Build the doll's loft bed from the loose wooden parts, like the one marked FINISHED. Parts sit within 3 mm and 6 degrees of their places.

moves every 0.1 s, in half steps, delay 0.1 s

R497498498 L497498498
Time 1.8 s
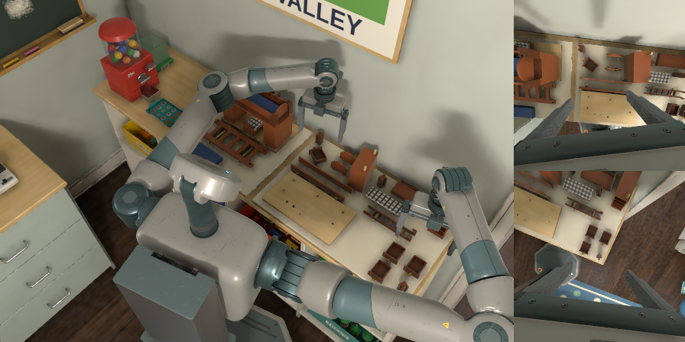C552 R601782408500600500590500456128e602728324 L541795520500600500590500456128e457743520

B500501495
B501505482
B501510463
B502514447
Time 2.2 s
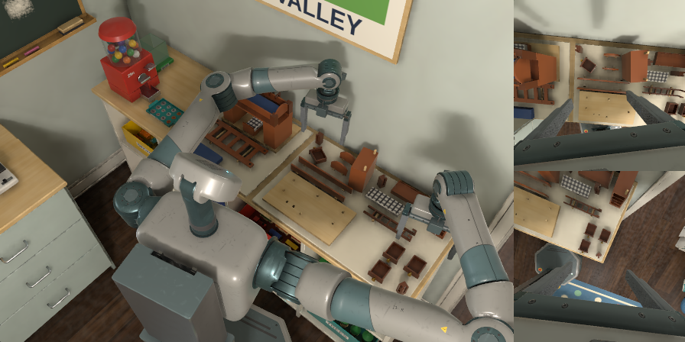C552 R601782404500600500588500453128e600728321 L545795517500600500588500453128e459743520

B502517437
B503518432
R497498500 B503518433
B502516440
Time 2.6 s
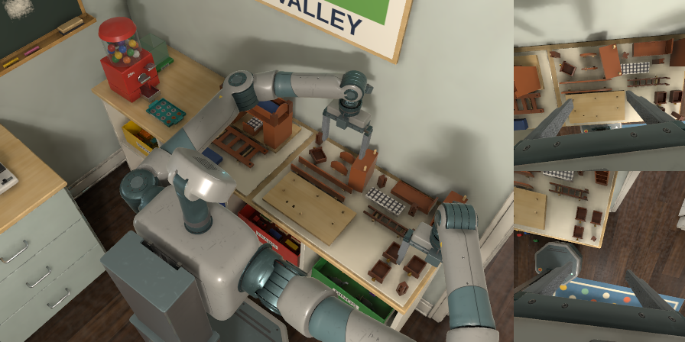C552 R595782380500600500578500438128e582728301 L561795502500600500578500438128e477743521

B501512453
B501508470
hold
hold
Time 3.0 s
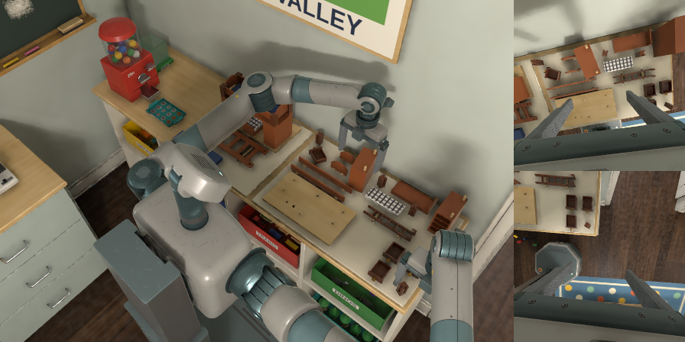C552 R590782366500600500570500429128e564728287 L570795491500600500570500429128e491743519

hold
L497498500
hold
hold
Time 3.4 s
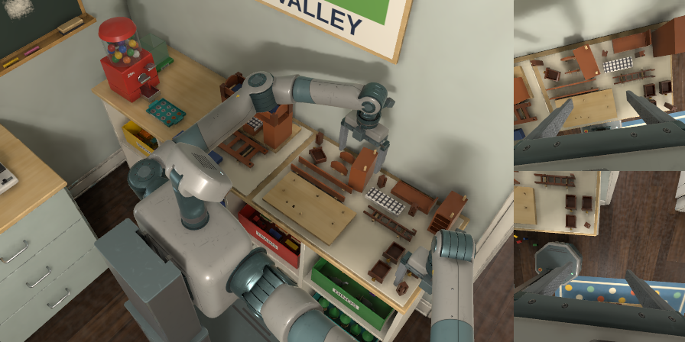C552 R590782367500600500570500429128e564728287 L570795492500600500571500429128e491743519

hold
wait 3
R498500499
R501502498502502501500
R504506498503504502500
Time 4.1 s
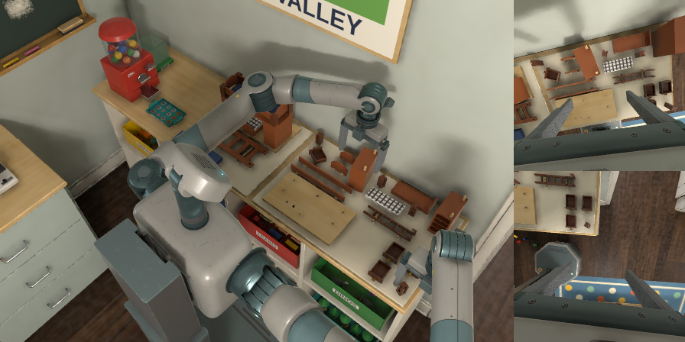C552 R590782367500600500570500429128e564728287 L570795492500600500571500429128e491743519

R507510498506504502500
R508514499508506503500e509536495
R510518500508506503500e512544494
R513520503508506506500e515546497
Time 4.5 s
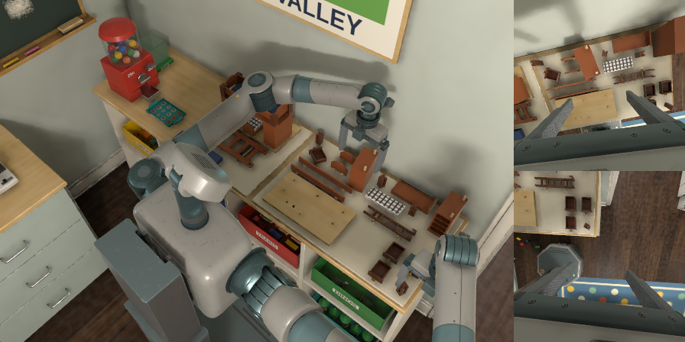C552 R592784366498600503569503428128e564732286 L570795492500600500571500429128e491743519

R513524506508506506500e517548501
R517526508509506507500e519554502
R516528512509506507500e523562506
R518530516509506507500e527564511
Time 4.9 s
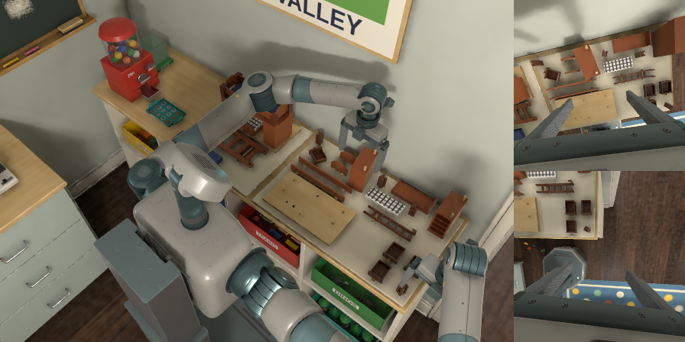C552 R595788367495600508566509425128e566739285 L570795492500600500571500429128e491743519

R518532522509504507500e530564516
R519534528509504507500e532564520
R521534534508502506500e537566527
R521534542507500508500
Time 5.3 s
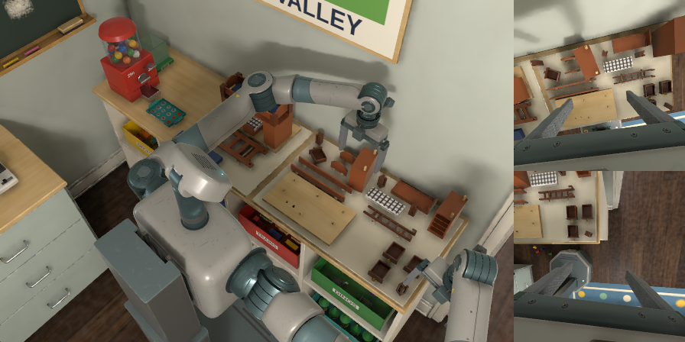C552 R598793370490599514563517424128e570749286 L570795492500600500571500429128e491743519

R519534548505498507500
R519532553505498507500
R520528556503498505500e545544553 Le505502494
R519524560502496504500e547540557
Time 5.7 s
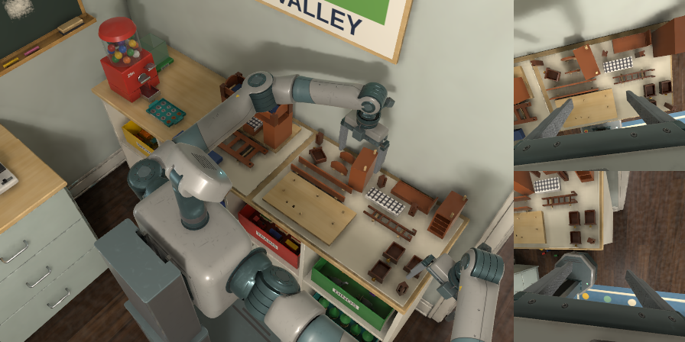C552 R602799377486597517563522425128e577758292 L570795492500600500571500429128e491743519

R519520563e549528564
R518516570498494499500e551522571
R518510568497494498500e547512570
R517504566495492496500e546502571
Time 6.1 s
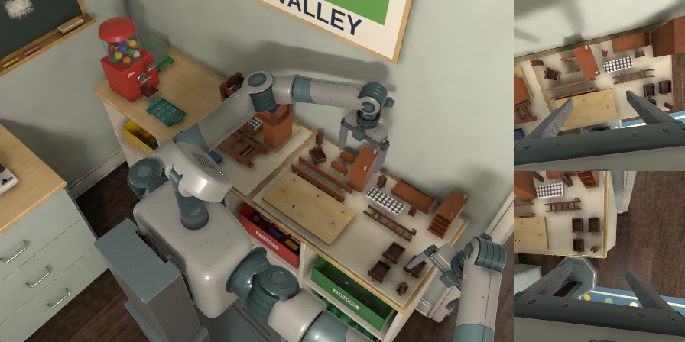C552 R606803387483597518563524427128e584764302 L570795492500600500571500429128e491743520

R518500565495492496500e543492572
R517496562495492493500e538488571
R517490559493494492500e534480570 Le502502497
R515486555492494491500e531476568 Le507502495
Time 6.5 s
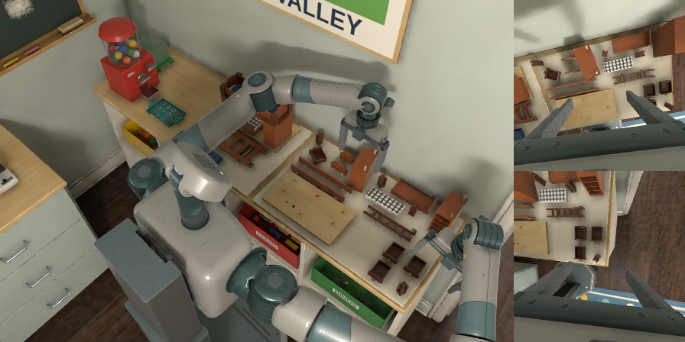C552 R610804398484598514567521429128e591763313 L570795492500600500571500429128e491743519

R516484551490494490500e526470564
R518482545491496488500e523468561
R518478539491496488500e520466556
R516476535491498488500e516468551
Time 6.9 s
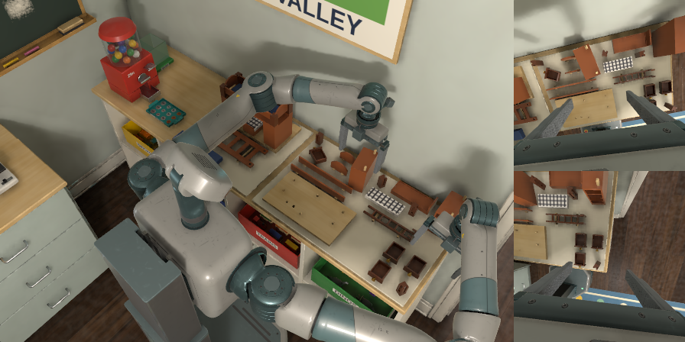C552 R613802407489599508571514430128e596759323 L570795492500600500571500429128e491744519

R515476530493498489500e513464545
R513478525493498489500e509466537
R511478521495498491500e507470533
R509480517495498491500e507478531
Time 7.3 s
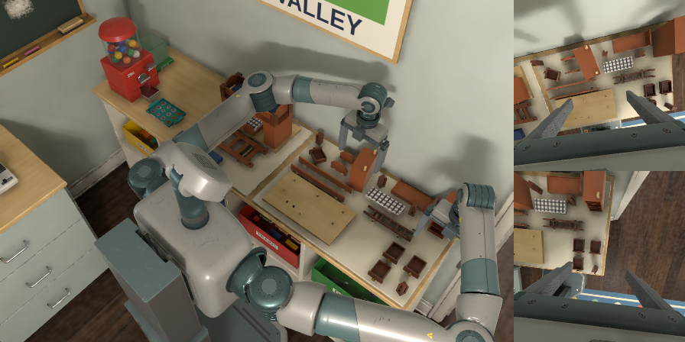C552 R616799412494600503572506431128e598753330 L570795492500600500571500429128e491744519

R507484513496498492500e504480524
R505486509497500495500e504484521
R503490505498500496500e501488511
hold
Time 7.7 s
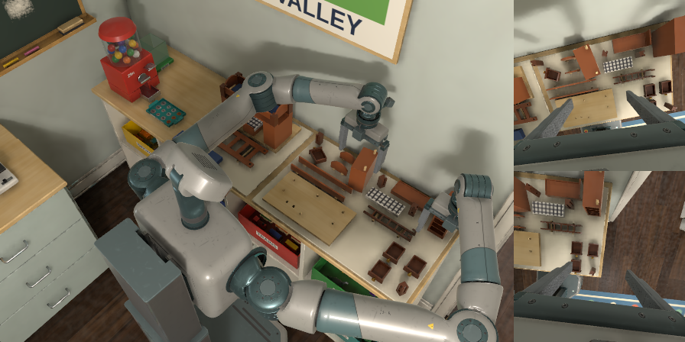C552 R618797415499600501573501431128e599749334 L570795492500600500571500429128e491744519

R499496502
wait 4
R496496499
R493496499
hold
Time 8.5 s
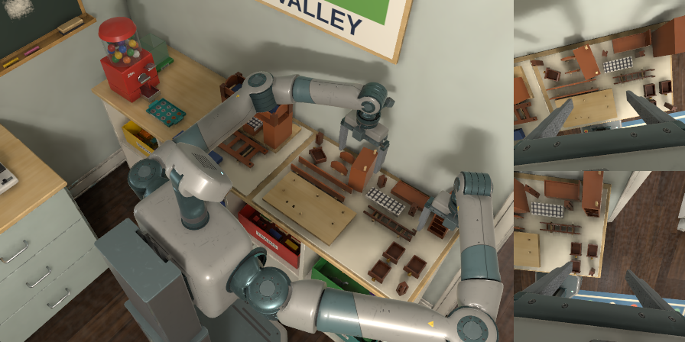C552 R619796415500600500573500431128e599748334 L570795492500600500571500429128e491744519

hold
R496496499
hold
hold
R513498528 L468498518
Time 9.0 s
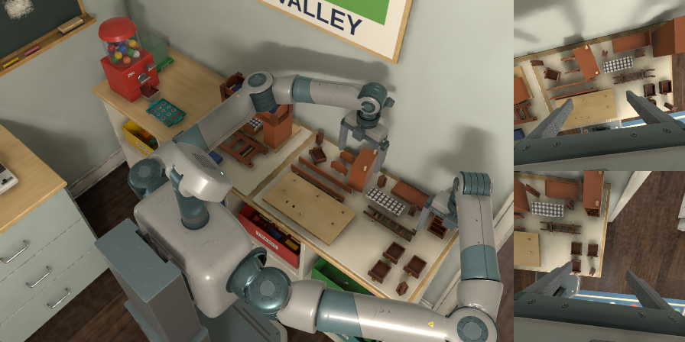C552 R618796415500600500573500431128e599748334 L570795492500600500571500429128e491744519

R530498562500498500470 L438498540
R551498601 L400498566
R561496627 L378498585e393510591
R569498638500498497500 L366498590e373486591
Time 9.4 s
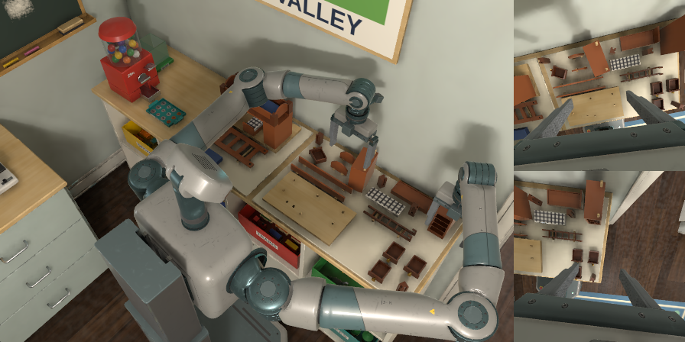C552 R624796425499600500573501432098e601747343 L561795499500600500571500429128e484745526

R575502641500496497500 L360496591e363476583
R575514638 L358496590e361482574
R575526635 L358498590e358500567
R564552619501498496500 L360498591
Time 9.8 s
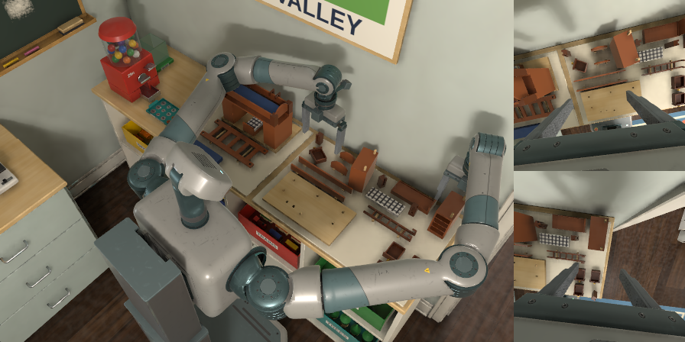C552 R637797448498600499574501433098e603745368 L539795514501600500570500429128e462742542

R550574598 L359498592
R531584560501498496500 L359498592
R517576531 L358498590
R505550509 L361498589e357516523
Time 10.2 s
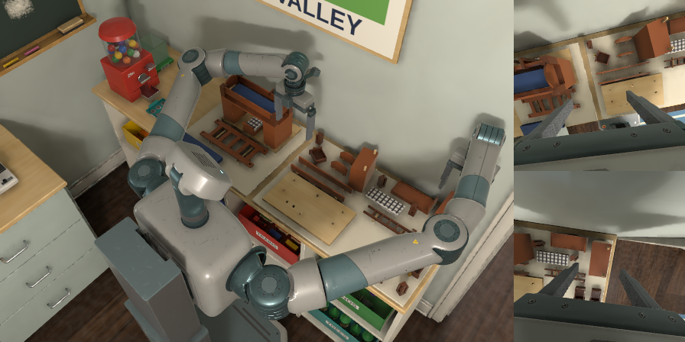C552 R645809463499600499575500434098e600749390 L516795530501600500571500429128e439744551

R502526501 L361498589e359514514
L360498591e361512505
R498500499 L360498591
L366500586
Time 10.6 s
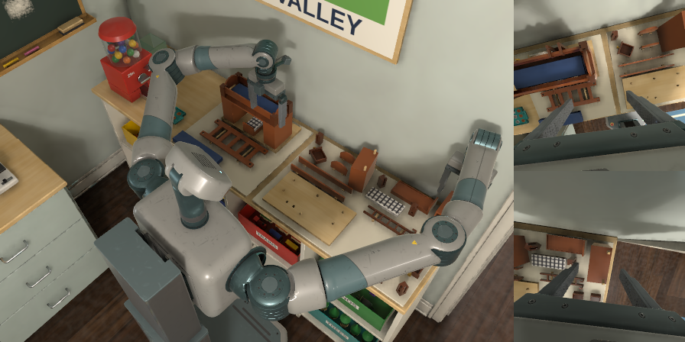C552 R646813464500600500575500434098e600753392 L494795546500600500570500429128e414746555

L379500580
L397502567
L419502551
L451500530
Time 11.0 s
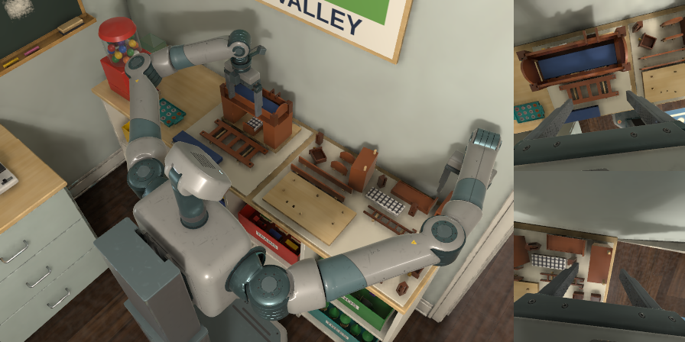C552 R646813464500600500575500434098e600753392 L475795559500600500571499429128e394750554

L476498514
L493498502
hold
hold
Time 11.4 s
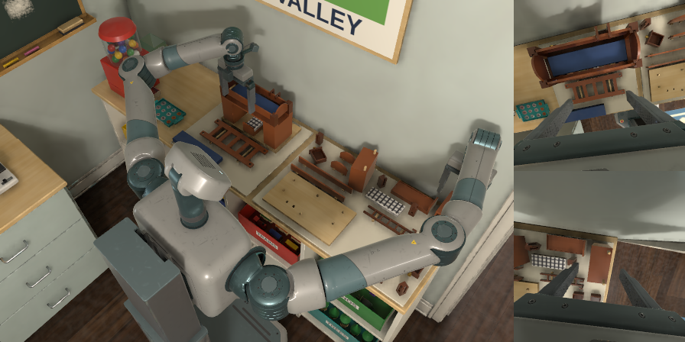C552 R646813464500600500575500434098e600753392 L470796563500600500571500429128e389751553

hold
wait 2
R499498494 L498496496
hold
hold
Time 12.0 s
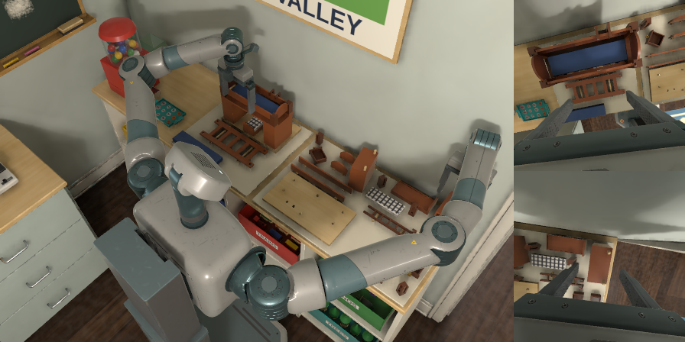C552 R646814464500600500575500434098e600753392 L470796562500600500571500429128e389751553

R500498497 L500496497
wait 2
L500498497
R497510498500500500474
R498530499
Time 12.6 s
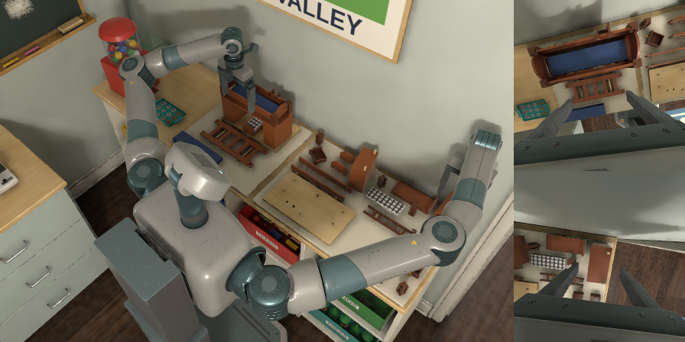C552 R646813464500600500575500434098e600753392 L470795562500600500571500429128e389751553

R498554499
R498572499
R498576499
R498572496
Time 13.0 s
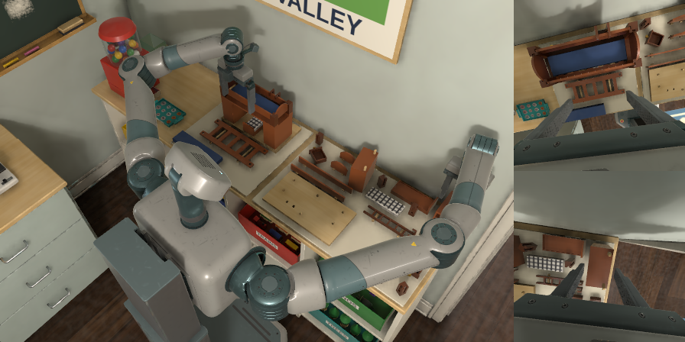C552 R646821464500600500575500434072e600756392 L470795562500600500571500429128e389751553

R500558497
R500544497
R498528499
R498516499
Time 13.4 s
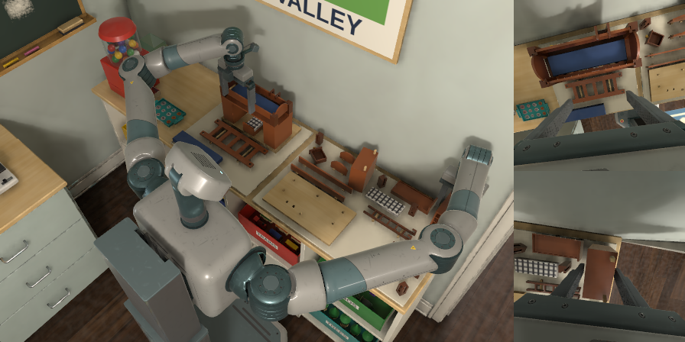C552 R646831464500600499575500434072e601762391 L470795562500600500571500429128e389751553

hold
hold
hold
R497496498500500500460
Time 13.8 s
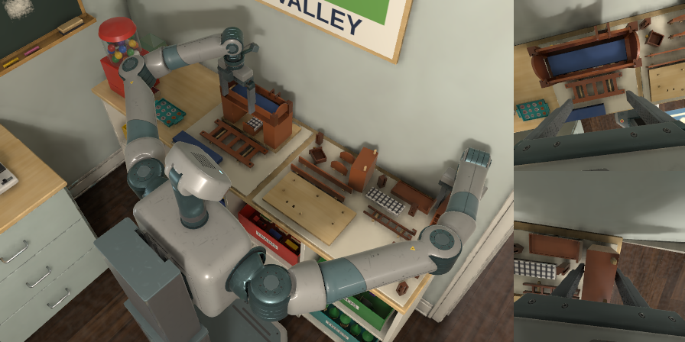C552 R646834464500600500575500434072e601763391 L470795562500600500571500429128e389751553

R498498496500500500460
R498498496500500500460
R500498497502500501490
R500498497500500500490
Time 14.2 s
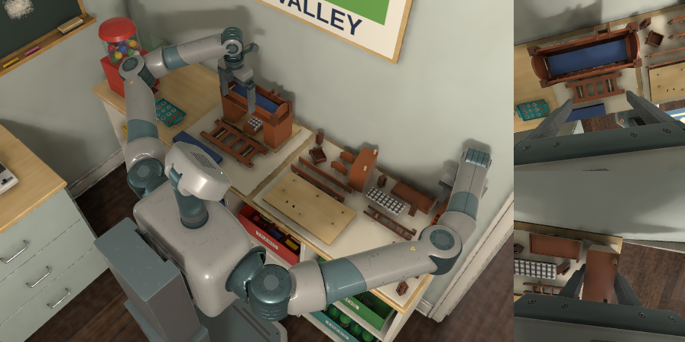C552 R646834464500600500575500434058e601763391 L470795562500600500571500429128e389751553

R500498497500500500490
hold
hold
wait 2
R497470498
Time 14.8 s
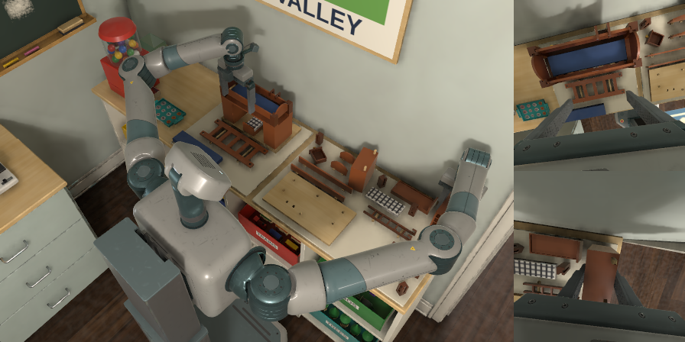C552 R646834464500600500575500434058e601763391 L470795562500600500571500429128e389751553

R490440497
R469400501
R443378501
R409380502e503440470
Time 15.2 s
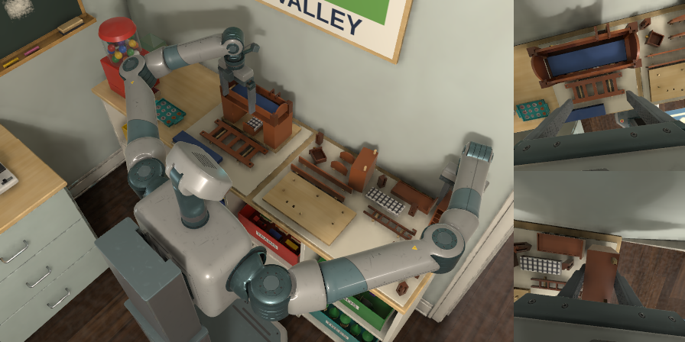C552 R644824464500600499575500434058e601760390 L471795562500600500571500429128e389751553

R384398503e503448467
R359426504e503464470
R349448504e502474478
R341466505e500482490
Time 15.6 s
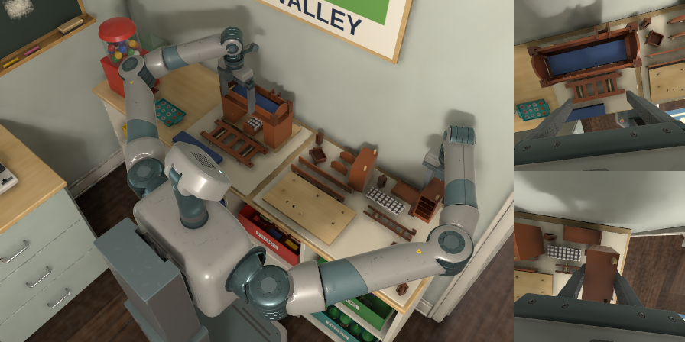C552 R625809465501600500575499434058e602751384 L470795562500600500571500429128e389751553

R338478505e498488499
R335488506e497492510
R335496506e494494523
R335506506
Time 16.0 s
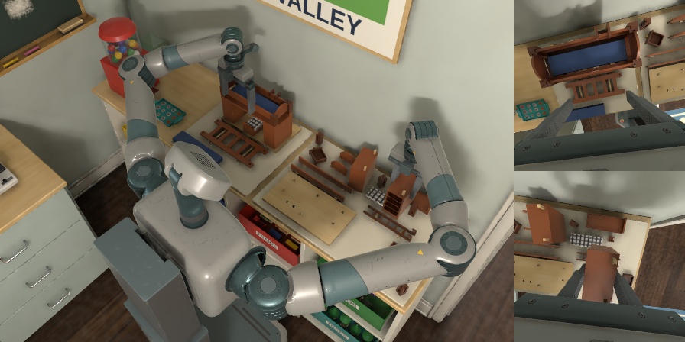C552 R599805467501600500575499434058e602748382 L470795562500600500571500429128e389751553

R335514506
R338526505
R345540506
R368558503
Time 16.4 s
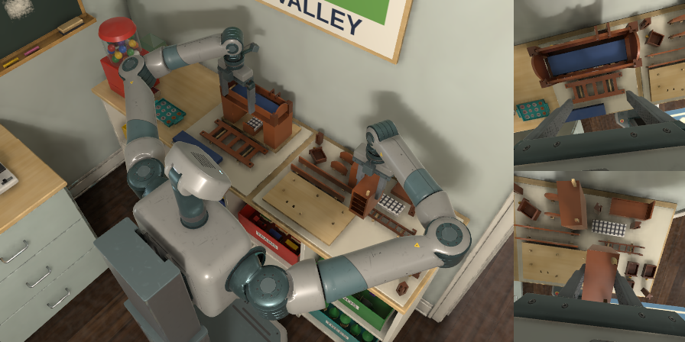C552 R573808469501600500575499434058e600747387 L470795562500600500571500429128e389751553

R396572502
R434574499e492540537
R464564500e496534522
R487540497e499522507
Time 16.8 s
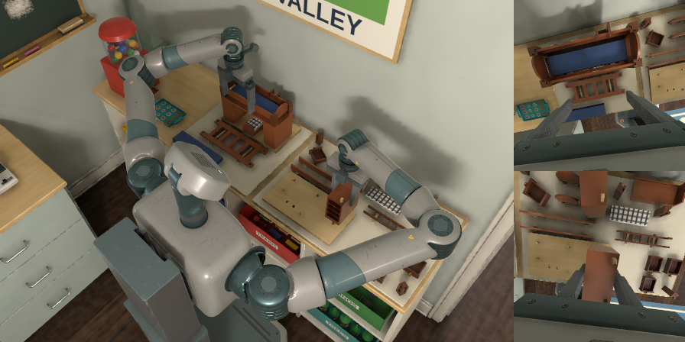C552 R557820470500600499575499434058e599752396 L470795562500600500571500429128e389751553

Re499512504
hold
hold
hold
hold
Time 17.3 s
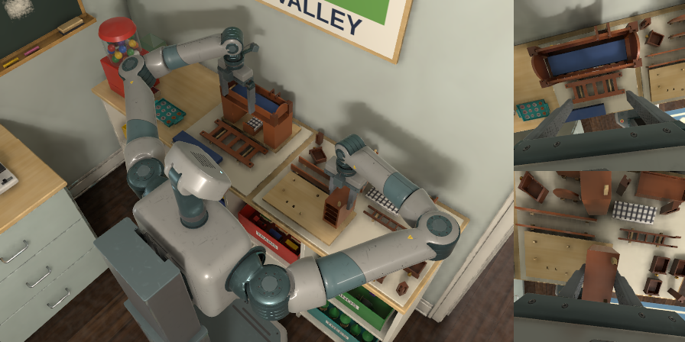C552 R556824470500600499575500434058e599755397 L470795562500600500571500429128e389750553

hold
hold
R501496498
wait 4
R500500497
R500504497
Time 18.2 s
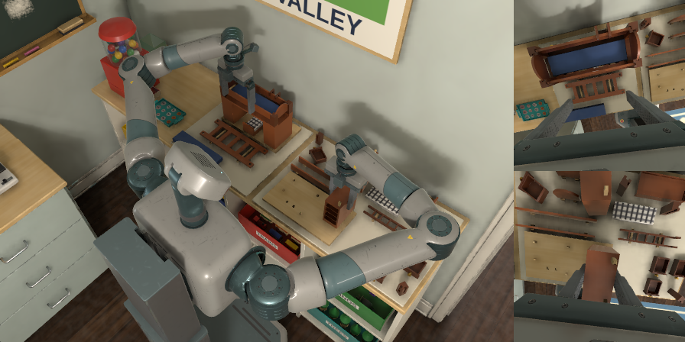C552 R556824470500600499575500434058e599755397 L470795562500600500571500429128e389751553

R502508497
R501510498
R501510498
R500510497
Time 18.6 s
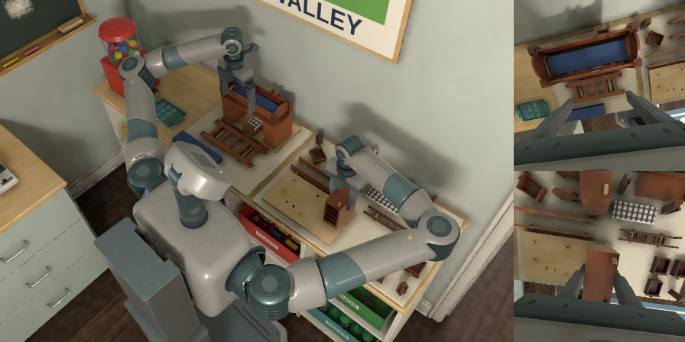C552 R557825470500600499575500434058e599756397 L470795562500600500571500429128e389751553

R500508497
R500508497
R500508497
R500510497
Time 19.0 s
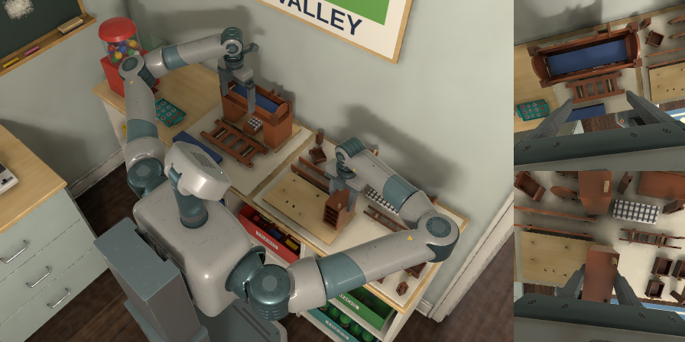C552 R557827470500600499575500434058e599757397 L470795562500600500571500429128e389751553

R500510497
R500510497
R500510497
R500508497
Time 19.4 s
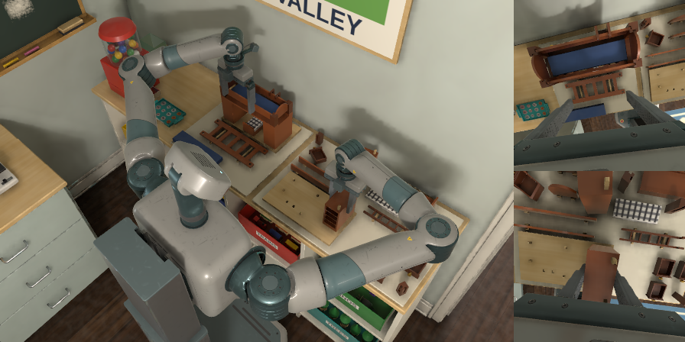C552 R557830470500600499575500434058e599759397 L470795562500600500571500429128e389751553

R500504497
R500500497
hold
hold
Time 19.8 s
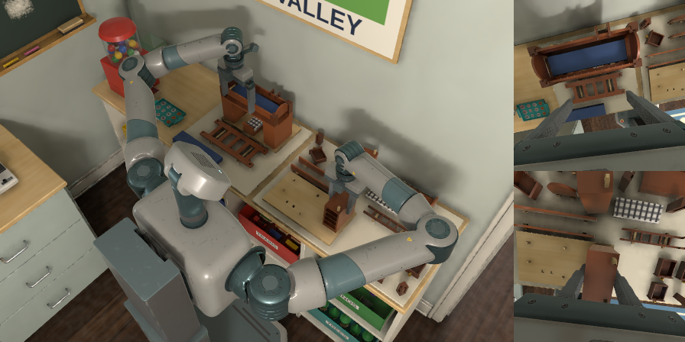C552 R556831470500600500575500434058e599759397 L470795562500600500571500429128e389750553

R500502497500500500512
hold
hold
hold
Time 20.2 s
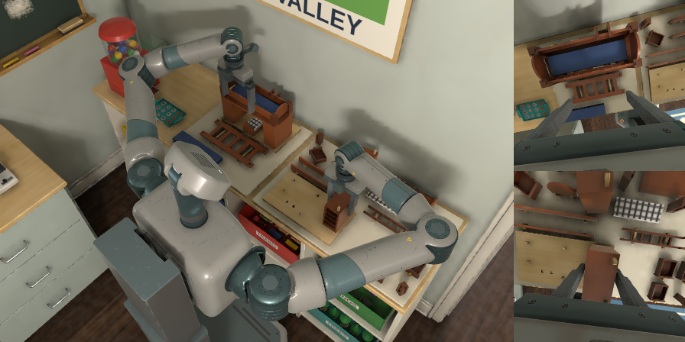C552 R556831470500600500575500434070e599760397 L470795562500600500571500429128e389751553

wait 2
R500466497
R500432497
R501390498
R502370494500500500497e493424499
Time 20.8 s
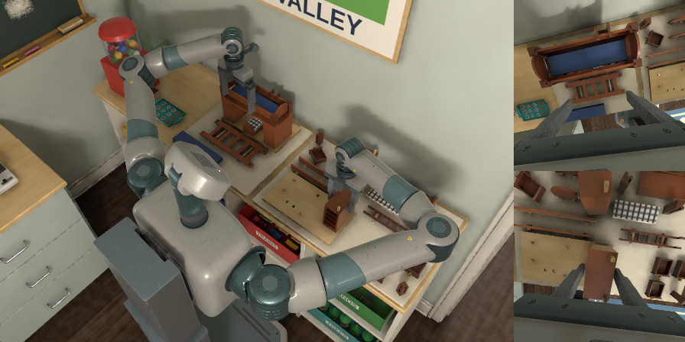C552 R556825470500600500575500434070e599757397 L470795562500600500571500429128e389751553

R514364483500500500497e496420482
R528378464
R556416435
R582456409
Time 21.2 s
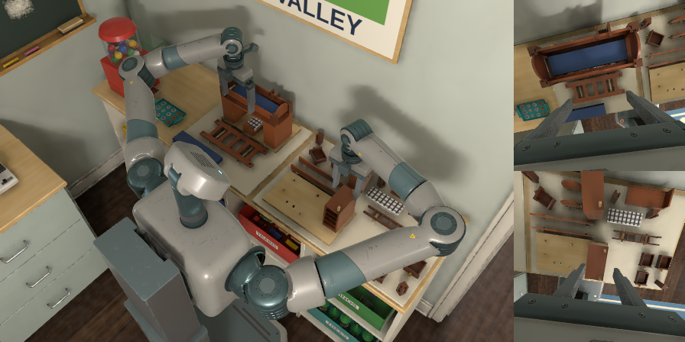C552 R559804467500600500575500434067e599745394 L470796562500600500571500429128e389751553

R598484391
R604500383e523516360
R603516385
R598534389
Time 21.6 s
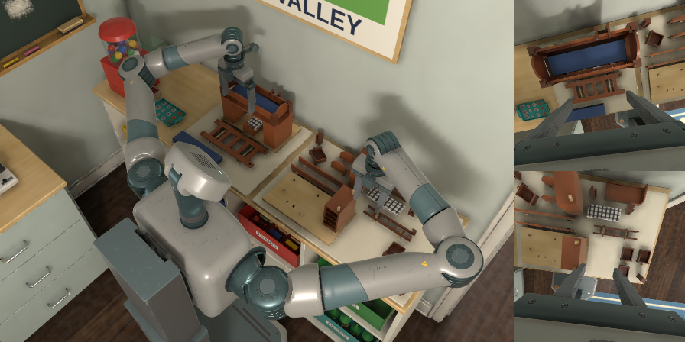C552 R574801450500600500575500434067e602745374 L470795562500600500571500429128e389751553

R588564401
R575592414
R559618434
R543632452e497558442
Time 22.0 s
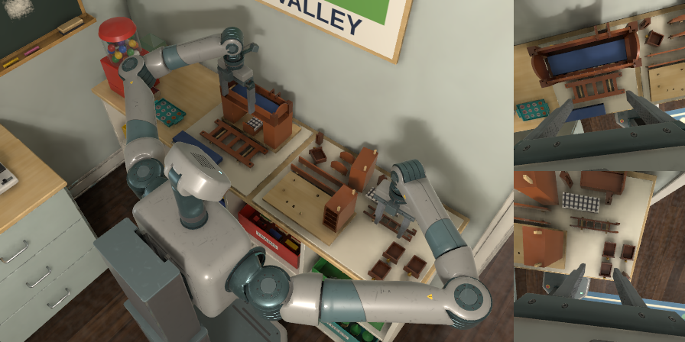C552 R588812434499600500575500434067e603752352 L470795562500600500571500429128e389751553

R526634470
R515628481
R506608489501500498500
R502586494
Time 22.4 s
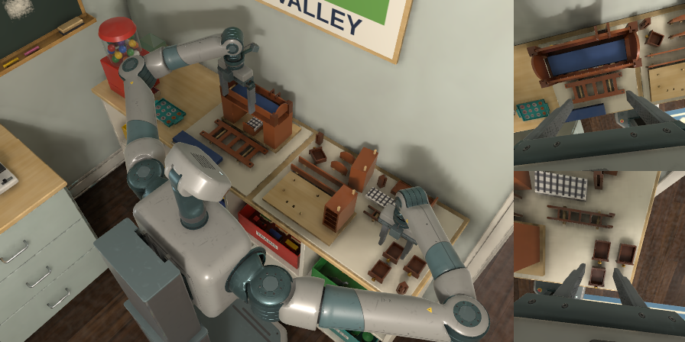C552 R593834429500600499575500434067e602761345 L470795562500600500571500429128e389751553

R500552497
hold
R498506499
hold
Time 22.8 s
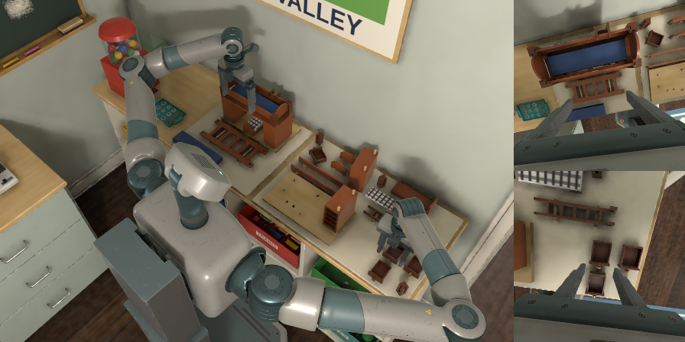C552 R593843428500600500575500434067e602767344 L470795562500600500571500429128e389751553

hold
hold
hold
R497498500
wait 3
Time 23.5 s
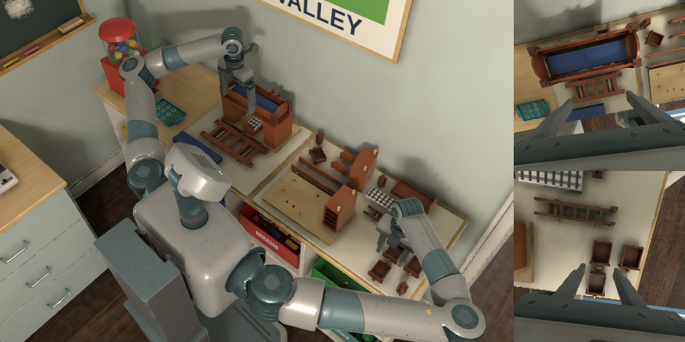C552 R593843429500600500575500434067e602767344 L470795562500600500571500429128e389751553

hold
R498518499
R498538499
R498550499
R500544500
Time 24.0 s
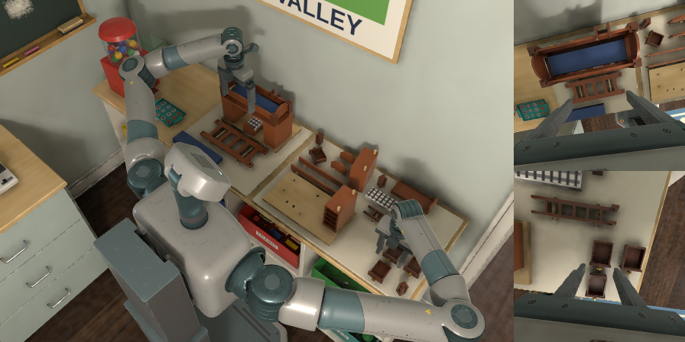C552 R593847429500600500575500434067e602768345 L470795562500600500571500429128e389751553

R500528500
hold
hold
hold
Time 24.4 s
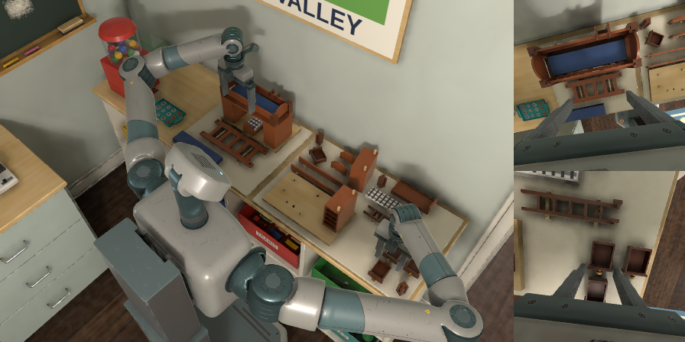C552 R593852429500600500575500434067e602770345 L470795562500600500571500429128e389751553

R498498499500498500460
R498498499500498500460
R498498499500500500460
R498498499500500500490
R498498499500500500490
R500498497500500500490
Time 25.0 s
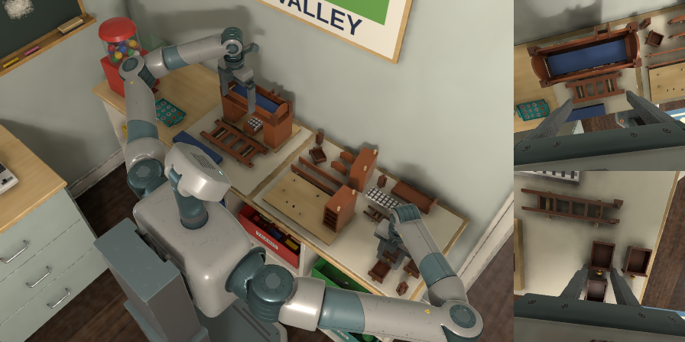C552 R593852429500600500576500435053e602771345 L470795562500600500571500429128e389751553

hold
hold
R498498499
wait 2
R498472499
R492448501e503472500
R458430508
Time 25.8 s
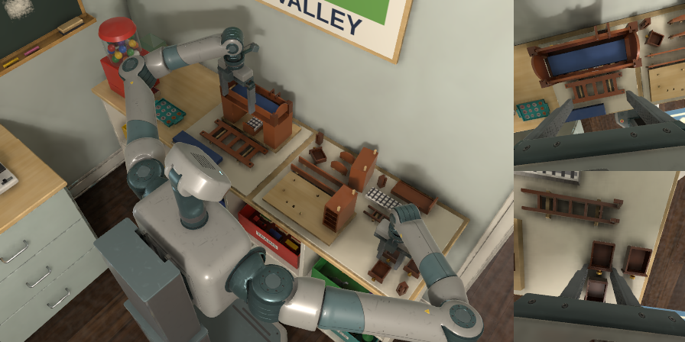C552 R593851429500600500576500435053e602770345 L470795562500600500571500429128e389751553

R416434513
R378452513
R358472506
R350488494
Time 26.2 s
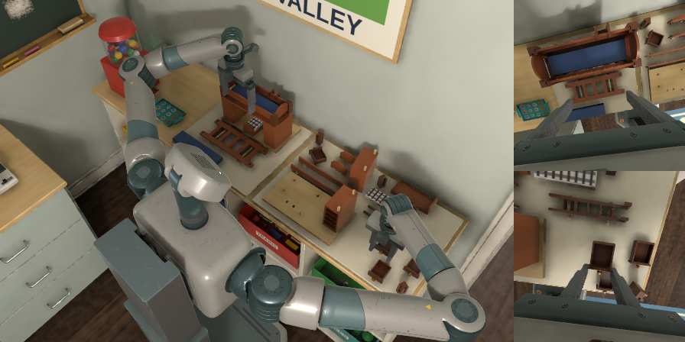C552 R583841431501600500575500434053e603766349 L470795562500600500571500429128e389751553

R347496484
R346498479
R347500481e499512596
R352504501e494516625
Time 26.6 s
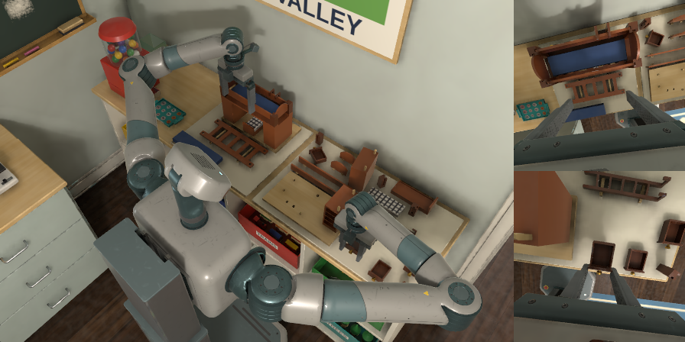C552 R558839430501600500575499434053e604767359 L470795562500600500571500429128e389751553

R365508526e482520649
R403514559e477522642
R447516580e478516612
R482522578
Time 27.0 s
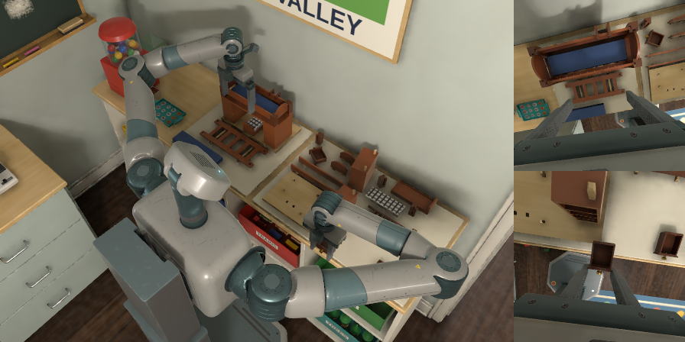C552 R536840434501600500576499435053e602769382 L470795562500600500571500429128e389750553

R501522560
R506514535
hold
hold
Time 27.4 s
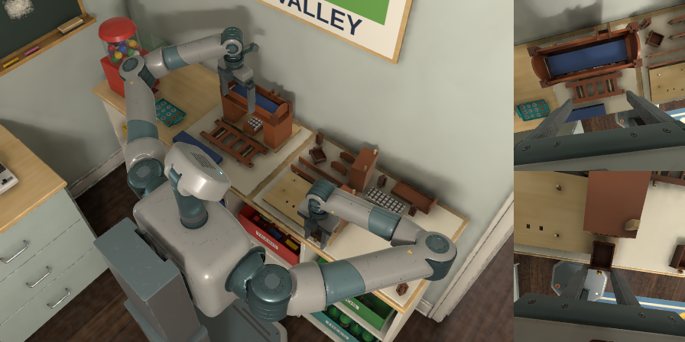C552 R535844445500600499575500434053e600772392 L470795562500600500571500429128e389751553

hold
hold
R501500498
R504500501
R508500503
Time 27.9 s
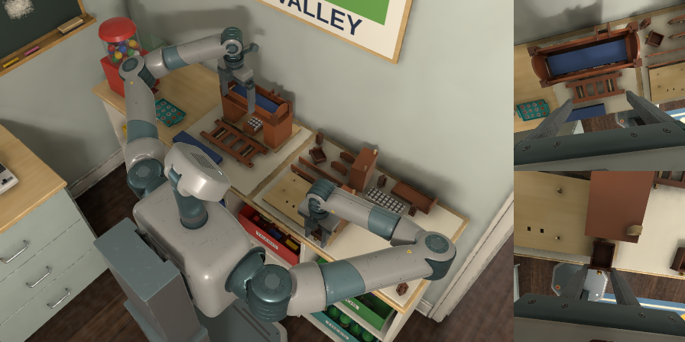C552 R535844446500600500576500435053e600772392 L470795562500600500571500429128e389751553

R508498506
R508498506
R507498508
R506498505
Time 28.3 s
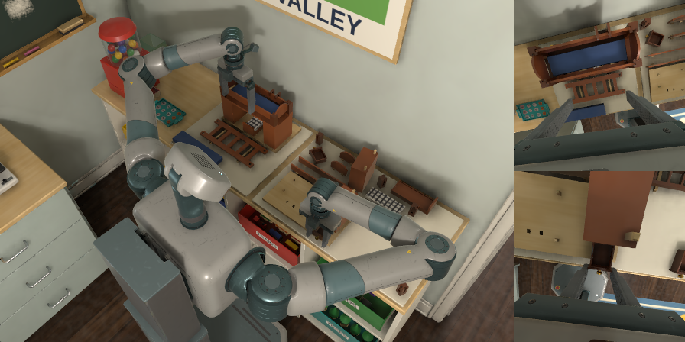C552 R536844447500600500576500435053e600772392 L470795562500600500571500429128e389751553

R506498505
R505498504
hold
hold
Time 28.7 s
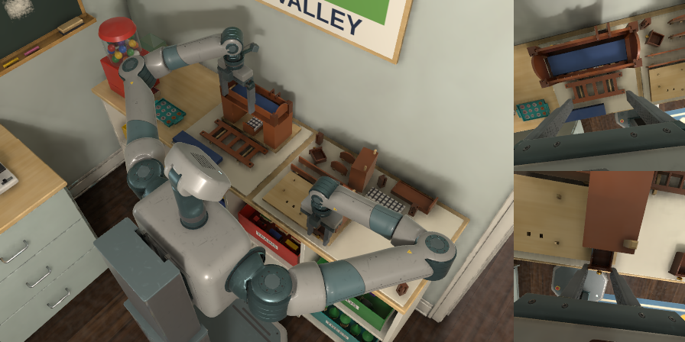C552 R537844448500600500576500435053e600772392 L470795562500600500571500429128e389751553

hold
R508498509
R518498519
R528498529
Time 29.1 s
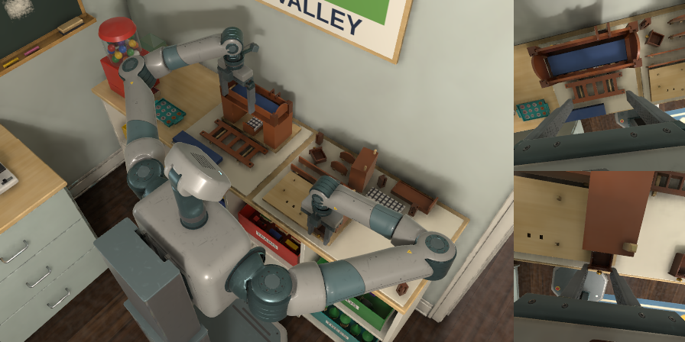C552 R538844449500600500576500434053e600772392 L470795562500600500571500429128e389751553

R530498533
R530500533
R527498531
R521498524
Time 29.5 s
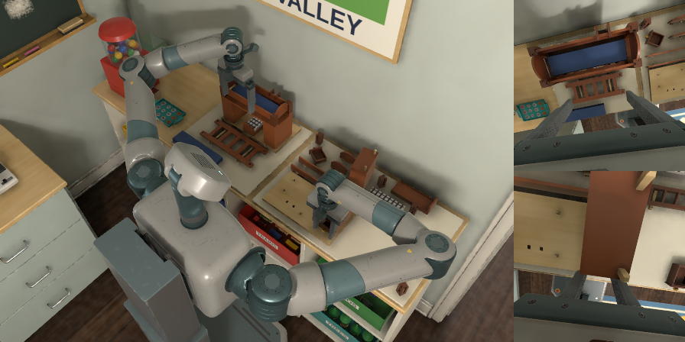C552 R543844455500600499576500435053e600771392 L470795562500600500571500429128e389751553

R516498518
R510498510
hold
hold
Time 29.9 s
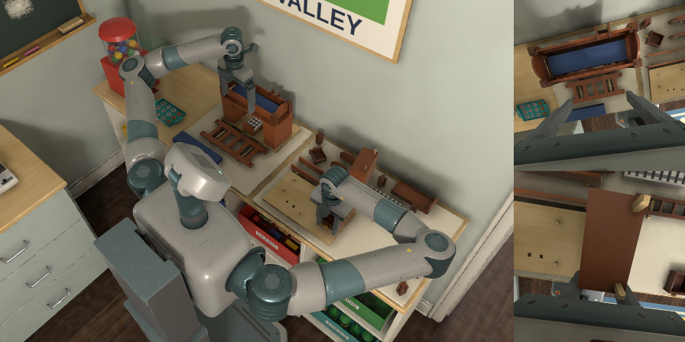C552 R545844458500600500575500434053e600771393 L470795562500600500571500429128e389751553

hold
R501500498500498500513
hold
hold
R500500497500500500500
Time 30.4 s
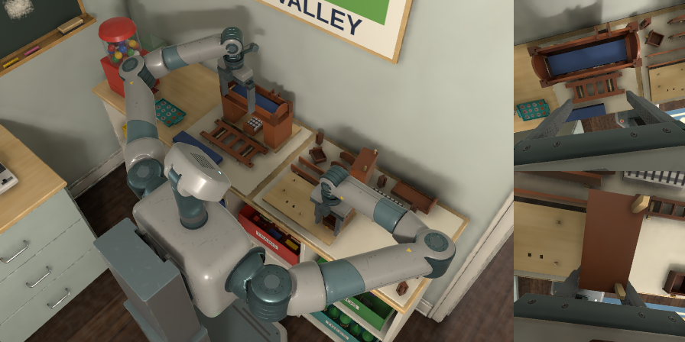C552 R546844458500600500576500435066e600771393 L470795562500600500571500429128e389751553

hold
hold
R500498497
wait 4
R501498496
hold
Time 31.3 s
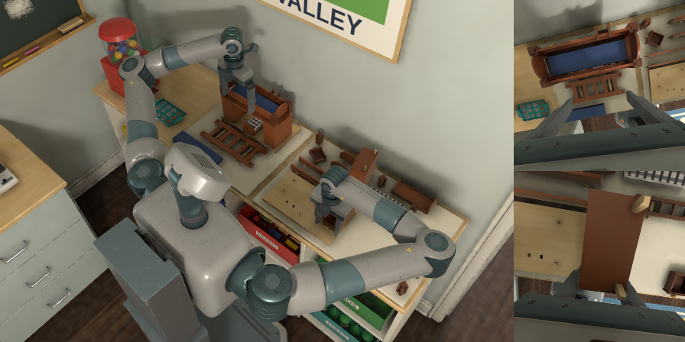C552 R546844458500600500576500435066e600771393 L470795562500600500571500429128e389751553

hold
hold
R490498487
R483494474
R488472467
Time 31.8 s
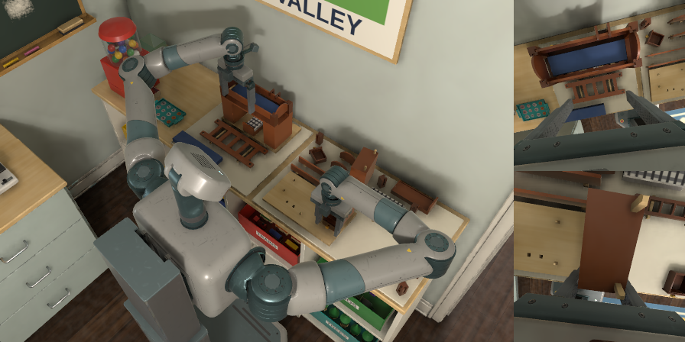C552 R545844457500600500576500435066e600771393 L470795562500600500571500429128e389751553

R507446465500500500528
R544434448e521454428
R575440427e527456384
R601458407e526466350
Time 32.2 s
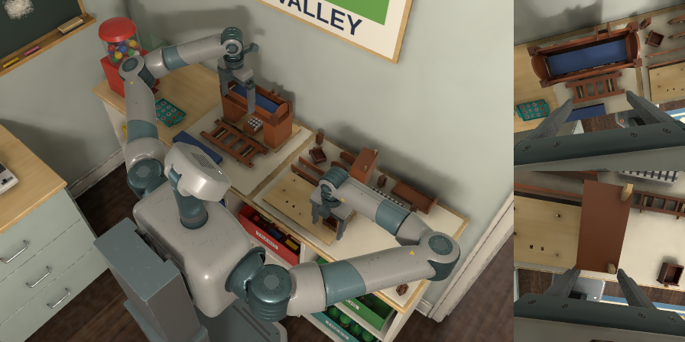C552 R546838452500600500576500435094e601767388 L470795562500600500571500429128e389751553

R613472401e518480338
R621484404e509488337
R628490412e499492346
R633496419
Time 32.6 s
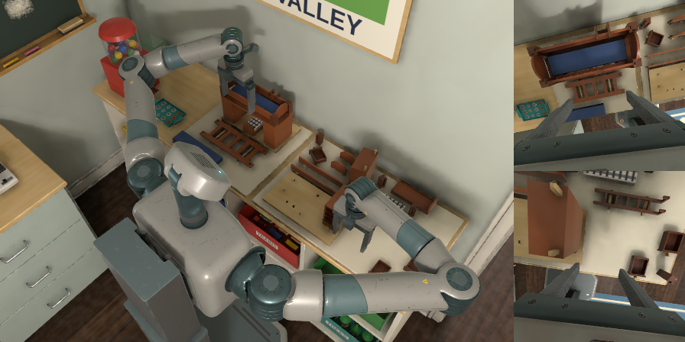C552 R563832436500600500576500435094e604763362 L470795562500600500571500429128e389750553

R638502425
R642506433
R643514442501502498500
R634524453
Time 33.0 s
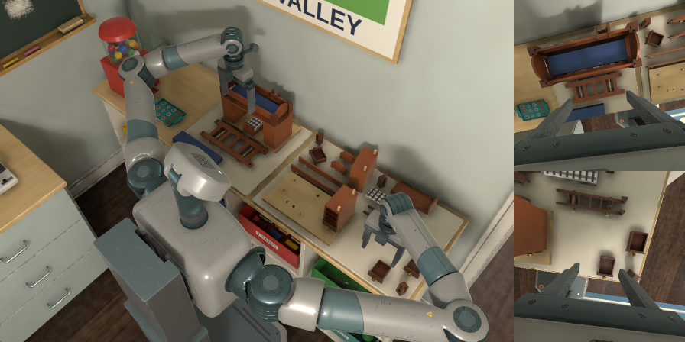C552 R585832424499600500576500435094e601763340 L470795562500600500571500429128e389751553

R619536461
R585550475e495512483
R552554485
R522542494
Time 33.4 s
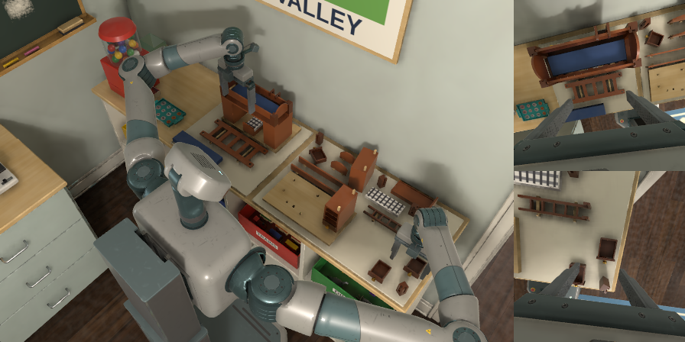C552 R605838416499600501575501434094e599765331 L470795562500600500571500429128e389751553

hold
hold
hold
hold
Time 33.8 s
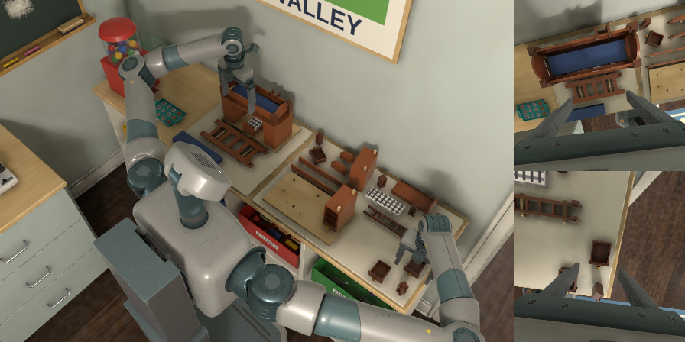C552 R608843415500600500575500434094e599766331 L470795562500600500571500429128e389750553

hold
hold
R496498502
hold
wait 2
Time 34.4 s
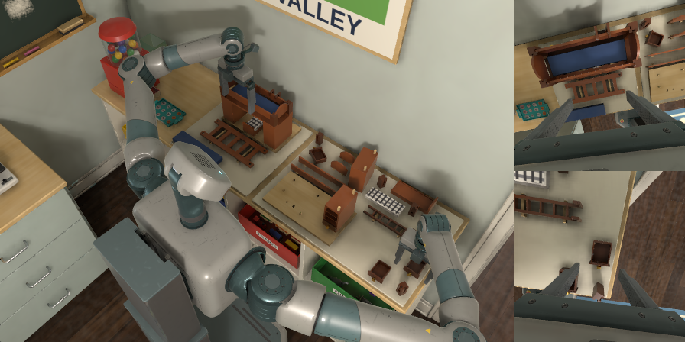C552 R608843416500600500575500434094e599766331 L470795562500600500571500429128e389750553

hold
R498520499500500500474
R497538500
R498550499
R498542499
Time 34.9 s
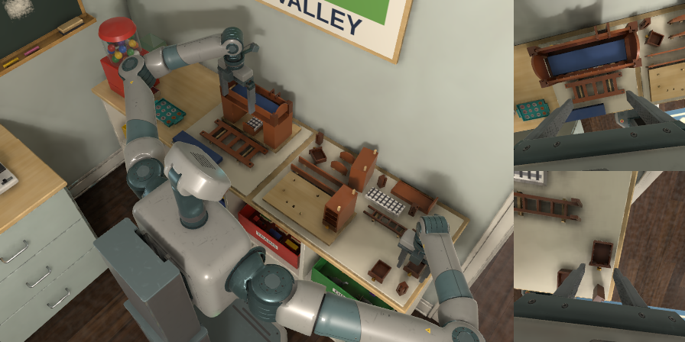C552 R608847416500600500575500434068e599767332 L470795562500600500571500429128e389750553

R498526499
R498512499
hold
hold
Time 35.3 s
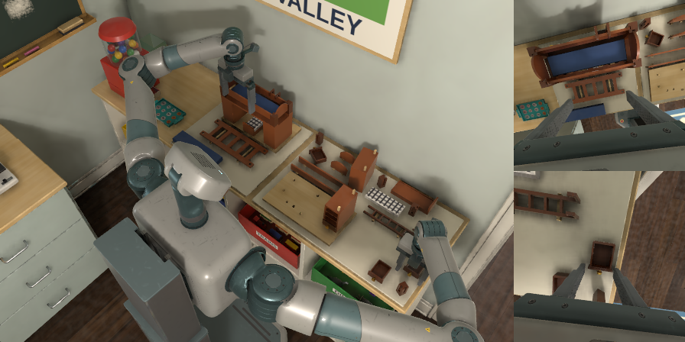C552 R608852416500600500575500434068e599769332 L470795562500600500571500429128e389750553

R498498499500500500460
R498498499500500500460
R498498499500500500460
R498498499500500500490
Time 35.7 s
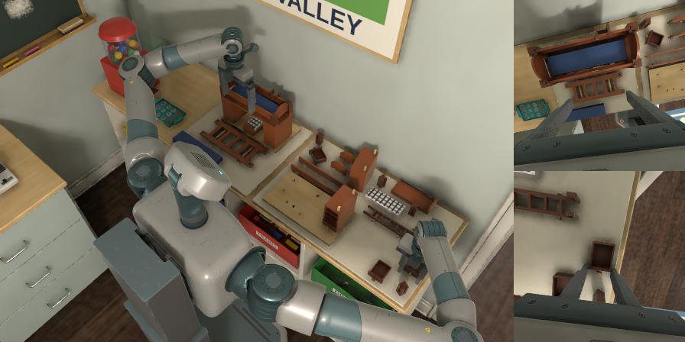C552 R608852416500600500575500434053e599769332 L470795562500600500571500429128e389750553

R498498499500500500490
R498498499500500500490
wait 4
R492472501
R478444506
R444422520
R405422530e510476533
R371436538e513480551
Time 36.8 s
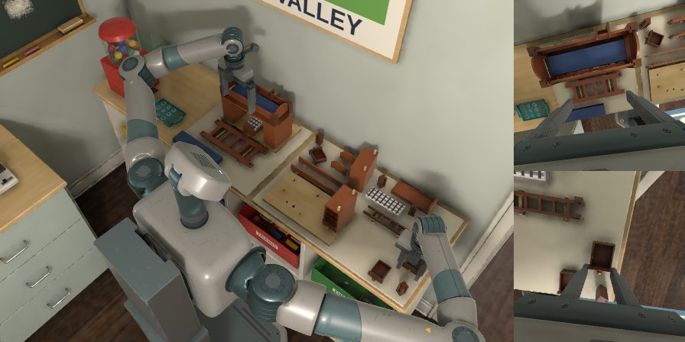C552 R605845417500600500575500434053e599767332 L470795562500600500571500429128e389750553

R351456538e515486565
R340472532e515494575
R335486526e515498585
R333492521
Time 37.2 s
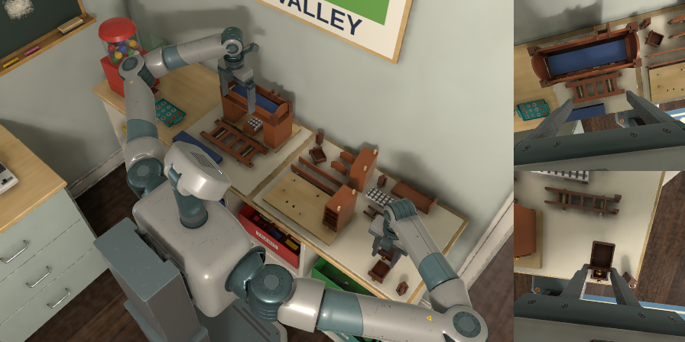C552 R583836424501600500575499434053e602764341 L470795562500600500571500429128e389750553

R335498523
R337500530499498502500
R343502542e497514666
R365506562e487514673
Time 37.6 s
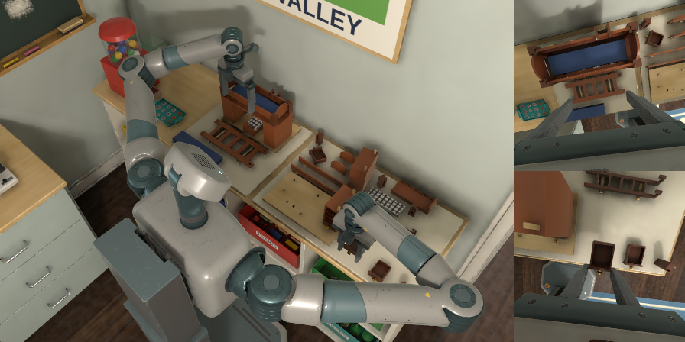C552 R556836429501600500575499434053e604765359 L470795562500600500571500429128e389751553

R392508576e478508661
R429510577e478512622
R459512565e479514585
R481508541e489514543
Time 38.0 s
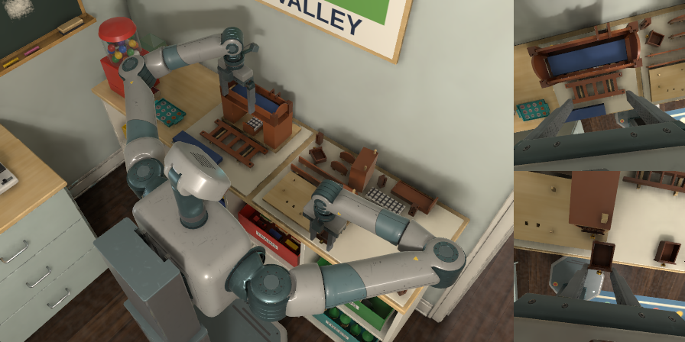C552 R537837440501600499576499435053e602767386 L470796562500600500571500429128e389751553

Re494510518
hold
hold
hold
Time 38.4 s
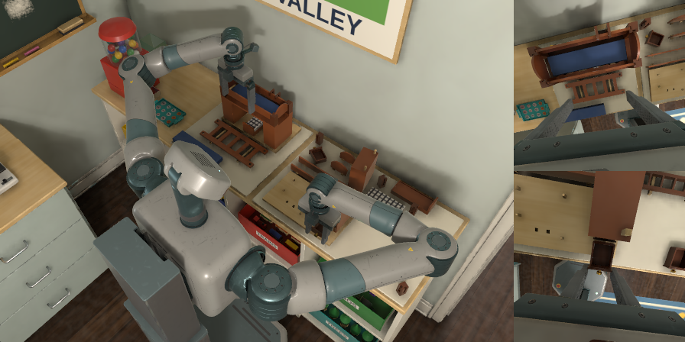C552 R535838446500600500576500435053e600768392 L470795562500600500571500429128e389750553

hold
hold
hold
R504498495
hold
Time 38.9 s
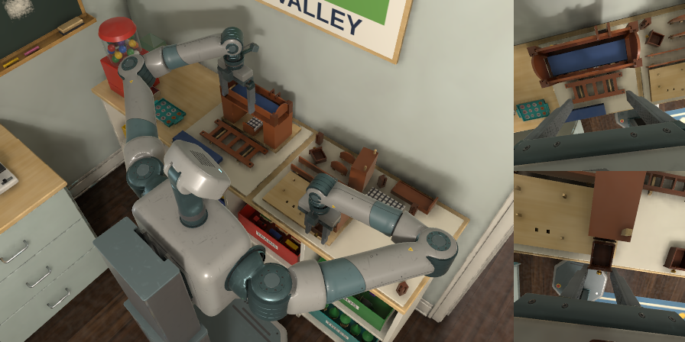C552 R535838446500600500576500435053e600768392 L470795562500600500571500429128e389750553

hold
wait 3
R503500502
R506500505
R509500507
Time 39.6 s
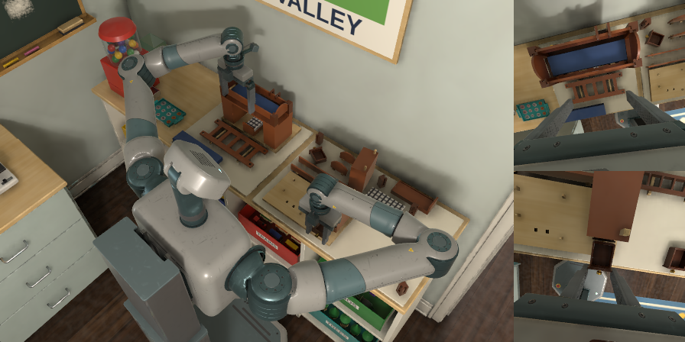C552 R535838446500600500576500435053e600768392 L470795562500600500571500429128e389750553

R509498507
R508498509503500500500
R507498508
hold
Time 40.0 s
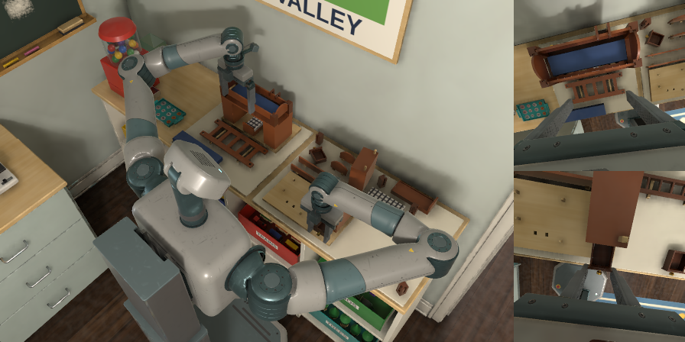C552 R537838447500600500576500435053e600768391 L470795562500600500571500429128e389750553

hold
hold
hold
R509498507
R516498518
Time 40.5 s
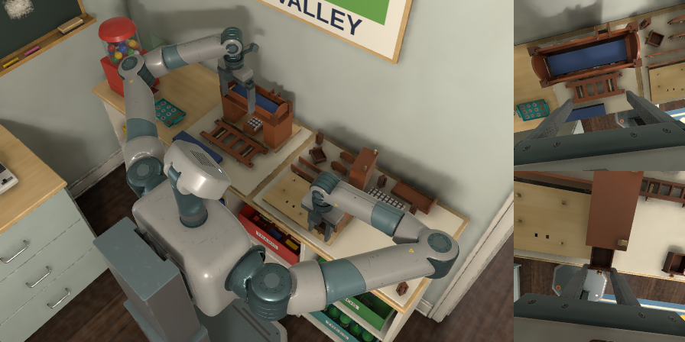C552 R537838448500600501576500435053e600768391 L470795562500600500571500429128e389750553

R526498528
R530498533
R531498535
R528498532
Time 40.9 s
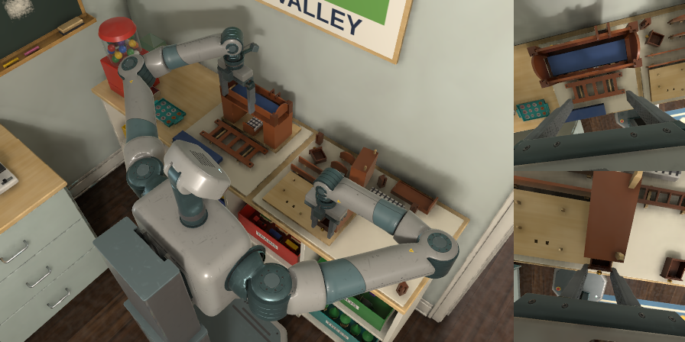C552 R541838452500600500576500435053e600768391 L470795562500600500571500429128e389750553

R523498526
R516498518
R510498510
hold
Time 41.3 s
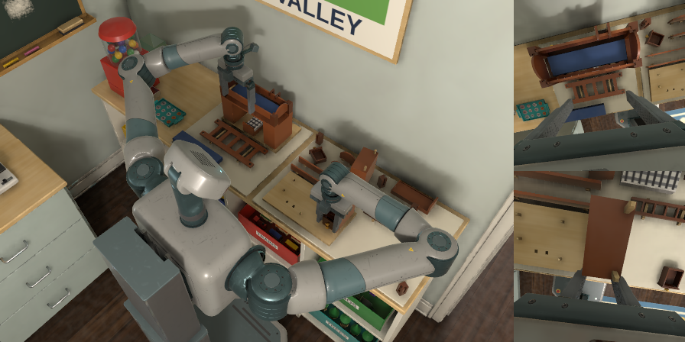C552 R545838457500600500576500435053e600768392 L470795562500600500571500429128e389750553

hold
hold
R501498498500500500513
hold
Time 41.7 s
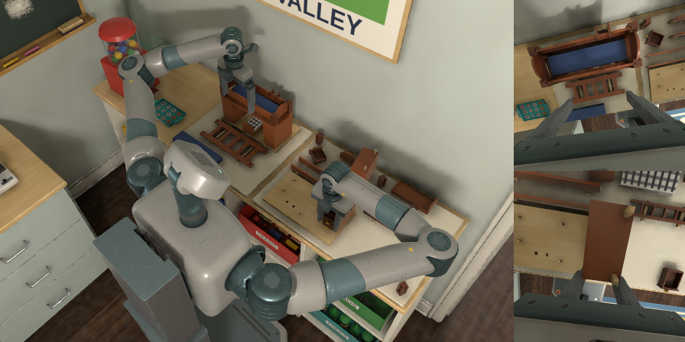C552 R546838458500600500576500435053e600768392 L470795562500600500571500429128e389750553

hold
hold
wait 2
R490500484
R483494474
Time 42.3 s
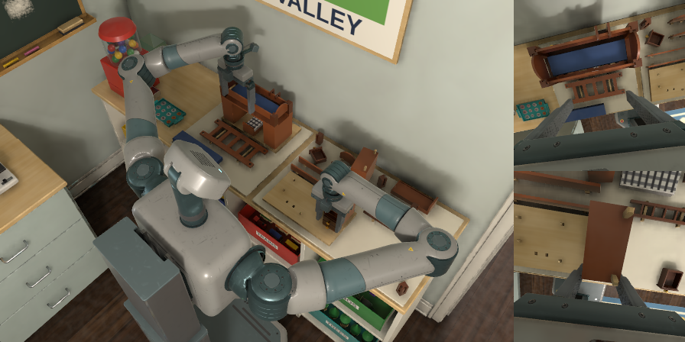C552 R546838458500600500576500435066e600768392 L470795562500600500571500429128e389750553

R486474469
R503448467500500500528
R534438450
R562444424e524460395
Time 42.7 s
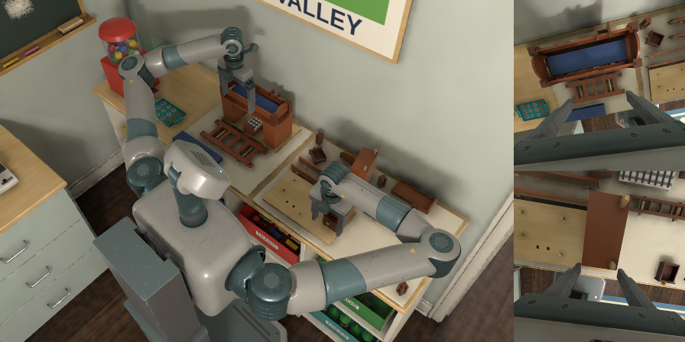C552 R545833453500600501576500435094e601766390 L470795562500600500571500429128e389750553

R584462403e526470360
R592476389
R596490387
R595500386
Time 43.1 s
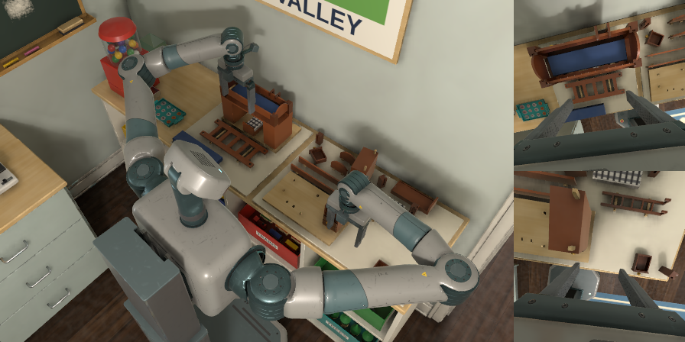C552 R557827438500600501576500435094e604761370 L470795562500600500571500429128e389750553

R595514389
R590528392
R577550408498502499500
R561566426e477520406
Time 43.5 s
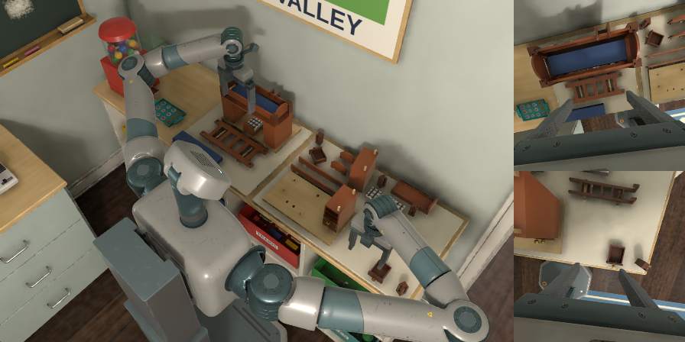C552 R572830420500600501576501435094e602762342 L470795562500600500571500429128e389750553

R539572454
R519566476
R506544492
hold
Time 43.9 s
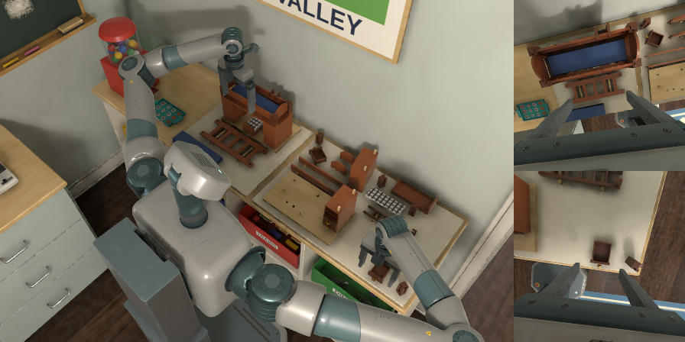C552 R579841412500600500575500434094e599766330 L470795562500600500571500429128e389750553

hold
hold
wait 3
R497500500
hold
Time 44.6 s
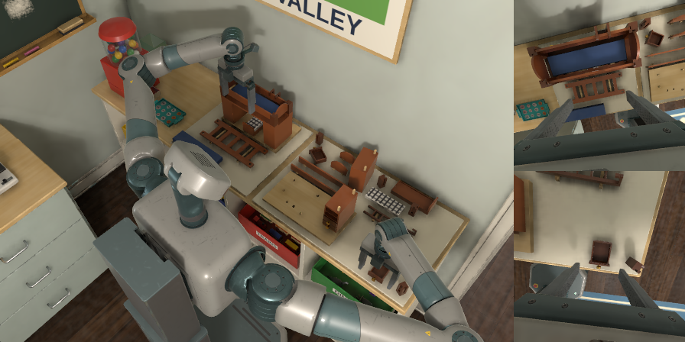C552 R579843412500600500575500434094e598767330 L470795562500600500571500429128e389750553

hold
hold
R497518500500500500474
R497538500
R498550499
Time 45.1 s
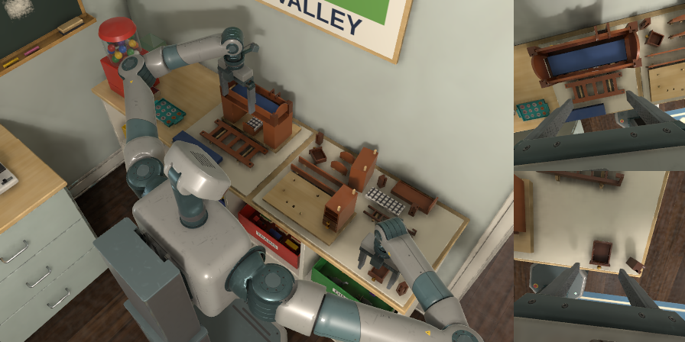C552 R579844412500600500575500434092e598767330 L470795562500600500571500429128e389750553

R498544499
R498528499
R498512499
hold
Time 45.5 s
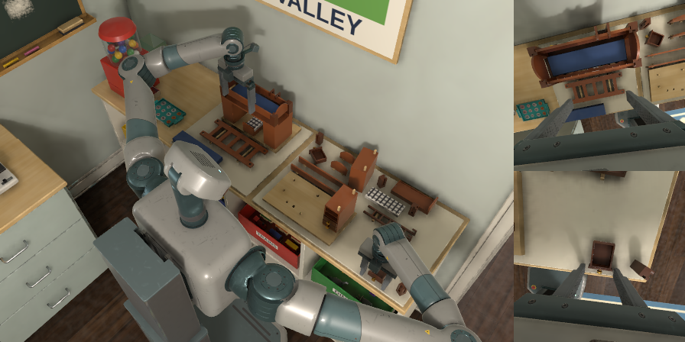C552 R579851412500600500575500434068e599770331 L470795562500600500571500429128e389750553

hold
R498498499502500501460
R498498499502500501460
R498498499500500500460
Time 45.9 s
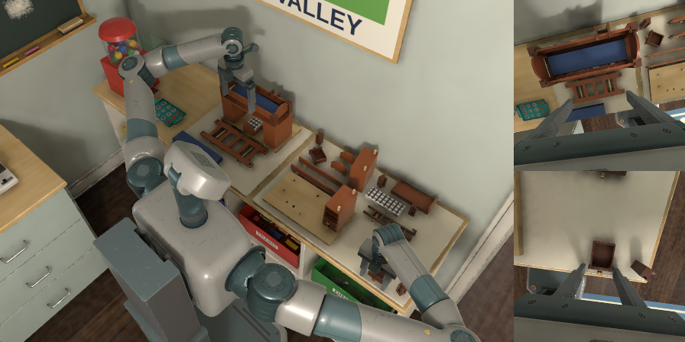C552 R579852412500600500575500434054e598771331 L470795562500600500571500429128e389750553

R498498499500500500490
R498498499500500500490
R498498499500500500490
hold
hold
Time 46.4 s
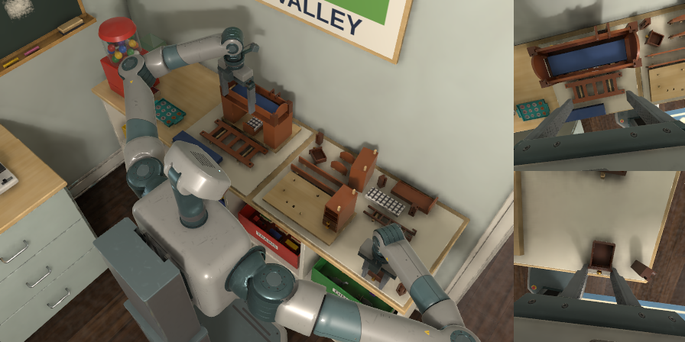C552 R578852412500600500575500434053e598771330 L470795562500600500571500429128e389750553

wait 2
R497474500
R492448504
R475418516
R451404533e517460549
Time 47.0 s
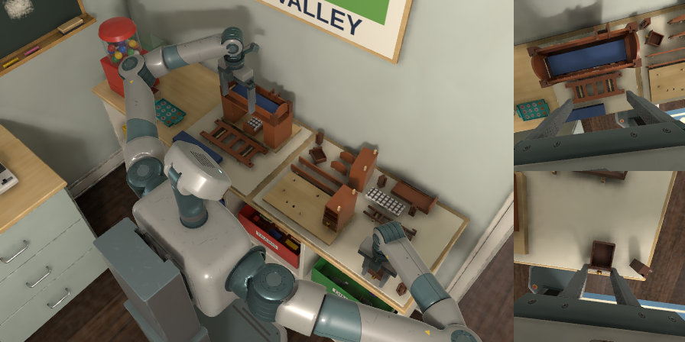C552 R578847413500600500575500434053e598770331 L470795562500600500571500429128e389750553

R420412549500498500500
R399432561
R379458563
R369476563
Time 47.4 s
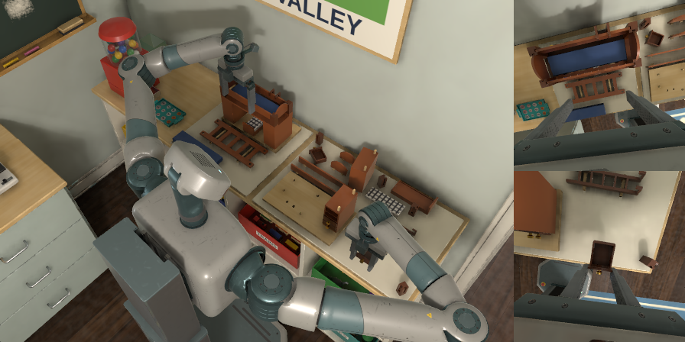C552 R566834421500600500576500435053e602764342 L470795562500600500571500429128e389750553

R368490564
R373496568500498500500e495504674
R391498574e486504664
R412498576e480500645
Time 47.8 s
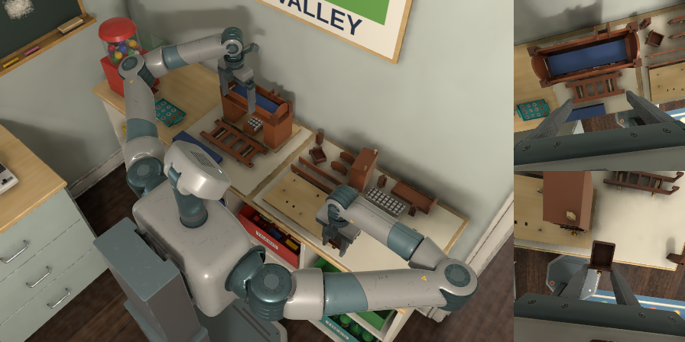C552 R545832433501600500576499435053e604764369 L470795562500600500571500429128e389750553

R441498568e481502605
R465500554
R483496535
R493498515
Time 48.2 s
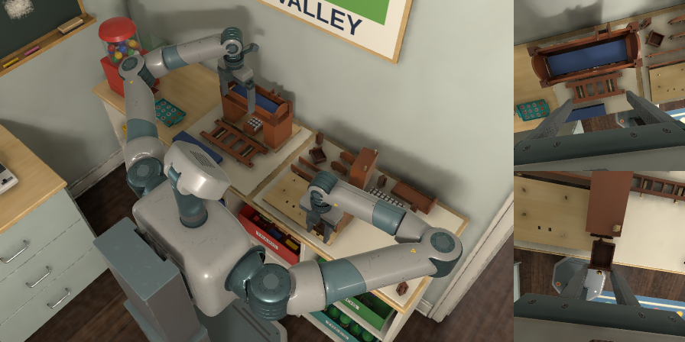C552 R535832444501600500576499435053e601764390 L470796563500600500571500429128e389750553

hold
hold
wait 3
R502500497
hold
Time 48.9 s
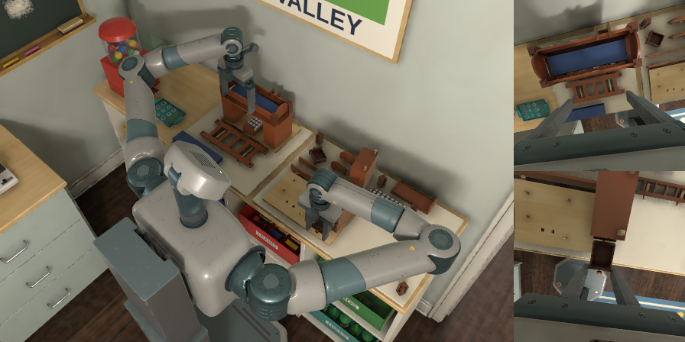C552 R535832446500600500576500435053e600764392 L470795562500600500571500429128e389750553

hold
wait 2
R501498498
R504498501
R506498505
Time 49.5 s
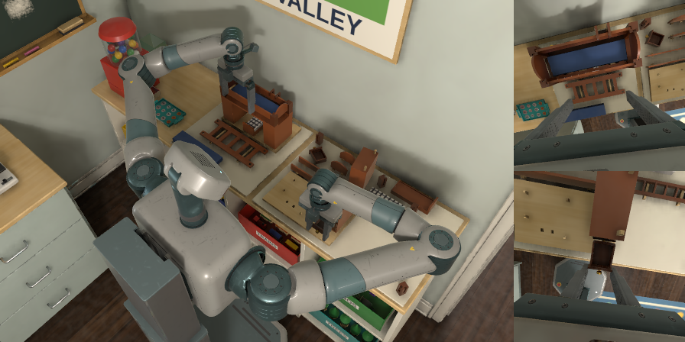C552 R535832446500600500576500435053e600764392 L470795562500600500571500429128e389750553

R508498506
R508500509502500501500
R508500509
R507500508
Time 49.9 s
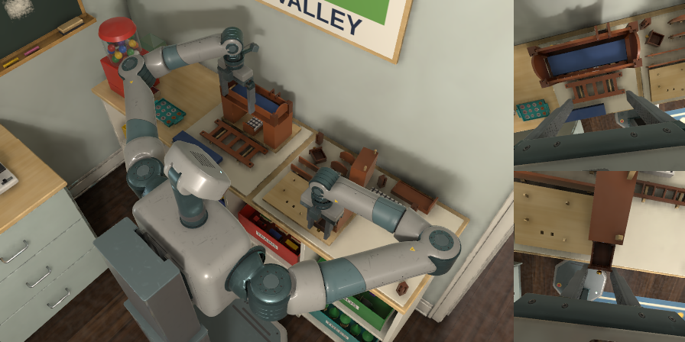C552 R537832447500600500576500435053e600764391 L470795562500600500571500429128e389750553

R505498504
hold
hold
hold
R508498506
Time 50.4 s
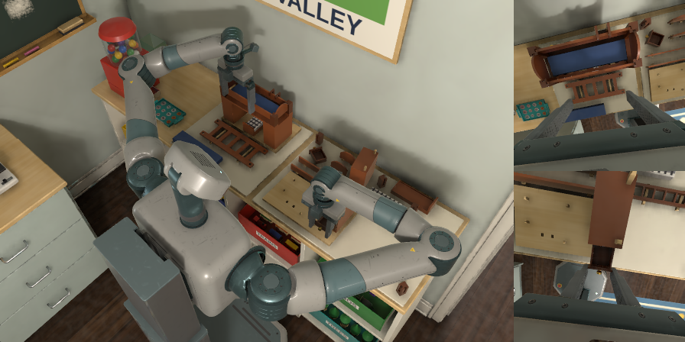C552 R537832448500600500576500435053e601765391 L470795562500600500571500429128e389750553

R516498518
R526498528
R531498535
R530498533
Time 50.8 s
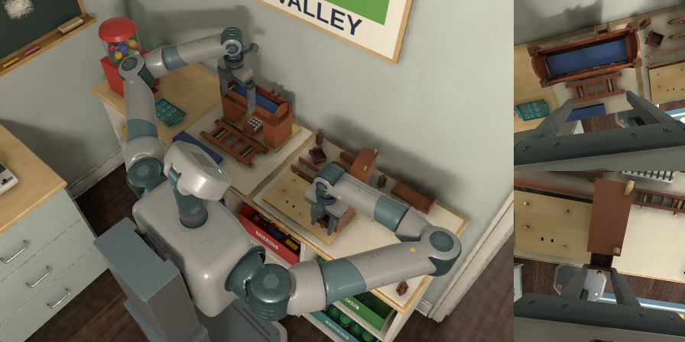C552 R540832451500600500576500435053e601765391 L470795562500600500571500429128e389750553

R528498532
R521498524
R516498518
R510498510
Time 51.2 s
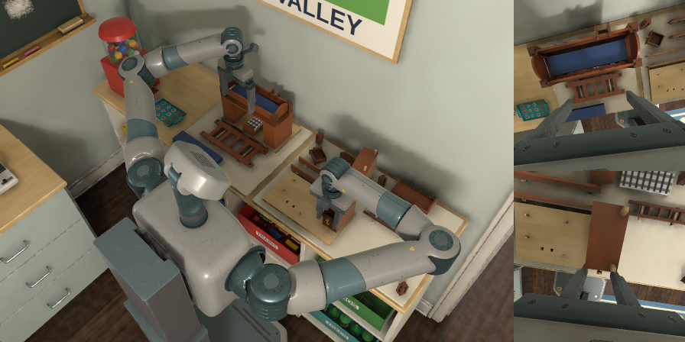C552 R545832456500600500576500435053e600765392 L470795562500600500571500429128e389750553

hold
hold
hold
R500498497500500500513
hold
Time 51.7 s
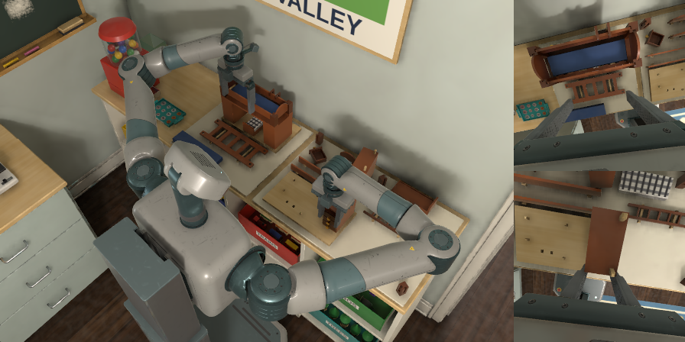C552 R546832458500600500576500435053e600765392 L470795562500600500571500429128e389750553

hold
hold
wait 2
R491500485
R481494475
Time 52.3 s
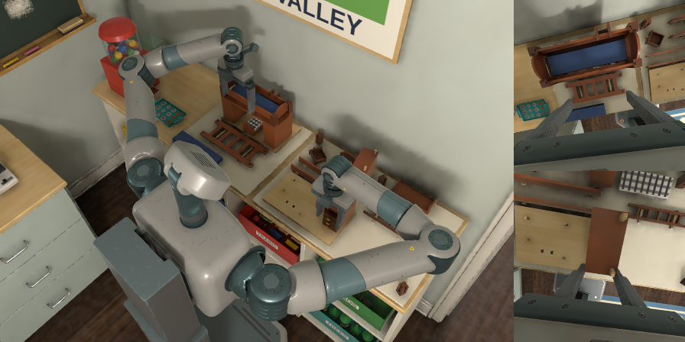C552 R546832458500600500576500435066e600765392 L470795562500600500571500429128e389750553

R481466475e502474497
R488430483500500500504
R498388493
R506366499500504500500
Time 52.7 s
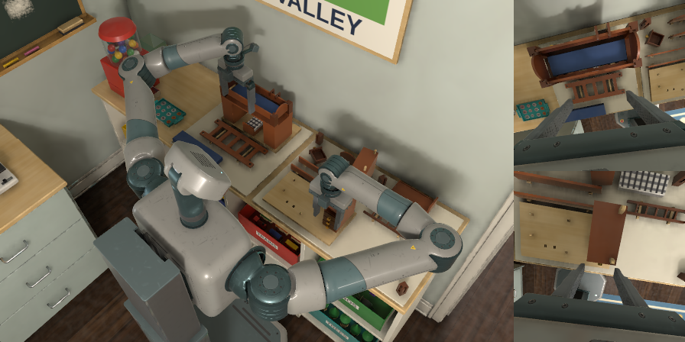C552 R543826455500600500576500435070e600761392 L470795562500600500571500429128e389750553

R539374515500522500500
R577402532501544498500
R614442549503564500500e504466472
R636472556503572500500
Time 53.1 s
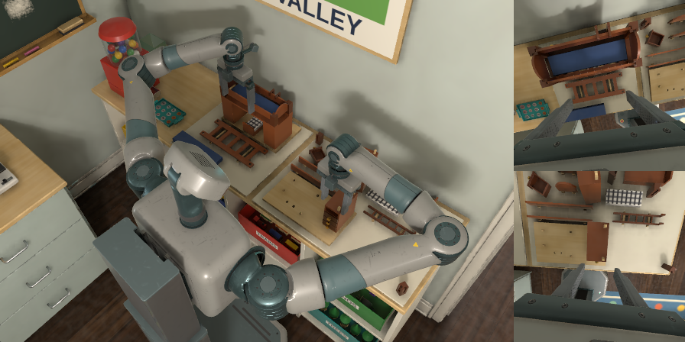C552 R550806458500600501566500425070e600749390 L470795562500600500571500429128e389750553

R647490562504576498500
R649498563504576498500
R650500565505576497500
R650504565505576497500
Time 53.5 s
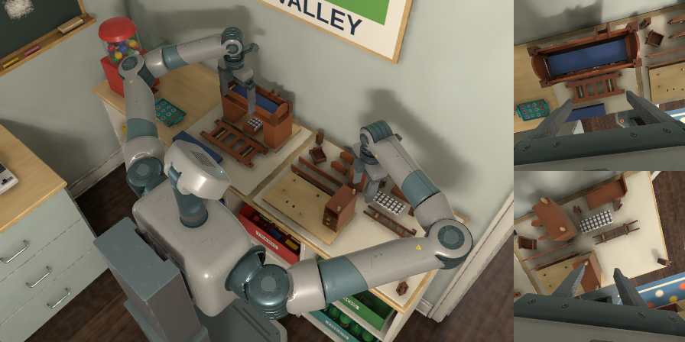C552 R574804468501600502529502404070e601748387 L470795562500600500571500429128e389750553

R650512565505576497500
R649520563505576497500
R644536562507576498500e488516551
R640552562507574498500
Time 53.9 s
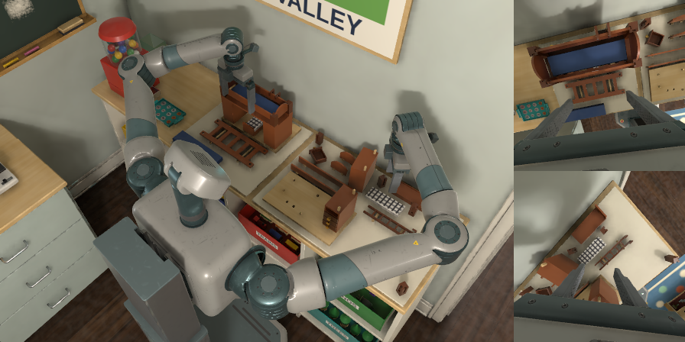C552 R599806478502600503486503401070e600749390 L470795562500600500571500429128e389750553

R628576557507570498500
R613596553507564498500
R588614544505554497500
R564620532505544497500
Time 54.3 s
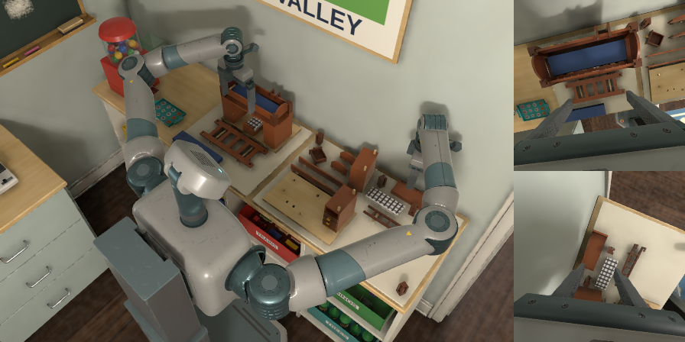C552 R619818487503600505449506414070e598754400 L470795562500600500571500429128e389750553

R538610520502532497500
R520592510502520497500
R506558505502510497500
hold
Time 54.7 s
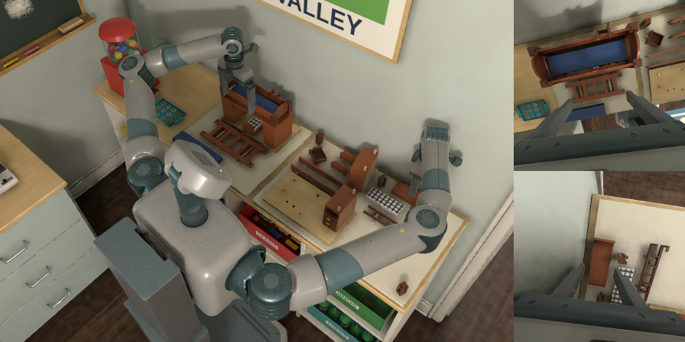C552 R626835491505600505435507424070e595763406 L470795562500600500571500429128e388750553

R500508497
hold
hold
hold
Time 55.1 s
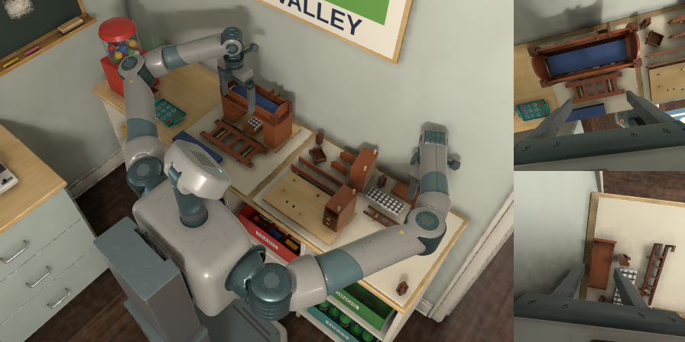C552 R626838491506600506434508425070e595765406 L470795562500600500571500429128e388750553

R498520499
R497540498
R497558498
R498560496
R500550497
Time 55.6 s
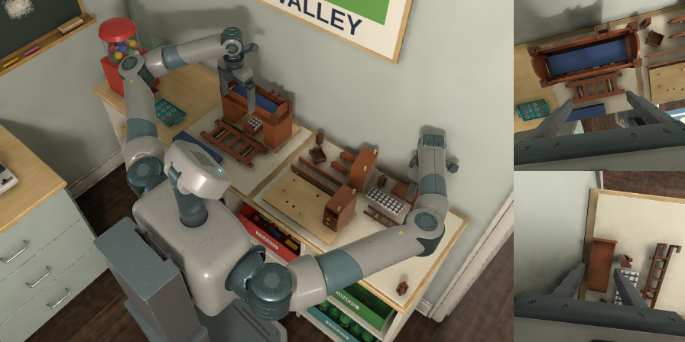C552 R626843491506600506434508425070e595768406 L470795562500600500571500429128e388750553

R498538496
R500522497
hold
hold
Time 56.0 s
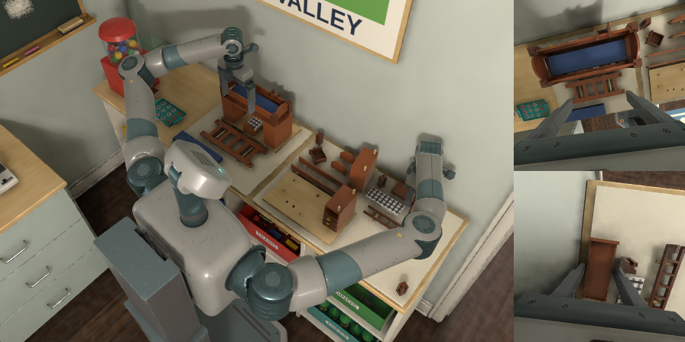C552 R626850491506600506434508425070e594772407 L470795562500600500571500429128e388750553

hold
R497498498500500500460
R497498498500500500460
R498498496500500500460
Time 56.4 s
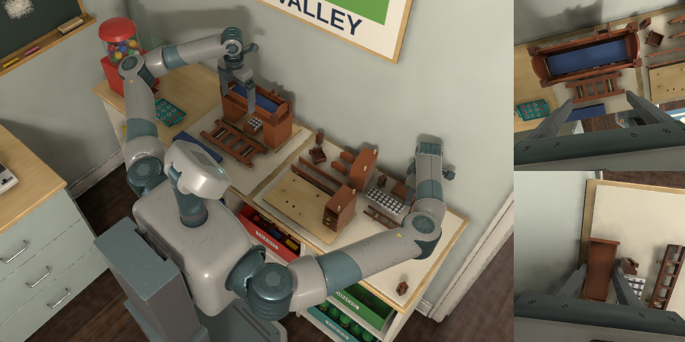C552 R626851491506600506434508425058e594773407 L470795562500600500571500429128e388750553

R500498497500500500490
R500498497500500500490
R500498497500500500490
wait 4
R497470495500496500500
R493440492499490502500
R483398489499482502500
R470370487499472502500
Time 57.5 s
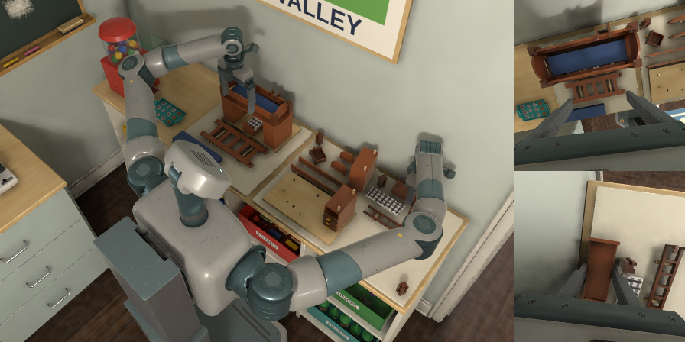C552 R626848491506600506436508424058e595771406 L470796562500600500571500429128e388750553

R454356481500464500500
R438354482499458502500
R418364481499452502500
R398378484498446503500
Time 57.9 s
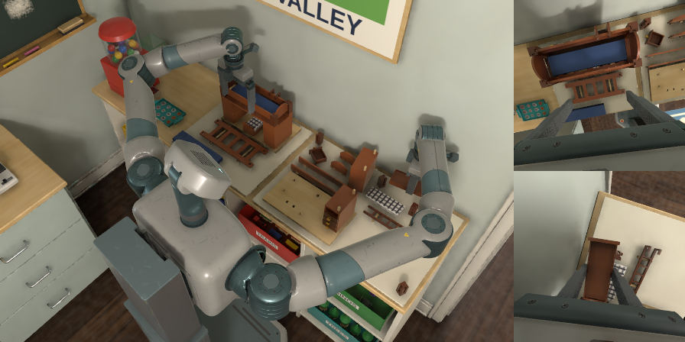C552 R619826489505600506450508414058e597760401 L470795562500600500571500429128e388750553

R377400485499440502500
R363420484499434502500
R351444482499432502500e497472500
R342464480498430503500e494480511
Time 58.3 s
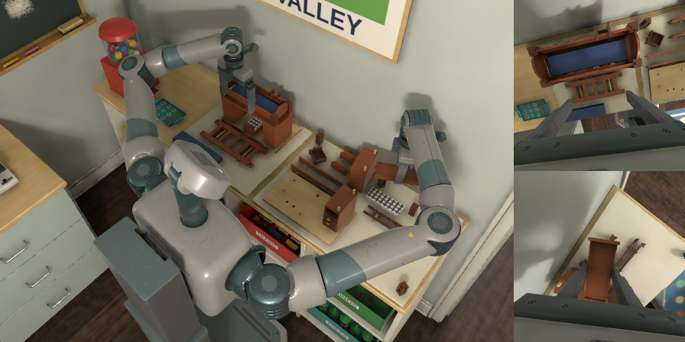C552 R601808487502600507480507402058e598751397 L470795562500600500571500429128e388750553

R338480482499428502500e491488521
R336490483500428503500e490498525
R336496483500428503500e487500533
R334500482500428503500
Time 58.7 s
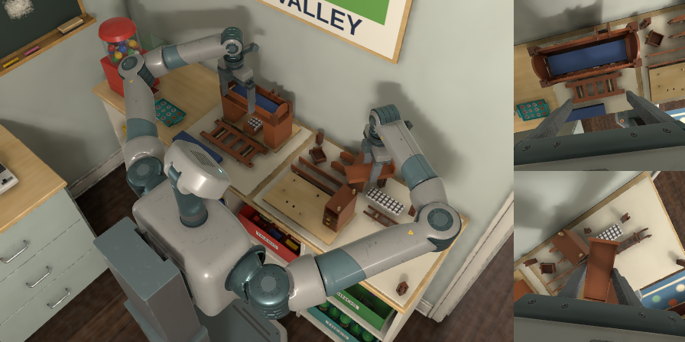C552 R576804485500600507520507402058e597748399 L470795562500600500571500429128e389750553

R337504481500428503500
R340512481503428502500
R363544484503436502500
R392582489503446502500
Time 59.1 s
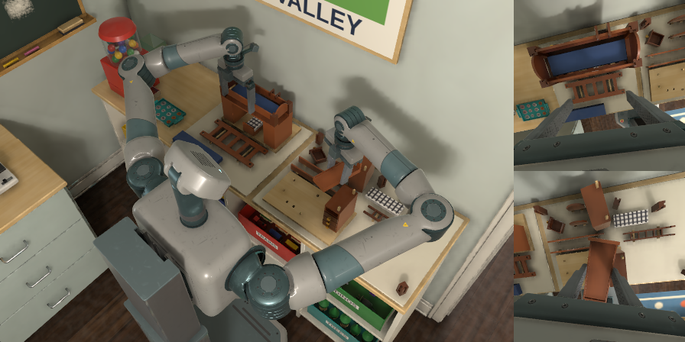C552 R549804483496600506557507418058e595748406 L470795562500600500571500429128e389750553

R428620497500466503500
R458640505500482503500
R477640507
R484628508
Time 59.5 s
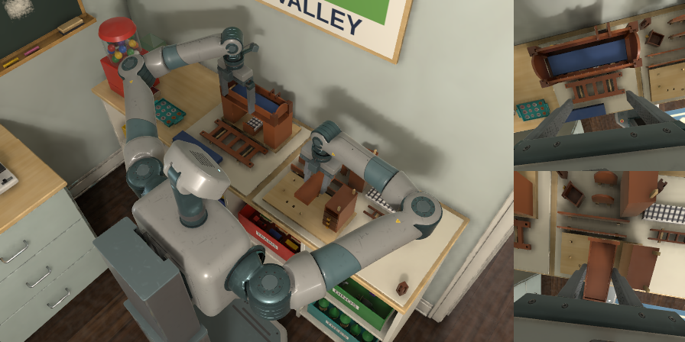C552 R535821483494600506575508434058e592759413 L470795562500600500571500429128e389750553

R489600504e491562508
R492574504e492542507
R496542502
R498520499
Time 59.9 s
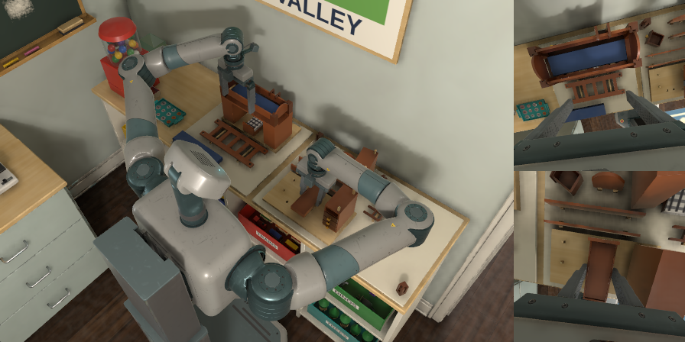C552 R533840485493600506576509435058e591770415 L470795562500600500571500429128e389750553

hold
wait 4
R500496497
hold
hold
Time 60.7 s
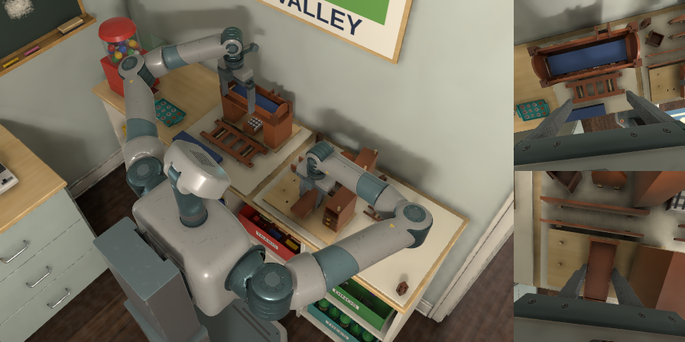C552 R532842485493600506575509435058e591772415 L470795562500600500571500429128e389750553

R500498497
R500504497
R500508497
R500512497
R498512499
R500512497
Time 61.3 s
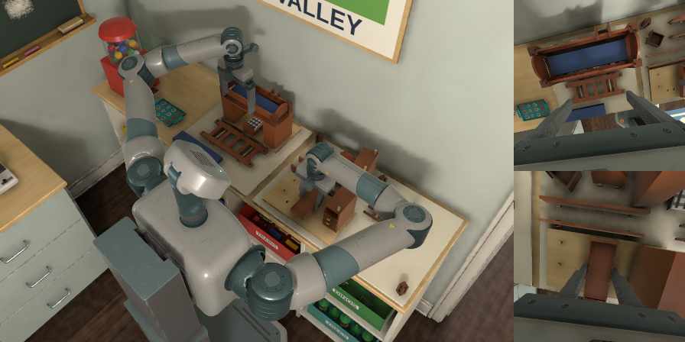C552 R532843485493600506575509435058e591773415 L470795562500600500571500429128e389750553

R500512497
R500512497
R500512497
R500512497
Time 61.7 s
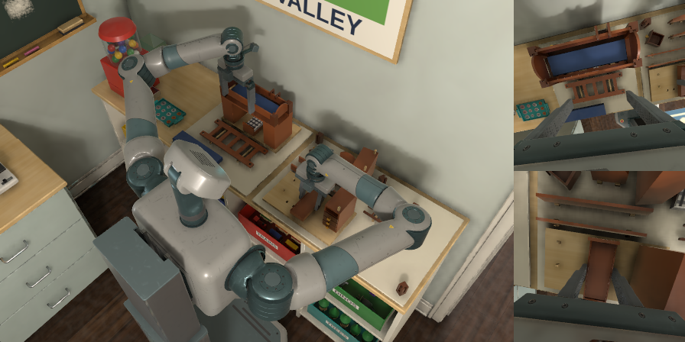C552 R532846485493600506575509435058e590774415 L470795562500600500571500429128e389750553

R500510497
hold
hold
hold
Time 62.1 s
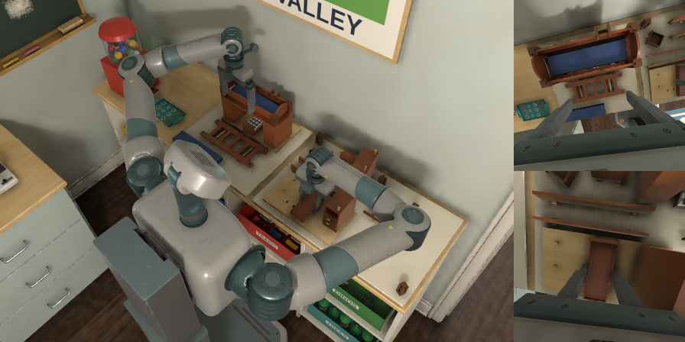C552 R532848485494600506575509435058e590775415 L470795562500600500571500429128e389750553

R500500497502500501512
hold
hold
hold
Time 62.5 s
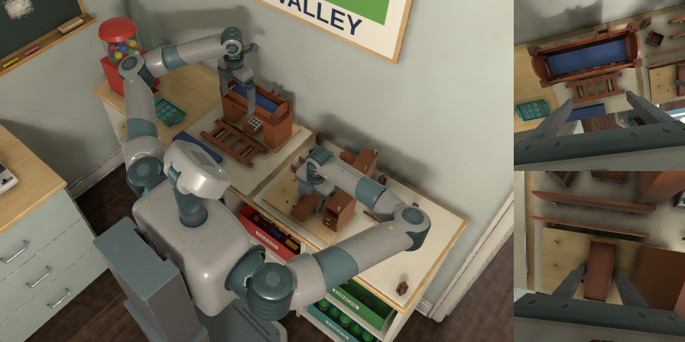C552 R532848485493600506575509435070e590775414 L470795562500600500571500429128e389750553

hold
hold
R501466498
R501432498
R504390495
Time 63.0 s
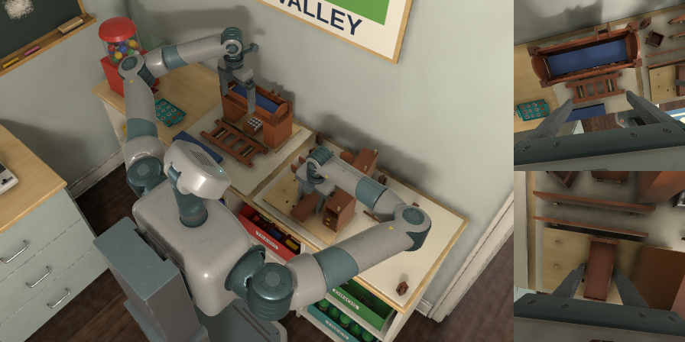C552 R532846485493600507575510435070e590775414 L470795562500600500571500429128e389750553

R507366491500500500506
R511350486
R520348485498504499500
R545366487497524500500
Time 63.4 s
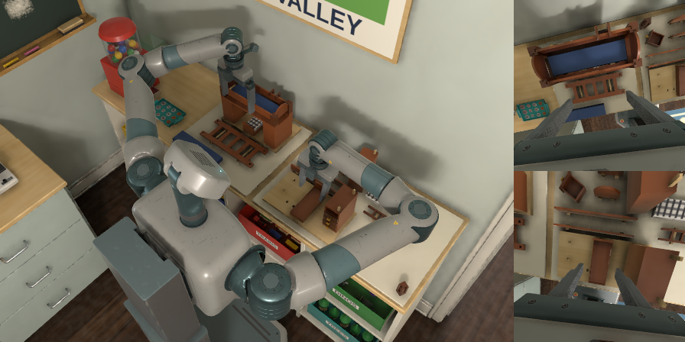C552 R534824484493600507575510435076e592763414 L470795562500600500571500429128e389750553

R578392495494548501500
R614432503492572501500e518456458
R638466509492584501500e518472458
R652490510492590501500e518486458
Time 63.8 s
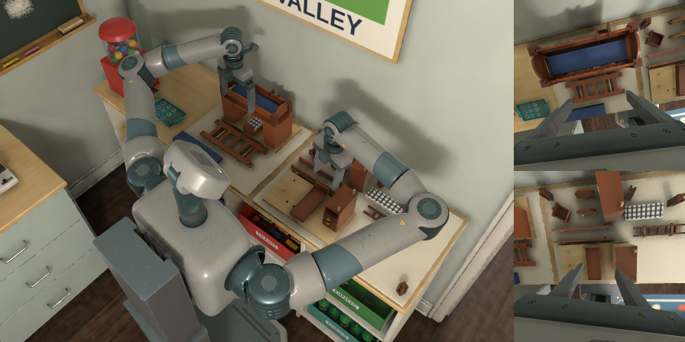C552 R547808483495600505555508417076e594752408 L470795562500600500571500429128e389750553

R655498513493592499500
R657508511494594498500
R654520511494592498500
R645544510495590496500
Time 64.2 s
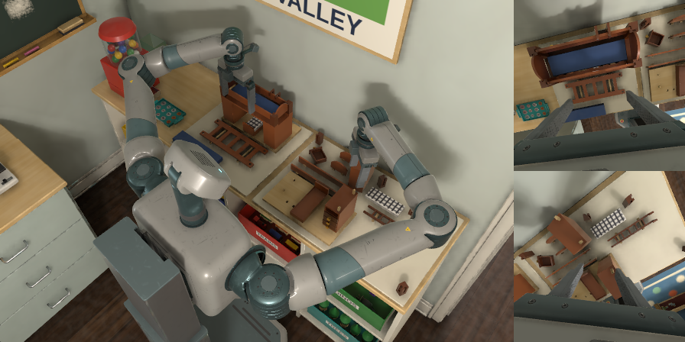C552 R572808485496600503505503400076e597750402 L470795562500600500571500429128e389750553

R634570511495586496500
R612600509495578496500
R589620506497568495500
R559630503498556496500
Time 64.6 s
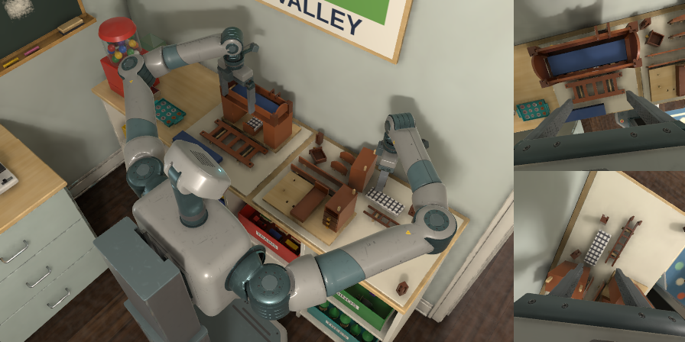C552 R593819487498600501458500409076e597754400 L470795562500600500571500429128e388750553

R537628501499546494500
R518612499500532497500
R508588499500520497500
R501554498501510498500
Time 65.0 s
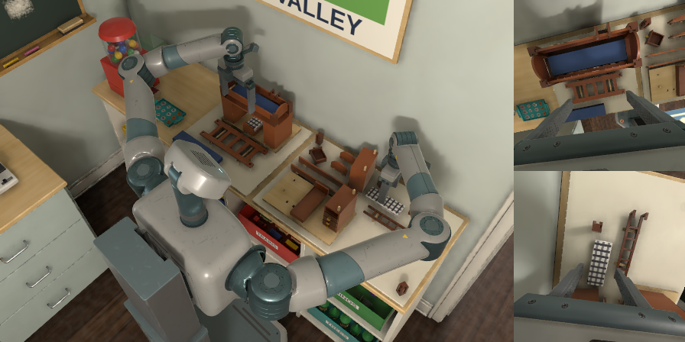C552 R600840487499600500437499423076e597765402 L470795562500600500571500429128e388750553

hold
hold
hold
hold
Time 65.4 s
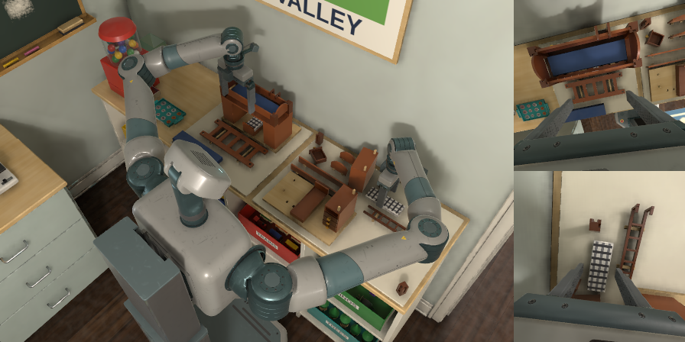C552 R600845487500600500434500425076e597769402 L470795562500600500571500429128e388750553

R500514497500500500484
R500528497
R500534497
R500530497
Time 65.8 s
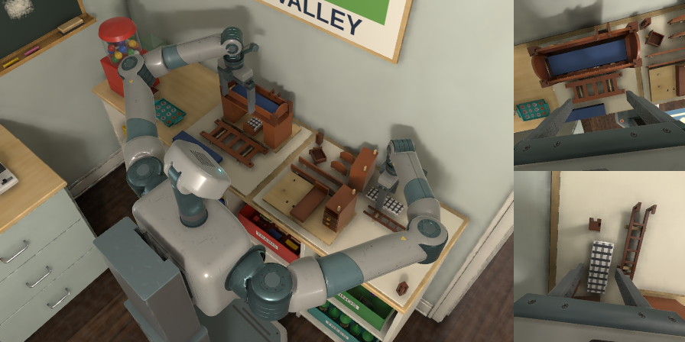C552 R600847487500600500434500425076e597770402 L470795562500600500571500429128e388750553

R500518497
hold
hold
hold
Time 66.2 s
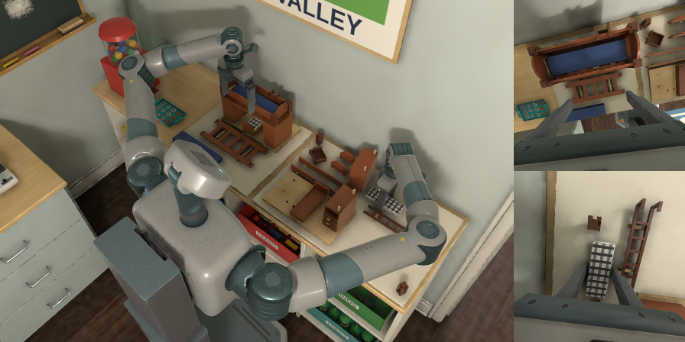C552 R600851487500600500434500425060e596772402 L470795562500600500571500429128e388750553

R500498497500500500460
R500498497500500500460
R500498497500500500490
R500498497500500500490
R500498497500500500490
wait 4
R500472497
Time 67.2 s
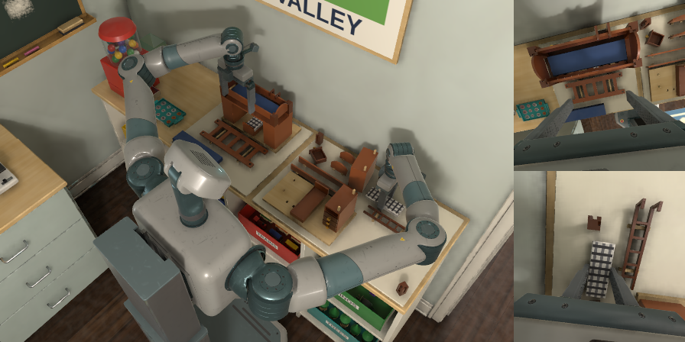C552 R600851487500600500434500425049e596772402 L470795562500600500571500429128e388750553

R500442497
R501398498e504444498
R500370497500502500500e503426502
R494352498500512500500
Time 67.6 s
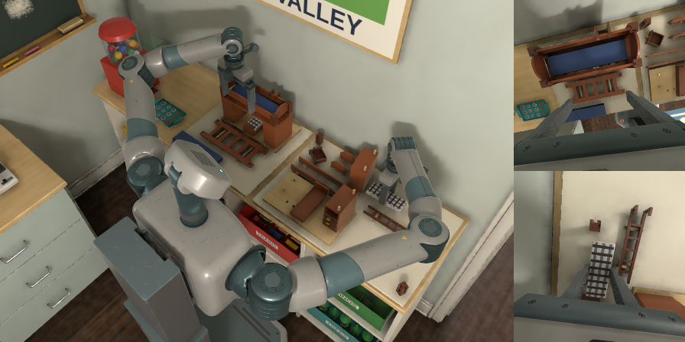C552 R600841487500600500434500425049e597768402 L470795562500600500571500429128e388750553

R482346496500526500500
R462350496500540500500
R441360494500552500500
R408386491499564502500
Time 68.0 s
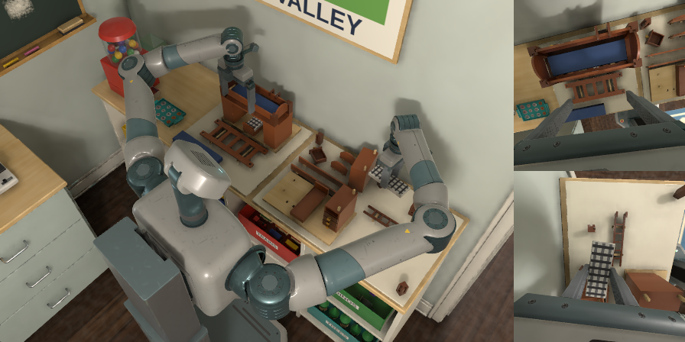C552 R597816487500600500424501436049e597754401 L470795562500600500571500429128e388750553

R382414489499574502500
R362448488499580502500
R350472487500584500500
R345490487500586503500
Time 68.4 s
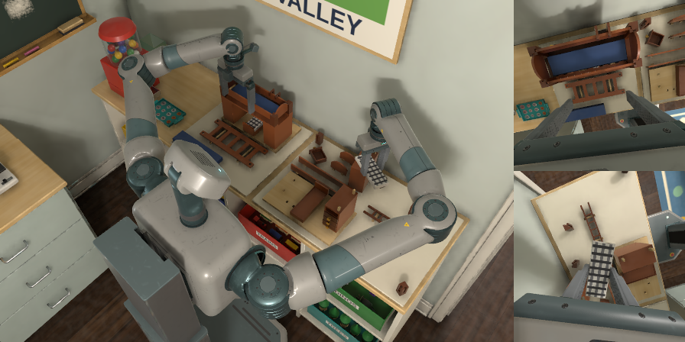C552 R578803486501600500404501472049e596745403 L470795562500600500571500429128e389750553

R343498486500588503500
R345510487500588503500e472480549
R347524487499586502500
R362554488499580502500
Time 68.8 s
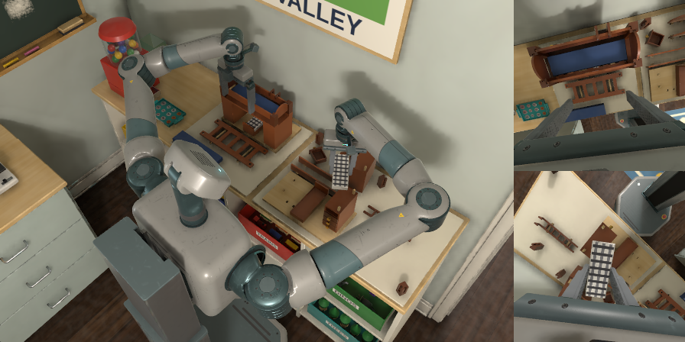C552 R552803485500600500402500521049e592741409 L470795562500600500571500429128e389750553

R382582489500574503500
R416614490500562503500
R448632492502548501500
R474634495500530500500
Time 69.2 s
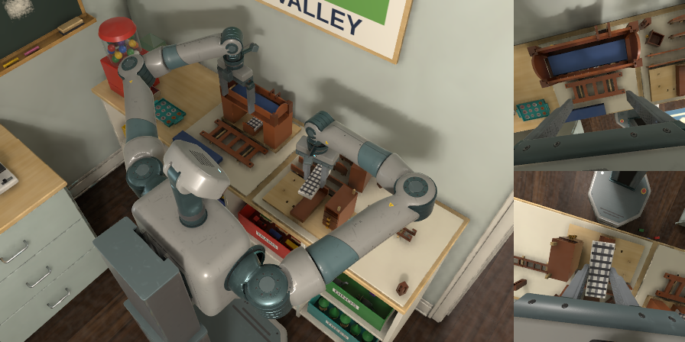C552 R534817484500600500418500558049e588744418 L470795562500600500571500429128e389750553

R490624497
R497598498
R500572497
R500542497
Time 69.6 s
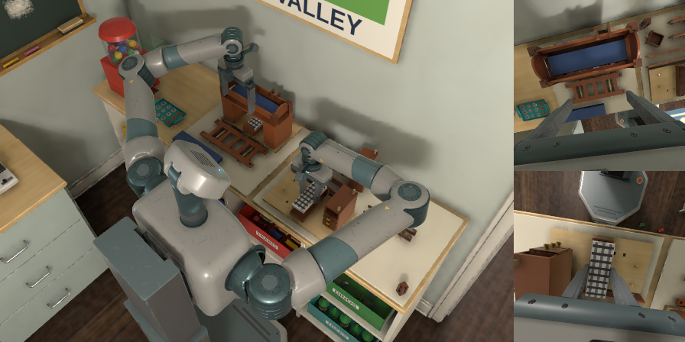C552 R532837484500600499424500565049e587756421 L470795562500600500571500429128e389750553

R500518497502500501500
R500504497
hold
hold
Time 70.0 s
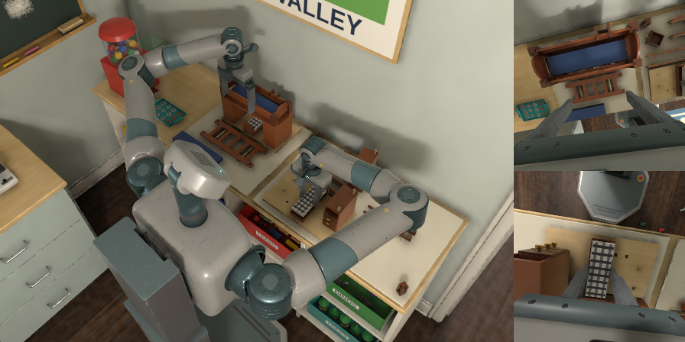C552 R532841484500600500424500565049e587760421 L470795562500600500571500429128e389750553

R500500497
R500502497
R500506497
R500508497
R501508496
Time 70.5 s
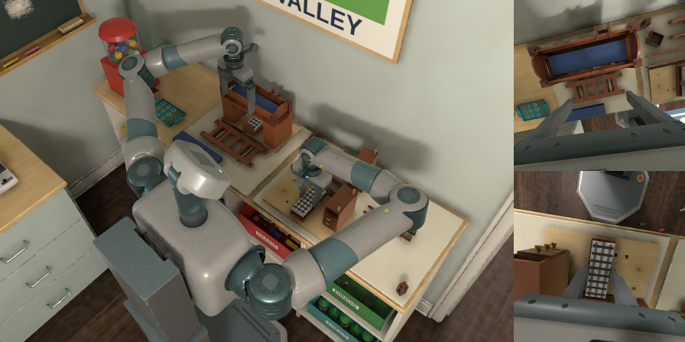C552 R532841484500600500424500565049e588761421 L470795562500600500571500429128e389750553

R502508497
R502508497
R500508497
R500506497
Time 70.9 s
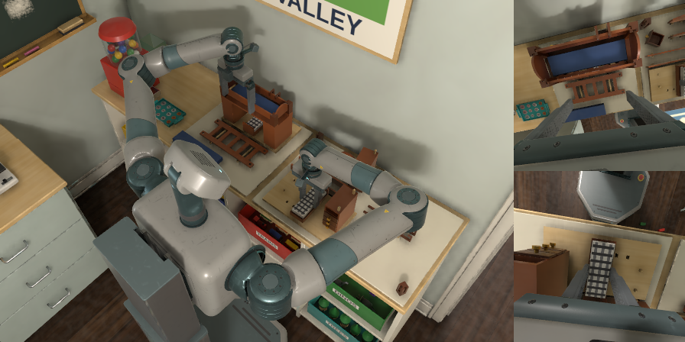C552 R532843484499600500424500565049e588762421 L470795562500600500571500429128e389750553

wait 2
R500500497
hold
R500500497500500500513
hold
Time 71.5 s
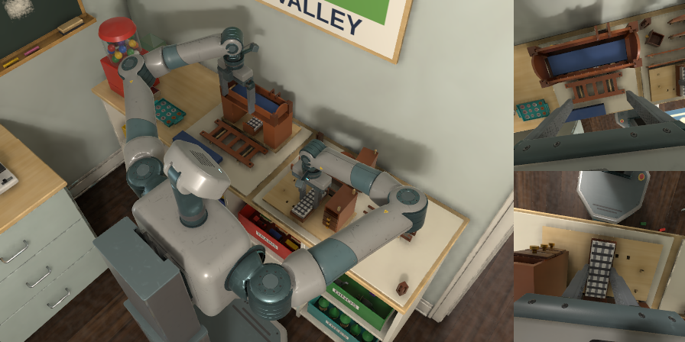C552 R532844484500600500424500565049e587762421 L470795562500600500571500429128e389750553

hold
hold
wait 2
R500468497
R500434497500500500536e502458497
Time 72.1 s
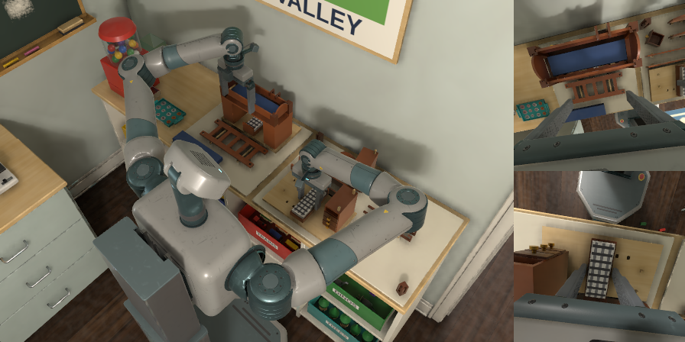C552 R532844484500600500424500565062e587762421 L470795562500600500571500429128e389750553

R501394498e501430496
R506370502
R526364513500496497500
R549370528498494496500
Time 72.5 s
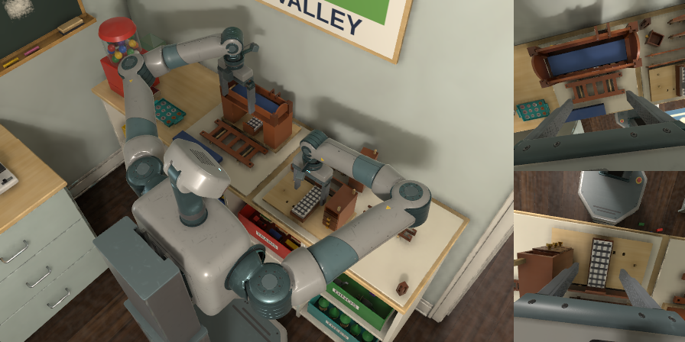C552 R532831484500600500424500565098e588753420 L470796562500600500571500429128e389750553

R581400546497490495500
R603434560497490495500
R620466571495488493500
R628484577495488493500
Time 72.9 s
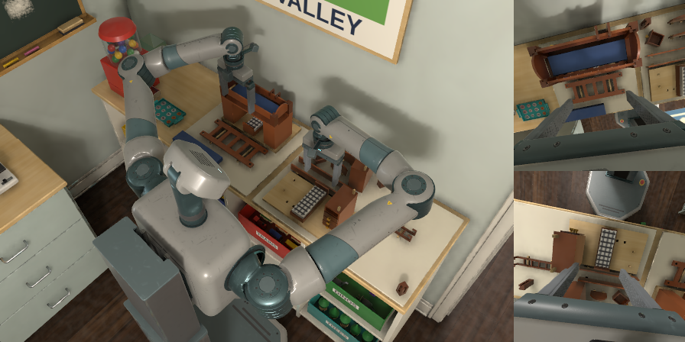C552 R543813491502600499421503562098e587743419 L470795562500600500571500429128e389750553

R632494578496488492500
R630498577496488492500
R624500572498490493500
R612502565498490493500
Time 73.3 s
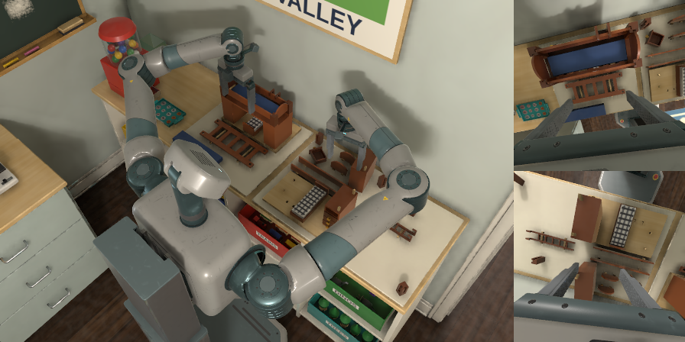C552 R564811503505600496418507556098e584744424 L470795562500600500571500429128e389750553

R589512549499492494500
R561518533499494494500
R535518517
R515510507
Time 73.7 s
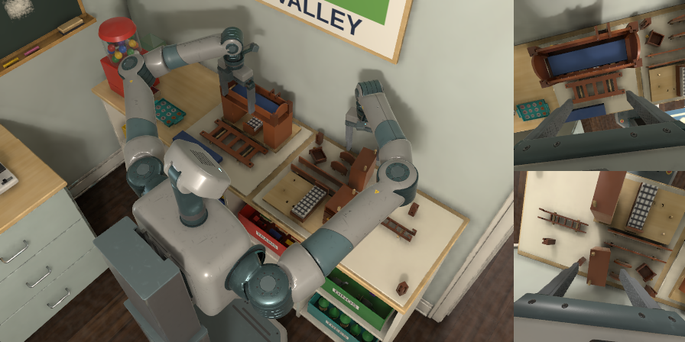C552 R580812512507600494415509552098e579746431 L470795562500600500571500429128e389750553

hold
hold
R500500497501500498500
hold
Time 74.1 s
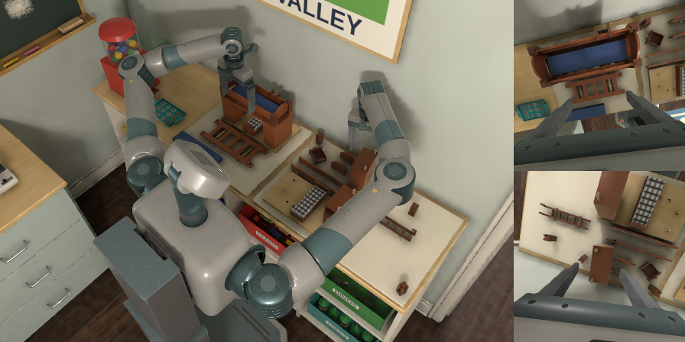C552 R582813514508599494415510552098e579747432 L470795562500600500571500429128e389750553

R500510497501500498472
R498528496
R498550496
R498568496
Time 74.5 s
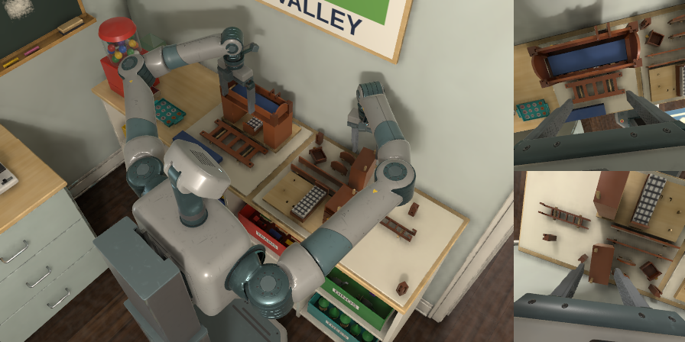C552 R582815514509599494415511552070e579747432 L470795562500600500571500429128e389750553

R500572497
R500568497
R500556497
R500542497
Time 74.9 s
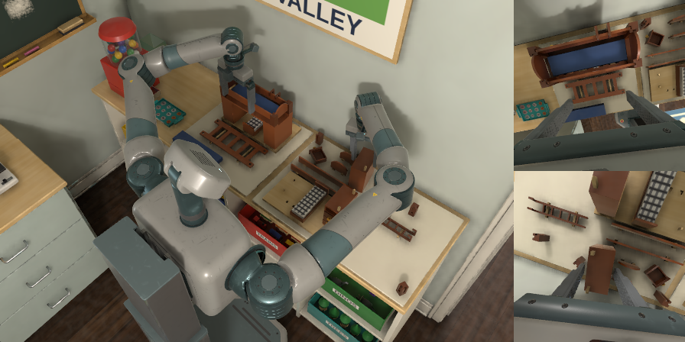C552 R582826514509599494415511552070e579754432 L470795562500600500571500429128e389750553

R500528497
hold
hold
hold
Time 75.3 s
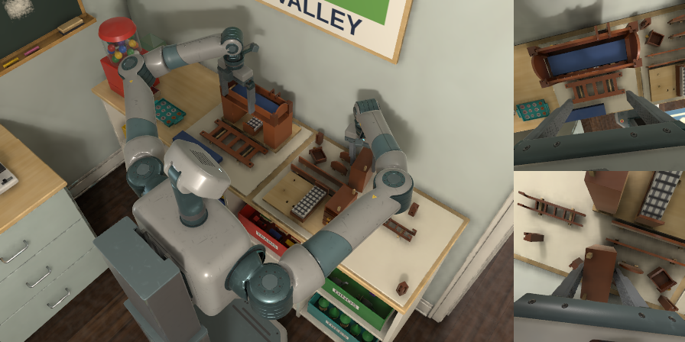C552 R582832514509599494415511552070e579757432 L470795562500600500571500429128e389750553

R498498496500500500460
R500498497500500500460
R500498497500500500460
R505502494498500499490
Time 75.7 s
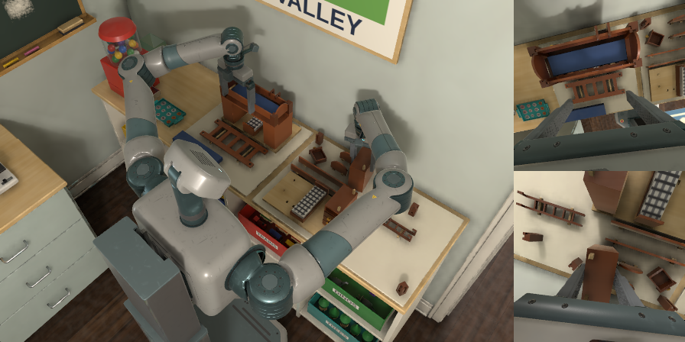C552 R581832514509599495415510552059e579757432 L470795562500600500571500429128e389750553

R506506492498500499490
R505506494498500499490
R505506494500500497490
R505506494498500496500
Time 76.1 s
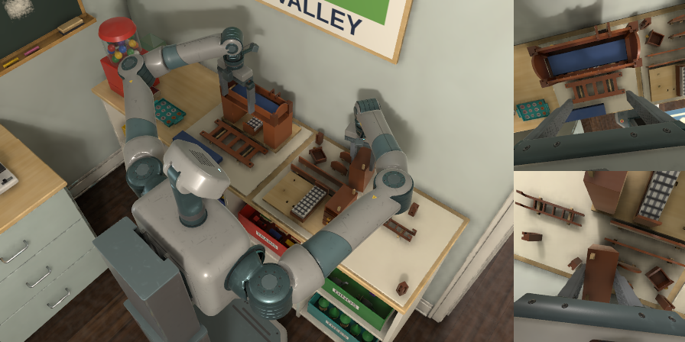C552 R582832514508600495415509551058e580757432 L470795562500600500571500429128e389750553

hold
hold
hold
hold
R498476496497490498500
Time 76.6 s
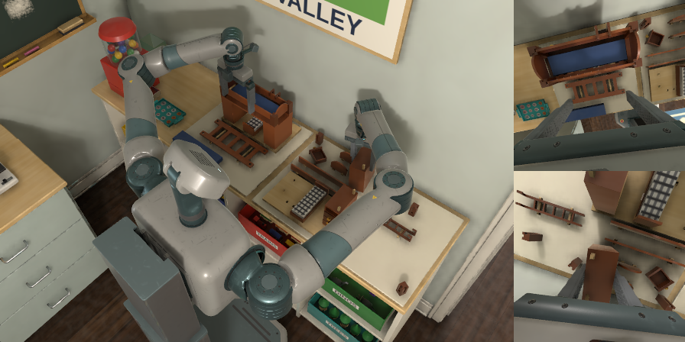C552 R582832514508600495415509551058e580757432 L470795562500600500571500429128e389750553

R491444498496476499500
R475398503496450502500
R456366504496430505500
R437360499495412506500
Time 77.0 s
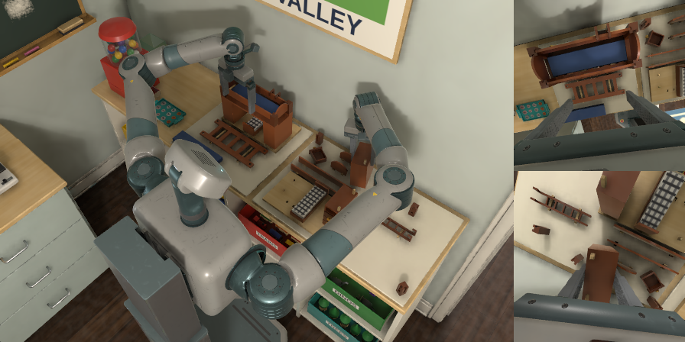C552 R580823514509599495407510536058e579753432 L471796563500600500571500429128e389750553

R428372494494404508500
R419396490494400508500
R416420487494400508500
R413440485494398508500
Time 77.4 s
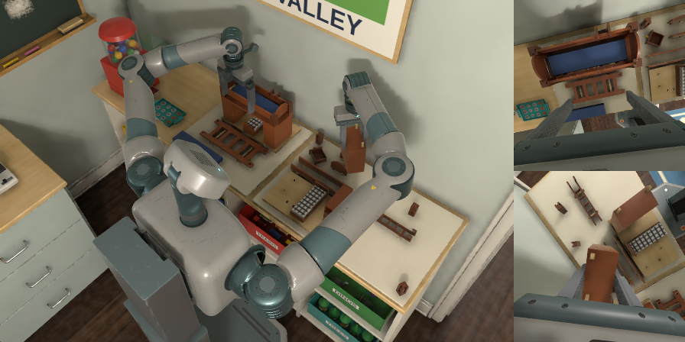C552 R568803514507600496402507483058e577742433 L470795562500600500571500429128e389750553

R411456481495398506500
R408470481497398508500
R406480480497398508500
R406490480497398508500
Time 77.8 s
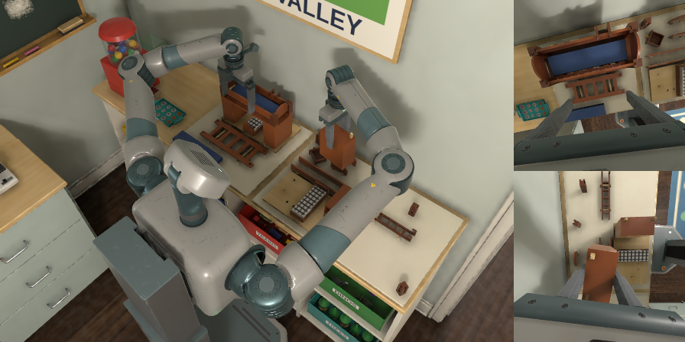C552 R553796512506600498427503431058e576738433 L470795562500600500571500429128e389750553

R406498480498398506500e485506519
R405506481498398506500e484506518
R406512480498398506500e483514522
R408520481498398506500
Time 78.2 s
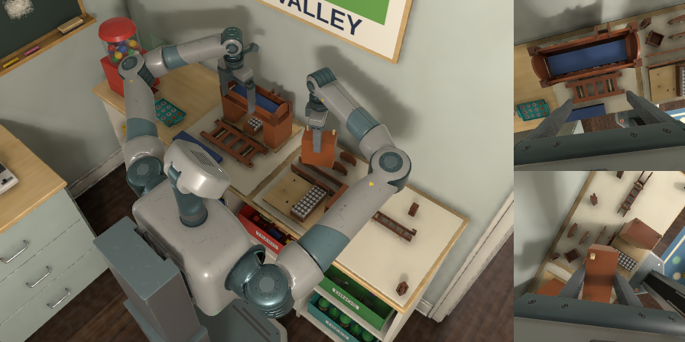C552 R538796510504600499478500403058e574738435 L470795562500600500571500429128e389750553

R410530482499398504500
R412550482499398504500
R418568481500400503500
R434588484500408503500
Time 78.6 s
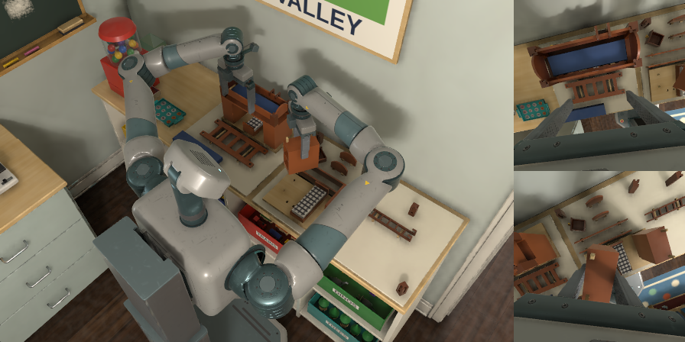C552 R523802508502600500536499407058e571742439 L470795562500600500571500429128e389750553

R450598489500418503500
R471592492500440503500
R485574496500462503500
R494546495
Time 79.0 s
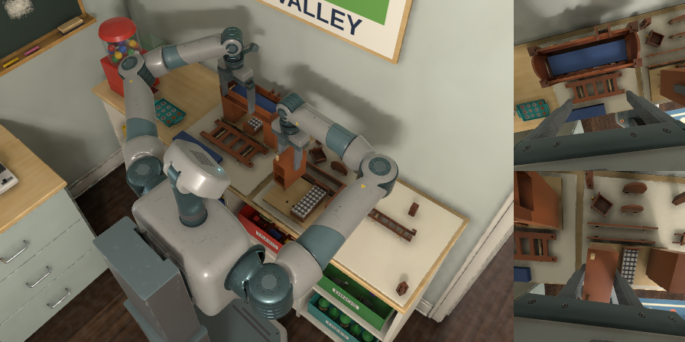C552 R515818507500600500572500431058e570753442 L470795562500600500571500429128e389750553

hold
hold
hold
hold
R502498497
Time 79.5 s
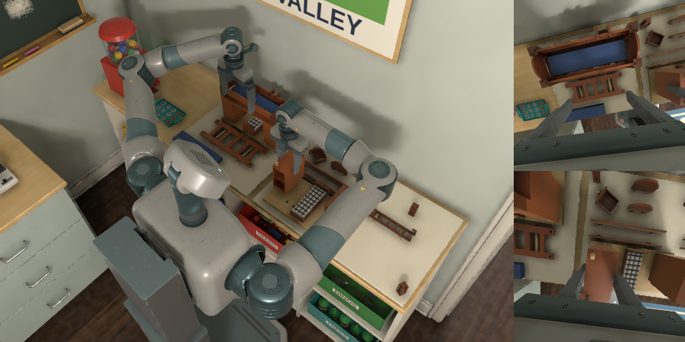C552 R514822507500600500575500434058e570757442 L470795562500600500571500429128e389750553

R502502497
R501506496
R501510496501498498500
R501510496
R501510496
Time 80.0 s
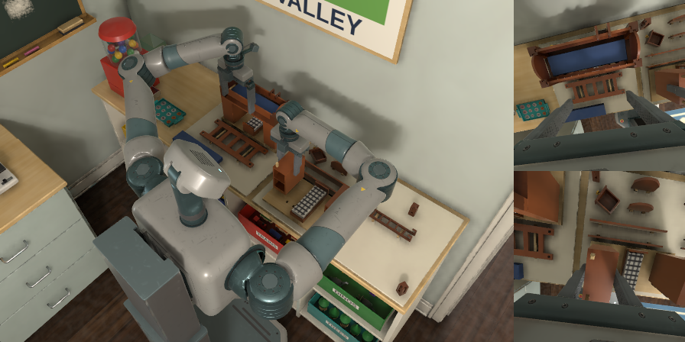C552 R514824506500600500576500435058e570758442 L470795562500600500571500429128e389750553

R500510497500500500500
R500510497
R500510497
R500510497
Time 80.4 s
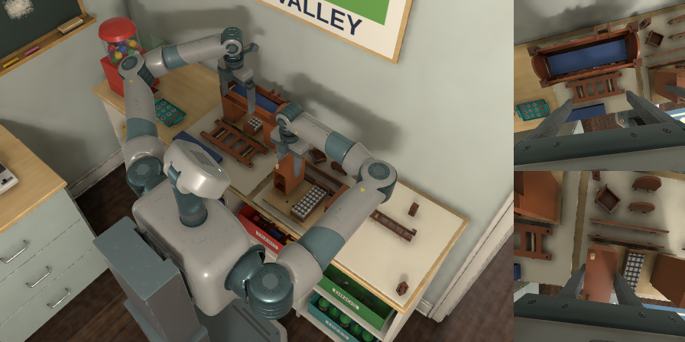C552 R515826506500600500576500435058e570759442 L470795562500600500571500429128e389750553

R500510497
R500510497
R500510497
R500510497
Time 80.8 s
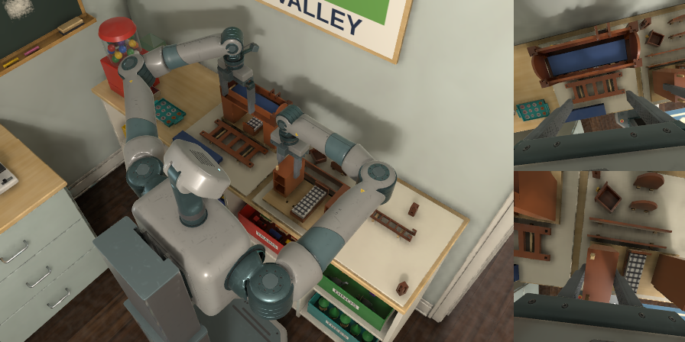C552 R514828506500600500576500435058e570761442 L470795562500600500571500429128e389750553

R500506497
hold
hold
R500502497500500500512
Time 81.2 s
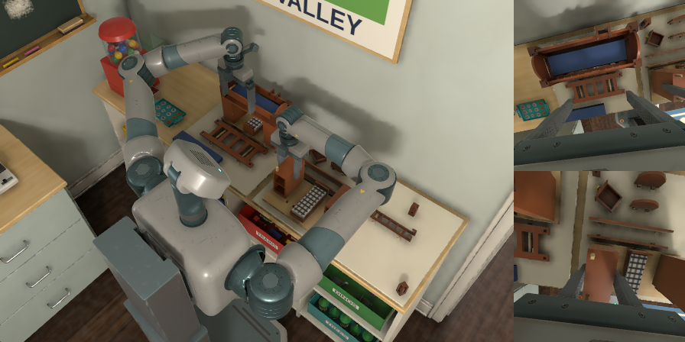C552 R514829506500600500576500435058e570762442 L470795562500600500571500429128e389750553

hold
hold
hold
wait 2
R500464497 L526490493500518500500
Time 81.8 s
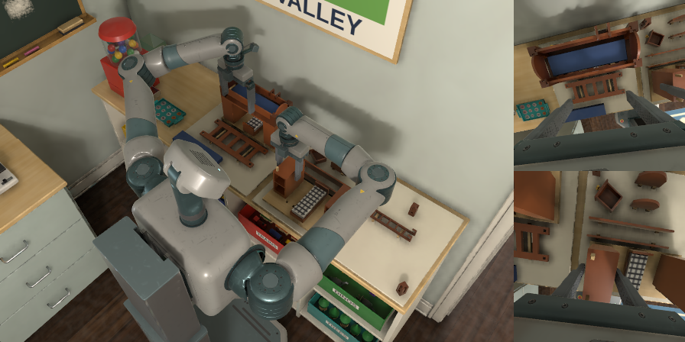C552 R514830506500600500576500435070e570762442 L470795562500600500571500429128e389750553

R500430497 L556484490500540500466
R501386498 L594482484500564500500
R505366494 L616486482500580500500
R522358479 L629492479500588500500
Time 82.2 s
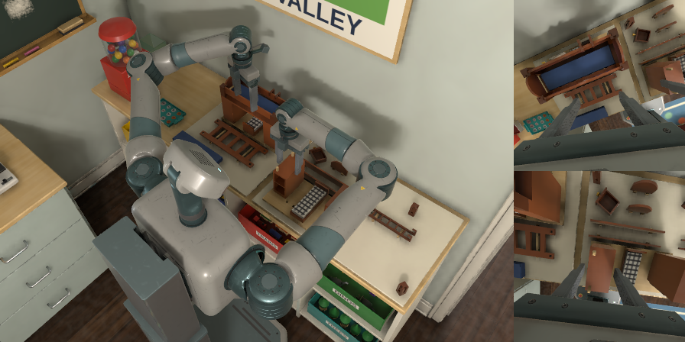C552 R514818507500600500576500435070e570757442 L480794561500600500552500415094e396749554

R542370459 L634494478501592498500e629480504
R572400434 L637496478501594498500e628470496
R595430414 L637498478501594498500e630472490
R612458400 L637508478501594498500e631490486
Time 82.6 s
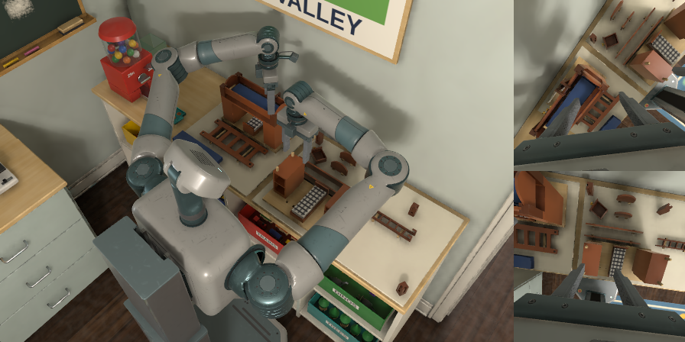C552 R522798500500600500576500435070e574744437 L502793558500600499502499400094e417746555

R618476395 L636522479501594498500e632506481
R621486394 L630548480501594498500e624522478
R621492394e574504373 L622570481501592498500
R620496393e566484361 L605596483501586498500
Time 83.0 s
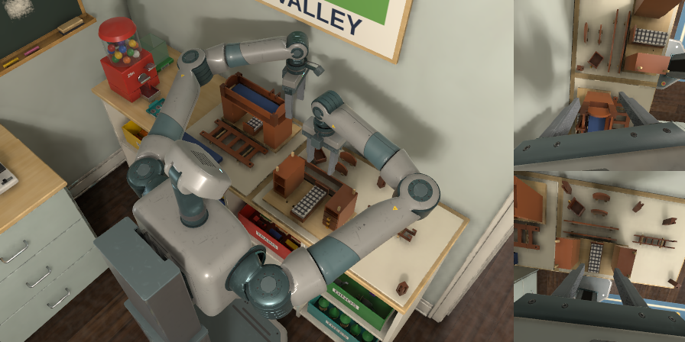C552 R541794483500600501576501435070e588743417 L524798554499600499451499413094e438745552

R620498393e558480355 L590616486501580498500
R620498393 L567634489501572498500
R618496395 L547642491500564497500
R620498396 L529642495500554497500
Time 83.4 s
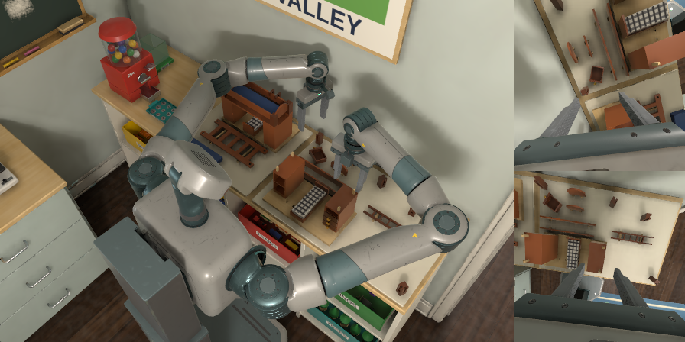C552 R561794465500600501576501435070e598740393 L538817552499600499418499443094e453754548

R620498396 L517632498500546497500
R618498395 L506610499501532498500
R618498395e510518373 L501586498501522498500
R618498395e504518378 L498552499
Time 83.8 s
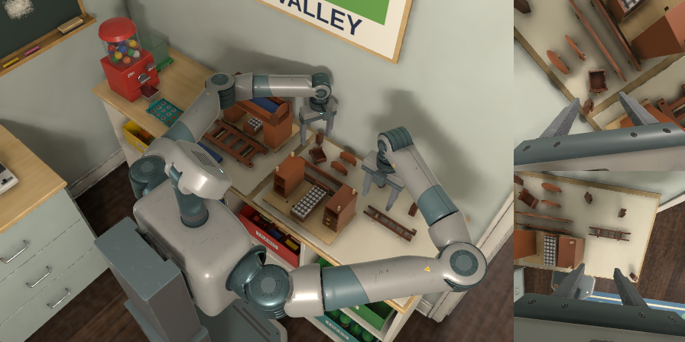C552 R581794448499600501576501435070e603744370 L542838551499600499406499466094e457766546

R617498396e498514386
R613498401
R606498408
R588498424
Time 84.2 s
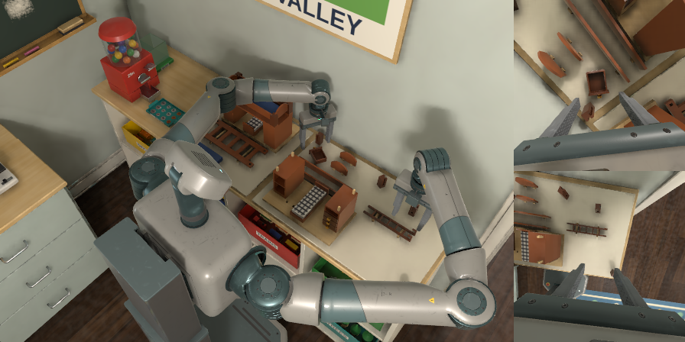C552 R600794431499600501576501435070e602747350 L542843551500600500405499469094e457770546

R567498441
R538498464
hold
hold
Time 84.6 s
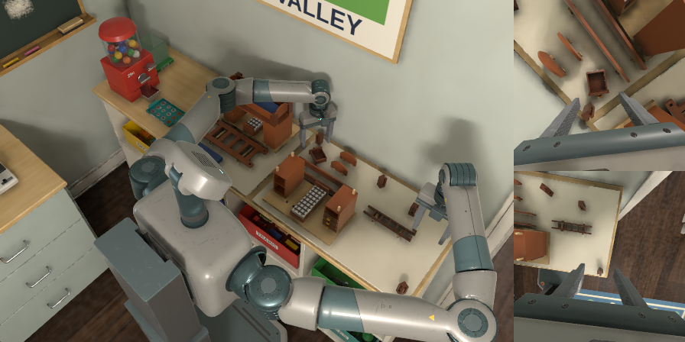C552 R611794421499600500576501435070e601749340 L542843551500600500405499469094e457770546

R498498499
hold
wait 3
R493496502
hold
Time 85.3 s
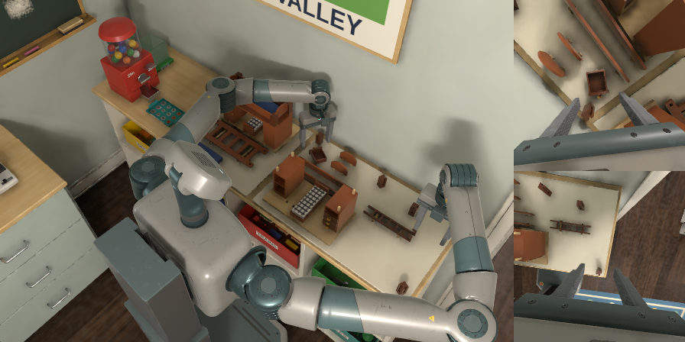C552 R611794421500600500576500435070e601749339 L542843551500600500405499469094e457770546

R493496502 L494498501
hold
hold
hold
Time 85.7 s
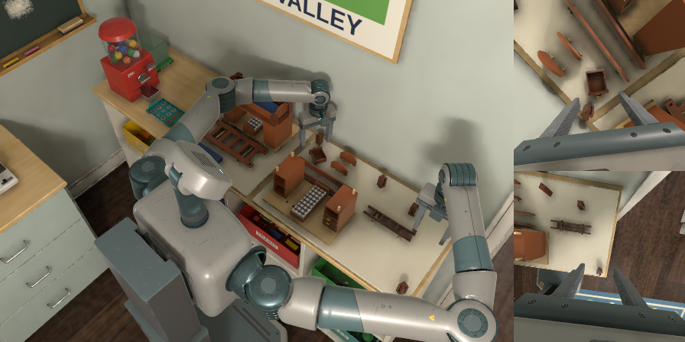C552 R611794421500600500576500435070e601749339 L542843551500600500405499469094e456770546

L498500499
L498508499500500500474
L498528499
L497544500501500498500
L497548500
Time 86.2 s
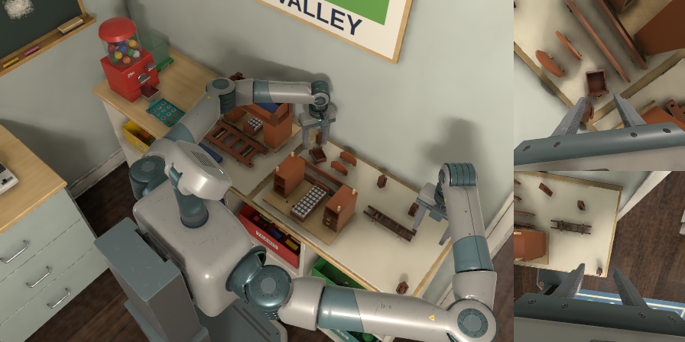C552 R611794421500600500576500435070e601749339 L542845551499600500405499469068e457771546

L497538500
hold
hold
hold
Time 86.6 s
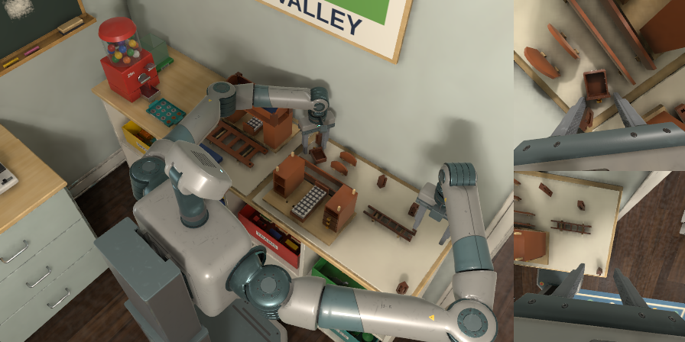C552 R611794421500600500576500435070e601749339 L542851551500600500405500469068e457775546

L498500499500500500460
L497500500500500500460
L497500500500500500460
L497498500500500500490
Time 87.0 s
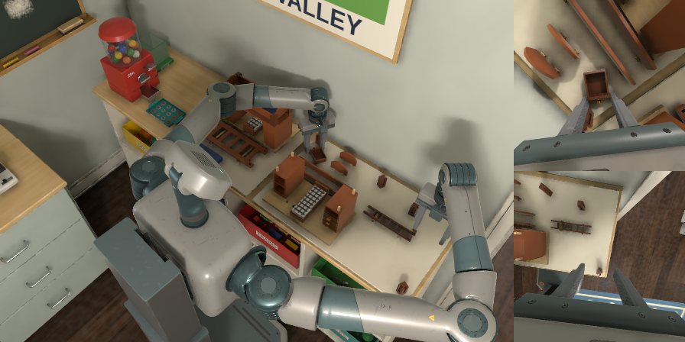C552 R611794421500600500576500435070e601749339 L542851551500600500405500469053e457775545

L497498500500500500490
L497498500500500500490
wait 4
L497472498500494500500
L497442495500488500500
L497400485500476500500
L497374472500466500500
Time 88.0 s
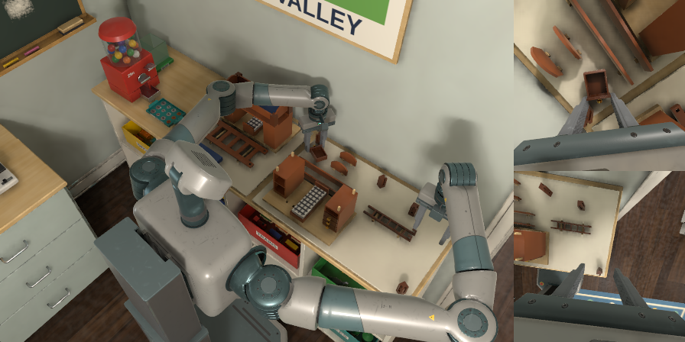C552 R611794421500600500576500435070e601749339 L542846551500600500406500465053e456774546

L495362448500454500500
L492364425500446500500e506432502
L489382400499438502500e507440498
R497498500 L487400380497434500500e511446496
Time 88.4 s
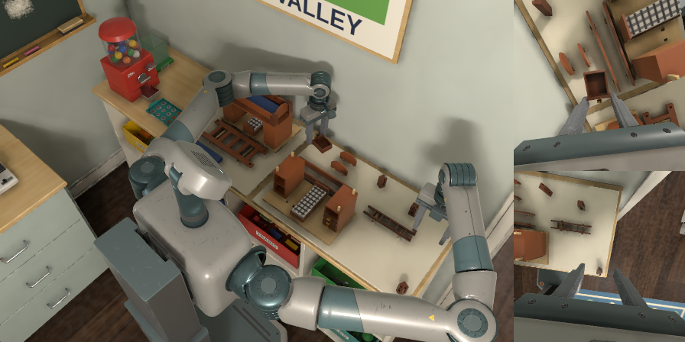C552 R611794421500600500576500435070e601749339 L541825542500600501419501442053e456764547

L484424365497430500500
L480442354497430500500
L475460348497428500500
L471472345497428500500
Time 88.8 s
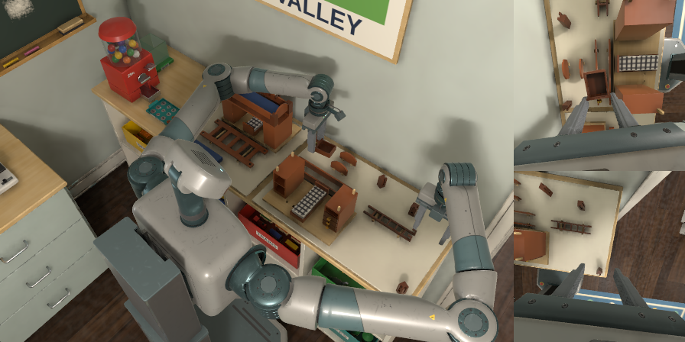C552 R610794421500600500576500435070e601749339 L538812521501600501447501415053e457756546

L468482343499428502500e538486481
L465488340499430502500e548482474
L465494340497430500500e555482469
L465496340497430500500
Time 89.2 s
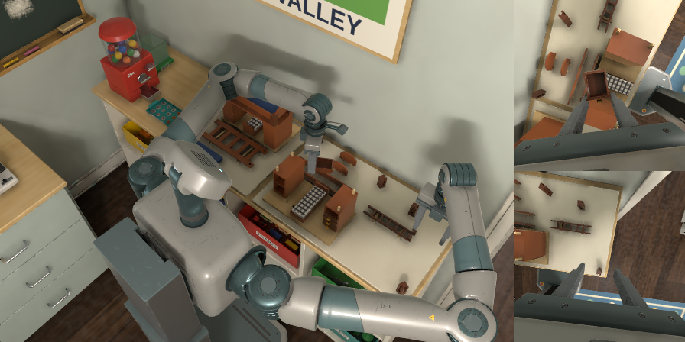C552 R611794421500600500576500435070e601749339 L533809496501600501485501401053e462753543

L467500342497430500500
L470500341497428500500
L478500340497424500500
L490502342497420500500
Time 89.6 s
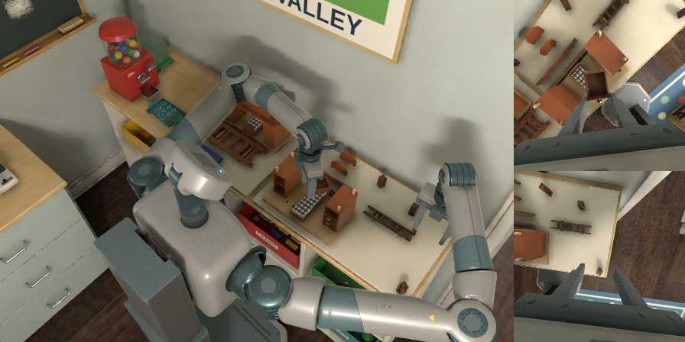C552 R611794421500600500576500435070e601749340 L528809470501600501525501403053e473749537

L522508362497416500500
L551520390497416500500
L554550431497434500500
L538578468498458499500
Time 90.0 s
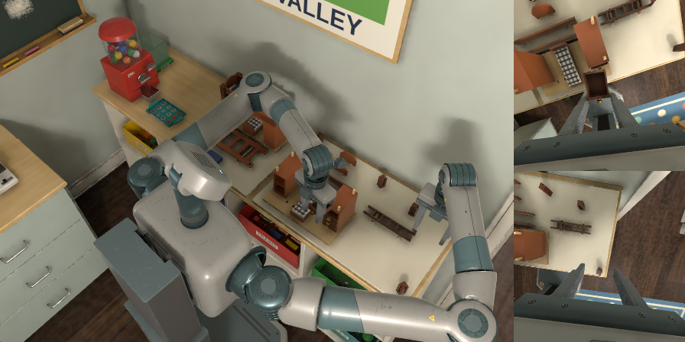C552 R611794421500600500576500435070e601749340 L532811448499600501566501425053e489746523

L516584492
L502572501
L497542500
L497520498
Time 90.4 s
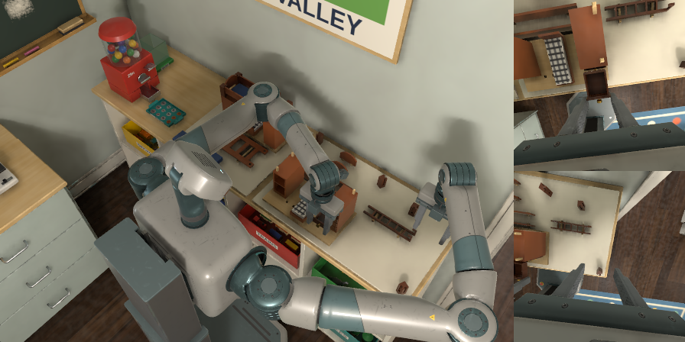C552 R610794421500600500576500435070e601749340 L535824446500600500575500434053e493754519

hold
hold
hold
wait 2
L497498500
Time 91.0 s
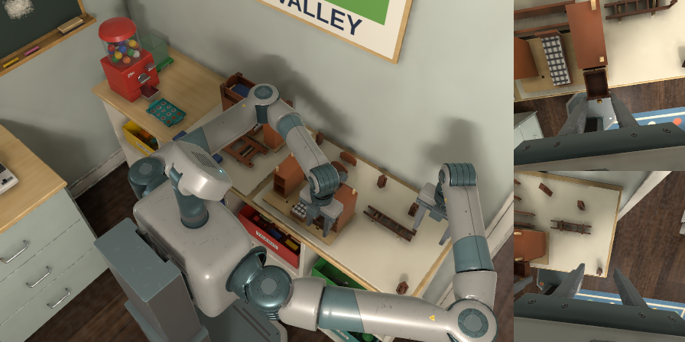C552 R611794421500600500576500435070e601749340 L535825445500600500575500434053e493756519

L499498504
L501498506
L503498510
L504498508
L504498508
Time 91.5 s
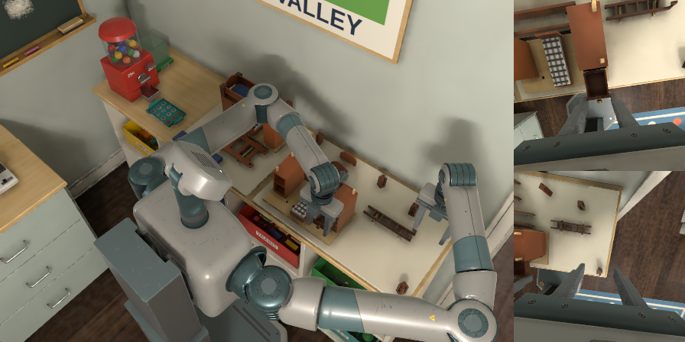C552 R611794421500600500576500435070e601749340 L536825446500600500575500434053e493756520

L504498508
L504498508
L504498508
hold
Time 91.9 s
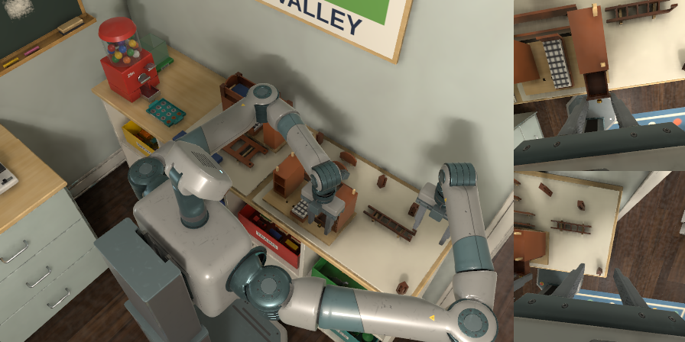C552 R611794421500600500576500435070e601749340 L537825448500600500575500434053e493756520

hold
hold
hold
L505498509
L514498521
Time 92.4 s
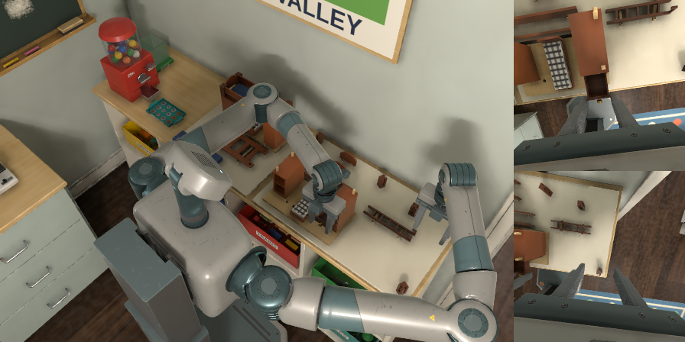C552 R611794421500600500576500435070e601749340 L537825448500600500575500434053e492756520

L524498531
L527498537501500498500
L527498537e492494507
Re500498503 L525498533
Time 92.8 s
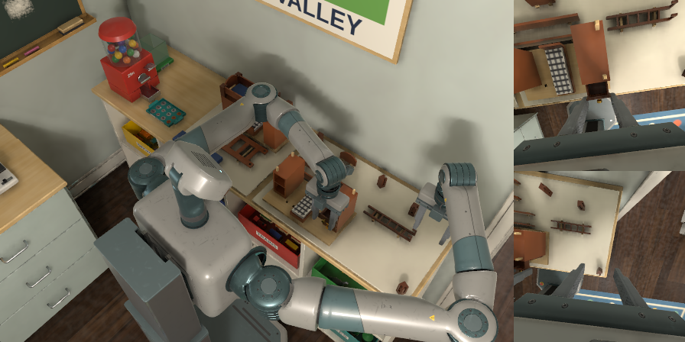C552 R611794421500600500576500435070e601749340 L541825452500600500575500434053e491756521

L520498526
L517496521
hold
hold
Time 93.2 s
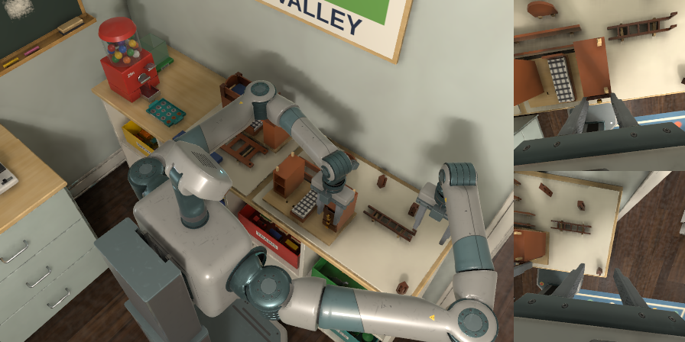C552 R611794421500600500576500435070e601749340 L545825457500600500575500434053e491755522

hold
hold
L497498500500500500513
hold
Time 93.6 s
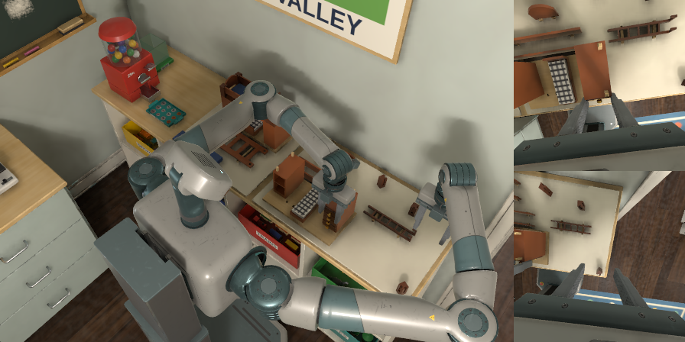C552 R611794421500600500576500435070e601749340 L546825458500600500575500434053e490755522

hold
hold
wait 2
L487498487
L479492478
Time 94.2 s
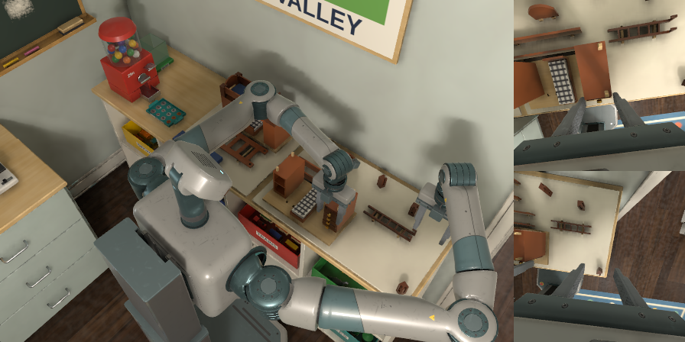C552 R611794421500600500576500435070e601749340 L546825458500600500575500434066e490755522

L479464478
L479434494500500500476
L463422534
L435430576
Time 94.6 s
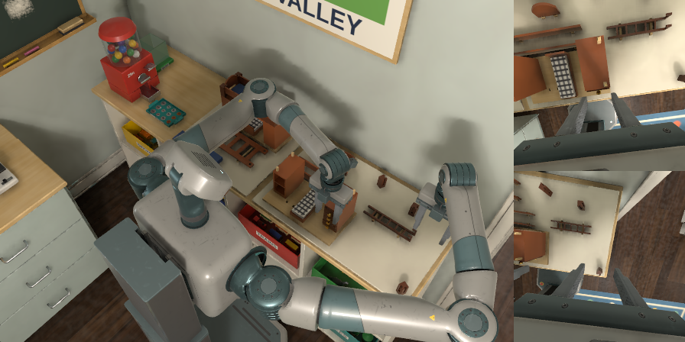C552 R611794421500600500576500435070e601749340 L543819455500600500575500434043e491752522

L412450609
L398468623
L396480627
L393488627
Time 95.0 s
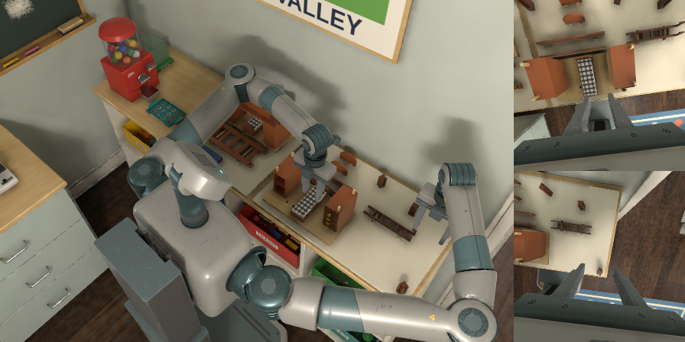C552 R610794421500600500576500435070e601749340 L530811473501600500575499434042e476747534

L394494625
L394498628
L394498628
L394498628
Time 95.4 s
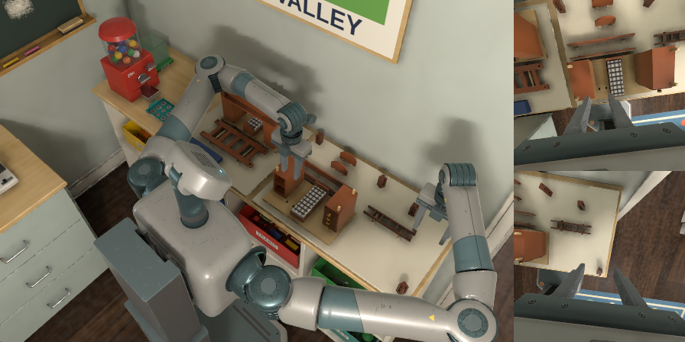C552 R611794421500600500576500435070e601749339 L513810494501600500575499434042e452749548

L393500627e343512532
L394502628e343512522
L394506628e346514511
L394510628e351518502
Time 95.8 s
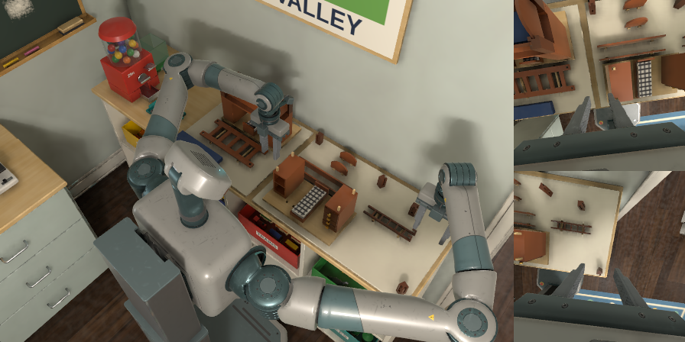C552 R610794421500600500576500435070e601749339 L497811515501600500575500434042e425751555

L396518627e357522494
L397526625
L398538623
L401548620
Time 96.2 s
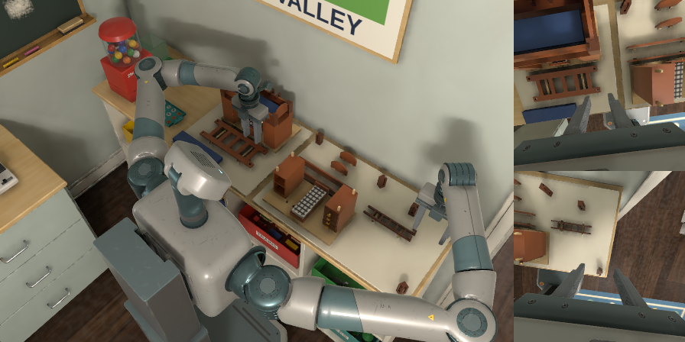C552 R610794421500600500576500435070e601749339 L480814537500600500575499434042e400754555

L407566612
L414586603502498501500
L431606581e441534481
L449616559e464532487
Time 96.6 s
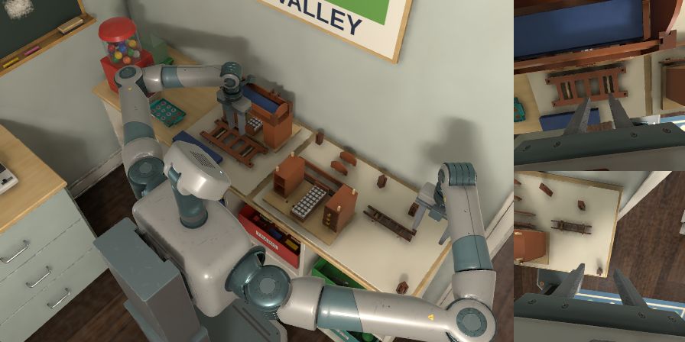C552 R610794421500600500576500435070e601749339 L466825556500600499575499434042e382760552

L471606533
L485588516
L495554503
L498526499
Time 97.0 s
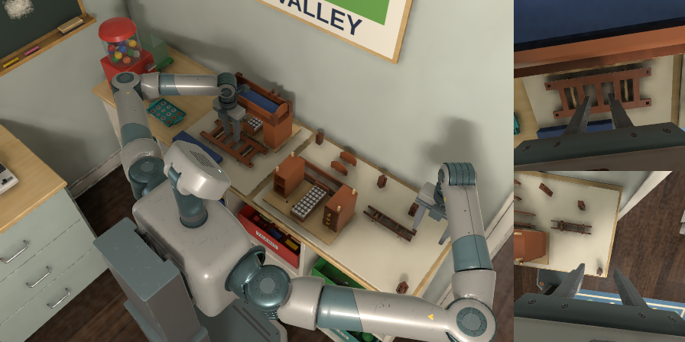C552 R610794421500600500576500435070e601749339 L461843562500600499576500434042e377765550

hold
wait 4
L501498498
hold
hold
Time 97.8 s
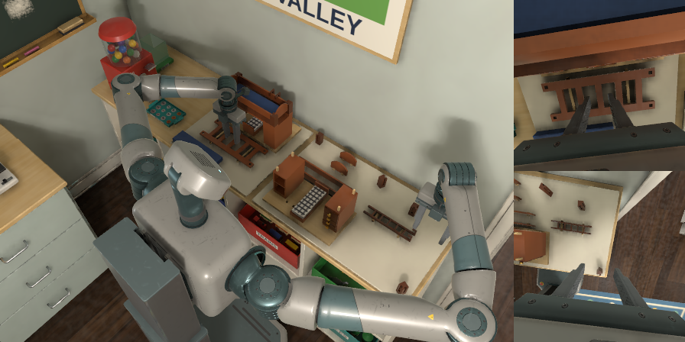C552 R610794421500600500576500435070e601749339 L461845562500600500576500435042e377766550

hold
L501514498500500500488
L501530498
L501538498
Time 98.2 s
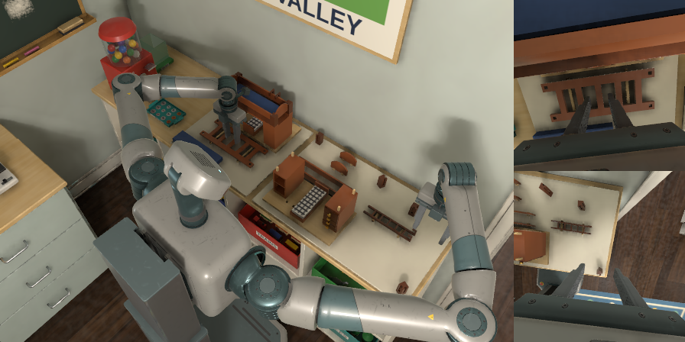C552 R610794421500600500576500435070e601749339 L461845562500600500576500435030e377767550

L500532500
L498520499
hold
hold
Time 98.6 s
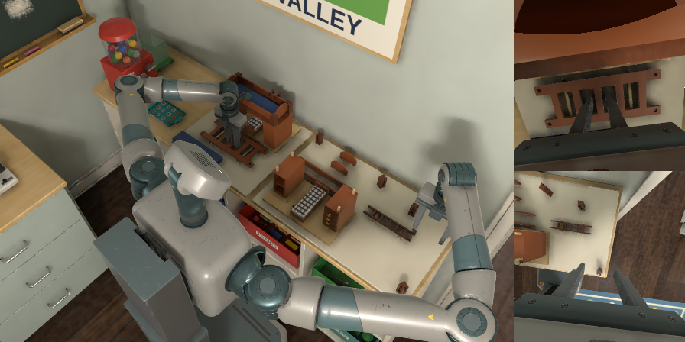C552 R610794421500600500576500435070e601749339 L461851562500600500576500434030e378769550

hold
L498498499500500500470
hold
hold
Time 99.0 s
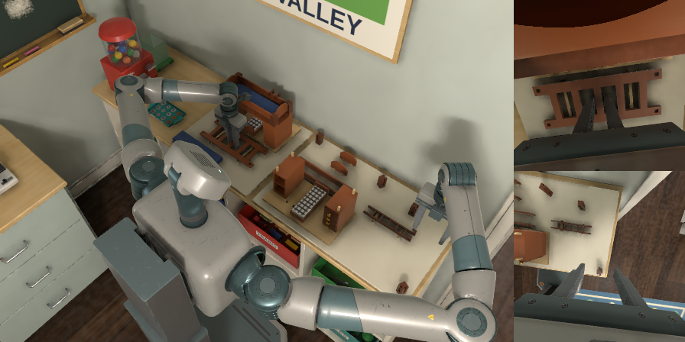C552 R610794421500600500576500435070e601749339 L461851562500600500576500435015e378769550

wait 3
L501468498
L502434497
L511390489
L520364478e512456507
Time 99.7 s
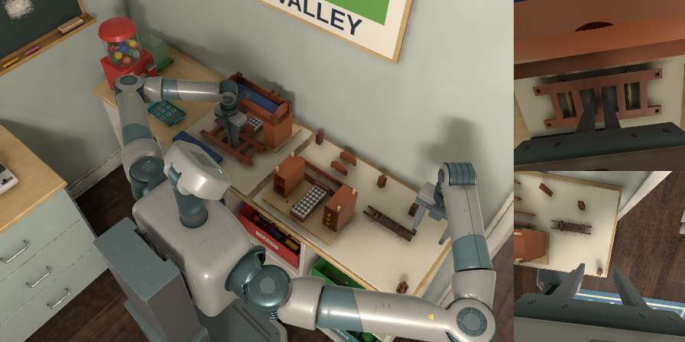C552 R610794421500600500576500435070e601749339 L462848562500600500576500435015e378768550

L538352461e534450514
L556356445e555446518
L574376426
L590394411
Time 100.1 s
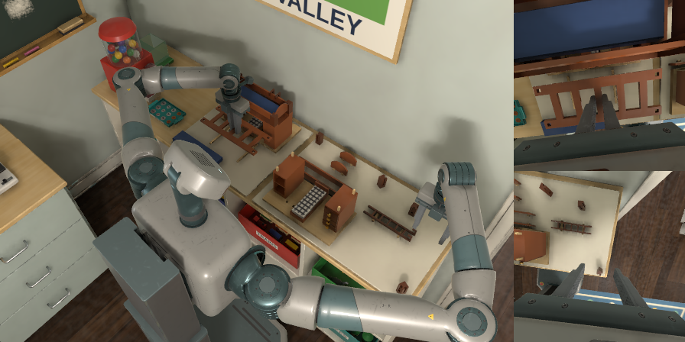C552 R610794421500600500576500435070e601749339 L467825557500600500576500435015e382760552

L602418399
L611438391
L615460387
L619474385e650474506
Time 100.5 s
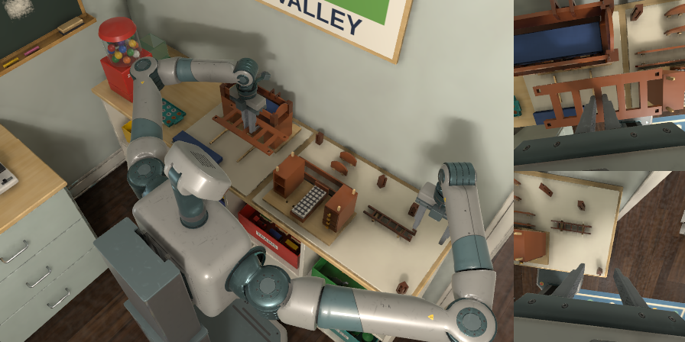C552 R610794421500600500576500435070e601749340 L482810541499600500576501435015e399754555

L618486382e651478499
L620492383e657478488
L621496381
L620498383
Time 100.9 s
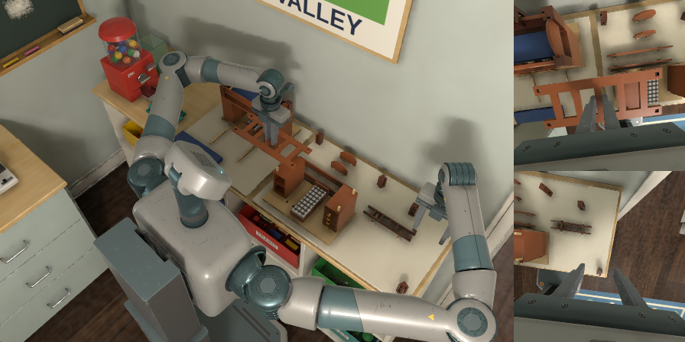C552 R610794421500600500576500435070e601749339 L502807522499600500576501435015e425749555

L618500382
L617502383
L609508390
L597512403
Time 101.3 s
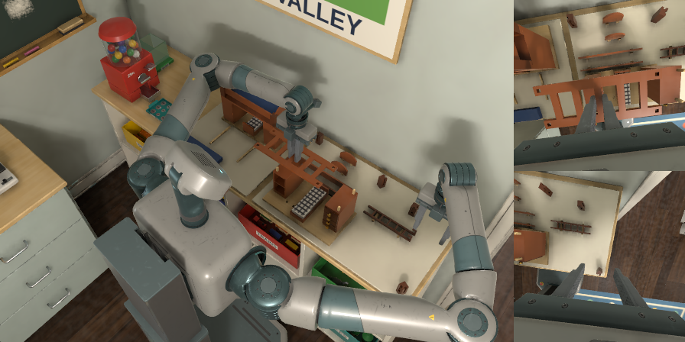C552 R611794421500600500576500435070e601749339 L521807502499600500576501435015e451748548

L569524432
L539532460e551514474
L516528482
hold
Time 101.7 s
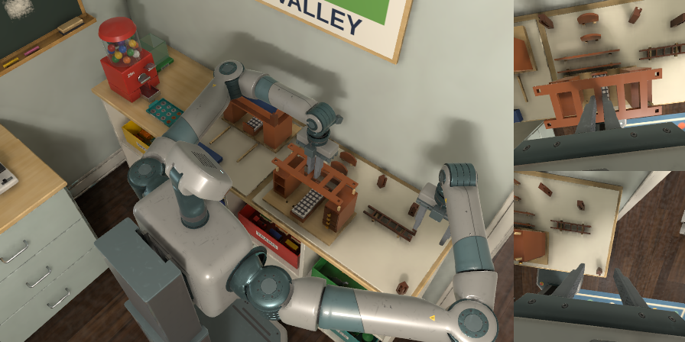C552 R611794421500600500576500435070e601749339 L535811489499600500576501435015e468749540

hold
hold
hold
hold
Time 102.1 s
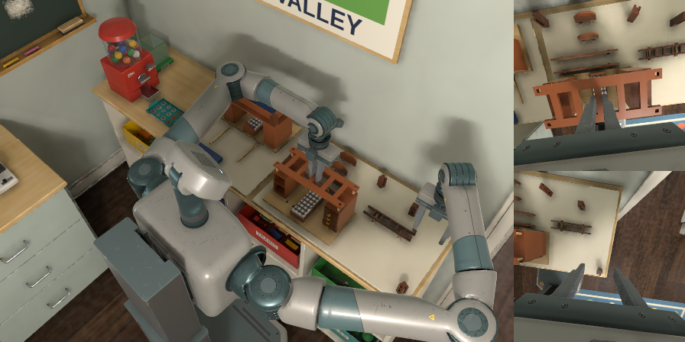C552 R610794421500600500576500435070e601749339 L536813488500600500576500435015e468750540

L496498502
L493498502
hold
hold
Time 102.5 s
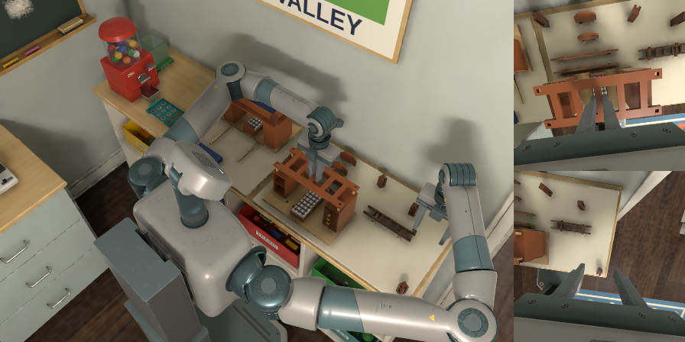C552 R611794421500600500576500435070e601749339 L536813488500600500576500435015e468750540

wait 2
L497500500
L497504500
L497508500
L496510499
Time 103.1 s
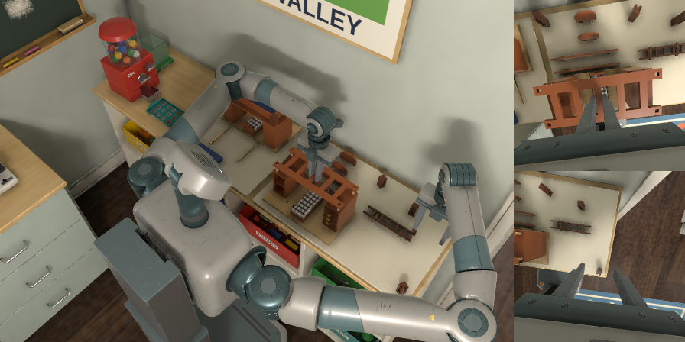C552 R611794421500600500576500435070e601749339 L535814488500600500576500435015e468750540

L496510499
L496510499
L497510500
L497512500
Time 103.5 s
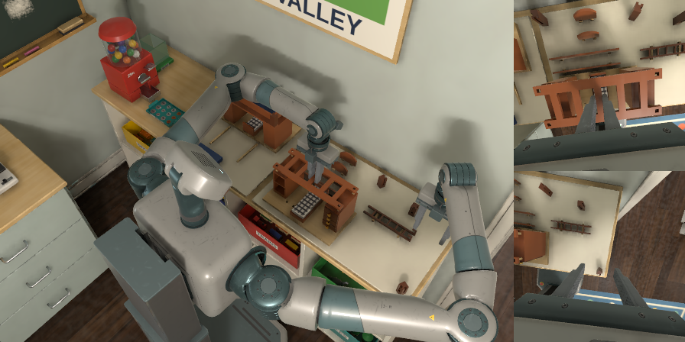C552 R611794421500600500576500435070e601749339 L535816488500600500576500435015e468751540

L497512500
L497512500
L497512500
L497512500
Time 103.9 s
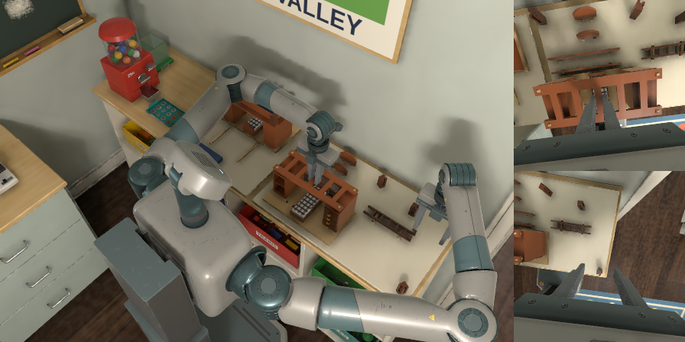C552 R611794421500600500576500435070e601749339 L535818488500600500576500435015e468753540

L498512499
L497510498
L497508498
hold
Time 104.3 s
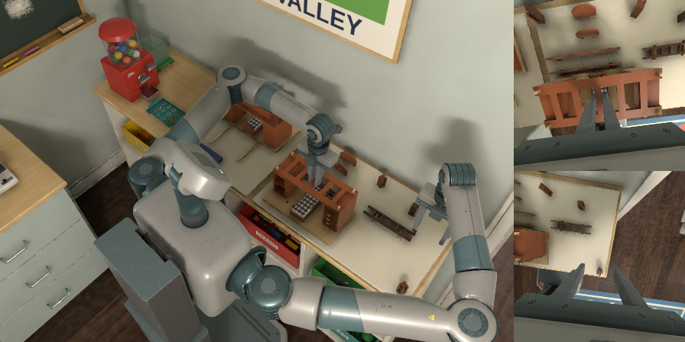C552 R611794421500600500576500435070e601749339 L535820488500600500576500435015e468754540

L497502500
hold
hold
L497498500
hold
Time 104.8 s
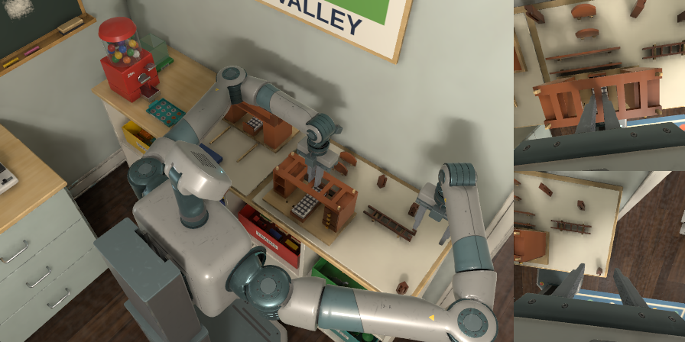C552 R610794421500600500576500435070e601749339 L535820488500600500576500434015e468754540

hold
hold
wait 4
L497498500500500500513
hold
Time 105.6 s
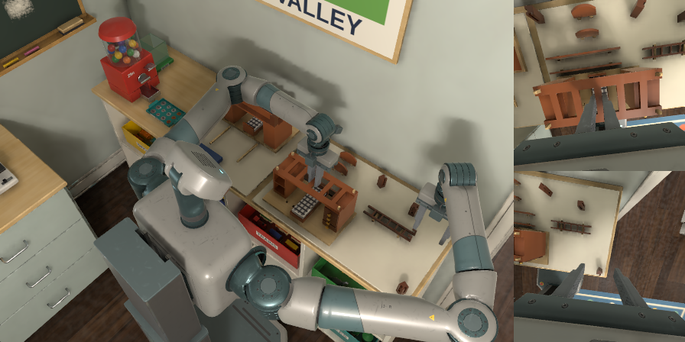C552 R611794421500600500576500435070e601749339 L535820488500600500576500434015e468754540

hold
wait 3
L497470500
L498442506500498500534
L502428542500500497500
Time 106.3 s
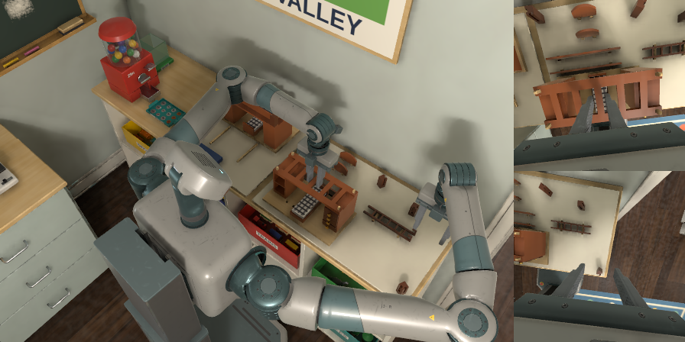C552 R611794421500600500576500435070e601749339 L535820488499600500576500434028e468754540

L509436586
L514456625500502500500
L516474645500502500500
L518488652
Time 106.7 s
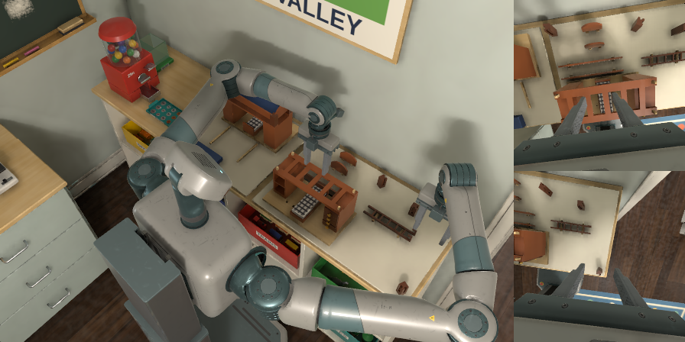C552 R610794421500600500576500435070e601749339 L537809499500600500575500434062e464749542

L518496652501504498500e475504513
L518502652e487504507
L518508652e495508503
L518520652503502500500e507514498
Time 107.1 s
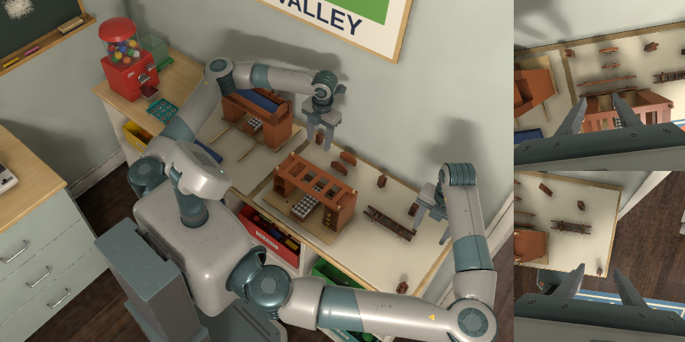C552 R611794421500600500576500435070e601749339 L541808524500600499574499433062e459749545

L518534649503502500500e518520494
L517558638503504500500
L515580621
L510600591
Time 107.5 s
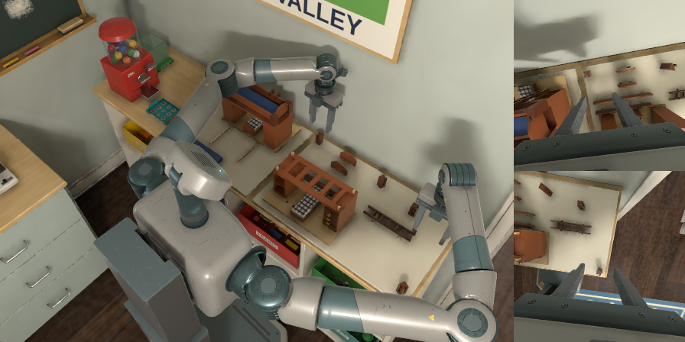C552 R611794421500600500576500435070e601749339 L545813548500600499573500432062e460752545

L505612565
L503602535
L500584516
L499552504
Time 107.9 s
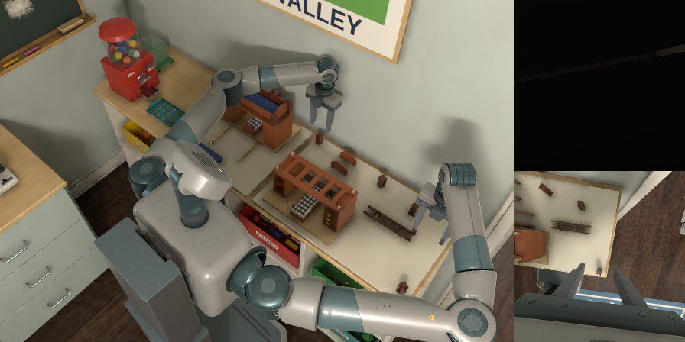C552 R611794421500600500576500435070e601749339 L547830561499600499573500431062e463762543

L497526500501502498500
hold
hold
hold
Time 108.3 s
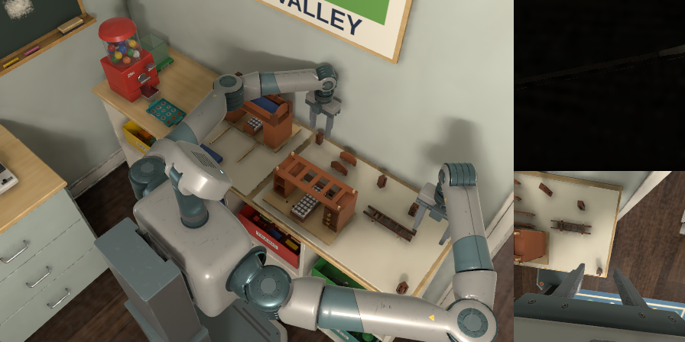C552 R611794421500600500576500435070e601749339 L547836562500600500572500431062e463766543

L498514499500500500474e512504494
L498530499
L498542499
L496542499
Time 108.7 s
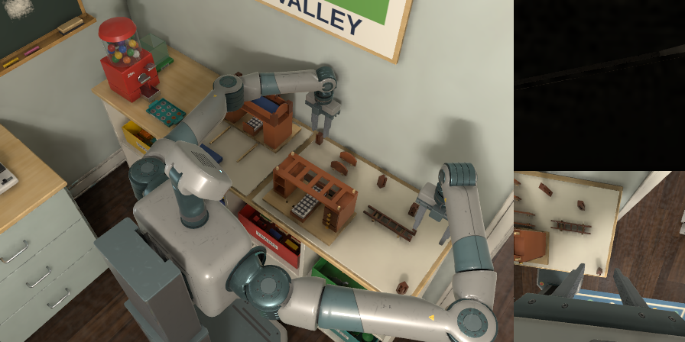C552 R611794421500600500576500435070e601749339 L547838562500600500572500431036e464766543

L496536499
L496526499
L497514500
L497506500
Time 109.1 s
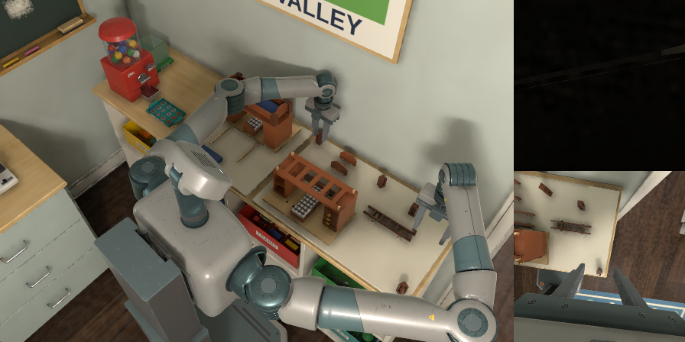C552 R611794421500600500576500435070e601749339 L547845562500600500572500431036e464769542

hold
hold
L497498498500500500464
hold
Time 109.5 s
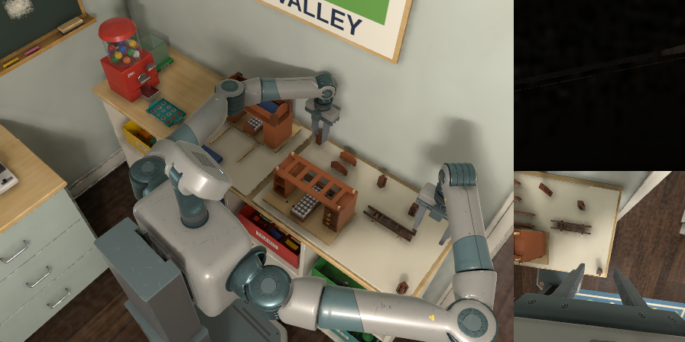C552 R611794421500600500576500435070e601749339 L547846562500600500572500431036e464770542

hold
L497498500
hold
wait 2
L497472498
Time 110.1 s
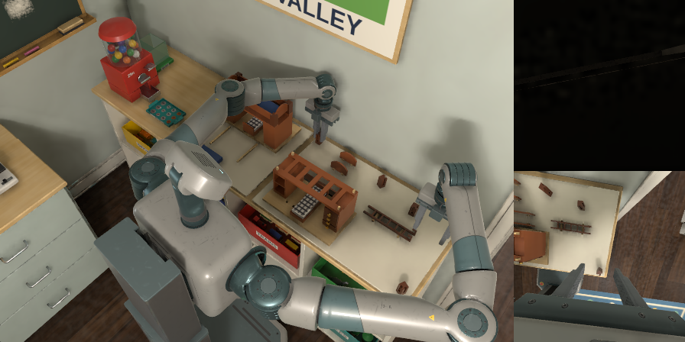C552 R611794421500600500576500435070e601749339 L547846562500600500572500431021e464770542

L498442496
L500402490
L501376483500498500500e504434501
L505360468e508426496
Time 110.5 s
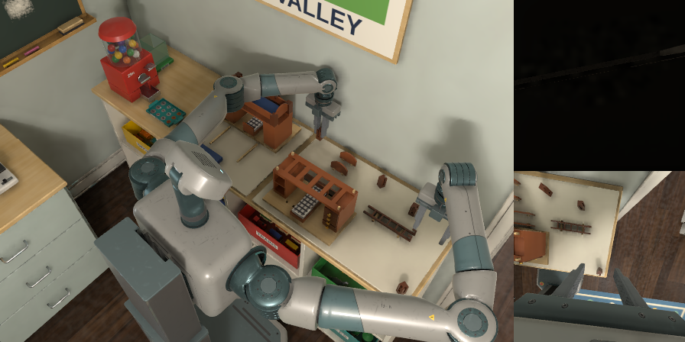C552 R611794421500600500576500435070e601749339 L547836561500600500572500431021e464767543

L508356451e509422492
L514366430e521430486
L518380410500498500500e524436483
L525400390e530448478
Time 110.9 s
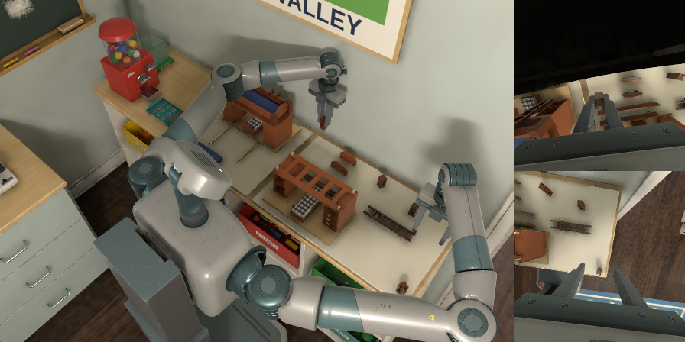C552 R610794421500600500576500435070e601749339 L549814553500600500573500431021e464754543

L528420374e535460474
L532444362497498500500e545472469
L532462355e550478466
L533478351497498500500
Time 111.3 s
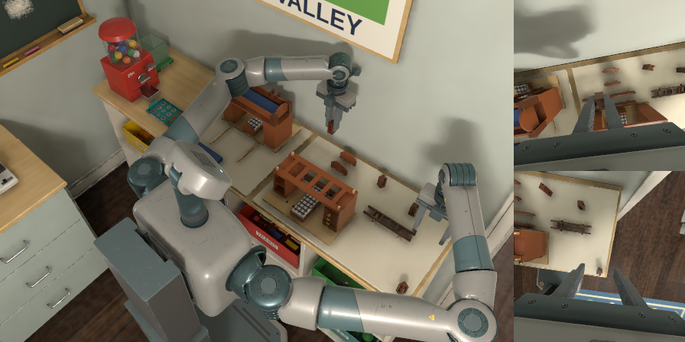C552 R611794421500600500576500435070e601749339 L554801532500600500574500432021e468746539

L533488351
L533494351500498500500
L533498351
L535498349498498499500e569494442
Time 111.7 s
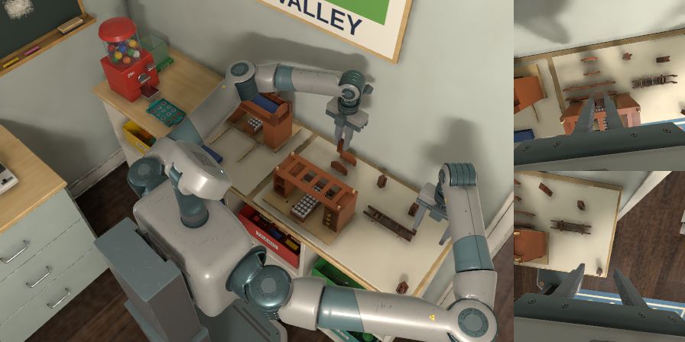C552 R611794421500600500576500435070e601749339 L560799507500600500574500433021e477744533

L532498352498498499500
L531498364
L525504380498498499500
L517516420
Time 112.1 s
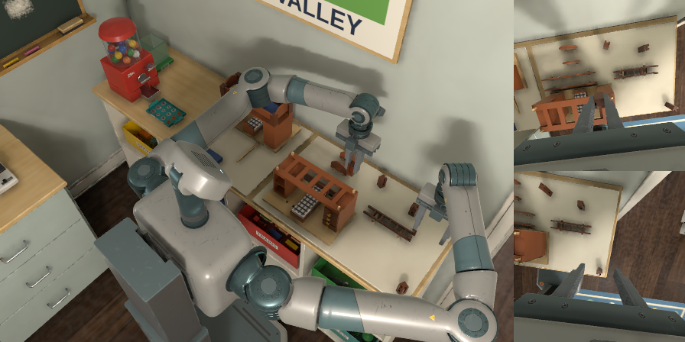C552 R611794421500600500576500435070e601749339 L565799483500600500575500434021e488742523

L507530455
L501528486
hold
L497502500500500500500
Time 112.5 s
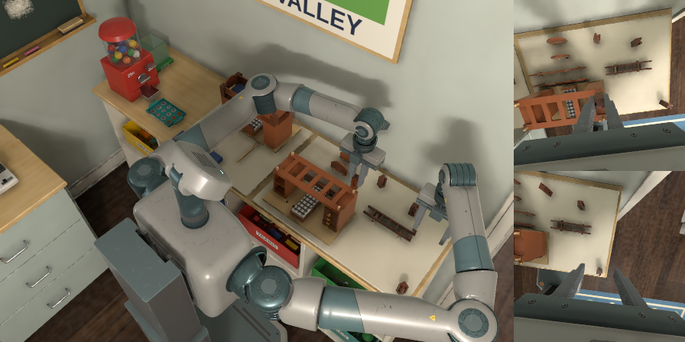C552 R611794421500600500576500435070e601749340 L567804475500600500575500434021e493744518

hold
L497498498
hold
hold
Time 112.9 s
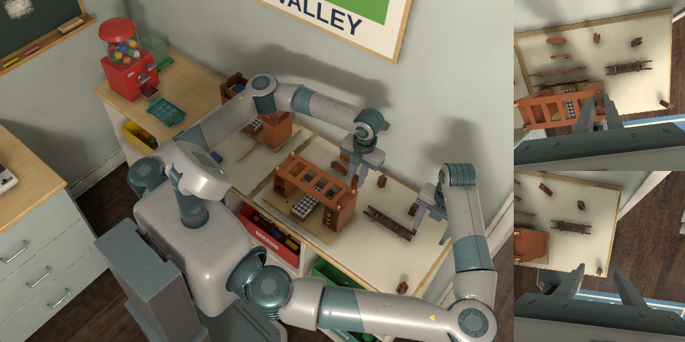C552 R611794421500600500576500435070e601749339 L567804475500600500575500434021e493745518

hold
L497502500
L497506500
L497510500
L496510499
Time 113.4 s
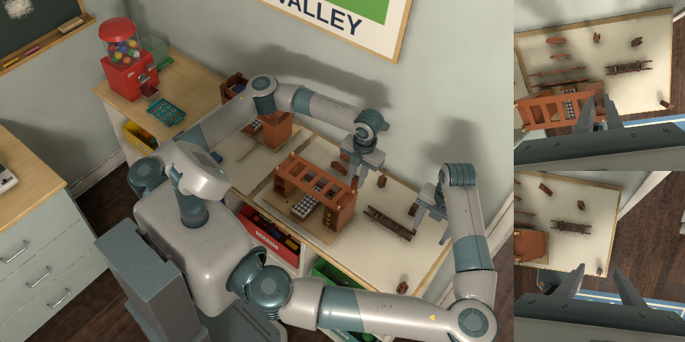C552 R611794421500600500576500435070e601749339 L567805475500600500575500434021e493745518

L496510499
L496510499
L497512500
L497512500
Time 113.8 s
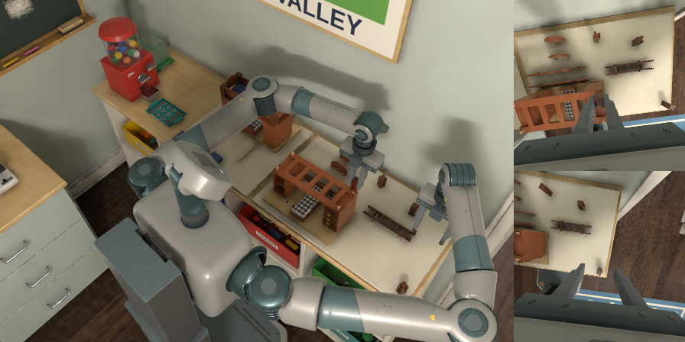C552 R611794421500600500576500435070e601749339 L567807475500600500575500434021e493746518

L497512500
L497510500
L497510500
L497510500
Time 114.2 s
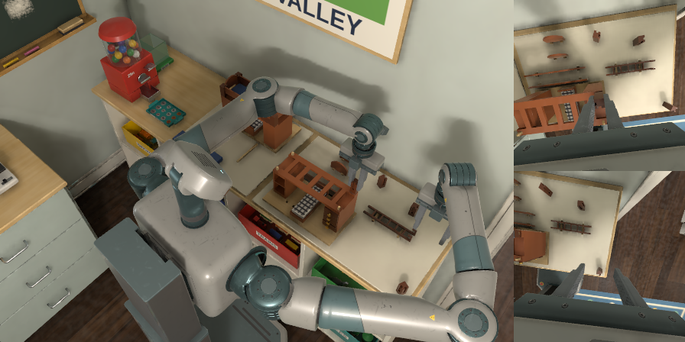C552 R611794421500600500576500435070e601749339 L567809475500600500576500434021e493748518

L496512499
L496512499
hold
hold
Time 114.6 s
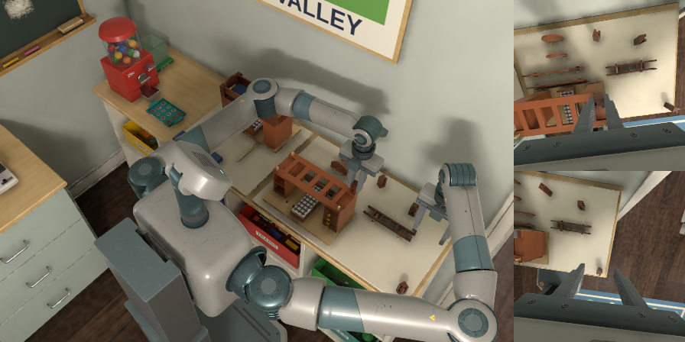C552 R611794421500600500576500435070e601749339 L567811475500600500575500434021e493749518

hold
L498502499500500500513
hold
hold
hold
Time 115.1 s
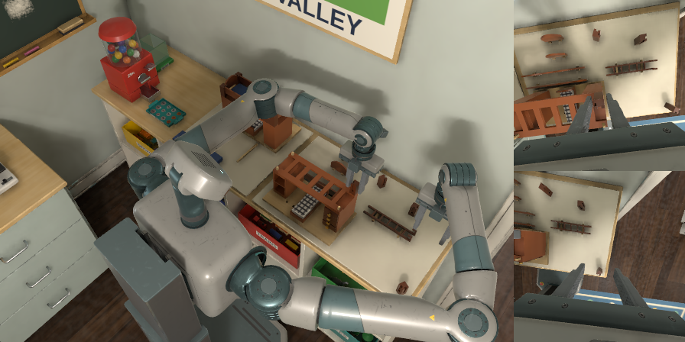C552 R611794421500600500576500435070e601749339 L567812475500600500575500434034e493750518

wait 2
R481498475500512500500 L497464500e503474492
R468500450500524500492 L493430502
R451514420500538500500 L478396516
R444534410500544500500 L455386531
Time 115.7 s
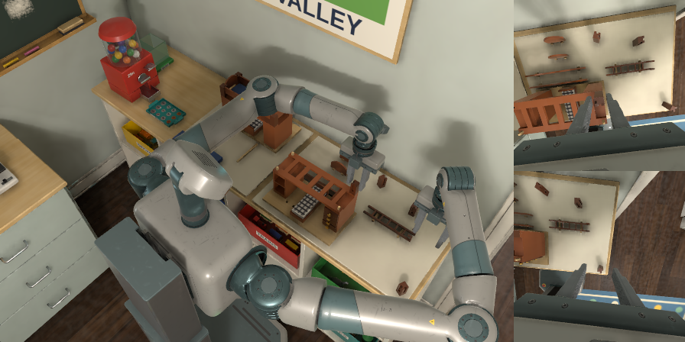C552 R608794417500600500570500429062e600749336 L567805476500600500575500434034e493746518

R449572422500542500500 L425406560
R460604444500536500500 L400436585
R475628467499528502500 L384464602e394488587
R483636479499524502500 L378480607e384496587
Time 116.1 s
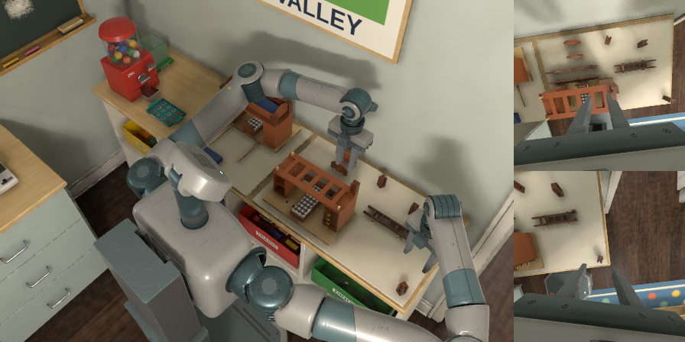C552 R600807405500600501552500415062e596754322 L555791485501600500575500434034e484738525

R490632487499520502500 L375488608e377502582
R492620491500516500500 L374492605e372506575
R494598495501512498500 L372496605
R497576498 L372498605
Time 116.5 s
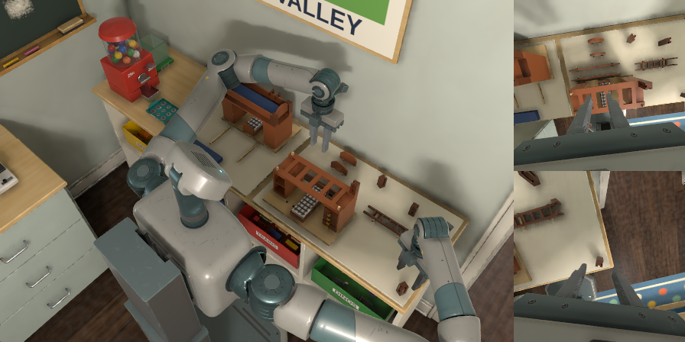C552 R599828403500600500542500409062e594761318 L536789504501600500575499434034e464738540

R497546500 L372500605e361508551
L373500606e357494540
R497504500500500500500 L374500605e357490530
L374498605
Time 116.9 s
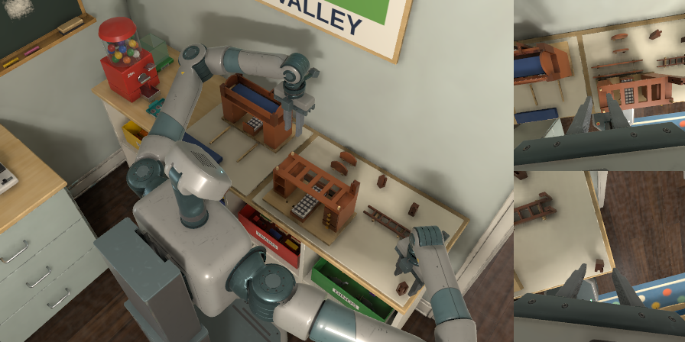C552 R599836403500600500540500409062e594764317 L516789522501600500575499434034e440739550

L374500605
L373502606
L373506606
R498498499 L374508605
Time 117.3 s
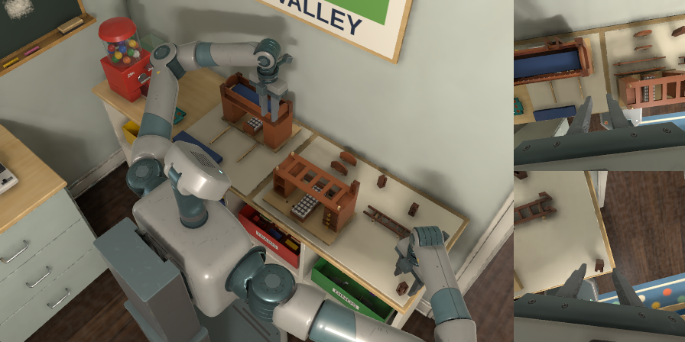C552 R599836402500600500540500409062e594764317 L496789539501600500575499434034e417741554

L381508600e387522492
L390512592e402520489
L409518576e420518488
L430522557
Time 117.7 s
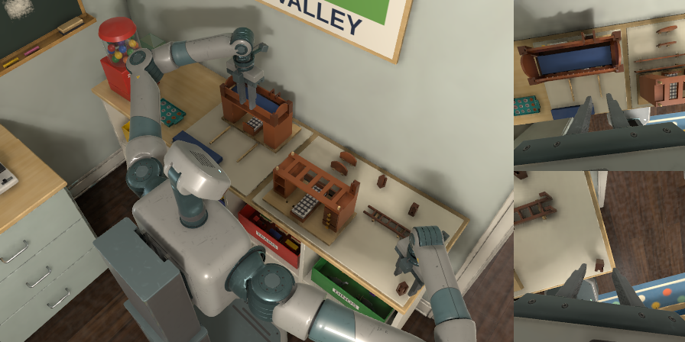C552 R599836402500600500540500409062e594764317 L477791556500600499575499434034e396745554

L458518533
hold
hold
hold
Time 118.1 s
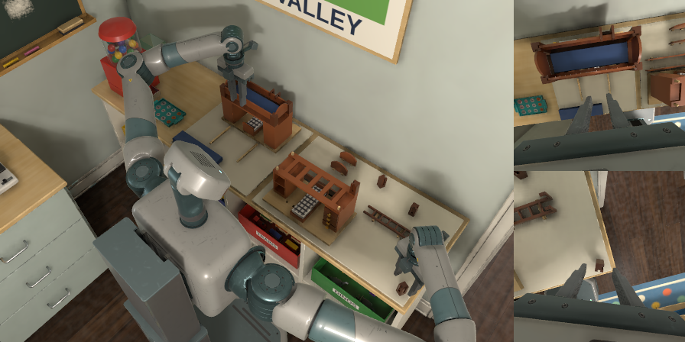C552 R599836402500600500540500409062e594764317 L470794562500600500575500434034e388747553

hold
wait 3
L500498497
hold
hold
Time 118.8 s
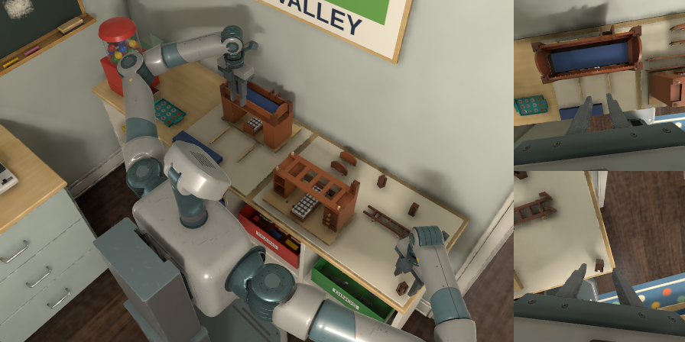C552 R599836402500600500540500409062e594764317 L471794562500600500576500434034e388747553

hold
R500514500500500500474
R501530498e502504504
R500542497e502508507
R500542497e502508507
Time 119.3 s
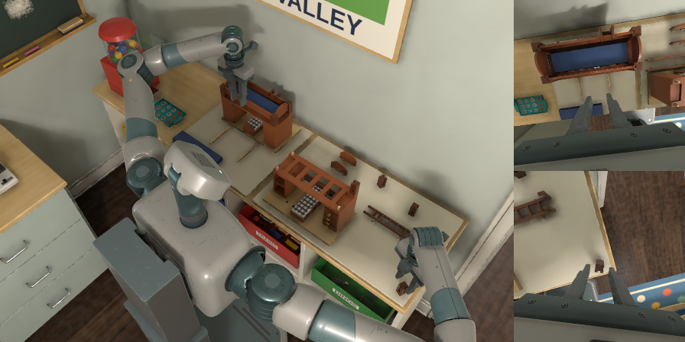C552 R599838402500600500540500409036e594764318 L471794562500600500575500434034e389747553

R498536499e502510507
R498528499e502510507
Re502504504
hold
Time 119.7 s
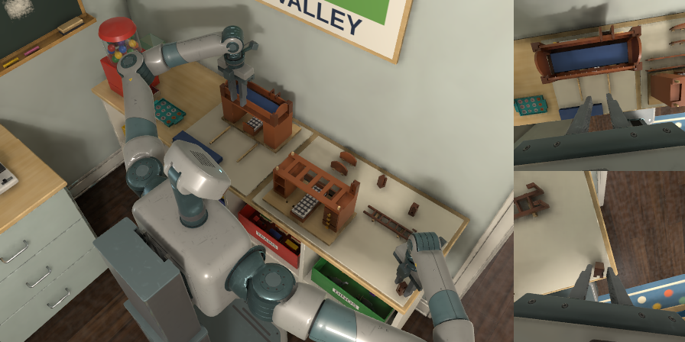C552 R599845402500600500540500409036e594766318 L471794562500600500576500434034e389747553

hold
hold
hold
R498498499500500500464
hold
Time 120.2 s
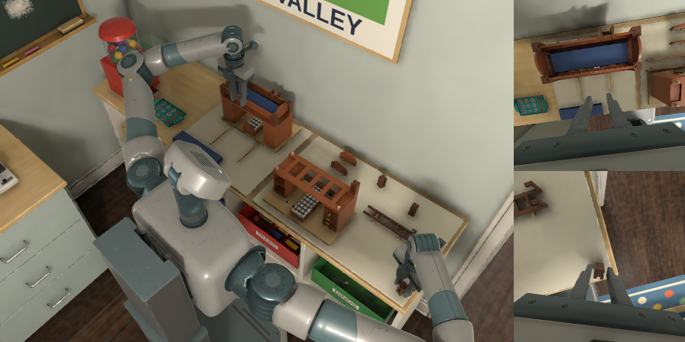C552 R599846402500600500540500409036e594766318 L471794562500600500576500434034e389747553

hold
hold
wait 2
R497472500500510500500
R496440502500520500500
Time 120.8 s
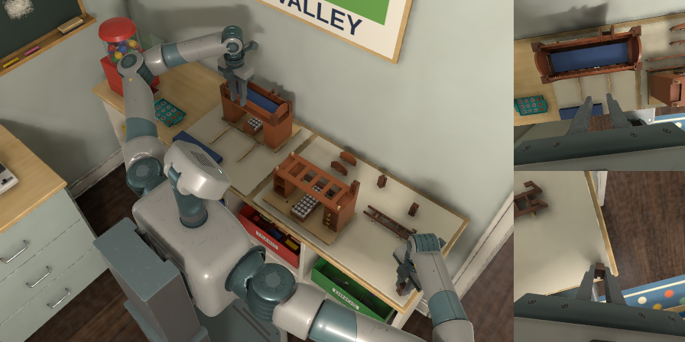C552 R599846402500600500540500408022e594766318 L471794562500600500575500434034e389747553

R493398505500538500500
R490370510500554500500
R482354519500568500500
R472350529500578500500e516452541 Le504500501
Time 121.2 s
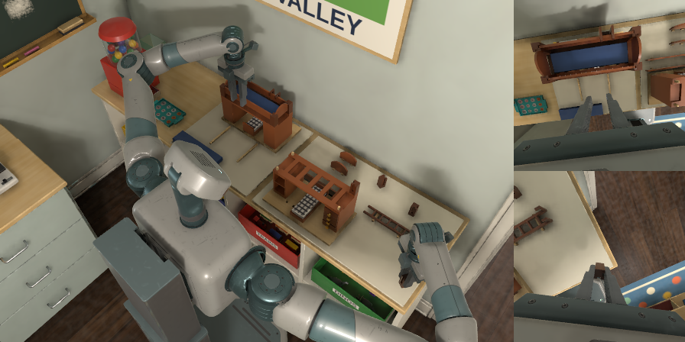C552 R598830404500600500519500402021e594763318 L471794562500600500576500434034e389747553

R460360545500586500500
R451374556500592500500
R441396566499596502500
R436418572499598502500
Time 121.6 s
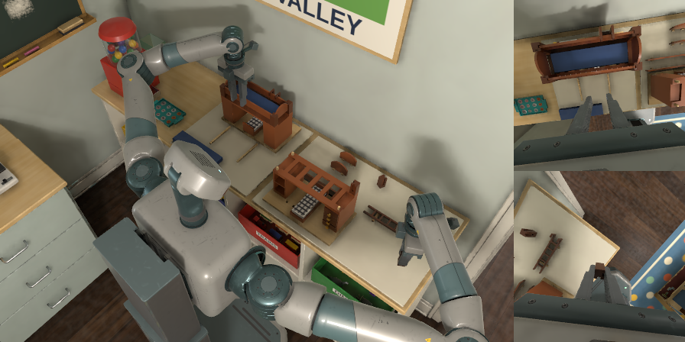C552 R592807411501600500471501404021e597755325 L471794562500600500576500434034e389747553

R432442577500598500500e522456599
R431460578500598500500e516454599
R430474580502598501500
R429484581502598501500
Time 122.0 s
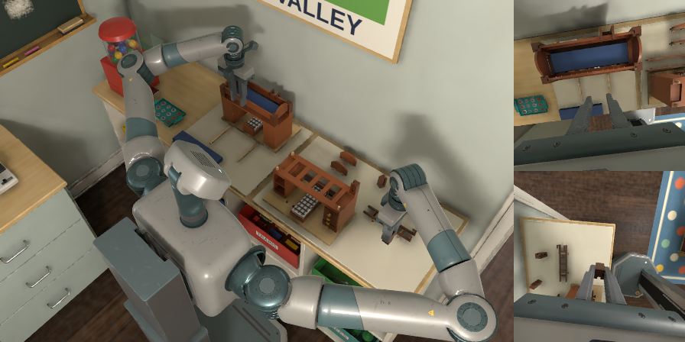C552 R581798424501600499425500434021e601747341 L471794562500600500575500434034e389747553

R429492581502598501500
R429496581503598500500
R429498581501600498500
R427500580502600501500e489466608
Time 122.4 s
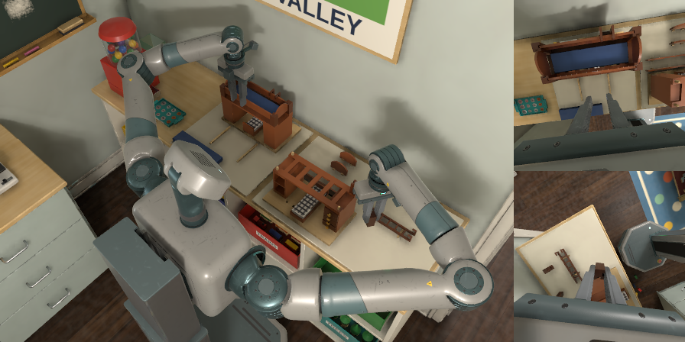C552 R570796438500600500401500484021e602742358 L471794562500600500576500434034e389747553

R427502580502598501500
R430504580502596501500
R436510572501590498500
R443516562500580500500
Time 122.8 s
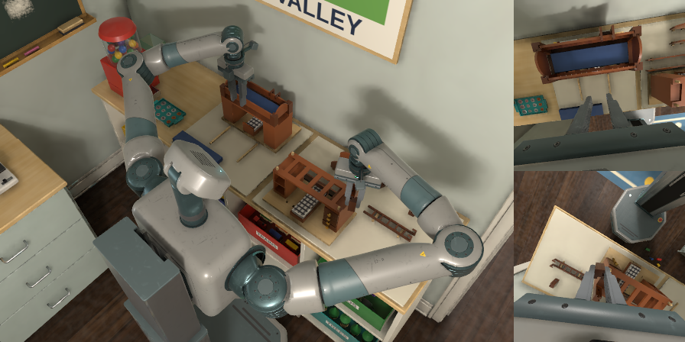C552 R559797452500600500408500539021e601736376 L471794562500600500576500434034e388747553

R462530542502556501500
R478538521502532501500
R493532505
R498518499
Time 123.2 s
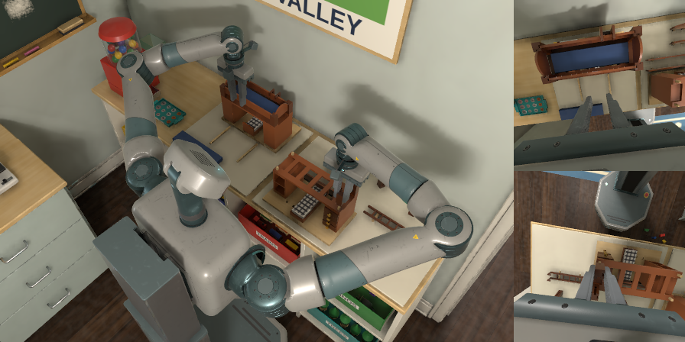C552 R553802459500600499424500565021e598735387 L470794563500600500576500434034e388747553

hold
hold
hold
hold
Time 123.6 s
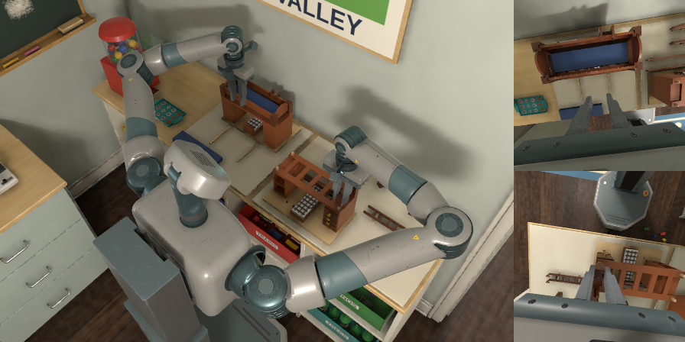C552 R553803459500600500425500566021e599737388 L470794562500600500575500434034e388747553

hold
hold
R502498494
hold
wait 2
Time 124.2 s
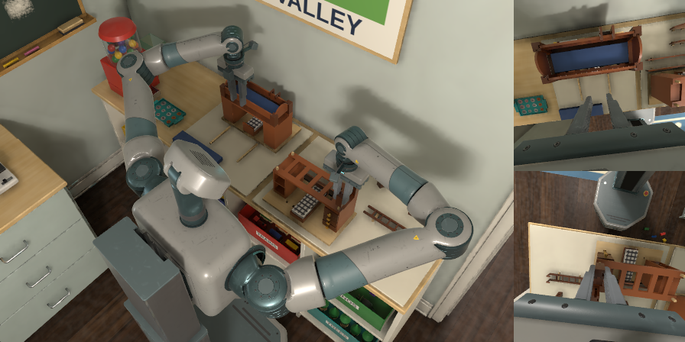C552 R553803459500600500425500566021e599737388 L470794562500600500576500434034e388747553

hold
R500500497
R500504497
R500508497
R500512497
R500512497
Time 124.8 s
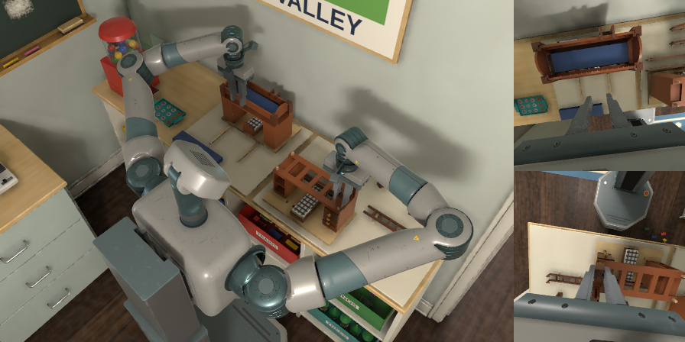C552 R553804459500600500425500566021e599737387 L470794562500600500576500434034e388747553

R500512497
R500512497
R500512497
R500512497
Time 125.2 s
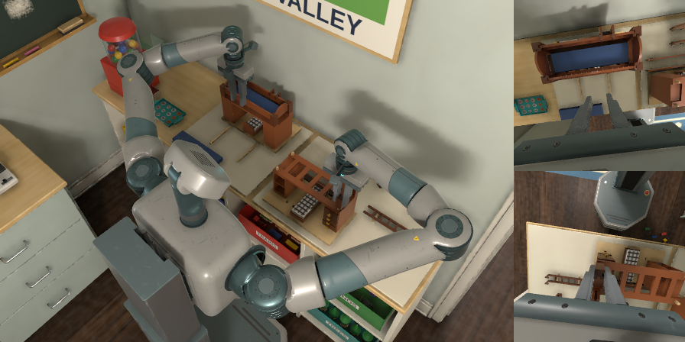C552 R553807459500600500425500566021e599739388 L470794562500600500576500434034e388747553

R500512497
R500512497
R500514497501500498500e500506503
R500514497e500504503
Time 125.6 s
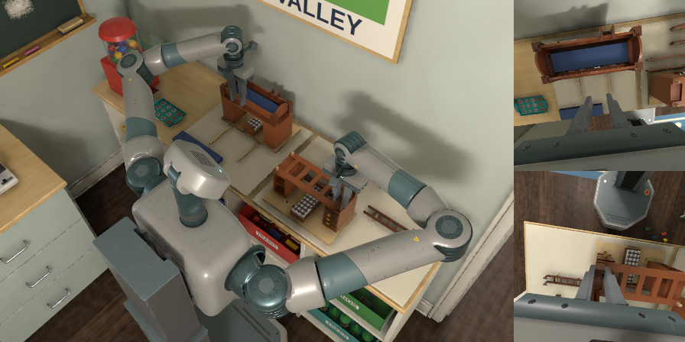C552 R553809459500600500425500566021e599740388 L470794562500600500576500434034e388747553

R500512497e500504503
R501510496e500506503
Re499506504
hold
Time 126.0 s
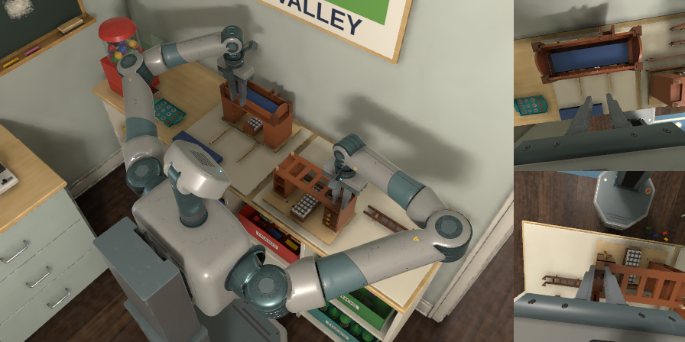C552 R553811459500600500424500566021e599740388 L470794562500600500576500434034e388747553

hold
R500498497500500500500
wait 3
R500498497500500500513
hold
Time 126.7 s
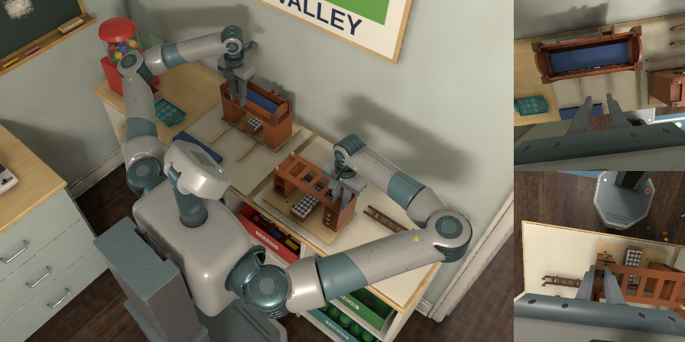C552 R553811459500600500424500566021e599741388 L471794562500600500575500434034e388747553

hold
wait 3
R500468497
R504434498
R517398501
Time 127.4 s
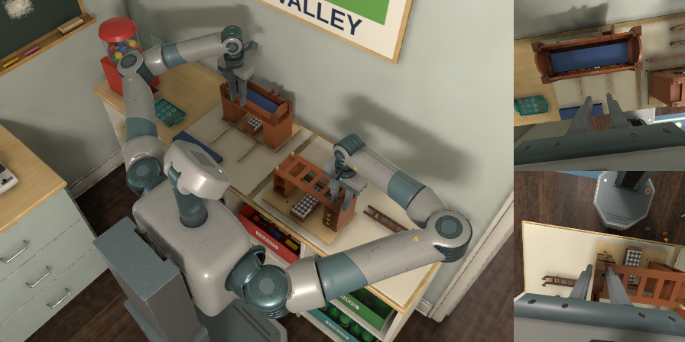C552 R553810459500600500424500566034e599740388 L471794562500600500575500434034e388747553

R536388506500500500528
R576412516
R616450527500498500500
R644482534e507510485
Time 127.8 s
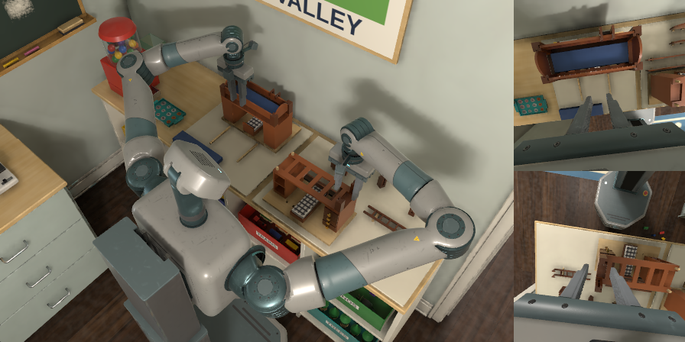C552 R558794460500600500424500566063e598733385 L470794562500600500576500434034e388747553

R655496535
R658502535501498498500
R658506535
R655522535500498497500
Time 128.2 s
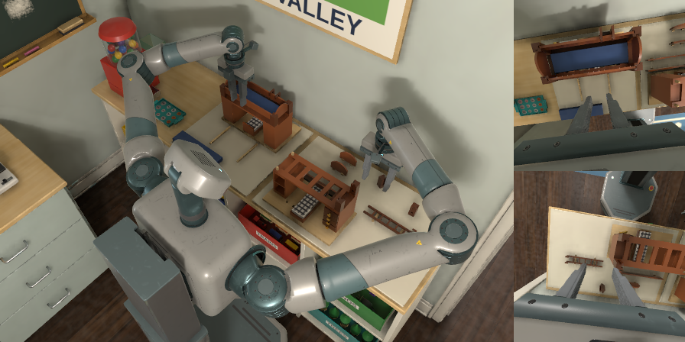C552 R582792466499600500424499565062e599735383 L471794562500600500575500434034e388747553

R648542535500498497500
R635572532
R619598527500498497500
R595622521
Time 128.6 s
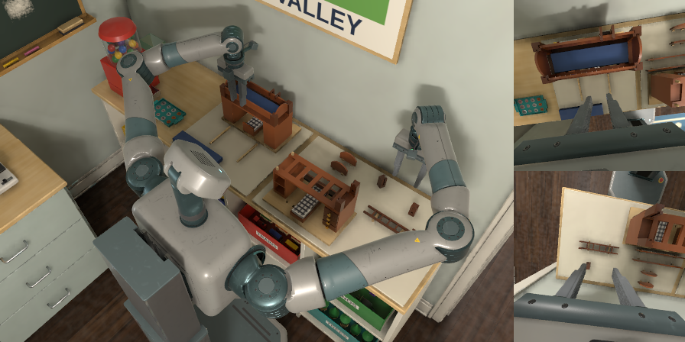C552 R607797472499600500423499564062e600740387 L471794562500600500576500434034e388747553

R572638516502498497500
R548644510502498497500
R529640505e500570516
R513620503
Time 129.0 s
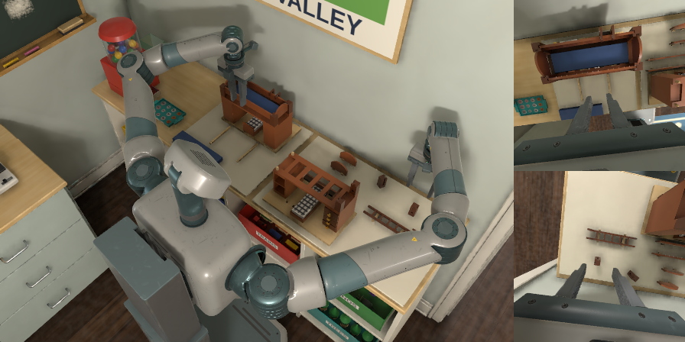C552 R621818475499600499423500563062e600751392 L471794562500600500575500434034e388747553

R506594499
R501558498
hold
hold
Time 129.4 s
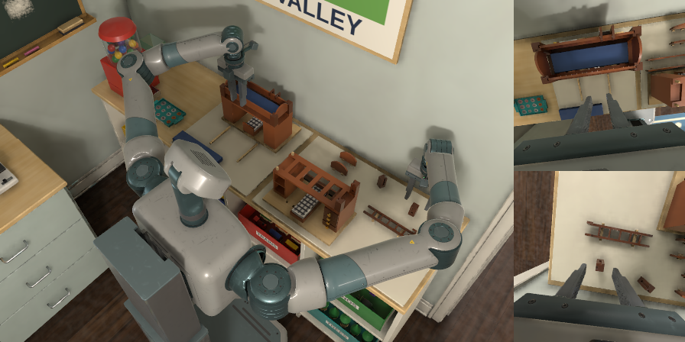C552 R623836475500600500422500563062e600760393 L471794562500600500575500434034e388747552

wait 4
R498498499
hold
hold
R497514500500498500474
R497528500
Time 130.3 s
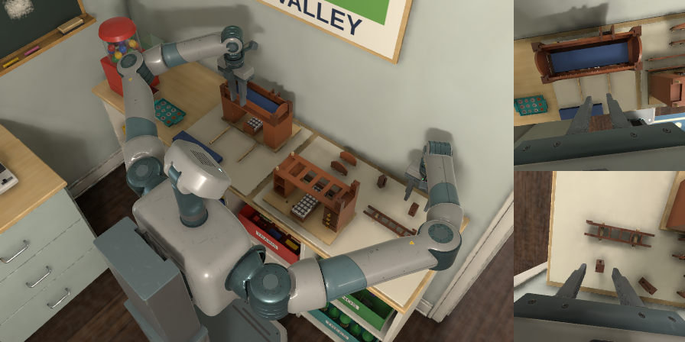C552 R622837475500600500422500563062e600760393 L471794562500600500576500434034e388747553

R498542499
R498542499
R500536497
R497526498
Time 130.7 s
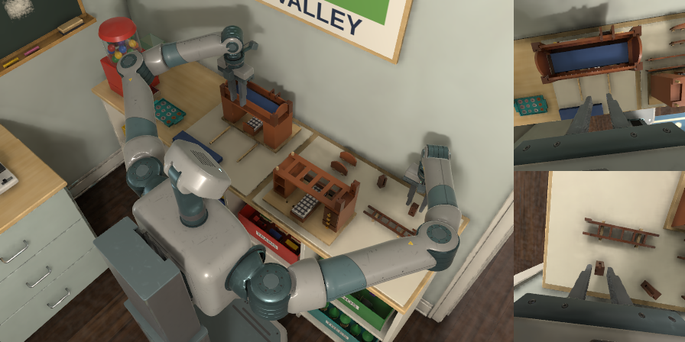C552 R622842475500600500422500562036e600763394 L471794562500600500576500434034e388747552

R498516496
hold
hold
hold
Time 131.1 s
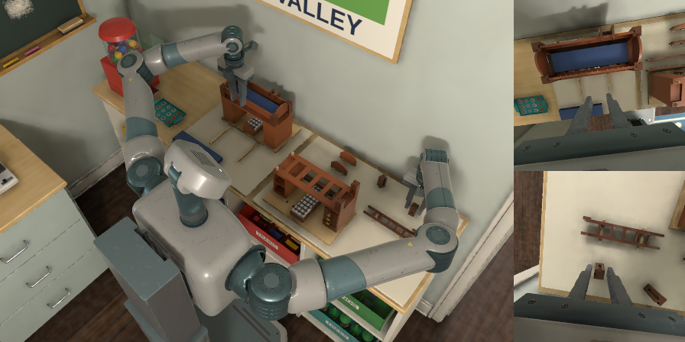C552 R622846475500600500422500562036e600765394 L471794562500600500575500434034e388747553

R498498499500500500464
hold
hold
hold
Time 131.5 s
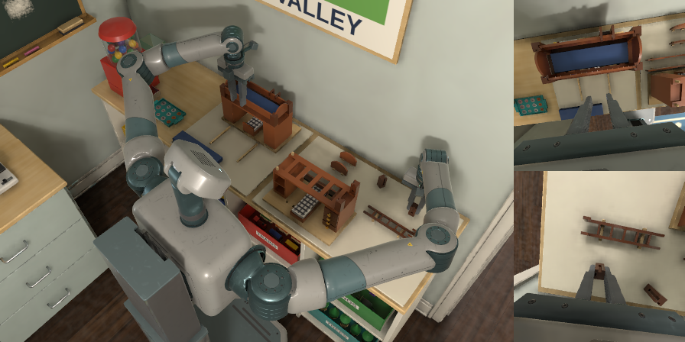C552 R622846475500600500422500562022e600765394 L471794562500600500576500434034e388747553

hold
R500498497
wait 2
R498468499
R496436499
R488392503
R475366506500502500500
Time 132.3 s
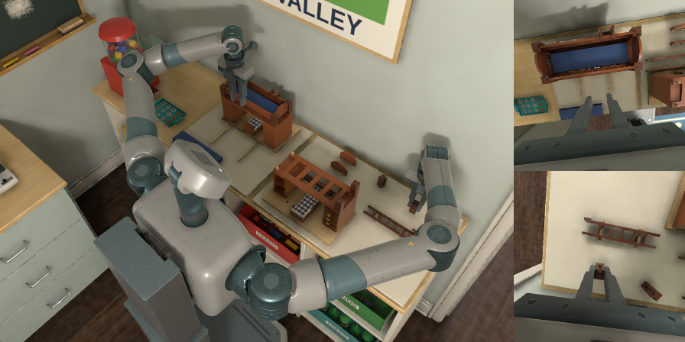C552 R622840476500600500422500562021e600763394 L471794562500600500576500434034e388747553

R457350512
R438350520
R415364530
R396380538e477430543
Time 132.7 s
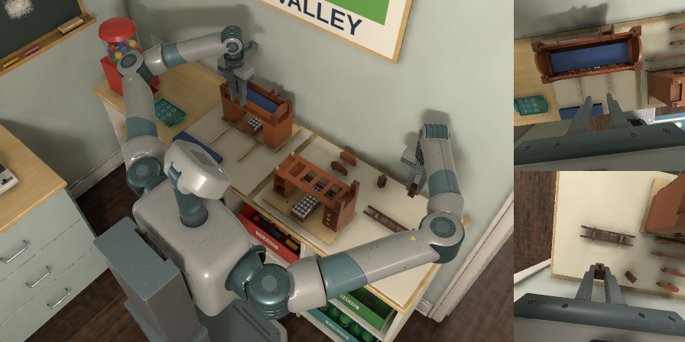C552 R615817478500600500422500563021e600752393 L471794562500600500576500434034e388747552

R377402543499502502500
R366422547
R355442552
R348458554
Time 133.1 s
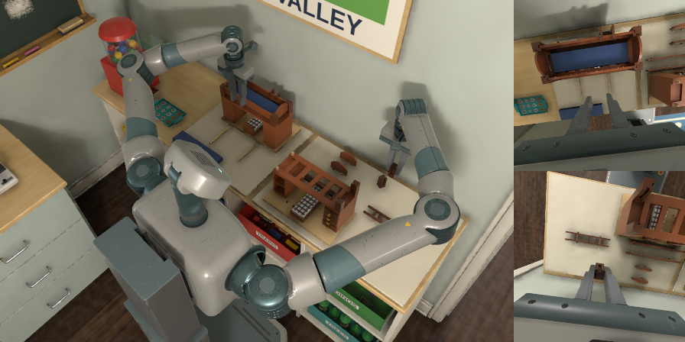C552 R595801486500600500423500564021e596741400 L470794562500600500576500434034e388747553

R346474554
R344484556502502501500
R344492556
R344496556
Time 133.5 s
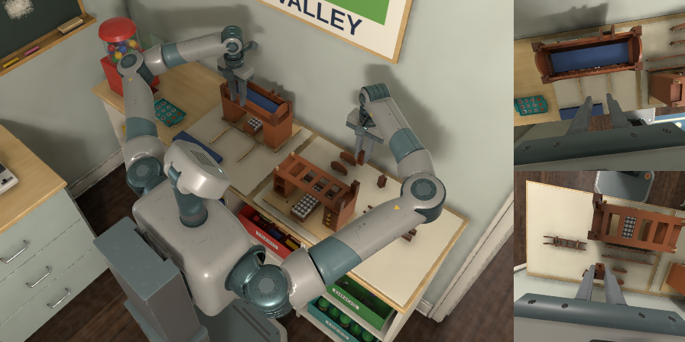C552 R570797497500600500423501564021e590737412 L470794562500600500576500434034e388747553

R344498556499502502500
R343500555
R344500556
R346504554502502501500
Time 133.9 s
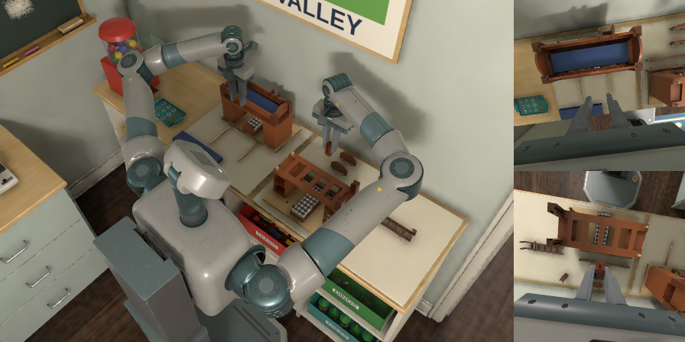C552 R545797507500600499424501565021e580735427 L470794562500600500576500434034e388747553

R356508550
R374516544
R414528529
R452538516
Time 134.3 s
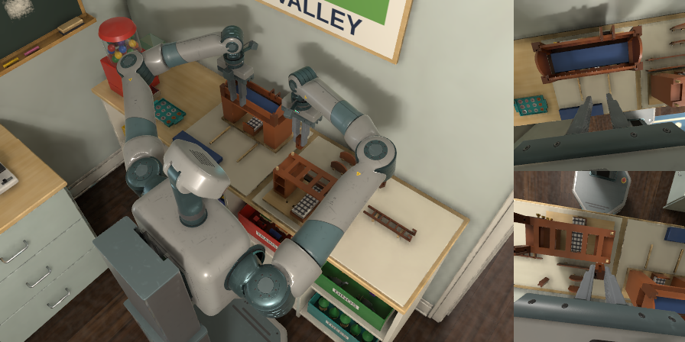C552 R522799516500600499424500565021e566735441 L470794562500600500576500434034e389747553

R483532502
R497518498
hold
hold
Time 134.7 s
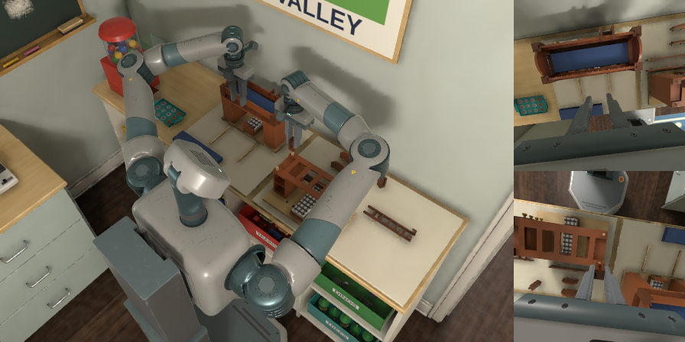C552 R518804517499600500424500566021e563737445 L471794562500600500575500434034e389747553

hold
R500500497
R500504497
R500508497
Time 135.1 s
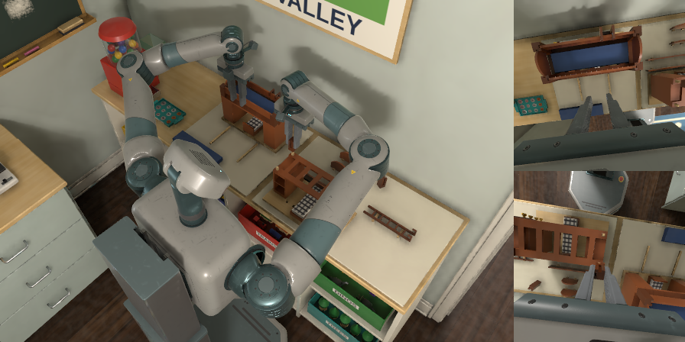C552 R518804518500600500424500565021e563738445 L470794562500600500576500434034e389747553

R500510497
R500512497
R501512496
R501512496
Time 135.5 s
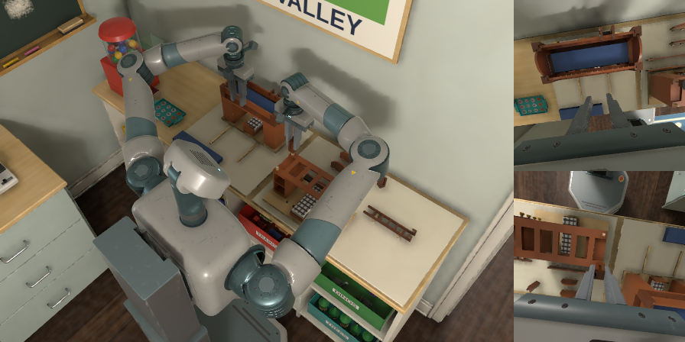C552 R518806518499600500424500565021e563739445 L470794562500600500576500434034e389747553

R501510496
R501510498
R501512498
R500512497
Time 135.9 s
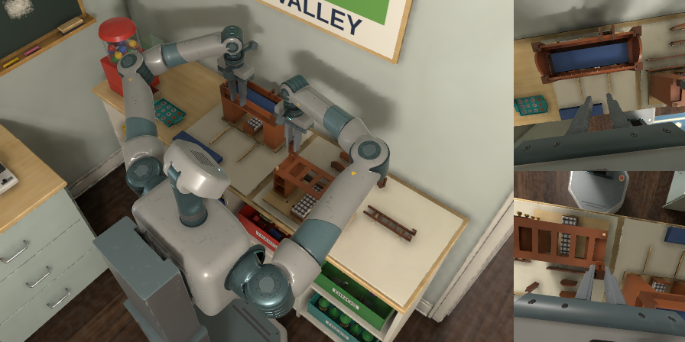C552 R518808518500600500424500565021e564740445 L470794562500600500576500434034e389747553

R500512497
R500512497
R500512497
R500510497
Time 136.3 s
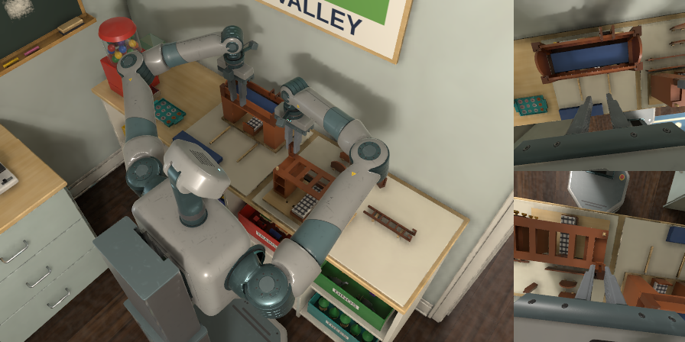C552 R518810518500600499424500566021e564741445 L470794562500600500576500434034e389747553

hold
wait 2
R500498497
hold
hold
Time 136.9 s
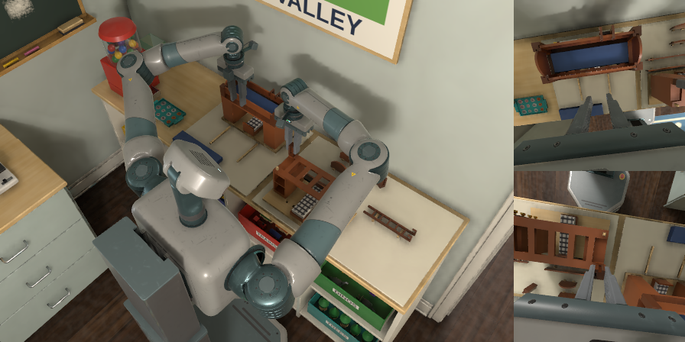C552 R518811518500600500424500566021e564742446 L470794562500600500576500434034e389747553

hold
hold
hold
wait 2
R500498497500500500513
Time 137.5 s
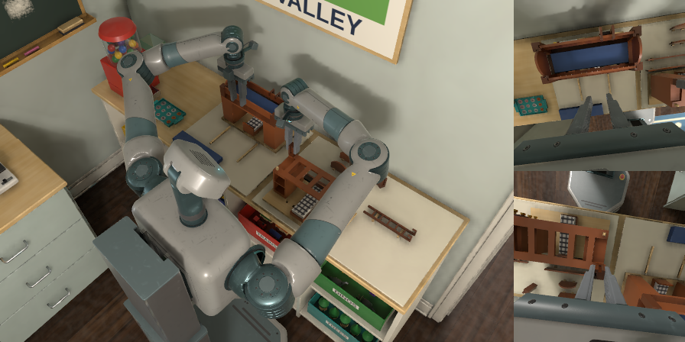C552 R518811518500600500424500565021e564742446 L470794562500600500575500434034e389747553

hold
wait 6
R501498496
hold
hold
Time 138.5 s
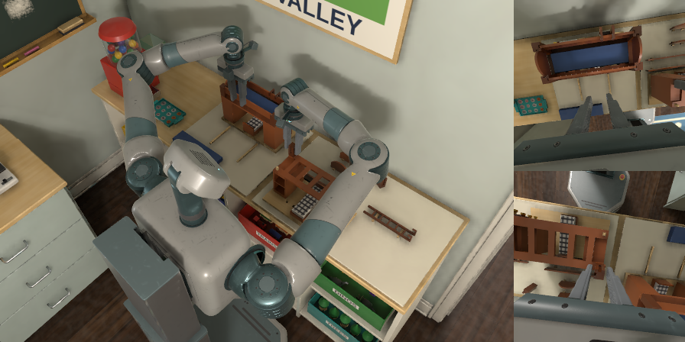C552 R518811518500600499424500565034e564742446 L470794562500600500576500434034e389747553

hold
R501468496
R501436496
R514398496501496498500
R532388492501488498528
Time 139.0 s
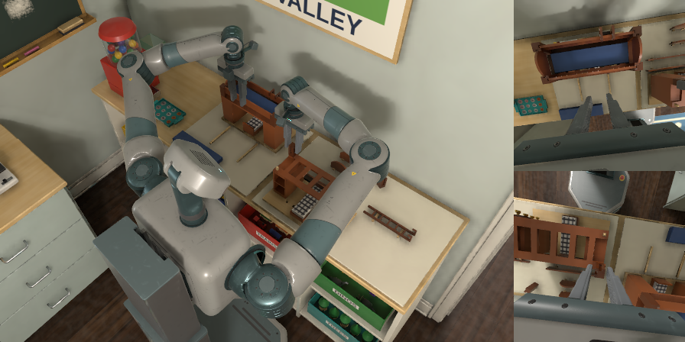C552 R518807517500600499424500565034e564740445 L471794563500600500576500434034e389747553

R573410488500474500500
R615446483500460500500
R644478481500450500500
R657494481500446500500
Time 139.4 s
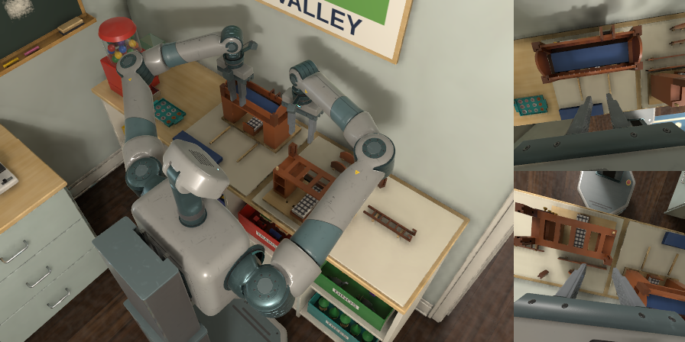C552 R527792516500600500417500556062e566732440 L470794562500600500576500434034e389747553

R658498480500446500500
R657500478500446500500
R654504479501446498500
R654512479501446498500
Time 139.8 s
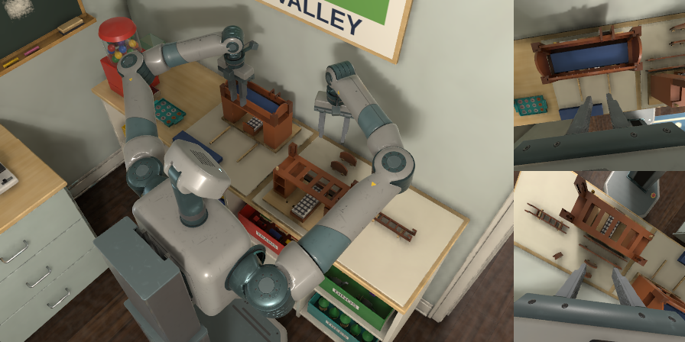C552 R553792513499600500404500528062e576735431 L471794562500600500575500434034e388747553

R653530480501446498500
R647548481500446500500
R636572482501450498500
R619594484501452498500
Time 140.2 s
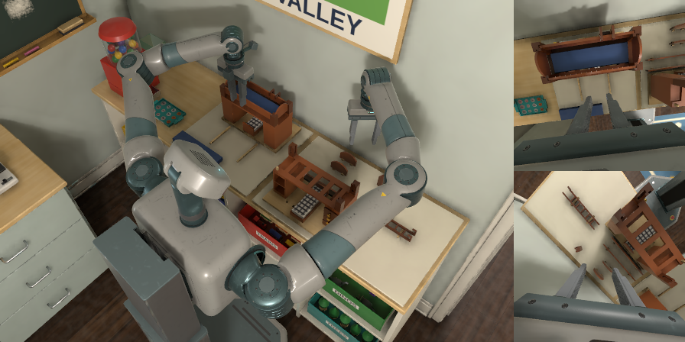C552 R578796510499600500400499498062e583740425 L470794562500600500575500434034e388747553

R595616486501458498500
R573630488501462498500
R549636490501468498500
R532632492501472498500
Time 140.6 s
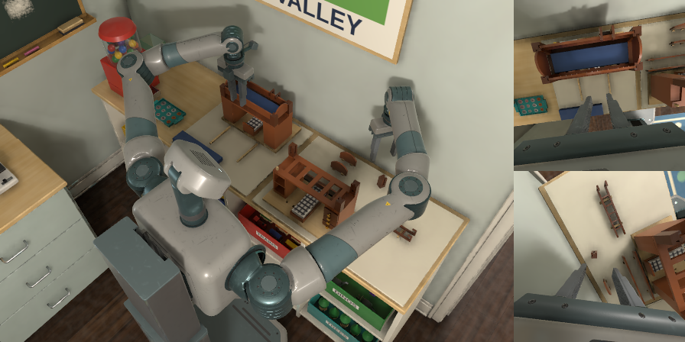C552 R596813507499600500404499473062e586751422 L470794562500600500576500434034e388747552

R515612494501480498500
R507586498501488498500
R501552498
hold
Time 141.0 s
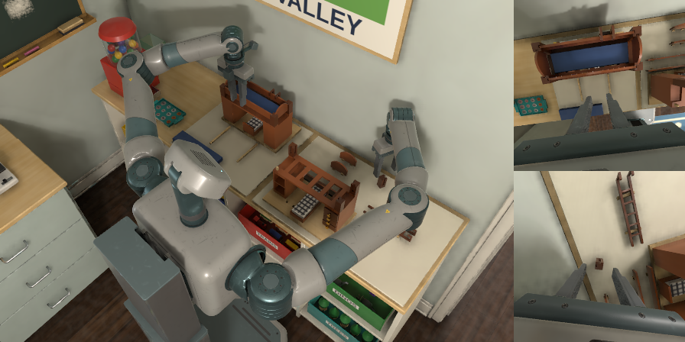C552 R600833507500600500408500461062e587762422 L471794562500600500575500434034e388747552

hold
hold
hold
R498514496500500500474
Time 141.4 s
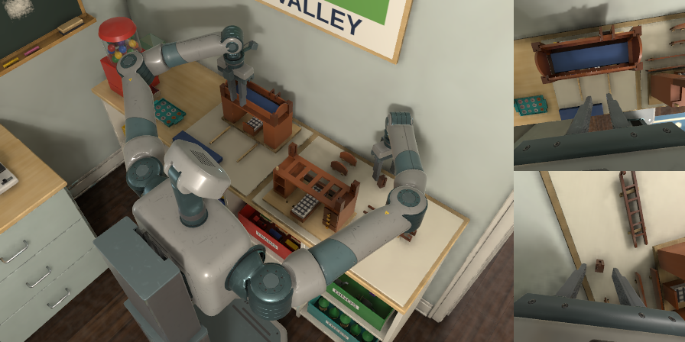C552 R600836507500600500408500460062e587763422 L470794562500600500576500434034e388747552

R498530496
R498542496
R500542497
R500534497
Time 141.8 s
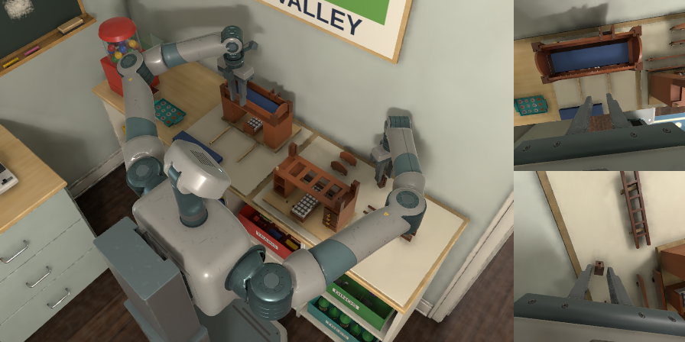C552 R600841506500600500408500460036e587766422 L470794562500600500576500434034e388747552

R500528497
hold
hold
hold
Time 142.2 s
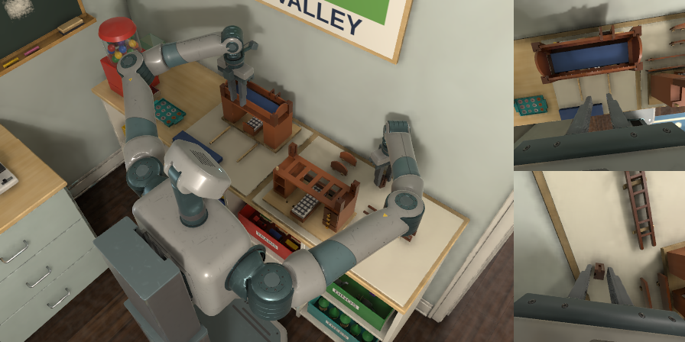C552 R600846506500600500408500460036e586769422 L470794562500600500575500434034e388747552

R500498497500500500464
hold
hold
hold
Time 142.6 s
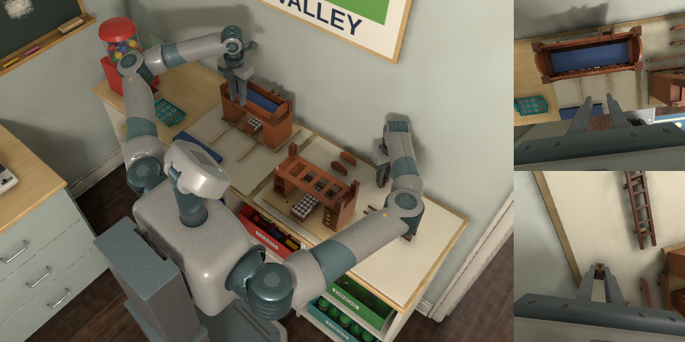C552 R600846507500600500408500460021e586769422 L470794562500600500576500434034e388747552

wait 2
R497470498500498500500
R497438498500496500500
R490392497500494500500
R478366496500492500500
R459350493500490500500
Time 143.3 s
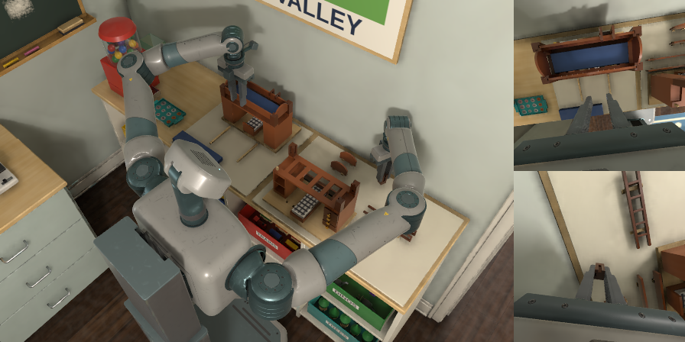C552 R600838507500600500409500458021e587765422 L471794562500600500576500434034e388747552

R442350490500488500500
R419360490500486500500
R400374488499486502500
R377396488499484502500
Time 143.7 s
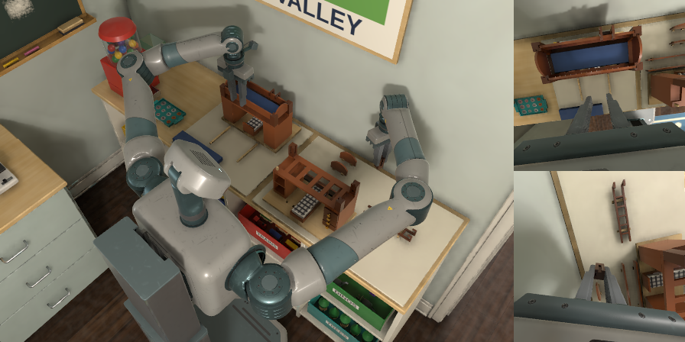C552 R591814506501600500412501453021e588751420 L470794562500600500576500434034e388747552

R361418485499484502500e482448514
R347442484499482502500
R340462484499482502500
R336480483499480502500
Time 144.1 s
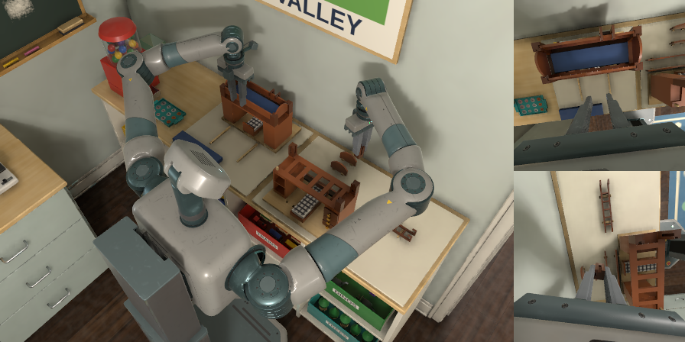C552 R570799505501600500417501445021e585742421 L470794562500600500576500434034e388747553

R334490484499480502500
R333496483499480502500
R334498484500482503500
R334502484500482503500
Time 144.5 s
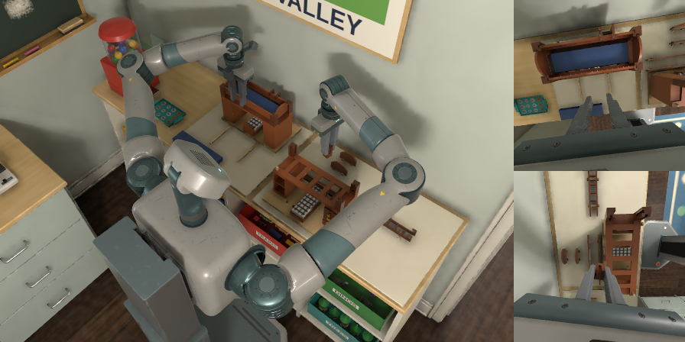C552 R543797503501600500423501436021e580739428 L470794562500600500576500434034e388747553

R337504484500482503500
R347508484499482502500
R367516485500484500500
R407528488500488500500
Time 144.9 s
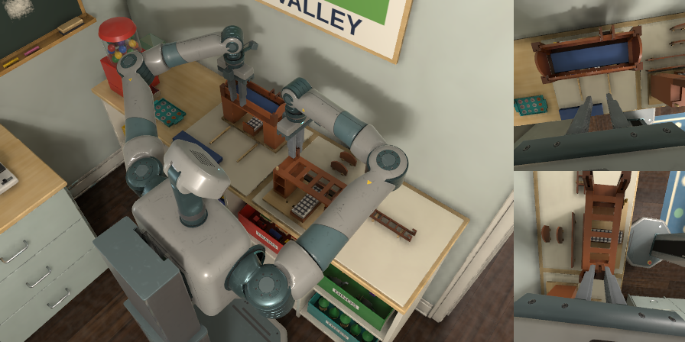C552 R516797502501600500430500428021e571738438 L470794562500600500576500434034e389747553

R451540492
R482532494
R497520495
hold
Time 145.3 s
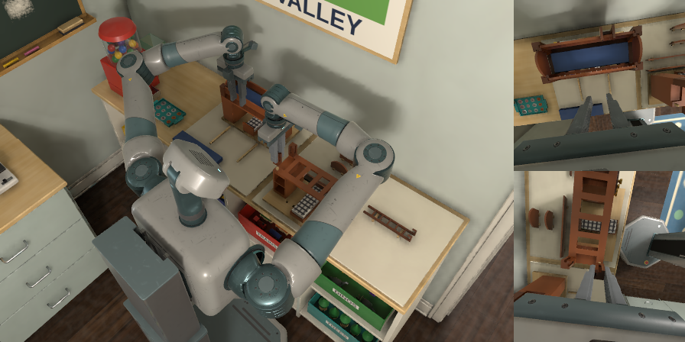C552 R504803501501600500434500425021e566740443 L470794562500600500576500434034e389747553

hold
hold
hold
R501500498
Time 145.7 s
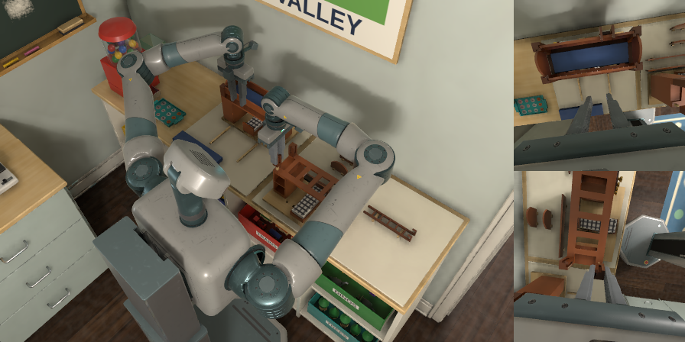C552 R504804501501600500434500425021e566741443 L470794562500600500575500434034e389747553

R501504498
R500508500
R500510500
R498512499502500501500
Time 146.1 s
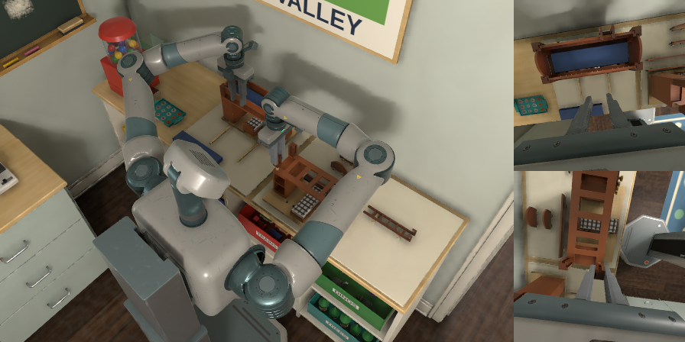C552 R504805501500600500434500425021e566741443 L470794562500600500576500434034e389747553

R500512497
R501512496
R501510496
R501512496
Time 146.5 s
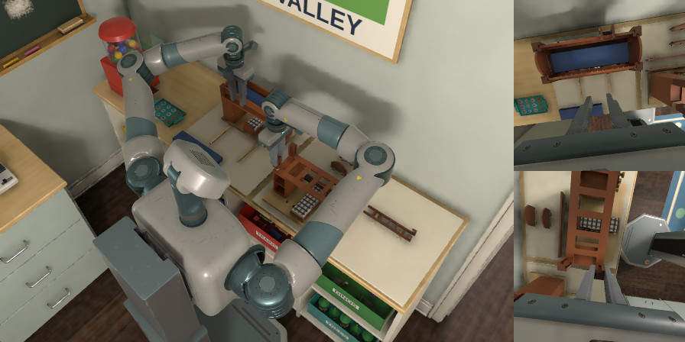C552 R504807501500600500434500425021e566743443 L470794562500600500576500434034e389747553

R500512497
R500512497
R500510497
R500510497
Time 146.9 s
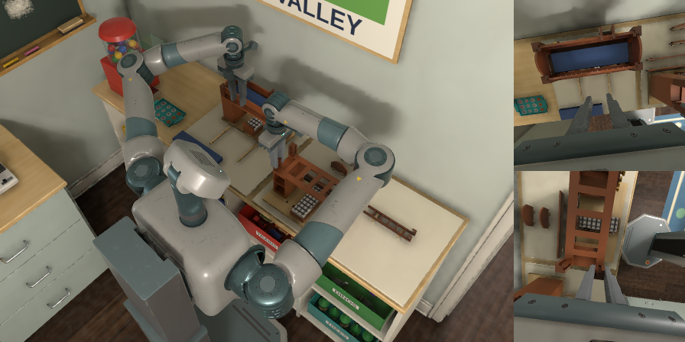C552 R504809501500600500434500425021e567744444 L470794562500600500575500434034e389747553

R500510497
R500508497
hold
hold
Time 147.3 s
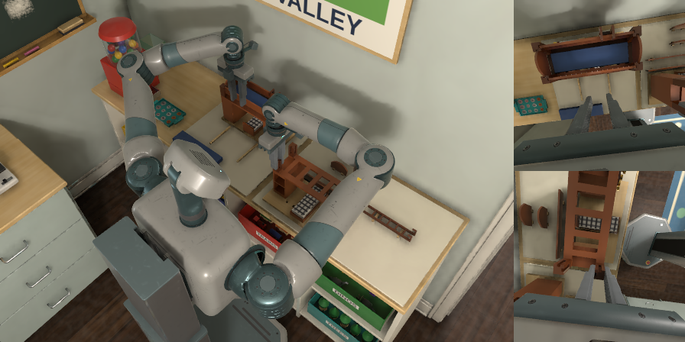C552 R504811501500600500434500425021e567745444 L470794562500600500576500434034e389747553

R500502497500500500513
hold
hold
hold
hold
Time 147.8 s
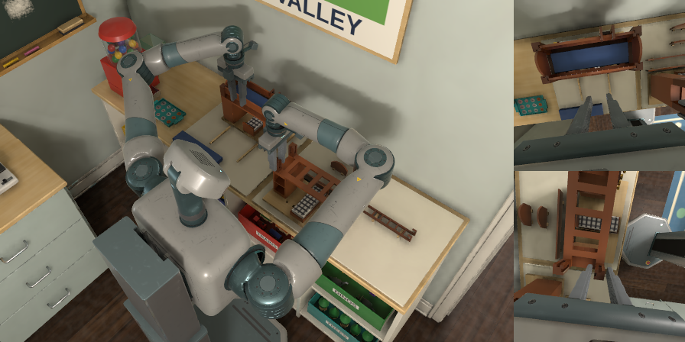C552 R504812501500600500434500425034e567746444 L470794562500600500576500434034e389747553

hold
R500464497 L475498493500520500500
R504428495 L447498486500542500540
R518394481 L411498481500568500540
R538388458 L389496476500582500540
R568408429 L380498475500592500524
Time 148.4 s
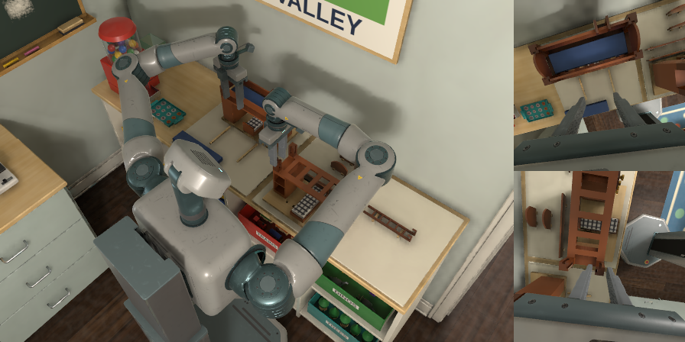C552 R505803501500600500434500425034e567740443 L464794561500600500562500422074e382748551

R596436407 L379504473500596500500
R615464392e593486388 L381526473500598500500
R620480386 L386552474500598500500
R620488383 L398590478499592502500
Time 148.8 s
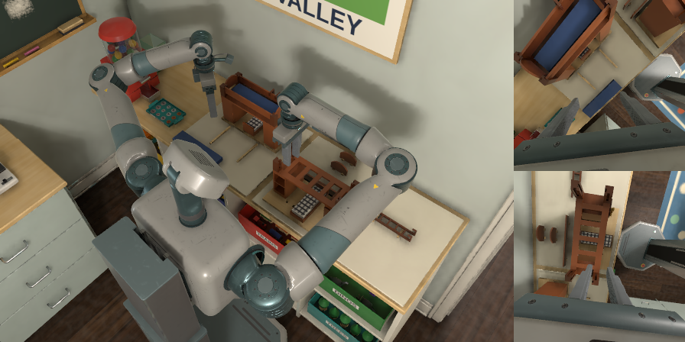C552 R518790488500600501434501425034e578734428 L444795558501600500513500401098e364753544

R617494383 L415618482499586502500
R620498383 L439638487500576503500
R621500384 L457646489502566501500
R623500383e559524348 L473646492500556500500
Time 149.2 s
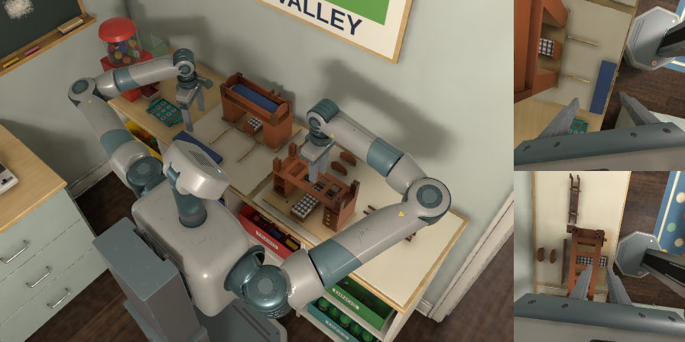C552 R537789469500600501434501425034e593736405 L429813556500600499464499407098e348759534

R621500381e547524346 L483638492501548498500
R620500383e537522343 L491616495501536498500
R619500385 L495590496501522498500
R619502385 L498552499500512500500
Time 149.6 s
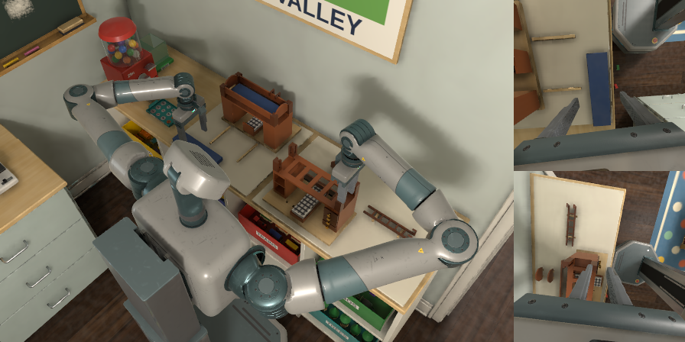C552 R557789450500600501434500425034e601740379 L425836555500600499438499421098e344761531

R620504383 L498524499
R620504383
R619506385e489528359 L500500497
R613510388e482524371
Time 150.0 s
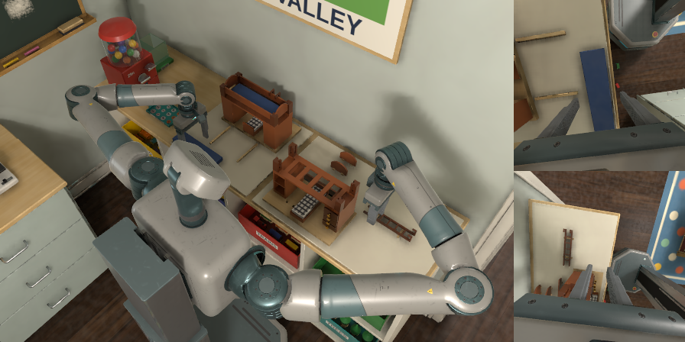C552 R576790431499600501434500425034e603745353 L425843555500600499434499425098e344762532

R604514396
R587518416
R566522435
R538516461
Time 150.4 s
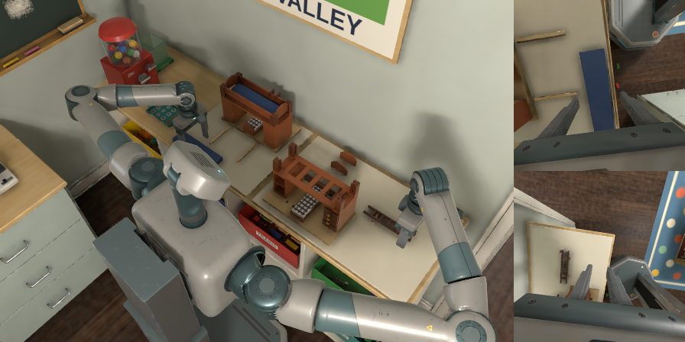C552 R593792413499600501434500425034e599750332 L425843555500600499434499425098e344762532

hold
hold
hold
hold
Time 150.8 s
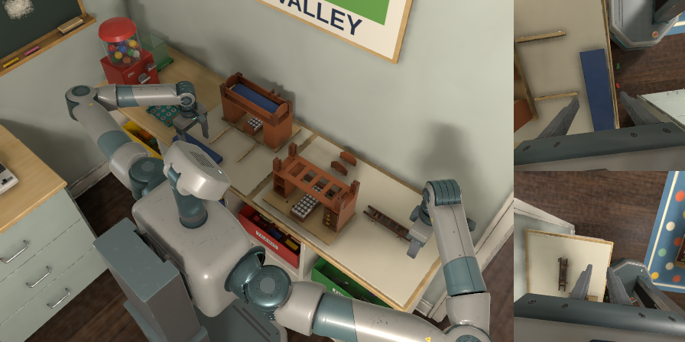C552 R598794409500600500434500425034e597752327 L425843555500600499434499425098e344762532

hold
R498500499
hold
R497500500
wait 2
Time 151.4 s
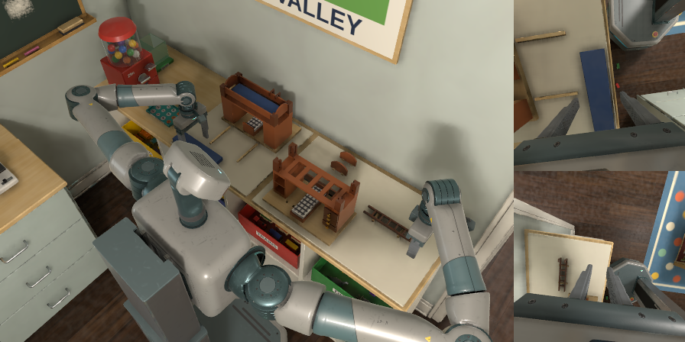C552 R598794409500600500434500425034e597752327 L425843555500600499434499425098e344762532

hold
L498516499501500498473
L500534497
L500542497
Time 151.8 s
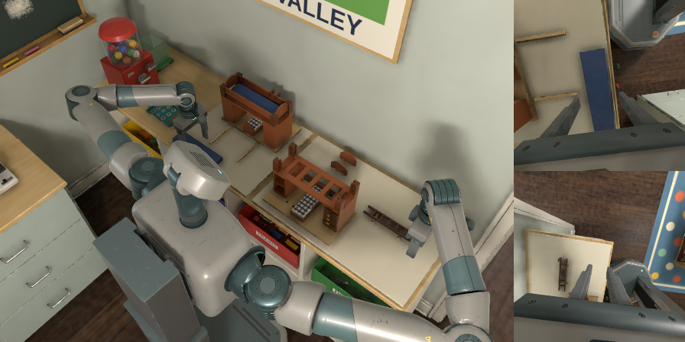C552 R598794409500600500434500425034e597752327 L425845555500600499434500425078e344762532

L500538500
L500522500
hold
R500498497
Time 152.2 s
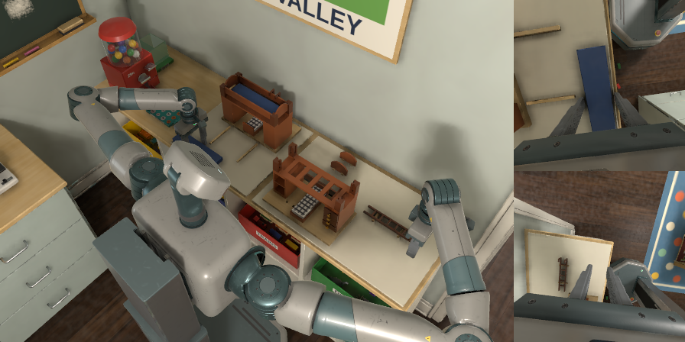C552 R598794409500600500434500425034e597752327 L425851555500600499434500425071e345763532

hold
L500498497502500501460
L500498497502500501460
L500498497500500500460
hold
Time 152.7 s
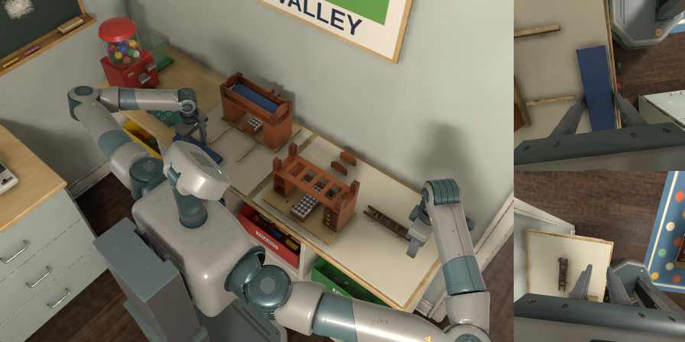C552 R598794409500600500434500425034e597752327 L425851555500600500434500425071e345763533

L498498499
L498498499500500500490
L498498499500500500490
L500498500500500500490
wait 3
L500470497
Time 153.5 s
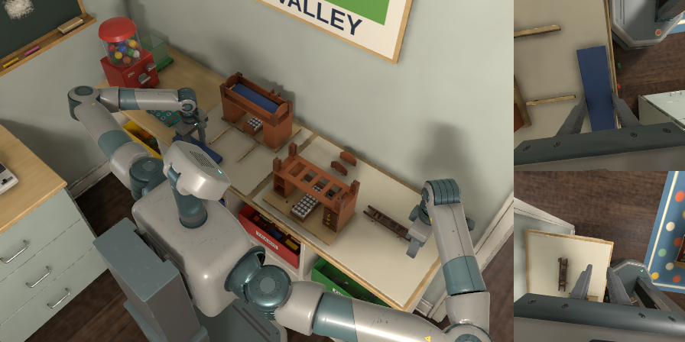C552 R598794409500600500434500425034e597752327 L425851555500600500434500425057e345763533

L500438497
L504394495
L508362493
L516344490
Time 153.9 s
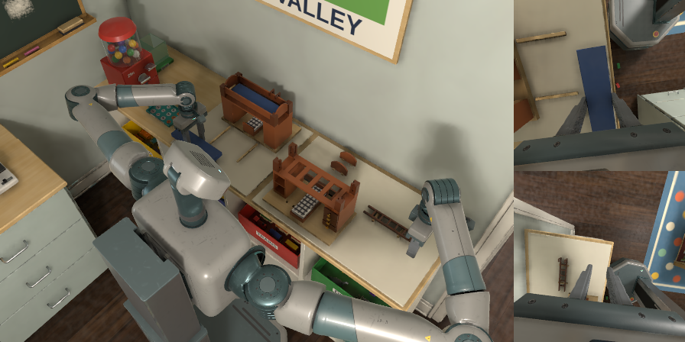C552 R598794409500600500434500425034e597752327 L425840555500600500434500425057e344762532

L522338484
Re499500502 L533338478e538474530
L545342472e553468539
L558346464
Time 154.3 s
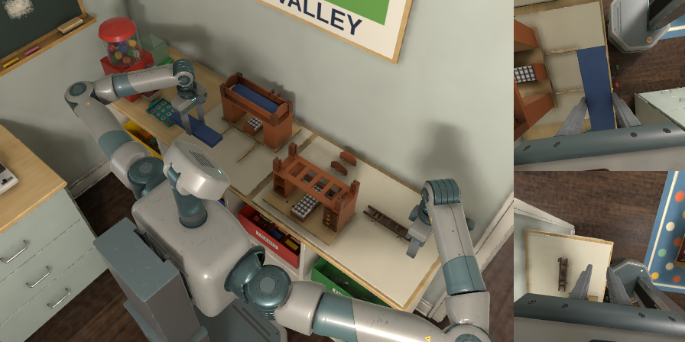C552 R598794409500600500434500425034e597752327 L429815552500600500434500425057e346760533

L569354458
L584366449
L596380443
L610398434e628436557
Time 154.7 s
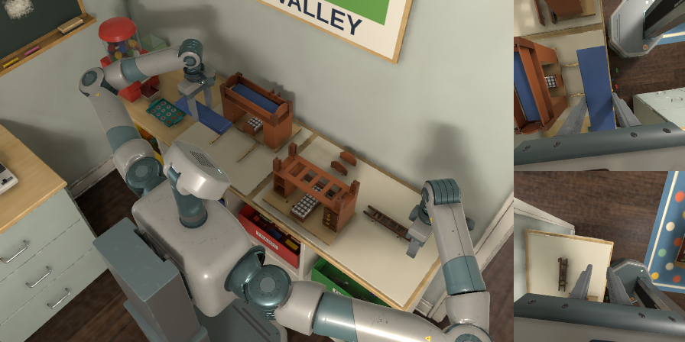C552 R598794409500600500434500425034e597752327 L441791545500600500434500425057e358753541

L620414429e639432550
L629432423e640420539
L634448420e643418528
L638464418e648424519
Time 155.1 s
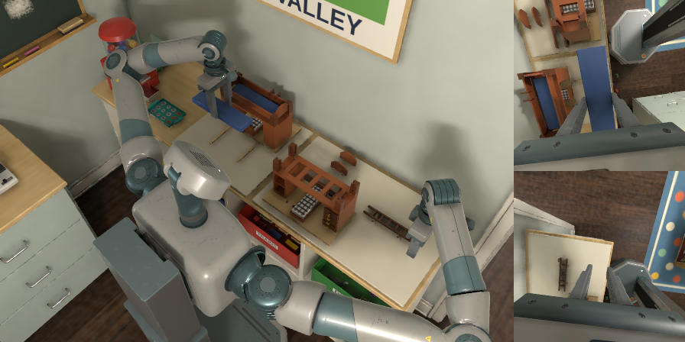C552 R598794409500600500434500425034e597752327 L461778534500600500434500425057e380742549

L639478416e653438513
L639488416e659450505
L639494416e661458496
L639498416e660466488
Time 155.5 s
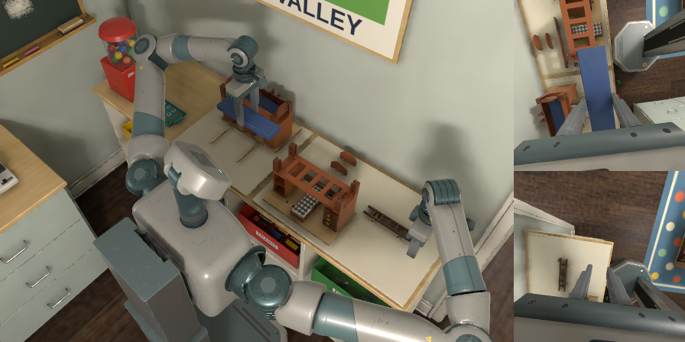C552 R598794409500600500434500425034e597752327 L484774520499600500434500425057e405730551

L641500418e660470478
L642500416e660474468
L642500416e656478460
L641502418e655486451
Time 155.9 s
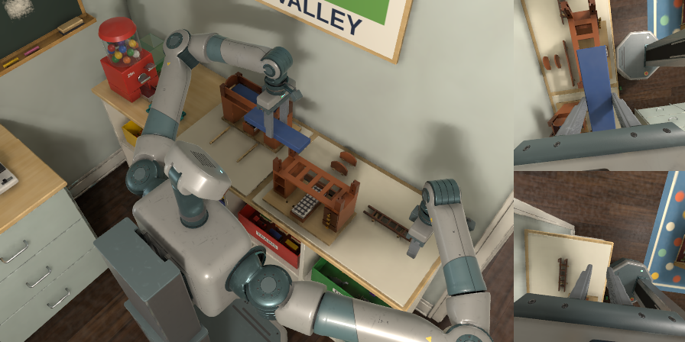C552 R598794409500600500434500425034e597752327 L507774506499600500434499425057e432724548

L637510419e647492445
L625538428e631510450
L604572439
L568612462
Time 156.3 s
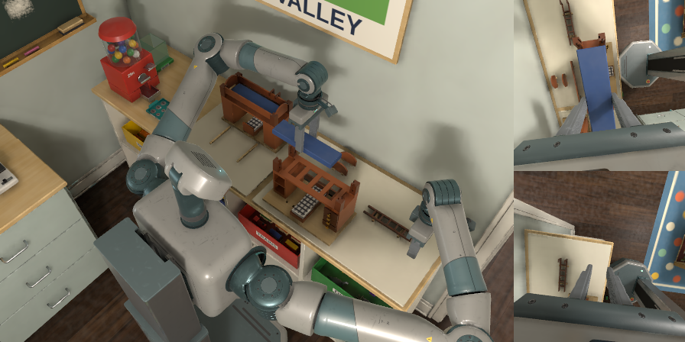C552 R598794408500600500434500425034e597752327 L529777492499600500434499425057e456721539

L532640485
L507646498
L496636502
L494608501
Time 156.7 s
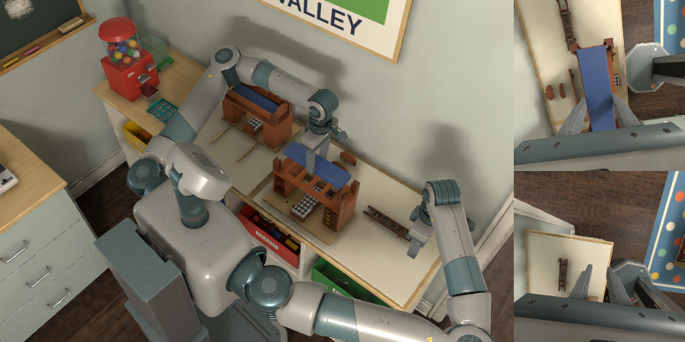C552 R598794409500600500434500425034e597752327 L536799488500600500434500425057e466732537

L497580500
L498546499
hold
hold
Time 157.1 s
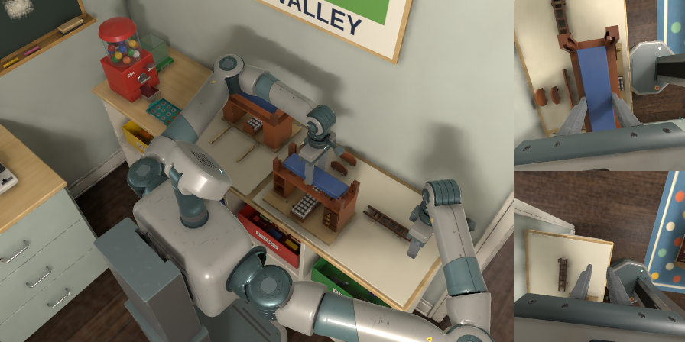C552 R598794409500600500434500425034e597752327 L535812488500600500434500425057e467742539

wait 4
L496496502
hold
hold
hold
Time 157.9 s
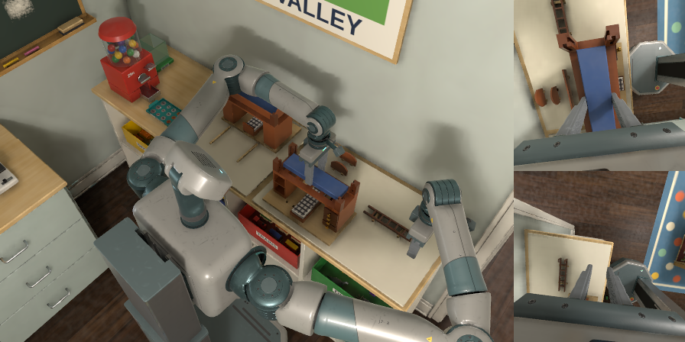C552 R598794409500600500434500425034e597752327 L535813489500600500434500425057e467743539

hold
L497500500
L497504500
L496508499
L496510499
L496510499
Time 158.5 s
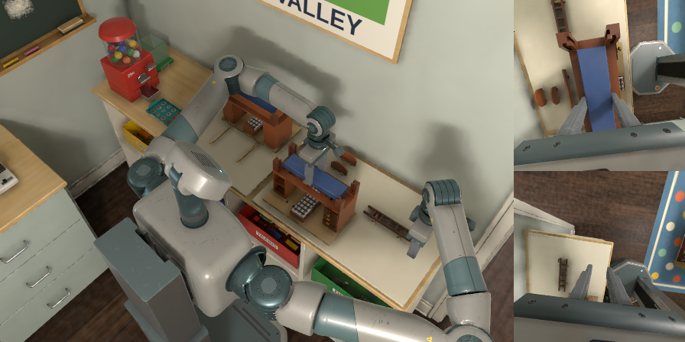C552 R598794409500600500434500425034e597752327 L535813489500600500434500425057e467743540

L497510500
L497508500
hold
hold
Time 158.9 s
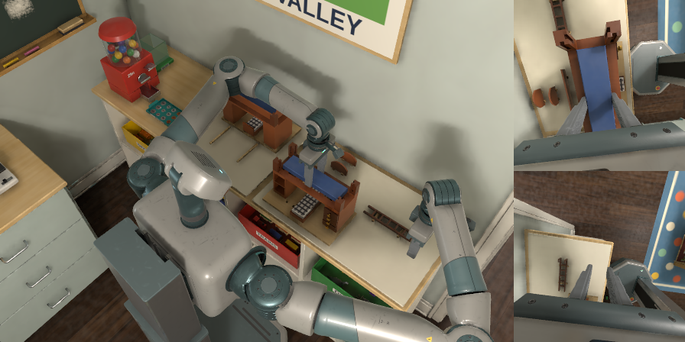C552 R598794409500600500434500425034e597752327 L535816489500600500434500425057e467745540

hold
L498500499500500500513
hold
hold
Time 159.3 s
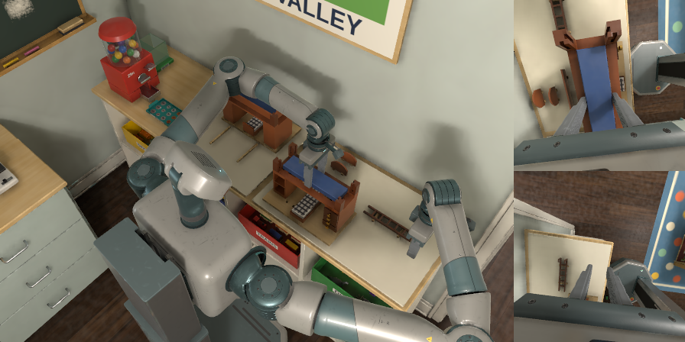C552 R598794409500600500434500425034e597752327 L535816489500600500434500425071e467745540

hold
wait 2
L497464500
L496432505500500500460
L502402530498500503460
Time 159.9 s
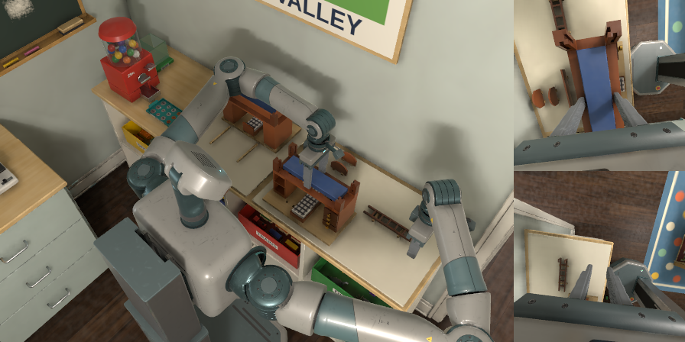C552 R598794409500600500434500425034e597752327 L535815488500600500434500425070e467745540

L506402561493500505463
L513428600491500508500
L516474625488500509500
L516536625490500510500
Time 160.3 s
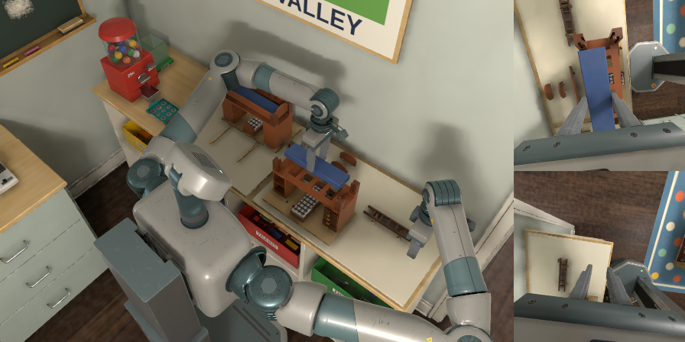C552 R598794408500600500434500425034e597752327 L537800496497600497434496425057e465738540

L511588605491500508500e497564513
L501628567493500505500e497578513
L490646533495500503500e499586512
L482648504e494588511
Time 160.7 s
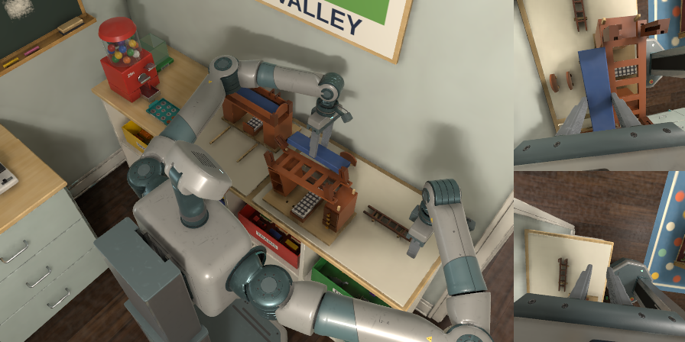C552 R598794409500600500434500425034e597752327 L540810514492599490435487425057e463747542

L477640490498500503500e499582507
L478628486
L484592488
L485594490
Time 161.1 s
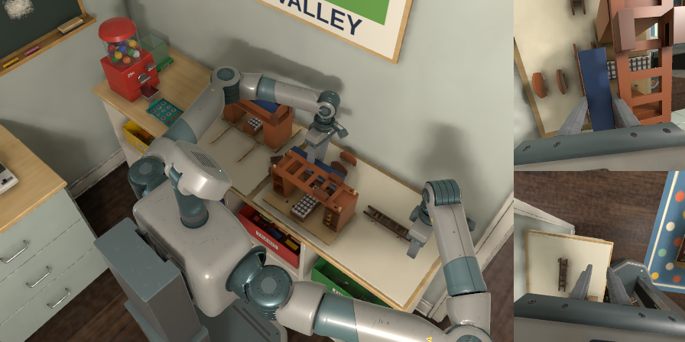C552 R598794408500600500434500425034e597752327 L538829514488598487435482426057e463758543

L499500504500500500500
L497500508500500500500
L495500509503500500500
L496500502
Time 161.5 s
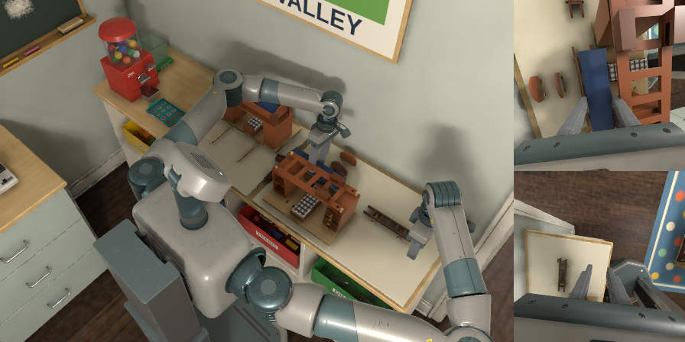C552 R598795408500600500434500425034e598752328 L539830514487598484436479426058e464760543

hold
hold
hold
hold
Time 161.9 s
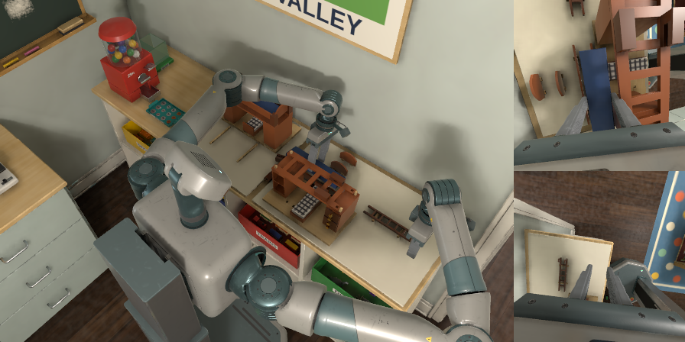C552 R598794409500600500434500425034e597752327 L539829514487598484436480426058e464760543

L503502505
L510506510502500497500
L515516510506500492500e507504498
L518526504510498487500e502504501
L517532498511498486500
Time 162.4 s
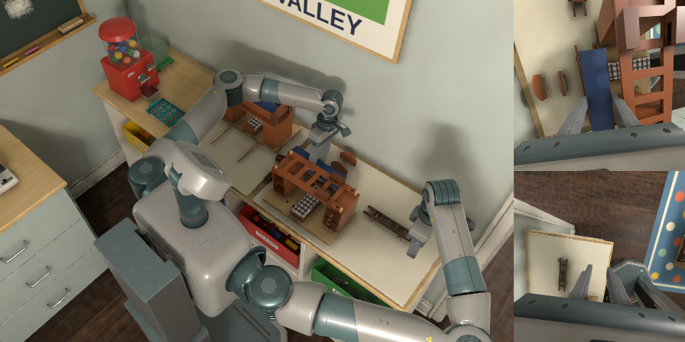C552 R598794409500600500434500425034e597752327 L540831515488598485435481426057e465760543

L515530494511498486500
L512526494510500487500
L511518496507500488500
L507510498
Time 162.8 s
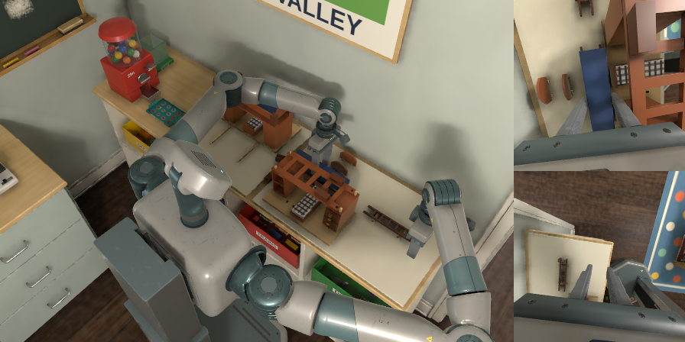C552 R598794409500600500434500425034e597751327 L543836515496600491435491425057e464761543

hold
hold
hold
hold
hold
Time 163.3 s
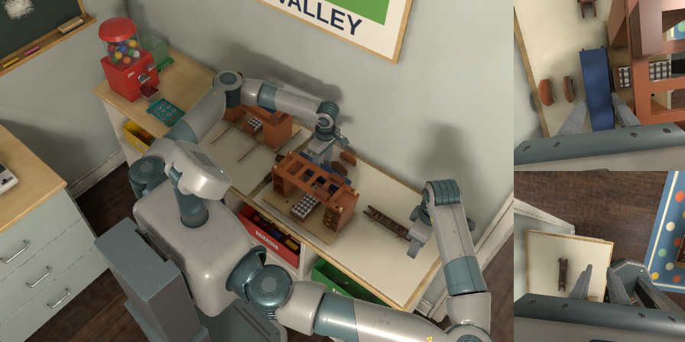C552 R598794409500600500434500425034e597751327 L545838515499600493435494425057e463762543

L496498499
L496502499
L496504499
L497506500
L498506499
L498506499
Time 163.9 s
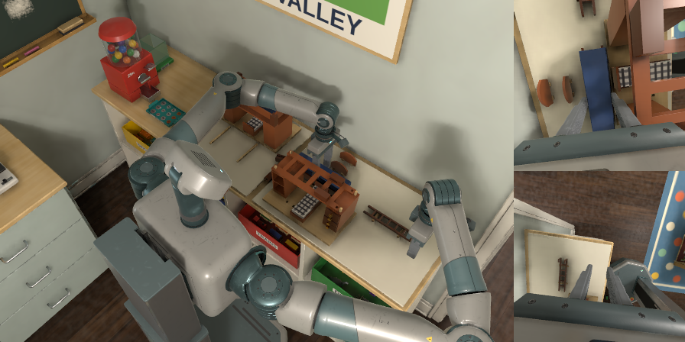C552 R598794409500600500434500425034e597751327 L544839515499600493435494425057e463763543

L497504498
hold
hold
L497500500
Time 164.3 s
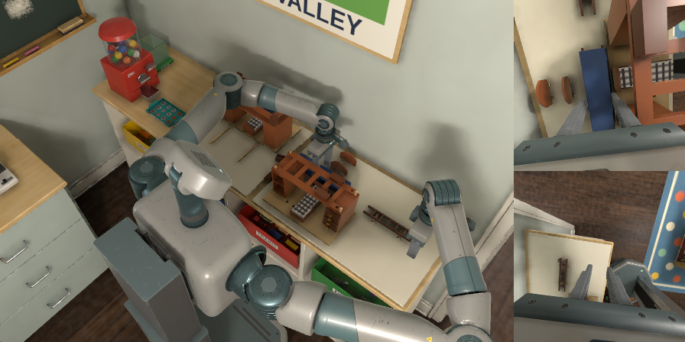C552 R598794409500600500434500425034e597751327 L544840514499600493434494425057e464763543

hold
hold
hold
L497500500500500500510
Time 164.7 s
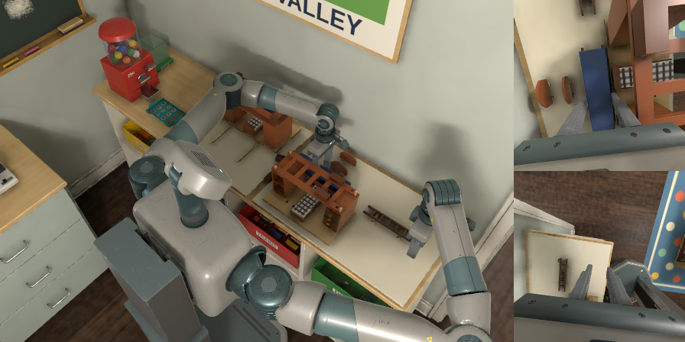C552 R598794409500600500434500425034e597751327 L545840514499600493434494425057e464763543

L497500500500500500509
hold
hold
hold
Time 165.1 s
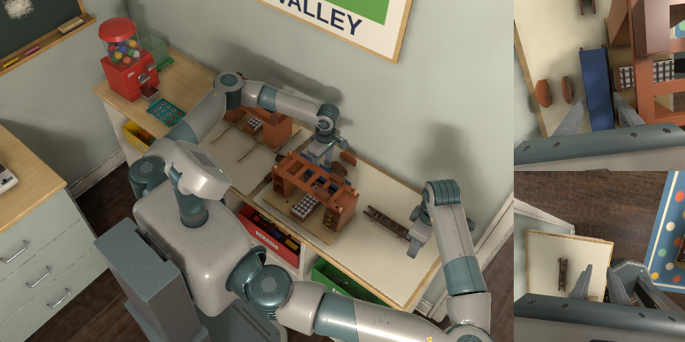C552 R598794409500600500434500425034e597751327 L544840514499600493435494425066e464763543

hold
L499488502
L502474504
L507450511
L509426515500498500500
L506396518500488500500e505444497
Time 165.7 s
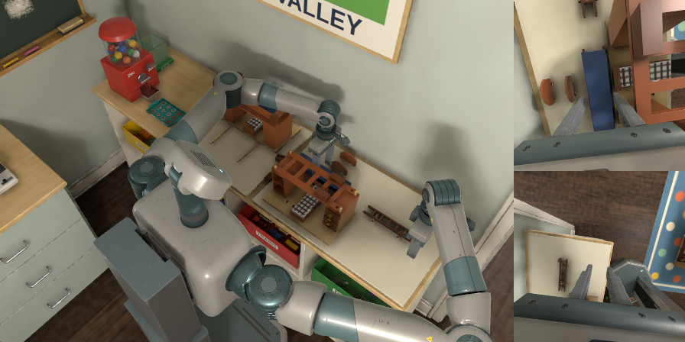C552 R598794409500600500434500425034e597751327 L545836515499600493435494425066e464762543

L499372514502474501500e497426498
L490356500503450502500e497412495
L482356481505428504500e496412492
L476384453503410505500e499420489
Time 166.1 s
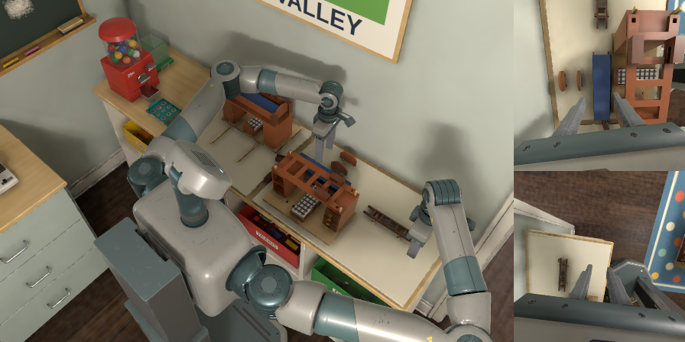C552 R598794409500600500434500425034e597751327 L546815517500600494449495414066e463751543

L468418434503402505476
L465456422503400505500
L466480420505400504500
L466498420505400504500
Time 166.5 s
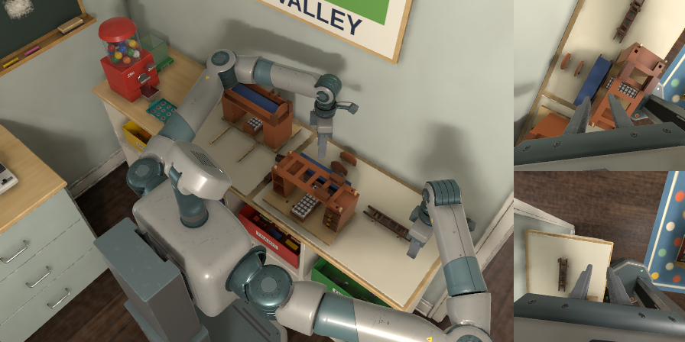C552 R598794408500600500434500425034e597751327 L541802507500600497501497400042e462739541

L468508421503400502500e510472487
L470522425503402502500
L473536433502410501500
L480552451502430501500
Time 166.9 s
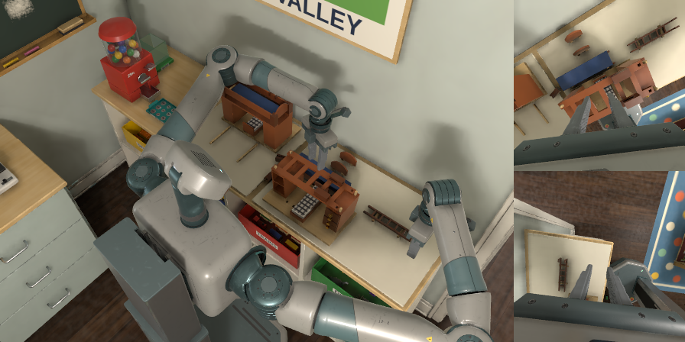C552 R598794409500600500434500425034e597751327 L536804494500600500554500416042e463733539

L487558472500452500500
L491544488500474500500
hold
hold
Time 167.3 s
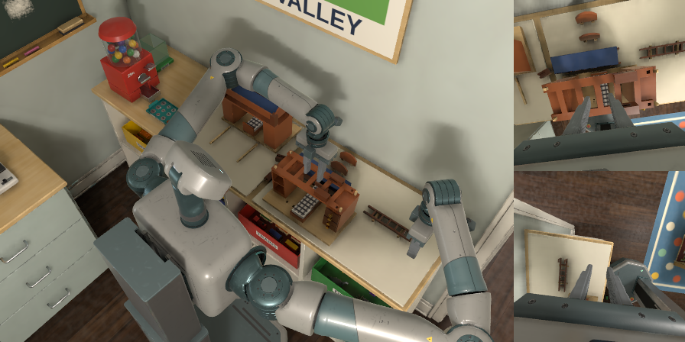C552 R598794409500600500434500425034e597751327 L534813489499600500575501434042e466736539

L498500499
hold
hold
L497498500
Re502512507 L497500500500500500488
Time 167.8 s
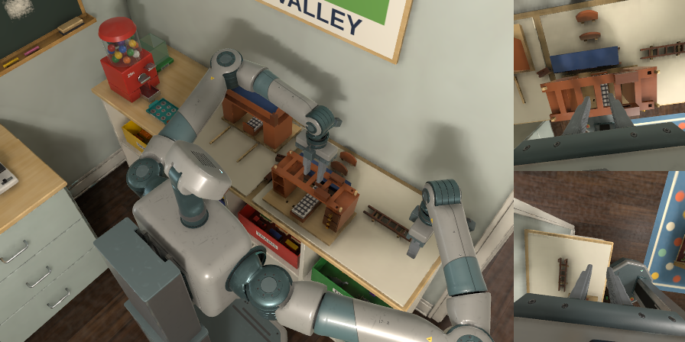C552 R598794409500600500434500425034e597751327 L534813489499600500575501434042e466736539

L497514500
L497530500
L497536500
L497534500
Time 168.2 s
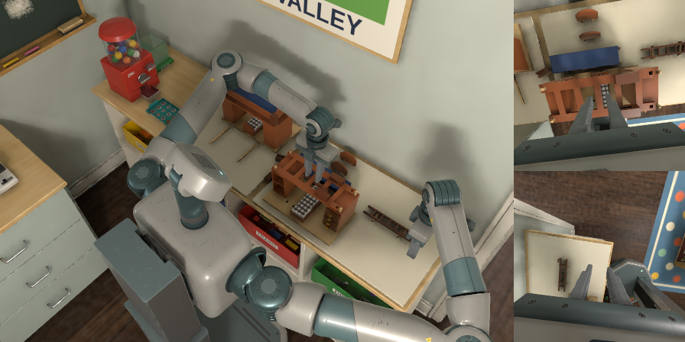C552 R598794408500600500434500425034e597753328 L534815489499600500575501434030e466738539

L496522499
hold
hold
hold
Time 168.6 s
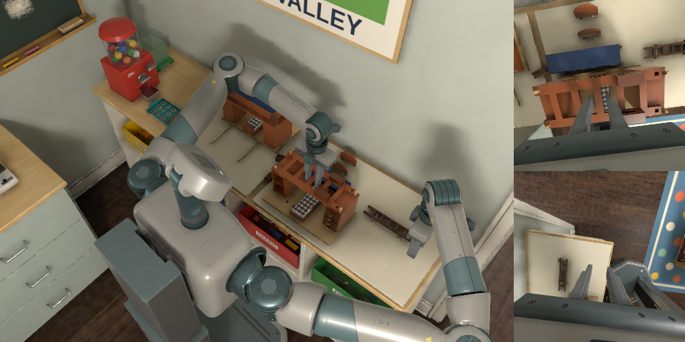C552 R598794409500600500434500425034e597753328 L534820489499600500575501434030e466741539

L497498500500500500470
hold
hold
hold
hold
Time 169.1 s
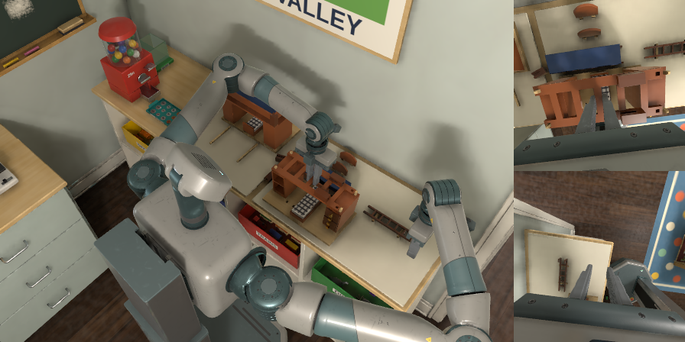C552 R598794409500600500434500425034e597753328 L534820489499600500575501434015e466741539

hold
L498492499
L498486499
L498478499
L498474499
L498474499
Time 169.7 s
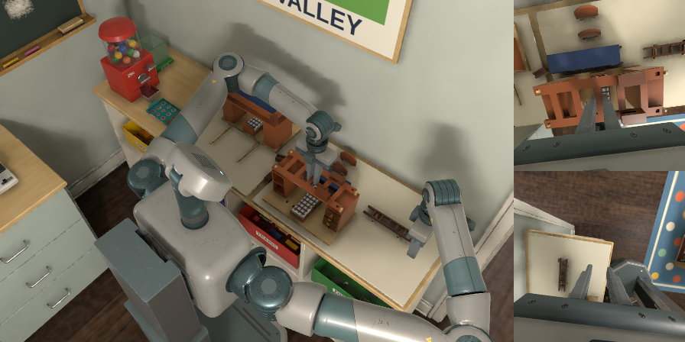C552 R598794409500600500434500425034e597753328 L534818489499600500575501434015e466740539

L501474496
L503480492502500501500
L505486491
hold
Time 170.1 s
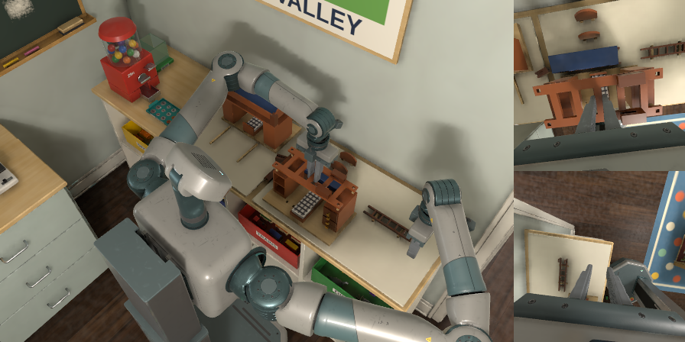C552 R598794409500600500434500425034e597753328 L535814489499600500575501434015e467738538

L500496497
hold
hold
L497500500
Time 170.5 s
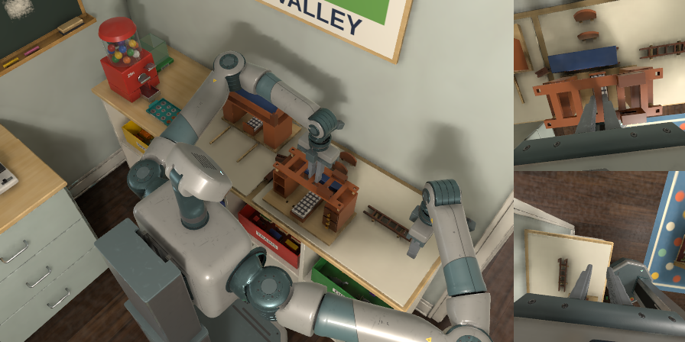C552 R598794409500600500434500425034e597753328 L535814488498600501575502434015e468738537

L497504500
L497508500498500499500
L497512500
L497512500
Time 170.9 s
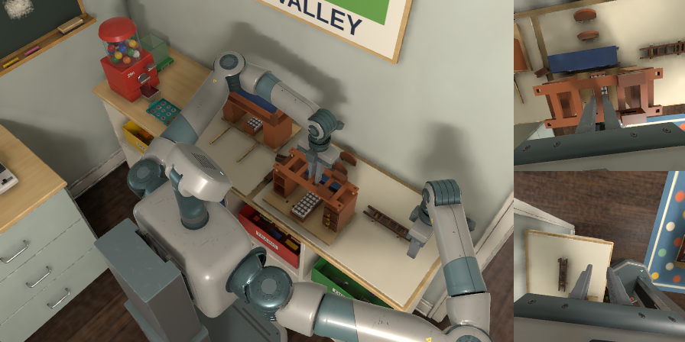C552 R598794409500600500434500425034e597753328 L535815488499600501575501434015e468738538

L497514500
L497514500
L497514500
L497512500
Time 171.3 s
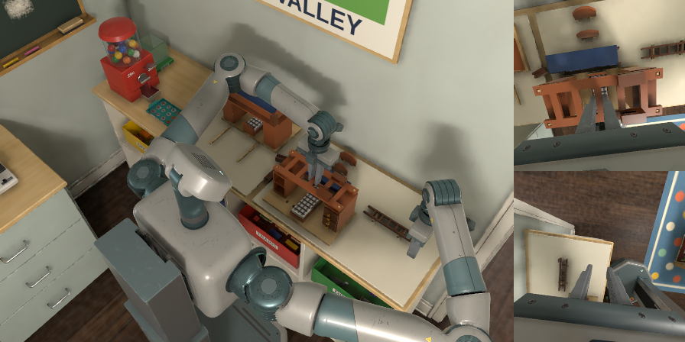C552 R598794409500600500434500425034e597753328 L535818488499600500575501434015e468740538

L497512500
L497512500
L497512500
L497508498
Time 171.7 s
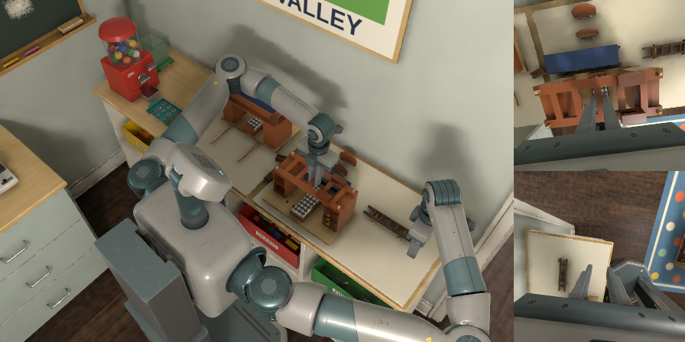C552 R598794409500600500434500425034e597753328 L535820488499600500575501434015e468742538

L497504498
hold
hold
hold
L497498500
hold
hold
hold
L497498500500500500513
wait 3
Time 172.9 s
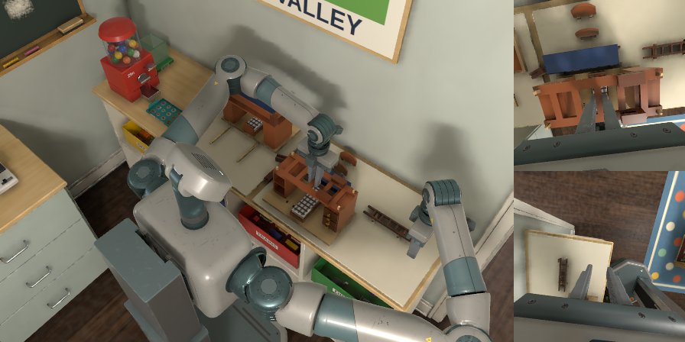C552 R598794409500600500434500425034e597753328 L535821488499600500575501434015e468742538

hold
hold
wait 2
L498472499498508496500
L501444496495520491500
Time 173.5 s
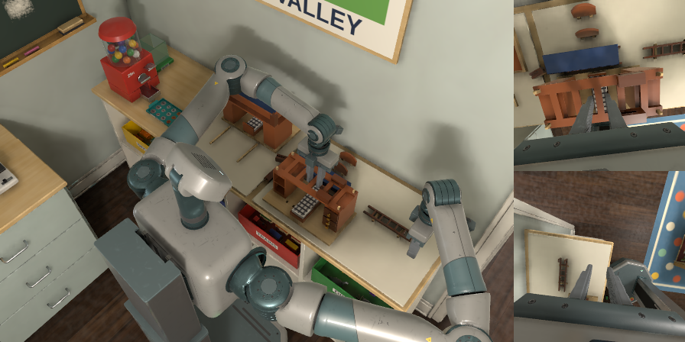C552 R598794409500600500434500425034e597753328 L535820488499600500575501434028e468742538

L505416491489542481500
L505404484484562472500
L509408476483576464500
L509420469485582458534
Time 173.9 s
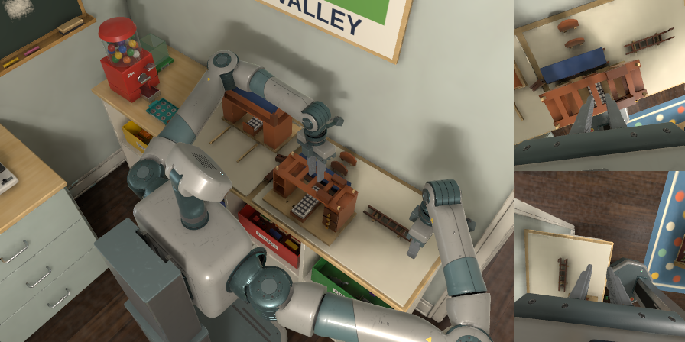C552 R598794409500600500434500425034e597753328 L537808486509599493557489418028e463739541

L511442463489584453500e447528529
L512458459493582451500e453540527
L515474456498580448500
L514486453500578444500
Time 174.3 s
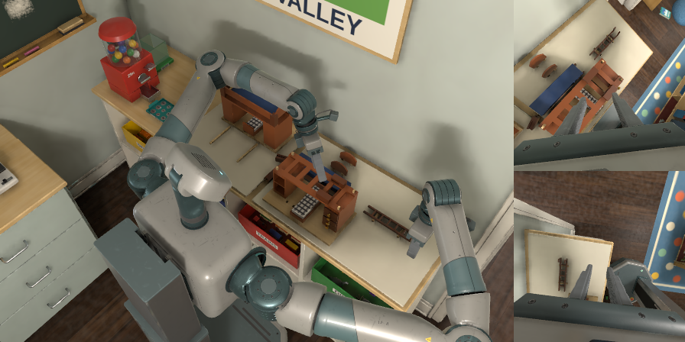C552 R598794409500600500434500425034e597753328 L539798480527594478508474404062e454743546

L511496453503576441500
L510506455507572439500
L509520459510566439500
L509532466510560442500
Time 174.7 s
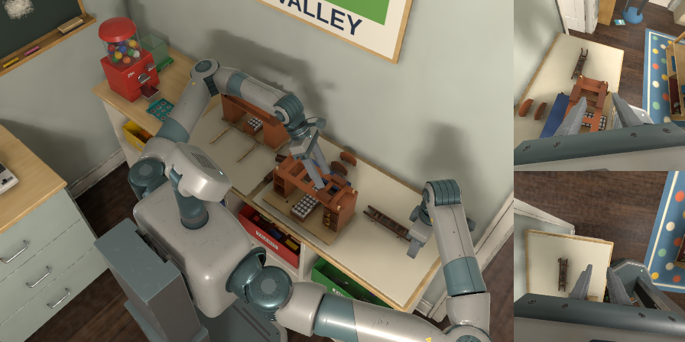C552 R598794409500600500434500425034e597753328 L541798473544582464460482410062e447754550

L506544477509546453500
L503546487506530467500e467566507
L498536493505516481500e480540502
hold
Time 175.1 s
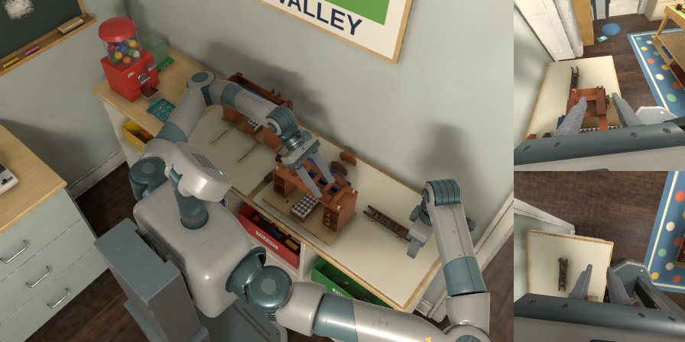C552 R598794409500600500434500425034e597753328 L542805469553572455436499423062e441768552

L497506498
hold
hold
hold
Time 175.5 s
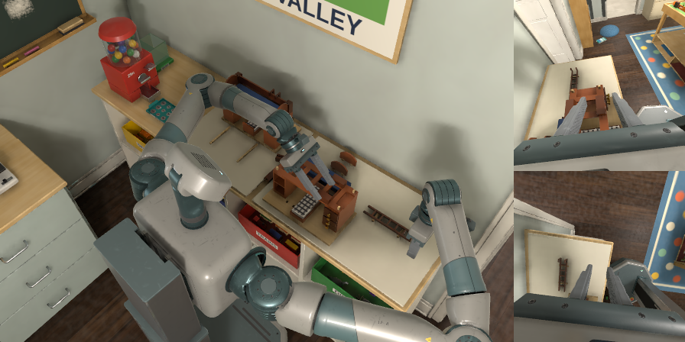C552 R598794409500600500434500425034e597753328 L542807469554571454435501424062e440770552

L497518500500500500474
L497536500
L497548500
L497542500
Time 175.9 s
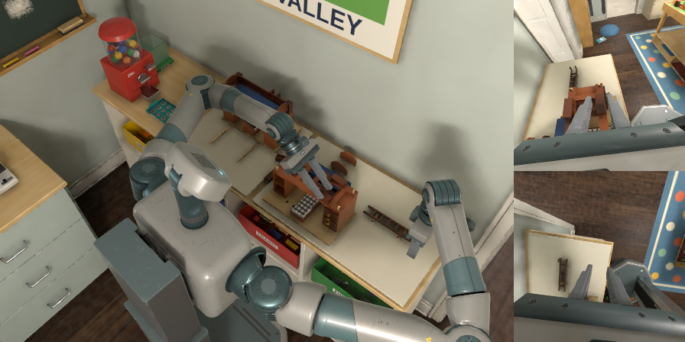C552 R598794409500600500434500425034e597753328 L542810469554571454434501424036e440772552

L497526500
hold
hold
hold
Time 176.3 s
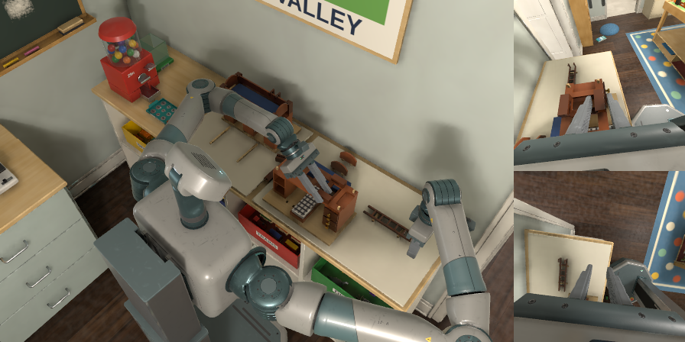C552 R598794409500600500434500425034e597753328 L542815469554571454434501424036e439776552

L497498500500500500464
hold
hold
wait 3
L497476500492490507500
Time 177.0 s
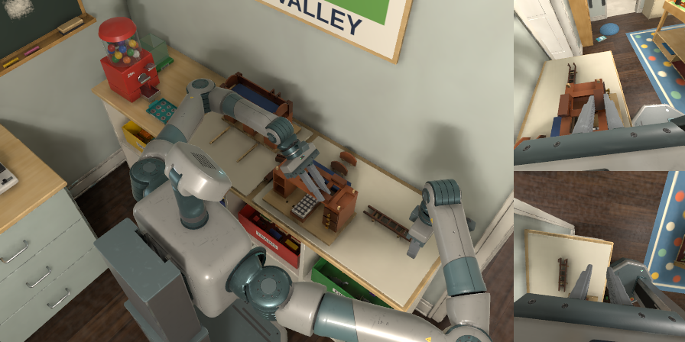C552 R598794409500600500434500425034e597753328 L542815469554571454434501424021e439776552

L495452503482478514500
L490430513470460525500
L484422523458448533500
L477428536452438539500e470458509
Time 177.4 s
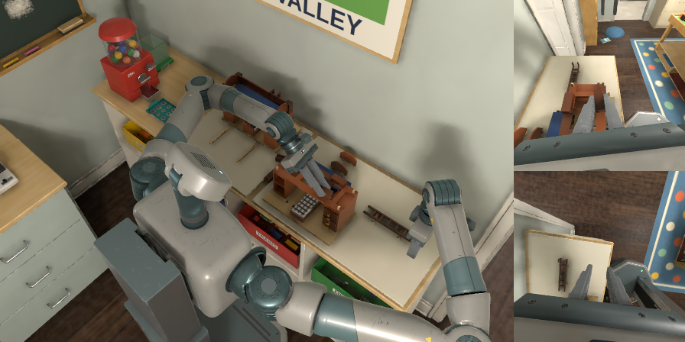C552 R598794409500600500434500425034e597753328 L542808470554571454446487417021e439773552

L474438546449434542500
L470454551448432543500
L469464552448432543500
L468474554447432542500
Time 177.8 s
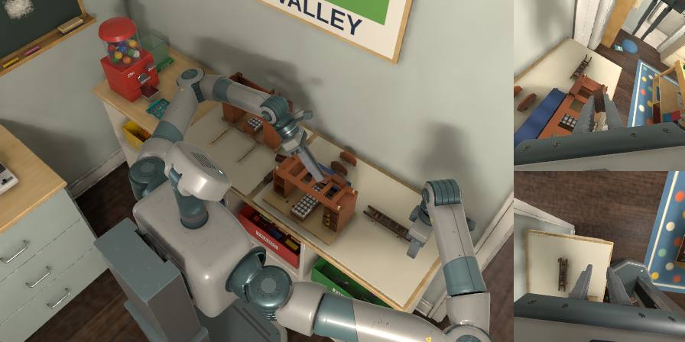C552 R598794409500600500434500425034e597752328 L538798477553571455487454412021e434766554

L468480554448432543500
L467486555447432545500e447488506
Re501498506 L468490557447432545500e448486505
L468494557448432543500e449488503
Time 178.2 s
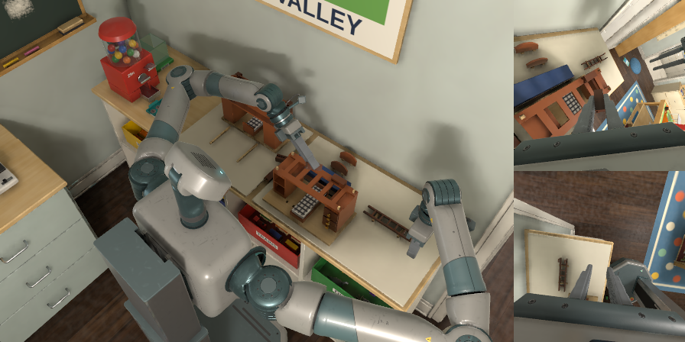C552 R598794409500600500434500425034e597752327 L533795487553571454533433433021e425764555

L468496557448432543500e446494504
L468496557448432543500e449492503
L468498557448432543500e448494502
L467502555448432543500e453494501
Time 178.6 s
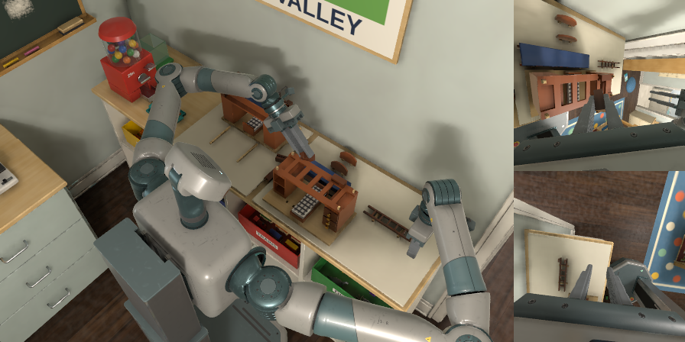C552 R598794409500600500434500425034e597752327 L529794496553571454569432474021e416762556

Re502500504 L468504557448432543500e453494499
Re502502504 L468506557448432543500e454494497
L470508555448432543500e457492497
L470512555448432543500
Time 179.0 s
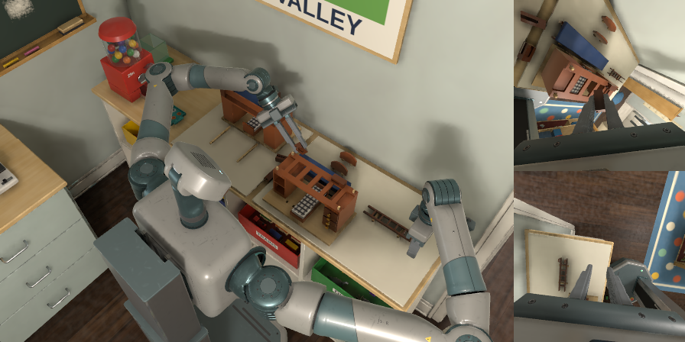C552 R598794409500600500434500425034e597752327 L524795506553571453585452522021e408761556

L469518552449434542500
L472526549452438539500
L476534540457444535500
L483540528469458527500
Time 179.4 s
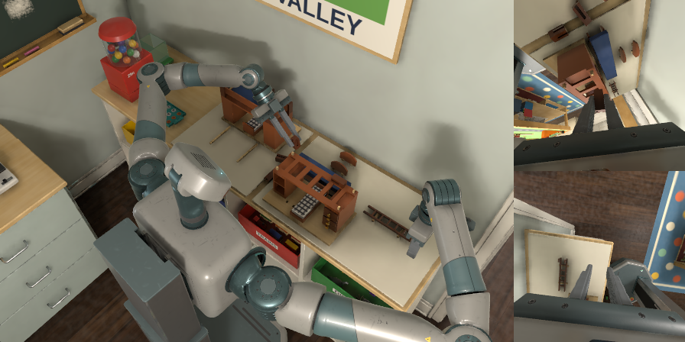C552 R598794409500600500434500425034e597752327 L520799515553571453577484562021e401760555

L489540514481472518500
L493528505491486508500
L497514500
L498504499
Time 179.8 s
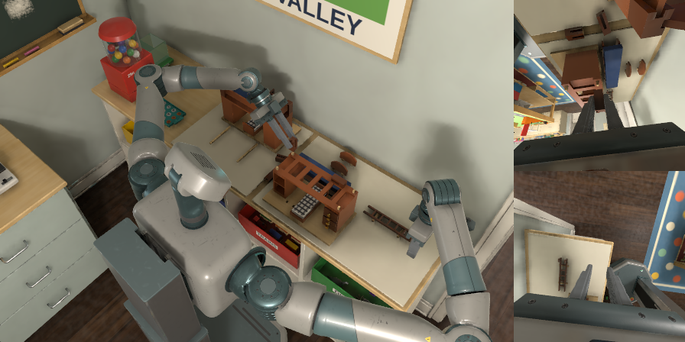C552 R598794409500600500434500425034e597752327 L518805517553571453566500575021e398762555

hold
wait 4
L500498497
hold
hold
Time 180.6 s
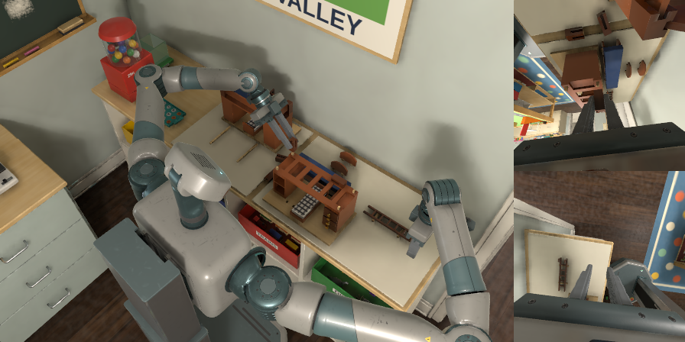C552 R598794409500600500434500425034e597752327 L518805517553571453566500575021e398763555

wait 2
L498500499
L498502499
L498506499
L497506500
L496508499
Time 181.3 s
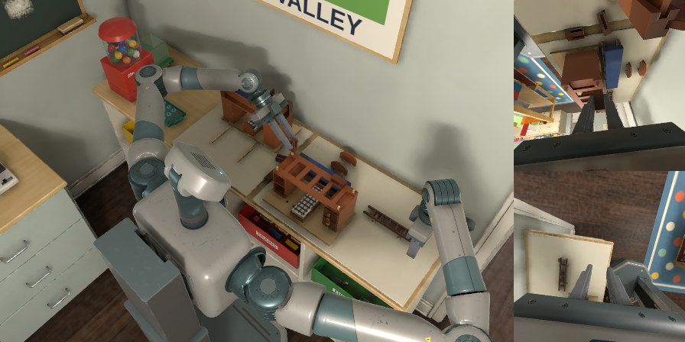C552 R598794409500600500434500425034e597752327 L519806517553571453566500575021e398763555

L497508500
L498510499
L498510499
L498510499
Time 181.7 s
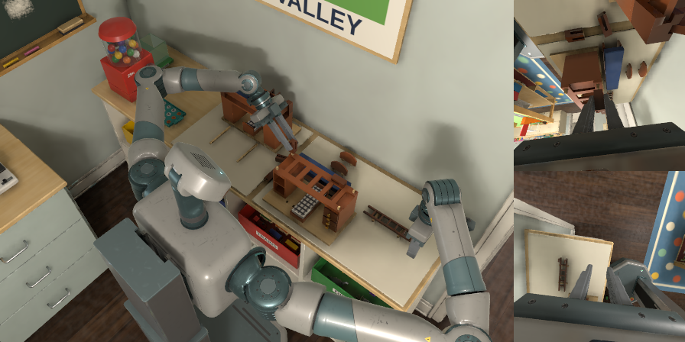C552 R598794409500600500434500425034e597752327 L518807517553571453566500575021e398764555

L498510499
L498510499
L497512498
L497512498
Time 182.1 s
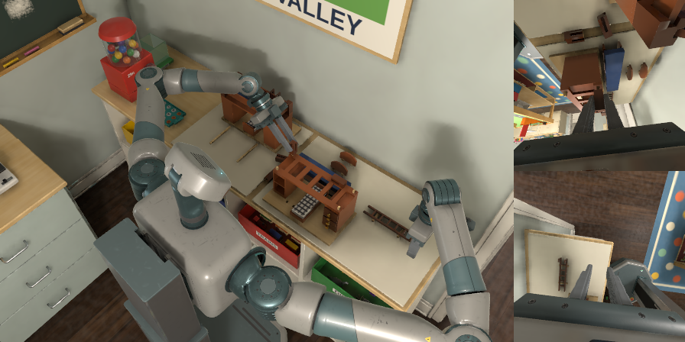C552 R598794409500600500434500425034e597752327 L519809517553571453566500575021e398765555

L498512499
L498510499497500500500
L498510499
L498508499
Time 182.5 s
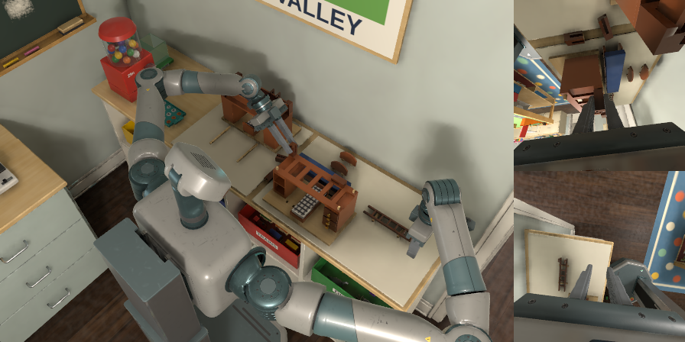C552 R598794409500600500434500425034e597752327 L518811517553571453566500575021e398766555

hold
hold
L498498499
hold
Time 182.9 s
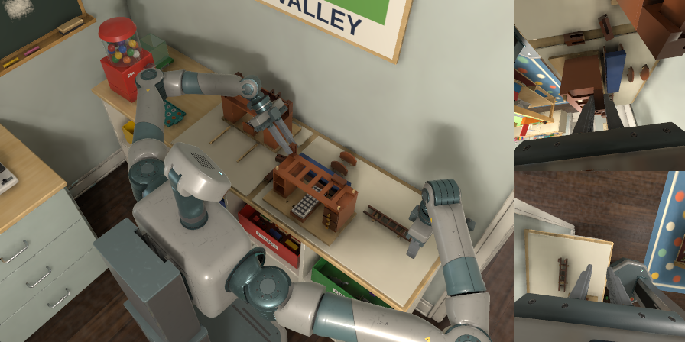C552 R598794409500600500434500425034e597752327 L518812517553570453566500575021e397766555

hold
hold
L498498499500500500513
hold
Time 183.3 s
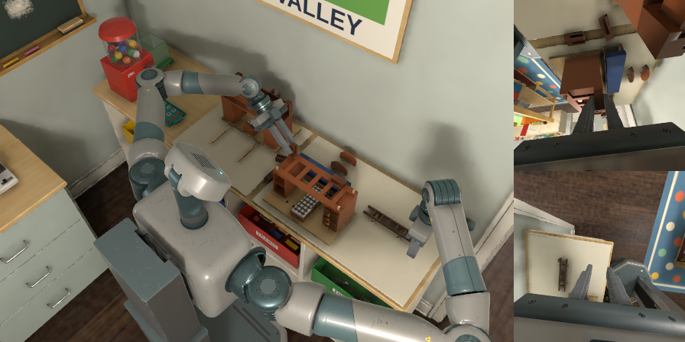C552 R598794409500600500434500425034e597752328 L518812517553570453566501575021e398766555

hold
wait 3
L494472501
L489444507501498498500
L469426527508492496500
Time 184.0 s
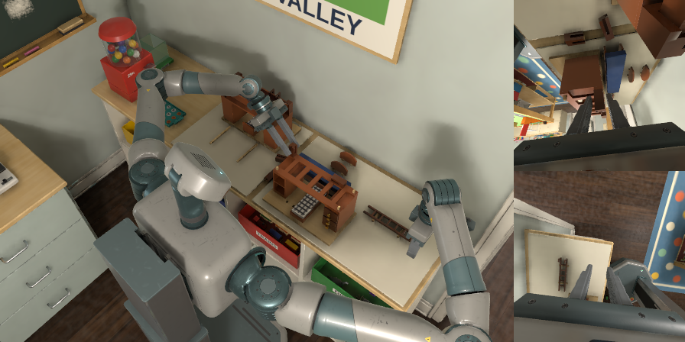C552 R598794409500600500434500425034e597752327 L518812517553570452566501575034e398766555

L446434549513484493500
L431478565518476486500
L428528568520472485503
L448582556521470483500
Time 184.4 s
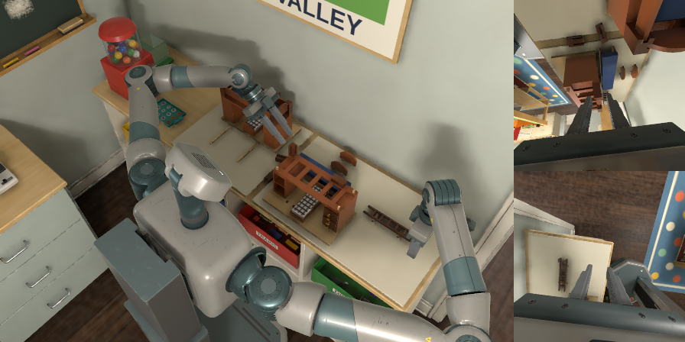C552 R598794409500600500434500425034e597752327 L512801524559571461560494580034e387762553

L472612542521470483500
L493626528519474482500e458536482
L504628521516478482500
L511622519510486487500
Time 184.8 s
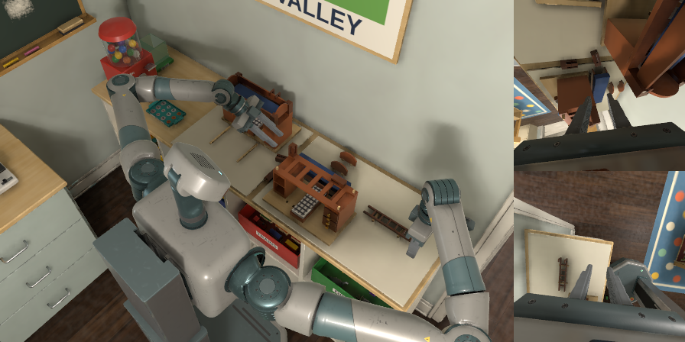C552 R598794409500600500434500425034e597752328 L506817533571568480545479587037e373767549

L516610522
L517588524
L517564521
L510536513
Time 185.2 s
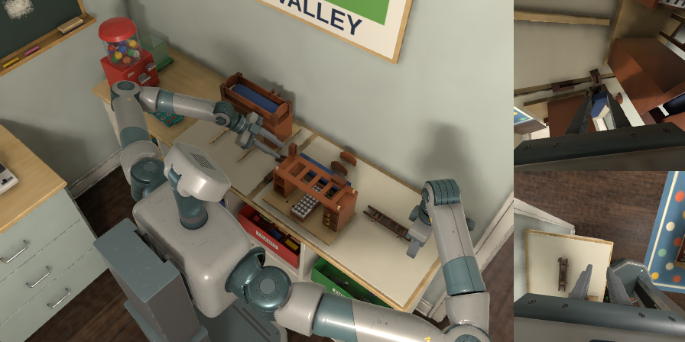C552 R598794409500600500434500425034e597752328 L509836536575564487538473588037e375774549

hold
hold
L500498500
hold
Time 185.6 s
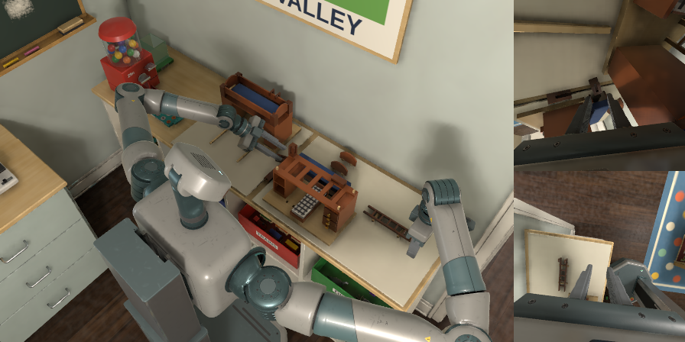C552 R598794409500600500434500425034e597752328 L510841538575564487538473588037e377776549

hold
hold
L498514499503498500500
L500530497
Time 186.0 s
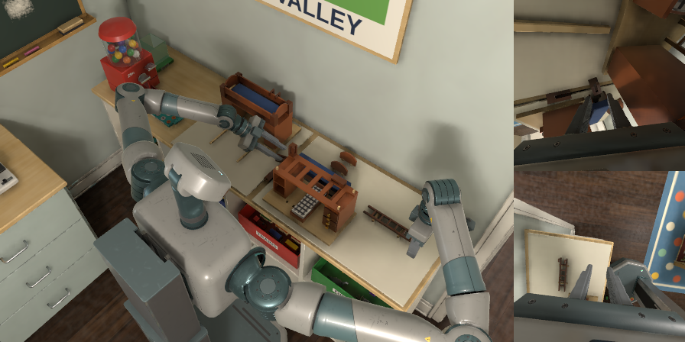C552 R598794409500600500434500425034e597752328 L510841538575565487538473589037e377776549

L500538497
L498534499
L498520499
hold
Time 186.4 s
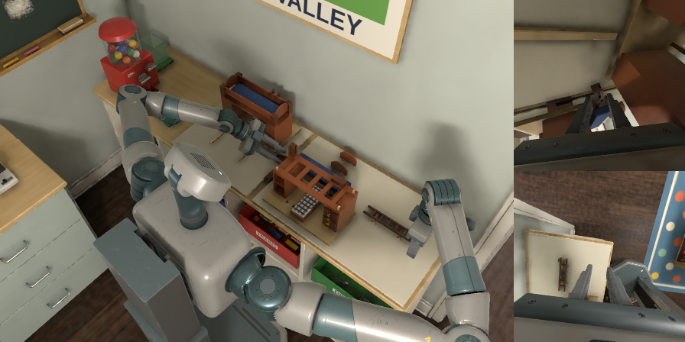C552 R598794409500600500434500425034e597752328 L510846538575565488537472589037e378778549

hold
hold
L498498499500500500463
hold
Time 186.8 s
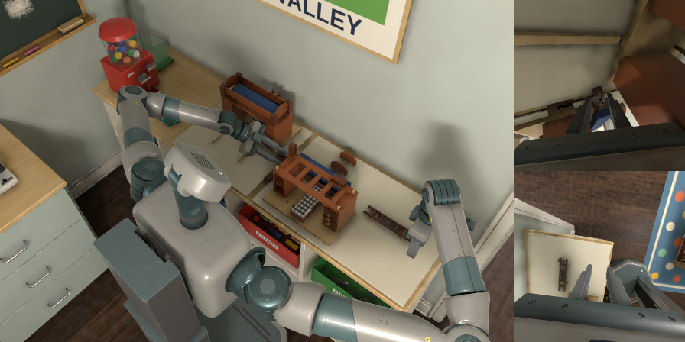C552 R598794409500600500434500425034e597752328 L510848538575565488537472589037e378779549

hold
hold
hold
hold
L493478492
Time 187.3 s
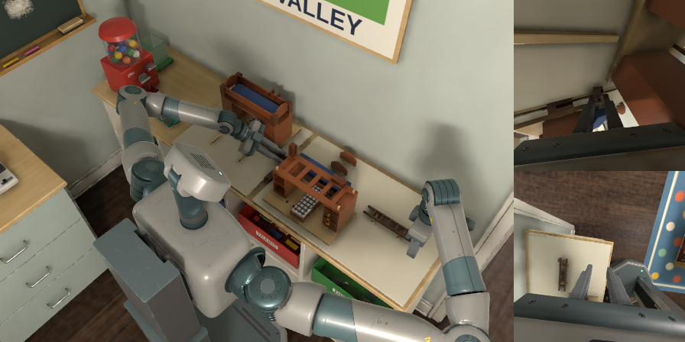C552 R598794409500600500434500425034e597752328 L510847538576564488537472589021e378779549

L487446485e488474499
L480398474e471456495
L475364467e465442493
L478344467
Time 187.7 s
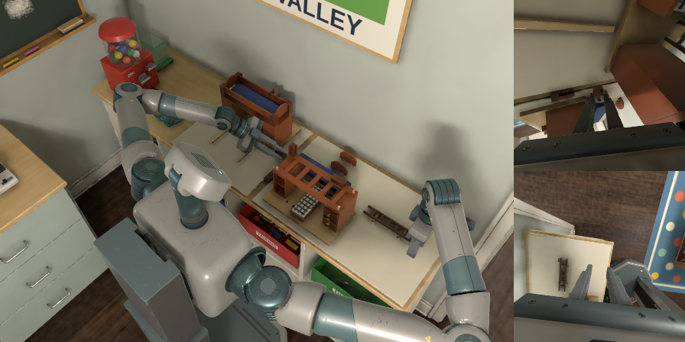C552 R598794409500600500434500425034e597752328 L508837536575565489537472589021e375776549

L485338473503504500500
L495350481516518500500
L504366482534538499500
L510384480550556498500
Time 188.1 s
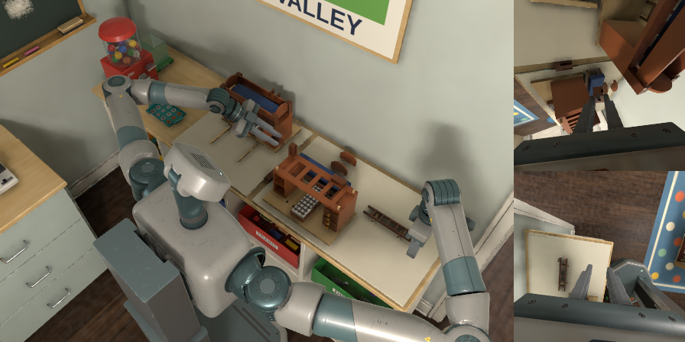C552 R598794409500600500434500425034e597752328 L506812532575565488541468585021e371766547

L519396476561568497500
L530410468565574495500
L544422461567578492500e574462525
L557440450566580491500
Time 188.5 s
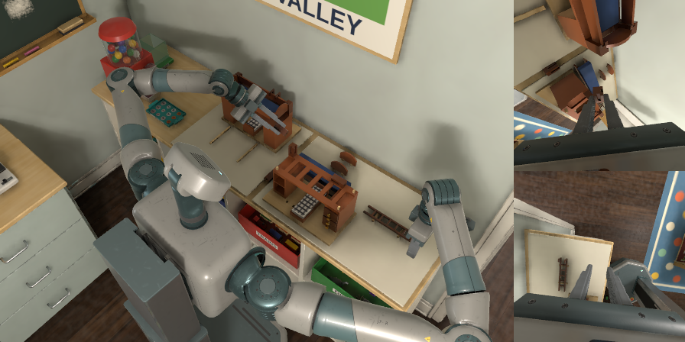C552 R598794409500600500434500425034e597752328 L509795528571568483566444550021e376760550

L566454445565580488500
L571472439564580487500
L573482436562580485500
L575490434561580484500
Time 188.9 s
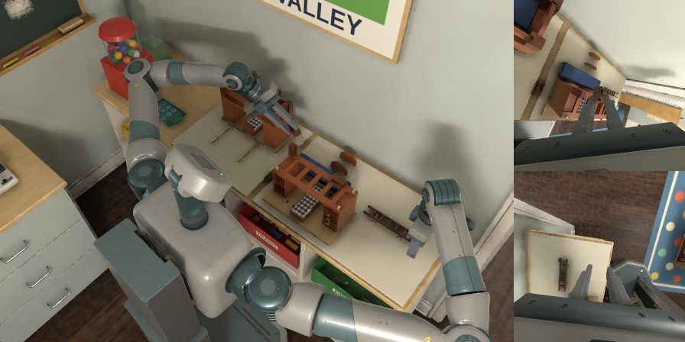C552 R598794409500600500434500425034e597753328 L520788519567571477571430493021e391755554

L575496434559580483500
L575500434559582480500e608494508
L573502433557582479500
L572502434557582476500
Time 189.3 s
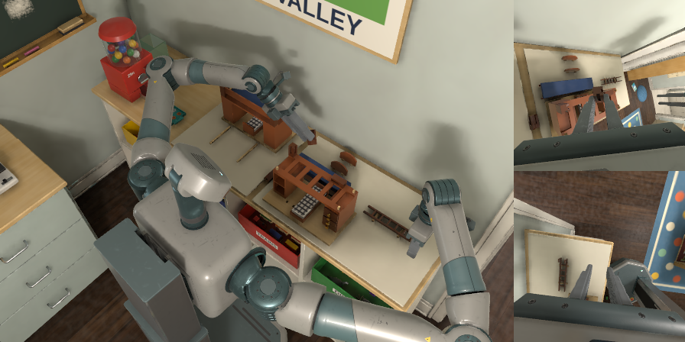C552 R598794409500600500434500425034e597753328 L533788508562573471549435441021e410754556

L572504432555582475500
L572504432554584474500
L572506432552584472500
L570508430552584470500
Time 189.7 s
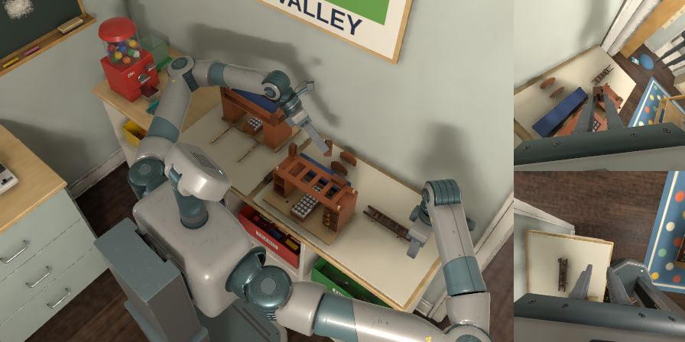C552 R598794409500600500434500425034e597752327 L545789496557574465504455411021e428754555

L569510432550584468500e603510476
L569512432549584467500
L567520433546582467500
L563542440534562473500
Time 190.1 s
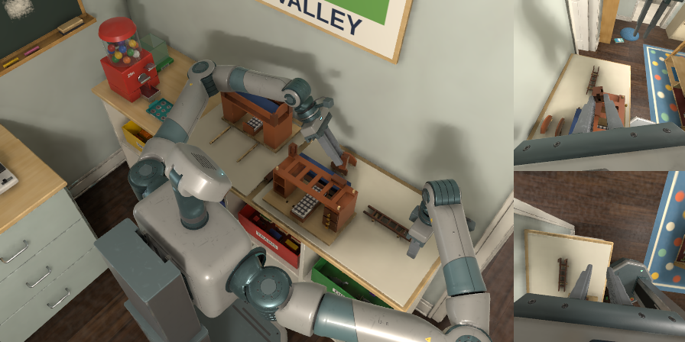C552 R598794409500600500434500425034e597753327 L556791485552575460454485412021e445756551

L552564450519538482500
L533574468509516492500
L515566484
L502544494501502498500
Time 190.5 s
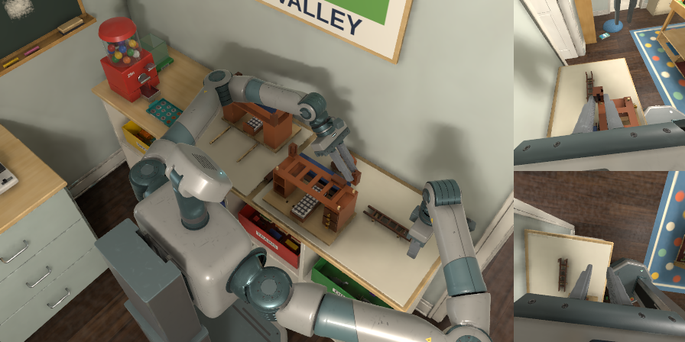C552 R598794409500600500434500425034e597753328 L565801477550575457435500424021e457763547

hold
hold
hold
L497498500
hold
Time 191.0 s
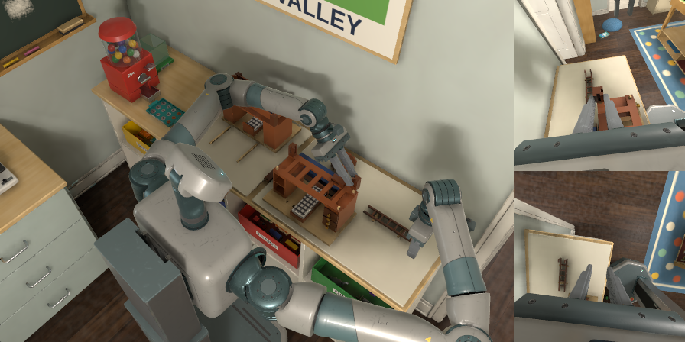C552 R598794409500600500434500425034e597753328 L565805477550575457434500425021e457766546

hold
hold
hold
L496496502
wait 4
L498500499
L498504499502500501500
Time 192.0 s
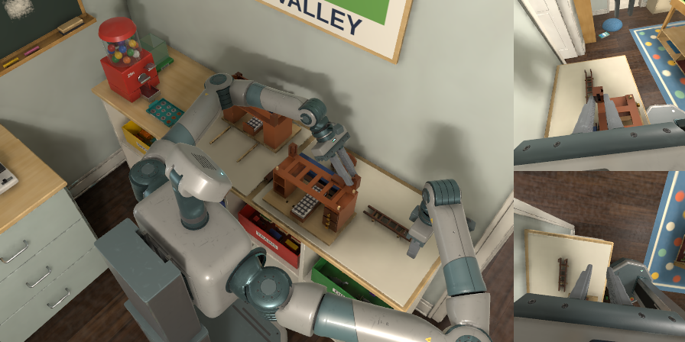C552 R598794409500600500434500425034e597753328 L565805477550575457434500425021e457766546

L497510498
L496512499
L496512499
L497512500
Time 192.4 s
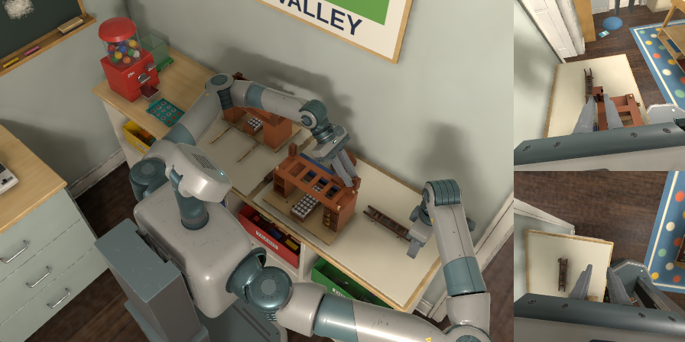C552 R598794409500600500434500425034e597753328 L565807477550576457434500425021e458767546

L497512500
L497512500
L497510500e500500500
L497510500e500500500
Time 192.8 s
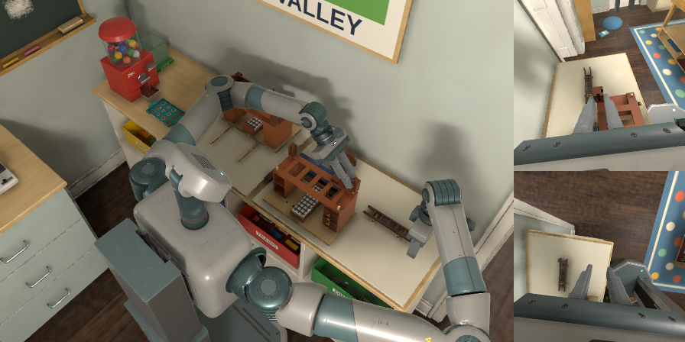C552 R598794409500600500434500425034e597753328 L565809477550576457434500425021e457768546

L497510500e501506498
L497510500e501512498
L497512500e501512498
L496512499
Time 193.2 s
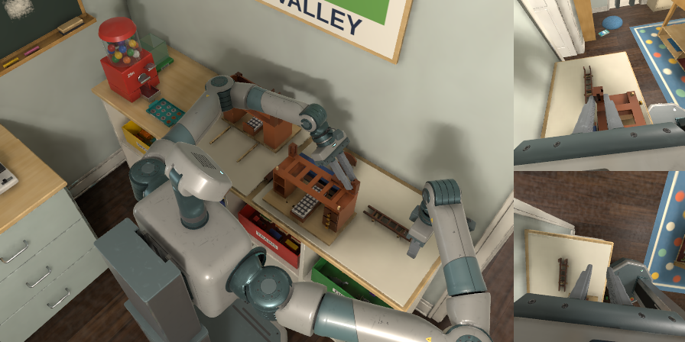C552 R598794409500600500434500425034e597752327 L565811477550576457434500425021e457769546

L497510500
hold
hold
hold
L497502500500500500513
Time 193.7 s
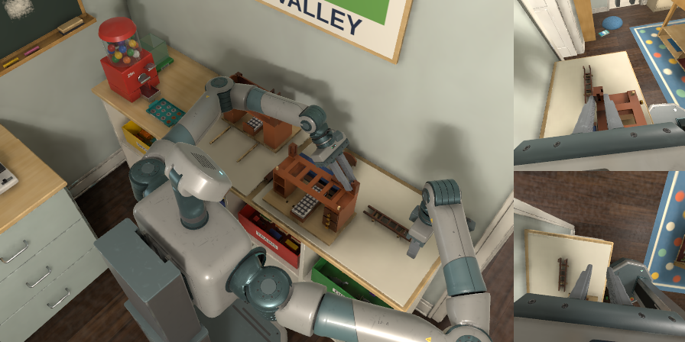C552 R598794409500600500434500425034e597752327 L565812477550575457434500425021e457770546

hold
hold
hold
hold
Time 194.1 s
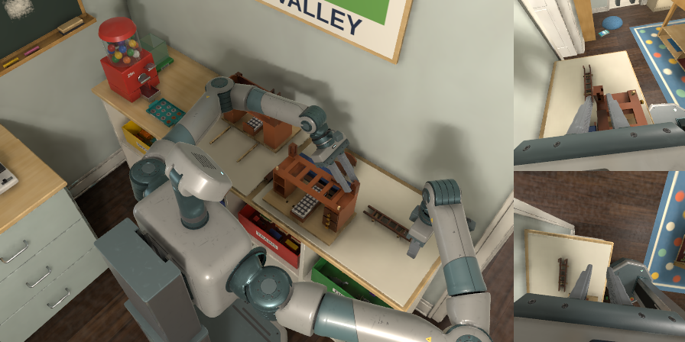C552 R598794409500600500434500425034e597752327 L565813477550575457434500425034e457770546

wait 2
L494470501
L486440504502500501500
L461412520503500505500
L432404538508500509500
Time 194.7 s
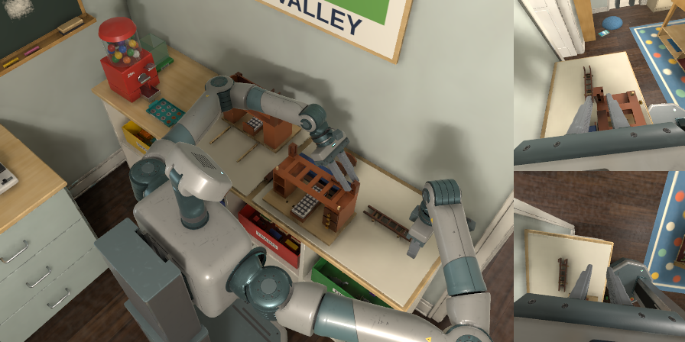C552 R598794409500600500434500425034e597752327 L565809477550575457434500425034e457768546

L402418557513500515500e436422523
L379438570518500522500
L364460576520500526500
L357474581522500527534
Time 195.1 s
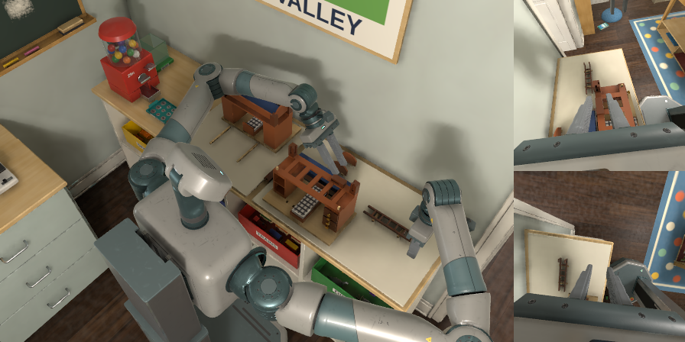C552 R598794409500600500434500425034e597752327 L552796485544581462435501424034e448756550

L356484583523502529500e412450515
L356488586523502529500
L355494587523502529500
L355498587523500529500
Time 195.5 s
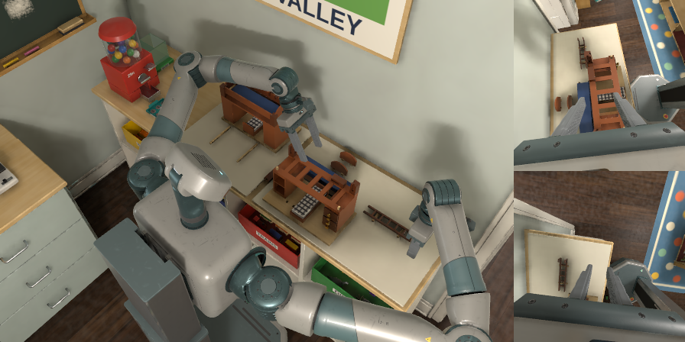C552 R598794409500600500434500425034e597752327 L530792499532591474434501425068e433747553

L356510590522500530500
L361524589522500530500e419490503
L379556580523500529500e432504502
L401588567522500527500
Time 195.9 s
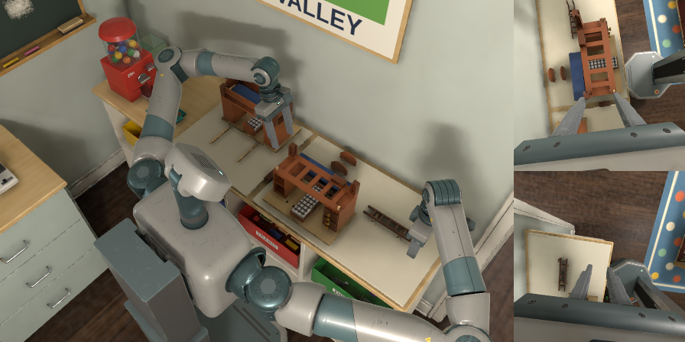C552 R598794409500600500434500425034e597752327 L507793514517597486434501425068e418744555

L437622542515502520500
L471640521
L496650502
L510650490e522570504
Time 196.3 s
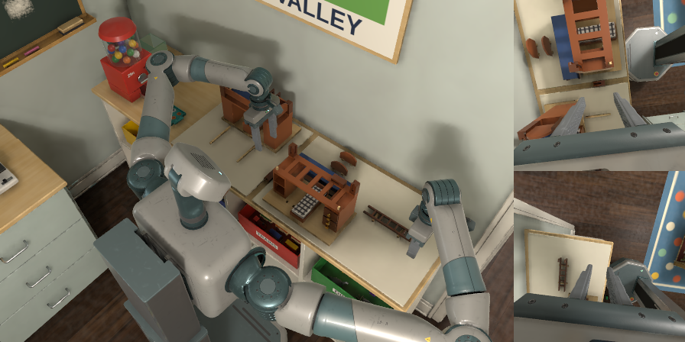C552 R598794409500600500434500425034e597752327 L495810523506600495434500425068e411750555

L515638484e528566504
L516622482
L514594486
L509570489
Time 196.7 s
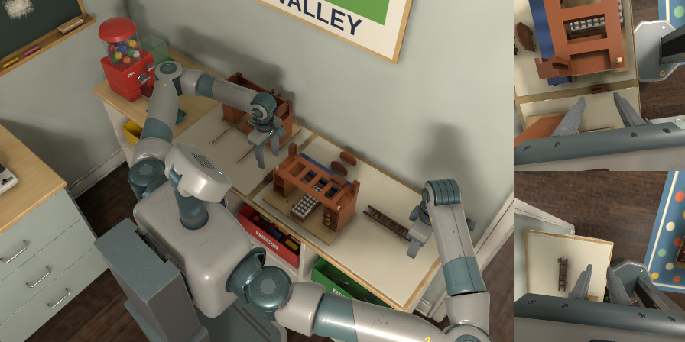C552 R598794409500600500434500425034e597753328 L497834521505600495434500425068e415762556

L504542495
hold
hold
hold
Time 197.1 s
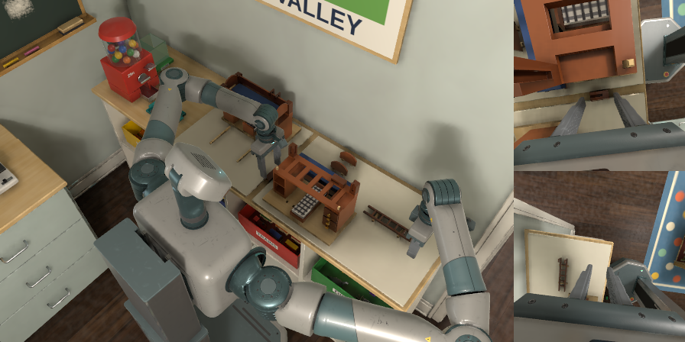C552 R598794409500600500434500425034e597752327 L498843520505600495434500425068e417767556

L498498499
hold
hold
hold
L500498497
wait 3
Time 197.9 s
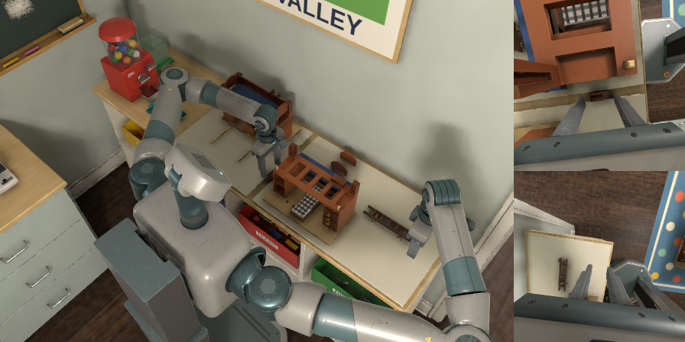C552 R598794409500600500434500425034e597752327 L499843520505600495434500425068e417767556

hold
L497518500500498500496
L498538499
L497548498
L497542500
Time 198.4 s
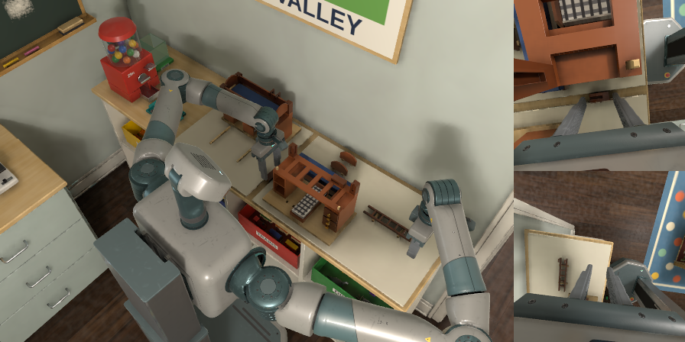C552 R598794409500600500434500425034e597752327 L499847520505600495434500425064e417768556

hold
L497510500
L498502499
hold
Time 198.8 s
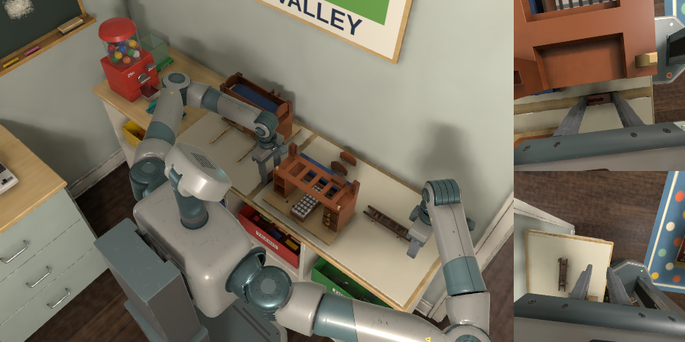C552 R598794409500600500434500425034e597752327 L498851520505600495434500425064e417772556

L498500499501500498460
L498498499501500498460
L498498499500500500460
L498498499498500499490
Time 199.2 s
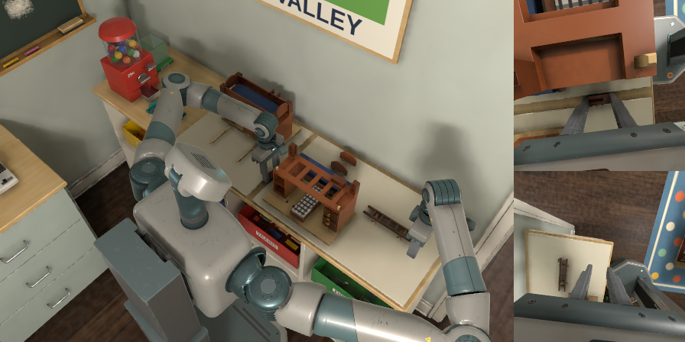C552 R598794409500600500434500425034e597752327 L499851520506600496434501425049e417772556

L498498499498500499490
L497498500500500500490
hold
hold
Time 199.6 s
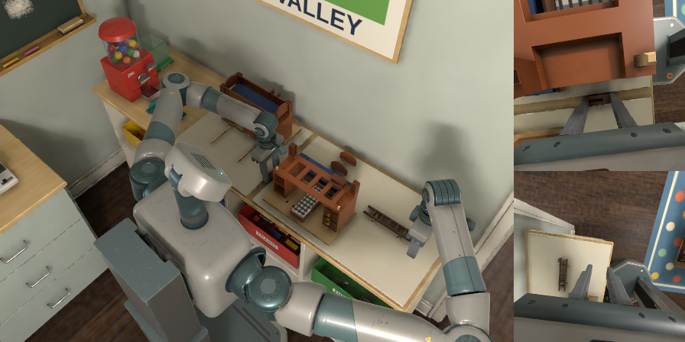C552 R598794409500600500434500425034e597752327 L499851520506600495434500425049e417772556

hold
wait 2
L493478502501496498500
L491460505502488497500
L489452511506464492500
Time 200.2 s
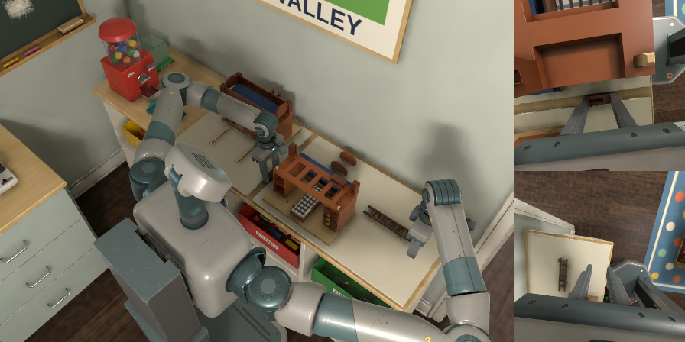C552 R598794409500600500434500425034e597752327 L498850520506600496435501424049e417771556

L485460516511440489500e474480500
L482470519512420484500e467488500
L480476522513412480500
L477482523511410476500
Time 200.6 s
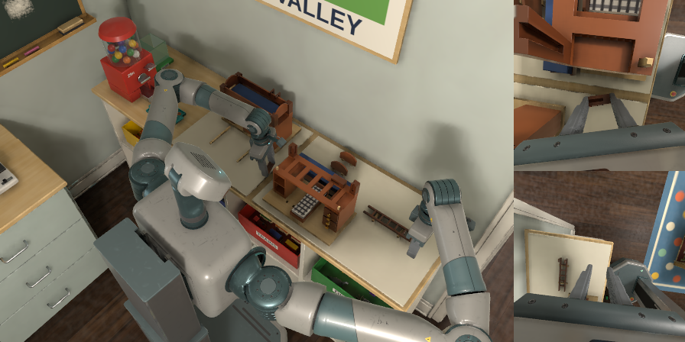C552 R598794409500600500434500425034e597752327 L496844523512599505464509407049e412768556

L474486523509412472500
L473490522506412469500
L473496522506412467500
L474502520504412462500
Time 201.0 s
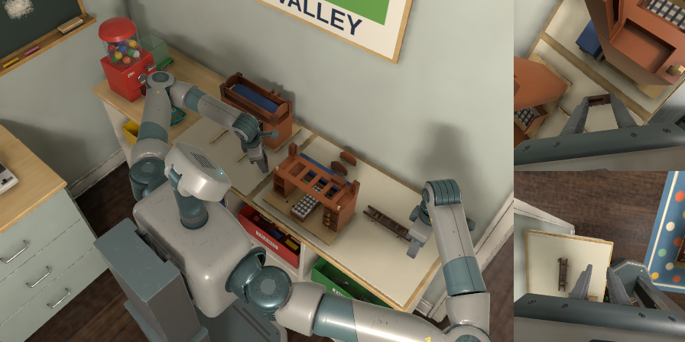C552 R598794409500600500434500425034e597752327 L492841527522596519515515402049e404770555

L479510517502416461500e466540491
L485516513500424462500e471538492
L490518510498434463500
L493528505498454473500
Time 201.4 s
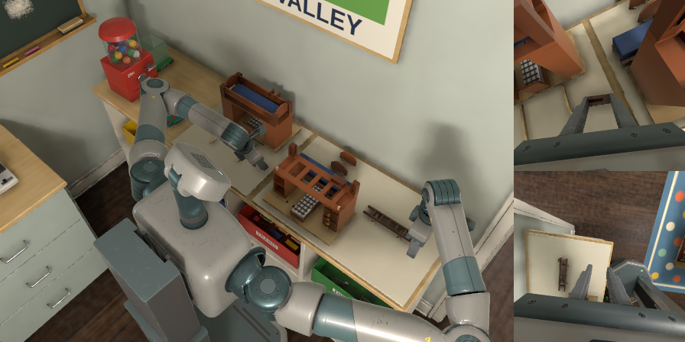C552 R598794409500600500434500425034e597752327 L489843530530590532560508421049e398776554

L495534503500474484500
L497528500501490493500
hold
hold
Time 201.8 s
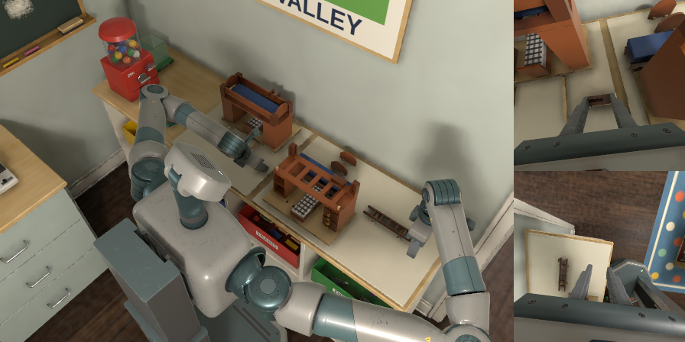C552 R598794409500600500434500425034e597752328 L489848531533587536573501431049e396782553

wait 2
L498500499
L498502499
L498506499
L498508499
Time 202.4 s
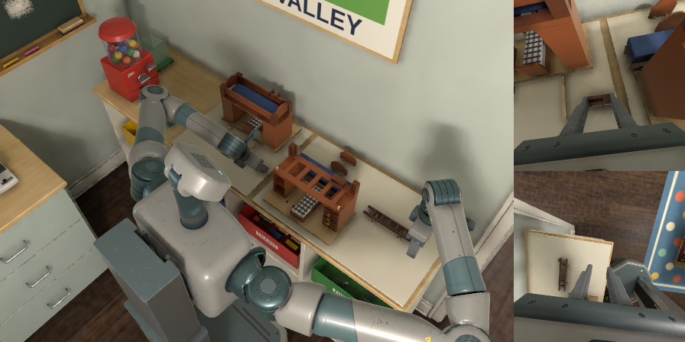C552 R598794409500600500434500425034e597752328 L489849530533587537573501431049e396783553

hold
hold
hold
hold
L498500499500500500517
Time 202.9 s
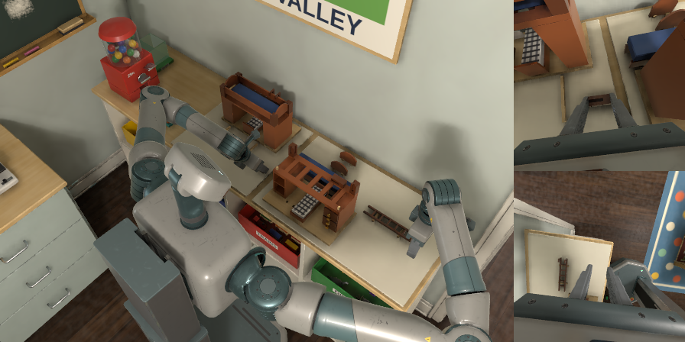C552 R598794409500600500434500425034e597752328 L489850530534587537573501431049e396783553

hold
hold
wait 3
L497468500498498499500
L497440500494494498500
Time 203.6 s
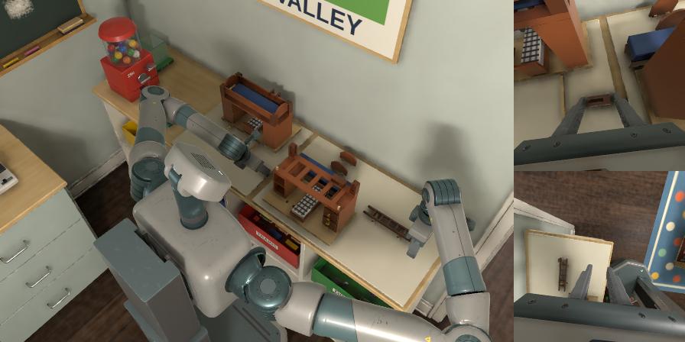C552 R598794409500600500434500425034e597752328 L489850530533587537573501431066e396783553

L498436499476480489500
L499456494456464478500
L499478494440450473500e429476487
L499486494430442473500
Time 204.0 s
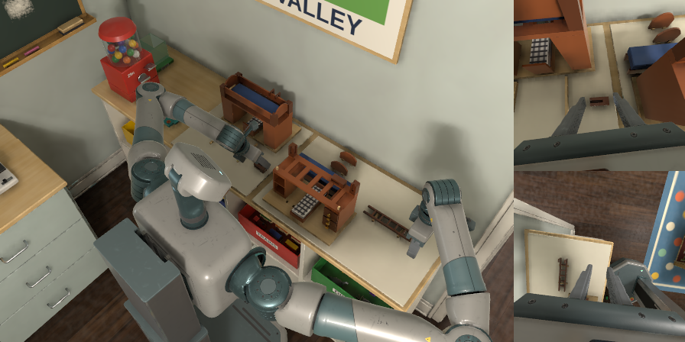C552 R598794409500600500434500425034e597752328 L489842530534589530578490439066e392779553

L500488497427440476500
L501488498426440480500
L498492499426440485500
L499494502425442489500
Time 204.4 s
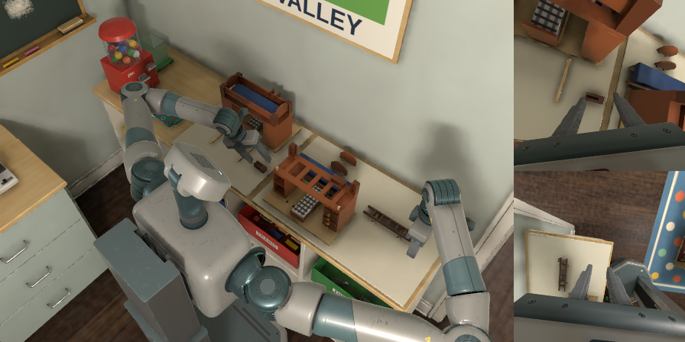C552 R598794409500600500434500425034e597752328 L489840530540591506590462477066e380776550

L499496502424442494500
L499496502423444498500
L498498499421444504500
L498500499423448508500
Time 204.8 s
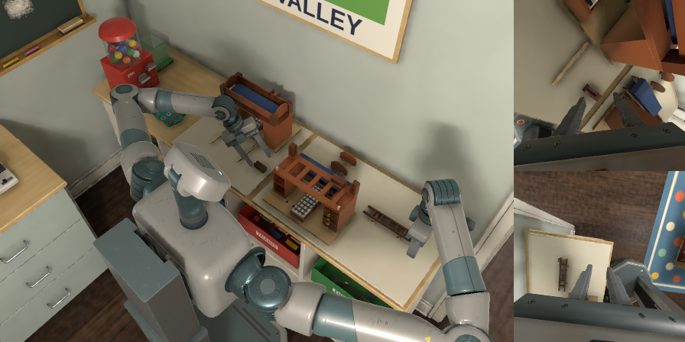C552 R598794409500600500434500425034e597752328 L489840530546587481588460526066e373776548

L498502496426452510500
L499504494433458511500
L499506494446468511500
L499506494460476509500
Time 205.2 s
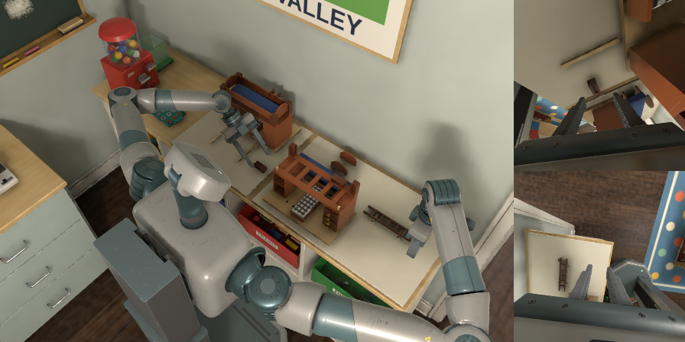C552 R598794409500600500434500425034e597752328 L489840530549577459577484562066e371779547

L500506497475486506500
L500502497
hold
hold
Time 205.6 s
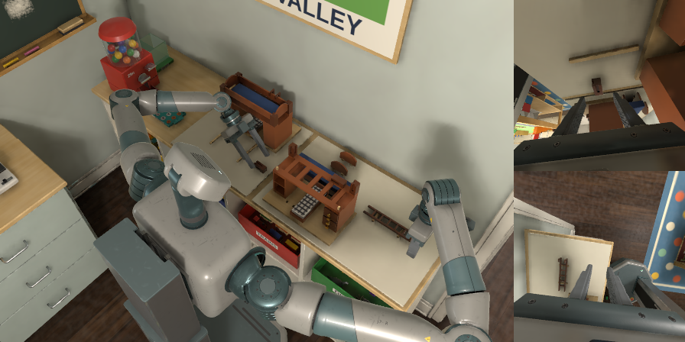C552 R598794409500600500434500425034e597752328 L489841529551571451570500572066e372781546

hold
L498518499502500501472
L497538498
L497548498
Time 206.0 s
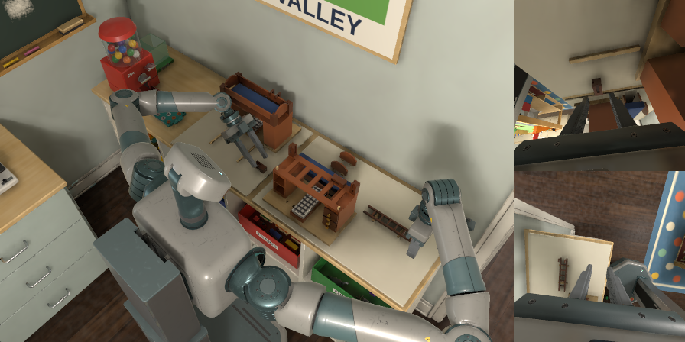C552 R598794409500600500434500425034e597752328 L489843529551571451569500572038e372781546

L498542499
L500524500
hold
L498502499
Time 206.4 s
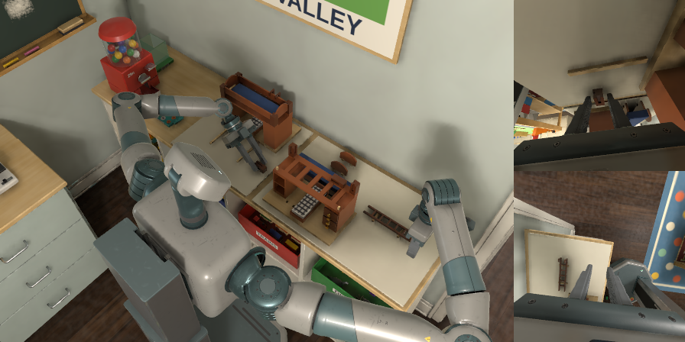C552 R598794409500600500434500425034e597752328 L489849529550571451569501572038e373784546

hold
L498500499500500500462
hold
hold
hold
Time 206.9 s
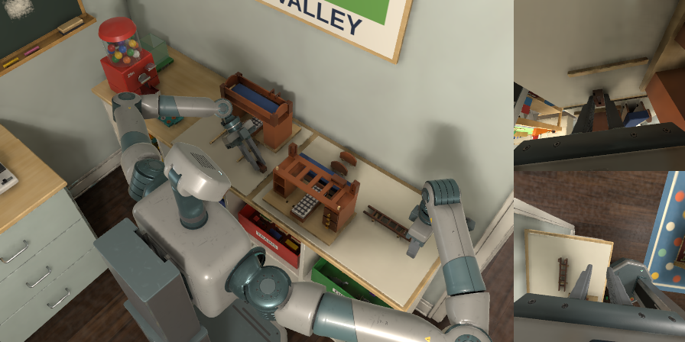C552 R598794409500600500434500425034e597752328 L489849529550571451569501572021e373784546

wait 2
L500468497505506494500e500486503
L501434496510514490500e495474503
L505388494519526482500e495458506
L507360488527536475500e499458507
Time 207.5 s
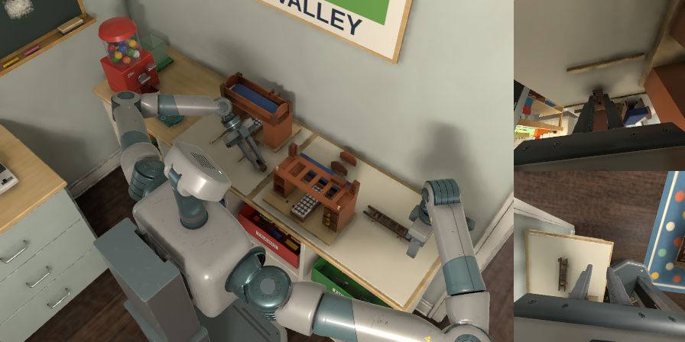C552 R598794409500600500434500425034e597752328 L489846529551571451571497570021e372782546

L517342478532544469500
L528338468537552466500
L540344455541558461500
L552352444547564456500
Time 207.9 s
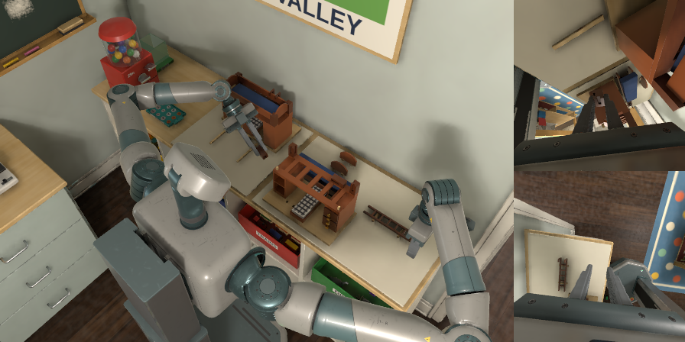C552 R598794409500600500434500425034e597753328 L491822527551571452583475550021e373775548

L562372431550568453500
L572390422552570450500e589484529
L579416412554572451500e599488529
L583434410554572451500
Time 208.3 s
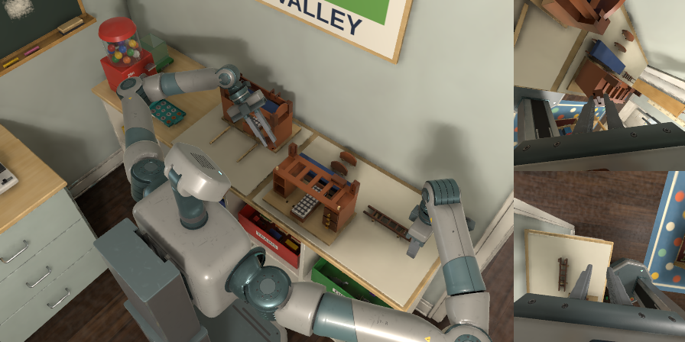C552 R598794409500600500434500425034e597752328 L501800516551571452583445507021e383772552

L586454407554572451500
L587470406554572451500
L587482406554572451500
L587490406554570451500
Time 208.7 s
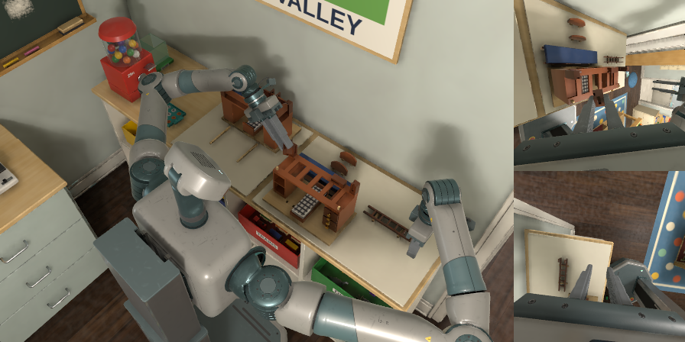C552 R598794409500600500434500425034e597752327 L515791501551571452557430457021e403771555

L585496404554570451500e629510497
L585502404555570449500e630508490
L585506404555572449500e630508483
L587510406557572450500e629510479
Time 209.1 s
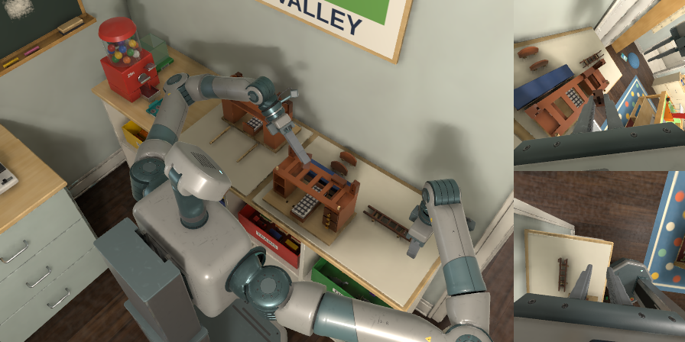C552 R598794409500600500434500425034e597752327 L529790485552571453512439422021e424772555

L587516406555572452500e626514472
L584524409555570452500e621516465
L577536415551566454500e604518465
L565548427546558457500e587524464
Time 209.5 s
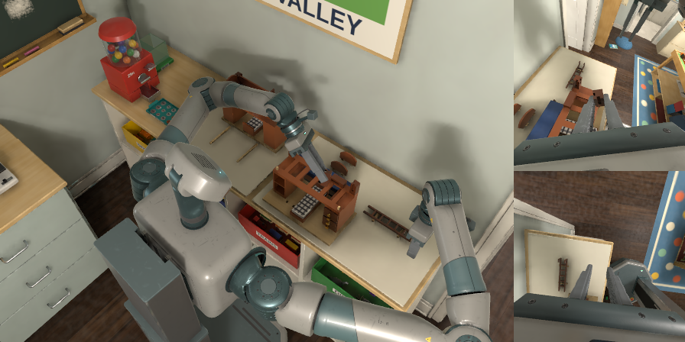C552 R598794409500600500434500425034e597752327 L543793469553571453463469412021e445774550

L542556449535544469500e554534474
L522556472522528482500e525540484
L507540491510514490500e506530492
hold
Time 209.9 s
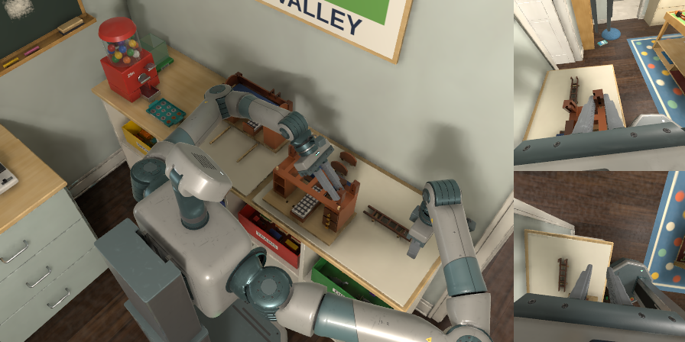C552 R598794408500600500434500425034e597752328 L552802459553571454436498423021e456778545

hold
hold
hold
L497500500500498500500
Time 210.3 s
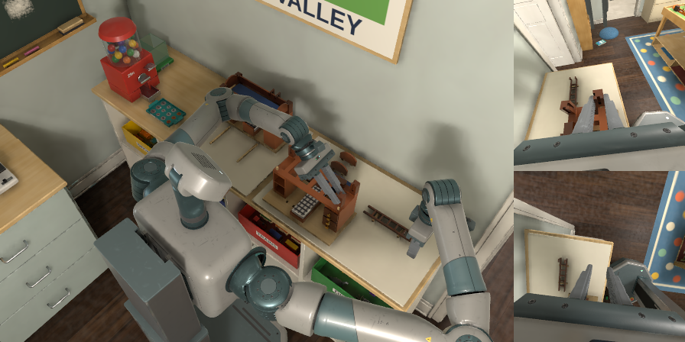C552 R598794409500600500434500425034e597752327 L553804459554570453434500425021e456780545

L497504500
L496508499
L496510499
L497512500
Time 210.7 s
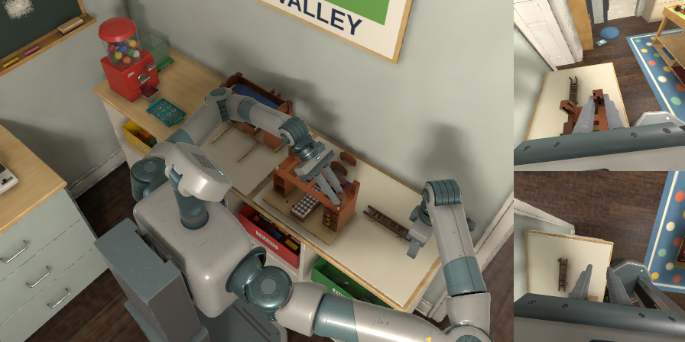C552 R598794409500600500434500425034e597752327 L553805459554570454435500424021e456781545

L497512500
L497512500
L497512500
L497512500
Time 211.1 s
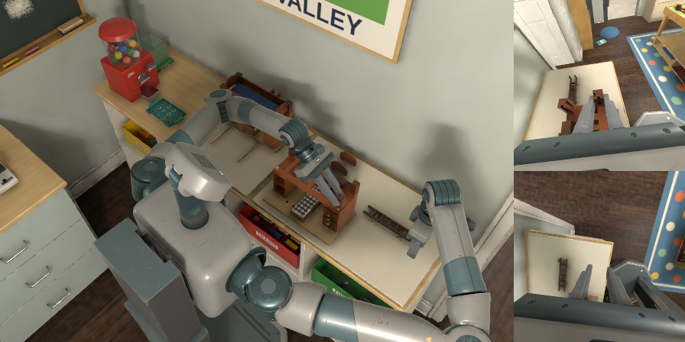C552 R598794409500600500434500425034e597752327 L553808459554570454435500424021e456782545

L497512500
L497510500
L496514499
L498514499
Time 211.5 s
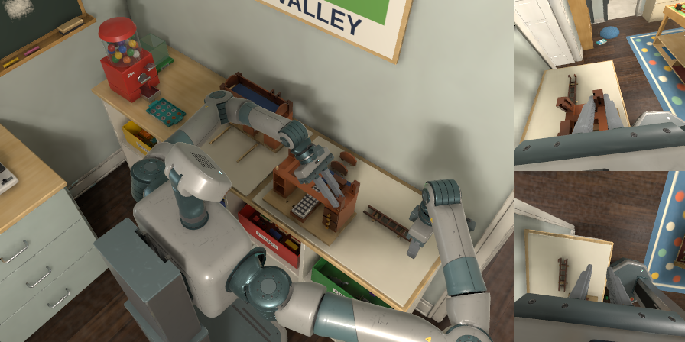C552 R598794409500600500434500425034e597752327 L553809459554570454435500424021e455784545

L498512499
L497508500
hold
hold
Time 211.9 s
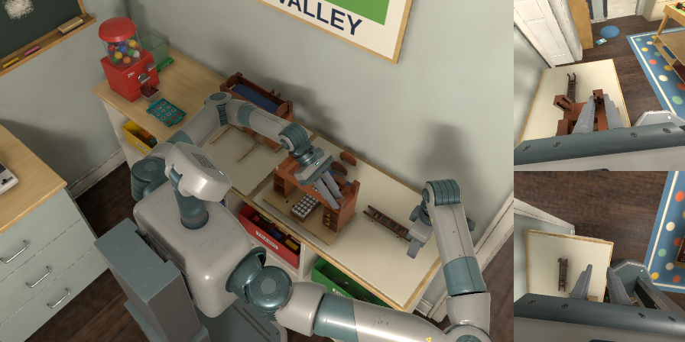C552 R598794409500600500434500425034e597752327 L553812459554570454435500424021e455785545

hold
L497498500500500500500
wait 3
L497498500500500500513
hold
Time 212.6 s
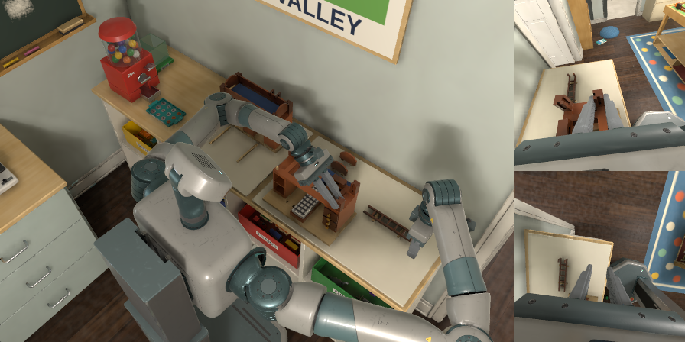C552 R598794409500600500434500425034e597752327 L553812459554570454434500424021e454786545

hold
hold
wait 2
L481482511
L465464526
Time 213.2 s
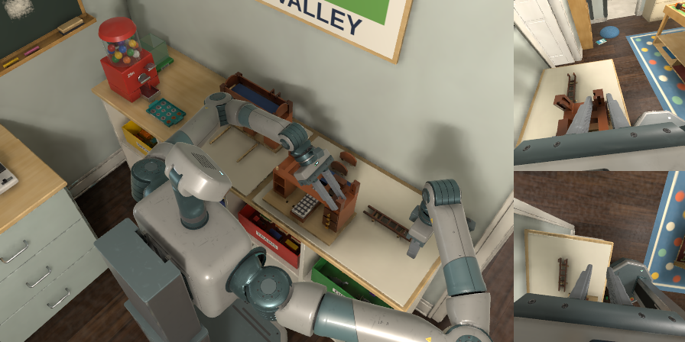C552 R598794409500600500434500425034e597752327 L553812459554570453434500424034e454785545

L447446545
L443442557502500501500
L469452572
L504468582502500501522
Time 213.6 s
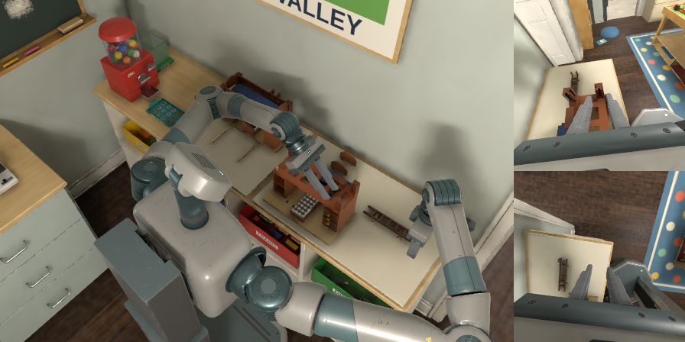C552 R598794409500600500434500425034e597752327 L545804467554570454435501424034e447781548

L539490586
L558506581
L555522563
L539530544500498500500
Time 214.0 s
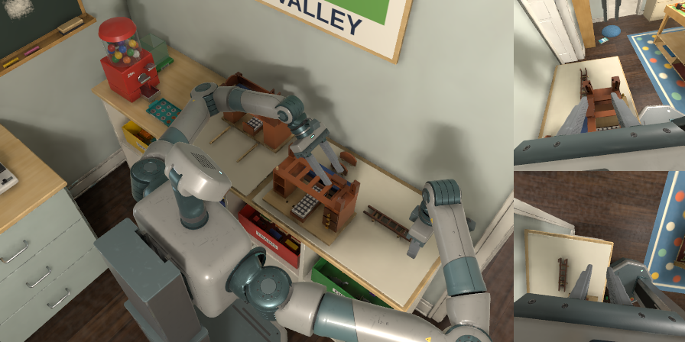C552 R598794409500600500434500425034e597752327 L552802480553571454434500424056e444779550

L520526523
L507514511
hold
hold
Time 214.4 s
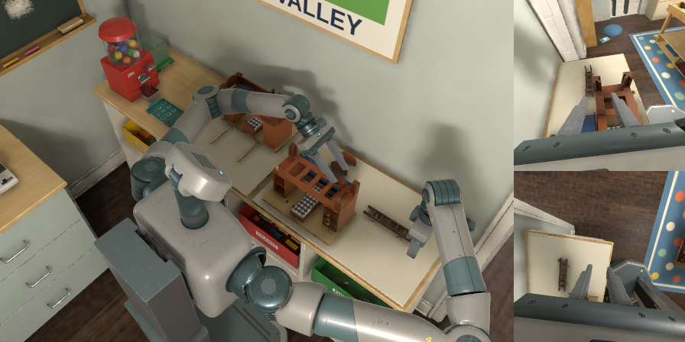C552 R598794409500600500434500425034e597752327 L556806484553571454435500424056e445781549

hold
L497518500500500500480
L497536500
L497548500
L497542500
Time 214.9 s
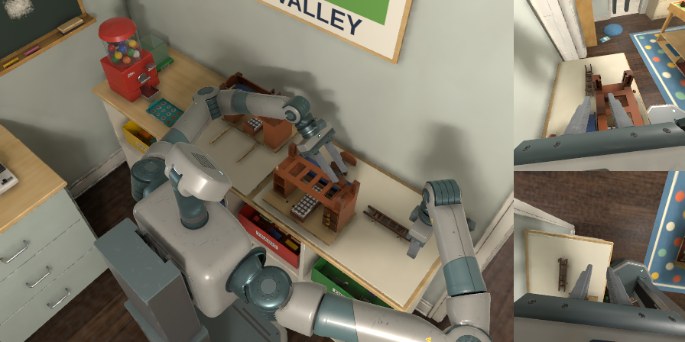C552 R598794409500600500434500425034e597752327 L556809484554571454435500424036e445783549

L497526500
hold
hold
hold
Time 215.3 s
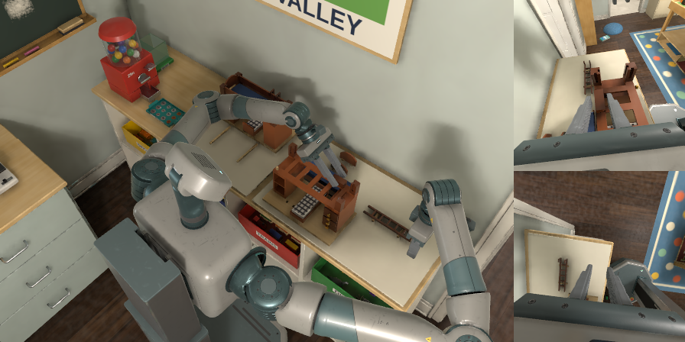C552 R598794409500600500434500425034e597752327 L556814485553571454435500424036e444787548

L497498500500500500464
hold
hold
hold
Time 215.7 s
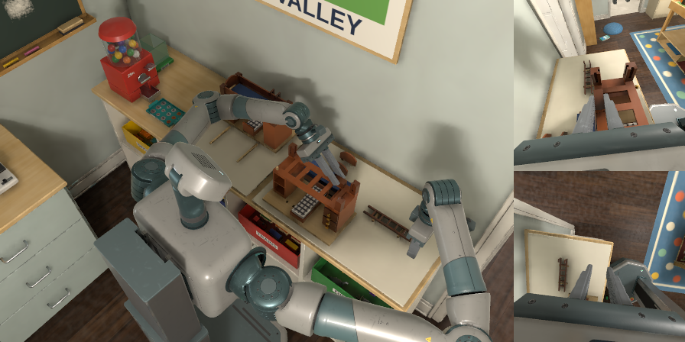C552 R598794409500600500434500425034e597752327 L556815485553571454435500424021e444787548

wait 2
L496474499493490505500e502482504
L492452501483478512500e503470505
L482428504469460524500e494458511
L471422508458448533500e485456513
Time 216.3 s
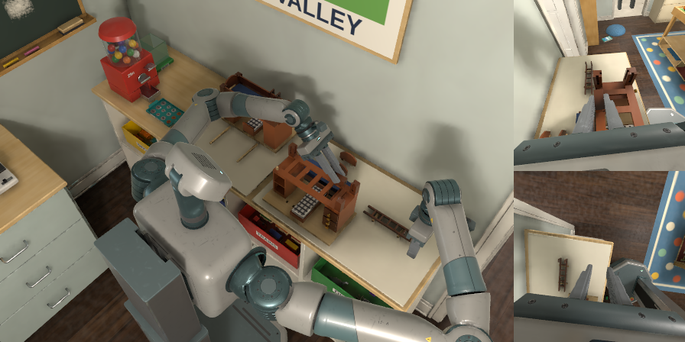C552 R598794409500600500434500425034e597752327 L556810485554571455441494420021e444784549

L457428512452438539500
L448440515449436542500
L442454516447434542500
L439464516447432542500
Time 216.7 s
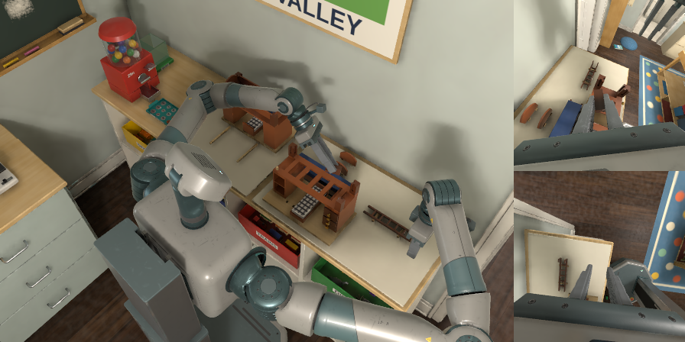C552 R598794409500600500434500425034e597752327 L549799487554571455476462411021e440777551

L438472517445432544500
L436480516447432545500
L435486518447432545500
L435490518447432545500e437482509
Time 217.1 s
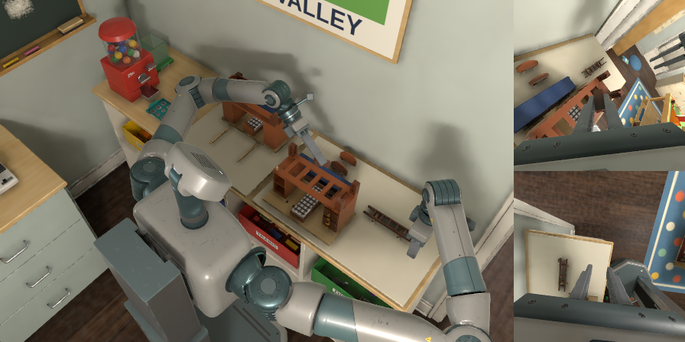C552 R598794409500600500434500425034e597752327 L540795490554571454522436426021e431774554

L435494518447432542500e434484507
L435496518447434542500e429488506
L435500518447434542500e432490502
L435500518445434544500
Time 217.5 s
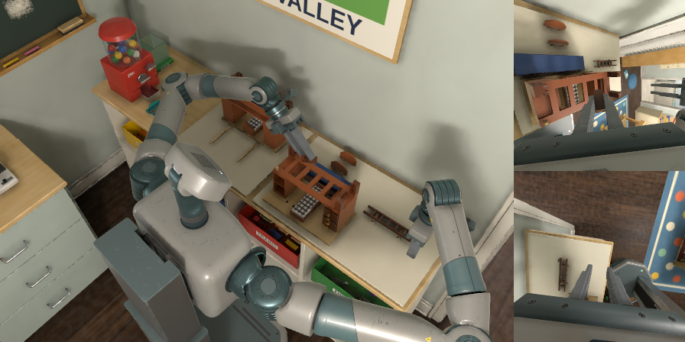C552 R598794409500600500434500425034e597752327 L529794493554571454561430463021e420771555

L435502518447432545500
L435502518447432545500
L435504518448432543500
L435508518448432543500
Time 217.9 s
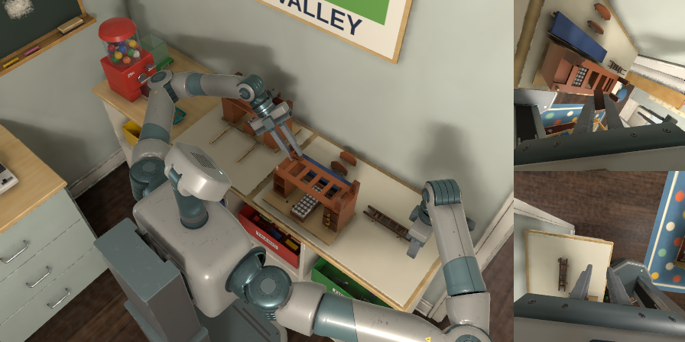C552 R598794409500600500434500425034e597752327 L519794496553571454583445511021e408769556

L438514517447432542500
L439520516447434542500
L445526515451440540500
L453532511456446537500
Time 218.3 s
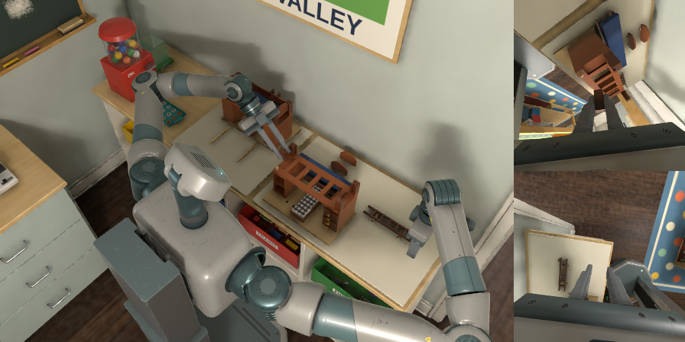C552 R598794409500600500434500425034e597752327 L509797500554570453580476555021e395768554

L468538508469460527500
L482540504479474517500
L492530501490486510500
hold
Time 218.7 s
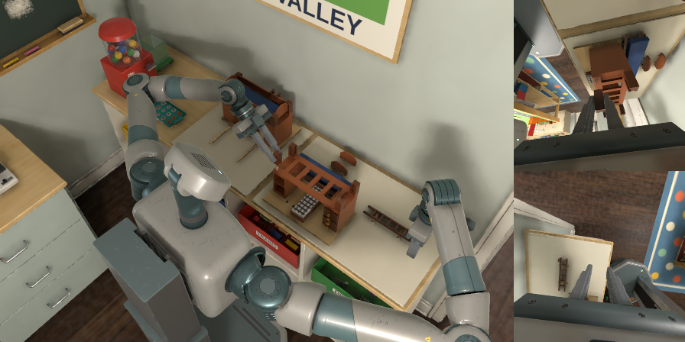C552 R598794409500600500434500425034e597752327 L504803501553570453567499574021e387770553

L498504499
hold
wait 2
L498502499
L498506499
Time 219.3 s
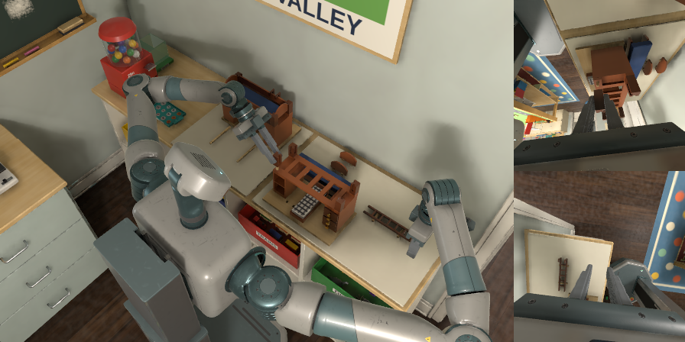C552 R598794409500600500434500425034e597752328 L504805501553571453566500575021e387770553

L497510498
L497512498
L497512498e500498500
L498512499
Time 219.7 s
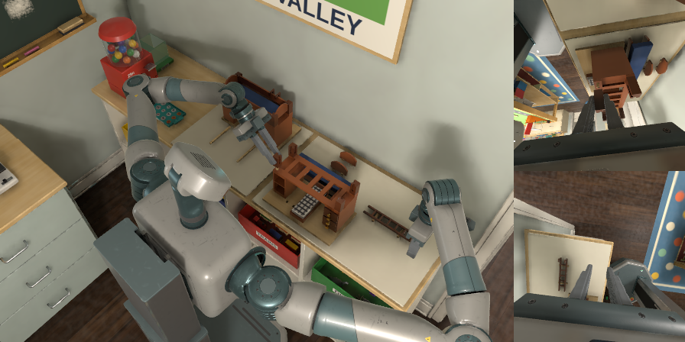C552 R598794409500600500434500425034e597752327 L504806501553571453566500575021e386771552

L498512499
L498512499
L498512499
L497510500
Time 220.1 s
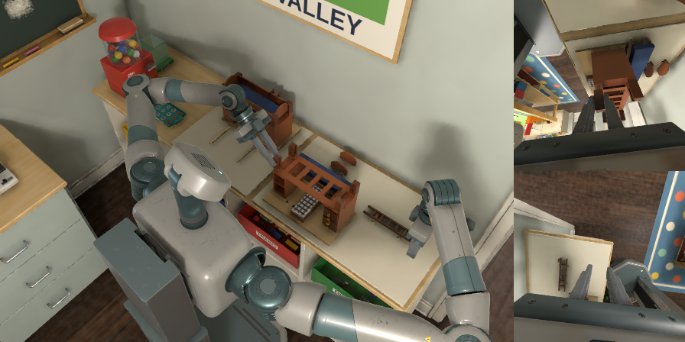C552 R598794409500600500434500425034e597752327 L504809501553571453566501575021e386771552

L497512500
L498514499
L498514499
L498510499
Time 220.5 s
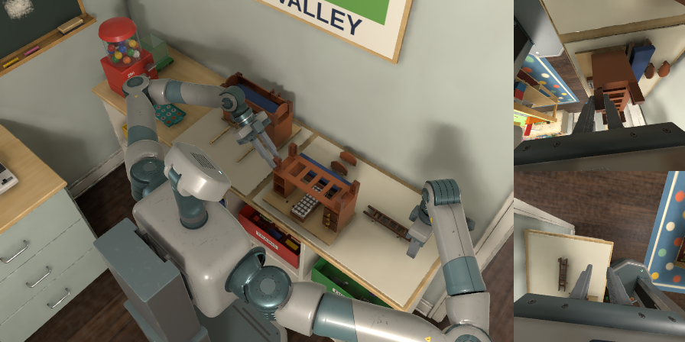C552 R598794409500600500434500425034e597752328 L504811501553571453566500575021e386772552

L498506499
L498502499
hold
hold
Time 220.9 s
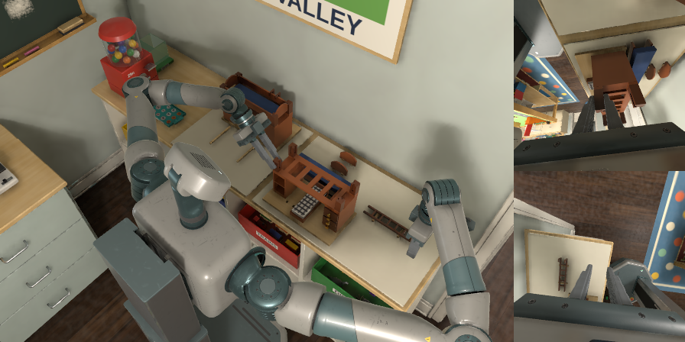C552 R598794409500600500434500425034e597752328 L504812501553570453566500575021e386772552

L498502499500500500513
hold
hold
hold
hold
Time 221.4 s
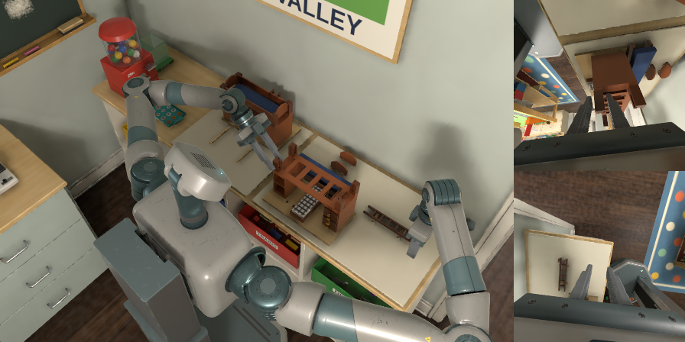C552 R598794409500600500434500425034e597752328 L504812501553570453566500575034e385773552

hold
L492464504
L487430510
L489392511506504499500
L497378510514514496500
L514394508530534491500
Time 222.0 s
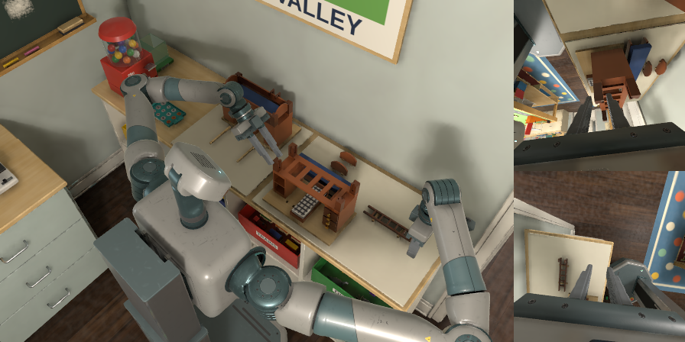C552 R598794409500600500434500425034e597752328 L503804503553571453566500575034e385769552

L531424509545554485500
L544456509555570482500
Re500498503 L554472509559576480532e613472518
L557484512556580480500e618474511
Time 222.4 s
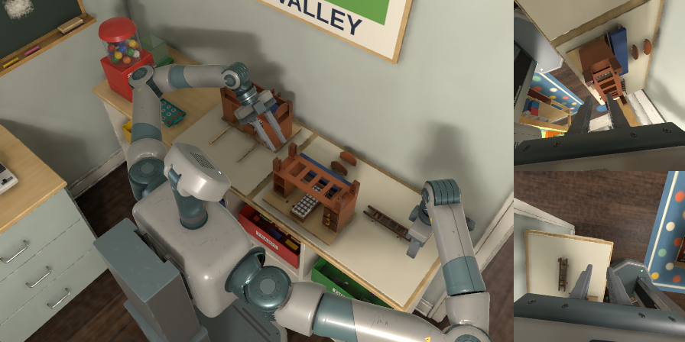C552 R598794409500600500434500425034e597752328 L507789504547576456582480554034e396763555

L560490514556582480500
L559496516554584484500
L560498517551586484500
L559502519548588487500
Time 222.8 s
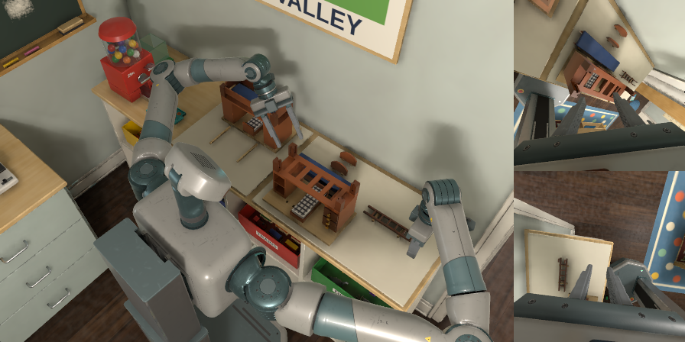C552 R598794409500600500434500425034e597752327 L517787506537585462592461503066e415759556

L558504520545590487500
L557506522541592489500
L558508523540594491500
L557510524536594493500e601484475
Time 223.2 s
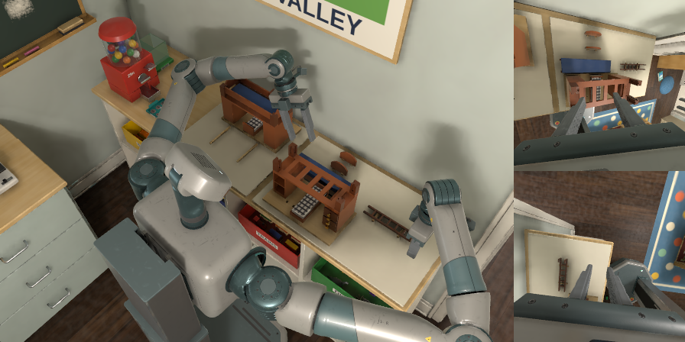C552 R598794409500600500434500425034e597752327 L527788510526591468576460448066e433757554

L556514526533596493500e599484471
L553516526529596495500e593484469
L552520528528596497500
L550524527524598499500
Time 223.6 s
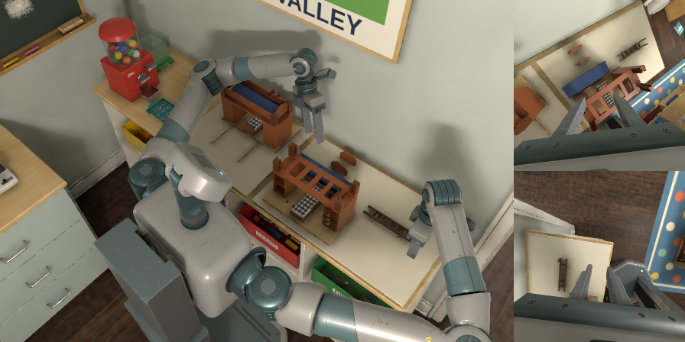C552 R598794409500600500434500425034e597752327 L537791514514596475535472411066e449754549

L547532524523598500500e584484461
L540540521519600502500e572480463
L532548518516600502500e566490465
L520564513512594504500e560512469
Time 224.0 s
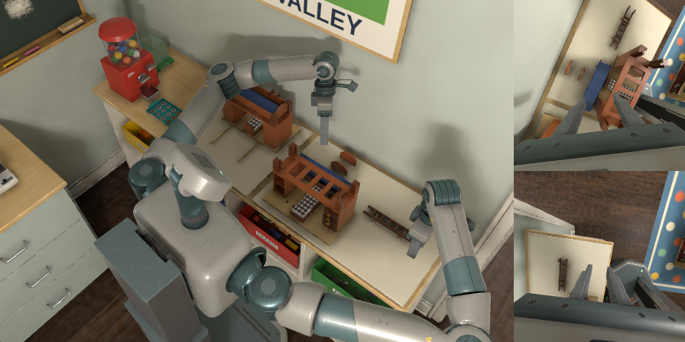C552 R598794409500600500434500425034e597752327 L545796517502598483481483403066e463752543

L511584506508584506500e544534476
Re502504504 L500614497506556505500
L489634489503530502500
L481640482
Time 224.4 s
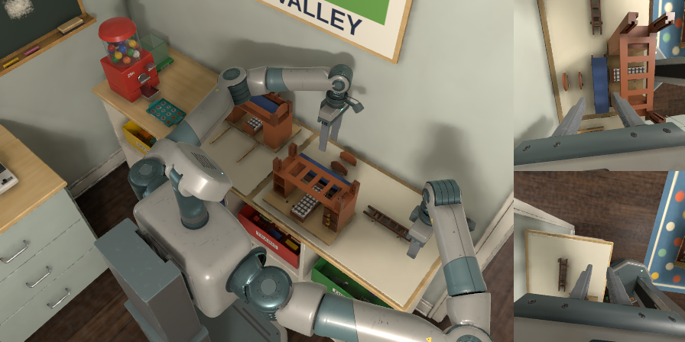C552 R598794409500600500434500425034e597752327 L549808519492599489438487423066e470756539

L479628481
L484602482
L487574485e492544501
L490542490e494522501
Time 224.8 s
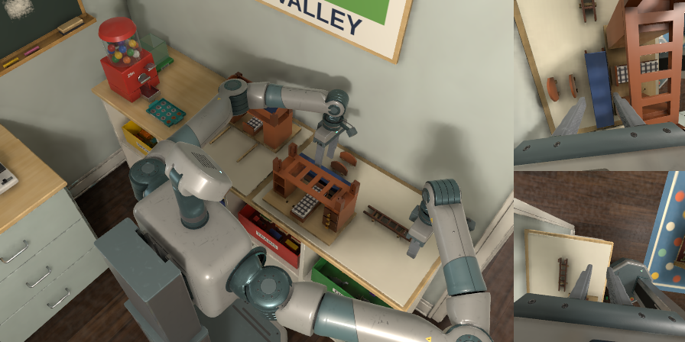C552 R598794409500600500434500425034e597752327 L546830516491599490435487425066e468769540

L494520495
hold
hold
hold
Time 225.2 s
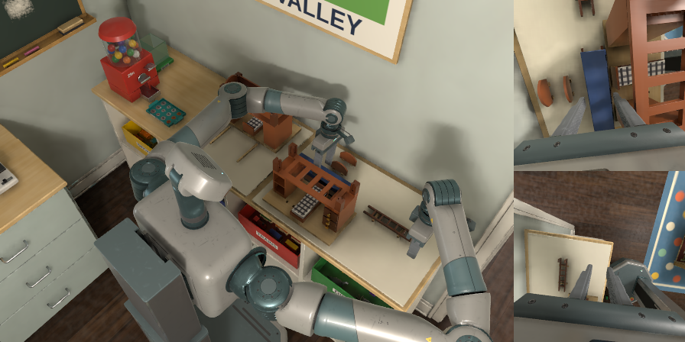C552 R598794409500600500434500425034e597752327 L545836515491599490435487425066e468771540

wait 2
L497512498
L495526496
L494536495500502500500
L495532496
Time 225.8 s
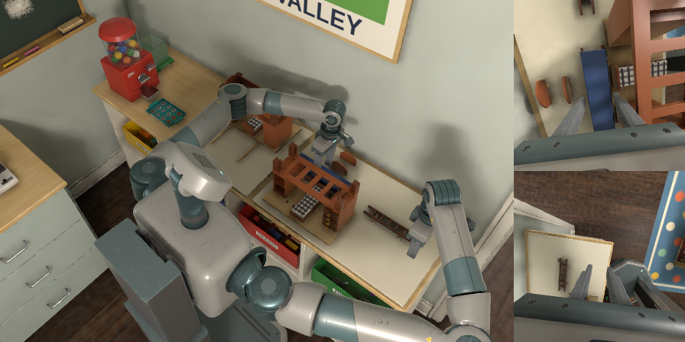C552 R598794409500600500434500425034e597752327 L545839515491599490435487425066e467772540

L496520499
hold
hold
hold
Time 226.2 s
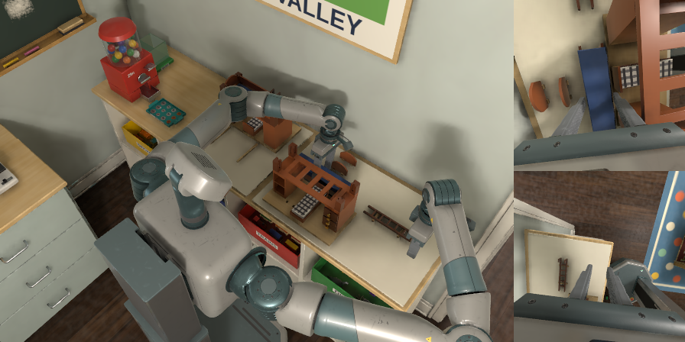C552 R598794409500600500434500425034e597752327 L545842514491599490434487426066e467775540

L497498500500500500460
L497498500500500500460
L498498499500500500460
L498498499500500500490
L498498499500500500490
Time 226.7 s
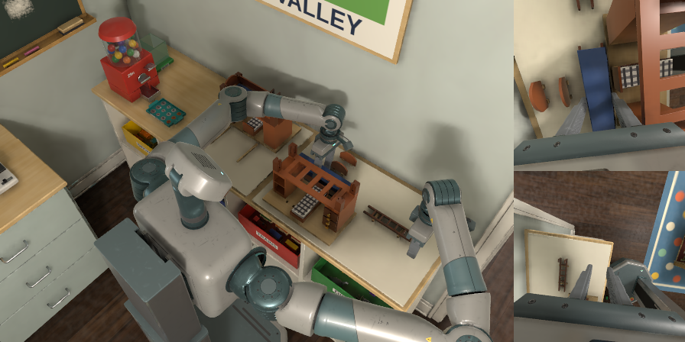C552 R598794409500600500434500425034e597752327 L545842514491599490434487426058e467775540

L497498500500500500490
hold
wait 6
L494498501
hold
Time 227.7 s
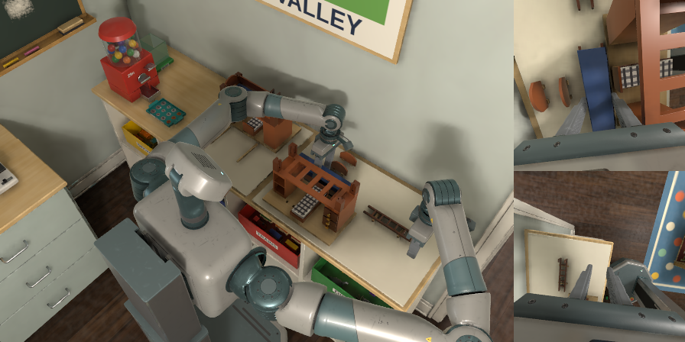C552 R598794409500600500434500425034e597752327 L545842514491599490434487426058e467775540

hold
L497498500
hold
hold
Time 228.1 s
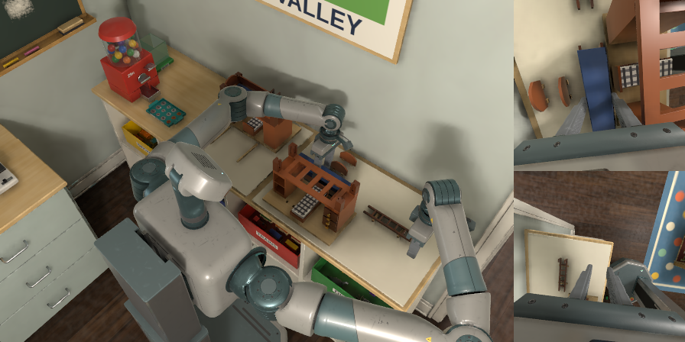C552 R598794409500600500434500425034e597752327 L544842515491599490434487426058e467775540

hold
L500470503
L502440504
L507396508501500498500
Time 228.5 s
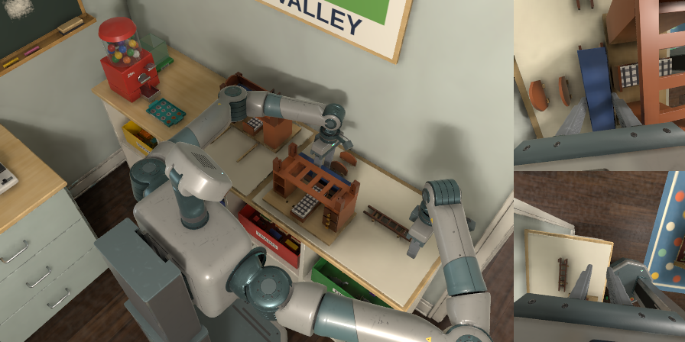C552 R598794409500600500434500425034e597752327 L545841515491599490434487426058e467775540

L507368508e511424499
L507348508e515410494
L505340504e515402491
L501338496e517388485
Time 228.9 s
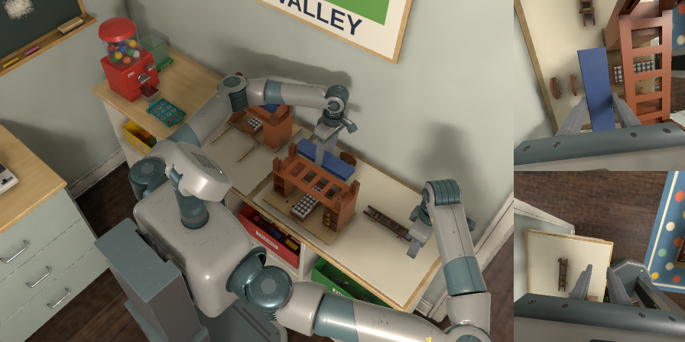C552 R598794409500600500434500425034e597752327 L546820516492599491434488426058e468764540

L497342485e506374482
L485356458e496376482
L470380428501498498500e491400485
L453426395e492438491
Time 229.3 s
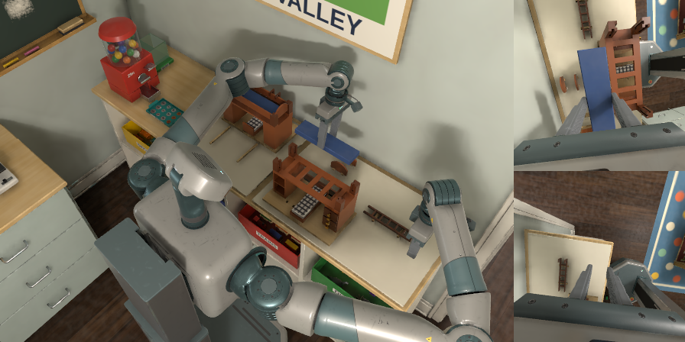C552 R598794409500600500434500425034e597752327 L546795513492599491434488426058e469744538

L447470377e495474496
L450518382e503504500
L460548402e509526502
L473562438e510536503
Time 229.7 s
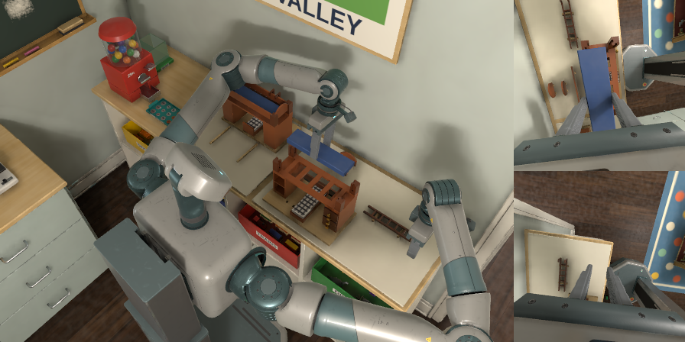C552 R598794408500600500434500425034e597752327 L538790494493599492435489425058e467736537

L485560468e506536505
L491542488
hold
hold
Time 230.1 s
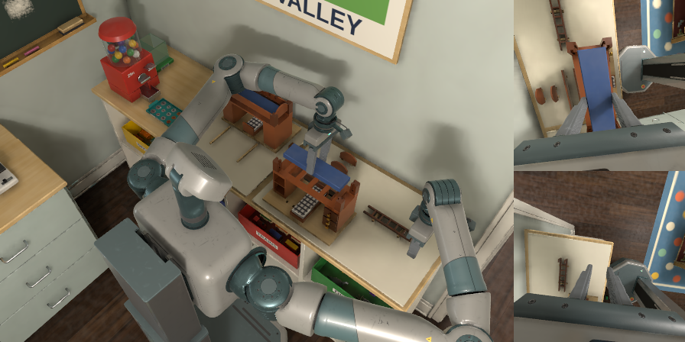C552 R598794409500600500434500425034e597752327 L535800488492599491435488425058e468741538

hold
hold
hold
L497516500
L498534499
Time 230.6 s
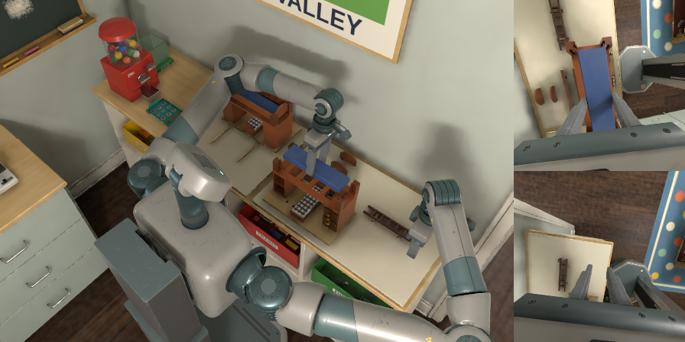C552 R598794409500600500434500425034e597752327 L535800488492599491435488425058e468742538

L498550499
L497554500
L497550500
L497540500
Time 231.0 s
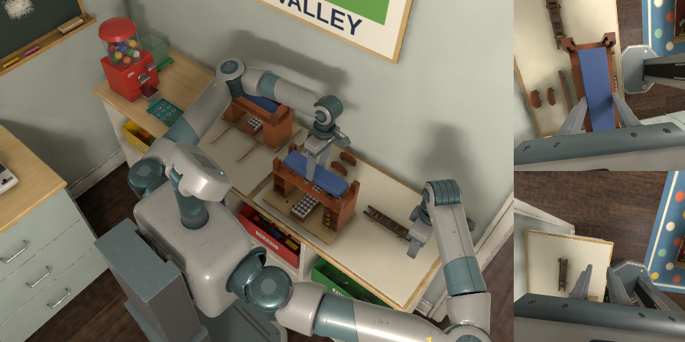C552 R598794409500600500434500425034e597752327 L535808488492599491435488425058e469746539

L497524500
hold
L497500500
hold
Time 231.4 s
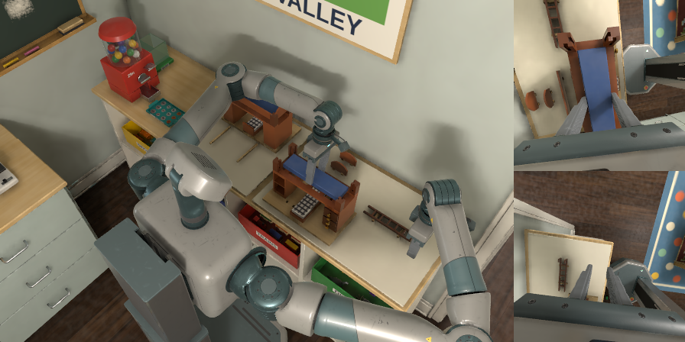C552 R598794409500600500434500425034e597752327 L536813488492599491435488425058e469750539

hold
L496500499
L497504500
L497508500
L497510500
L496508499
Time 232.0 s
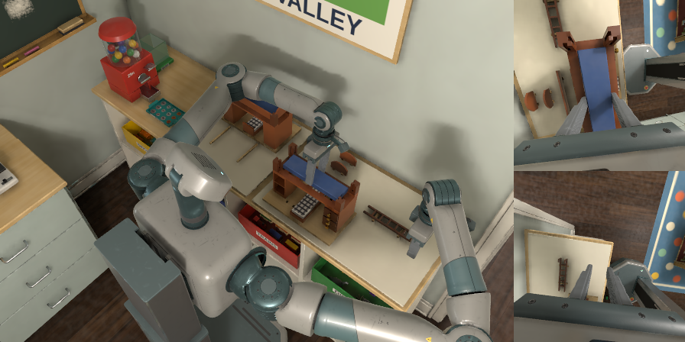C552 R598794409500600500434500425034e597752327 L536814488492599491435488425058e469750539

hold
hold
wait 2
L497500500500500500512
hold
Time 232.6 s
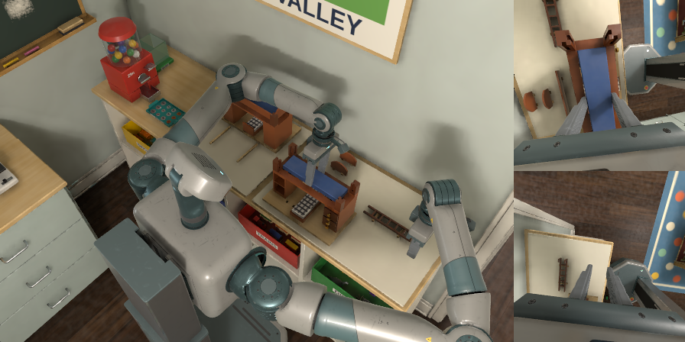C552 R598794409500600500434500425034e597752327 L535815488492599491435488425058e469751540

hold
hold
L500466503
L503434512e503460492
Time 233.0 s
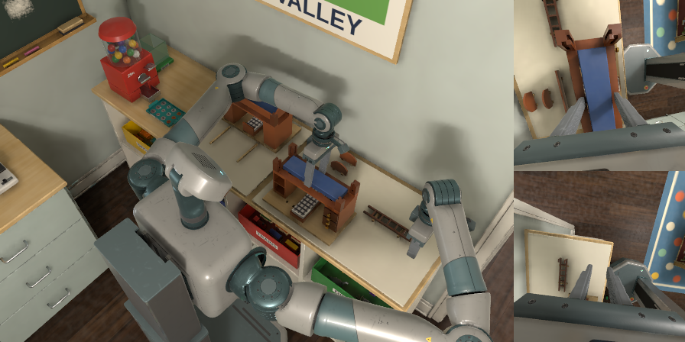C552 R598794409500600500434500425034e597752327 L535815488492599491435488425070e469751540

L508402535e494444495
L513396561500500500500e491444495
L518420593499500502500e487464500
L523454617e490486503
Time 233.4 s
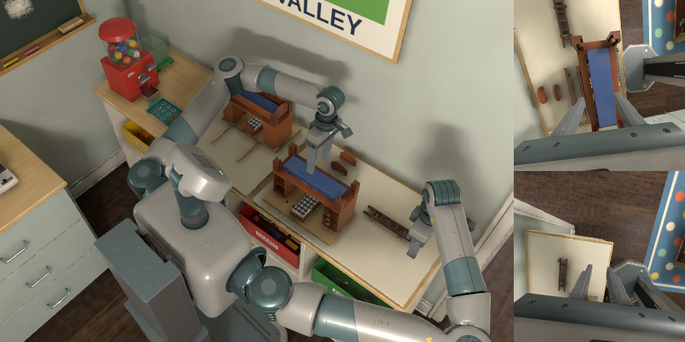C552 R598794408500600500434500425034e597752327 L538800494492599491435488425070e468744539

L522506627499500502500e488514509
L517548620499500502460
L506590586500500500460
L495620549500500500460
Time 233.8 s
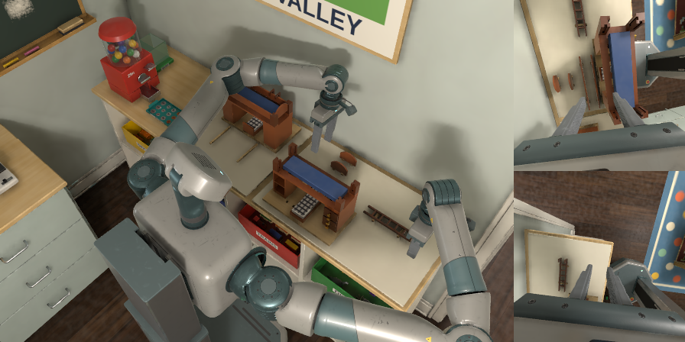C552 R598794409500600500434500425034e597752327 L542801514490599489435486426050e466744540

L483638512500500500485
L477642490e487580513
L475636480e489572511
L474624475
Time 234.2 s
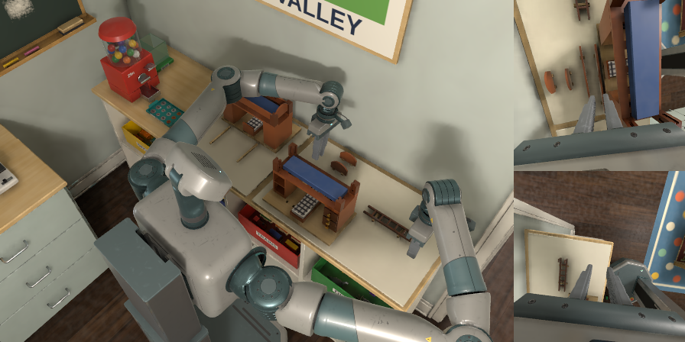C552 R598794409500600500434500425034e597752327 L540823517490599489435485426019e464756543

L477602477498500499500
L484574482
L490542490
hold
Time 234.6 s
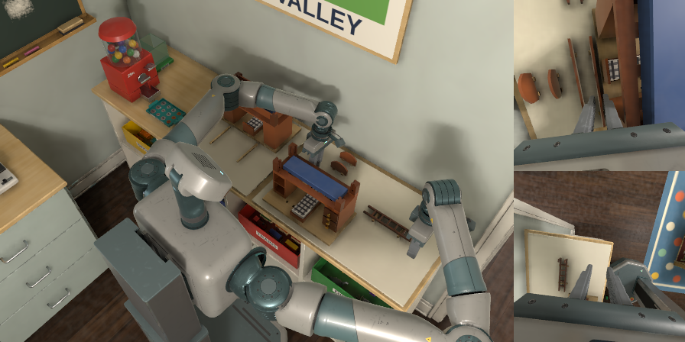C552 R598794409500600500434500425034e597752327 L537840514490599489435485426019e461766544

hold
hold
hold
L496518499
L496536499
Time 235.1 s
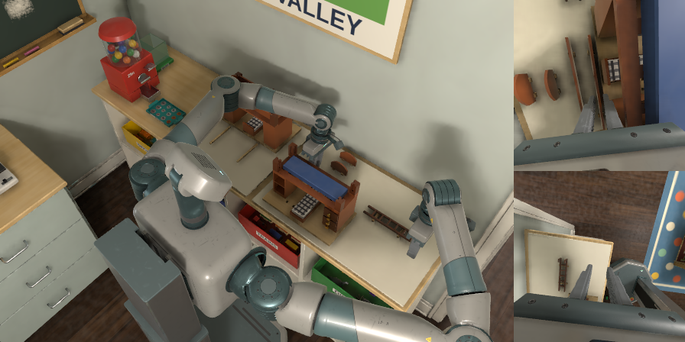C552 R598794409500600500434500425034e597752327 L537841513490599489435485426019e461768544

L496546499
L497540500
L497524500
hold
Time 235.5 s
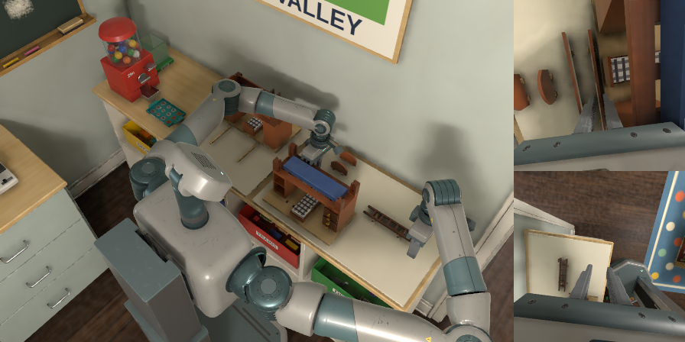C552 R598794409500600500434500425034e597752327 L536848513490599488435485426019e461771544

hold
hold
L497500500500500500481
hold
hold
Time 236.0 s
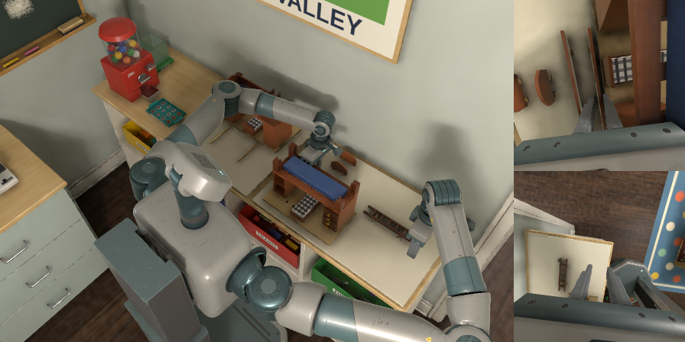C552 R598794409500600500434500425034e597752327 L536849513490599488435485426014e461772544

hold
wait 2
L499474502
L503446505
L509406512501500498500e507446501
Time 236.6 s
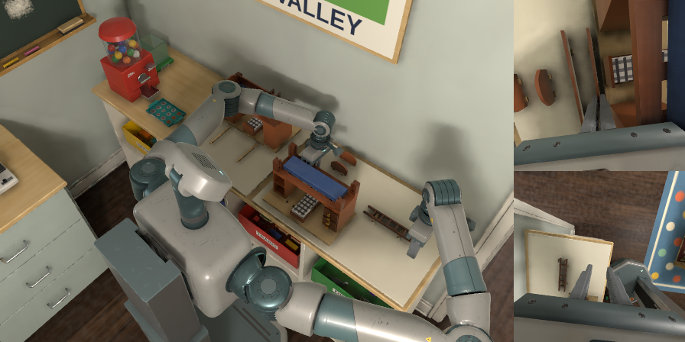C552 R598794409500600500434500425034e597752327 L536849513490599488435485426005e461772544

L513380515e511428499
L515360517504500498500
L513352513504500498500
L504350501504500498500
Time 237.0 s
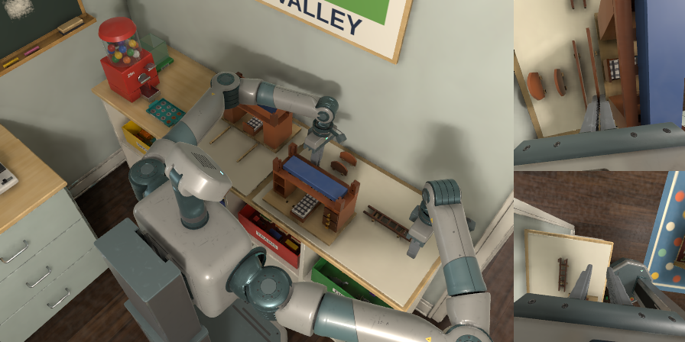C552 R598794409500600500434500425034e597752327 L539832516491599489435486425005e462762544

L496350489502500497500
L485352473504500495500e496416492
L478358457504500495500e493412489
L467376436507500495500e490420490
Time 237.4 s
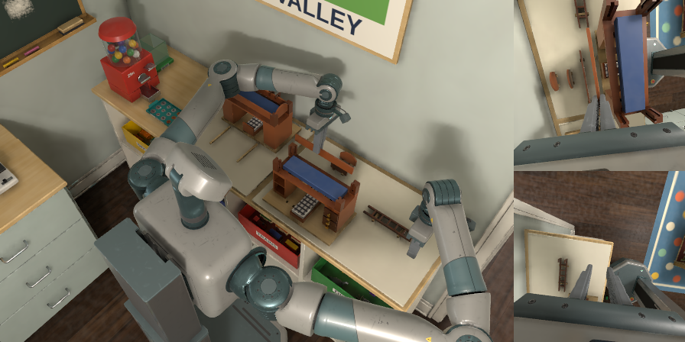C552 R598794409500600500434500425034e597752327 L539807515493599491435489425005e462749543

L454400413507500495500e490434490
L444442393507500495500
L440478382507500495500
L442514389507500495500
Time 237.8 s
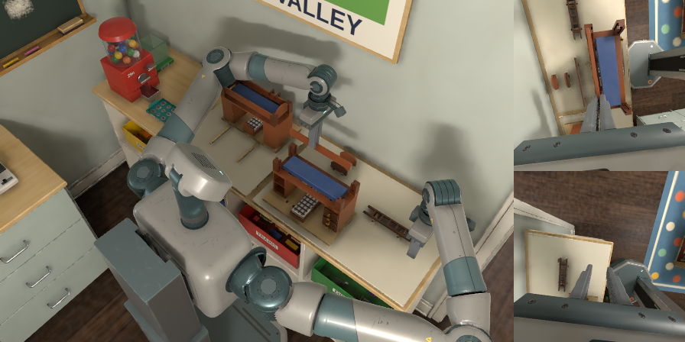C552 R598794408500600500434500425034e597752327 L533790502496600496434494425005e459736542

L452536406504500495500
L467548436502500497500
L480550464
L490536484
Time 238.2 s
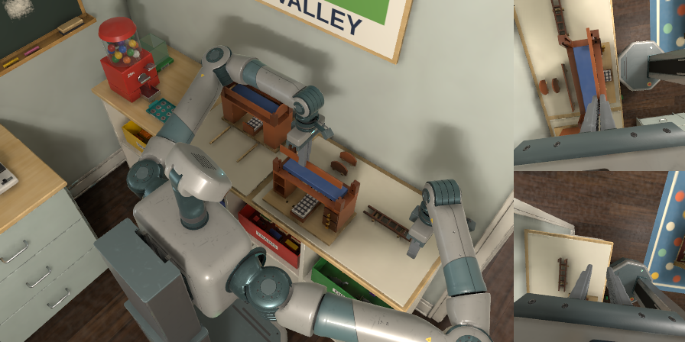C552 R598794408500600500434500425034e597752327 L525793486500600500434499425005e460735541

hold
hold
hold
hold
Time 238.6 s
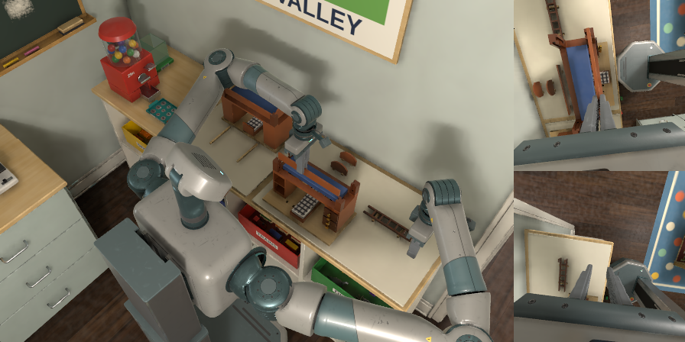C552 R598794409500600500434500425034e597752327 L524798484499600500434499425005e461738541

hold
L497502500
L497504500500498497500
L497508500
L497510500
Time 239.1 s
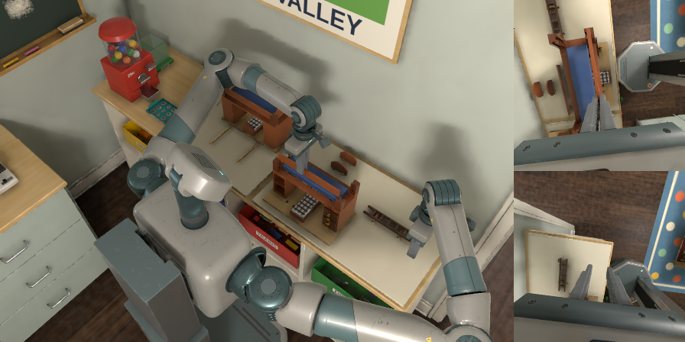C552 R598794409500600500434500425034e597752327 L524799484500600499435500424005e461738541

L496512499
L497512500
L498512499e504502498
L497512500
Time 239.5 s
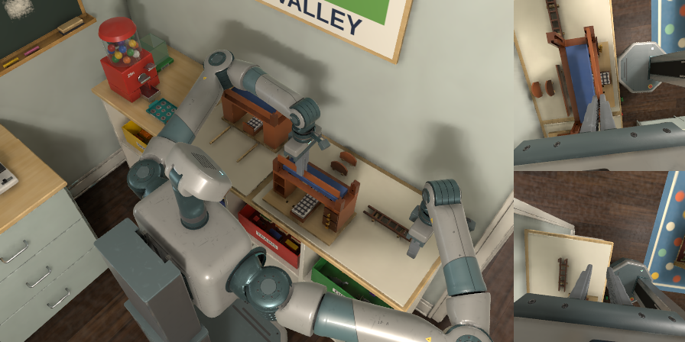C552 R598794409500600500434500425034e597752327 L524801484500600499435500424005e461740542

L497512500
L497512500
L497512500
L497512500
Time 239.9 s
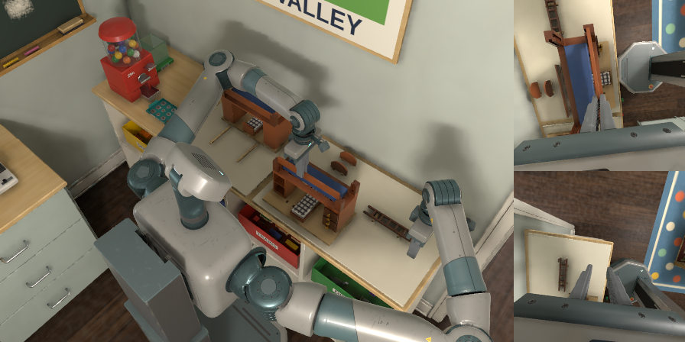C552 R598794409500600500434500425034e597752327 L524803484500600499435500424005e461740542

L496512499
L497512498
L497512498
L497512500
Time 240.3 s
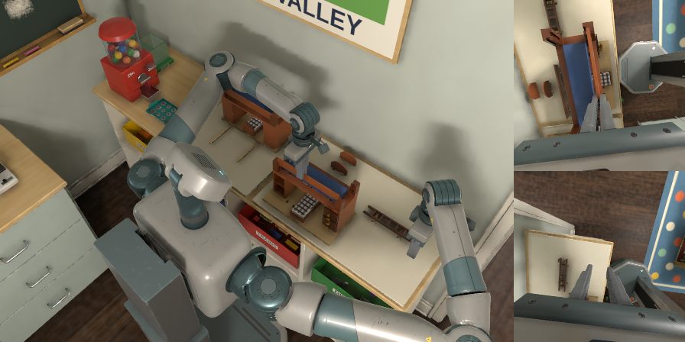C552 R598794409500600500434500425034e597752327 L524805484500600499435500424005e461741542

L497512500
L497512500
L497512500
L497512500
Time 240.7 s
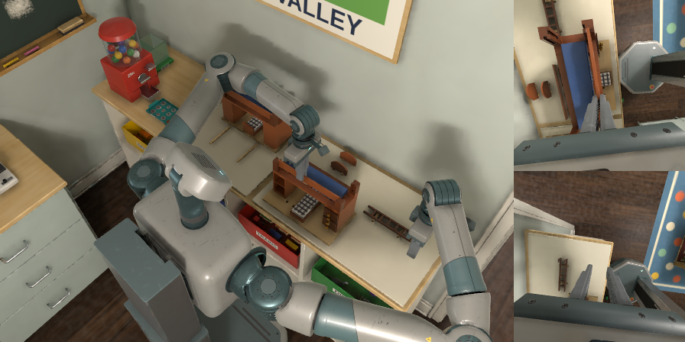C552 R598794409500600500434500425034e597752327 L524808484500600499435500424005e461743543

L497512500
L497512500
L496510499
hold
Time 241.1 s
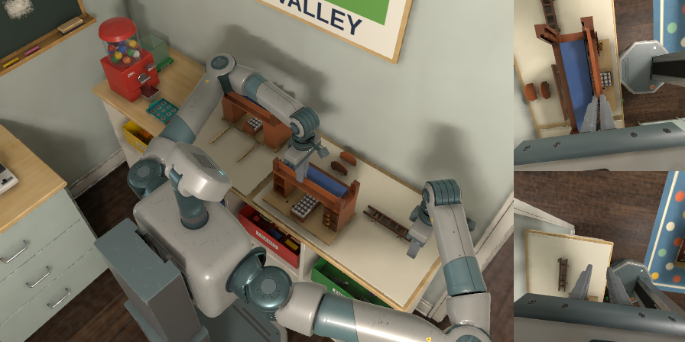C552 R598794409500600500434500425034e597752327 L524810484500600499435500424005e461744543

hold
hold
L498500499500500500513
hold
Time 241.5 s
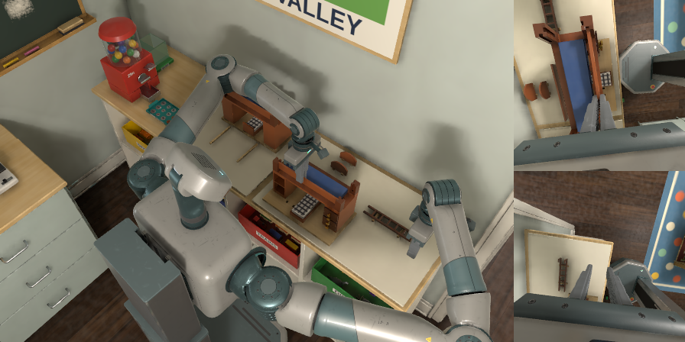C552 R598794409500600500434500425034e597752327 L524810484500600500435500424005e461745543

hold
hold
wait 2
L497468500
L501438506500500500540
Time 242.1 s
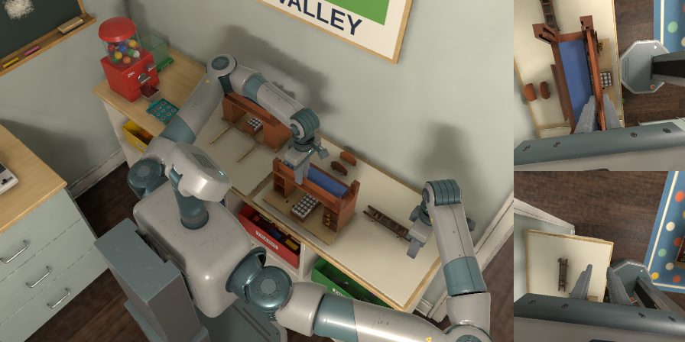C552 R598794409500600500434500425034e597752327 L524810484500600500435500424018e462745543

L514418534500500500540
L529422566500500500534
L549446602
L560472624e492500504
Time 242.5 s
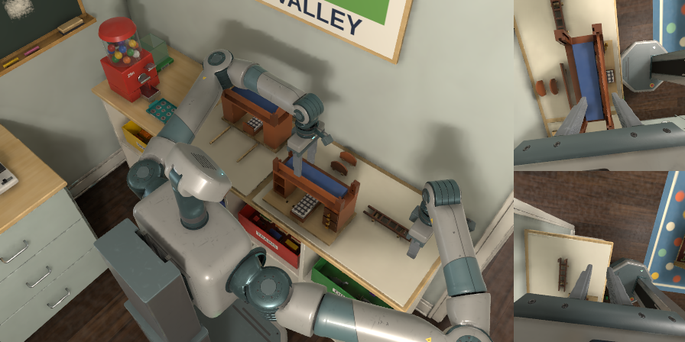C552 R598794408500600500434500425034e597752327 L527799490500600500435500424060e460739542

L566508630e499518504
L562538625e508532503
L551576606e512552504
L540608588e513568506
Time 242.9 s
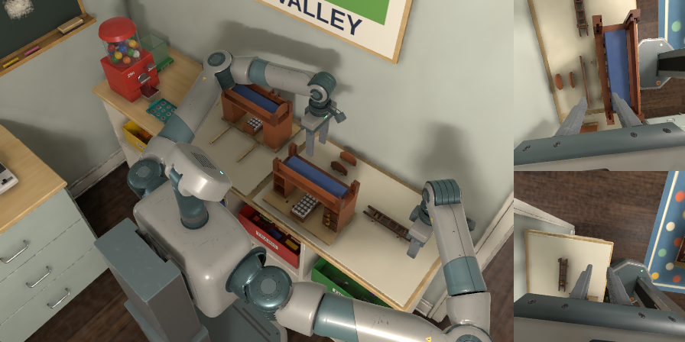C552 R598794409500600500434500425034e597752327 L538800511500600499435499424060e460741543

L527634562504502498500e511578506
L518646542
L510644526
L504636514
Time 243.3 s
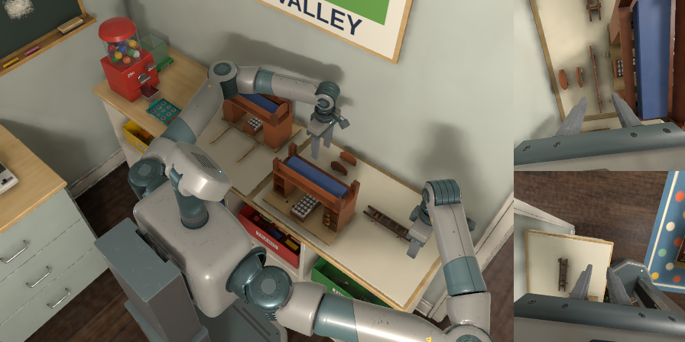C552 R598794409500600500434500425034e597752327 L544821521500600500434500425060e461752544

L501612506
L499588502
L497552500
hold
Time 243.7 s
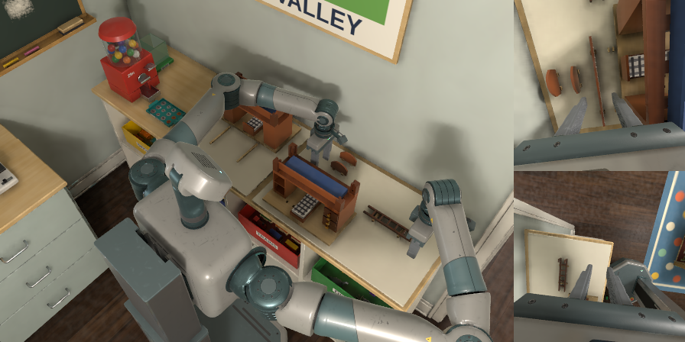C552 R598794409500600500434500425034e597752327 L544839522500600500434500425060e462764544

hold
L497500500
hold
hold
L498518499500500500460e505508497
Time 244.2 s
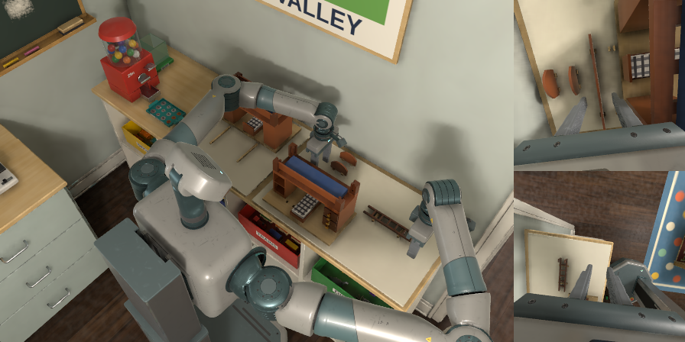C552 R598794409500600500434500425034e597752327 L544842522500600500434501425060e462766544

L498538499e509518495
L497548498
L497542500
L496526499
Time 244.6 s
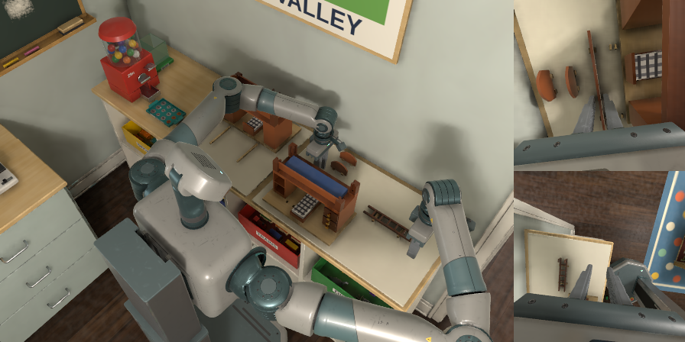C552 R598794409500600500434500425034e597752327 L544847522500600501434500425020e462768544

hold
hold
hold
L498498499500500500480
hold
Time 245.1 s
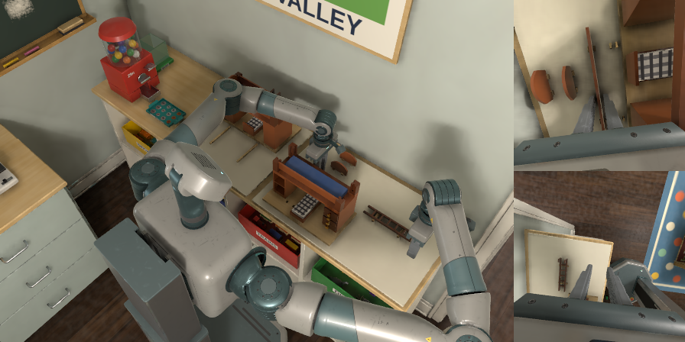C552 R598794409500600500434500425034e597752327 L544850522500600500434500425020e462770543

hold
L497498500
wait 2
L497470500
L497438500
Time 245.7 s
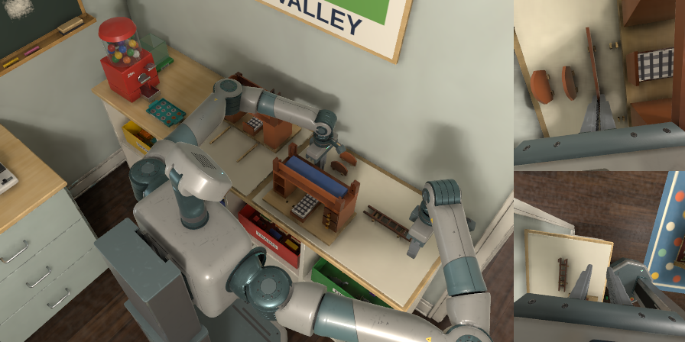C552 R598794409500600500434500425034e597752327 L544850522500600500434500425005e462770543

L498394499
L497366495e500426500
L495346493e504414498
L495340491e501412496
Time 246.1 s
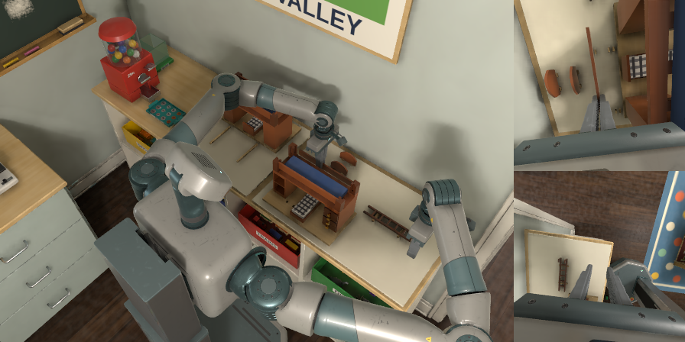C552 R598794409500600500434500425034e597752327 L544837522500600501434501425005e462763544

L492338484e505414491
L490342474e506414487
L485350455e505416484
L479368433e510424480
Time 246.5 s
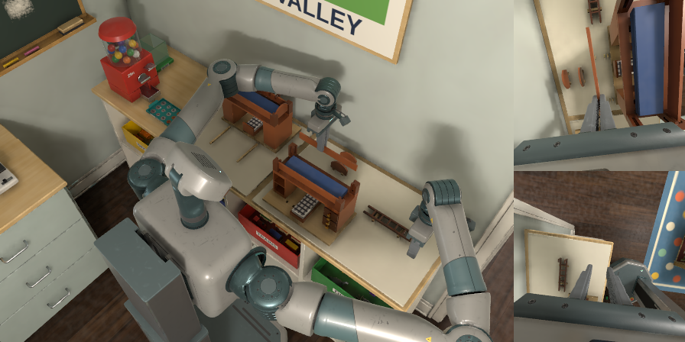C552 R598794409500600500434500425034e597752327 L544810520500600501434501425005e461748543

L472416412e514450483
L470468403499498502500e515476487
L475514419
L482534448
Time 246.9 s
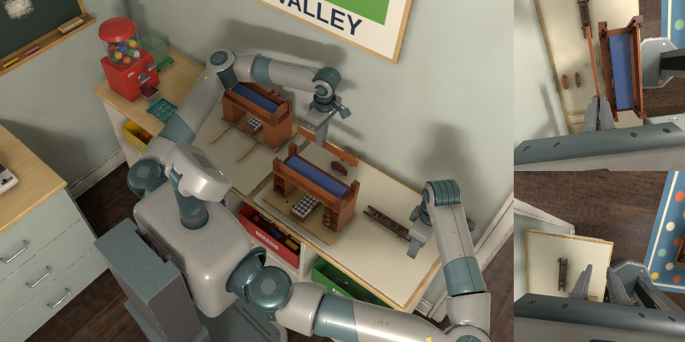C552 R598794408500600500434500425034e597752327 L540794507500600501434501425005e462738541

L490530474
hold
hold
hold
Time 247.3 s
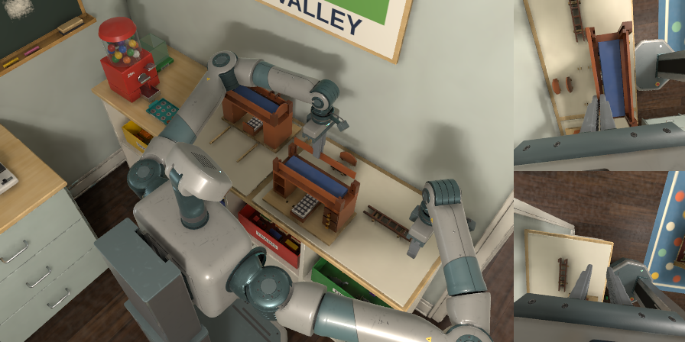C552 R598794409500600500434500425034e597752327 L538799501499600500435500424005e463740541

hold
hold
L497502500
L497506500
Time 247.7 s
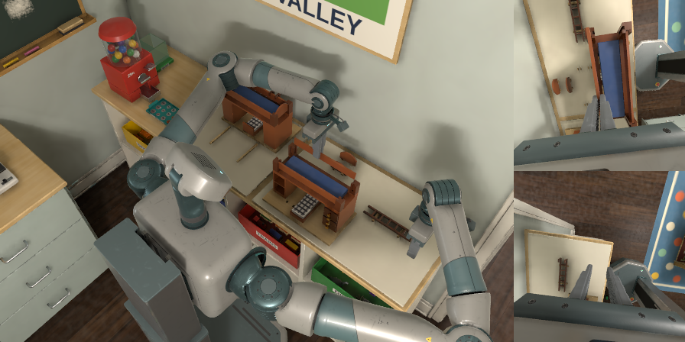C552 R598794409500600500434500425034e597752327 L538799500500600500435500424005e464740541

L496508499
L497510500
L497512500
L497512500
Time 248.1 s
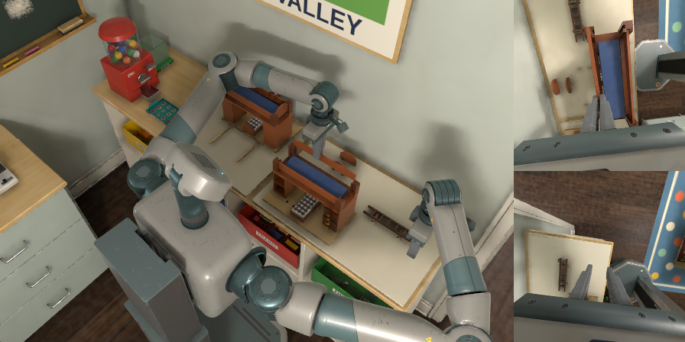C552 R598794409500600500434500425034e597752327 L538800500500600500435500424005e464741541

L496512499
L496512499
L496512499
L497512500
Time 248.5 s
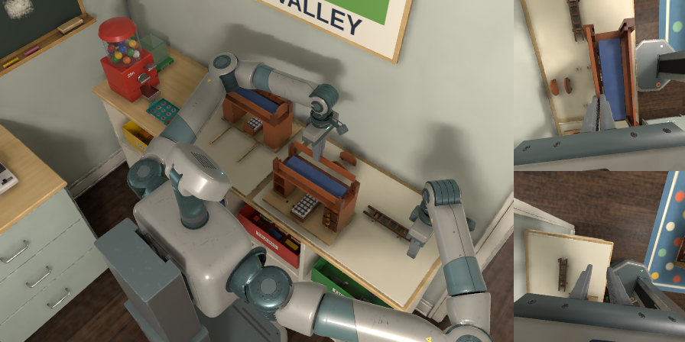C552 R598794409500600500434500425034e597752327 L538803500500600500435500424005e464742541

L497512500
L497512500
L497512500
L497512500
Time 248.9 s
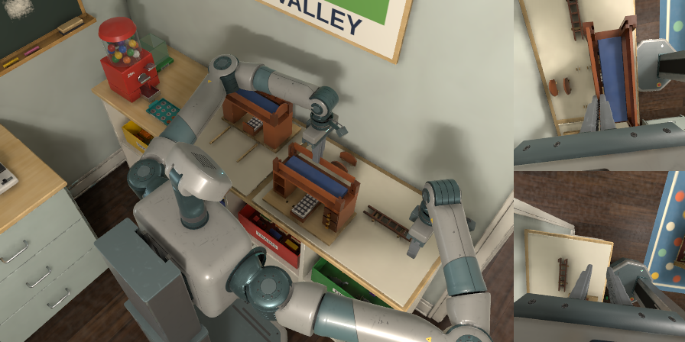C552 R598794409500600500434500425034e597752327 L538805500500600500435500424005e464744541

L497512500
L496512499
L496512499
L496512499
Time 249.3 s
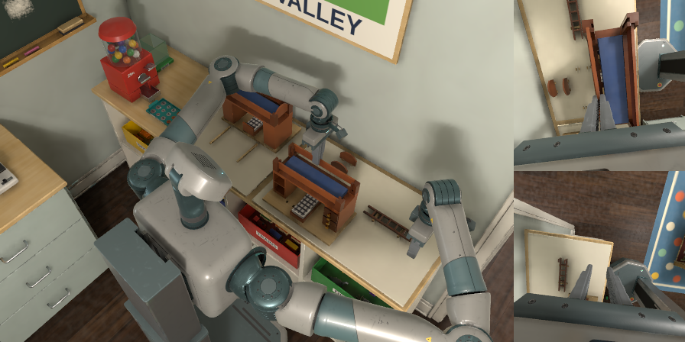C552 R598794409500600500434500425034e597752327 L538807500500600500435500424005e464745542

L497512500
L497512500
L497512500
L497512500
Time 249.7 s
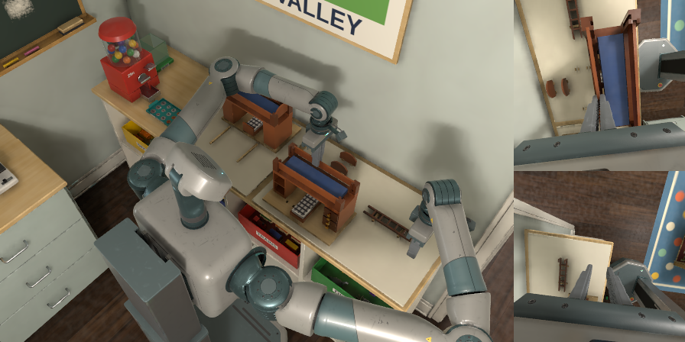C552 R598794409500600500434500425034e597752327 L538810500500600500435500424005e464746542

L497510500
hold
L497498500
hold
hold
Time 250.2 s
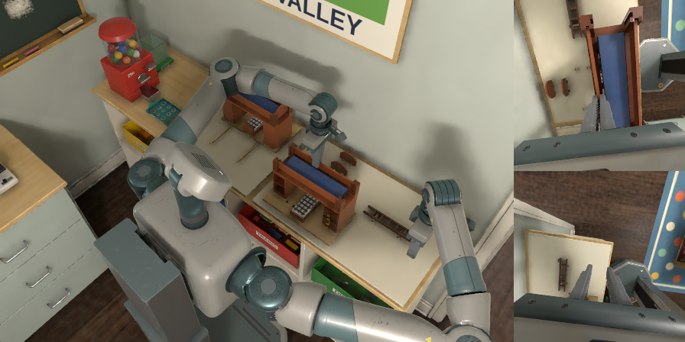C552 R598794408500600500434500425034e597752327 L538811501500600500435500424005e464747542

hold
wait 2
L497498498500500500513
hold
hold
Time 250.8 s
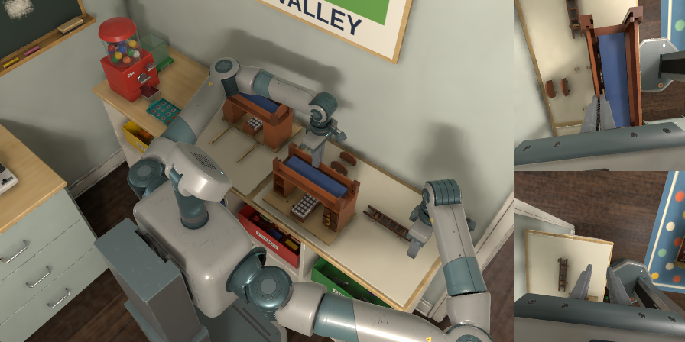C552 R598794409500600500434500425034e597752327 L538811501500600500435500424010e464747542

L497498500
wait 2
L497466500
L502436504
L523414526
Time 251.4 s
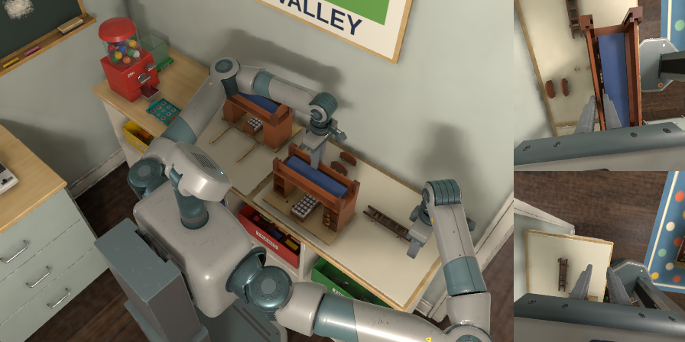C552 R598794409500600500434500425034e597752327 L538810501499600500435500424018e464747542

L550420552501500498540
L579448580501502498540
L597484597500502500531e556498465
L593534596
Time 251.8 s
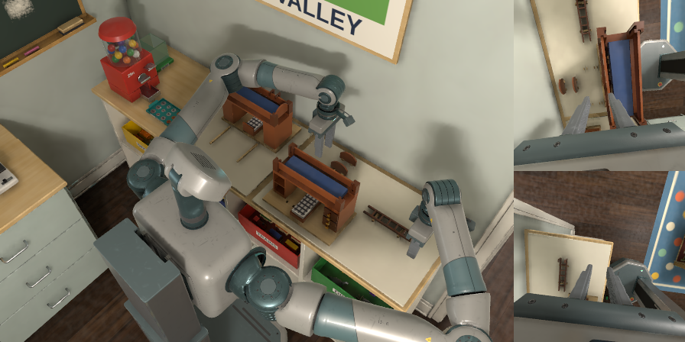C552 R598794408500600500434500425034e597752327 L545797507500600500435500424058e467741539

L580578586501500498500
L559616564
L541638545
L522646527e519580495
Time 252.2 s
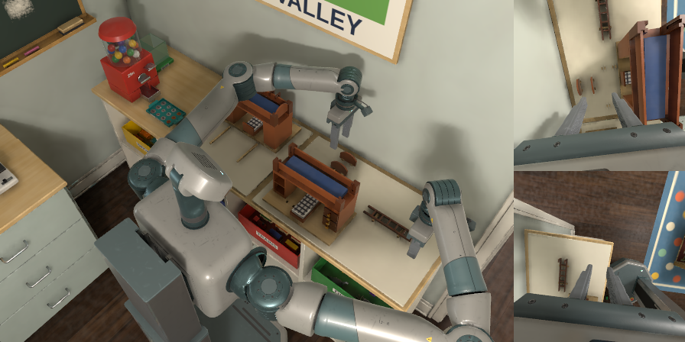C552 R598794409500600500434500425034e597752327 L560806521499600499434499425060e476747534

L512640514
L503618505
L500590503
L497556500
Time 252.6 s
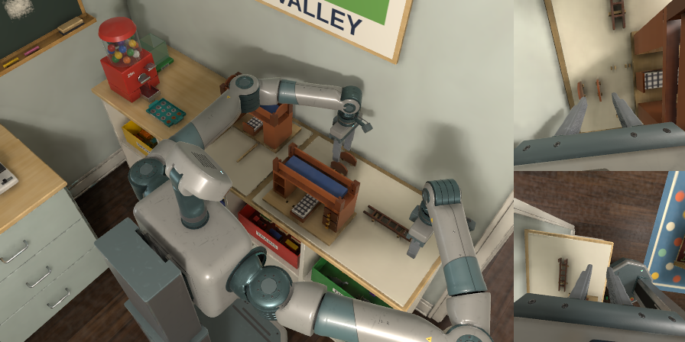C552 R598794409500600500434500425034e597752327 L563829525500600500434500425060e478759534

hold
hold
hold
hold
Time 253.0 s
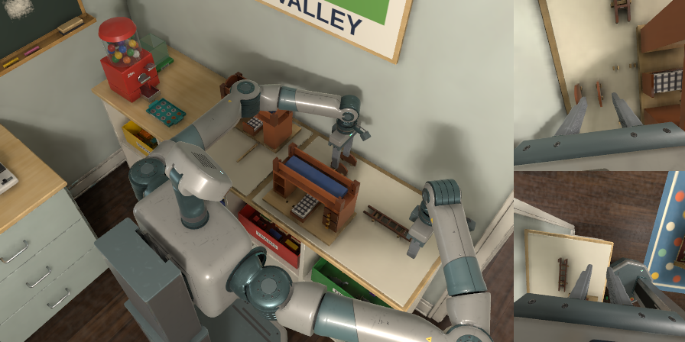C552 R598794409500600500434500425034e597752327 L563837525500600500434500425060e478764534

L497516500500500500460
L496532499
L496546499
L497546498
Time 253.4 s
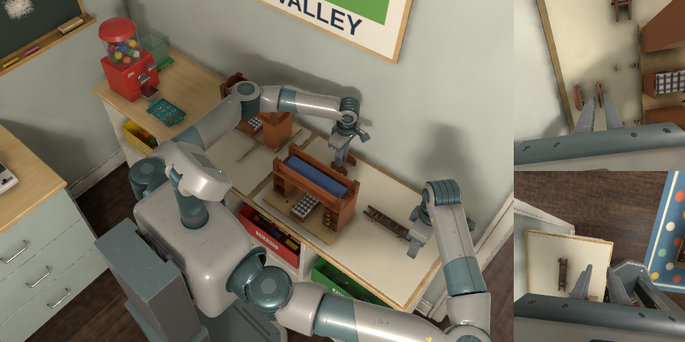C552 R598794409500600500434500425034e597752327 L563840525500600500434500425020e478765534

L498538499
L498530499
L497516500
hold
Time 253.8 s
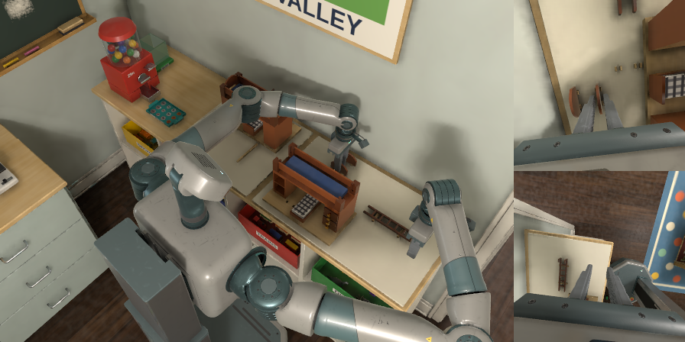C552 R598794409500600500434500425034e597752327 L563846524500600500434500425020e478769533

L497500500
hold
L497498500500500500480
hold
hold
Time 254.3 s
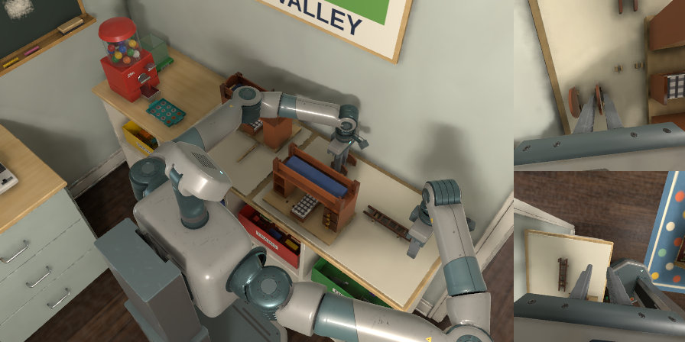C552 R598794409500600500434500425034e597752327 L563847525500600500434500425015e478770533

hold
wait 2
L496472499498504499500
L496444499498508499500e500464503
L496402499501518498500
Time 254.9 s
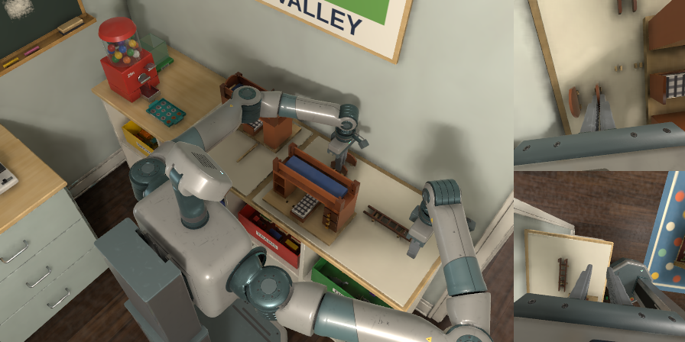C552 R598794409500600500434500425034e597752327 L563845524500600500434500425005e478770533

L492374497500526500500
L488356496500534500500
L482348494499538502500
L475348493500544500500e485420503
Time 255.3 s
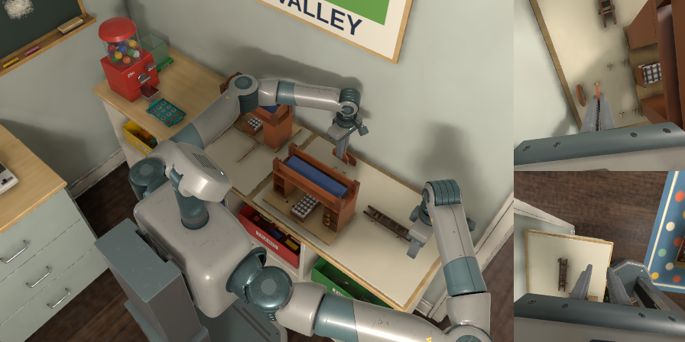C552 R598794408500600500434500425034e597752327 L562826524501600500423501436005e477759534

L466350488500548500500e479418504
L451354485500554500500e471420508
L436362481500560500500e459432513
L413380475499568502500e444444522
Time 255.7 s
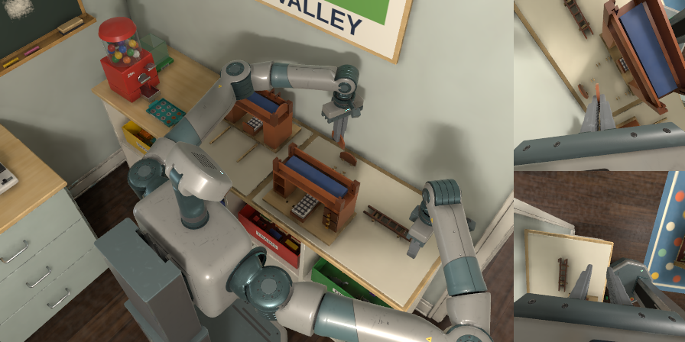C552 R598794409500600500434500425034e597752327 L557801522501600500409501460005e473745536

L395402468499576502500e428456530
L374434462500586503500e415470537
L364464459500590503500e401470539
L357492456499592502500e394486541
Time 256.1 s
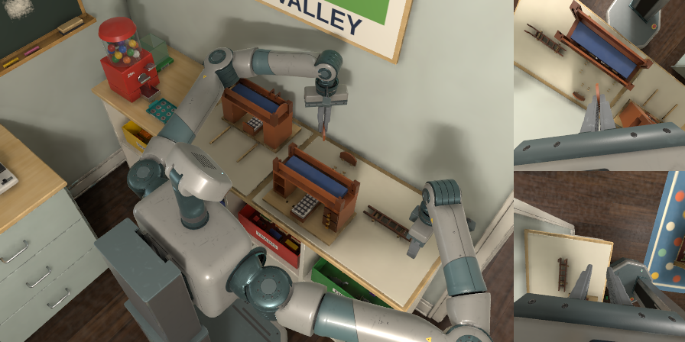C552 R598794409500600500434500425034e597752327 L540786518501600501400501503005e461737541

L359510456499592502500e398504539
L371530460499584502500e412524535
L394544467499572502500
L428552479498550503500
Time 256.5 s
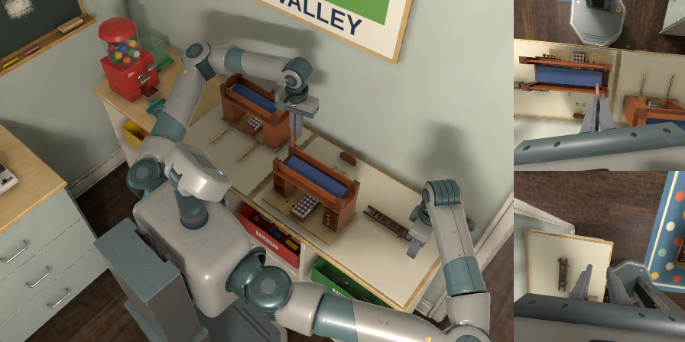C552 R598794409500600500434500425034e597752327 L518787511501600501414501551005e444735548

L460552486498530503500
L482538494
hold
hold
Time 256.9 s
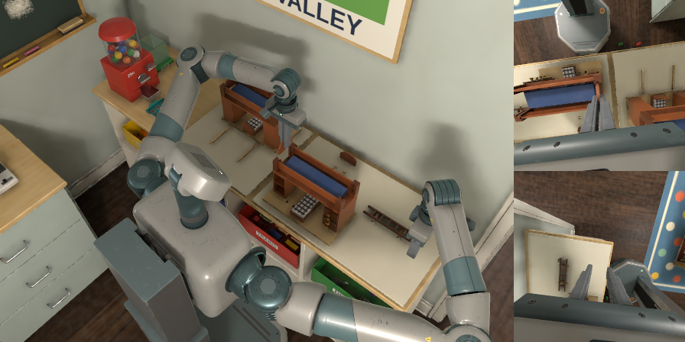C552 R598794409500600500434500425034e597752327 L511795509500600500424500565005e438741551

hold
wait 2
L497500500
L499504502
L499508502501500498500
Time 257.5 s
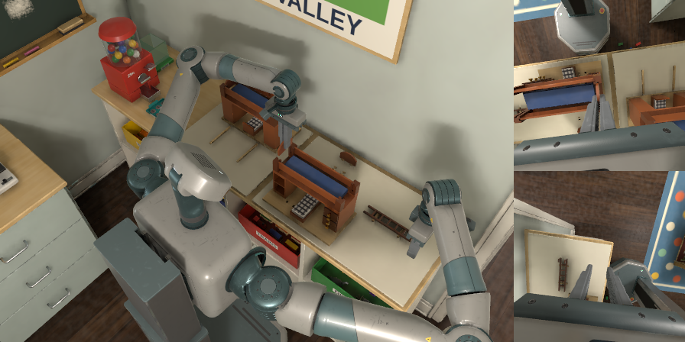C552 R598794409500600500434500425034e597752327 L511796509500600500424500565005e438742551

L497512500
L497512500
L497512500
L497512500
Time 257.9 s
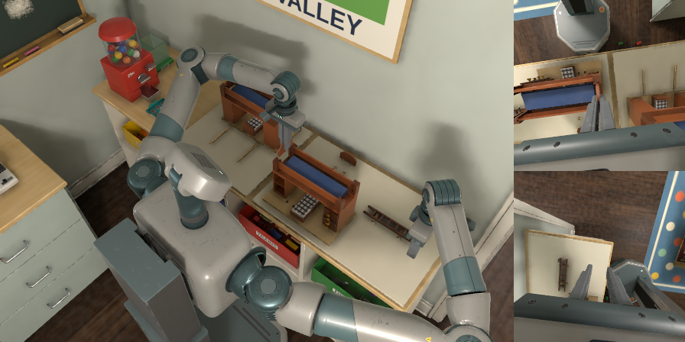C552 R598794409500600500434500425034e597752327 L511797509500600501424500565005e438743551

L497512500
L497512500
L498512499
L498512499
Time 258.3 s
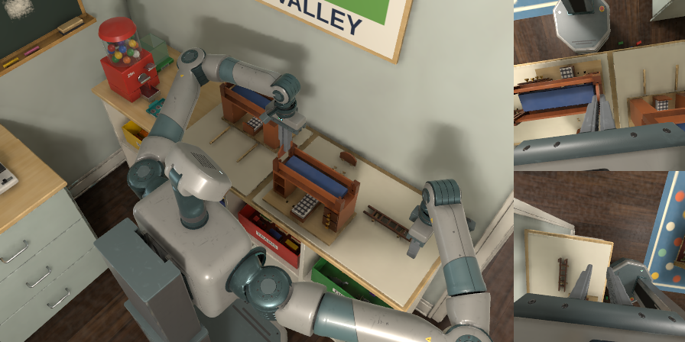C552 R598794409500600500434500425034e597752327 L511800510500600500424500565005e438744552

L497512498
L496514499
L496514499
L497514500
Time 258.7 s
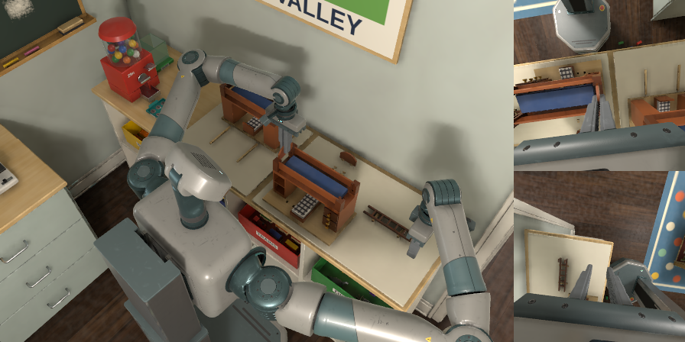C552 R598794409500600500434500425034e597752327 L511802509501600501424500565005e438746552

L497512500
L497512500
L497512500
L497512500
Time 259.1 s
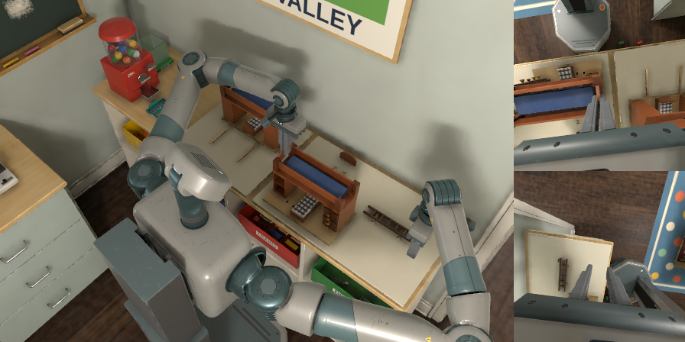C552 R598794409500600500434500425034e597752327 L511804509500600500424500565005e438747552

L497512500
L497514500
L497514500
L496510499
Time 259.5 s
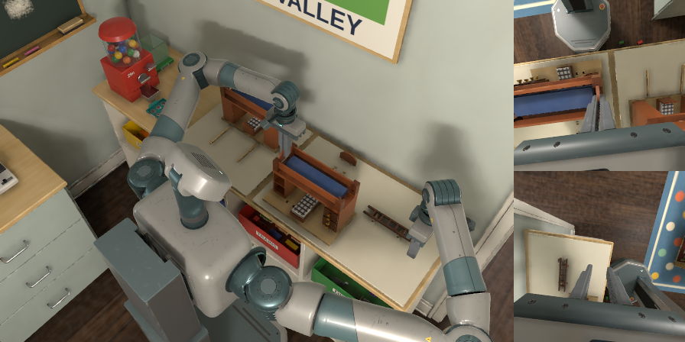C552 R598794409500600500434500425034e597752327 L511807510500600501424500565005e438749552

L497506498
hold
L498500499
hold
hold
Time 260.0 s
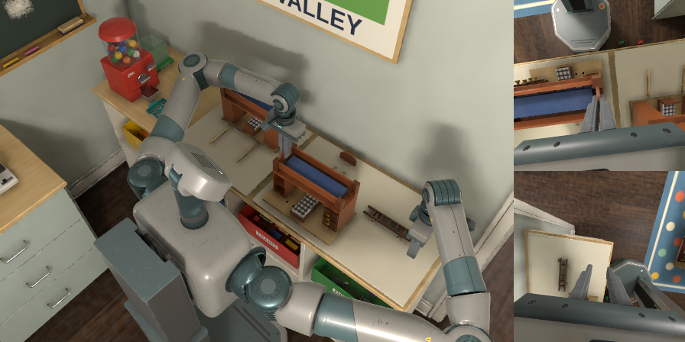C552 R598794409500600500434500425034e597752327 L511808509500600500424500565005e438749552

L497500500500500500513
hold
hold
hold
hold
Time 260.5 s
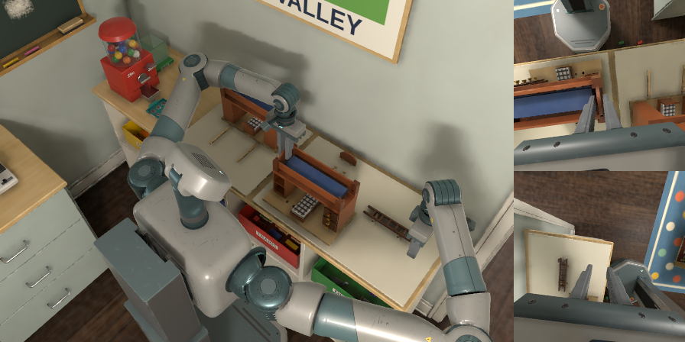C552 R598794409500600500434500425034e597752327 L511808509500600500424500565018e438750552

hold
L497468500e500478497
L502438504e501464496
L519408518500496500500e514446488
L542402533500486500500e528446484
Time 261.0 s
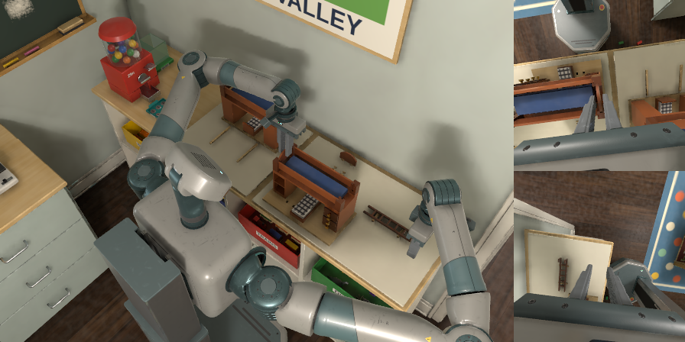C552 R598794409500600500434500425034e597752327 L511803510500600500424500565018e438747552

L572428554501458498500
L595464564501430498500
L609498568502408497500
L617516564502400497532
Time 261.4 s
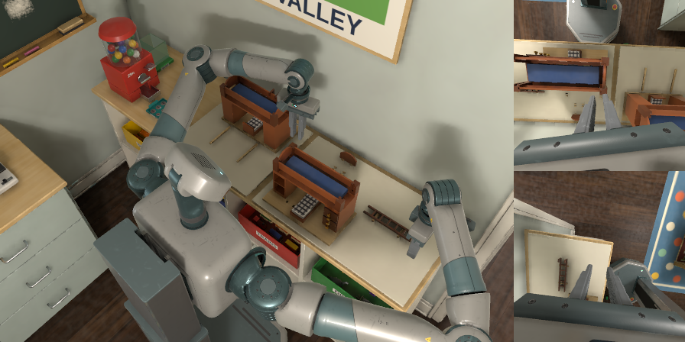C552 R598794409500600500434500425034e597752327 L524792518500600500410500545018e444739549

L621528557502398494500e590504466
L624534549502396494500
L622542542503396492500
L621550537503396492500
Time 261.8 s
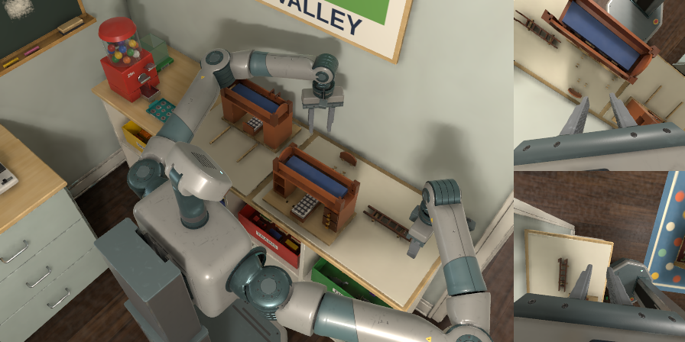C552 R598794409500600500434500425034e597752327 L544796527501600501401501488050e458740543

L612566532502398494500
L603582527502402494500e596542446
L585610524502424494500
L568630520504450495500
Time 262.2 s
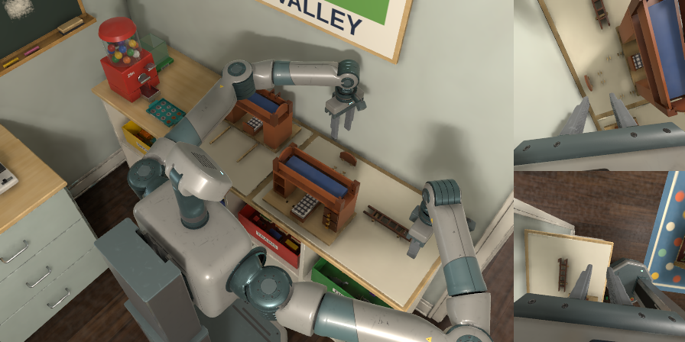C552 R598794409500600500434500425034e597752327 L563807532502600502423503436050e474745535

L549638518502476497500
L535630520502490497500
L520608516
L511580511e520546485
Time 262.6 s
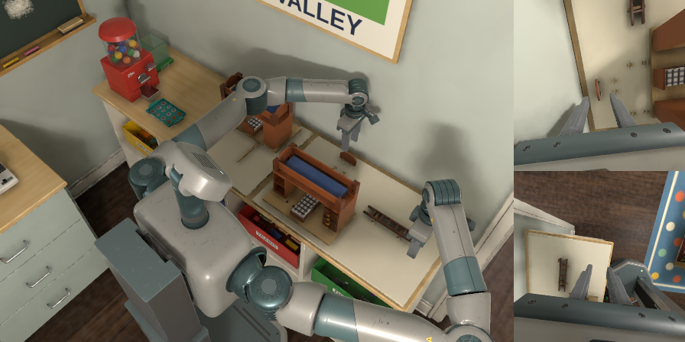C552 R598794409500600500434500425034e597752327 L572828535503600504434505425050e484756529

L503546505
L502520501
hold
hold
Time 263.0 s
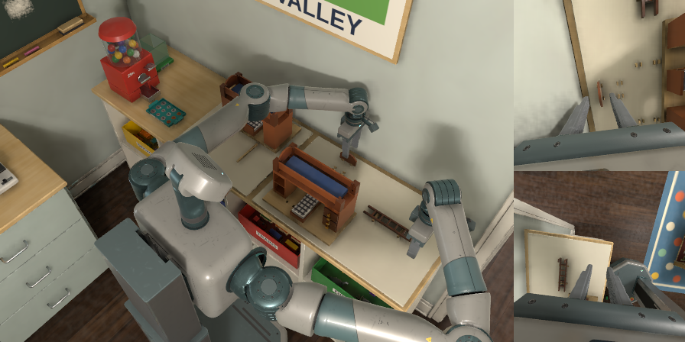C552 R598794409500600500434500425034e597752327 L573837536503600504434506425050e485762528

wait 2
L496514499500500500468
L496532499
L496544499
L496544499
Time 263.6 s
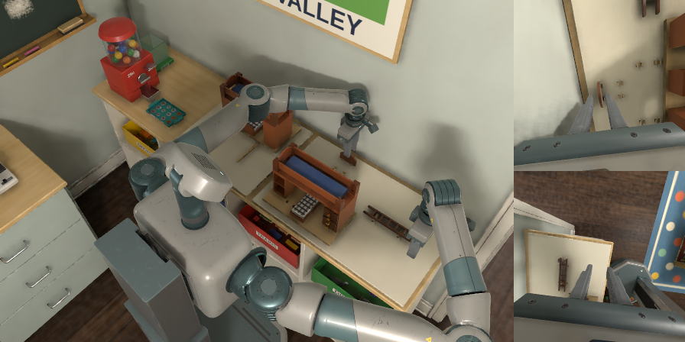C552 R598794409500600500434500425034e597752327 L573839536503600504434506425017e485763527

L496536499
L496528499
L497516500
hold
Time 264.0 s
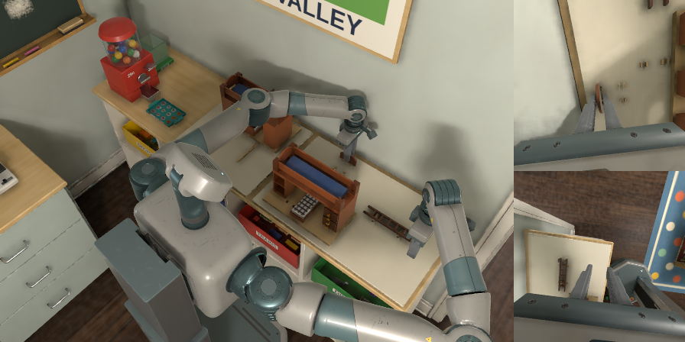C552 R598794409500600500434500425034e597752327 L573846536503600504434505425018e486768527

hold
hold
L496498499498500499482
hold
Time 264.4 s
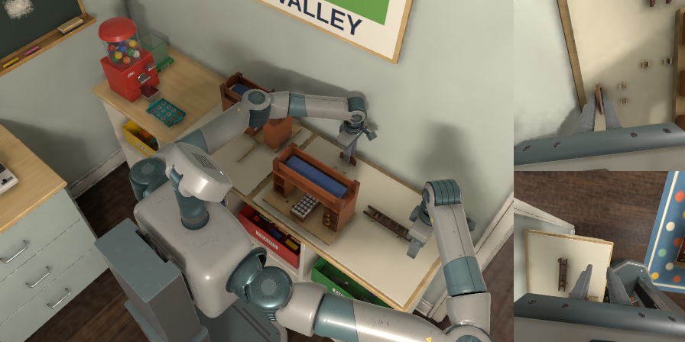C552 R598794409500600500434500425034e597752327 L573847536503600504434506425018e486768527

hold
L497498500
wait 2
L497472498
L495440493
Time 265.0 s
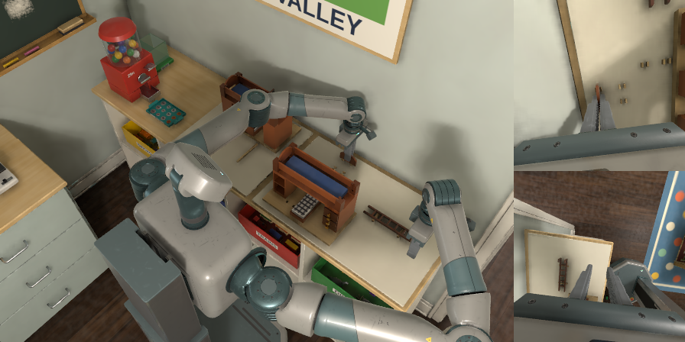C552 R598794409500600500434500425034e597752327 L573847536504600504434505425005e485768527

Re502502504 L486400482e490442510
L478374467500502500500e486426514
L473358453500518503500e481416511
L474352446500538503500e492418504
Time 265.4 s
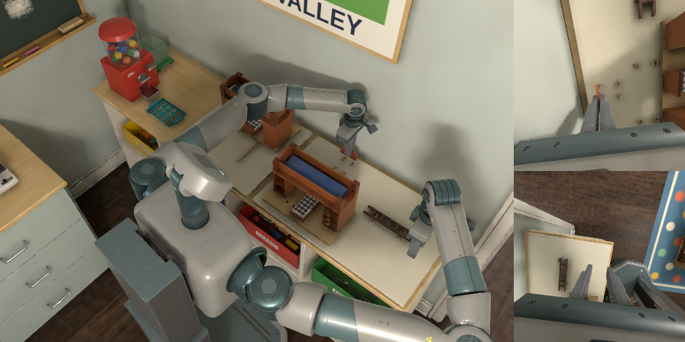C552 R598794409500600500434500425034e597752327 L572834534504600504434506425005e483761529

L479352440499564504500e497422495
L484354436499580507500e506424482
L487358426499590507500e513426474
L490368413499594507500e518434468
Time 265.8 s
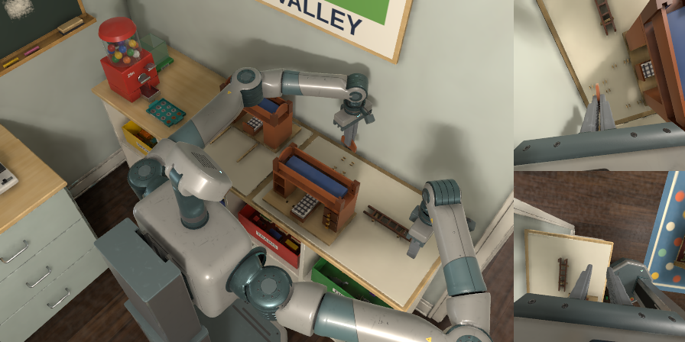C552 R598794409500600500434500425034e597752327 L568810524503600503415505447005e481747530

L490388390499596504500e522442466
L489410372498596506500e528454461
L484436358498596503500e527468465
L482458348496596505500e535482462
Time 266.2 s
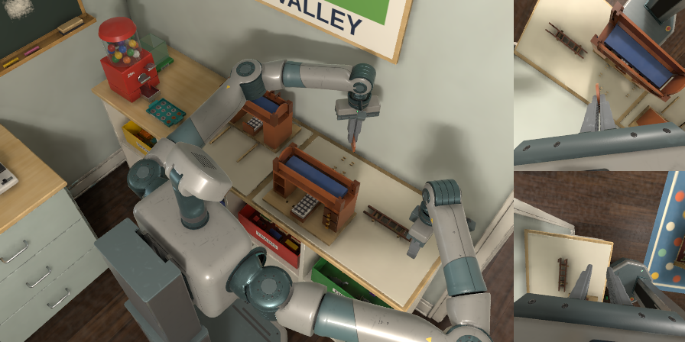C552 R598794409500600500434500425034e597752327 L567791508502600502400502499005e483736525

L476480346496596505500e533492465
L473498347496592505500
L472518364498568503500
L475536383497540500500
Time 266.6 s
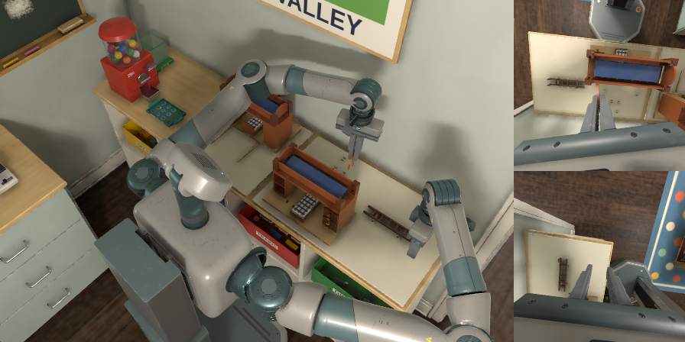C552 R598794409500600500434500425034e597752328 L563786483500600501414499551005e488733520

L481548421
L488550457
L492536484
L497520495
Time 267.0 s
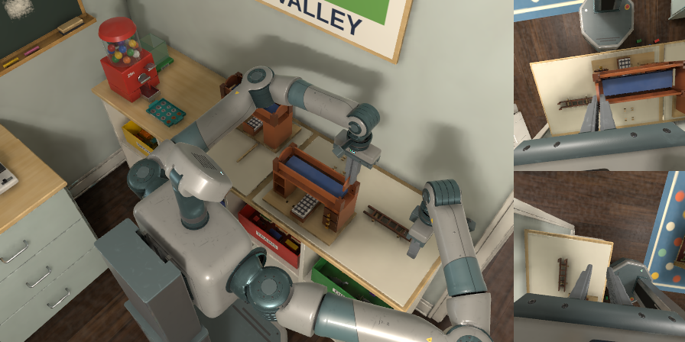C552 R598794408500600500434500425034e597752328 L560793468500600500424499565005e492737517

hold
hold
hold
hold
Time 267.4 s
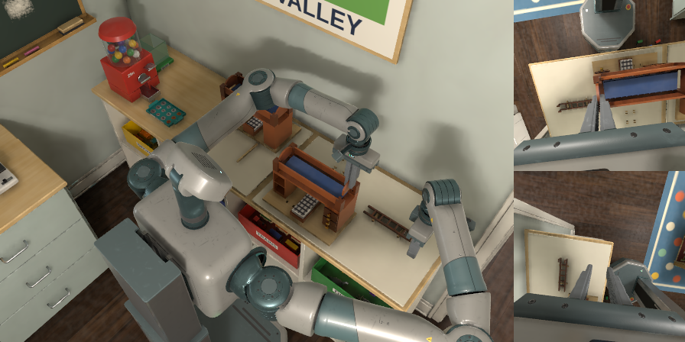C552 R598794409500600500434500425034e597752328 L560795467499600500424500565005e492739517

L497500500
L497504500
L497508500
L497512500
L497512500
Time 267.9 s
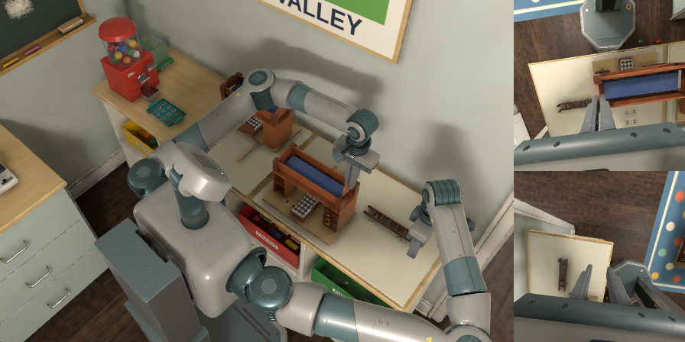C552 R598794409500600500434500425034e597752328 L560796467500600500424500565005e492739517

L496512499
L496512499
L496512499
L497512500
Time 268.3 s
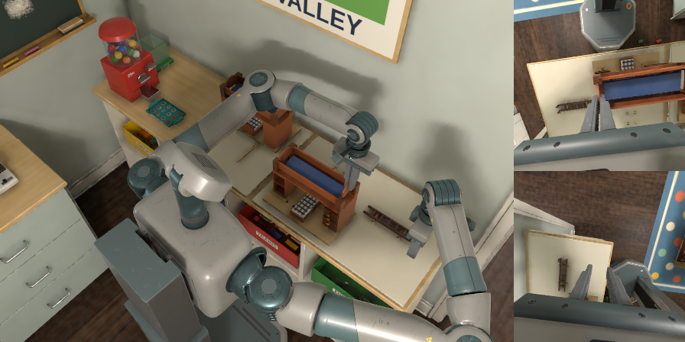C552 R598794409500600500434500425034e597752328 L560798467499600500424500565005e492741518

L497512500
L497512500
L497512500
L497512500
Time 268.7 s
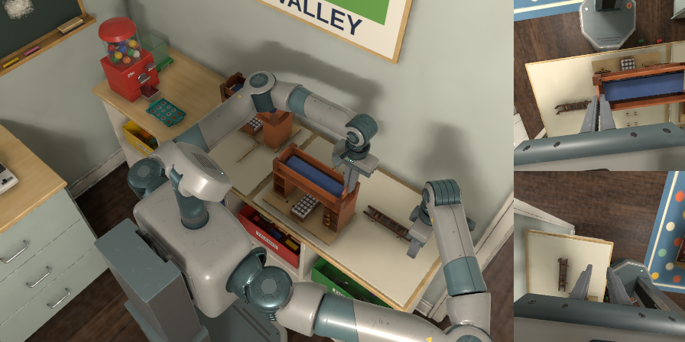C552 R598794409500600500434500425034e597752328 L560801467499600500424500565005e492742518

L497512500
L497512500e500502500
L497512500e500502500
L496512499e505504497
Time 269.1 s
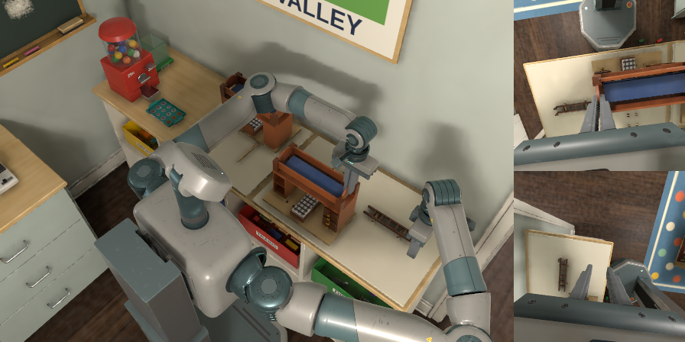C552 R598794409500600500434500425034e597752328 L560803467499600500424500565005e492744518

L496512499
L497514500
L497514500
L497512500
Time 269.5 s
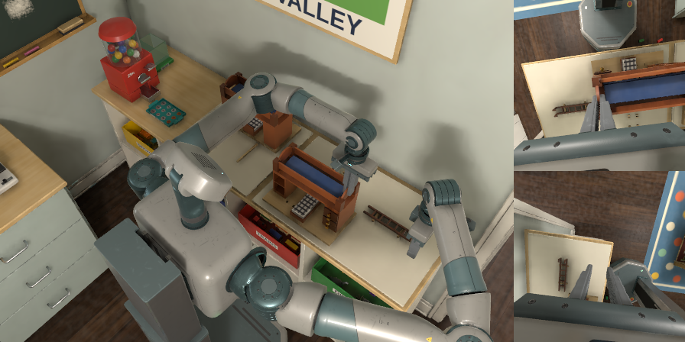C552 R598794409500600500434500425034e597752328 L560805467499600500424500565005e492744518

L497512500
L497508500
hold
hold
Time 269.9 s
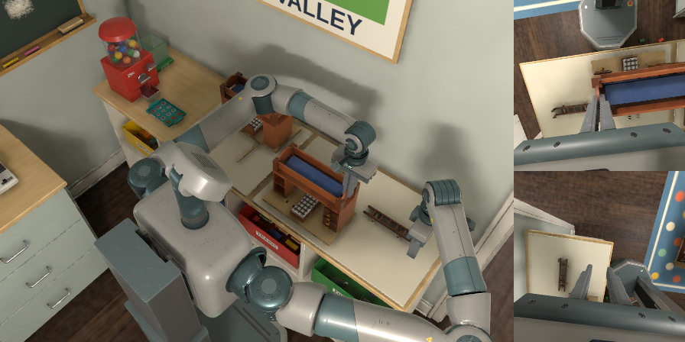C552 R598794409500600500434500425034e597752328 L560808467500600500424500565005e492746519

L497502500500500500513
hold
hold
hold
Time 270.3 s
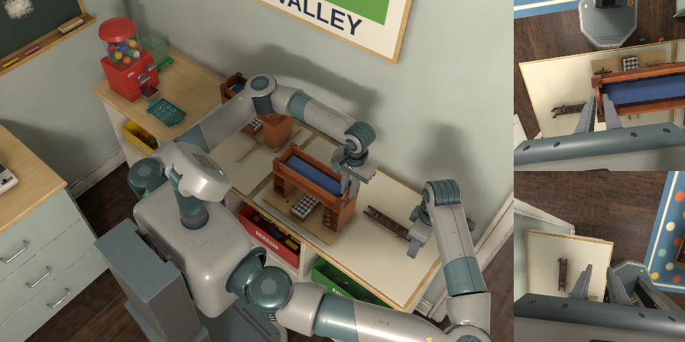C552 R598794409500600500434500425034e597752328 L560808467500600500424500565018e492746519

hold
hold
R511498531511500511500 L496472499
R526496564523500526540 L496446499
R545496604535500543540 L498416499
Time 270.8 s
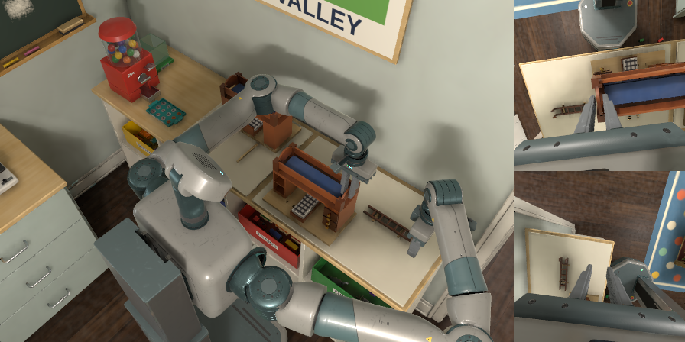C552 R599794411497600503434500425035e598752328 L560807467500600500424500565018e492746519

R555496627543500552527 L493404505
R561510639548500555500e520536569 L469410529e470448515
R559530638550500557500 L439426559
R551564619546502551500 L411450588
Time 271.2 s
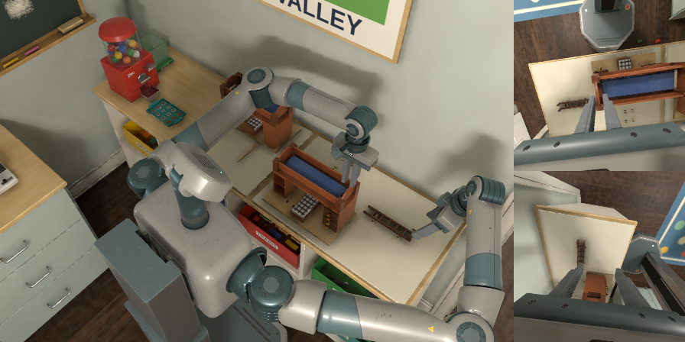C552 R609795431469591526435499424076e600756336 L558792469500600500424500565018e491738518

R539596596543502546500 L394468602
R527626569536502538500 L388482610e389502586
R517640546531502532500 L388490610
R508640529525502527500 L387496612
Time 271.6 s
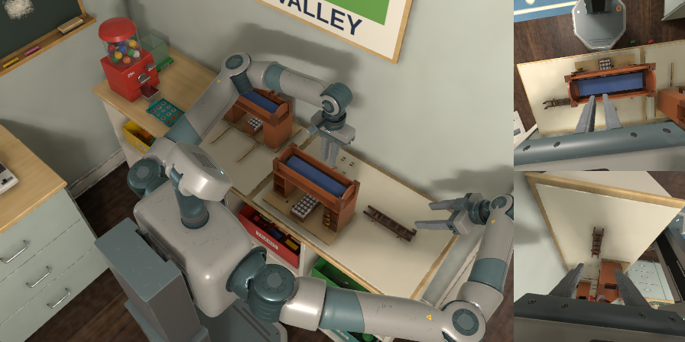C552 R616811446447572545435499424076e602768346 L542787486500600500424500565018e475735532

R502632517521502522500 L385500611
R498612509515502517500 L385502613e363498561
R496588505510502510500 L385502613e362490549
R496554502 L387502612e360494542
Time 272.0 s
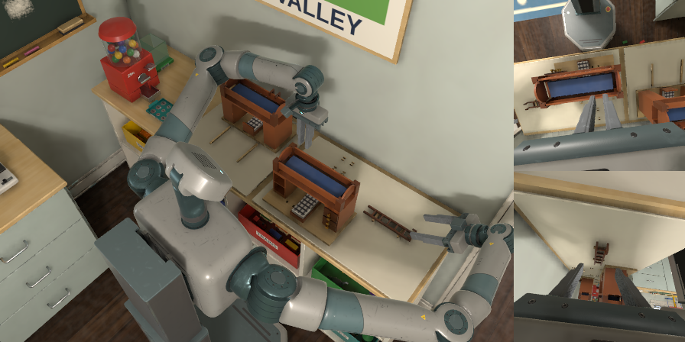C552 R617832449439559553434500424076e601783350 L524787505500600500424500565018e454737545

L385502611e365512536
R497506500 L385504611e370524530
L387506612e370526523
R497498500500500500500 L387508612
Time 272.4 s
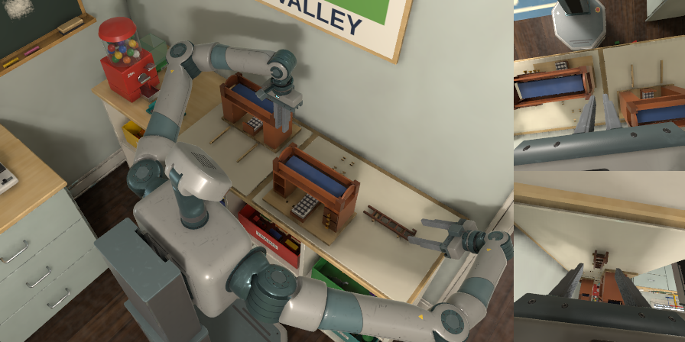C552 R617837449438557554434500425076e600787351 L506788524500600500424500565018e431737552

L388510610
L388514610
L389518609e387532498
L394522605e398530494
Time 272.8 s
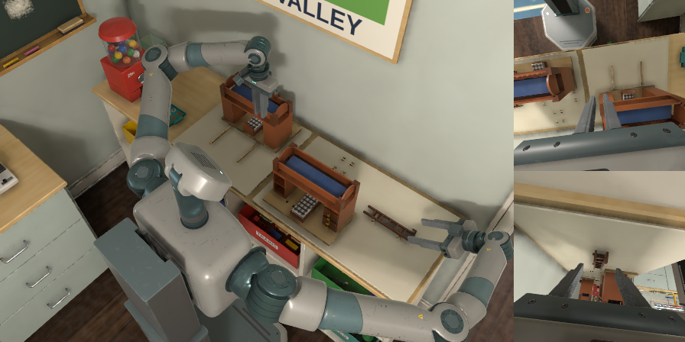C552 R617837449438557554434500425076e600787351 L489790543500600499424500565018e409742554

L402522596e406526490
L418522578e431526491
L436520559e446516491
L462514536e471512495
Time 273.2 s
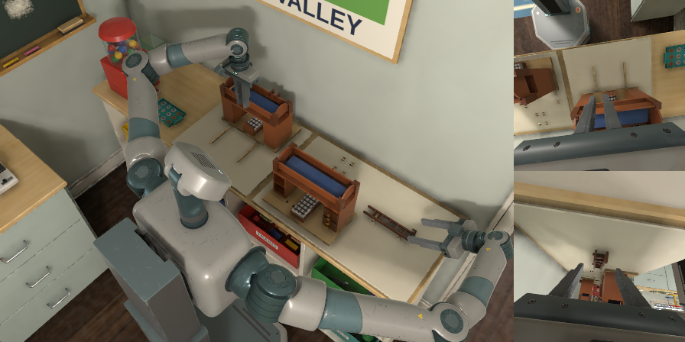C552 R617837449438557554434500425076e600787351 L474794559500600499424500565018e393747553

hold
hold
hold
L498498499
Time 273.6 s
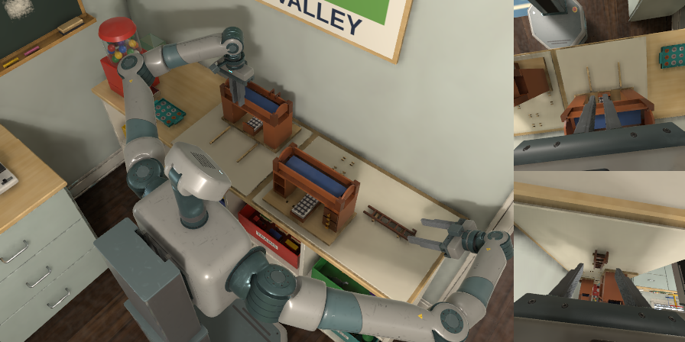C552 R617837449438557554434500425076e600787351 L471795562500600500424500565018e388748553

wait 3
L500498497
hold
hold
R497518498500500500474
R497538498
R497554498
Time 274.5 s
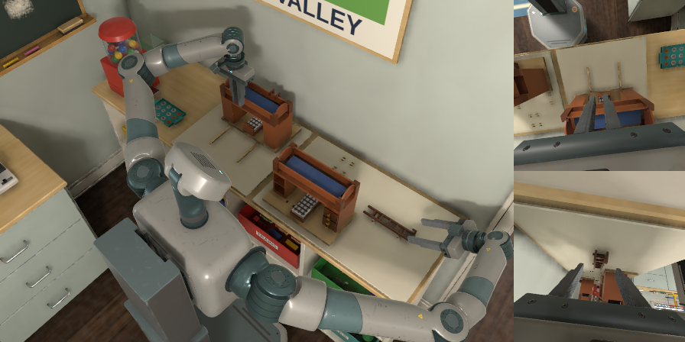C552 R617838449438557554434500425071e600787351 L471795562500600500424500565018e389748553

R498556499e495520519
R498548499
R498536499
R497520498
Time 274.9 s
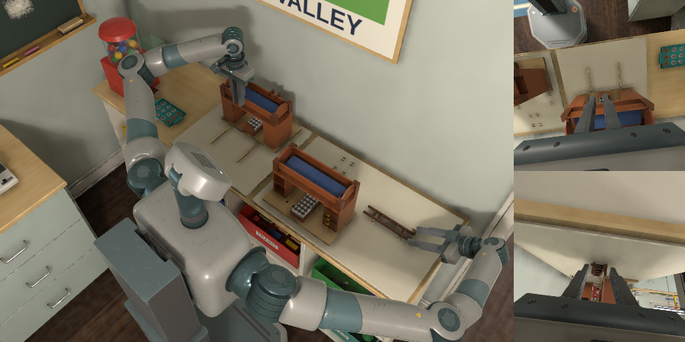C552 R617847449438557554434500425050e600791353 L471795562500600500424500565018e389748553

R497510498
hold
hold
R498498499500500500460
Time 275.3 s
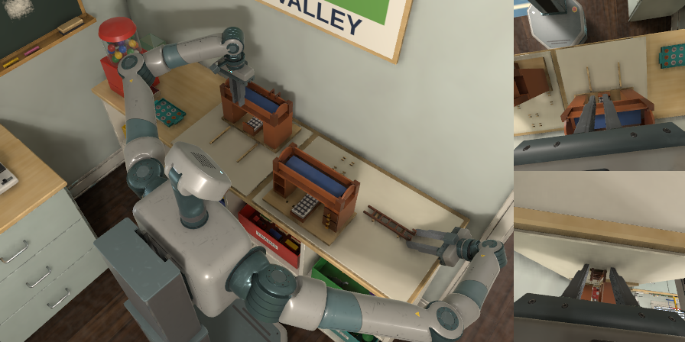C552 R616850449438557554434500425050e599792354 L471795562500600500424500565018e389748553

R498498499500500500460
R498498499500500500465
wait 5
R498470499497502500500
R498438499494502501500
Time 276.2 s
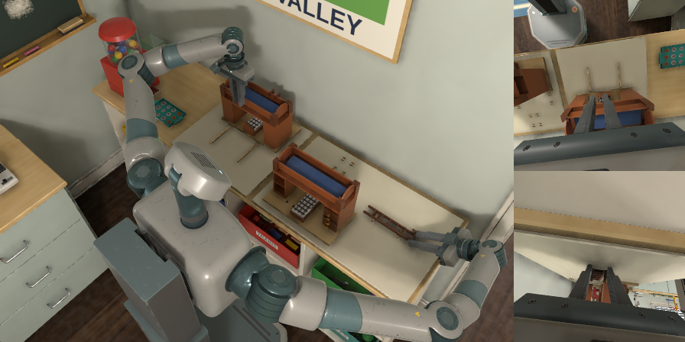C552 R617850449438557554434500425035e599792354 L471795562500600500424500565018e389748553

R497394498486504502500
R493364499482506504500
R488346499476508504500
R486340499475508506500
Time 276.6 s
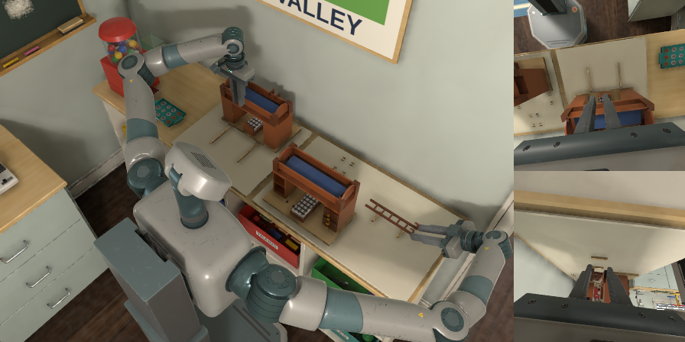C552 R616836449439560552433494426035e601785351 L471795562500600500424500565018e389748553

R482338501473508505500e511418509
R478338503472510506500e511416519
R471338505471512505500e510412526
R465340506469512504500e507414531
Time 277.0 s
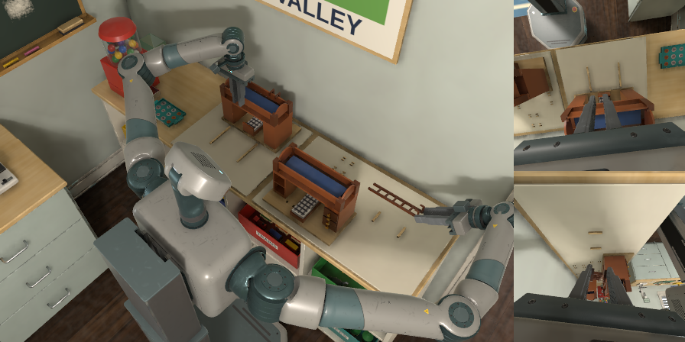C552 R614810450439565546429482432035e603772351 L471795562500600500424500565018e389748553

R455344508466514504500e503412538
R447346509466514504500
R436352513463516504500
R424358516459518503500
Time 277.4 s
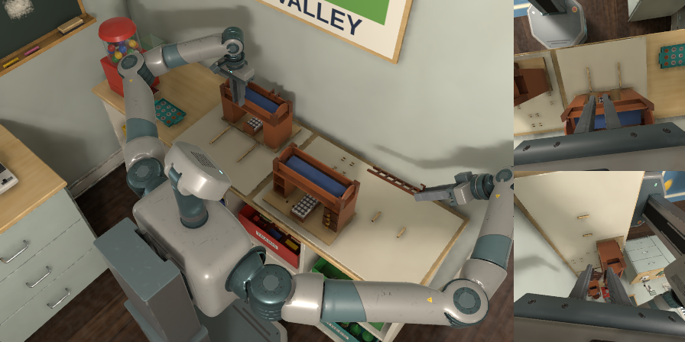C552 R608785451441571538425468442035e604757355 L471795562500600500424500565018e389748553

R410368521455520503500
R397380524453524501500
R382396527449526500500e477406571
R373414530447528499500
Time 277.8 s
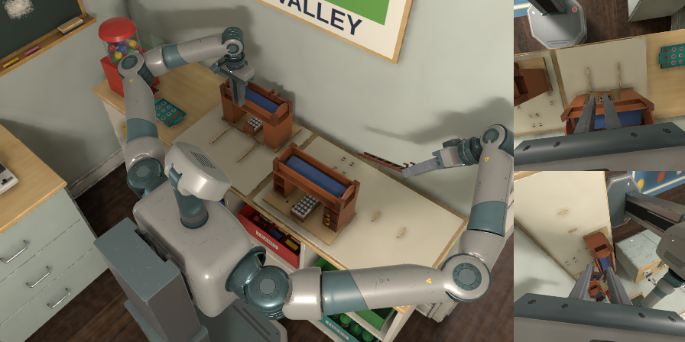C552 R594762455443578526420455460035e602742365 L471795562500600500424500565018e389748553

R360436533444530497500
R353456535444532494500
R349474537442534493500
R346486537443534491500e449428600
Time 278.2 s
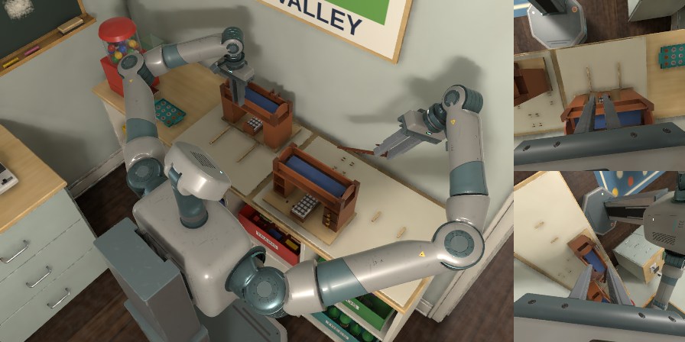C552 R573751461447584509415448490035e598728377 L471795562500600500424500565018e389748553

R346494537443534488500 L500498497
R346500537443534486500
R346508537445536482500
R346518537446536481500
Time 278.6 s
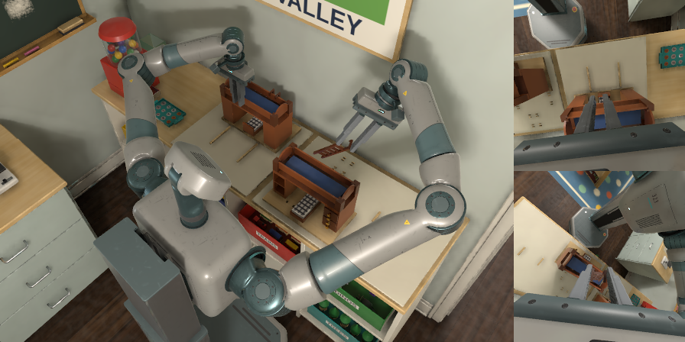C552 R548749468452587490414455523035e589716394 L470795562500600500424500565018e389748553

R353534535448536479500e413458617
R360552533450534479500e411472616
R377580528453530479500e420494608
R397606521459526481500e434518601
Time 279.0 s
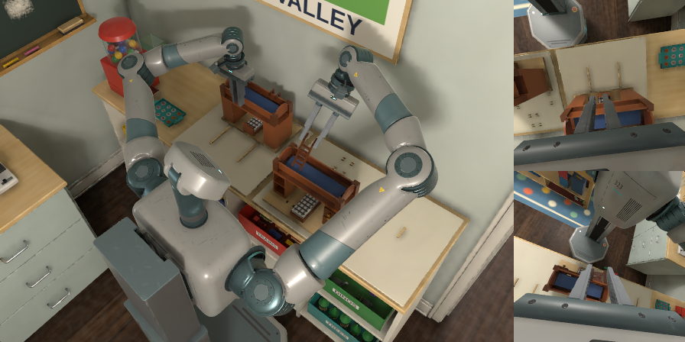C552 R523754475458586472417477551035e576708413 L470795562500600500424500565018e389748553

R432630512468522482500
R459644506477516487500
R483646499488510493500
R492638497
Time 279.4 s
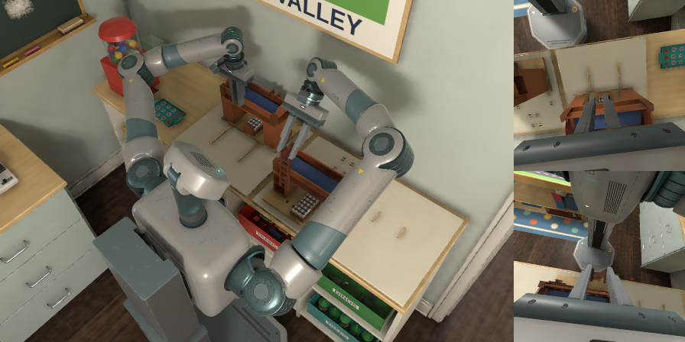C552 R509773479462583459424497565035e567712427 L470795562500600500424500565018e389748553

R498614496
R498586496501500498500
R500552497
hold
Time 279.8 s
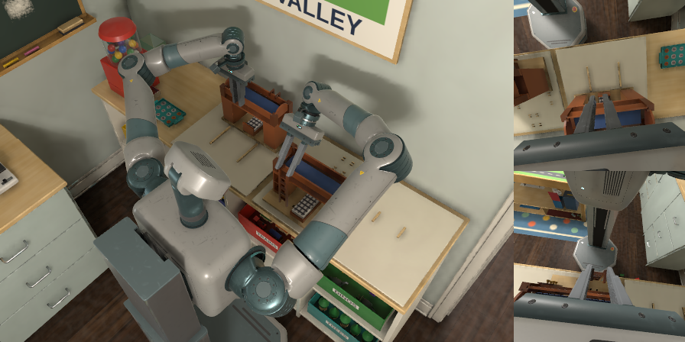C552 R508794479462582457425500566035e570722432 L471795562500600500424500565018e389748553

hold
hold
hold
hold
hold
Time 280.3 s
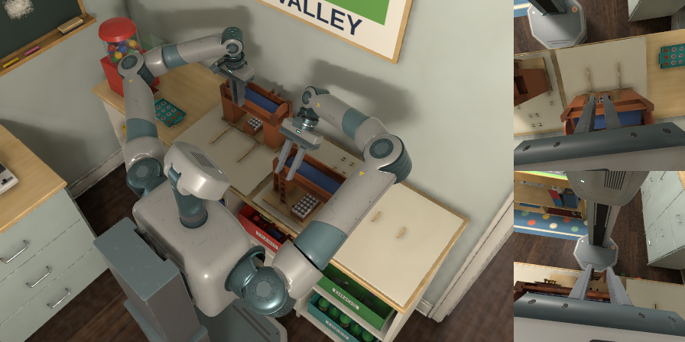C552 R508797479463582457425500566035e570724432 L470795562500600500424500565018e389748553

R501498496
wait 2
R509502505
R516506512502502501500
R521510519
R522512520
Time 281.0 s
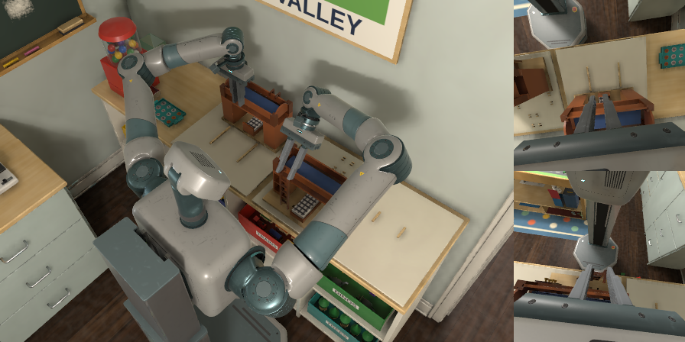C552 R510798480462582458425500566035e570724432 L470795562500600500424500565018e389748553

R524510521
R521510522500500500500
R518512519
R513514513
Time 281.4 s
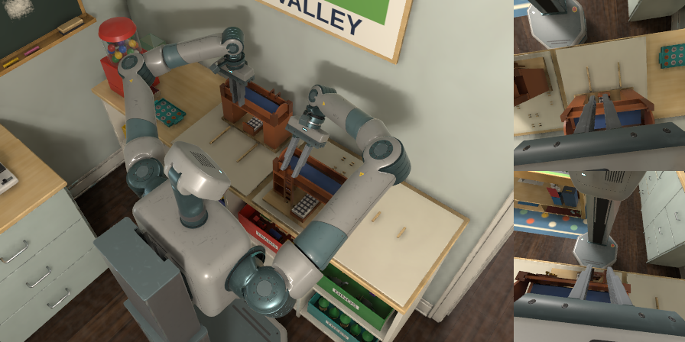C552 R513800484462582458425499567035e570727434 L471795562500600500424500565018e389748553

R508512506
hold
R501500498
hold
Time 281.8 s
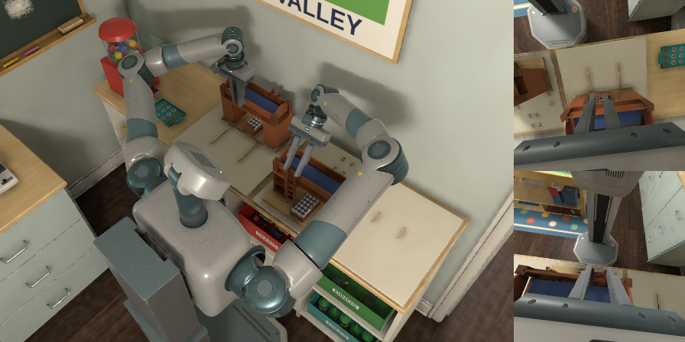C552 R515802486462582458425499567035e570729435 L470795562500600500424500565018e389748553

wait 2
R498502499
R498504499
R498508499
R500508497
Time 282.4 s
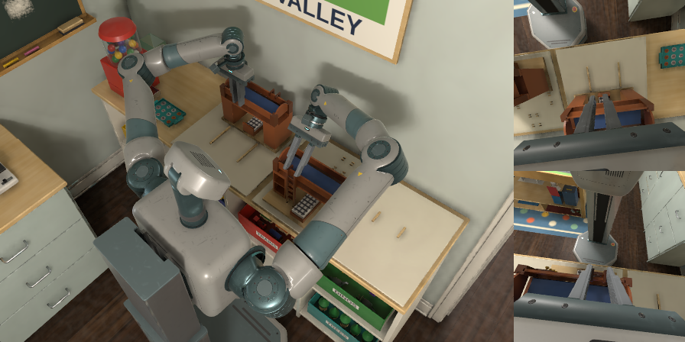C552 R515802486462582458425499567035e570729436 L470795562500600500424500565018e389748553

R500510497
R501510496
R500510497
hold
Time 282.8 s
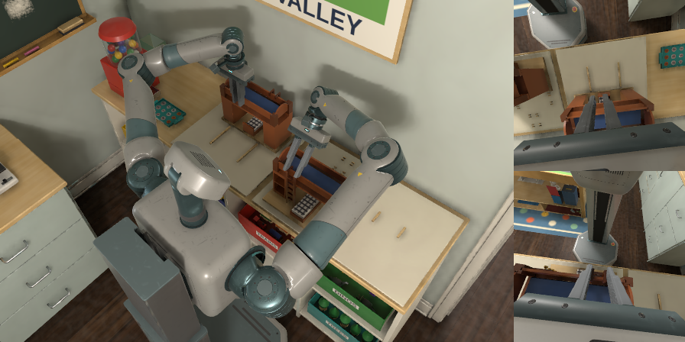C552 R515804486462582458425499567035e570730436 L470795562500600500424500565018e389748553

R500504497
hold
hold
R500498497
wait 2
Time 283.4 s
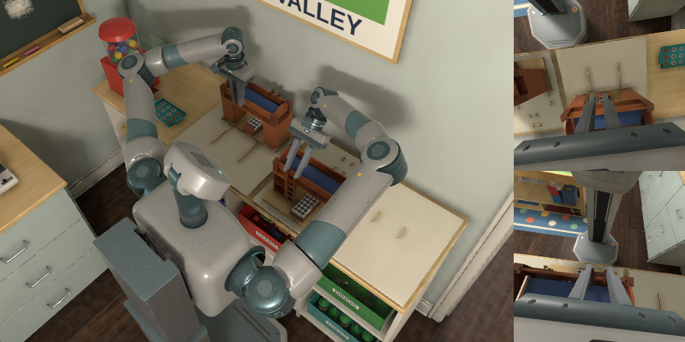C552 R515805486462582458425500567035e570731436 L470795562500600500424500565018e389748553

hold
R500498497500500500513
hold
hold
hold
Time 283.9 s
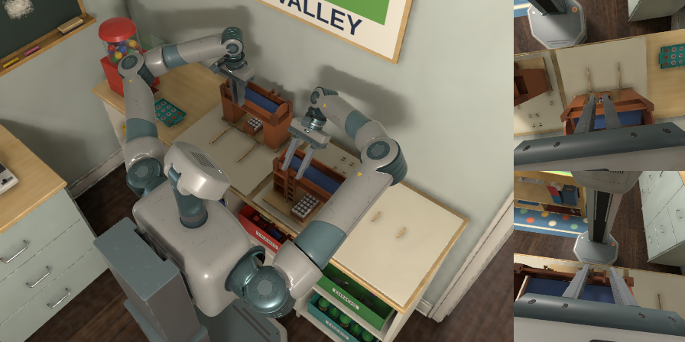C552 R515805486462582458425500567048e570731436 L470795562500600500424500565018e389748553

hold
hold
hold
R501468496508494503500
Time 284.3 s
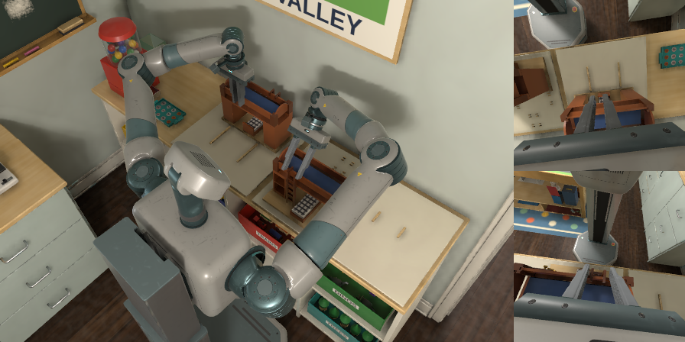C552 R515805486462582458425500567048e570731436 L470795562500600500424500565018e389748553

R503434492517488508500
R514400478535476517500
R525390461553462524500
R539406444567452528500
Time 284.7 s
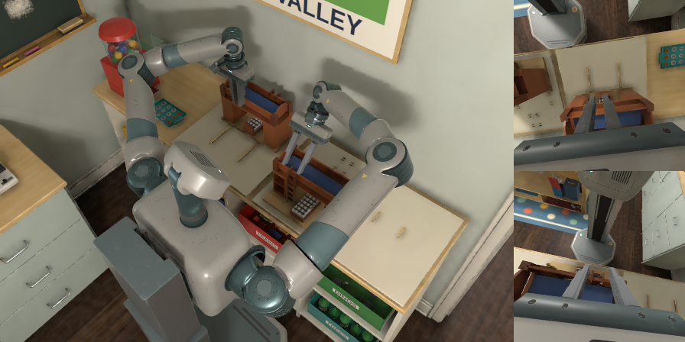C552 R516794485461585464421488560048e572727432 L470795562500600500424500565018e389748553

R545430433575446528466
R550458427577444525500
R551474426578442521500
R552486424580442515500e584560335
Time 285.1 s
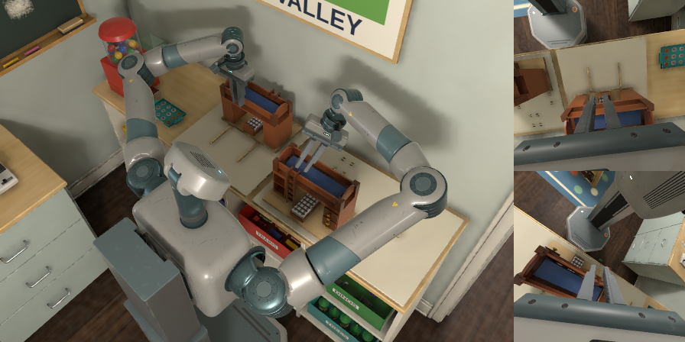C552 R523783474456589489412459522014e587725408 L471795562500600500424500565018e389748553

R552496424581442510500e572572330
R551514423582444506500
R548536426583444501500
R542574437582446496500
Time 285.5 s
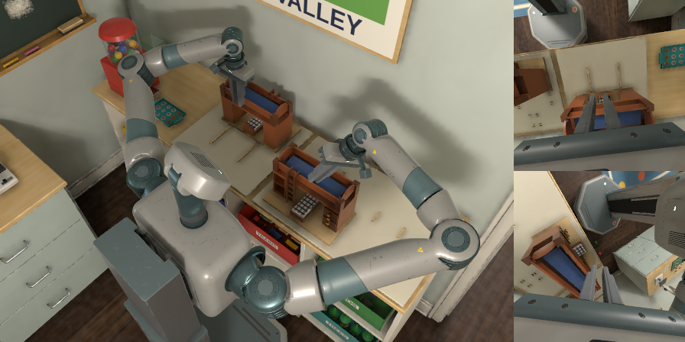C552 R531783462451586515415456471014e600736380 L470795562500600500424500565018e389748553

R535608449577450492500
R526636464571456490500e505628367
R517648478563464488500
R509656489550472488500
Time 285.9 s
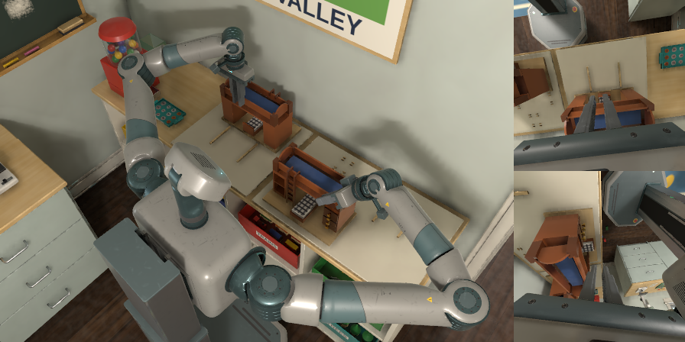C552 R537801454448577537427481435014e604757353 L471795562500600500424500565018e389748553

R502656494537480491500
R500654497
R498644499510496497500e490568490
R500622497
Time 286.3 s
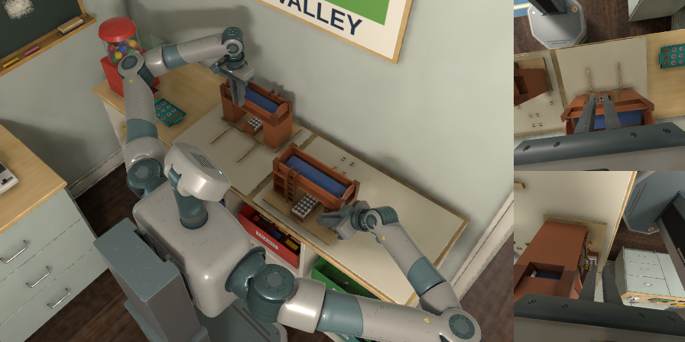C552 R538827454446571546434499425014e601774342 L471795562500600500424500565018e389748553

R498594496501500498500
R500558497
hold
hold
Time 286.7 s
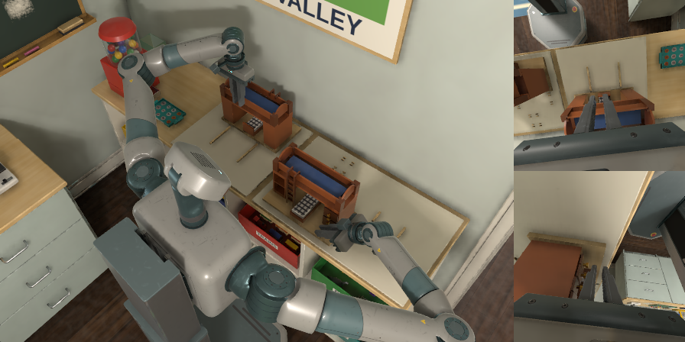C552 R538842453447570547434500425014e600782342 L471795562500600500424500565018e389748553

hold
R498498499
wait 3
R497498500
hold
hold
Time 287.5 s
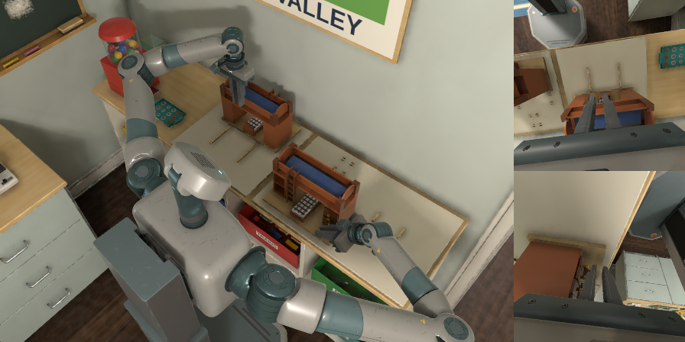C552 R538843453447571547434500425014e600782342 L471795562500600500424500565018e389748553

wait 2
R500498500
R502498504
R505498507
R507498508
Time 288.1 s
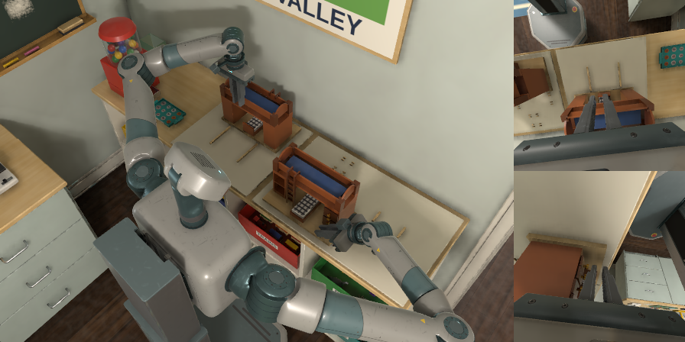C552 R538842454447571547434500425014e600782342 L471795562500600500424500565018e389748553

R507500508
R505500507
R503500505
R503498502
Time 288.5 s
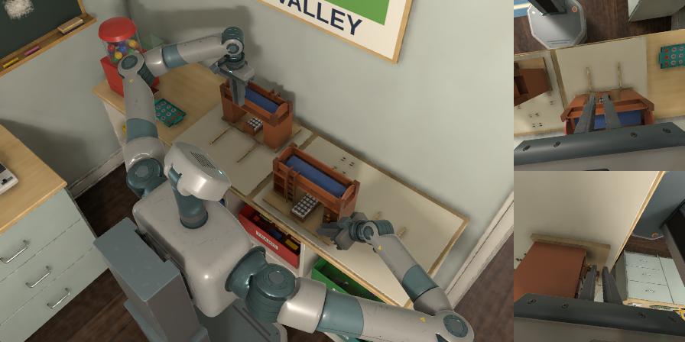C552 R539843456447571547434500425014e600782343 L471795562500600500424500565018e389748553

hold
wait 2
R493498492
R490494484
R489484471
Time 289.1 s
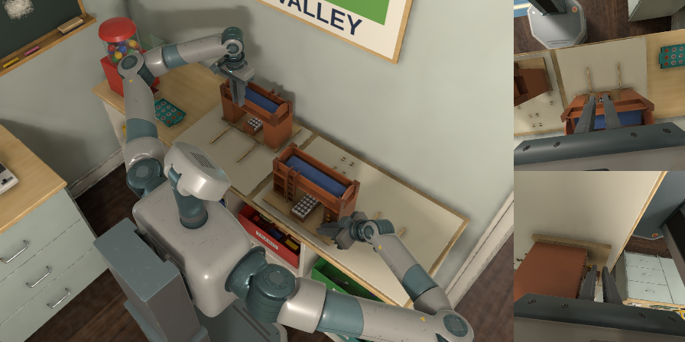C552 R539842456447571547434500425014e600782344 L471795562500600500424500565018e389748553

R497468462
R515440451
R536416442
R552396437
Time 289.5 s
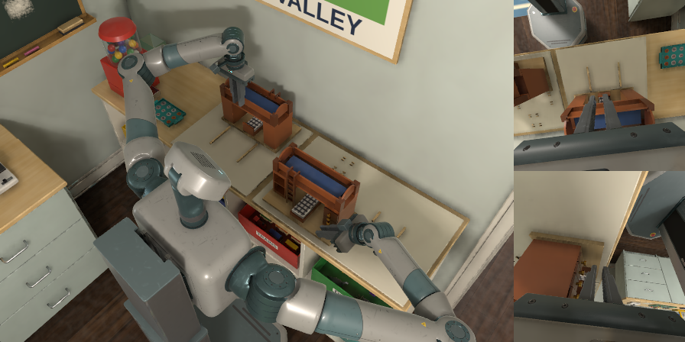C552 R539838451447571547434500425014e599780338 L471795562500600500424500565018e389748553

R559390434
R558392439
R555402446499498502540
R543418458499498502540e486464456
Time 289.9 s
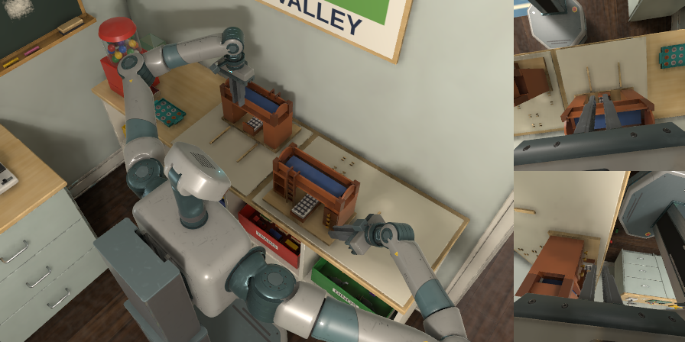C552 R548821440447571547434501425014e596771324 L471795562500600500424500565018e389748553

R533436468500498500531e489470471
R520460480500500500500
R509480489
hold
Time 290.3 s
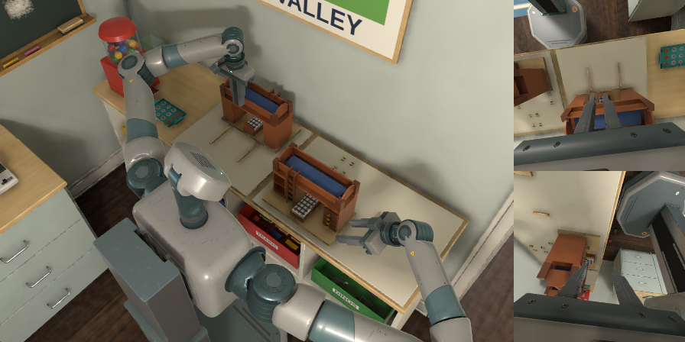C552 R554810434447571547434500425060e594766318 L471795562500600500424500565018e389748553

hold
hold
hold
hold
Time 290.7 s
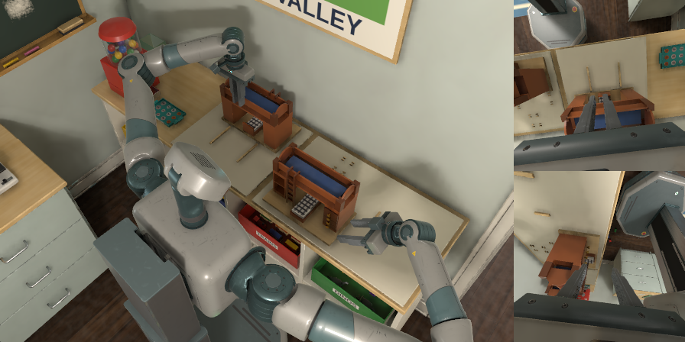C552 R555809434447571547434500425060e593765317 L471795562500600500424500565018e389748553

hold
hold
hold
hold
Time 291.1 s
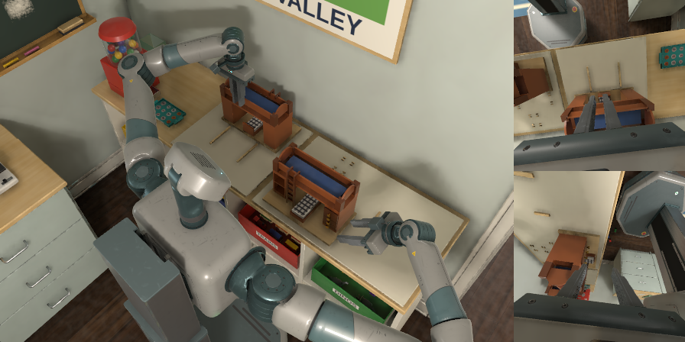C552 R555809434447571547434500425060e593765317 L471795562500600500424500565018e389748553

done
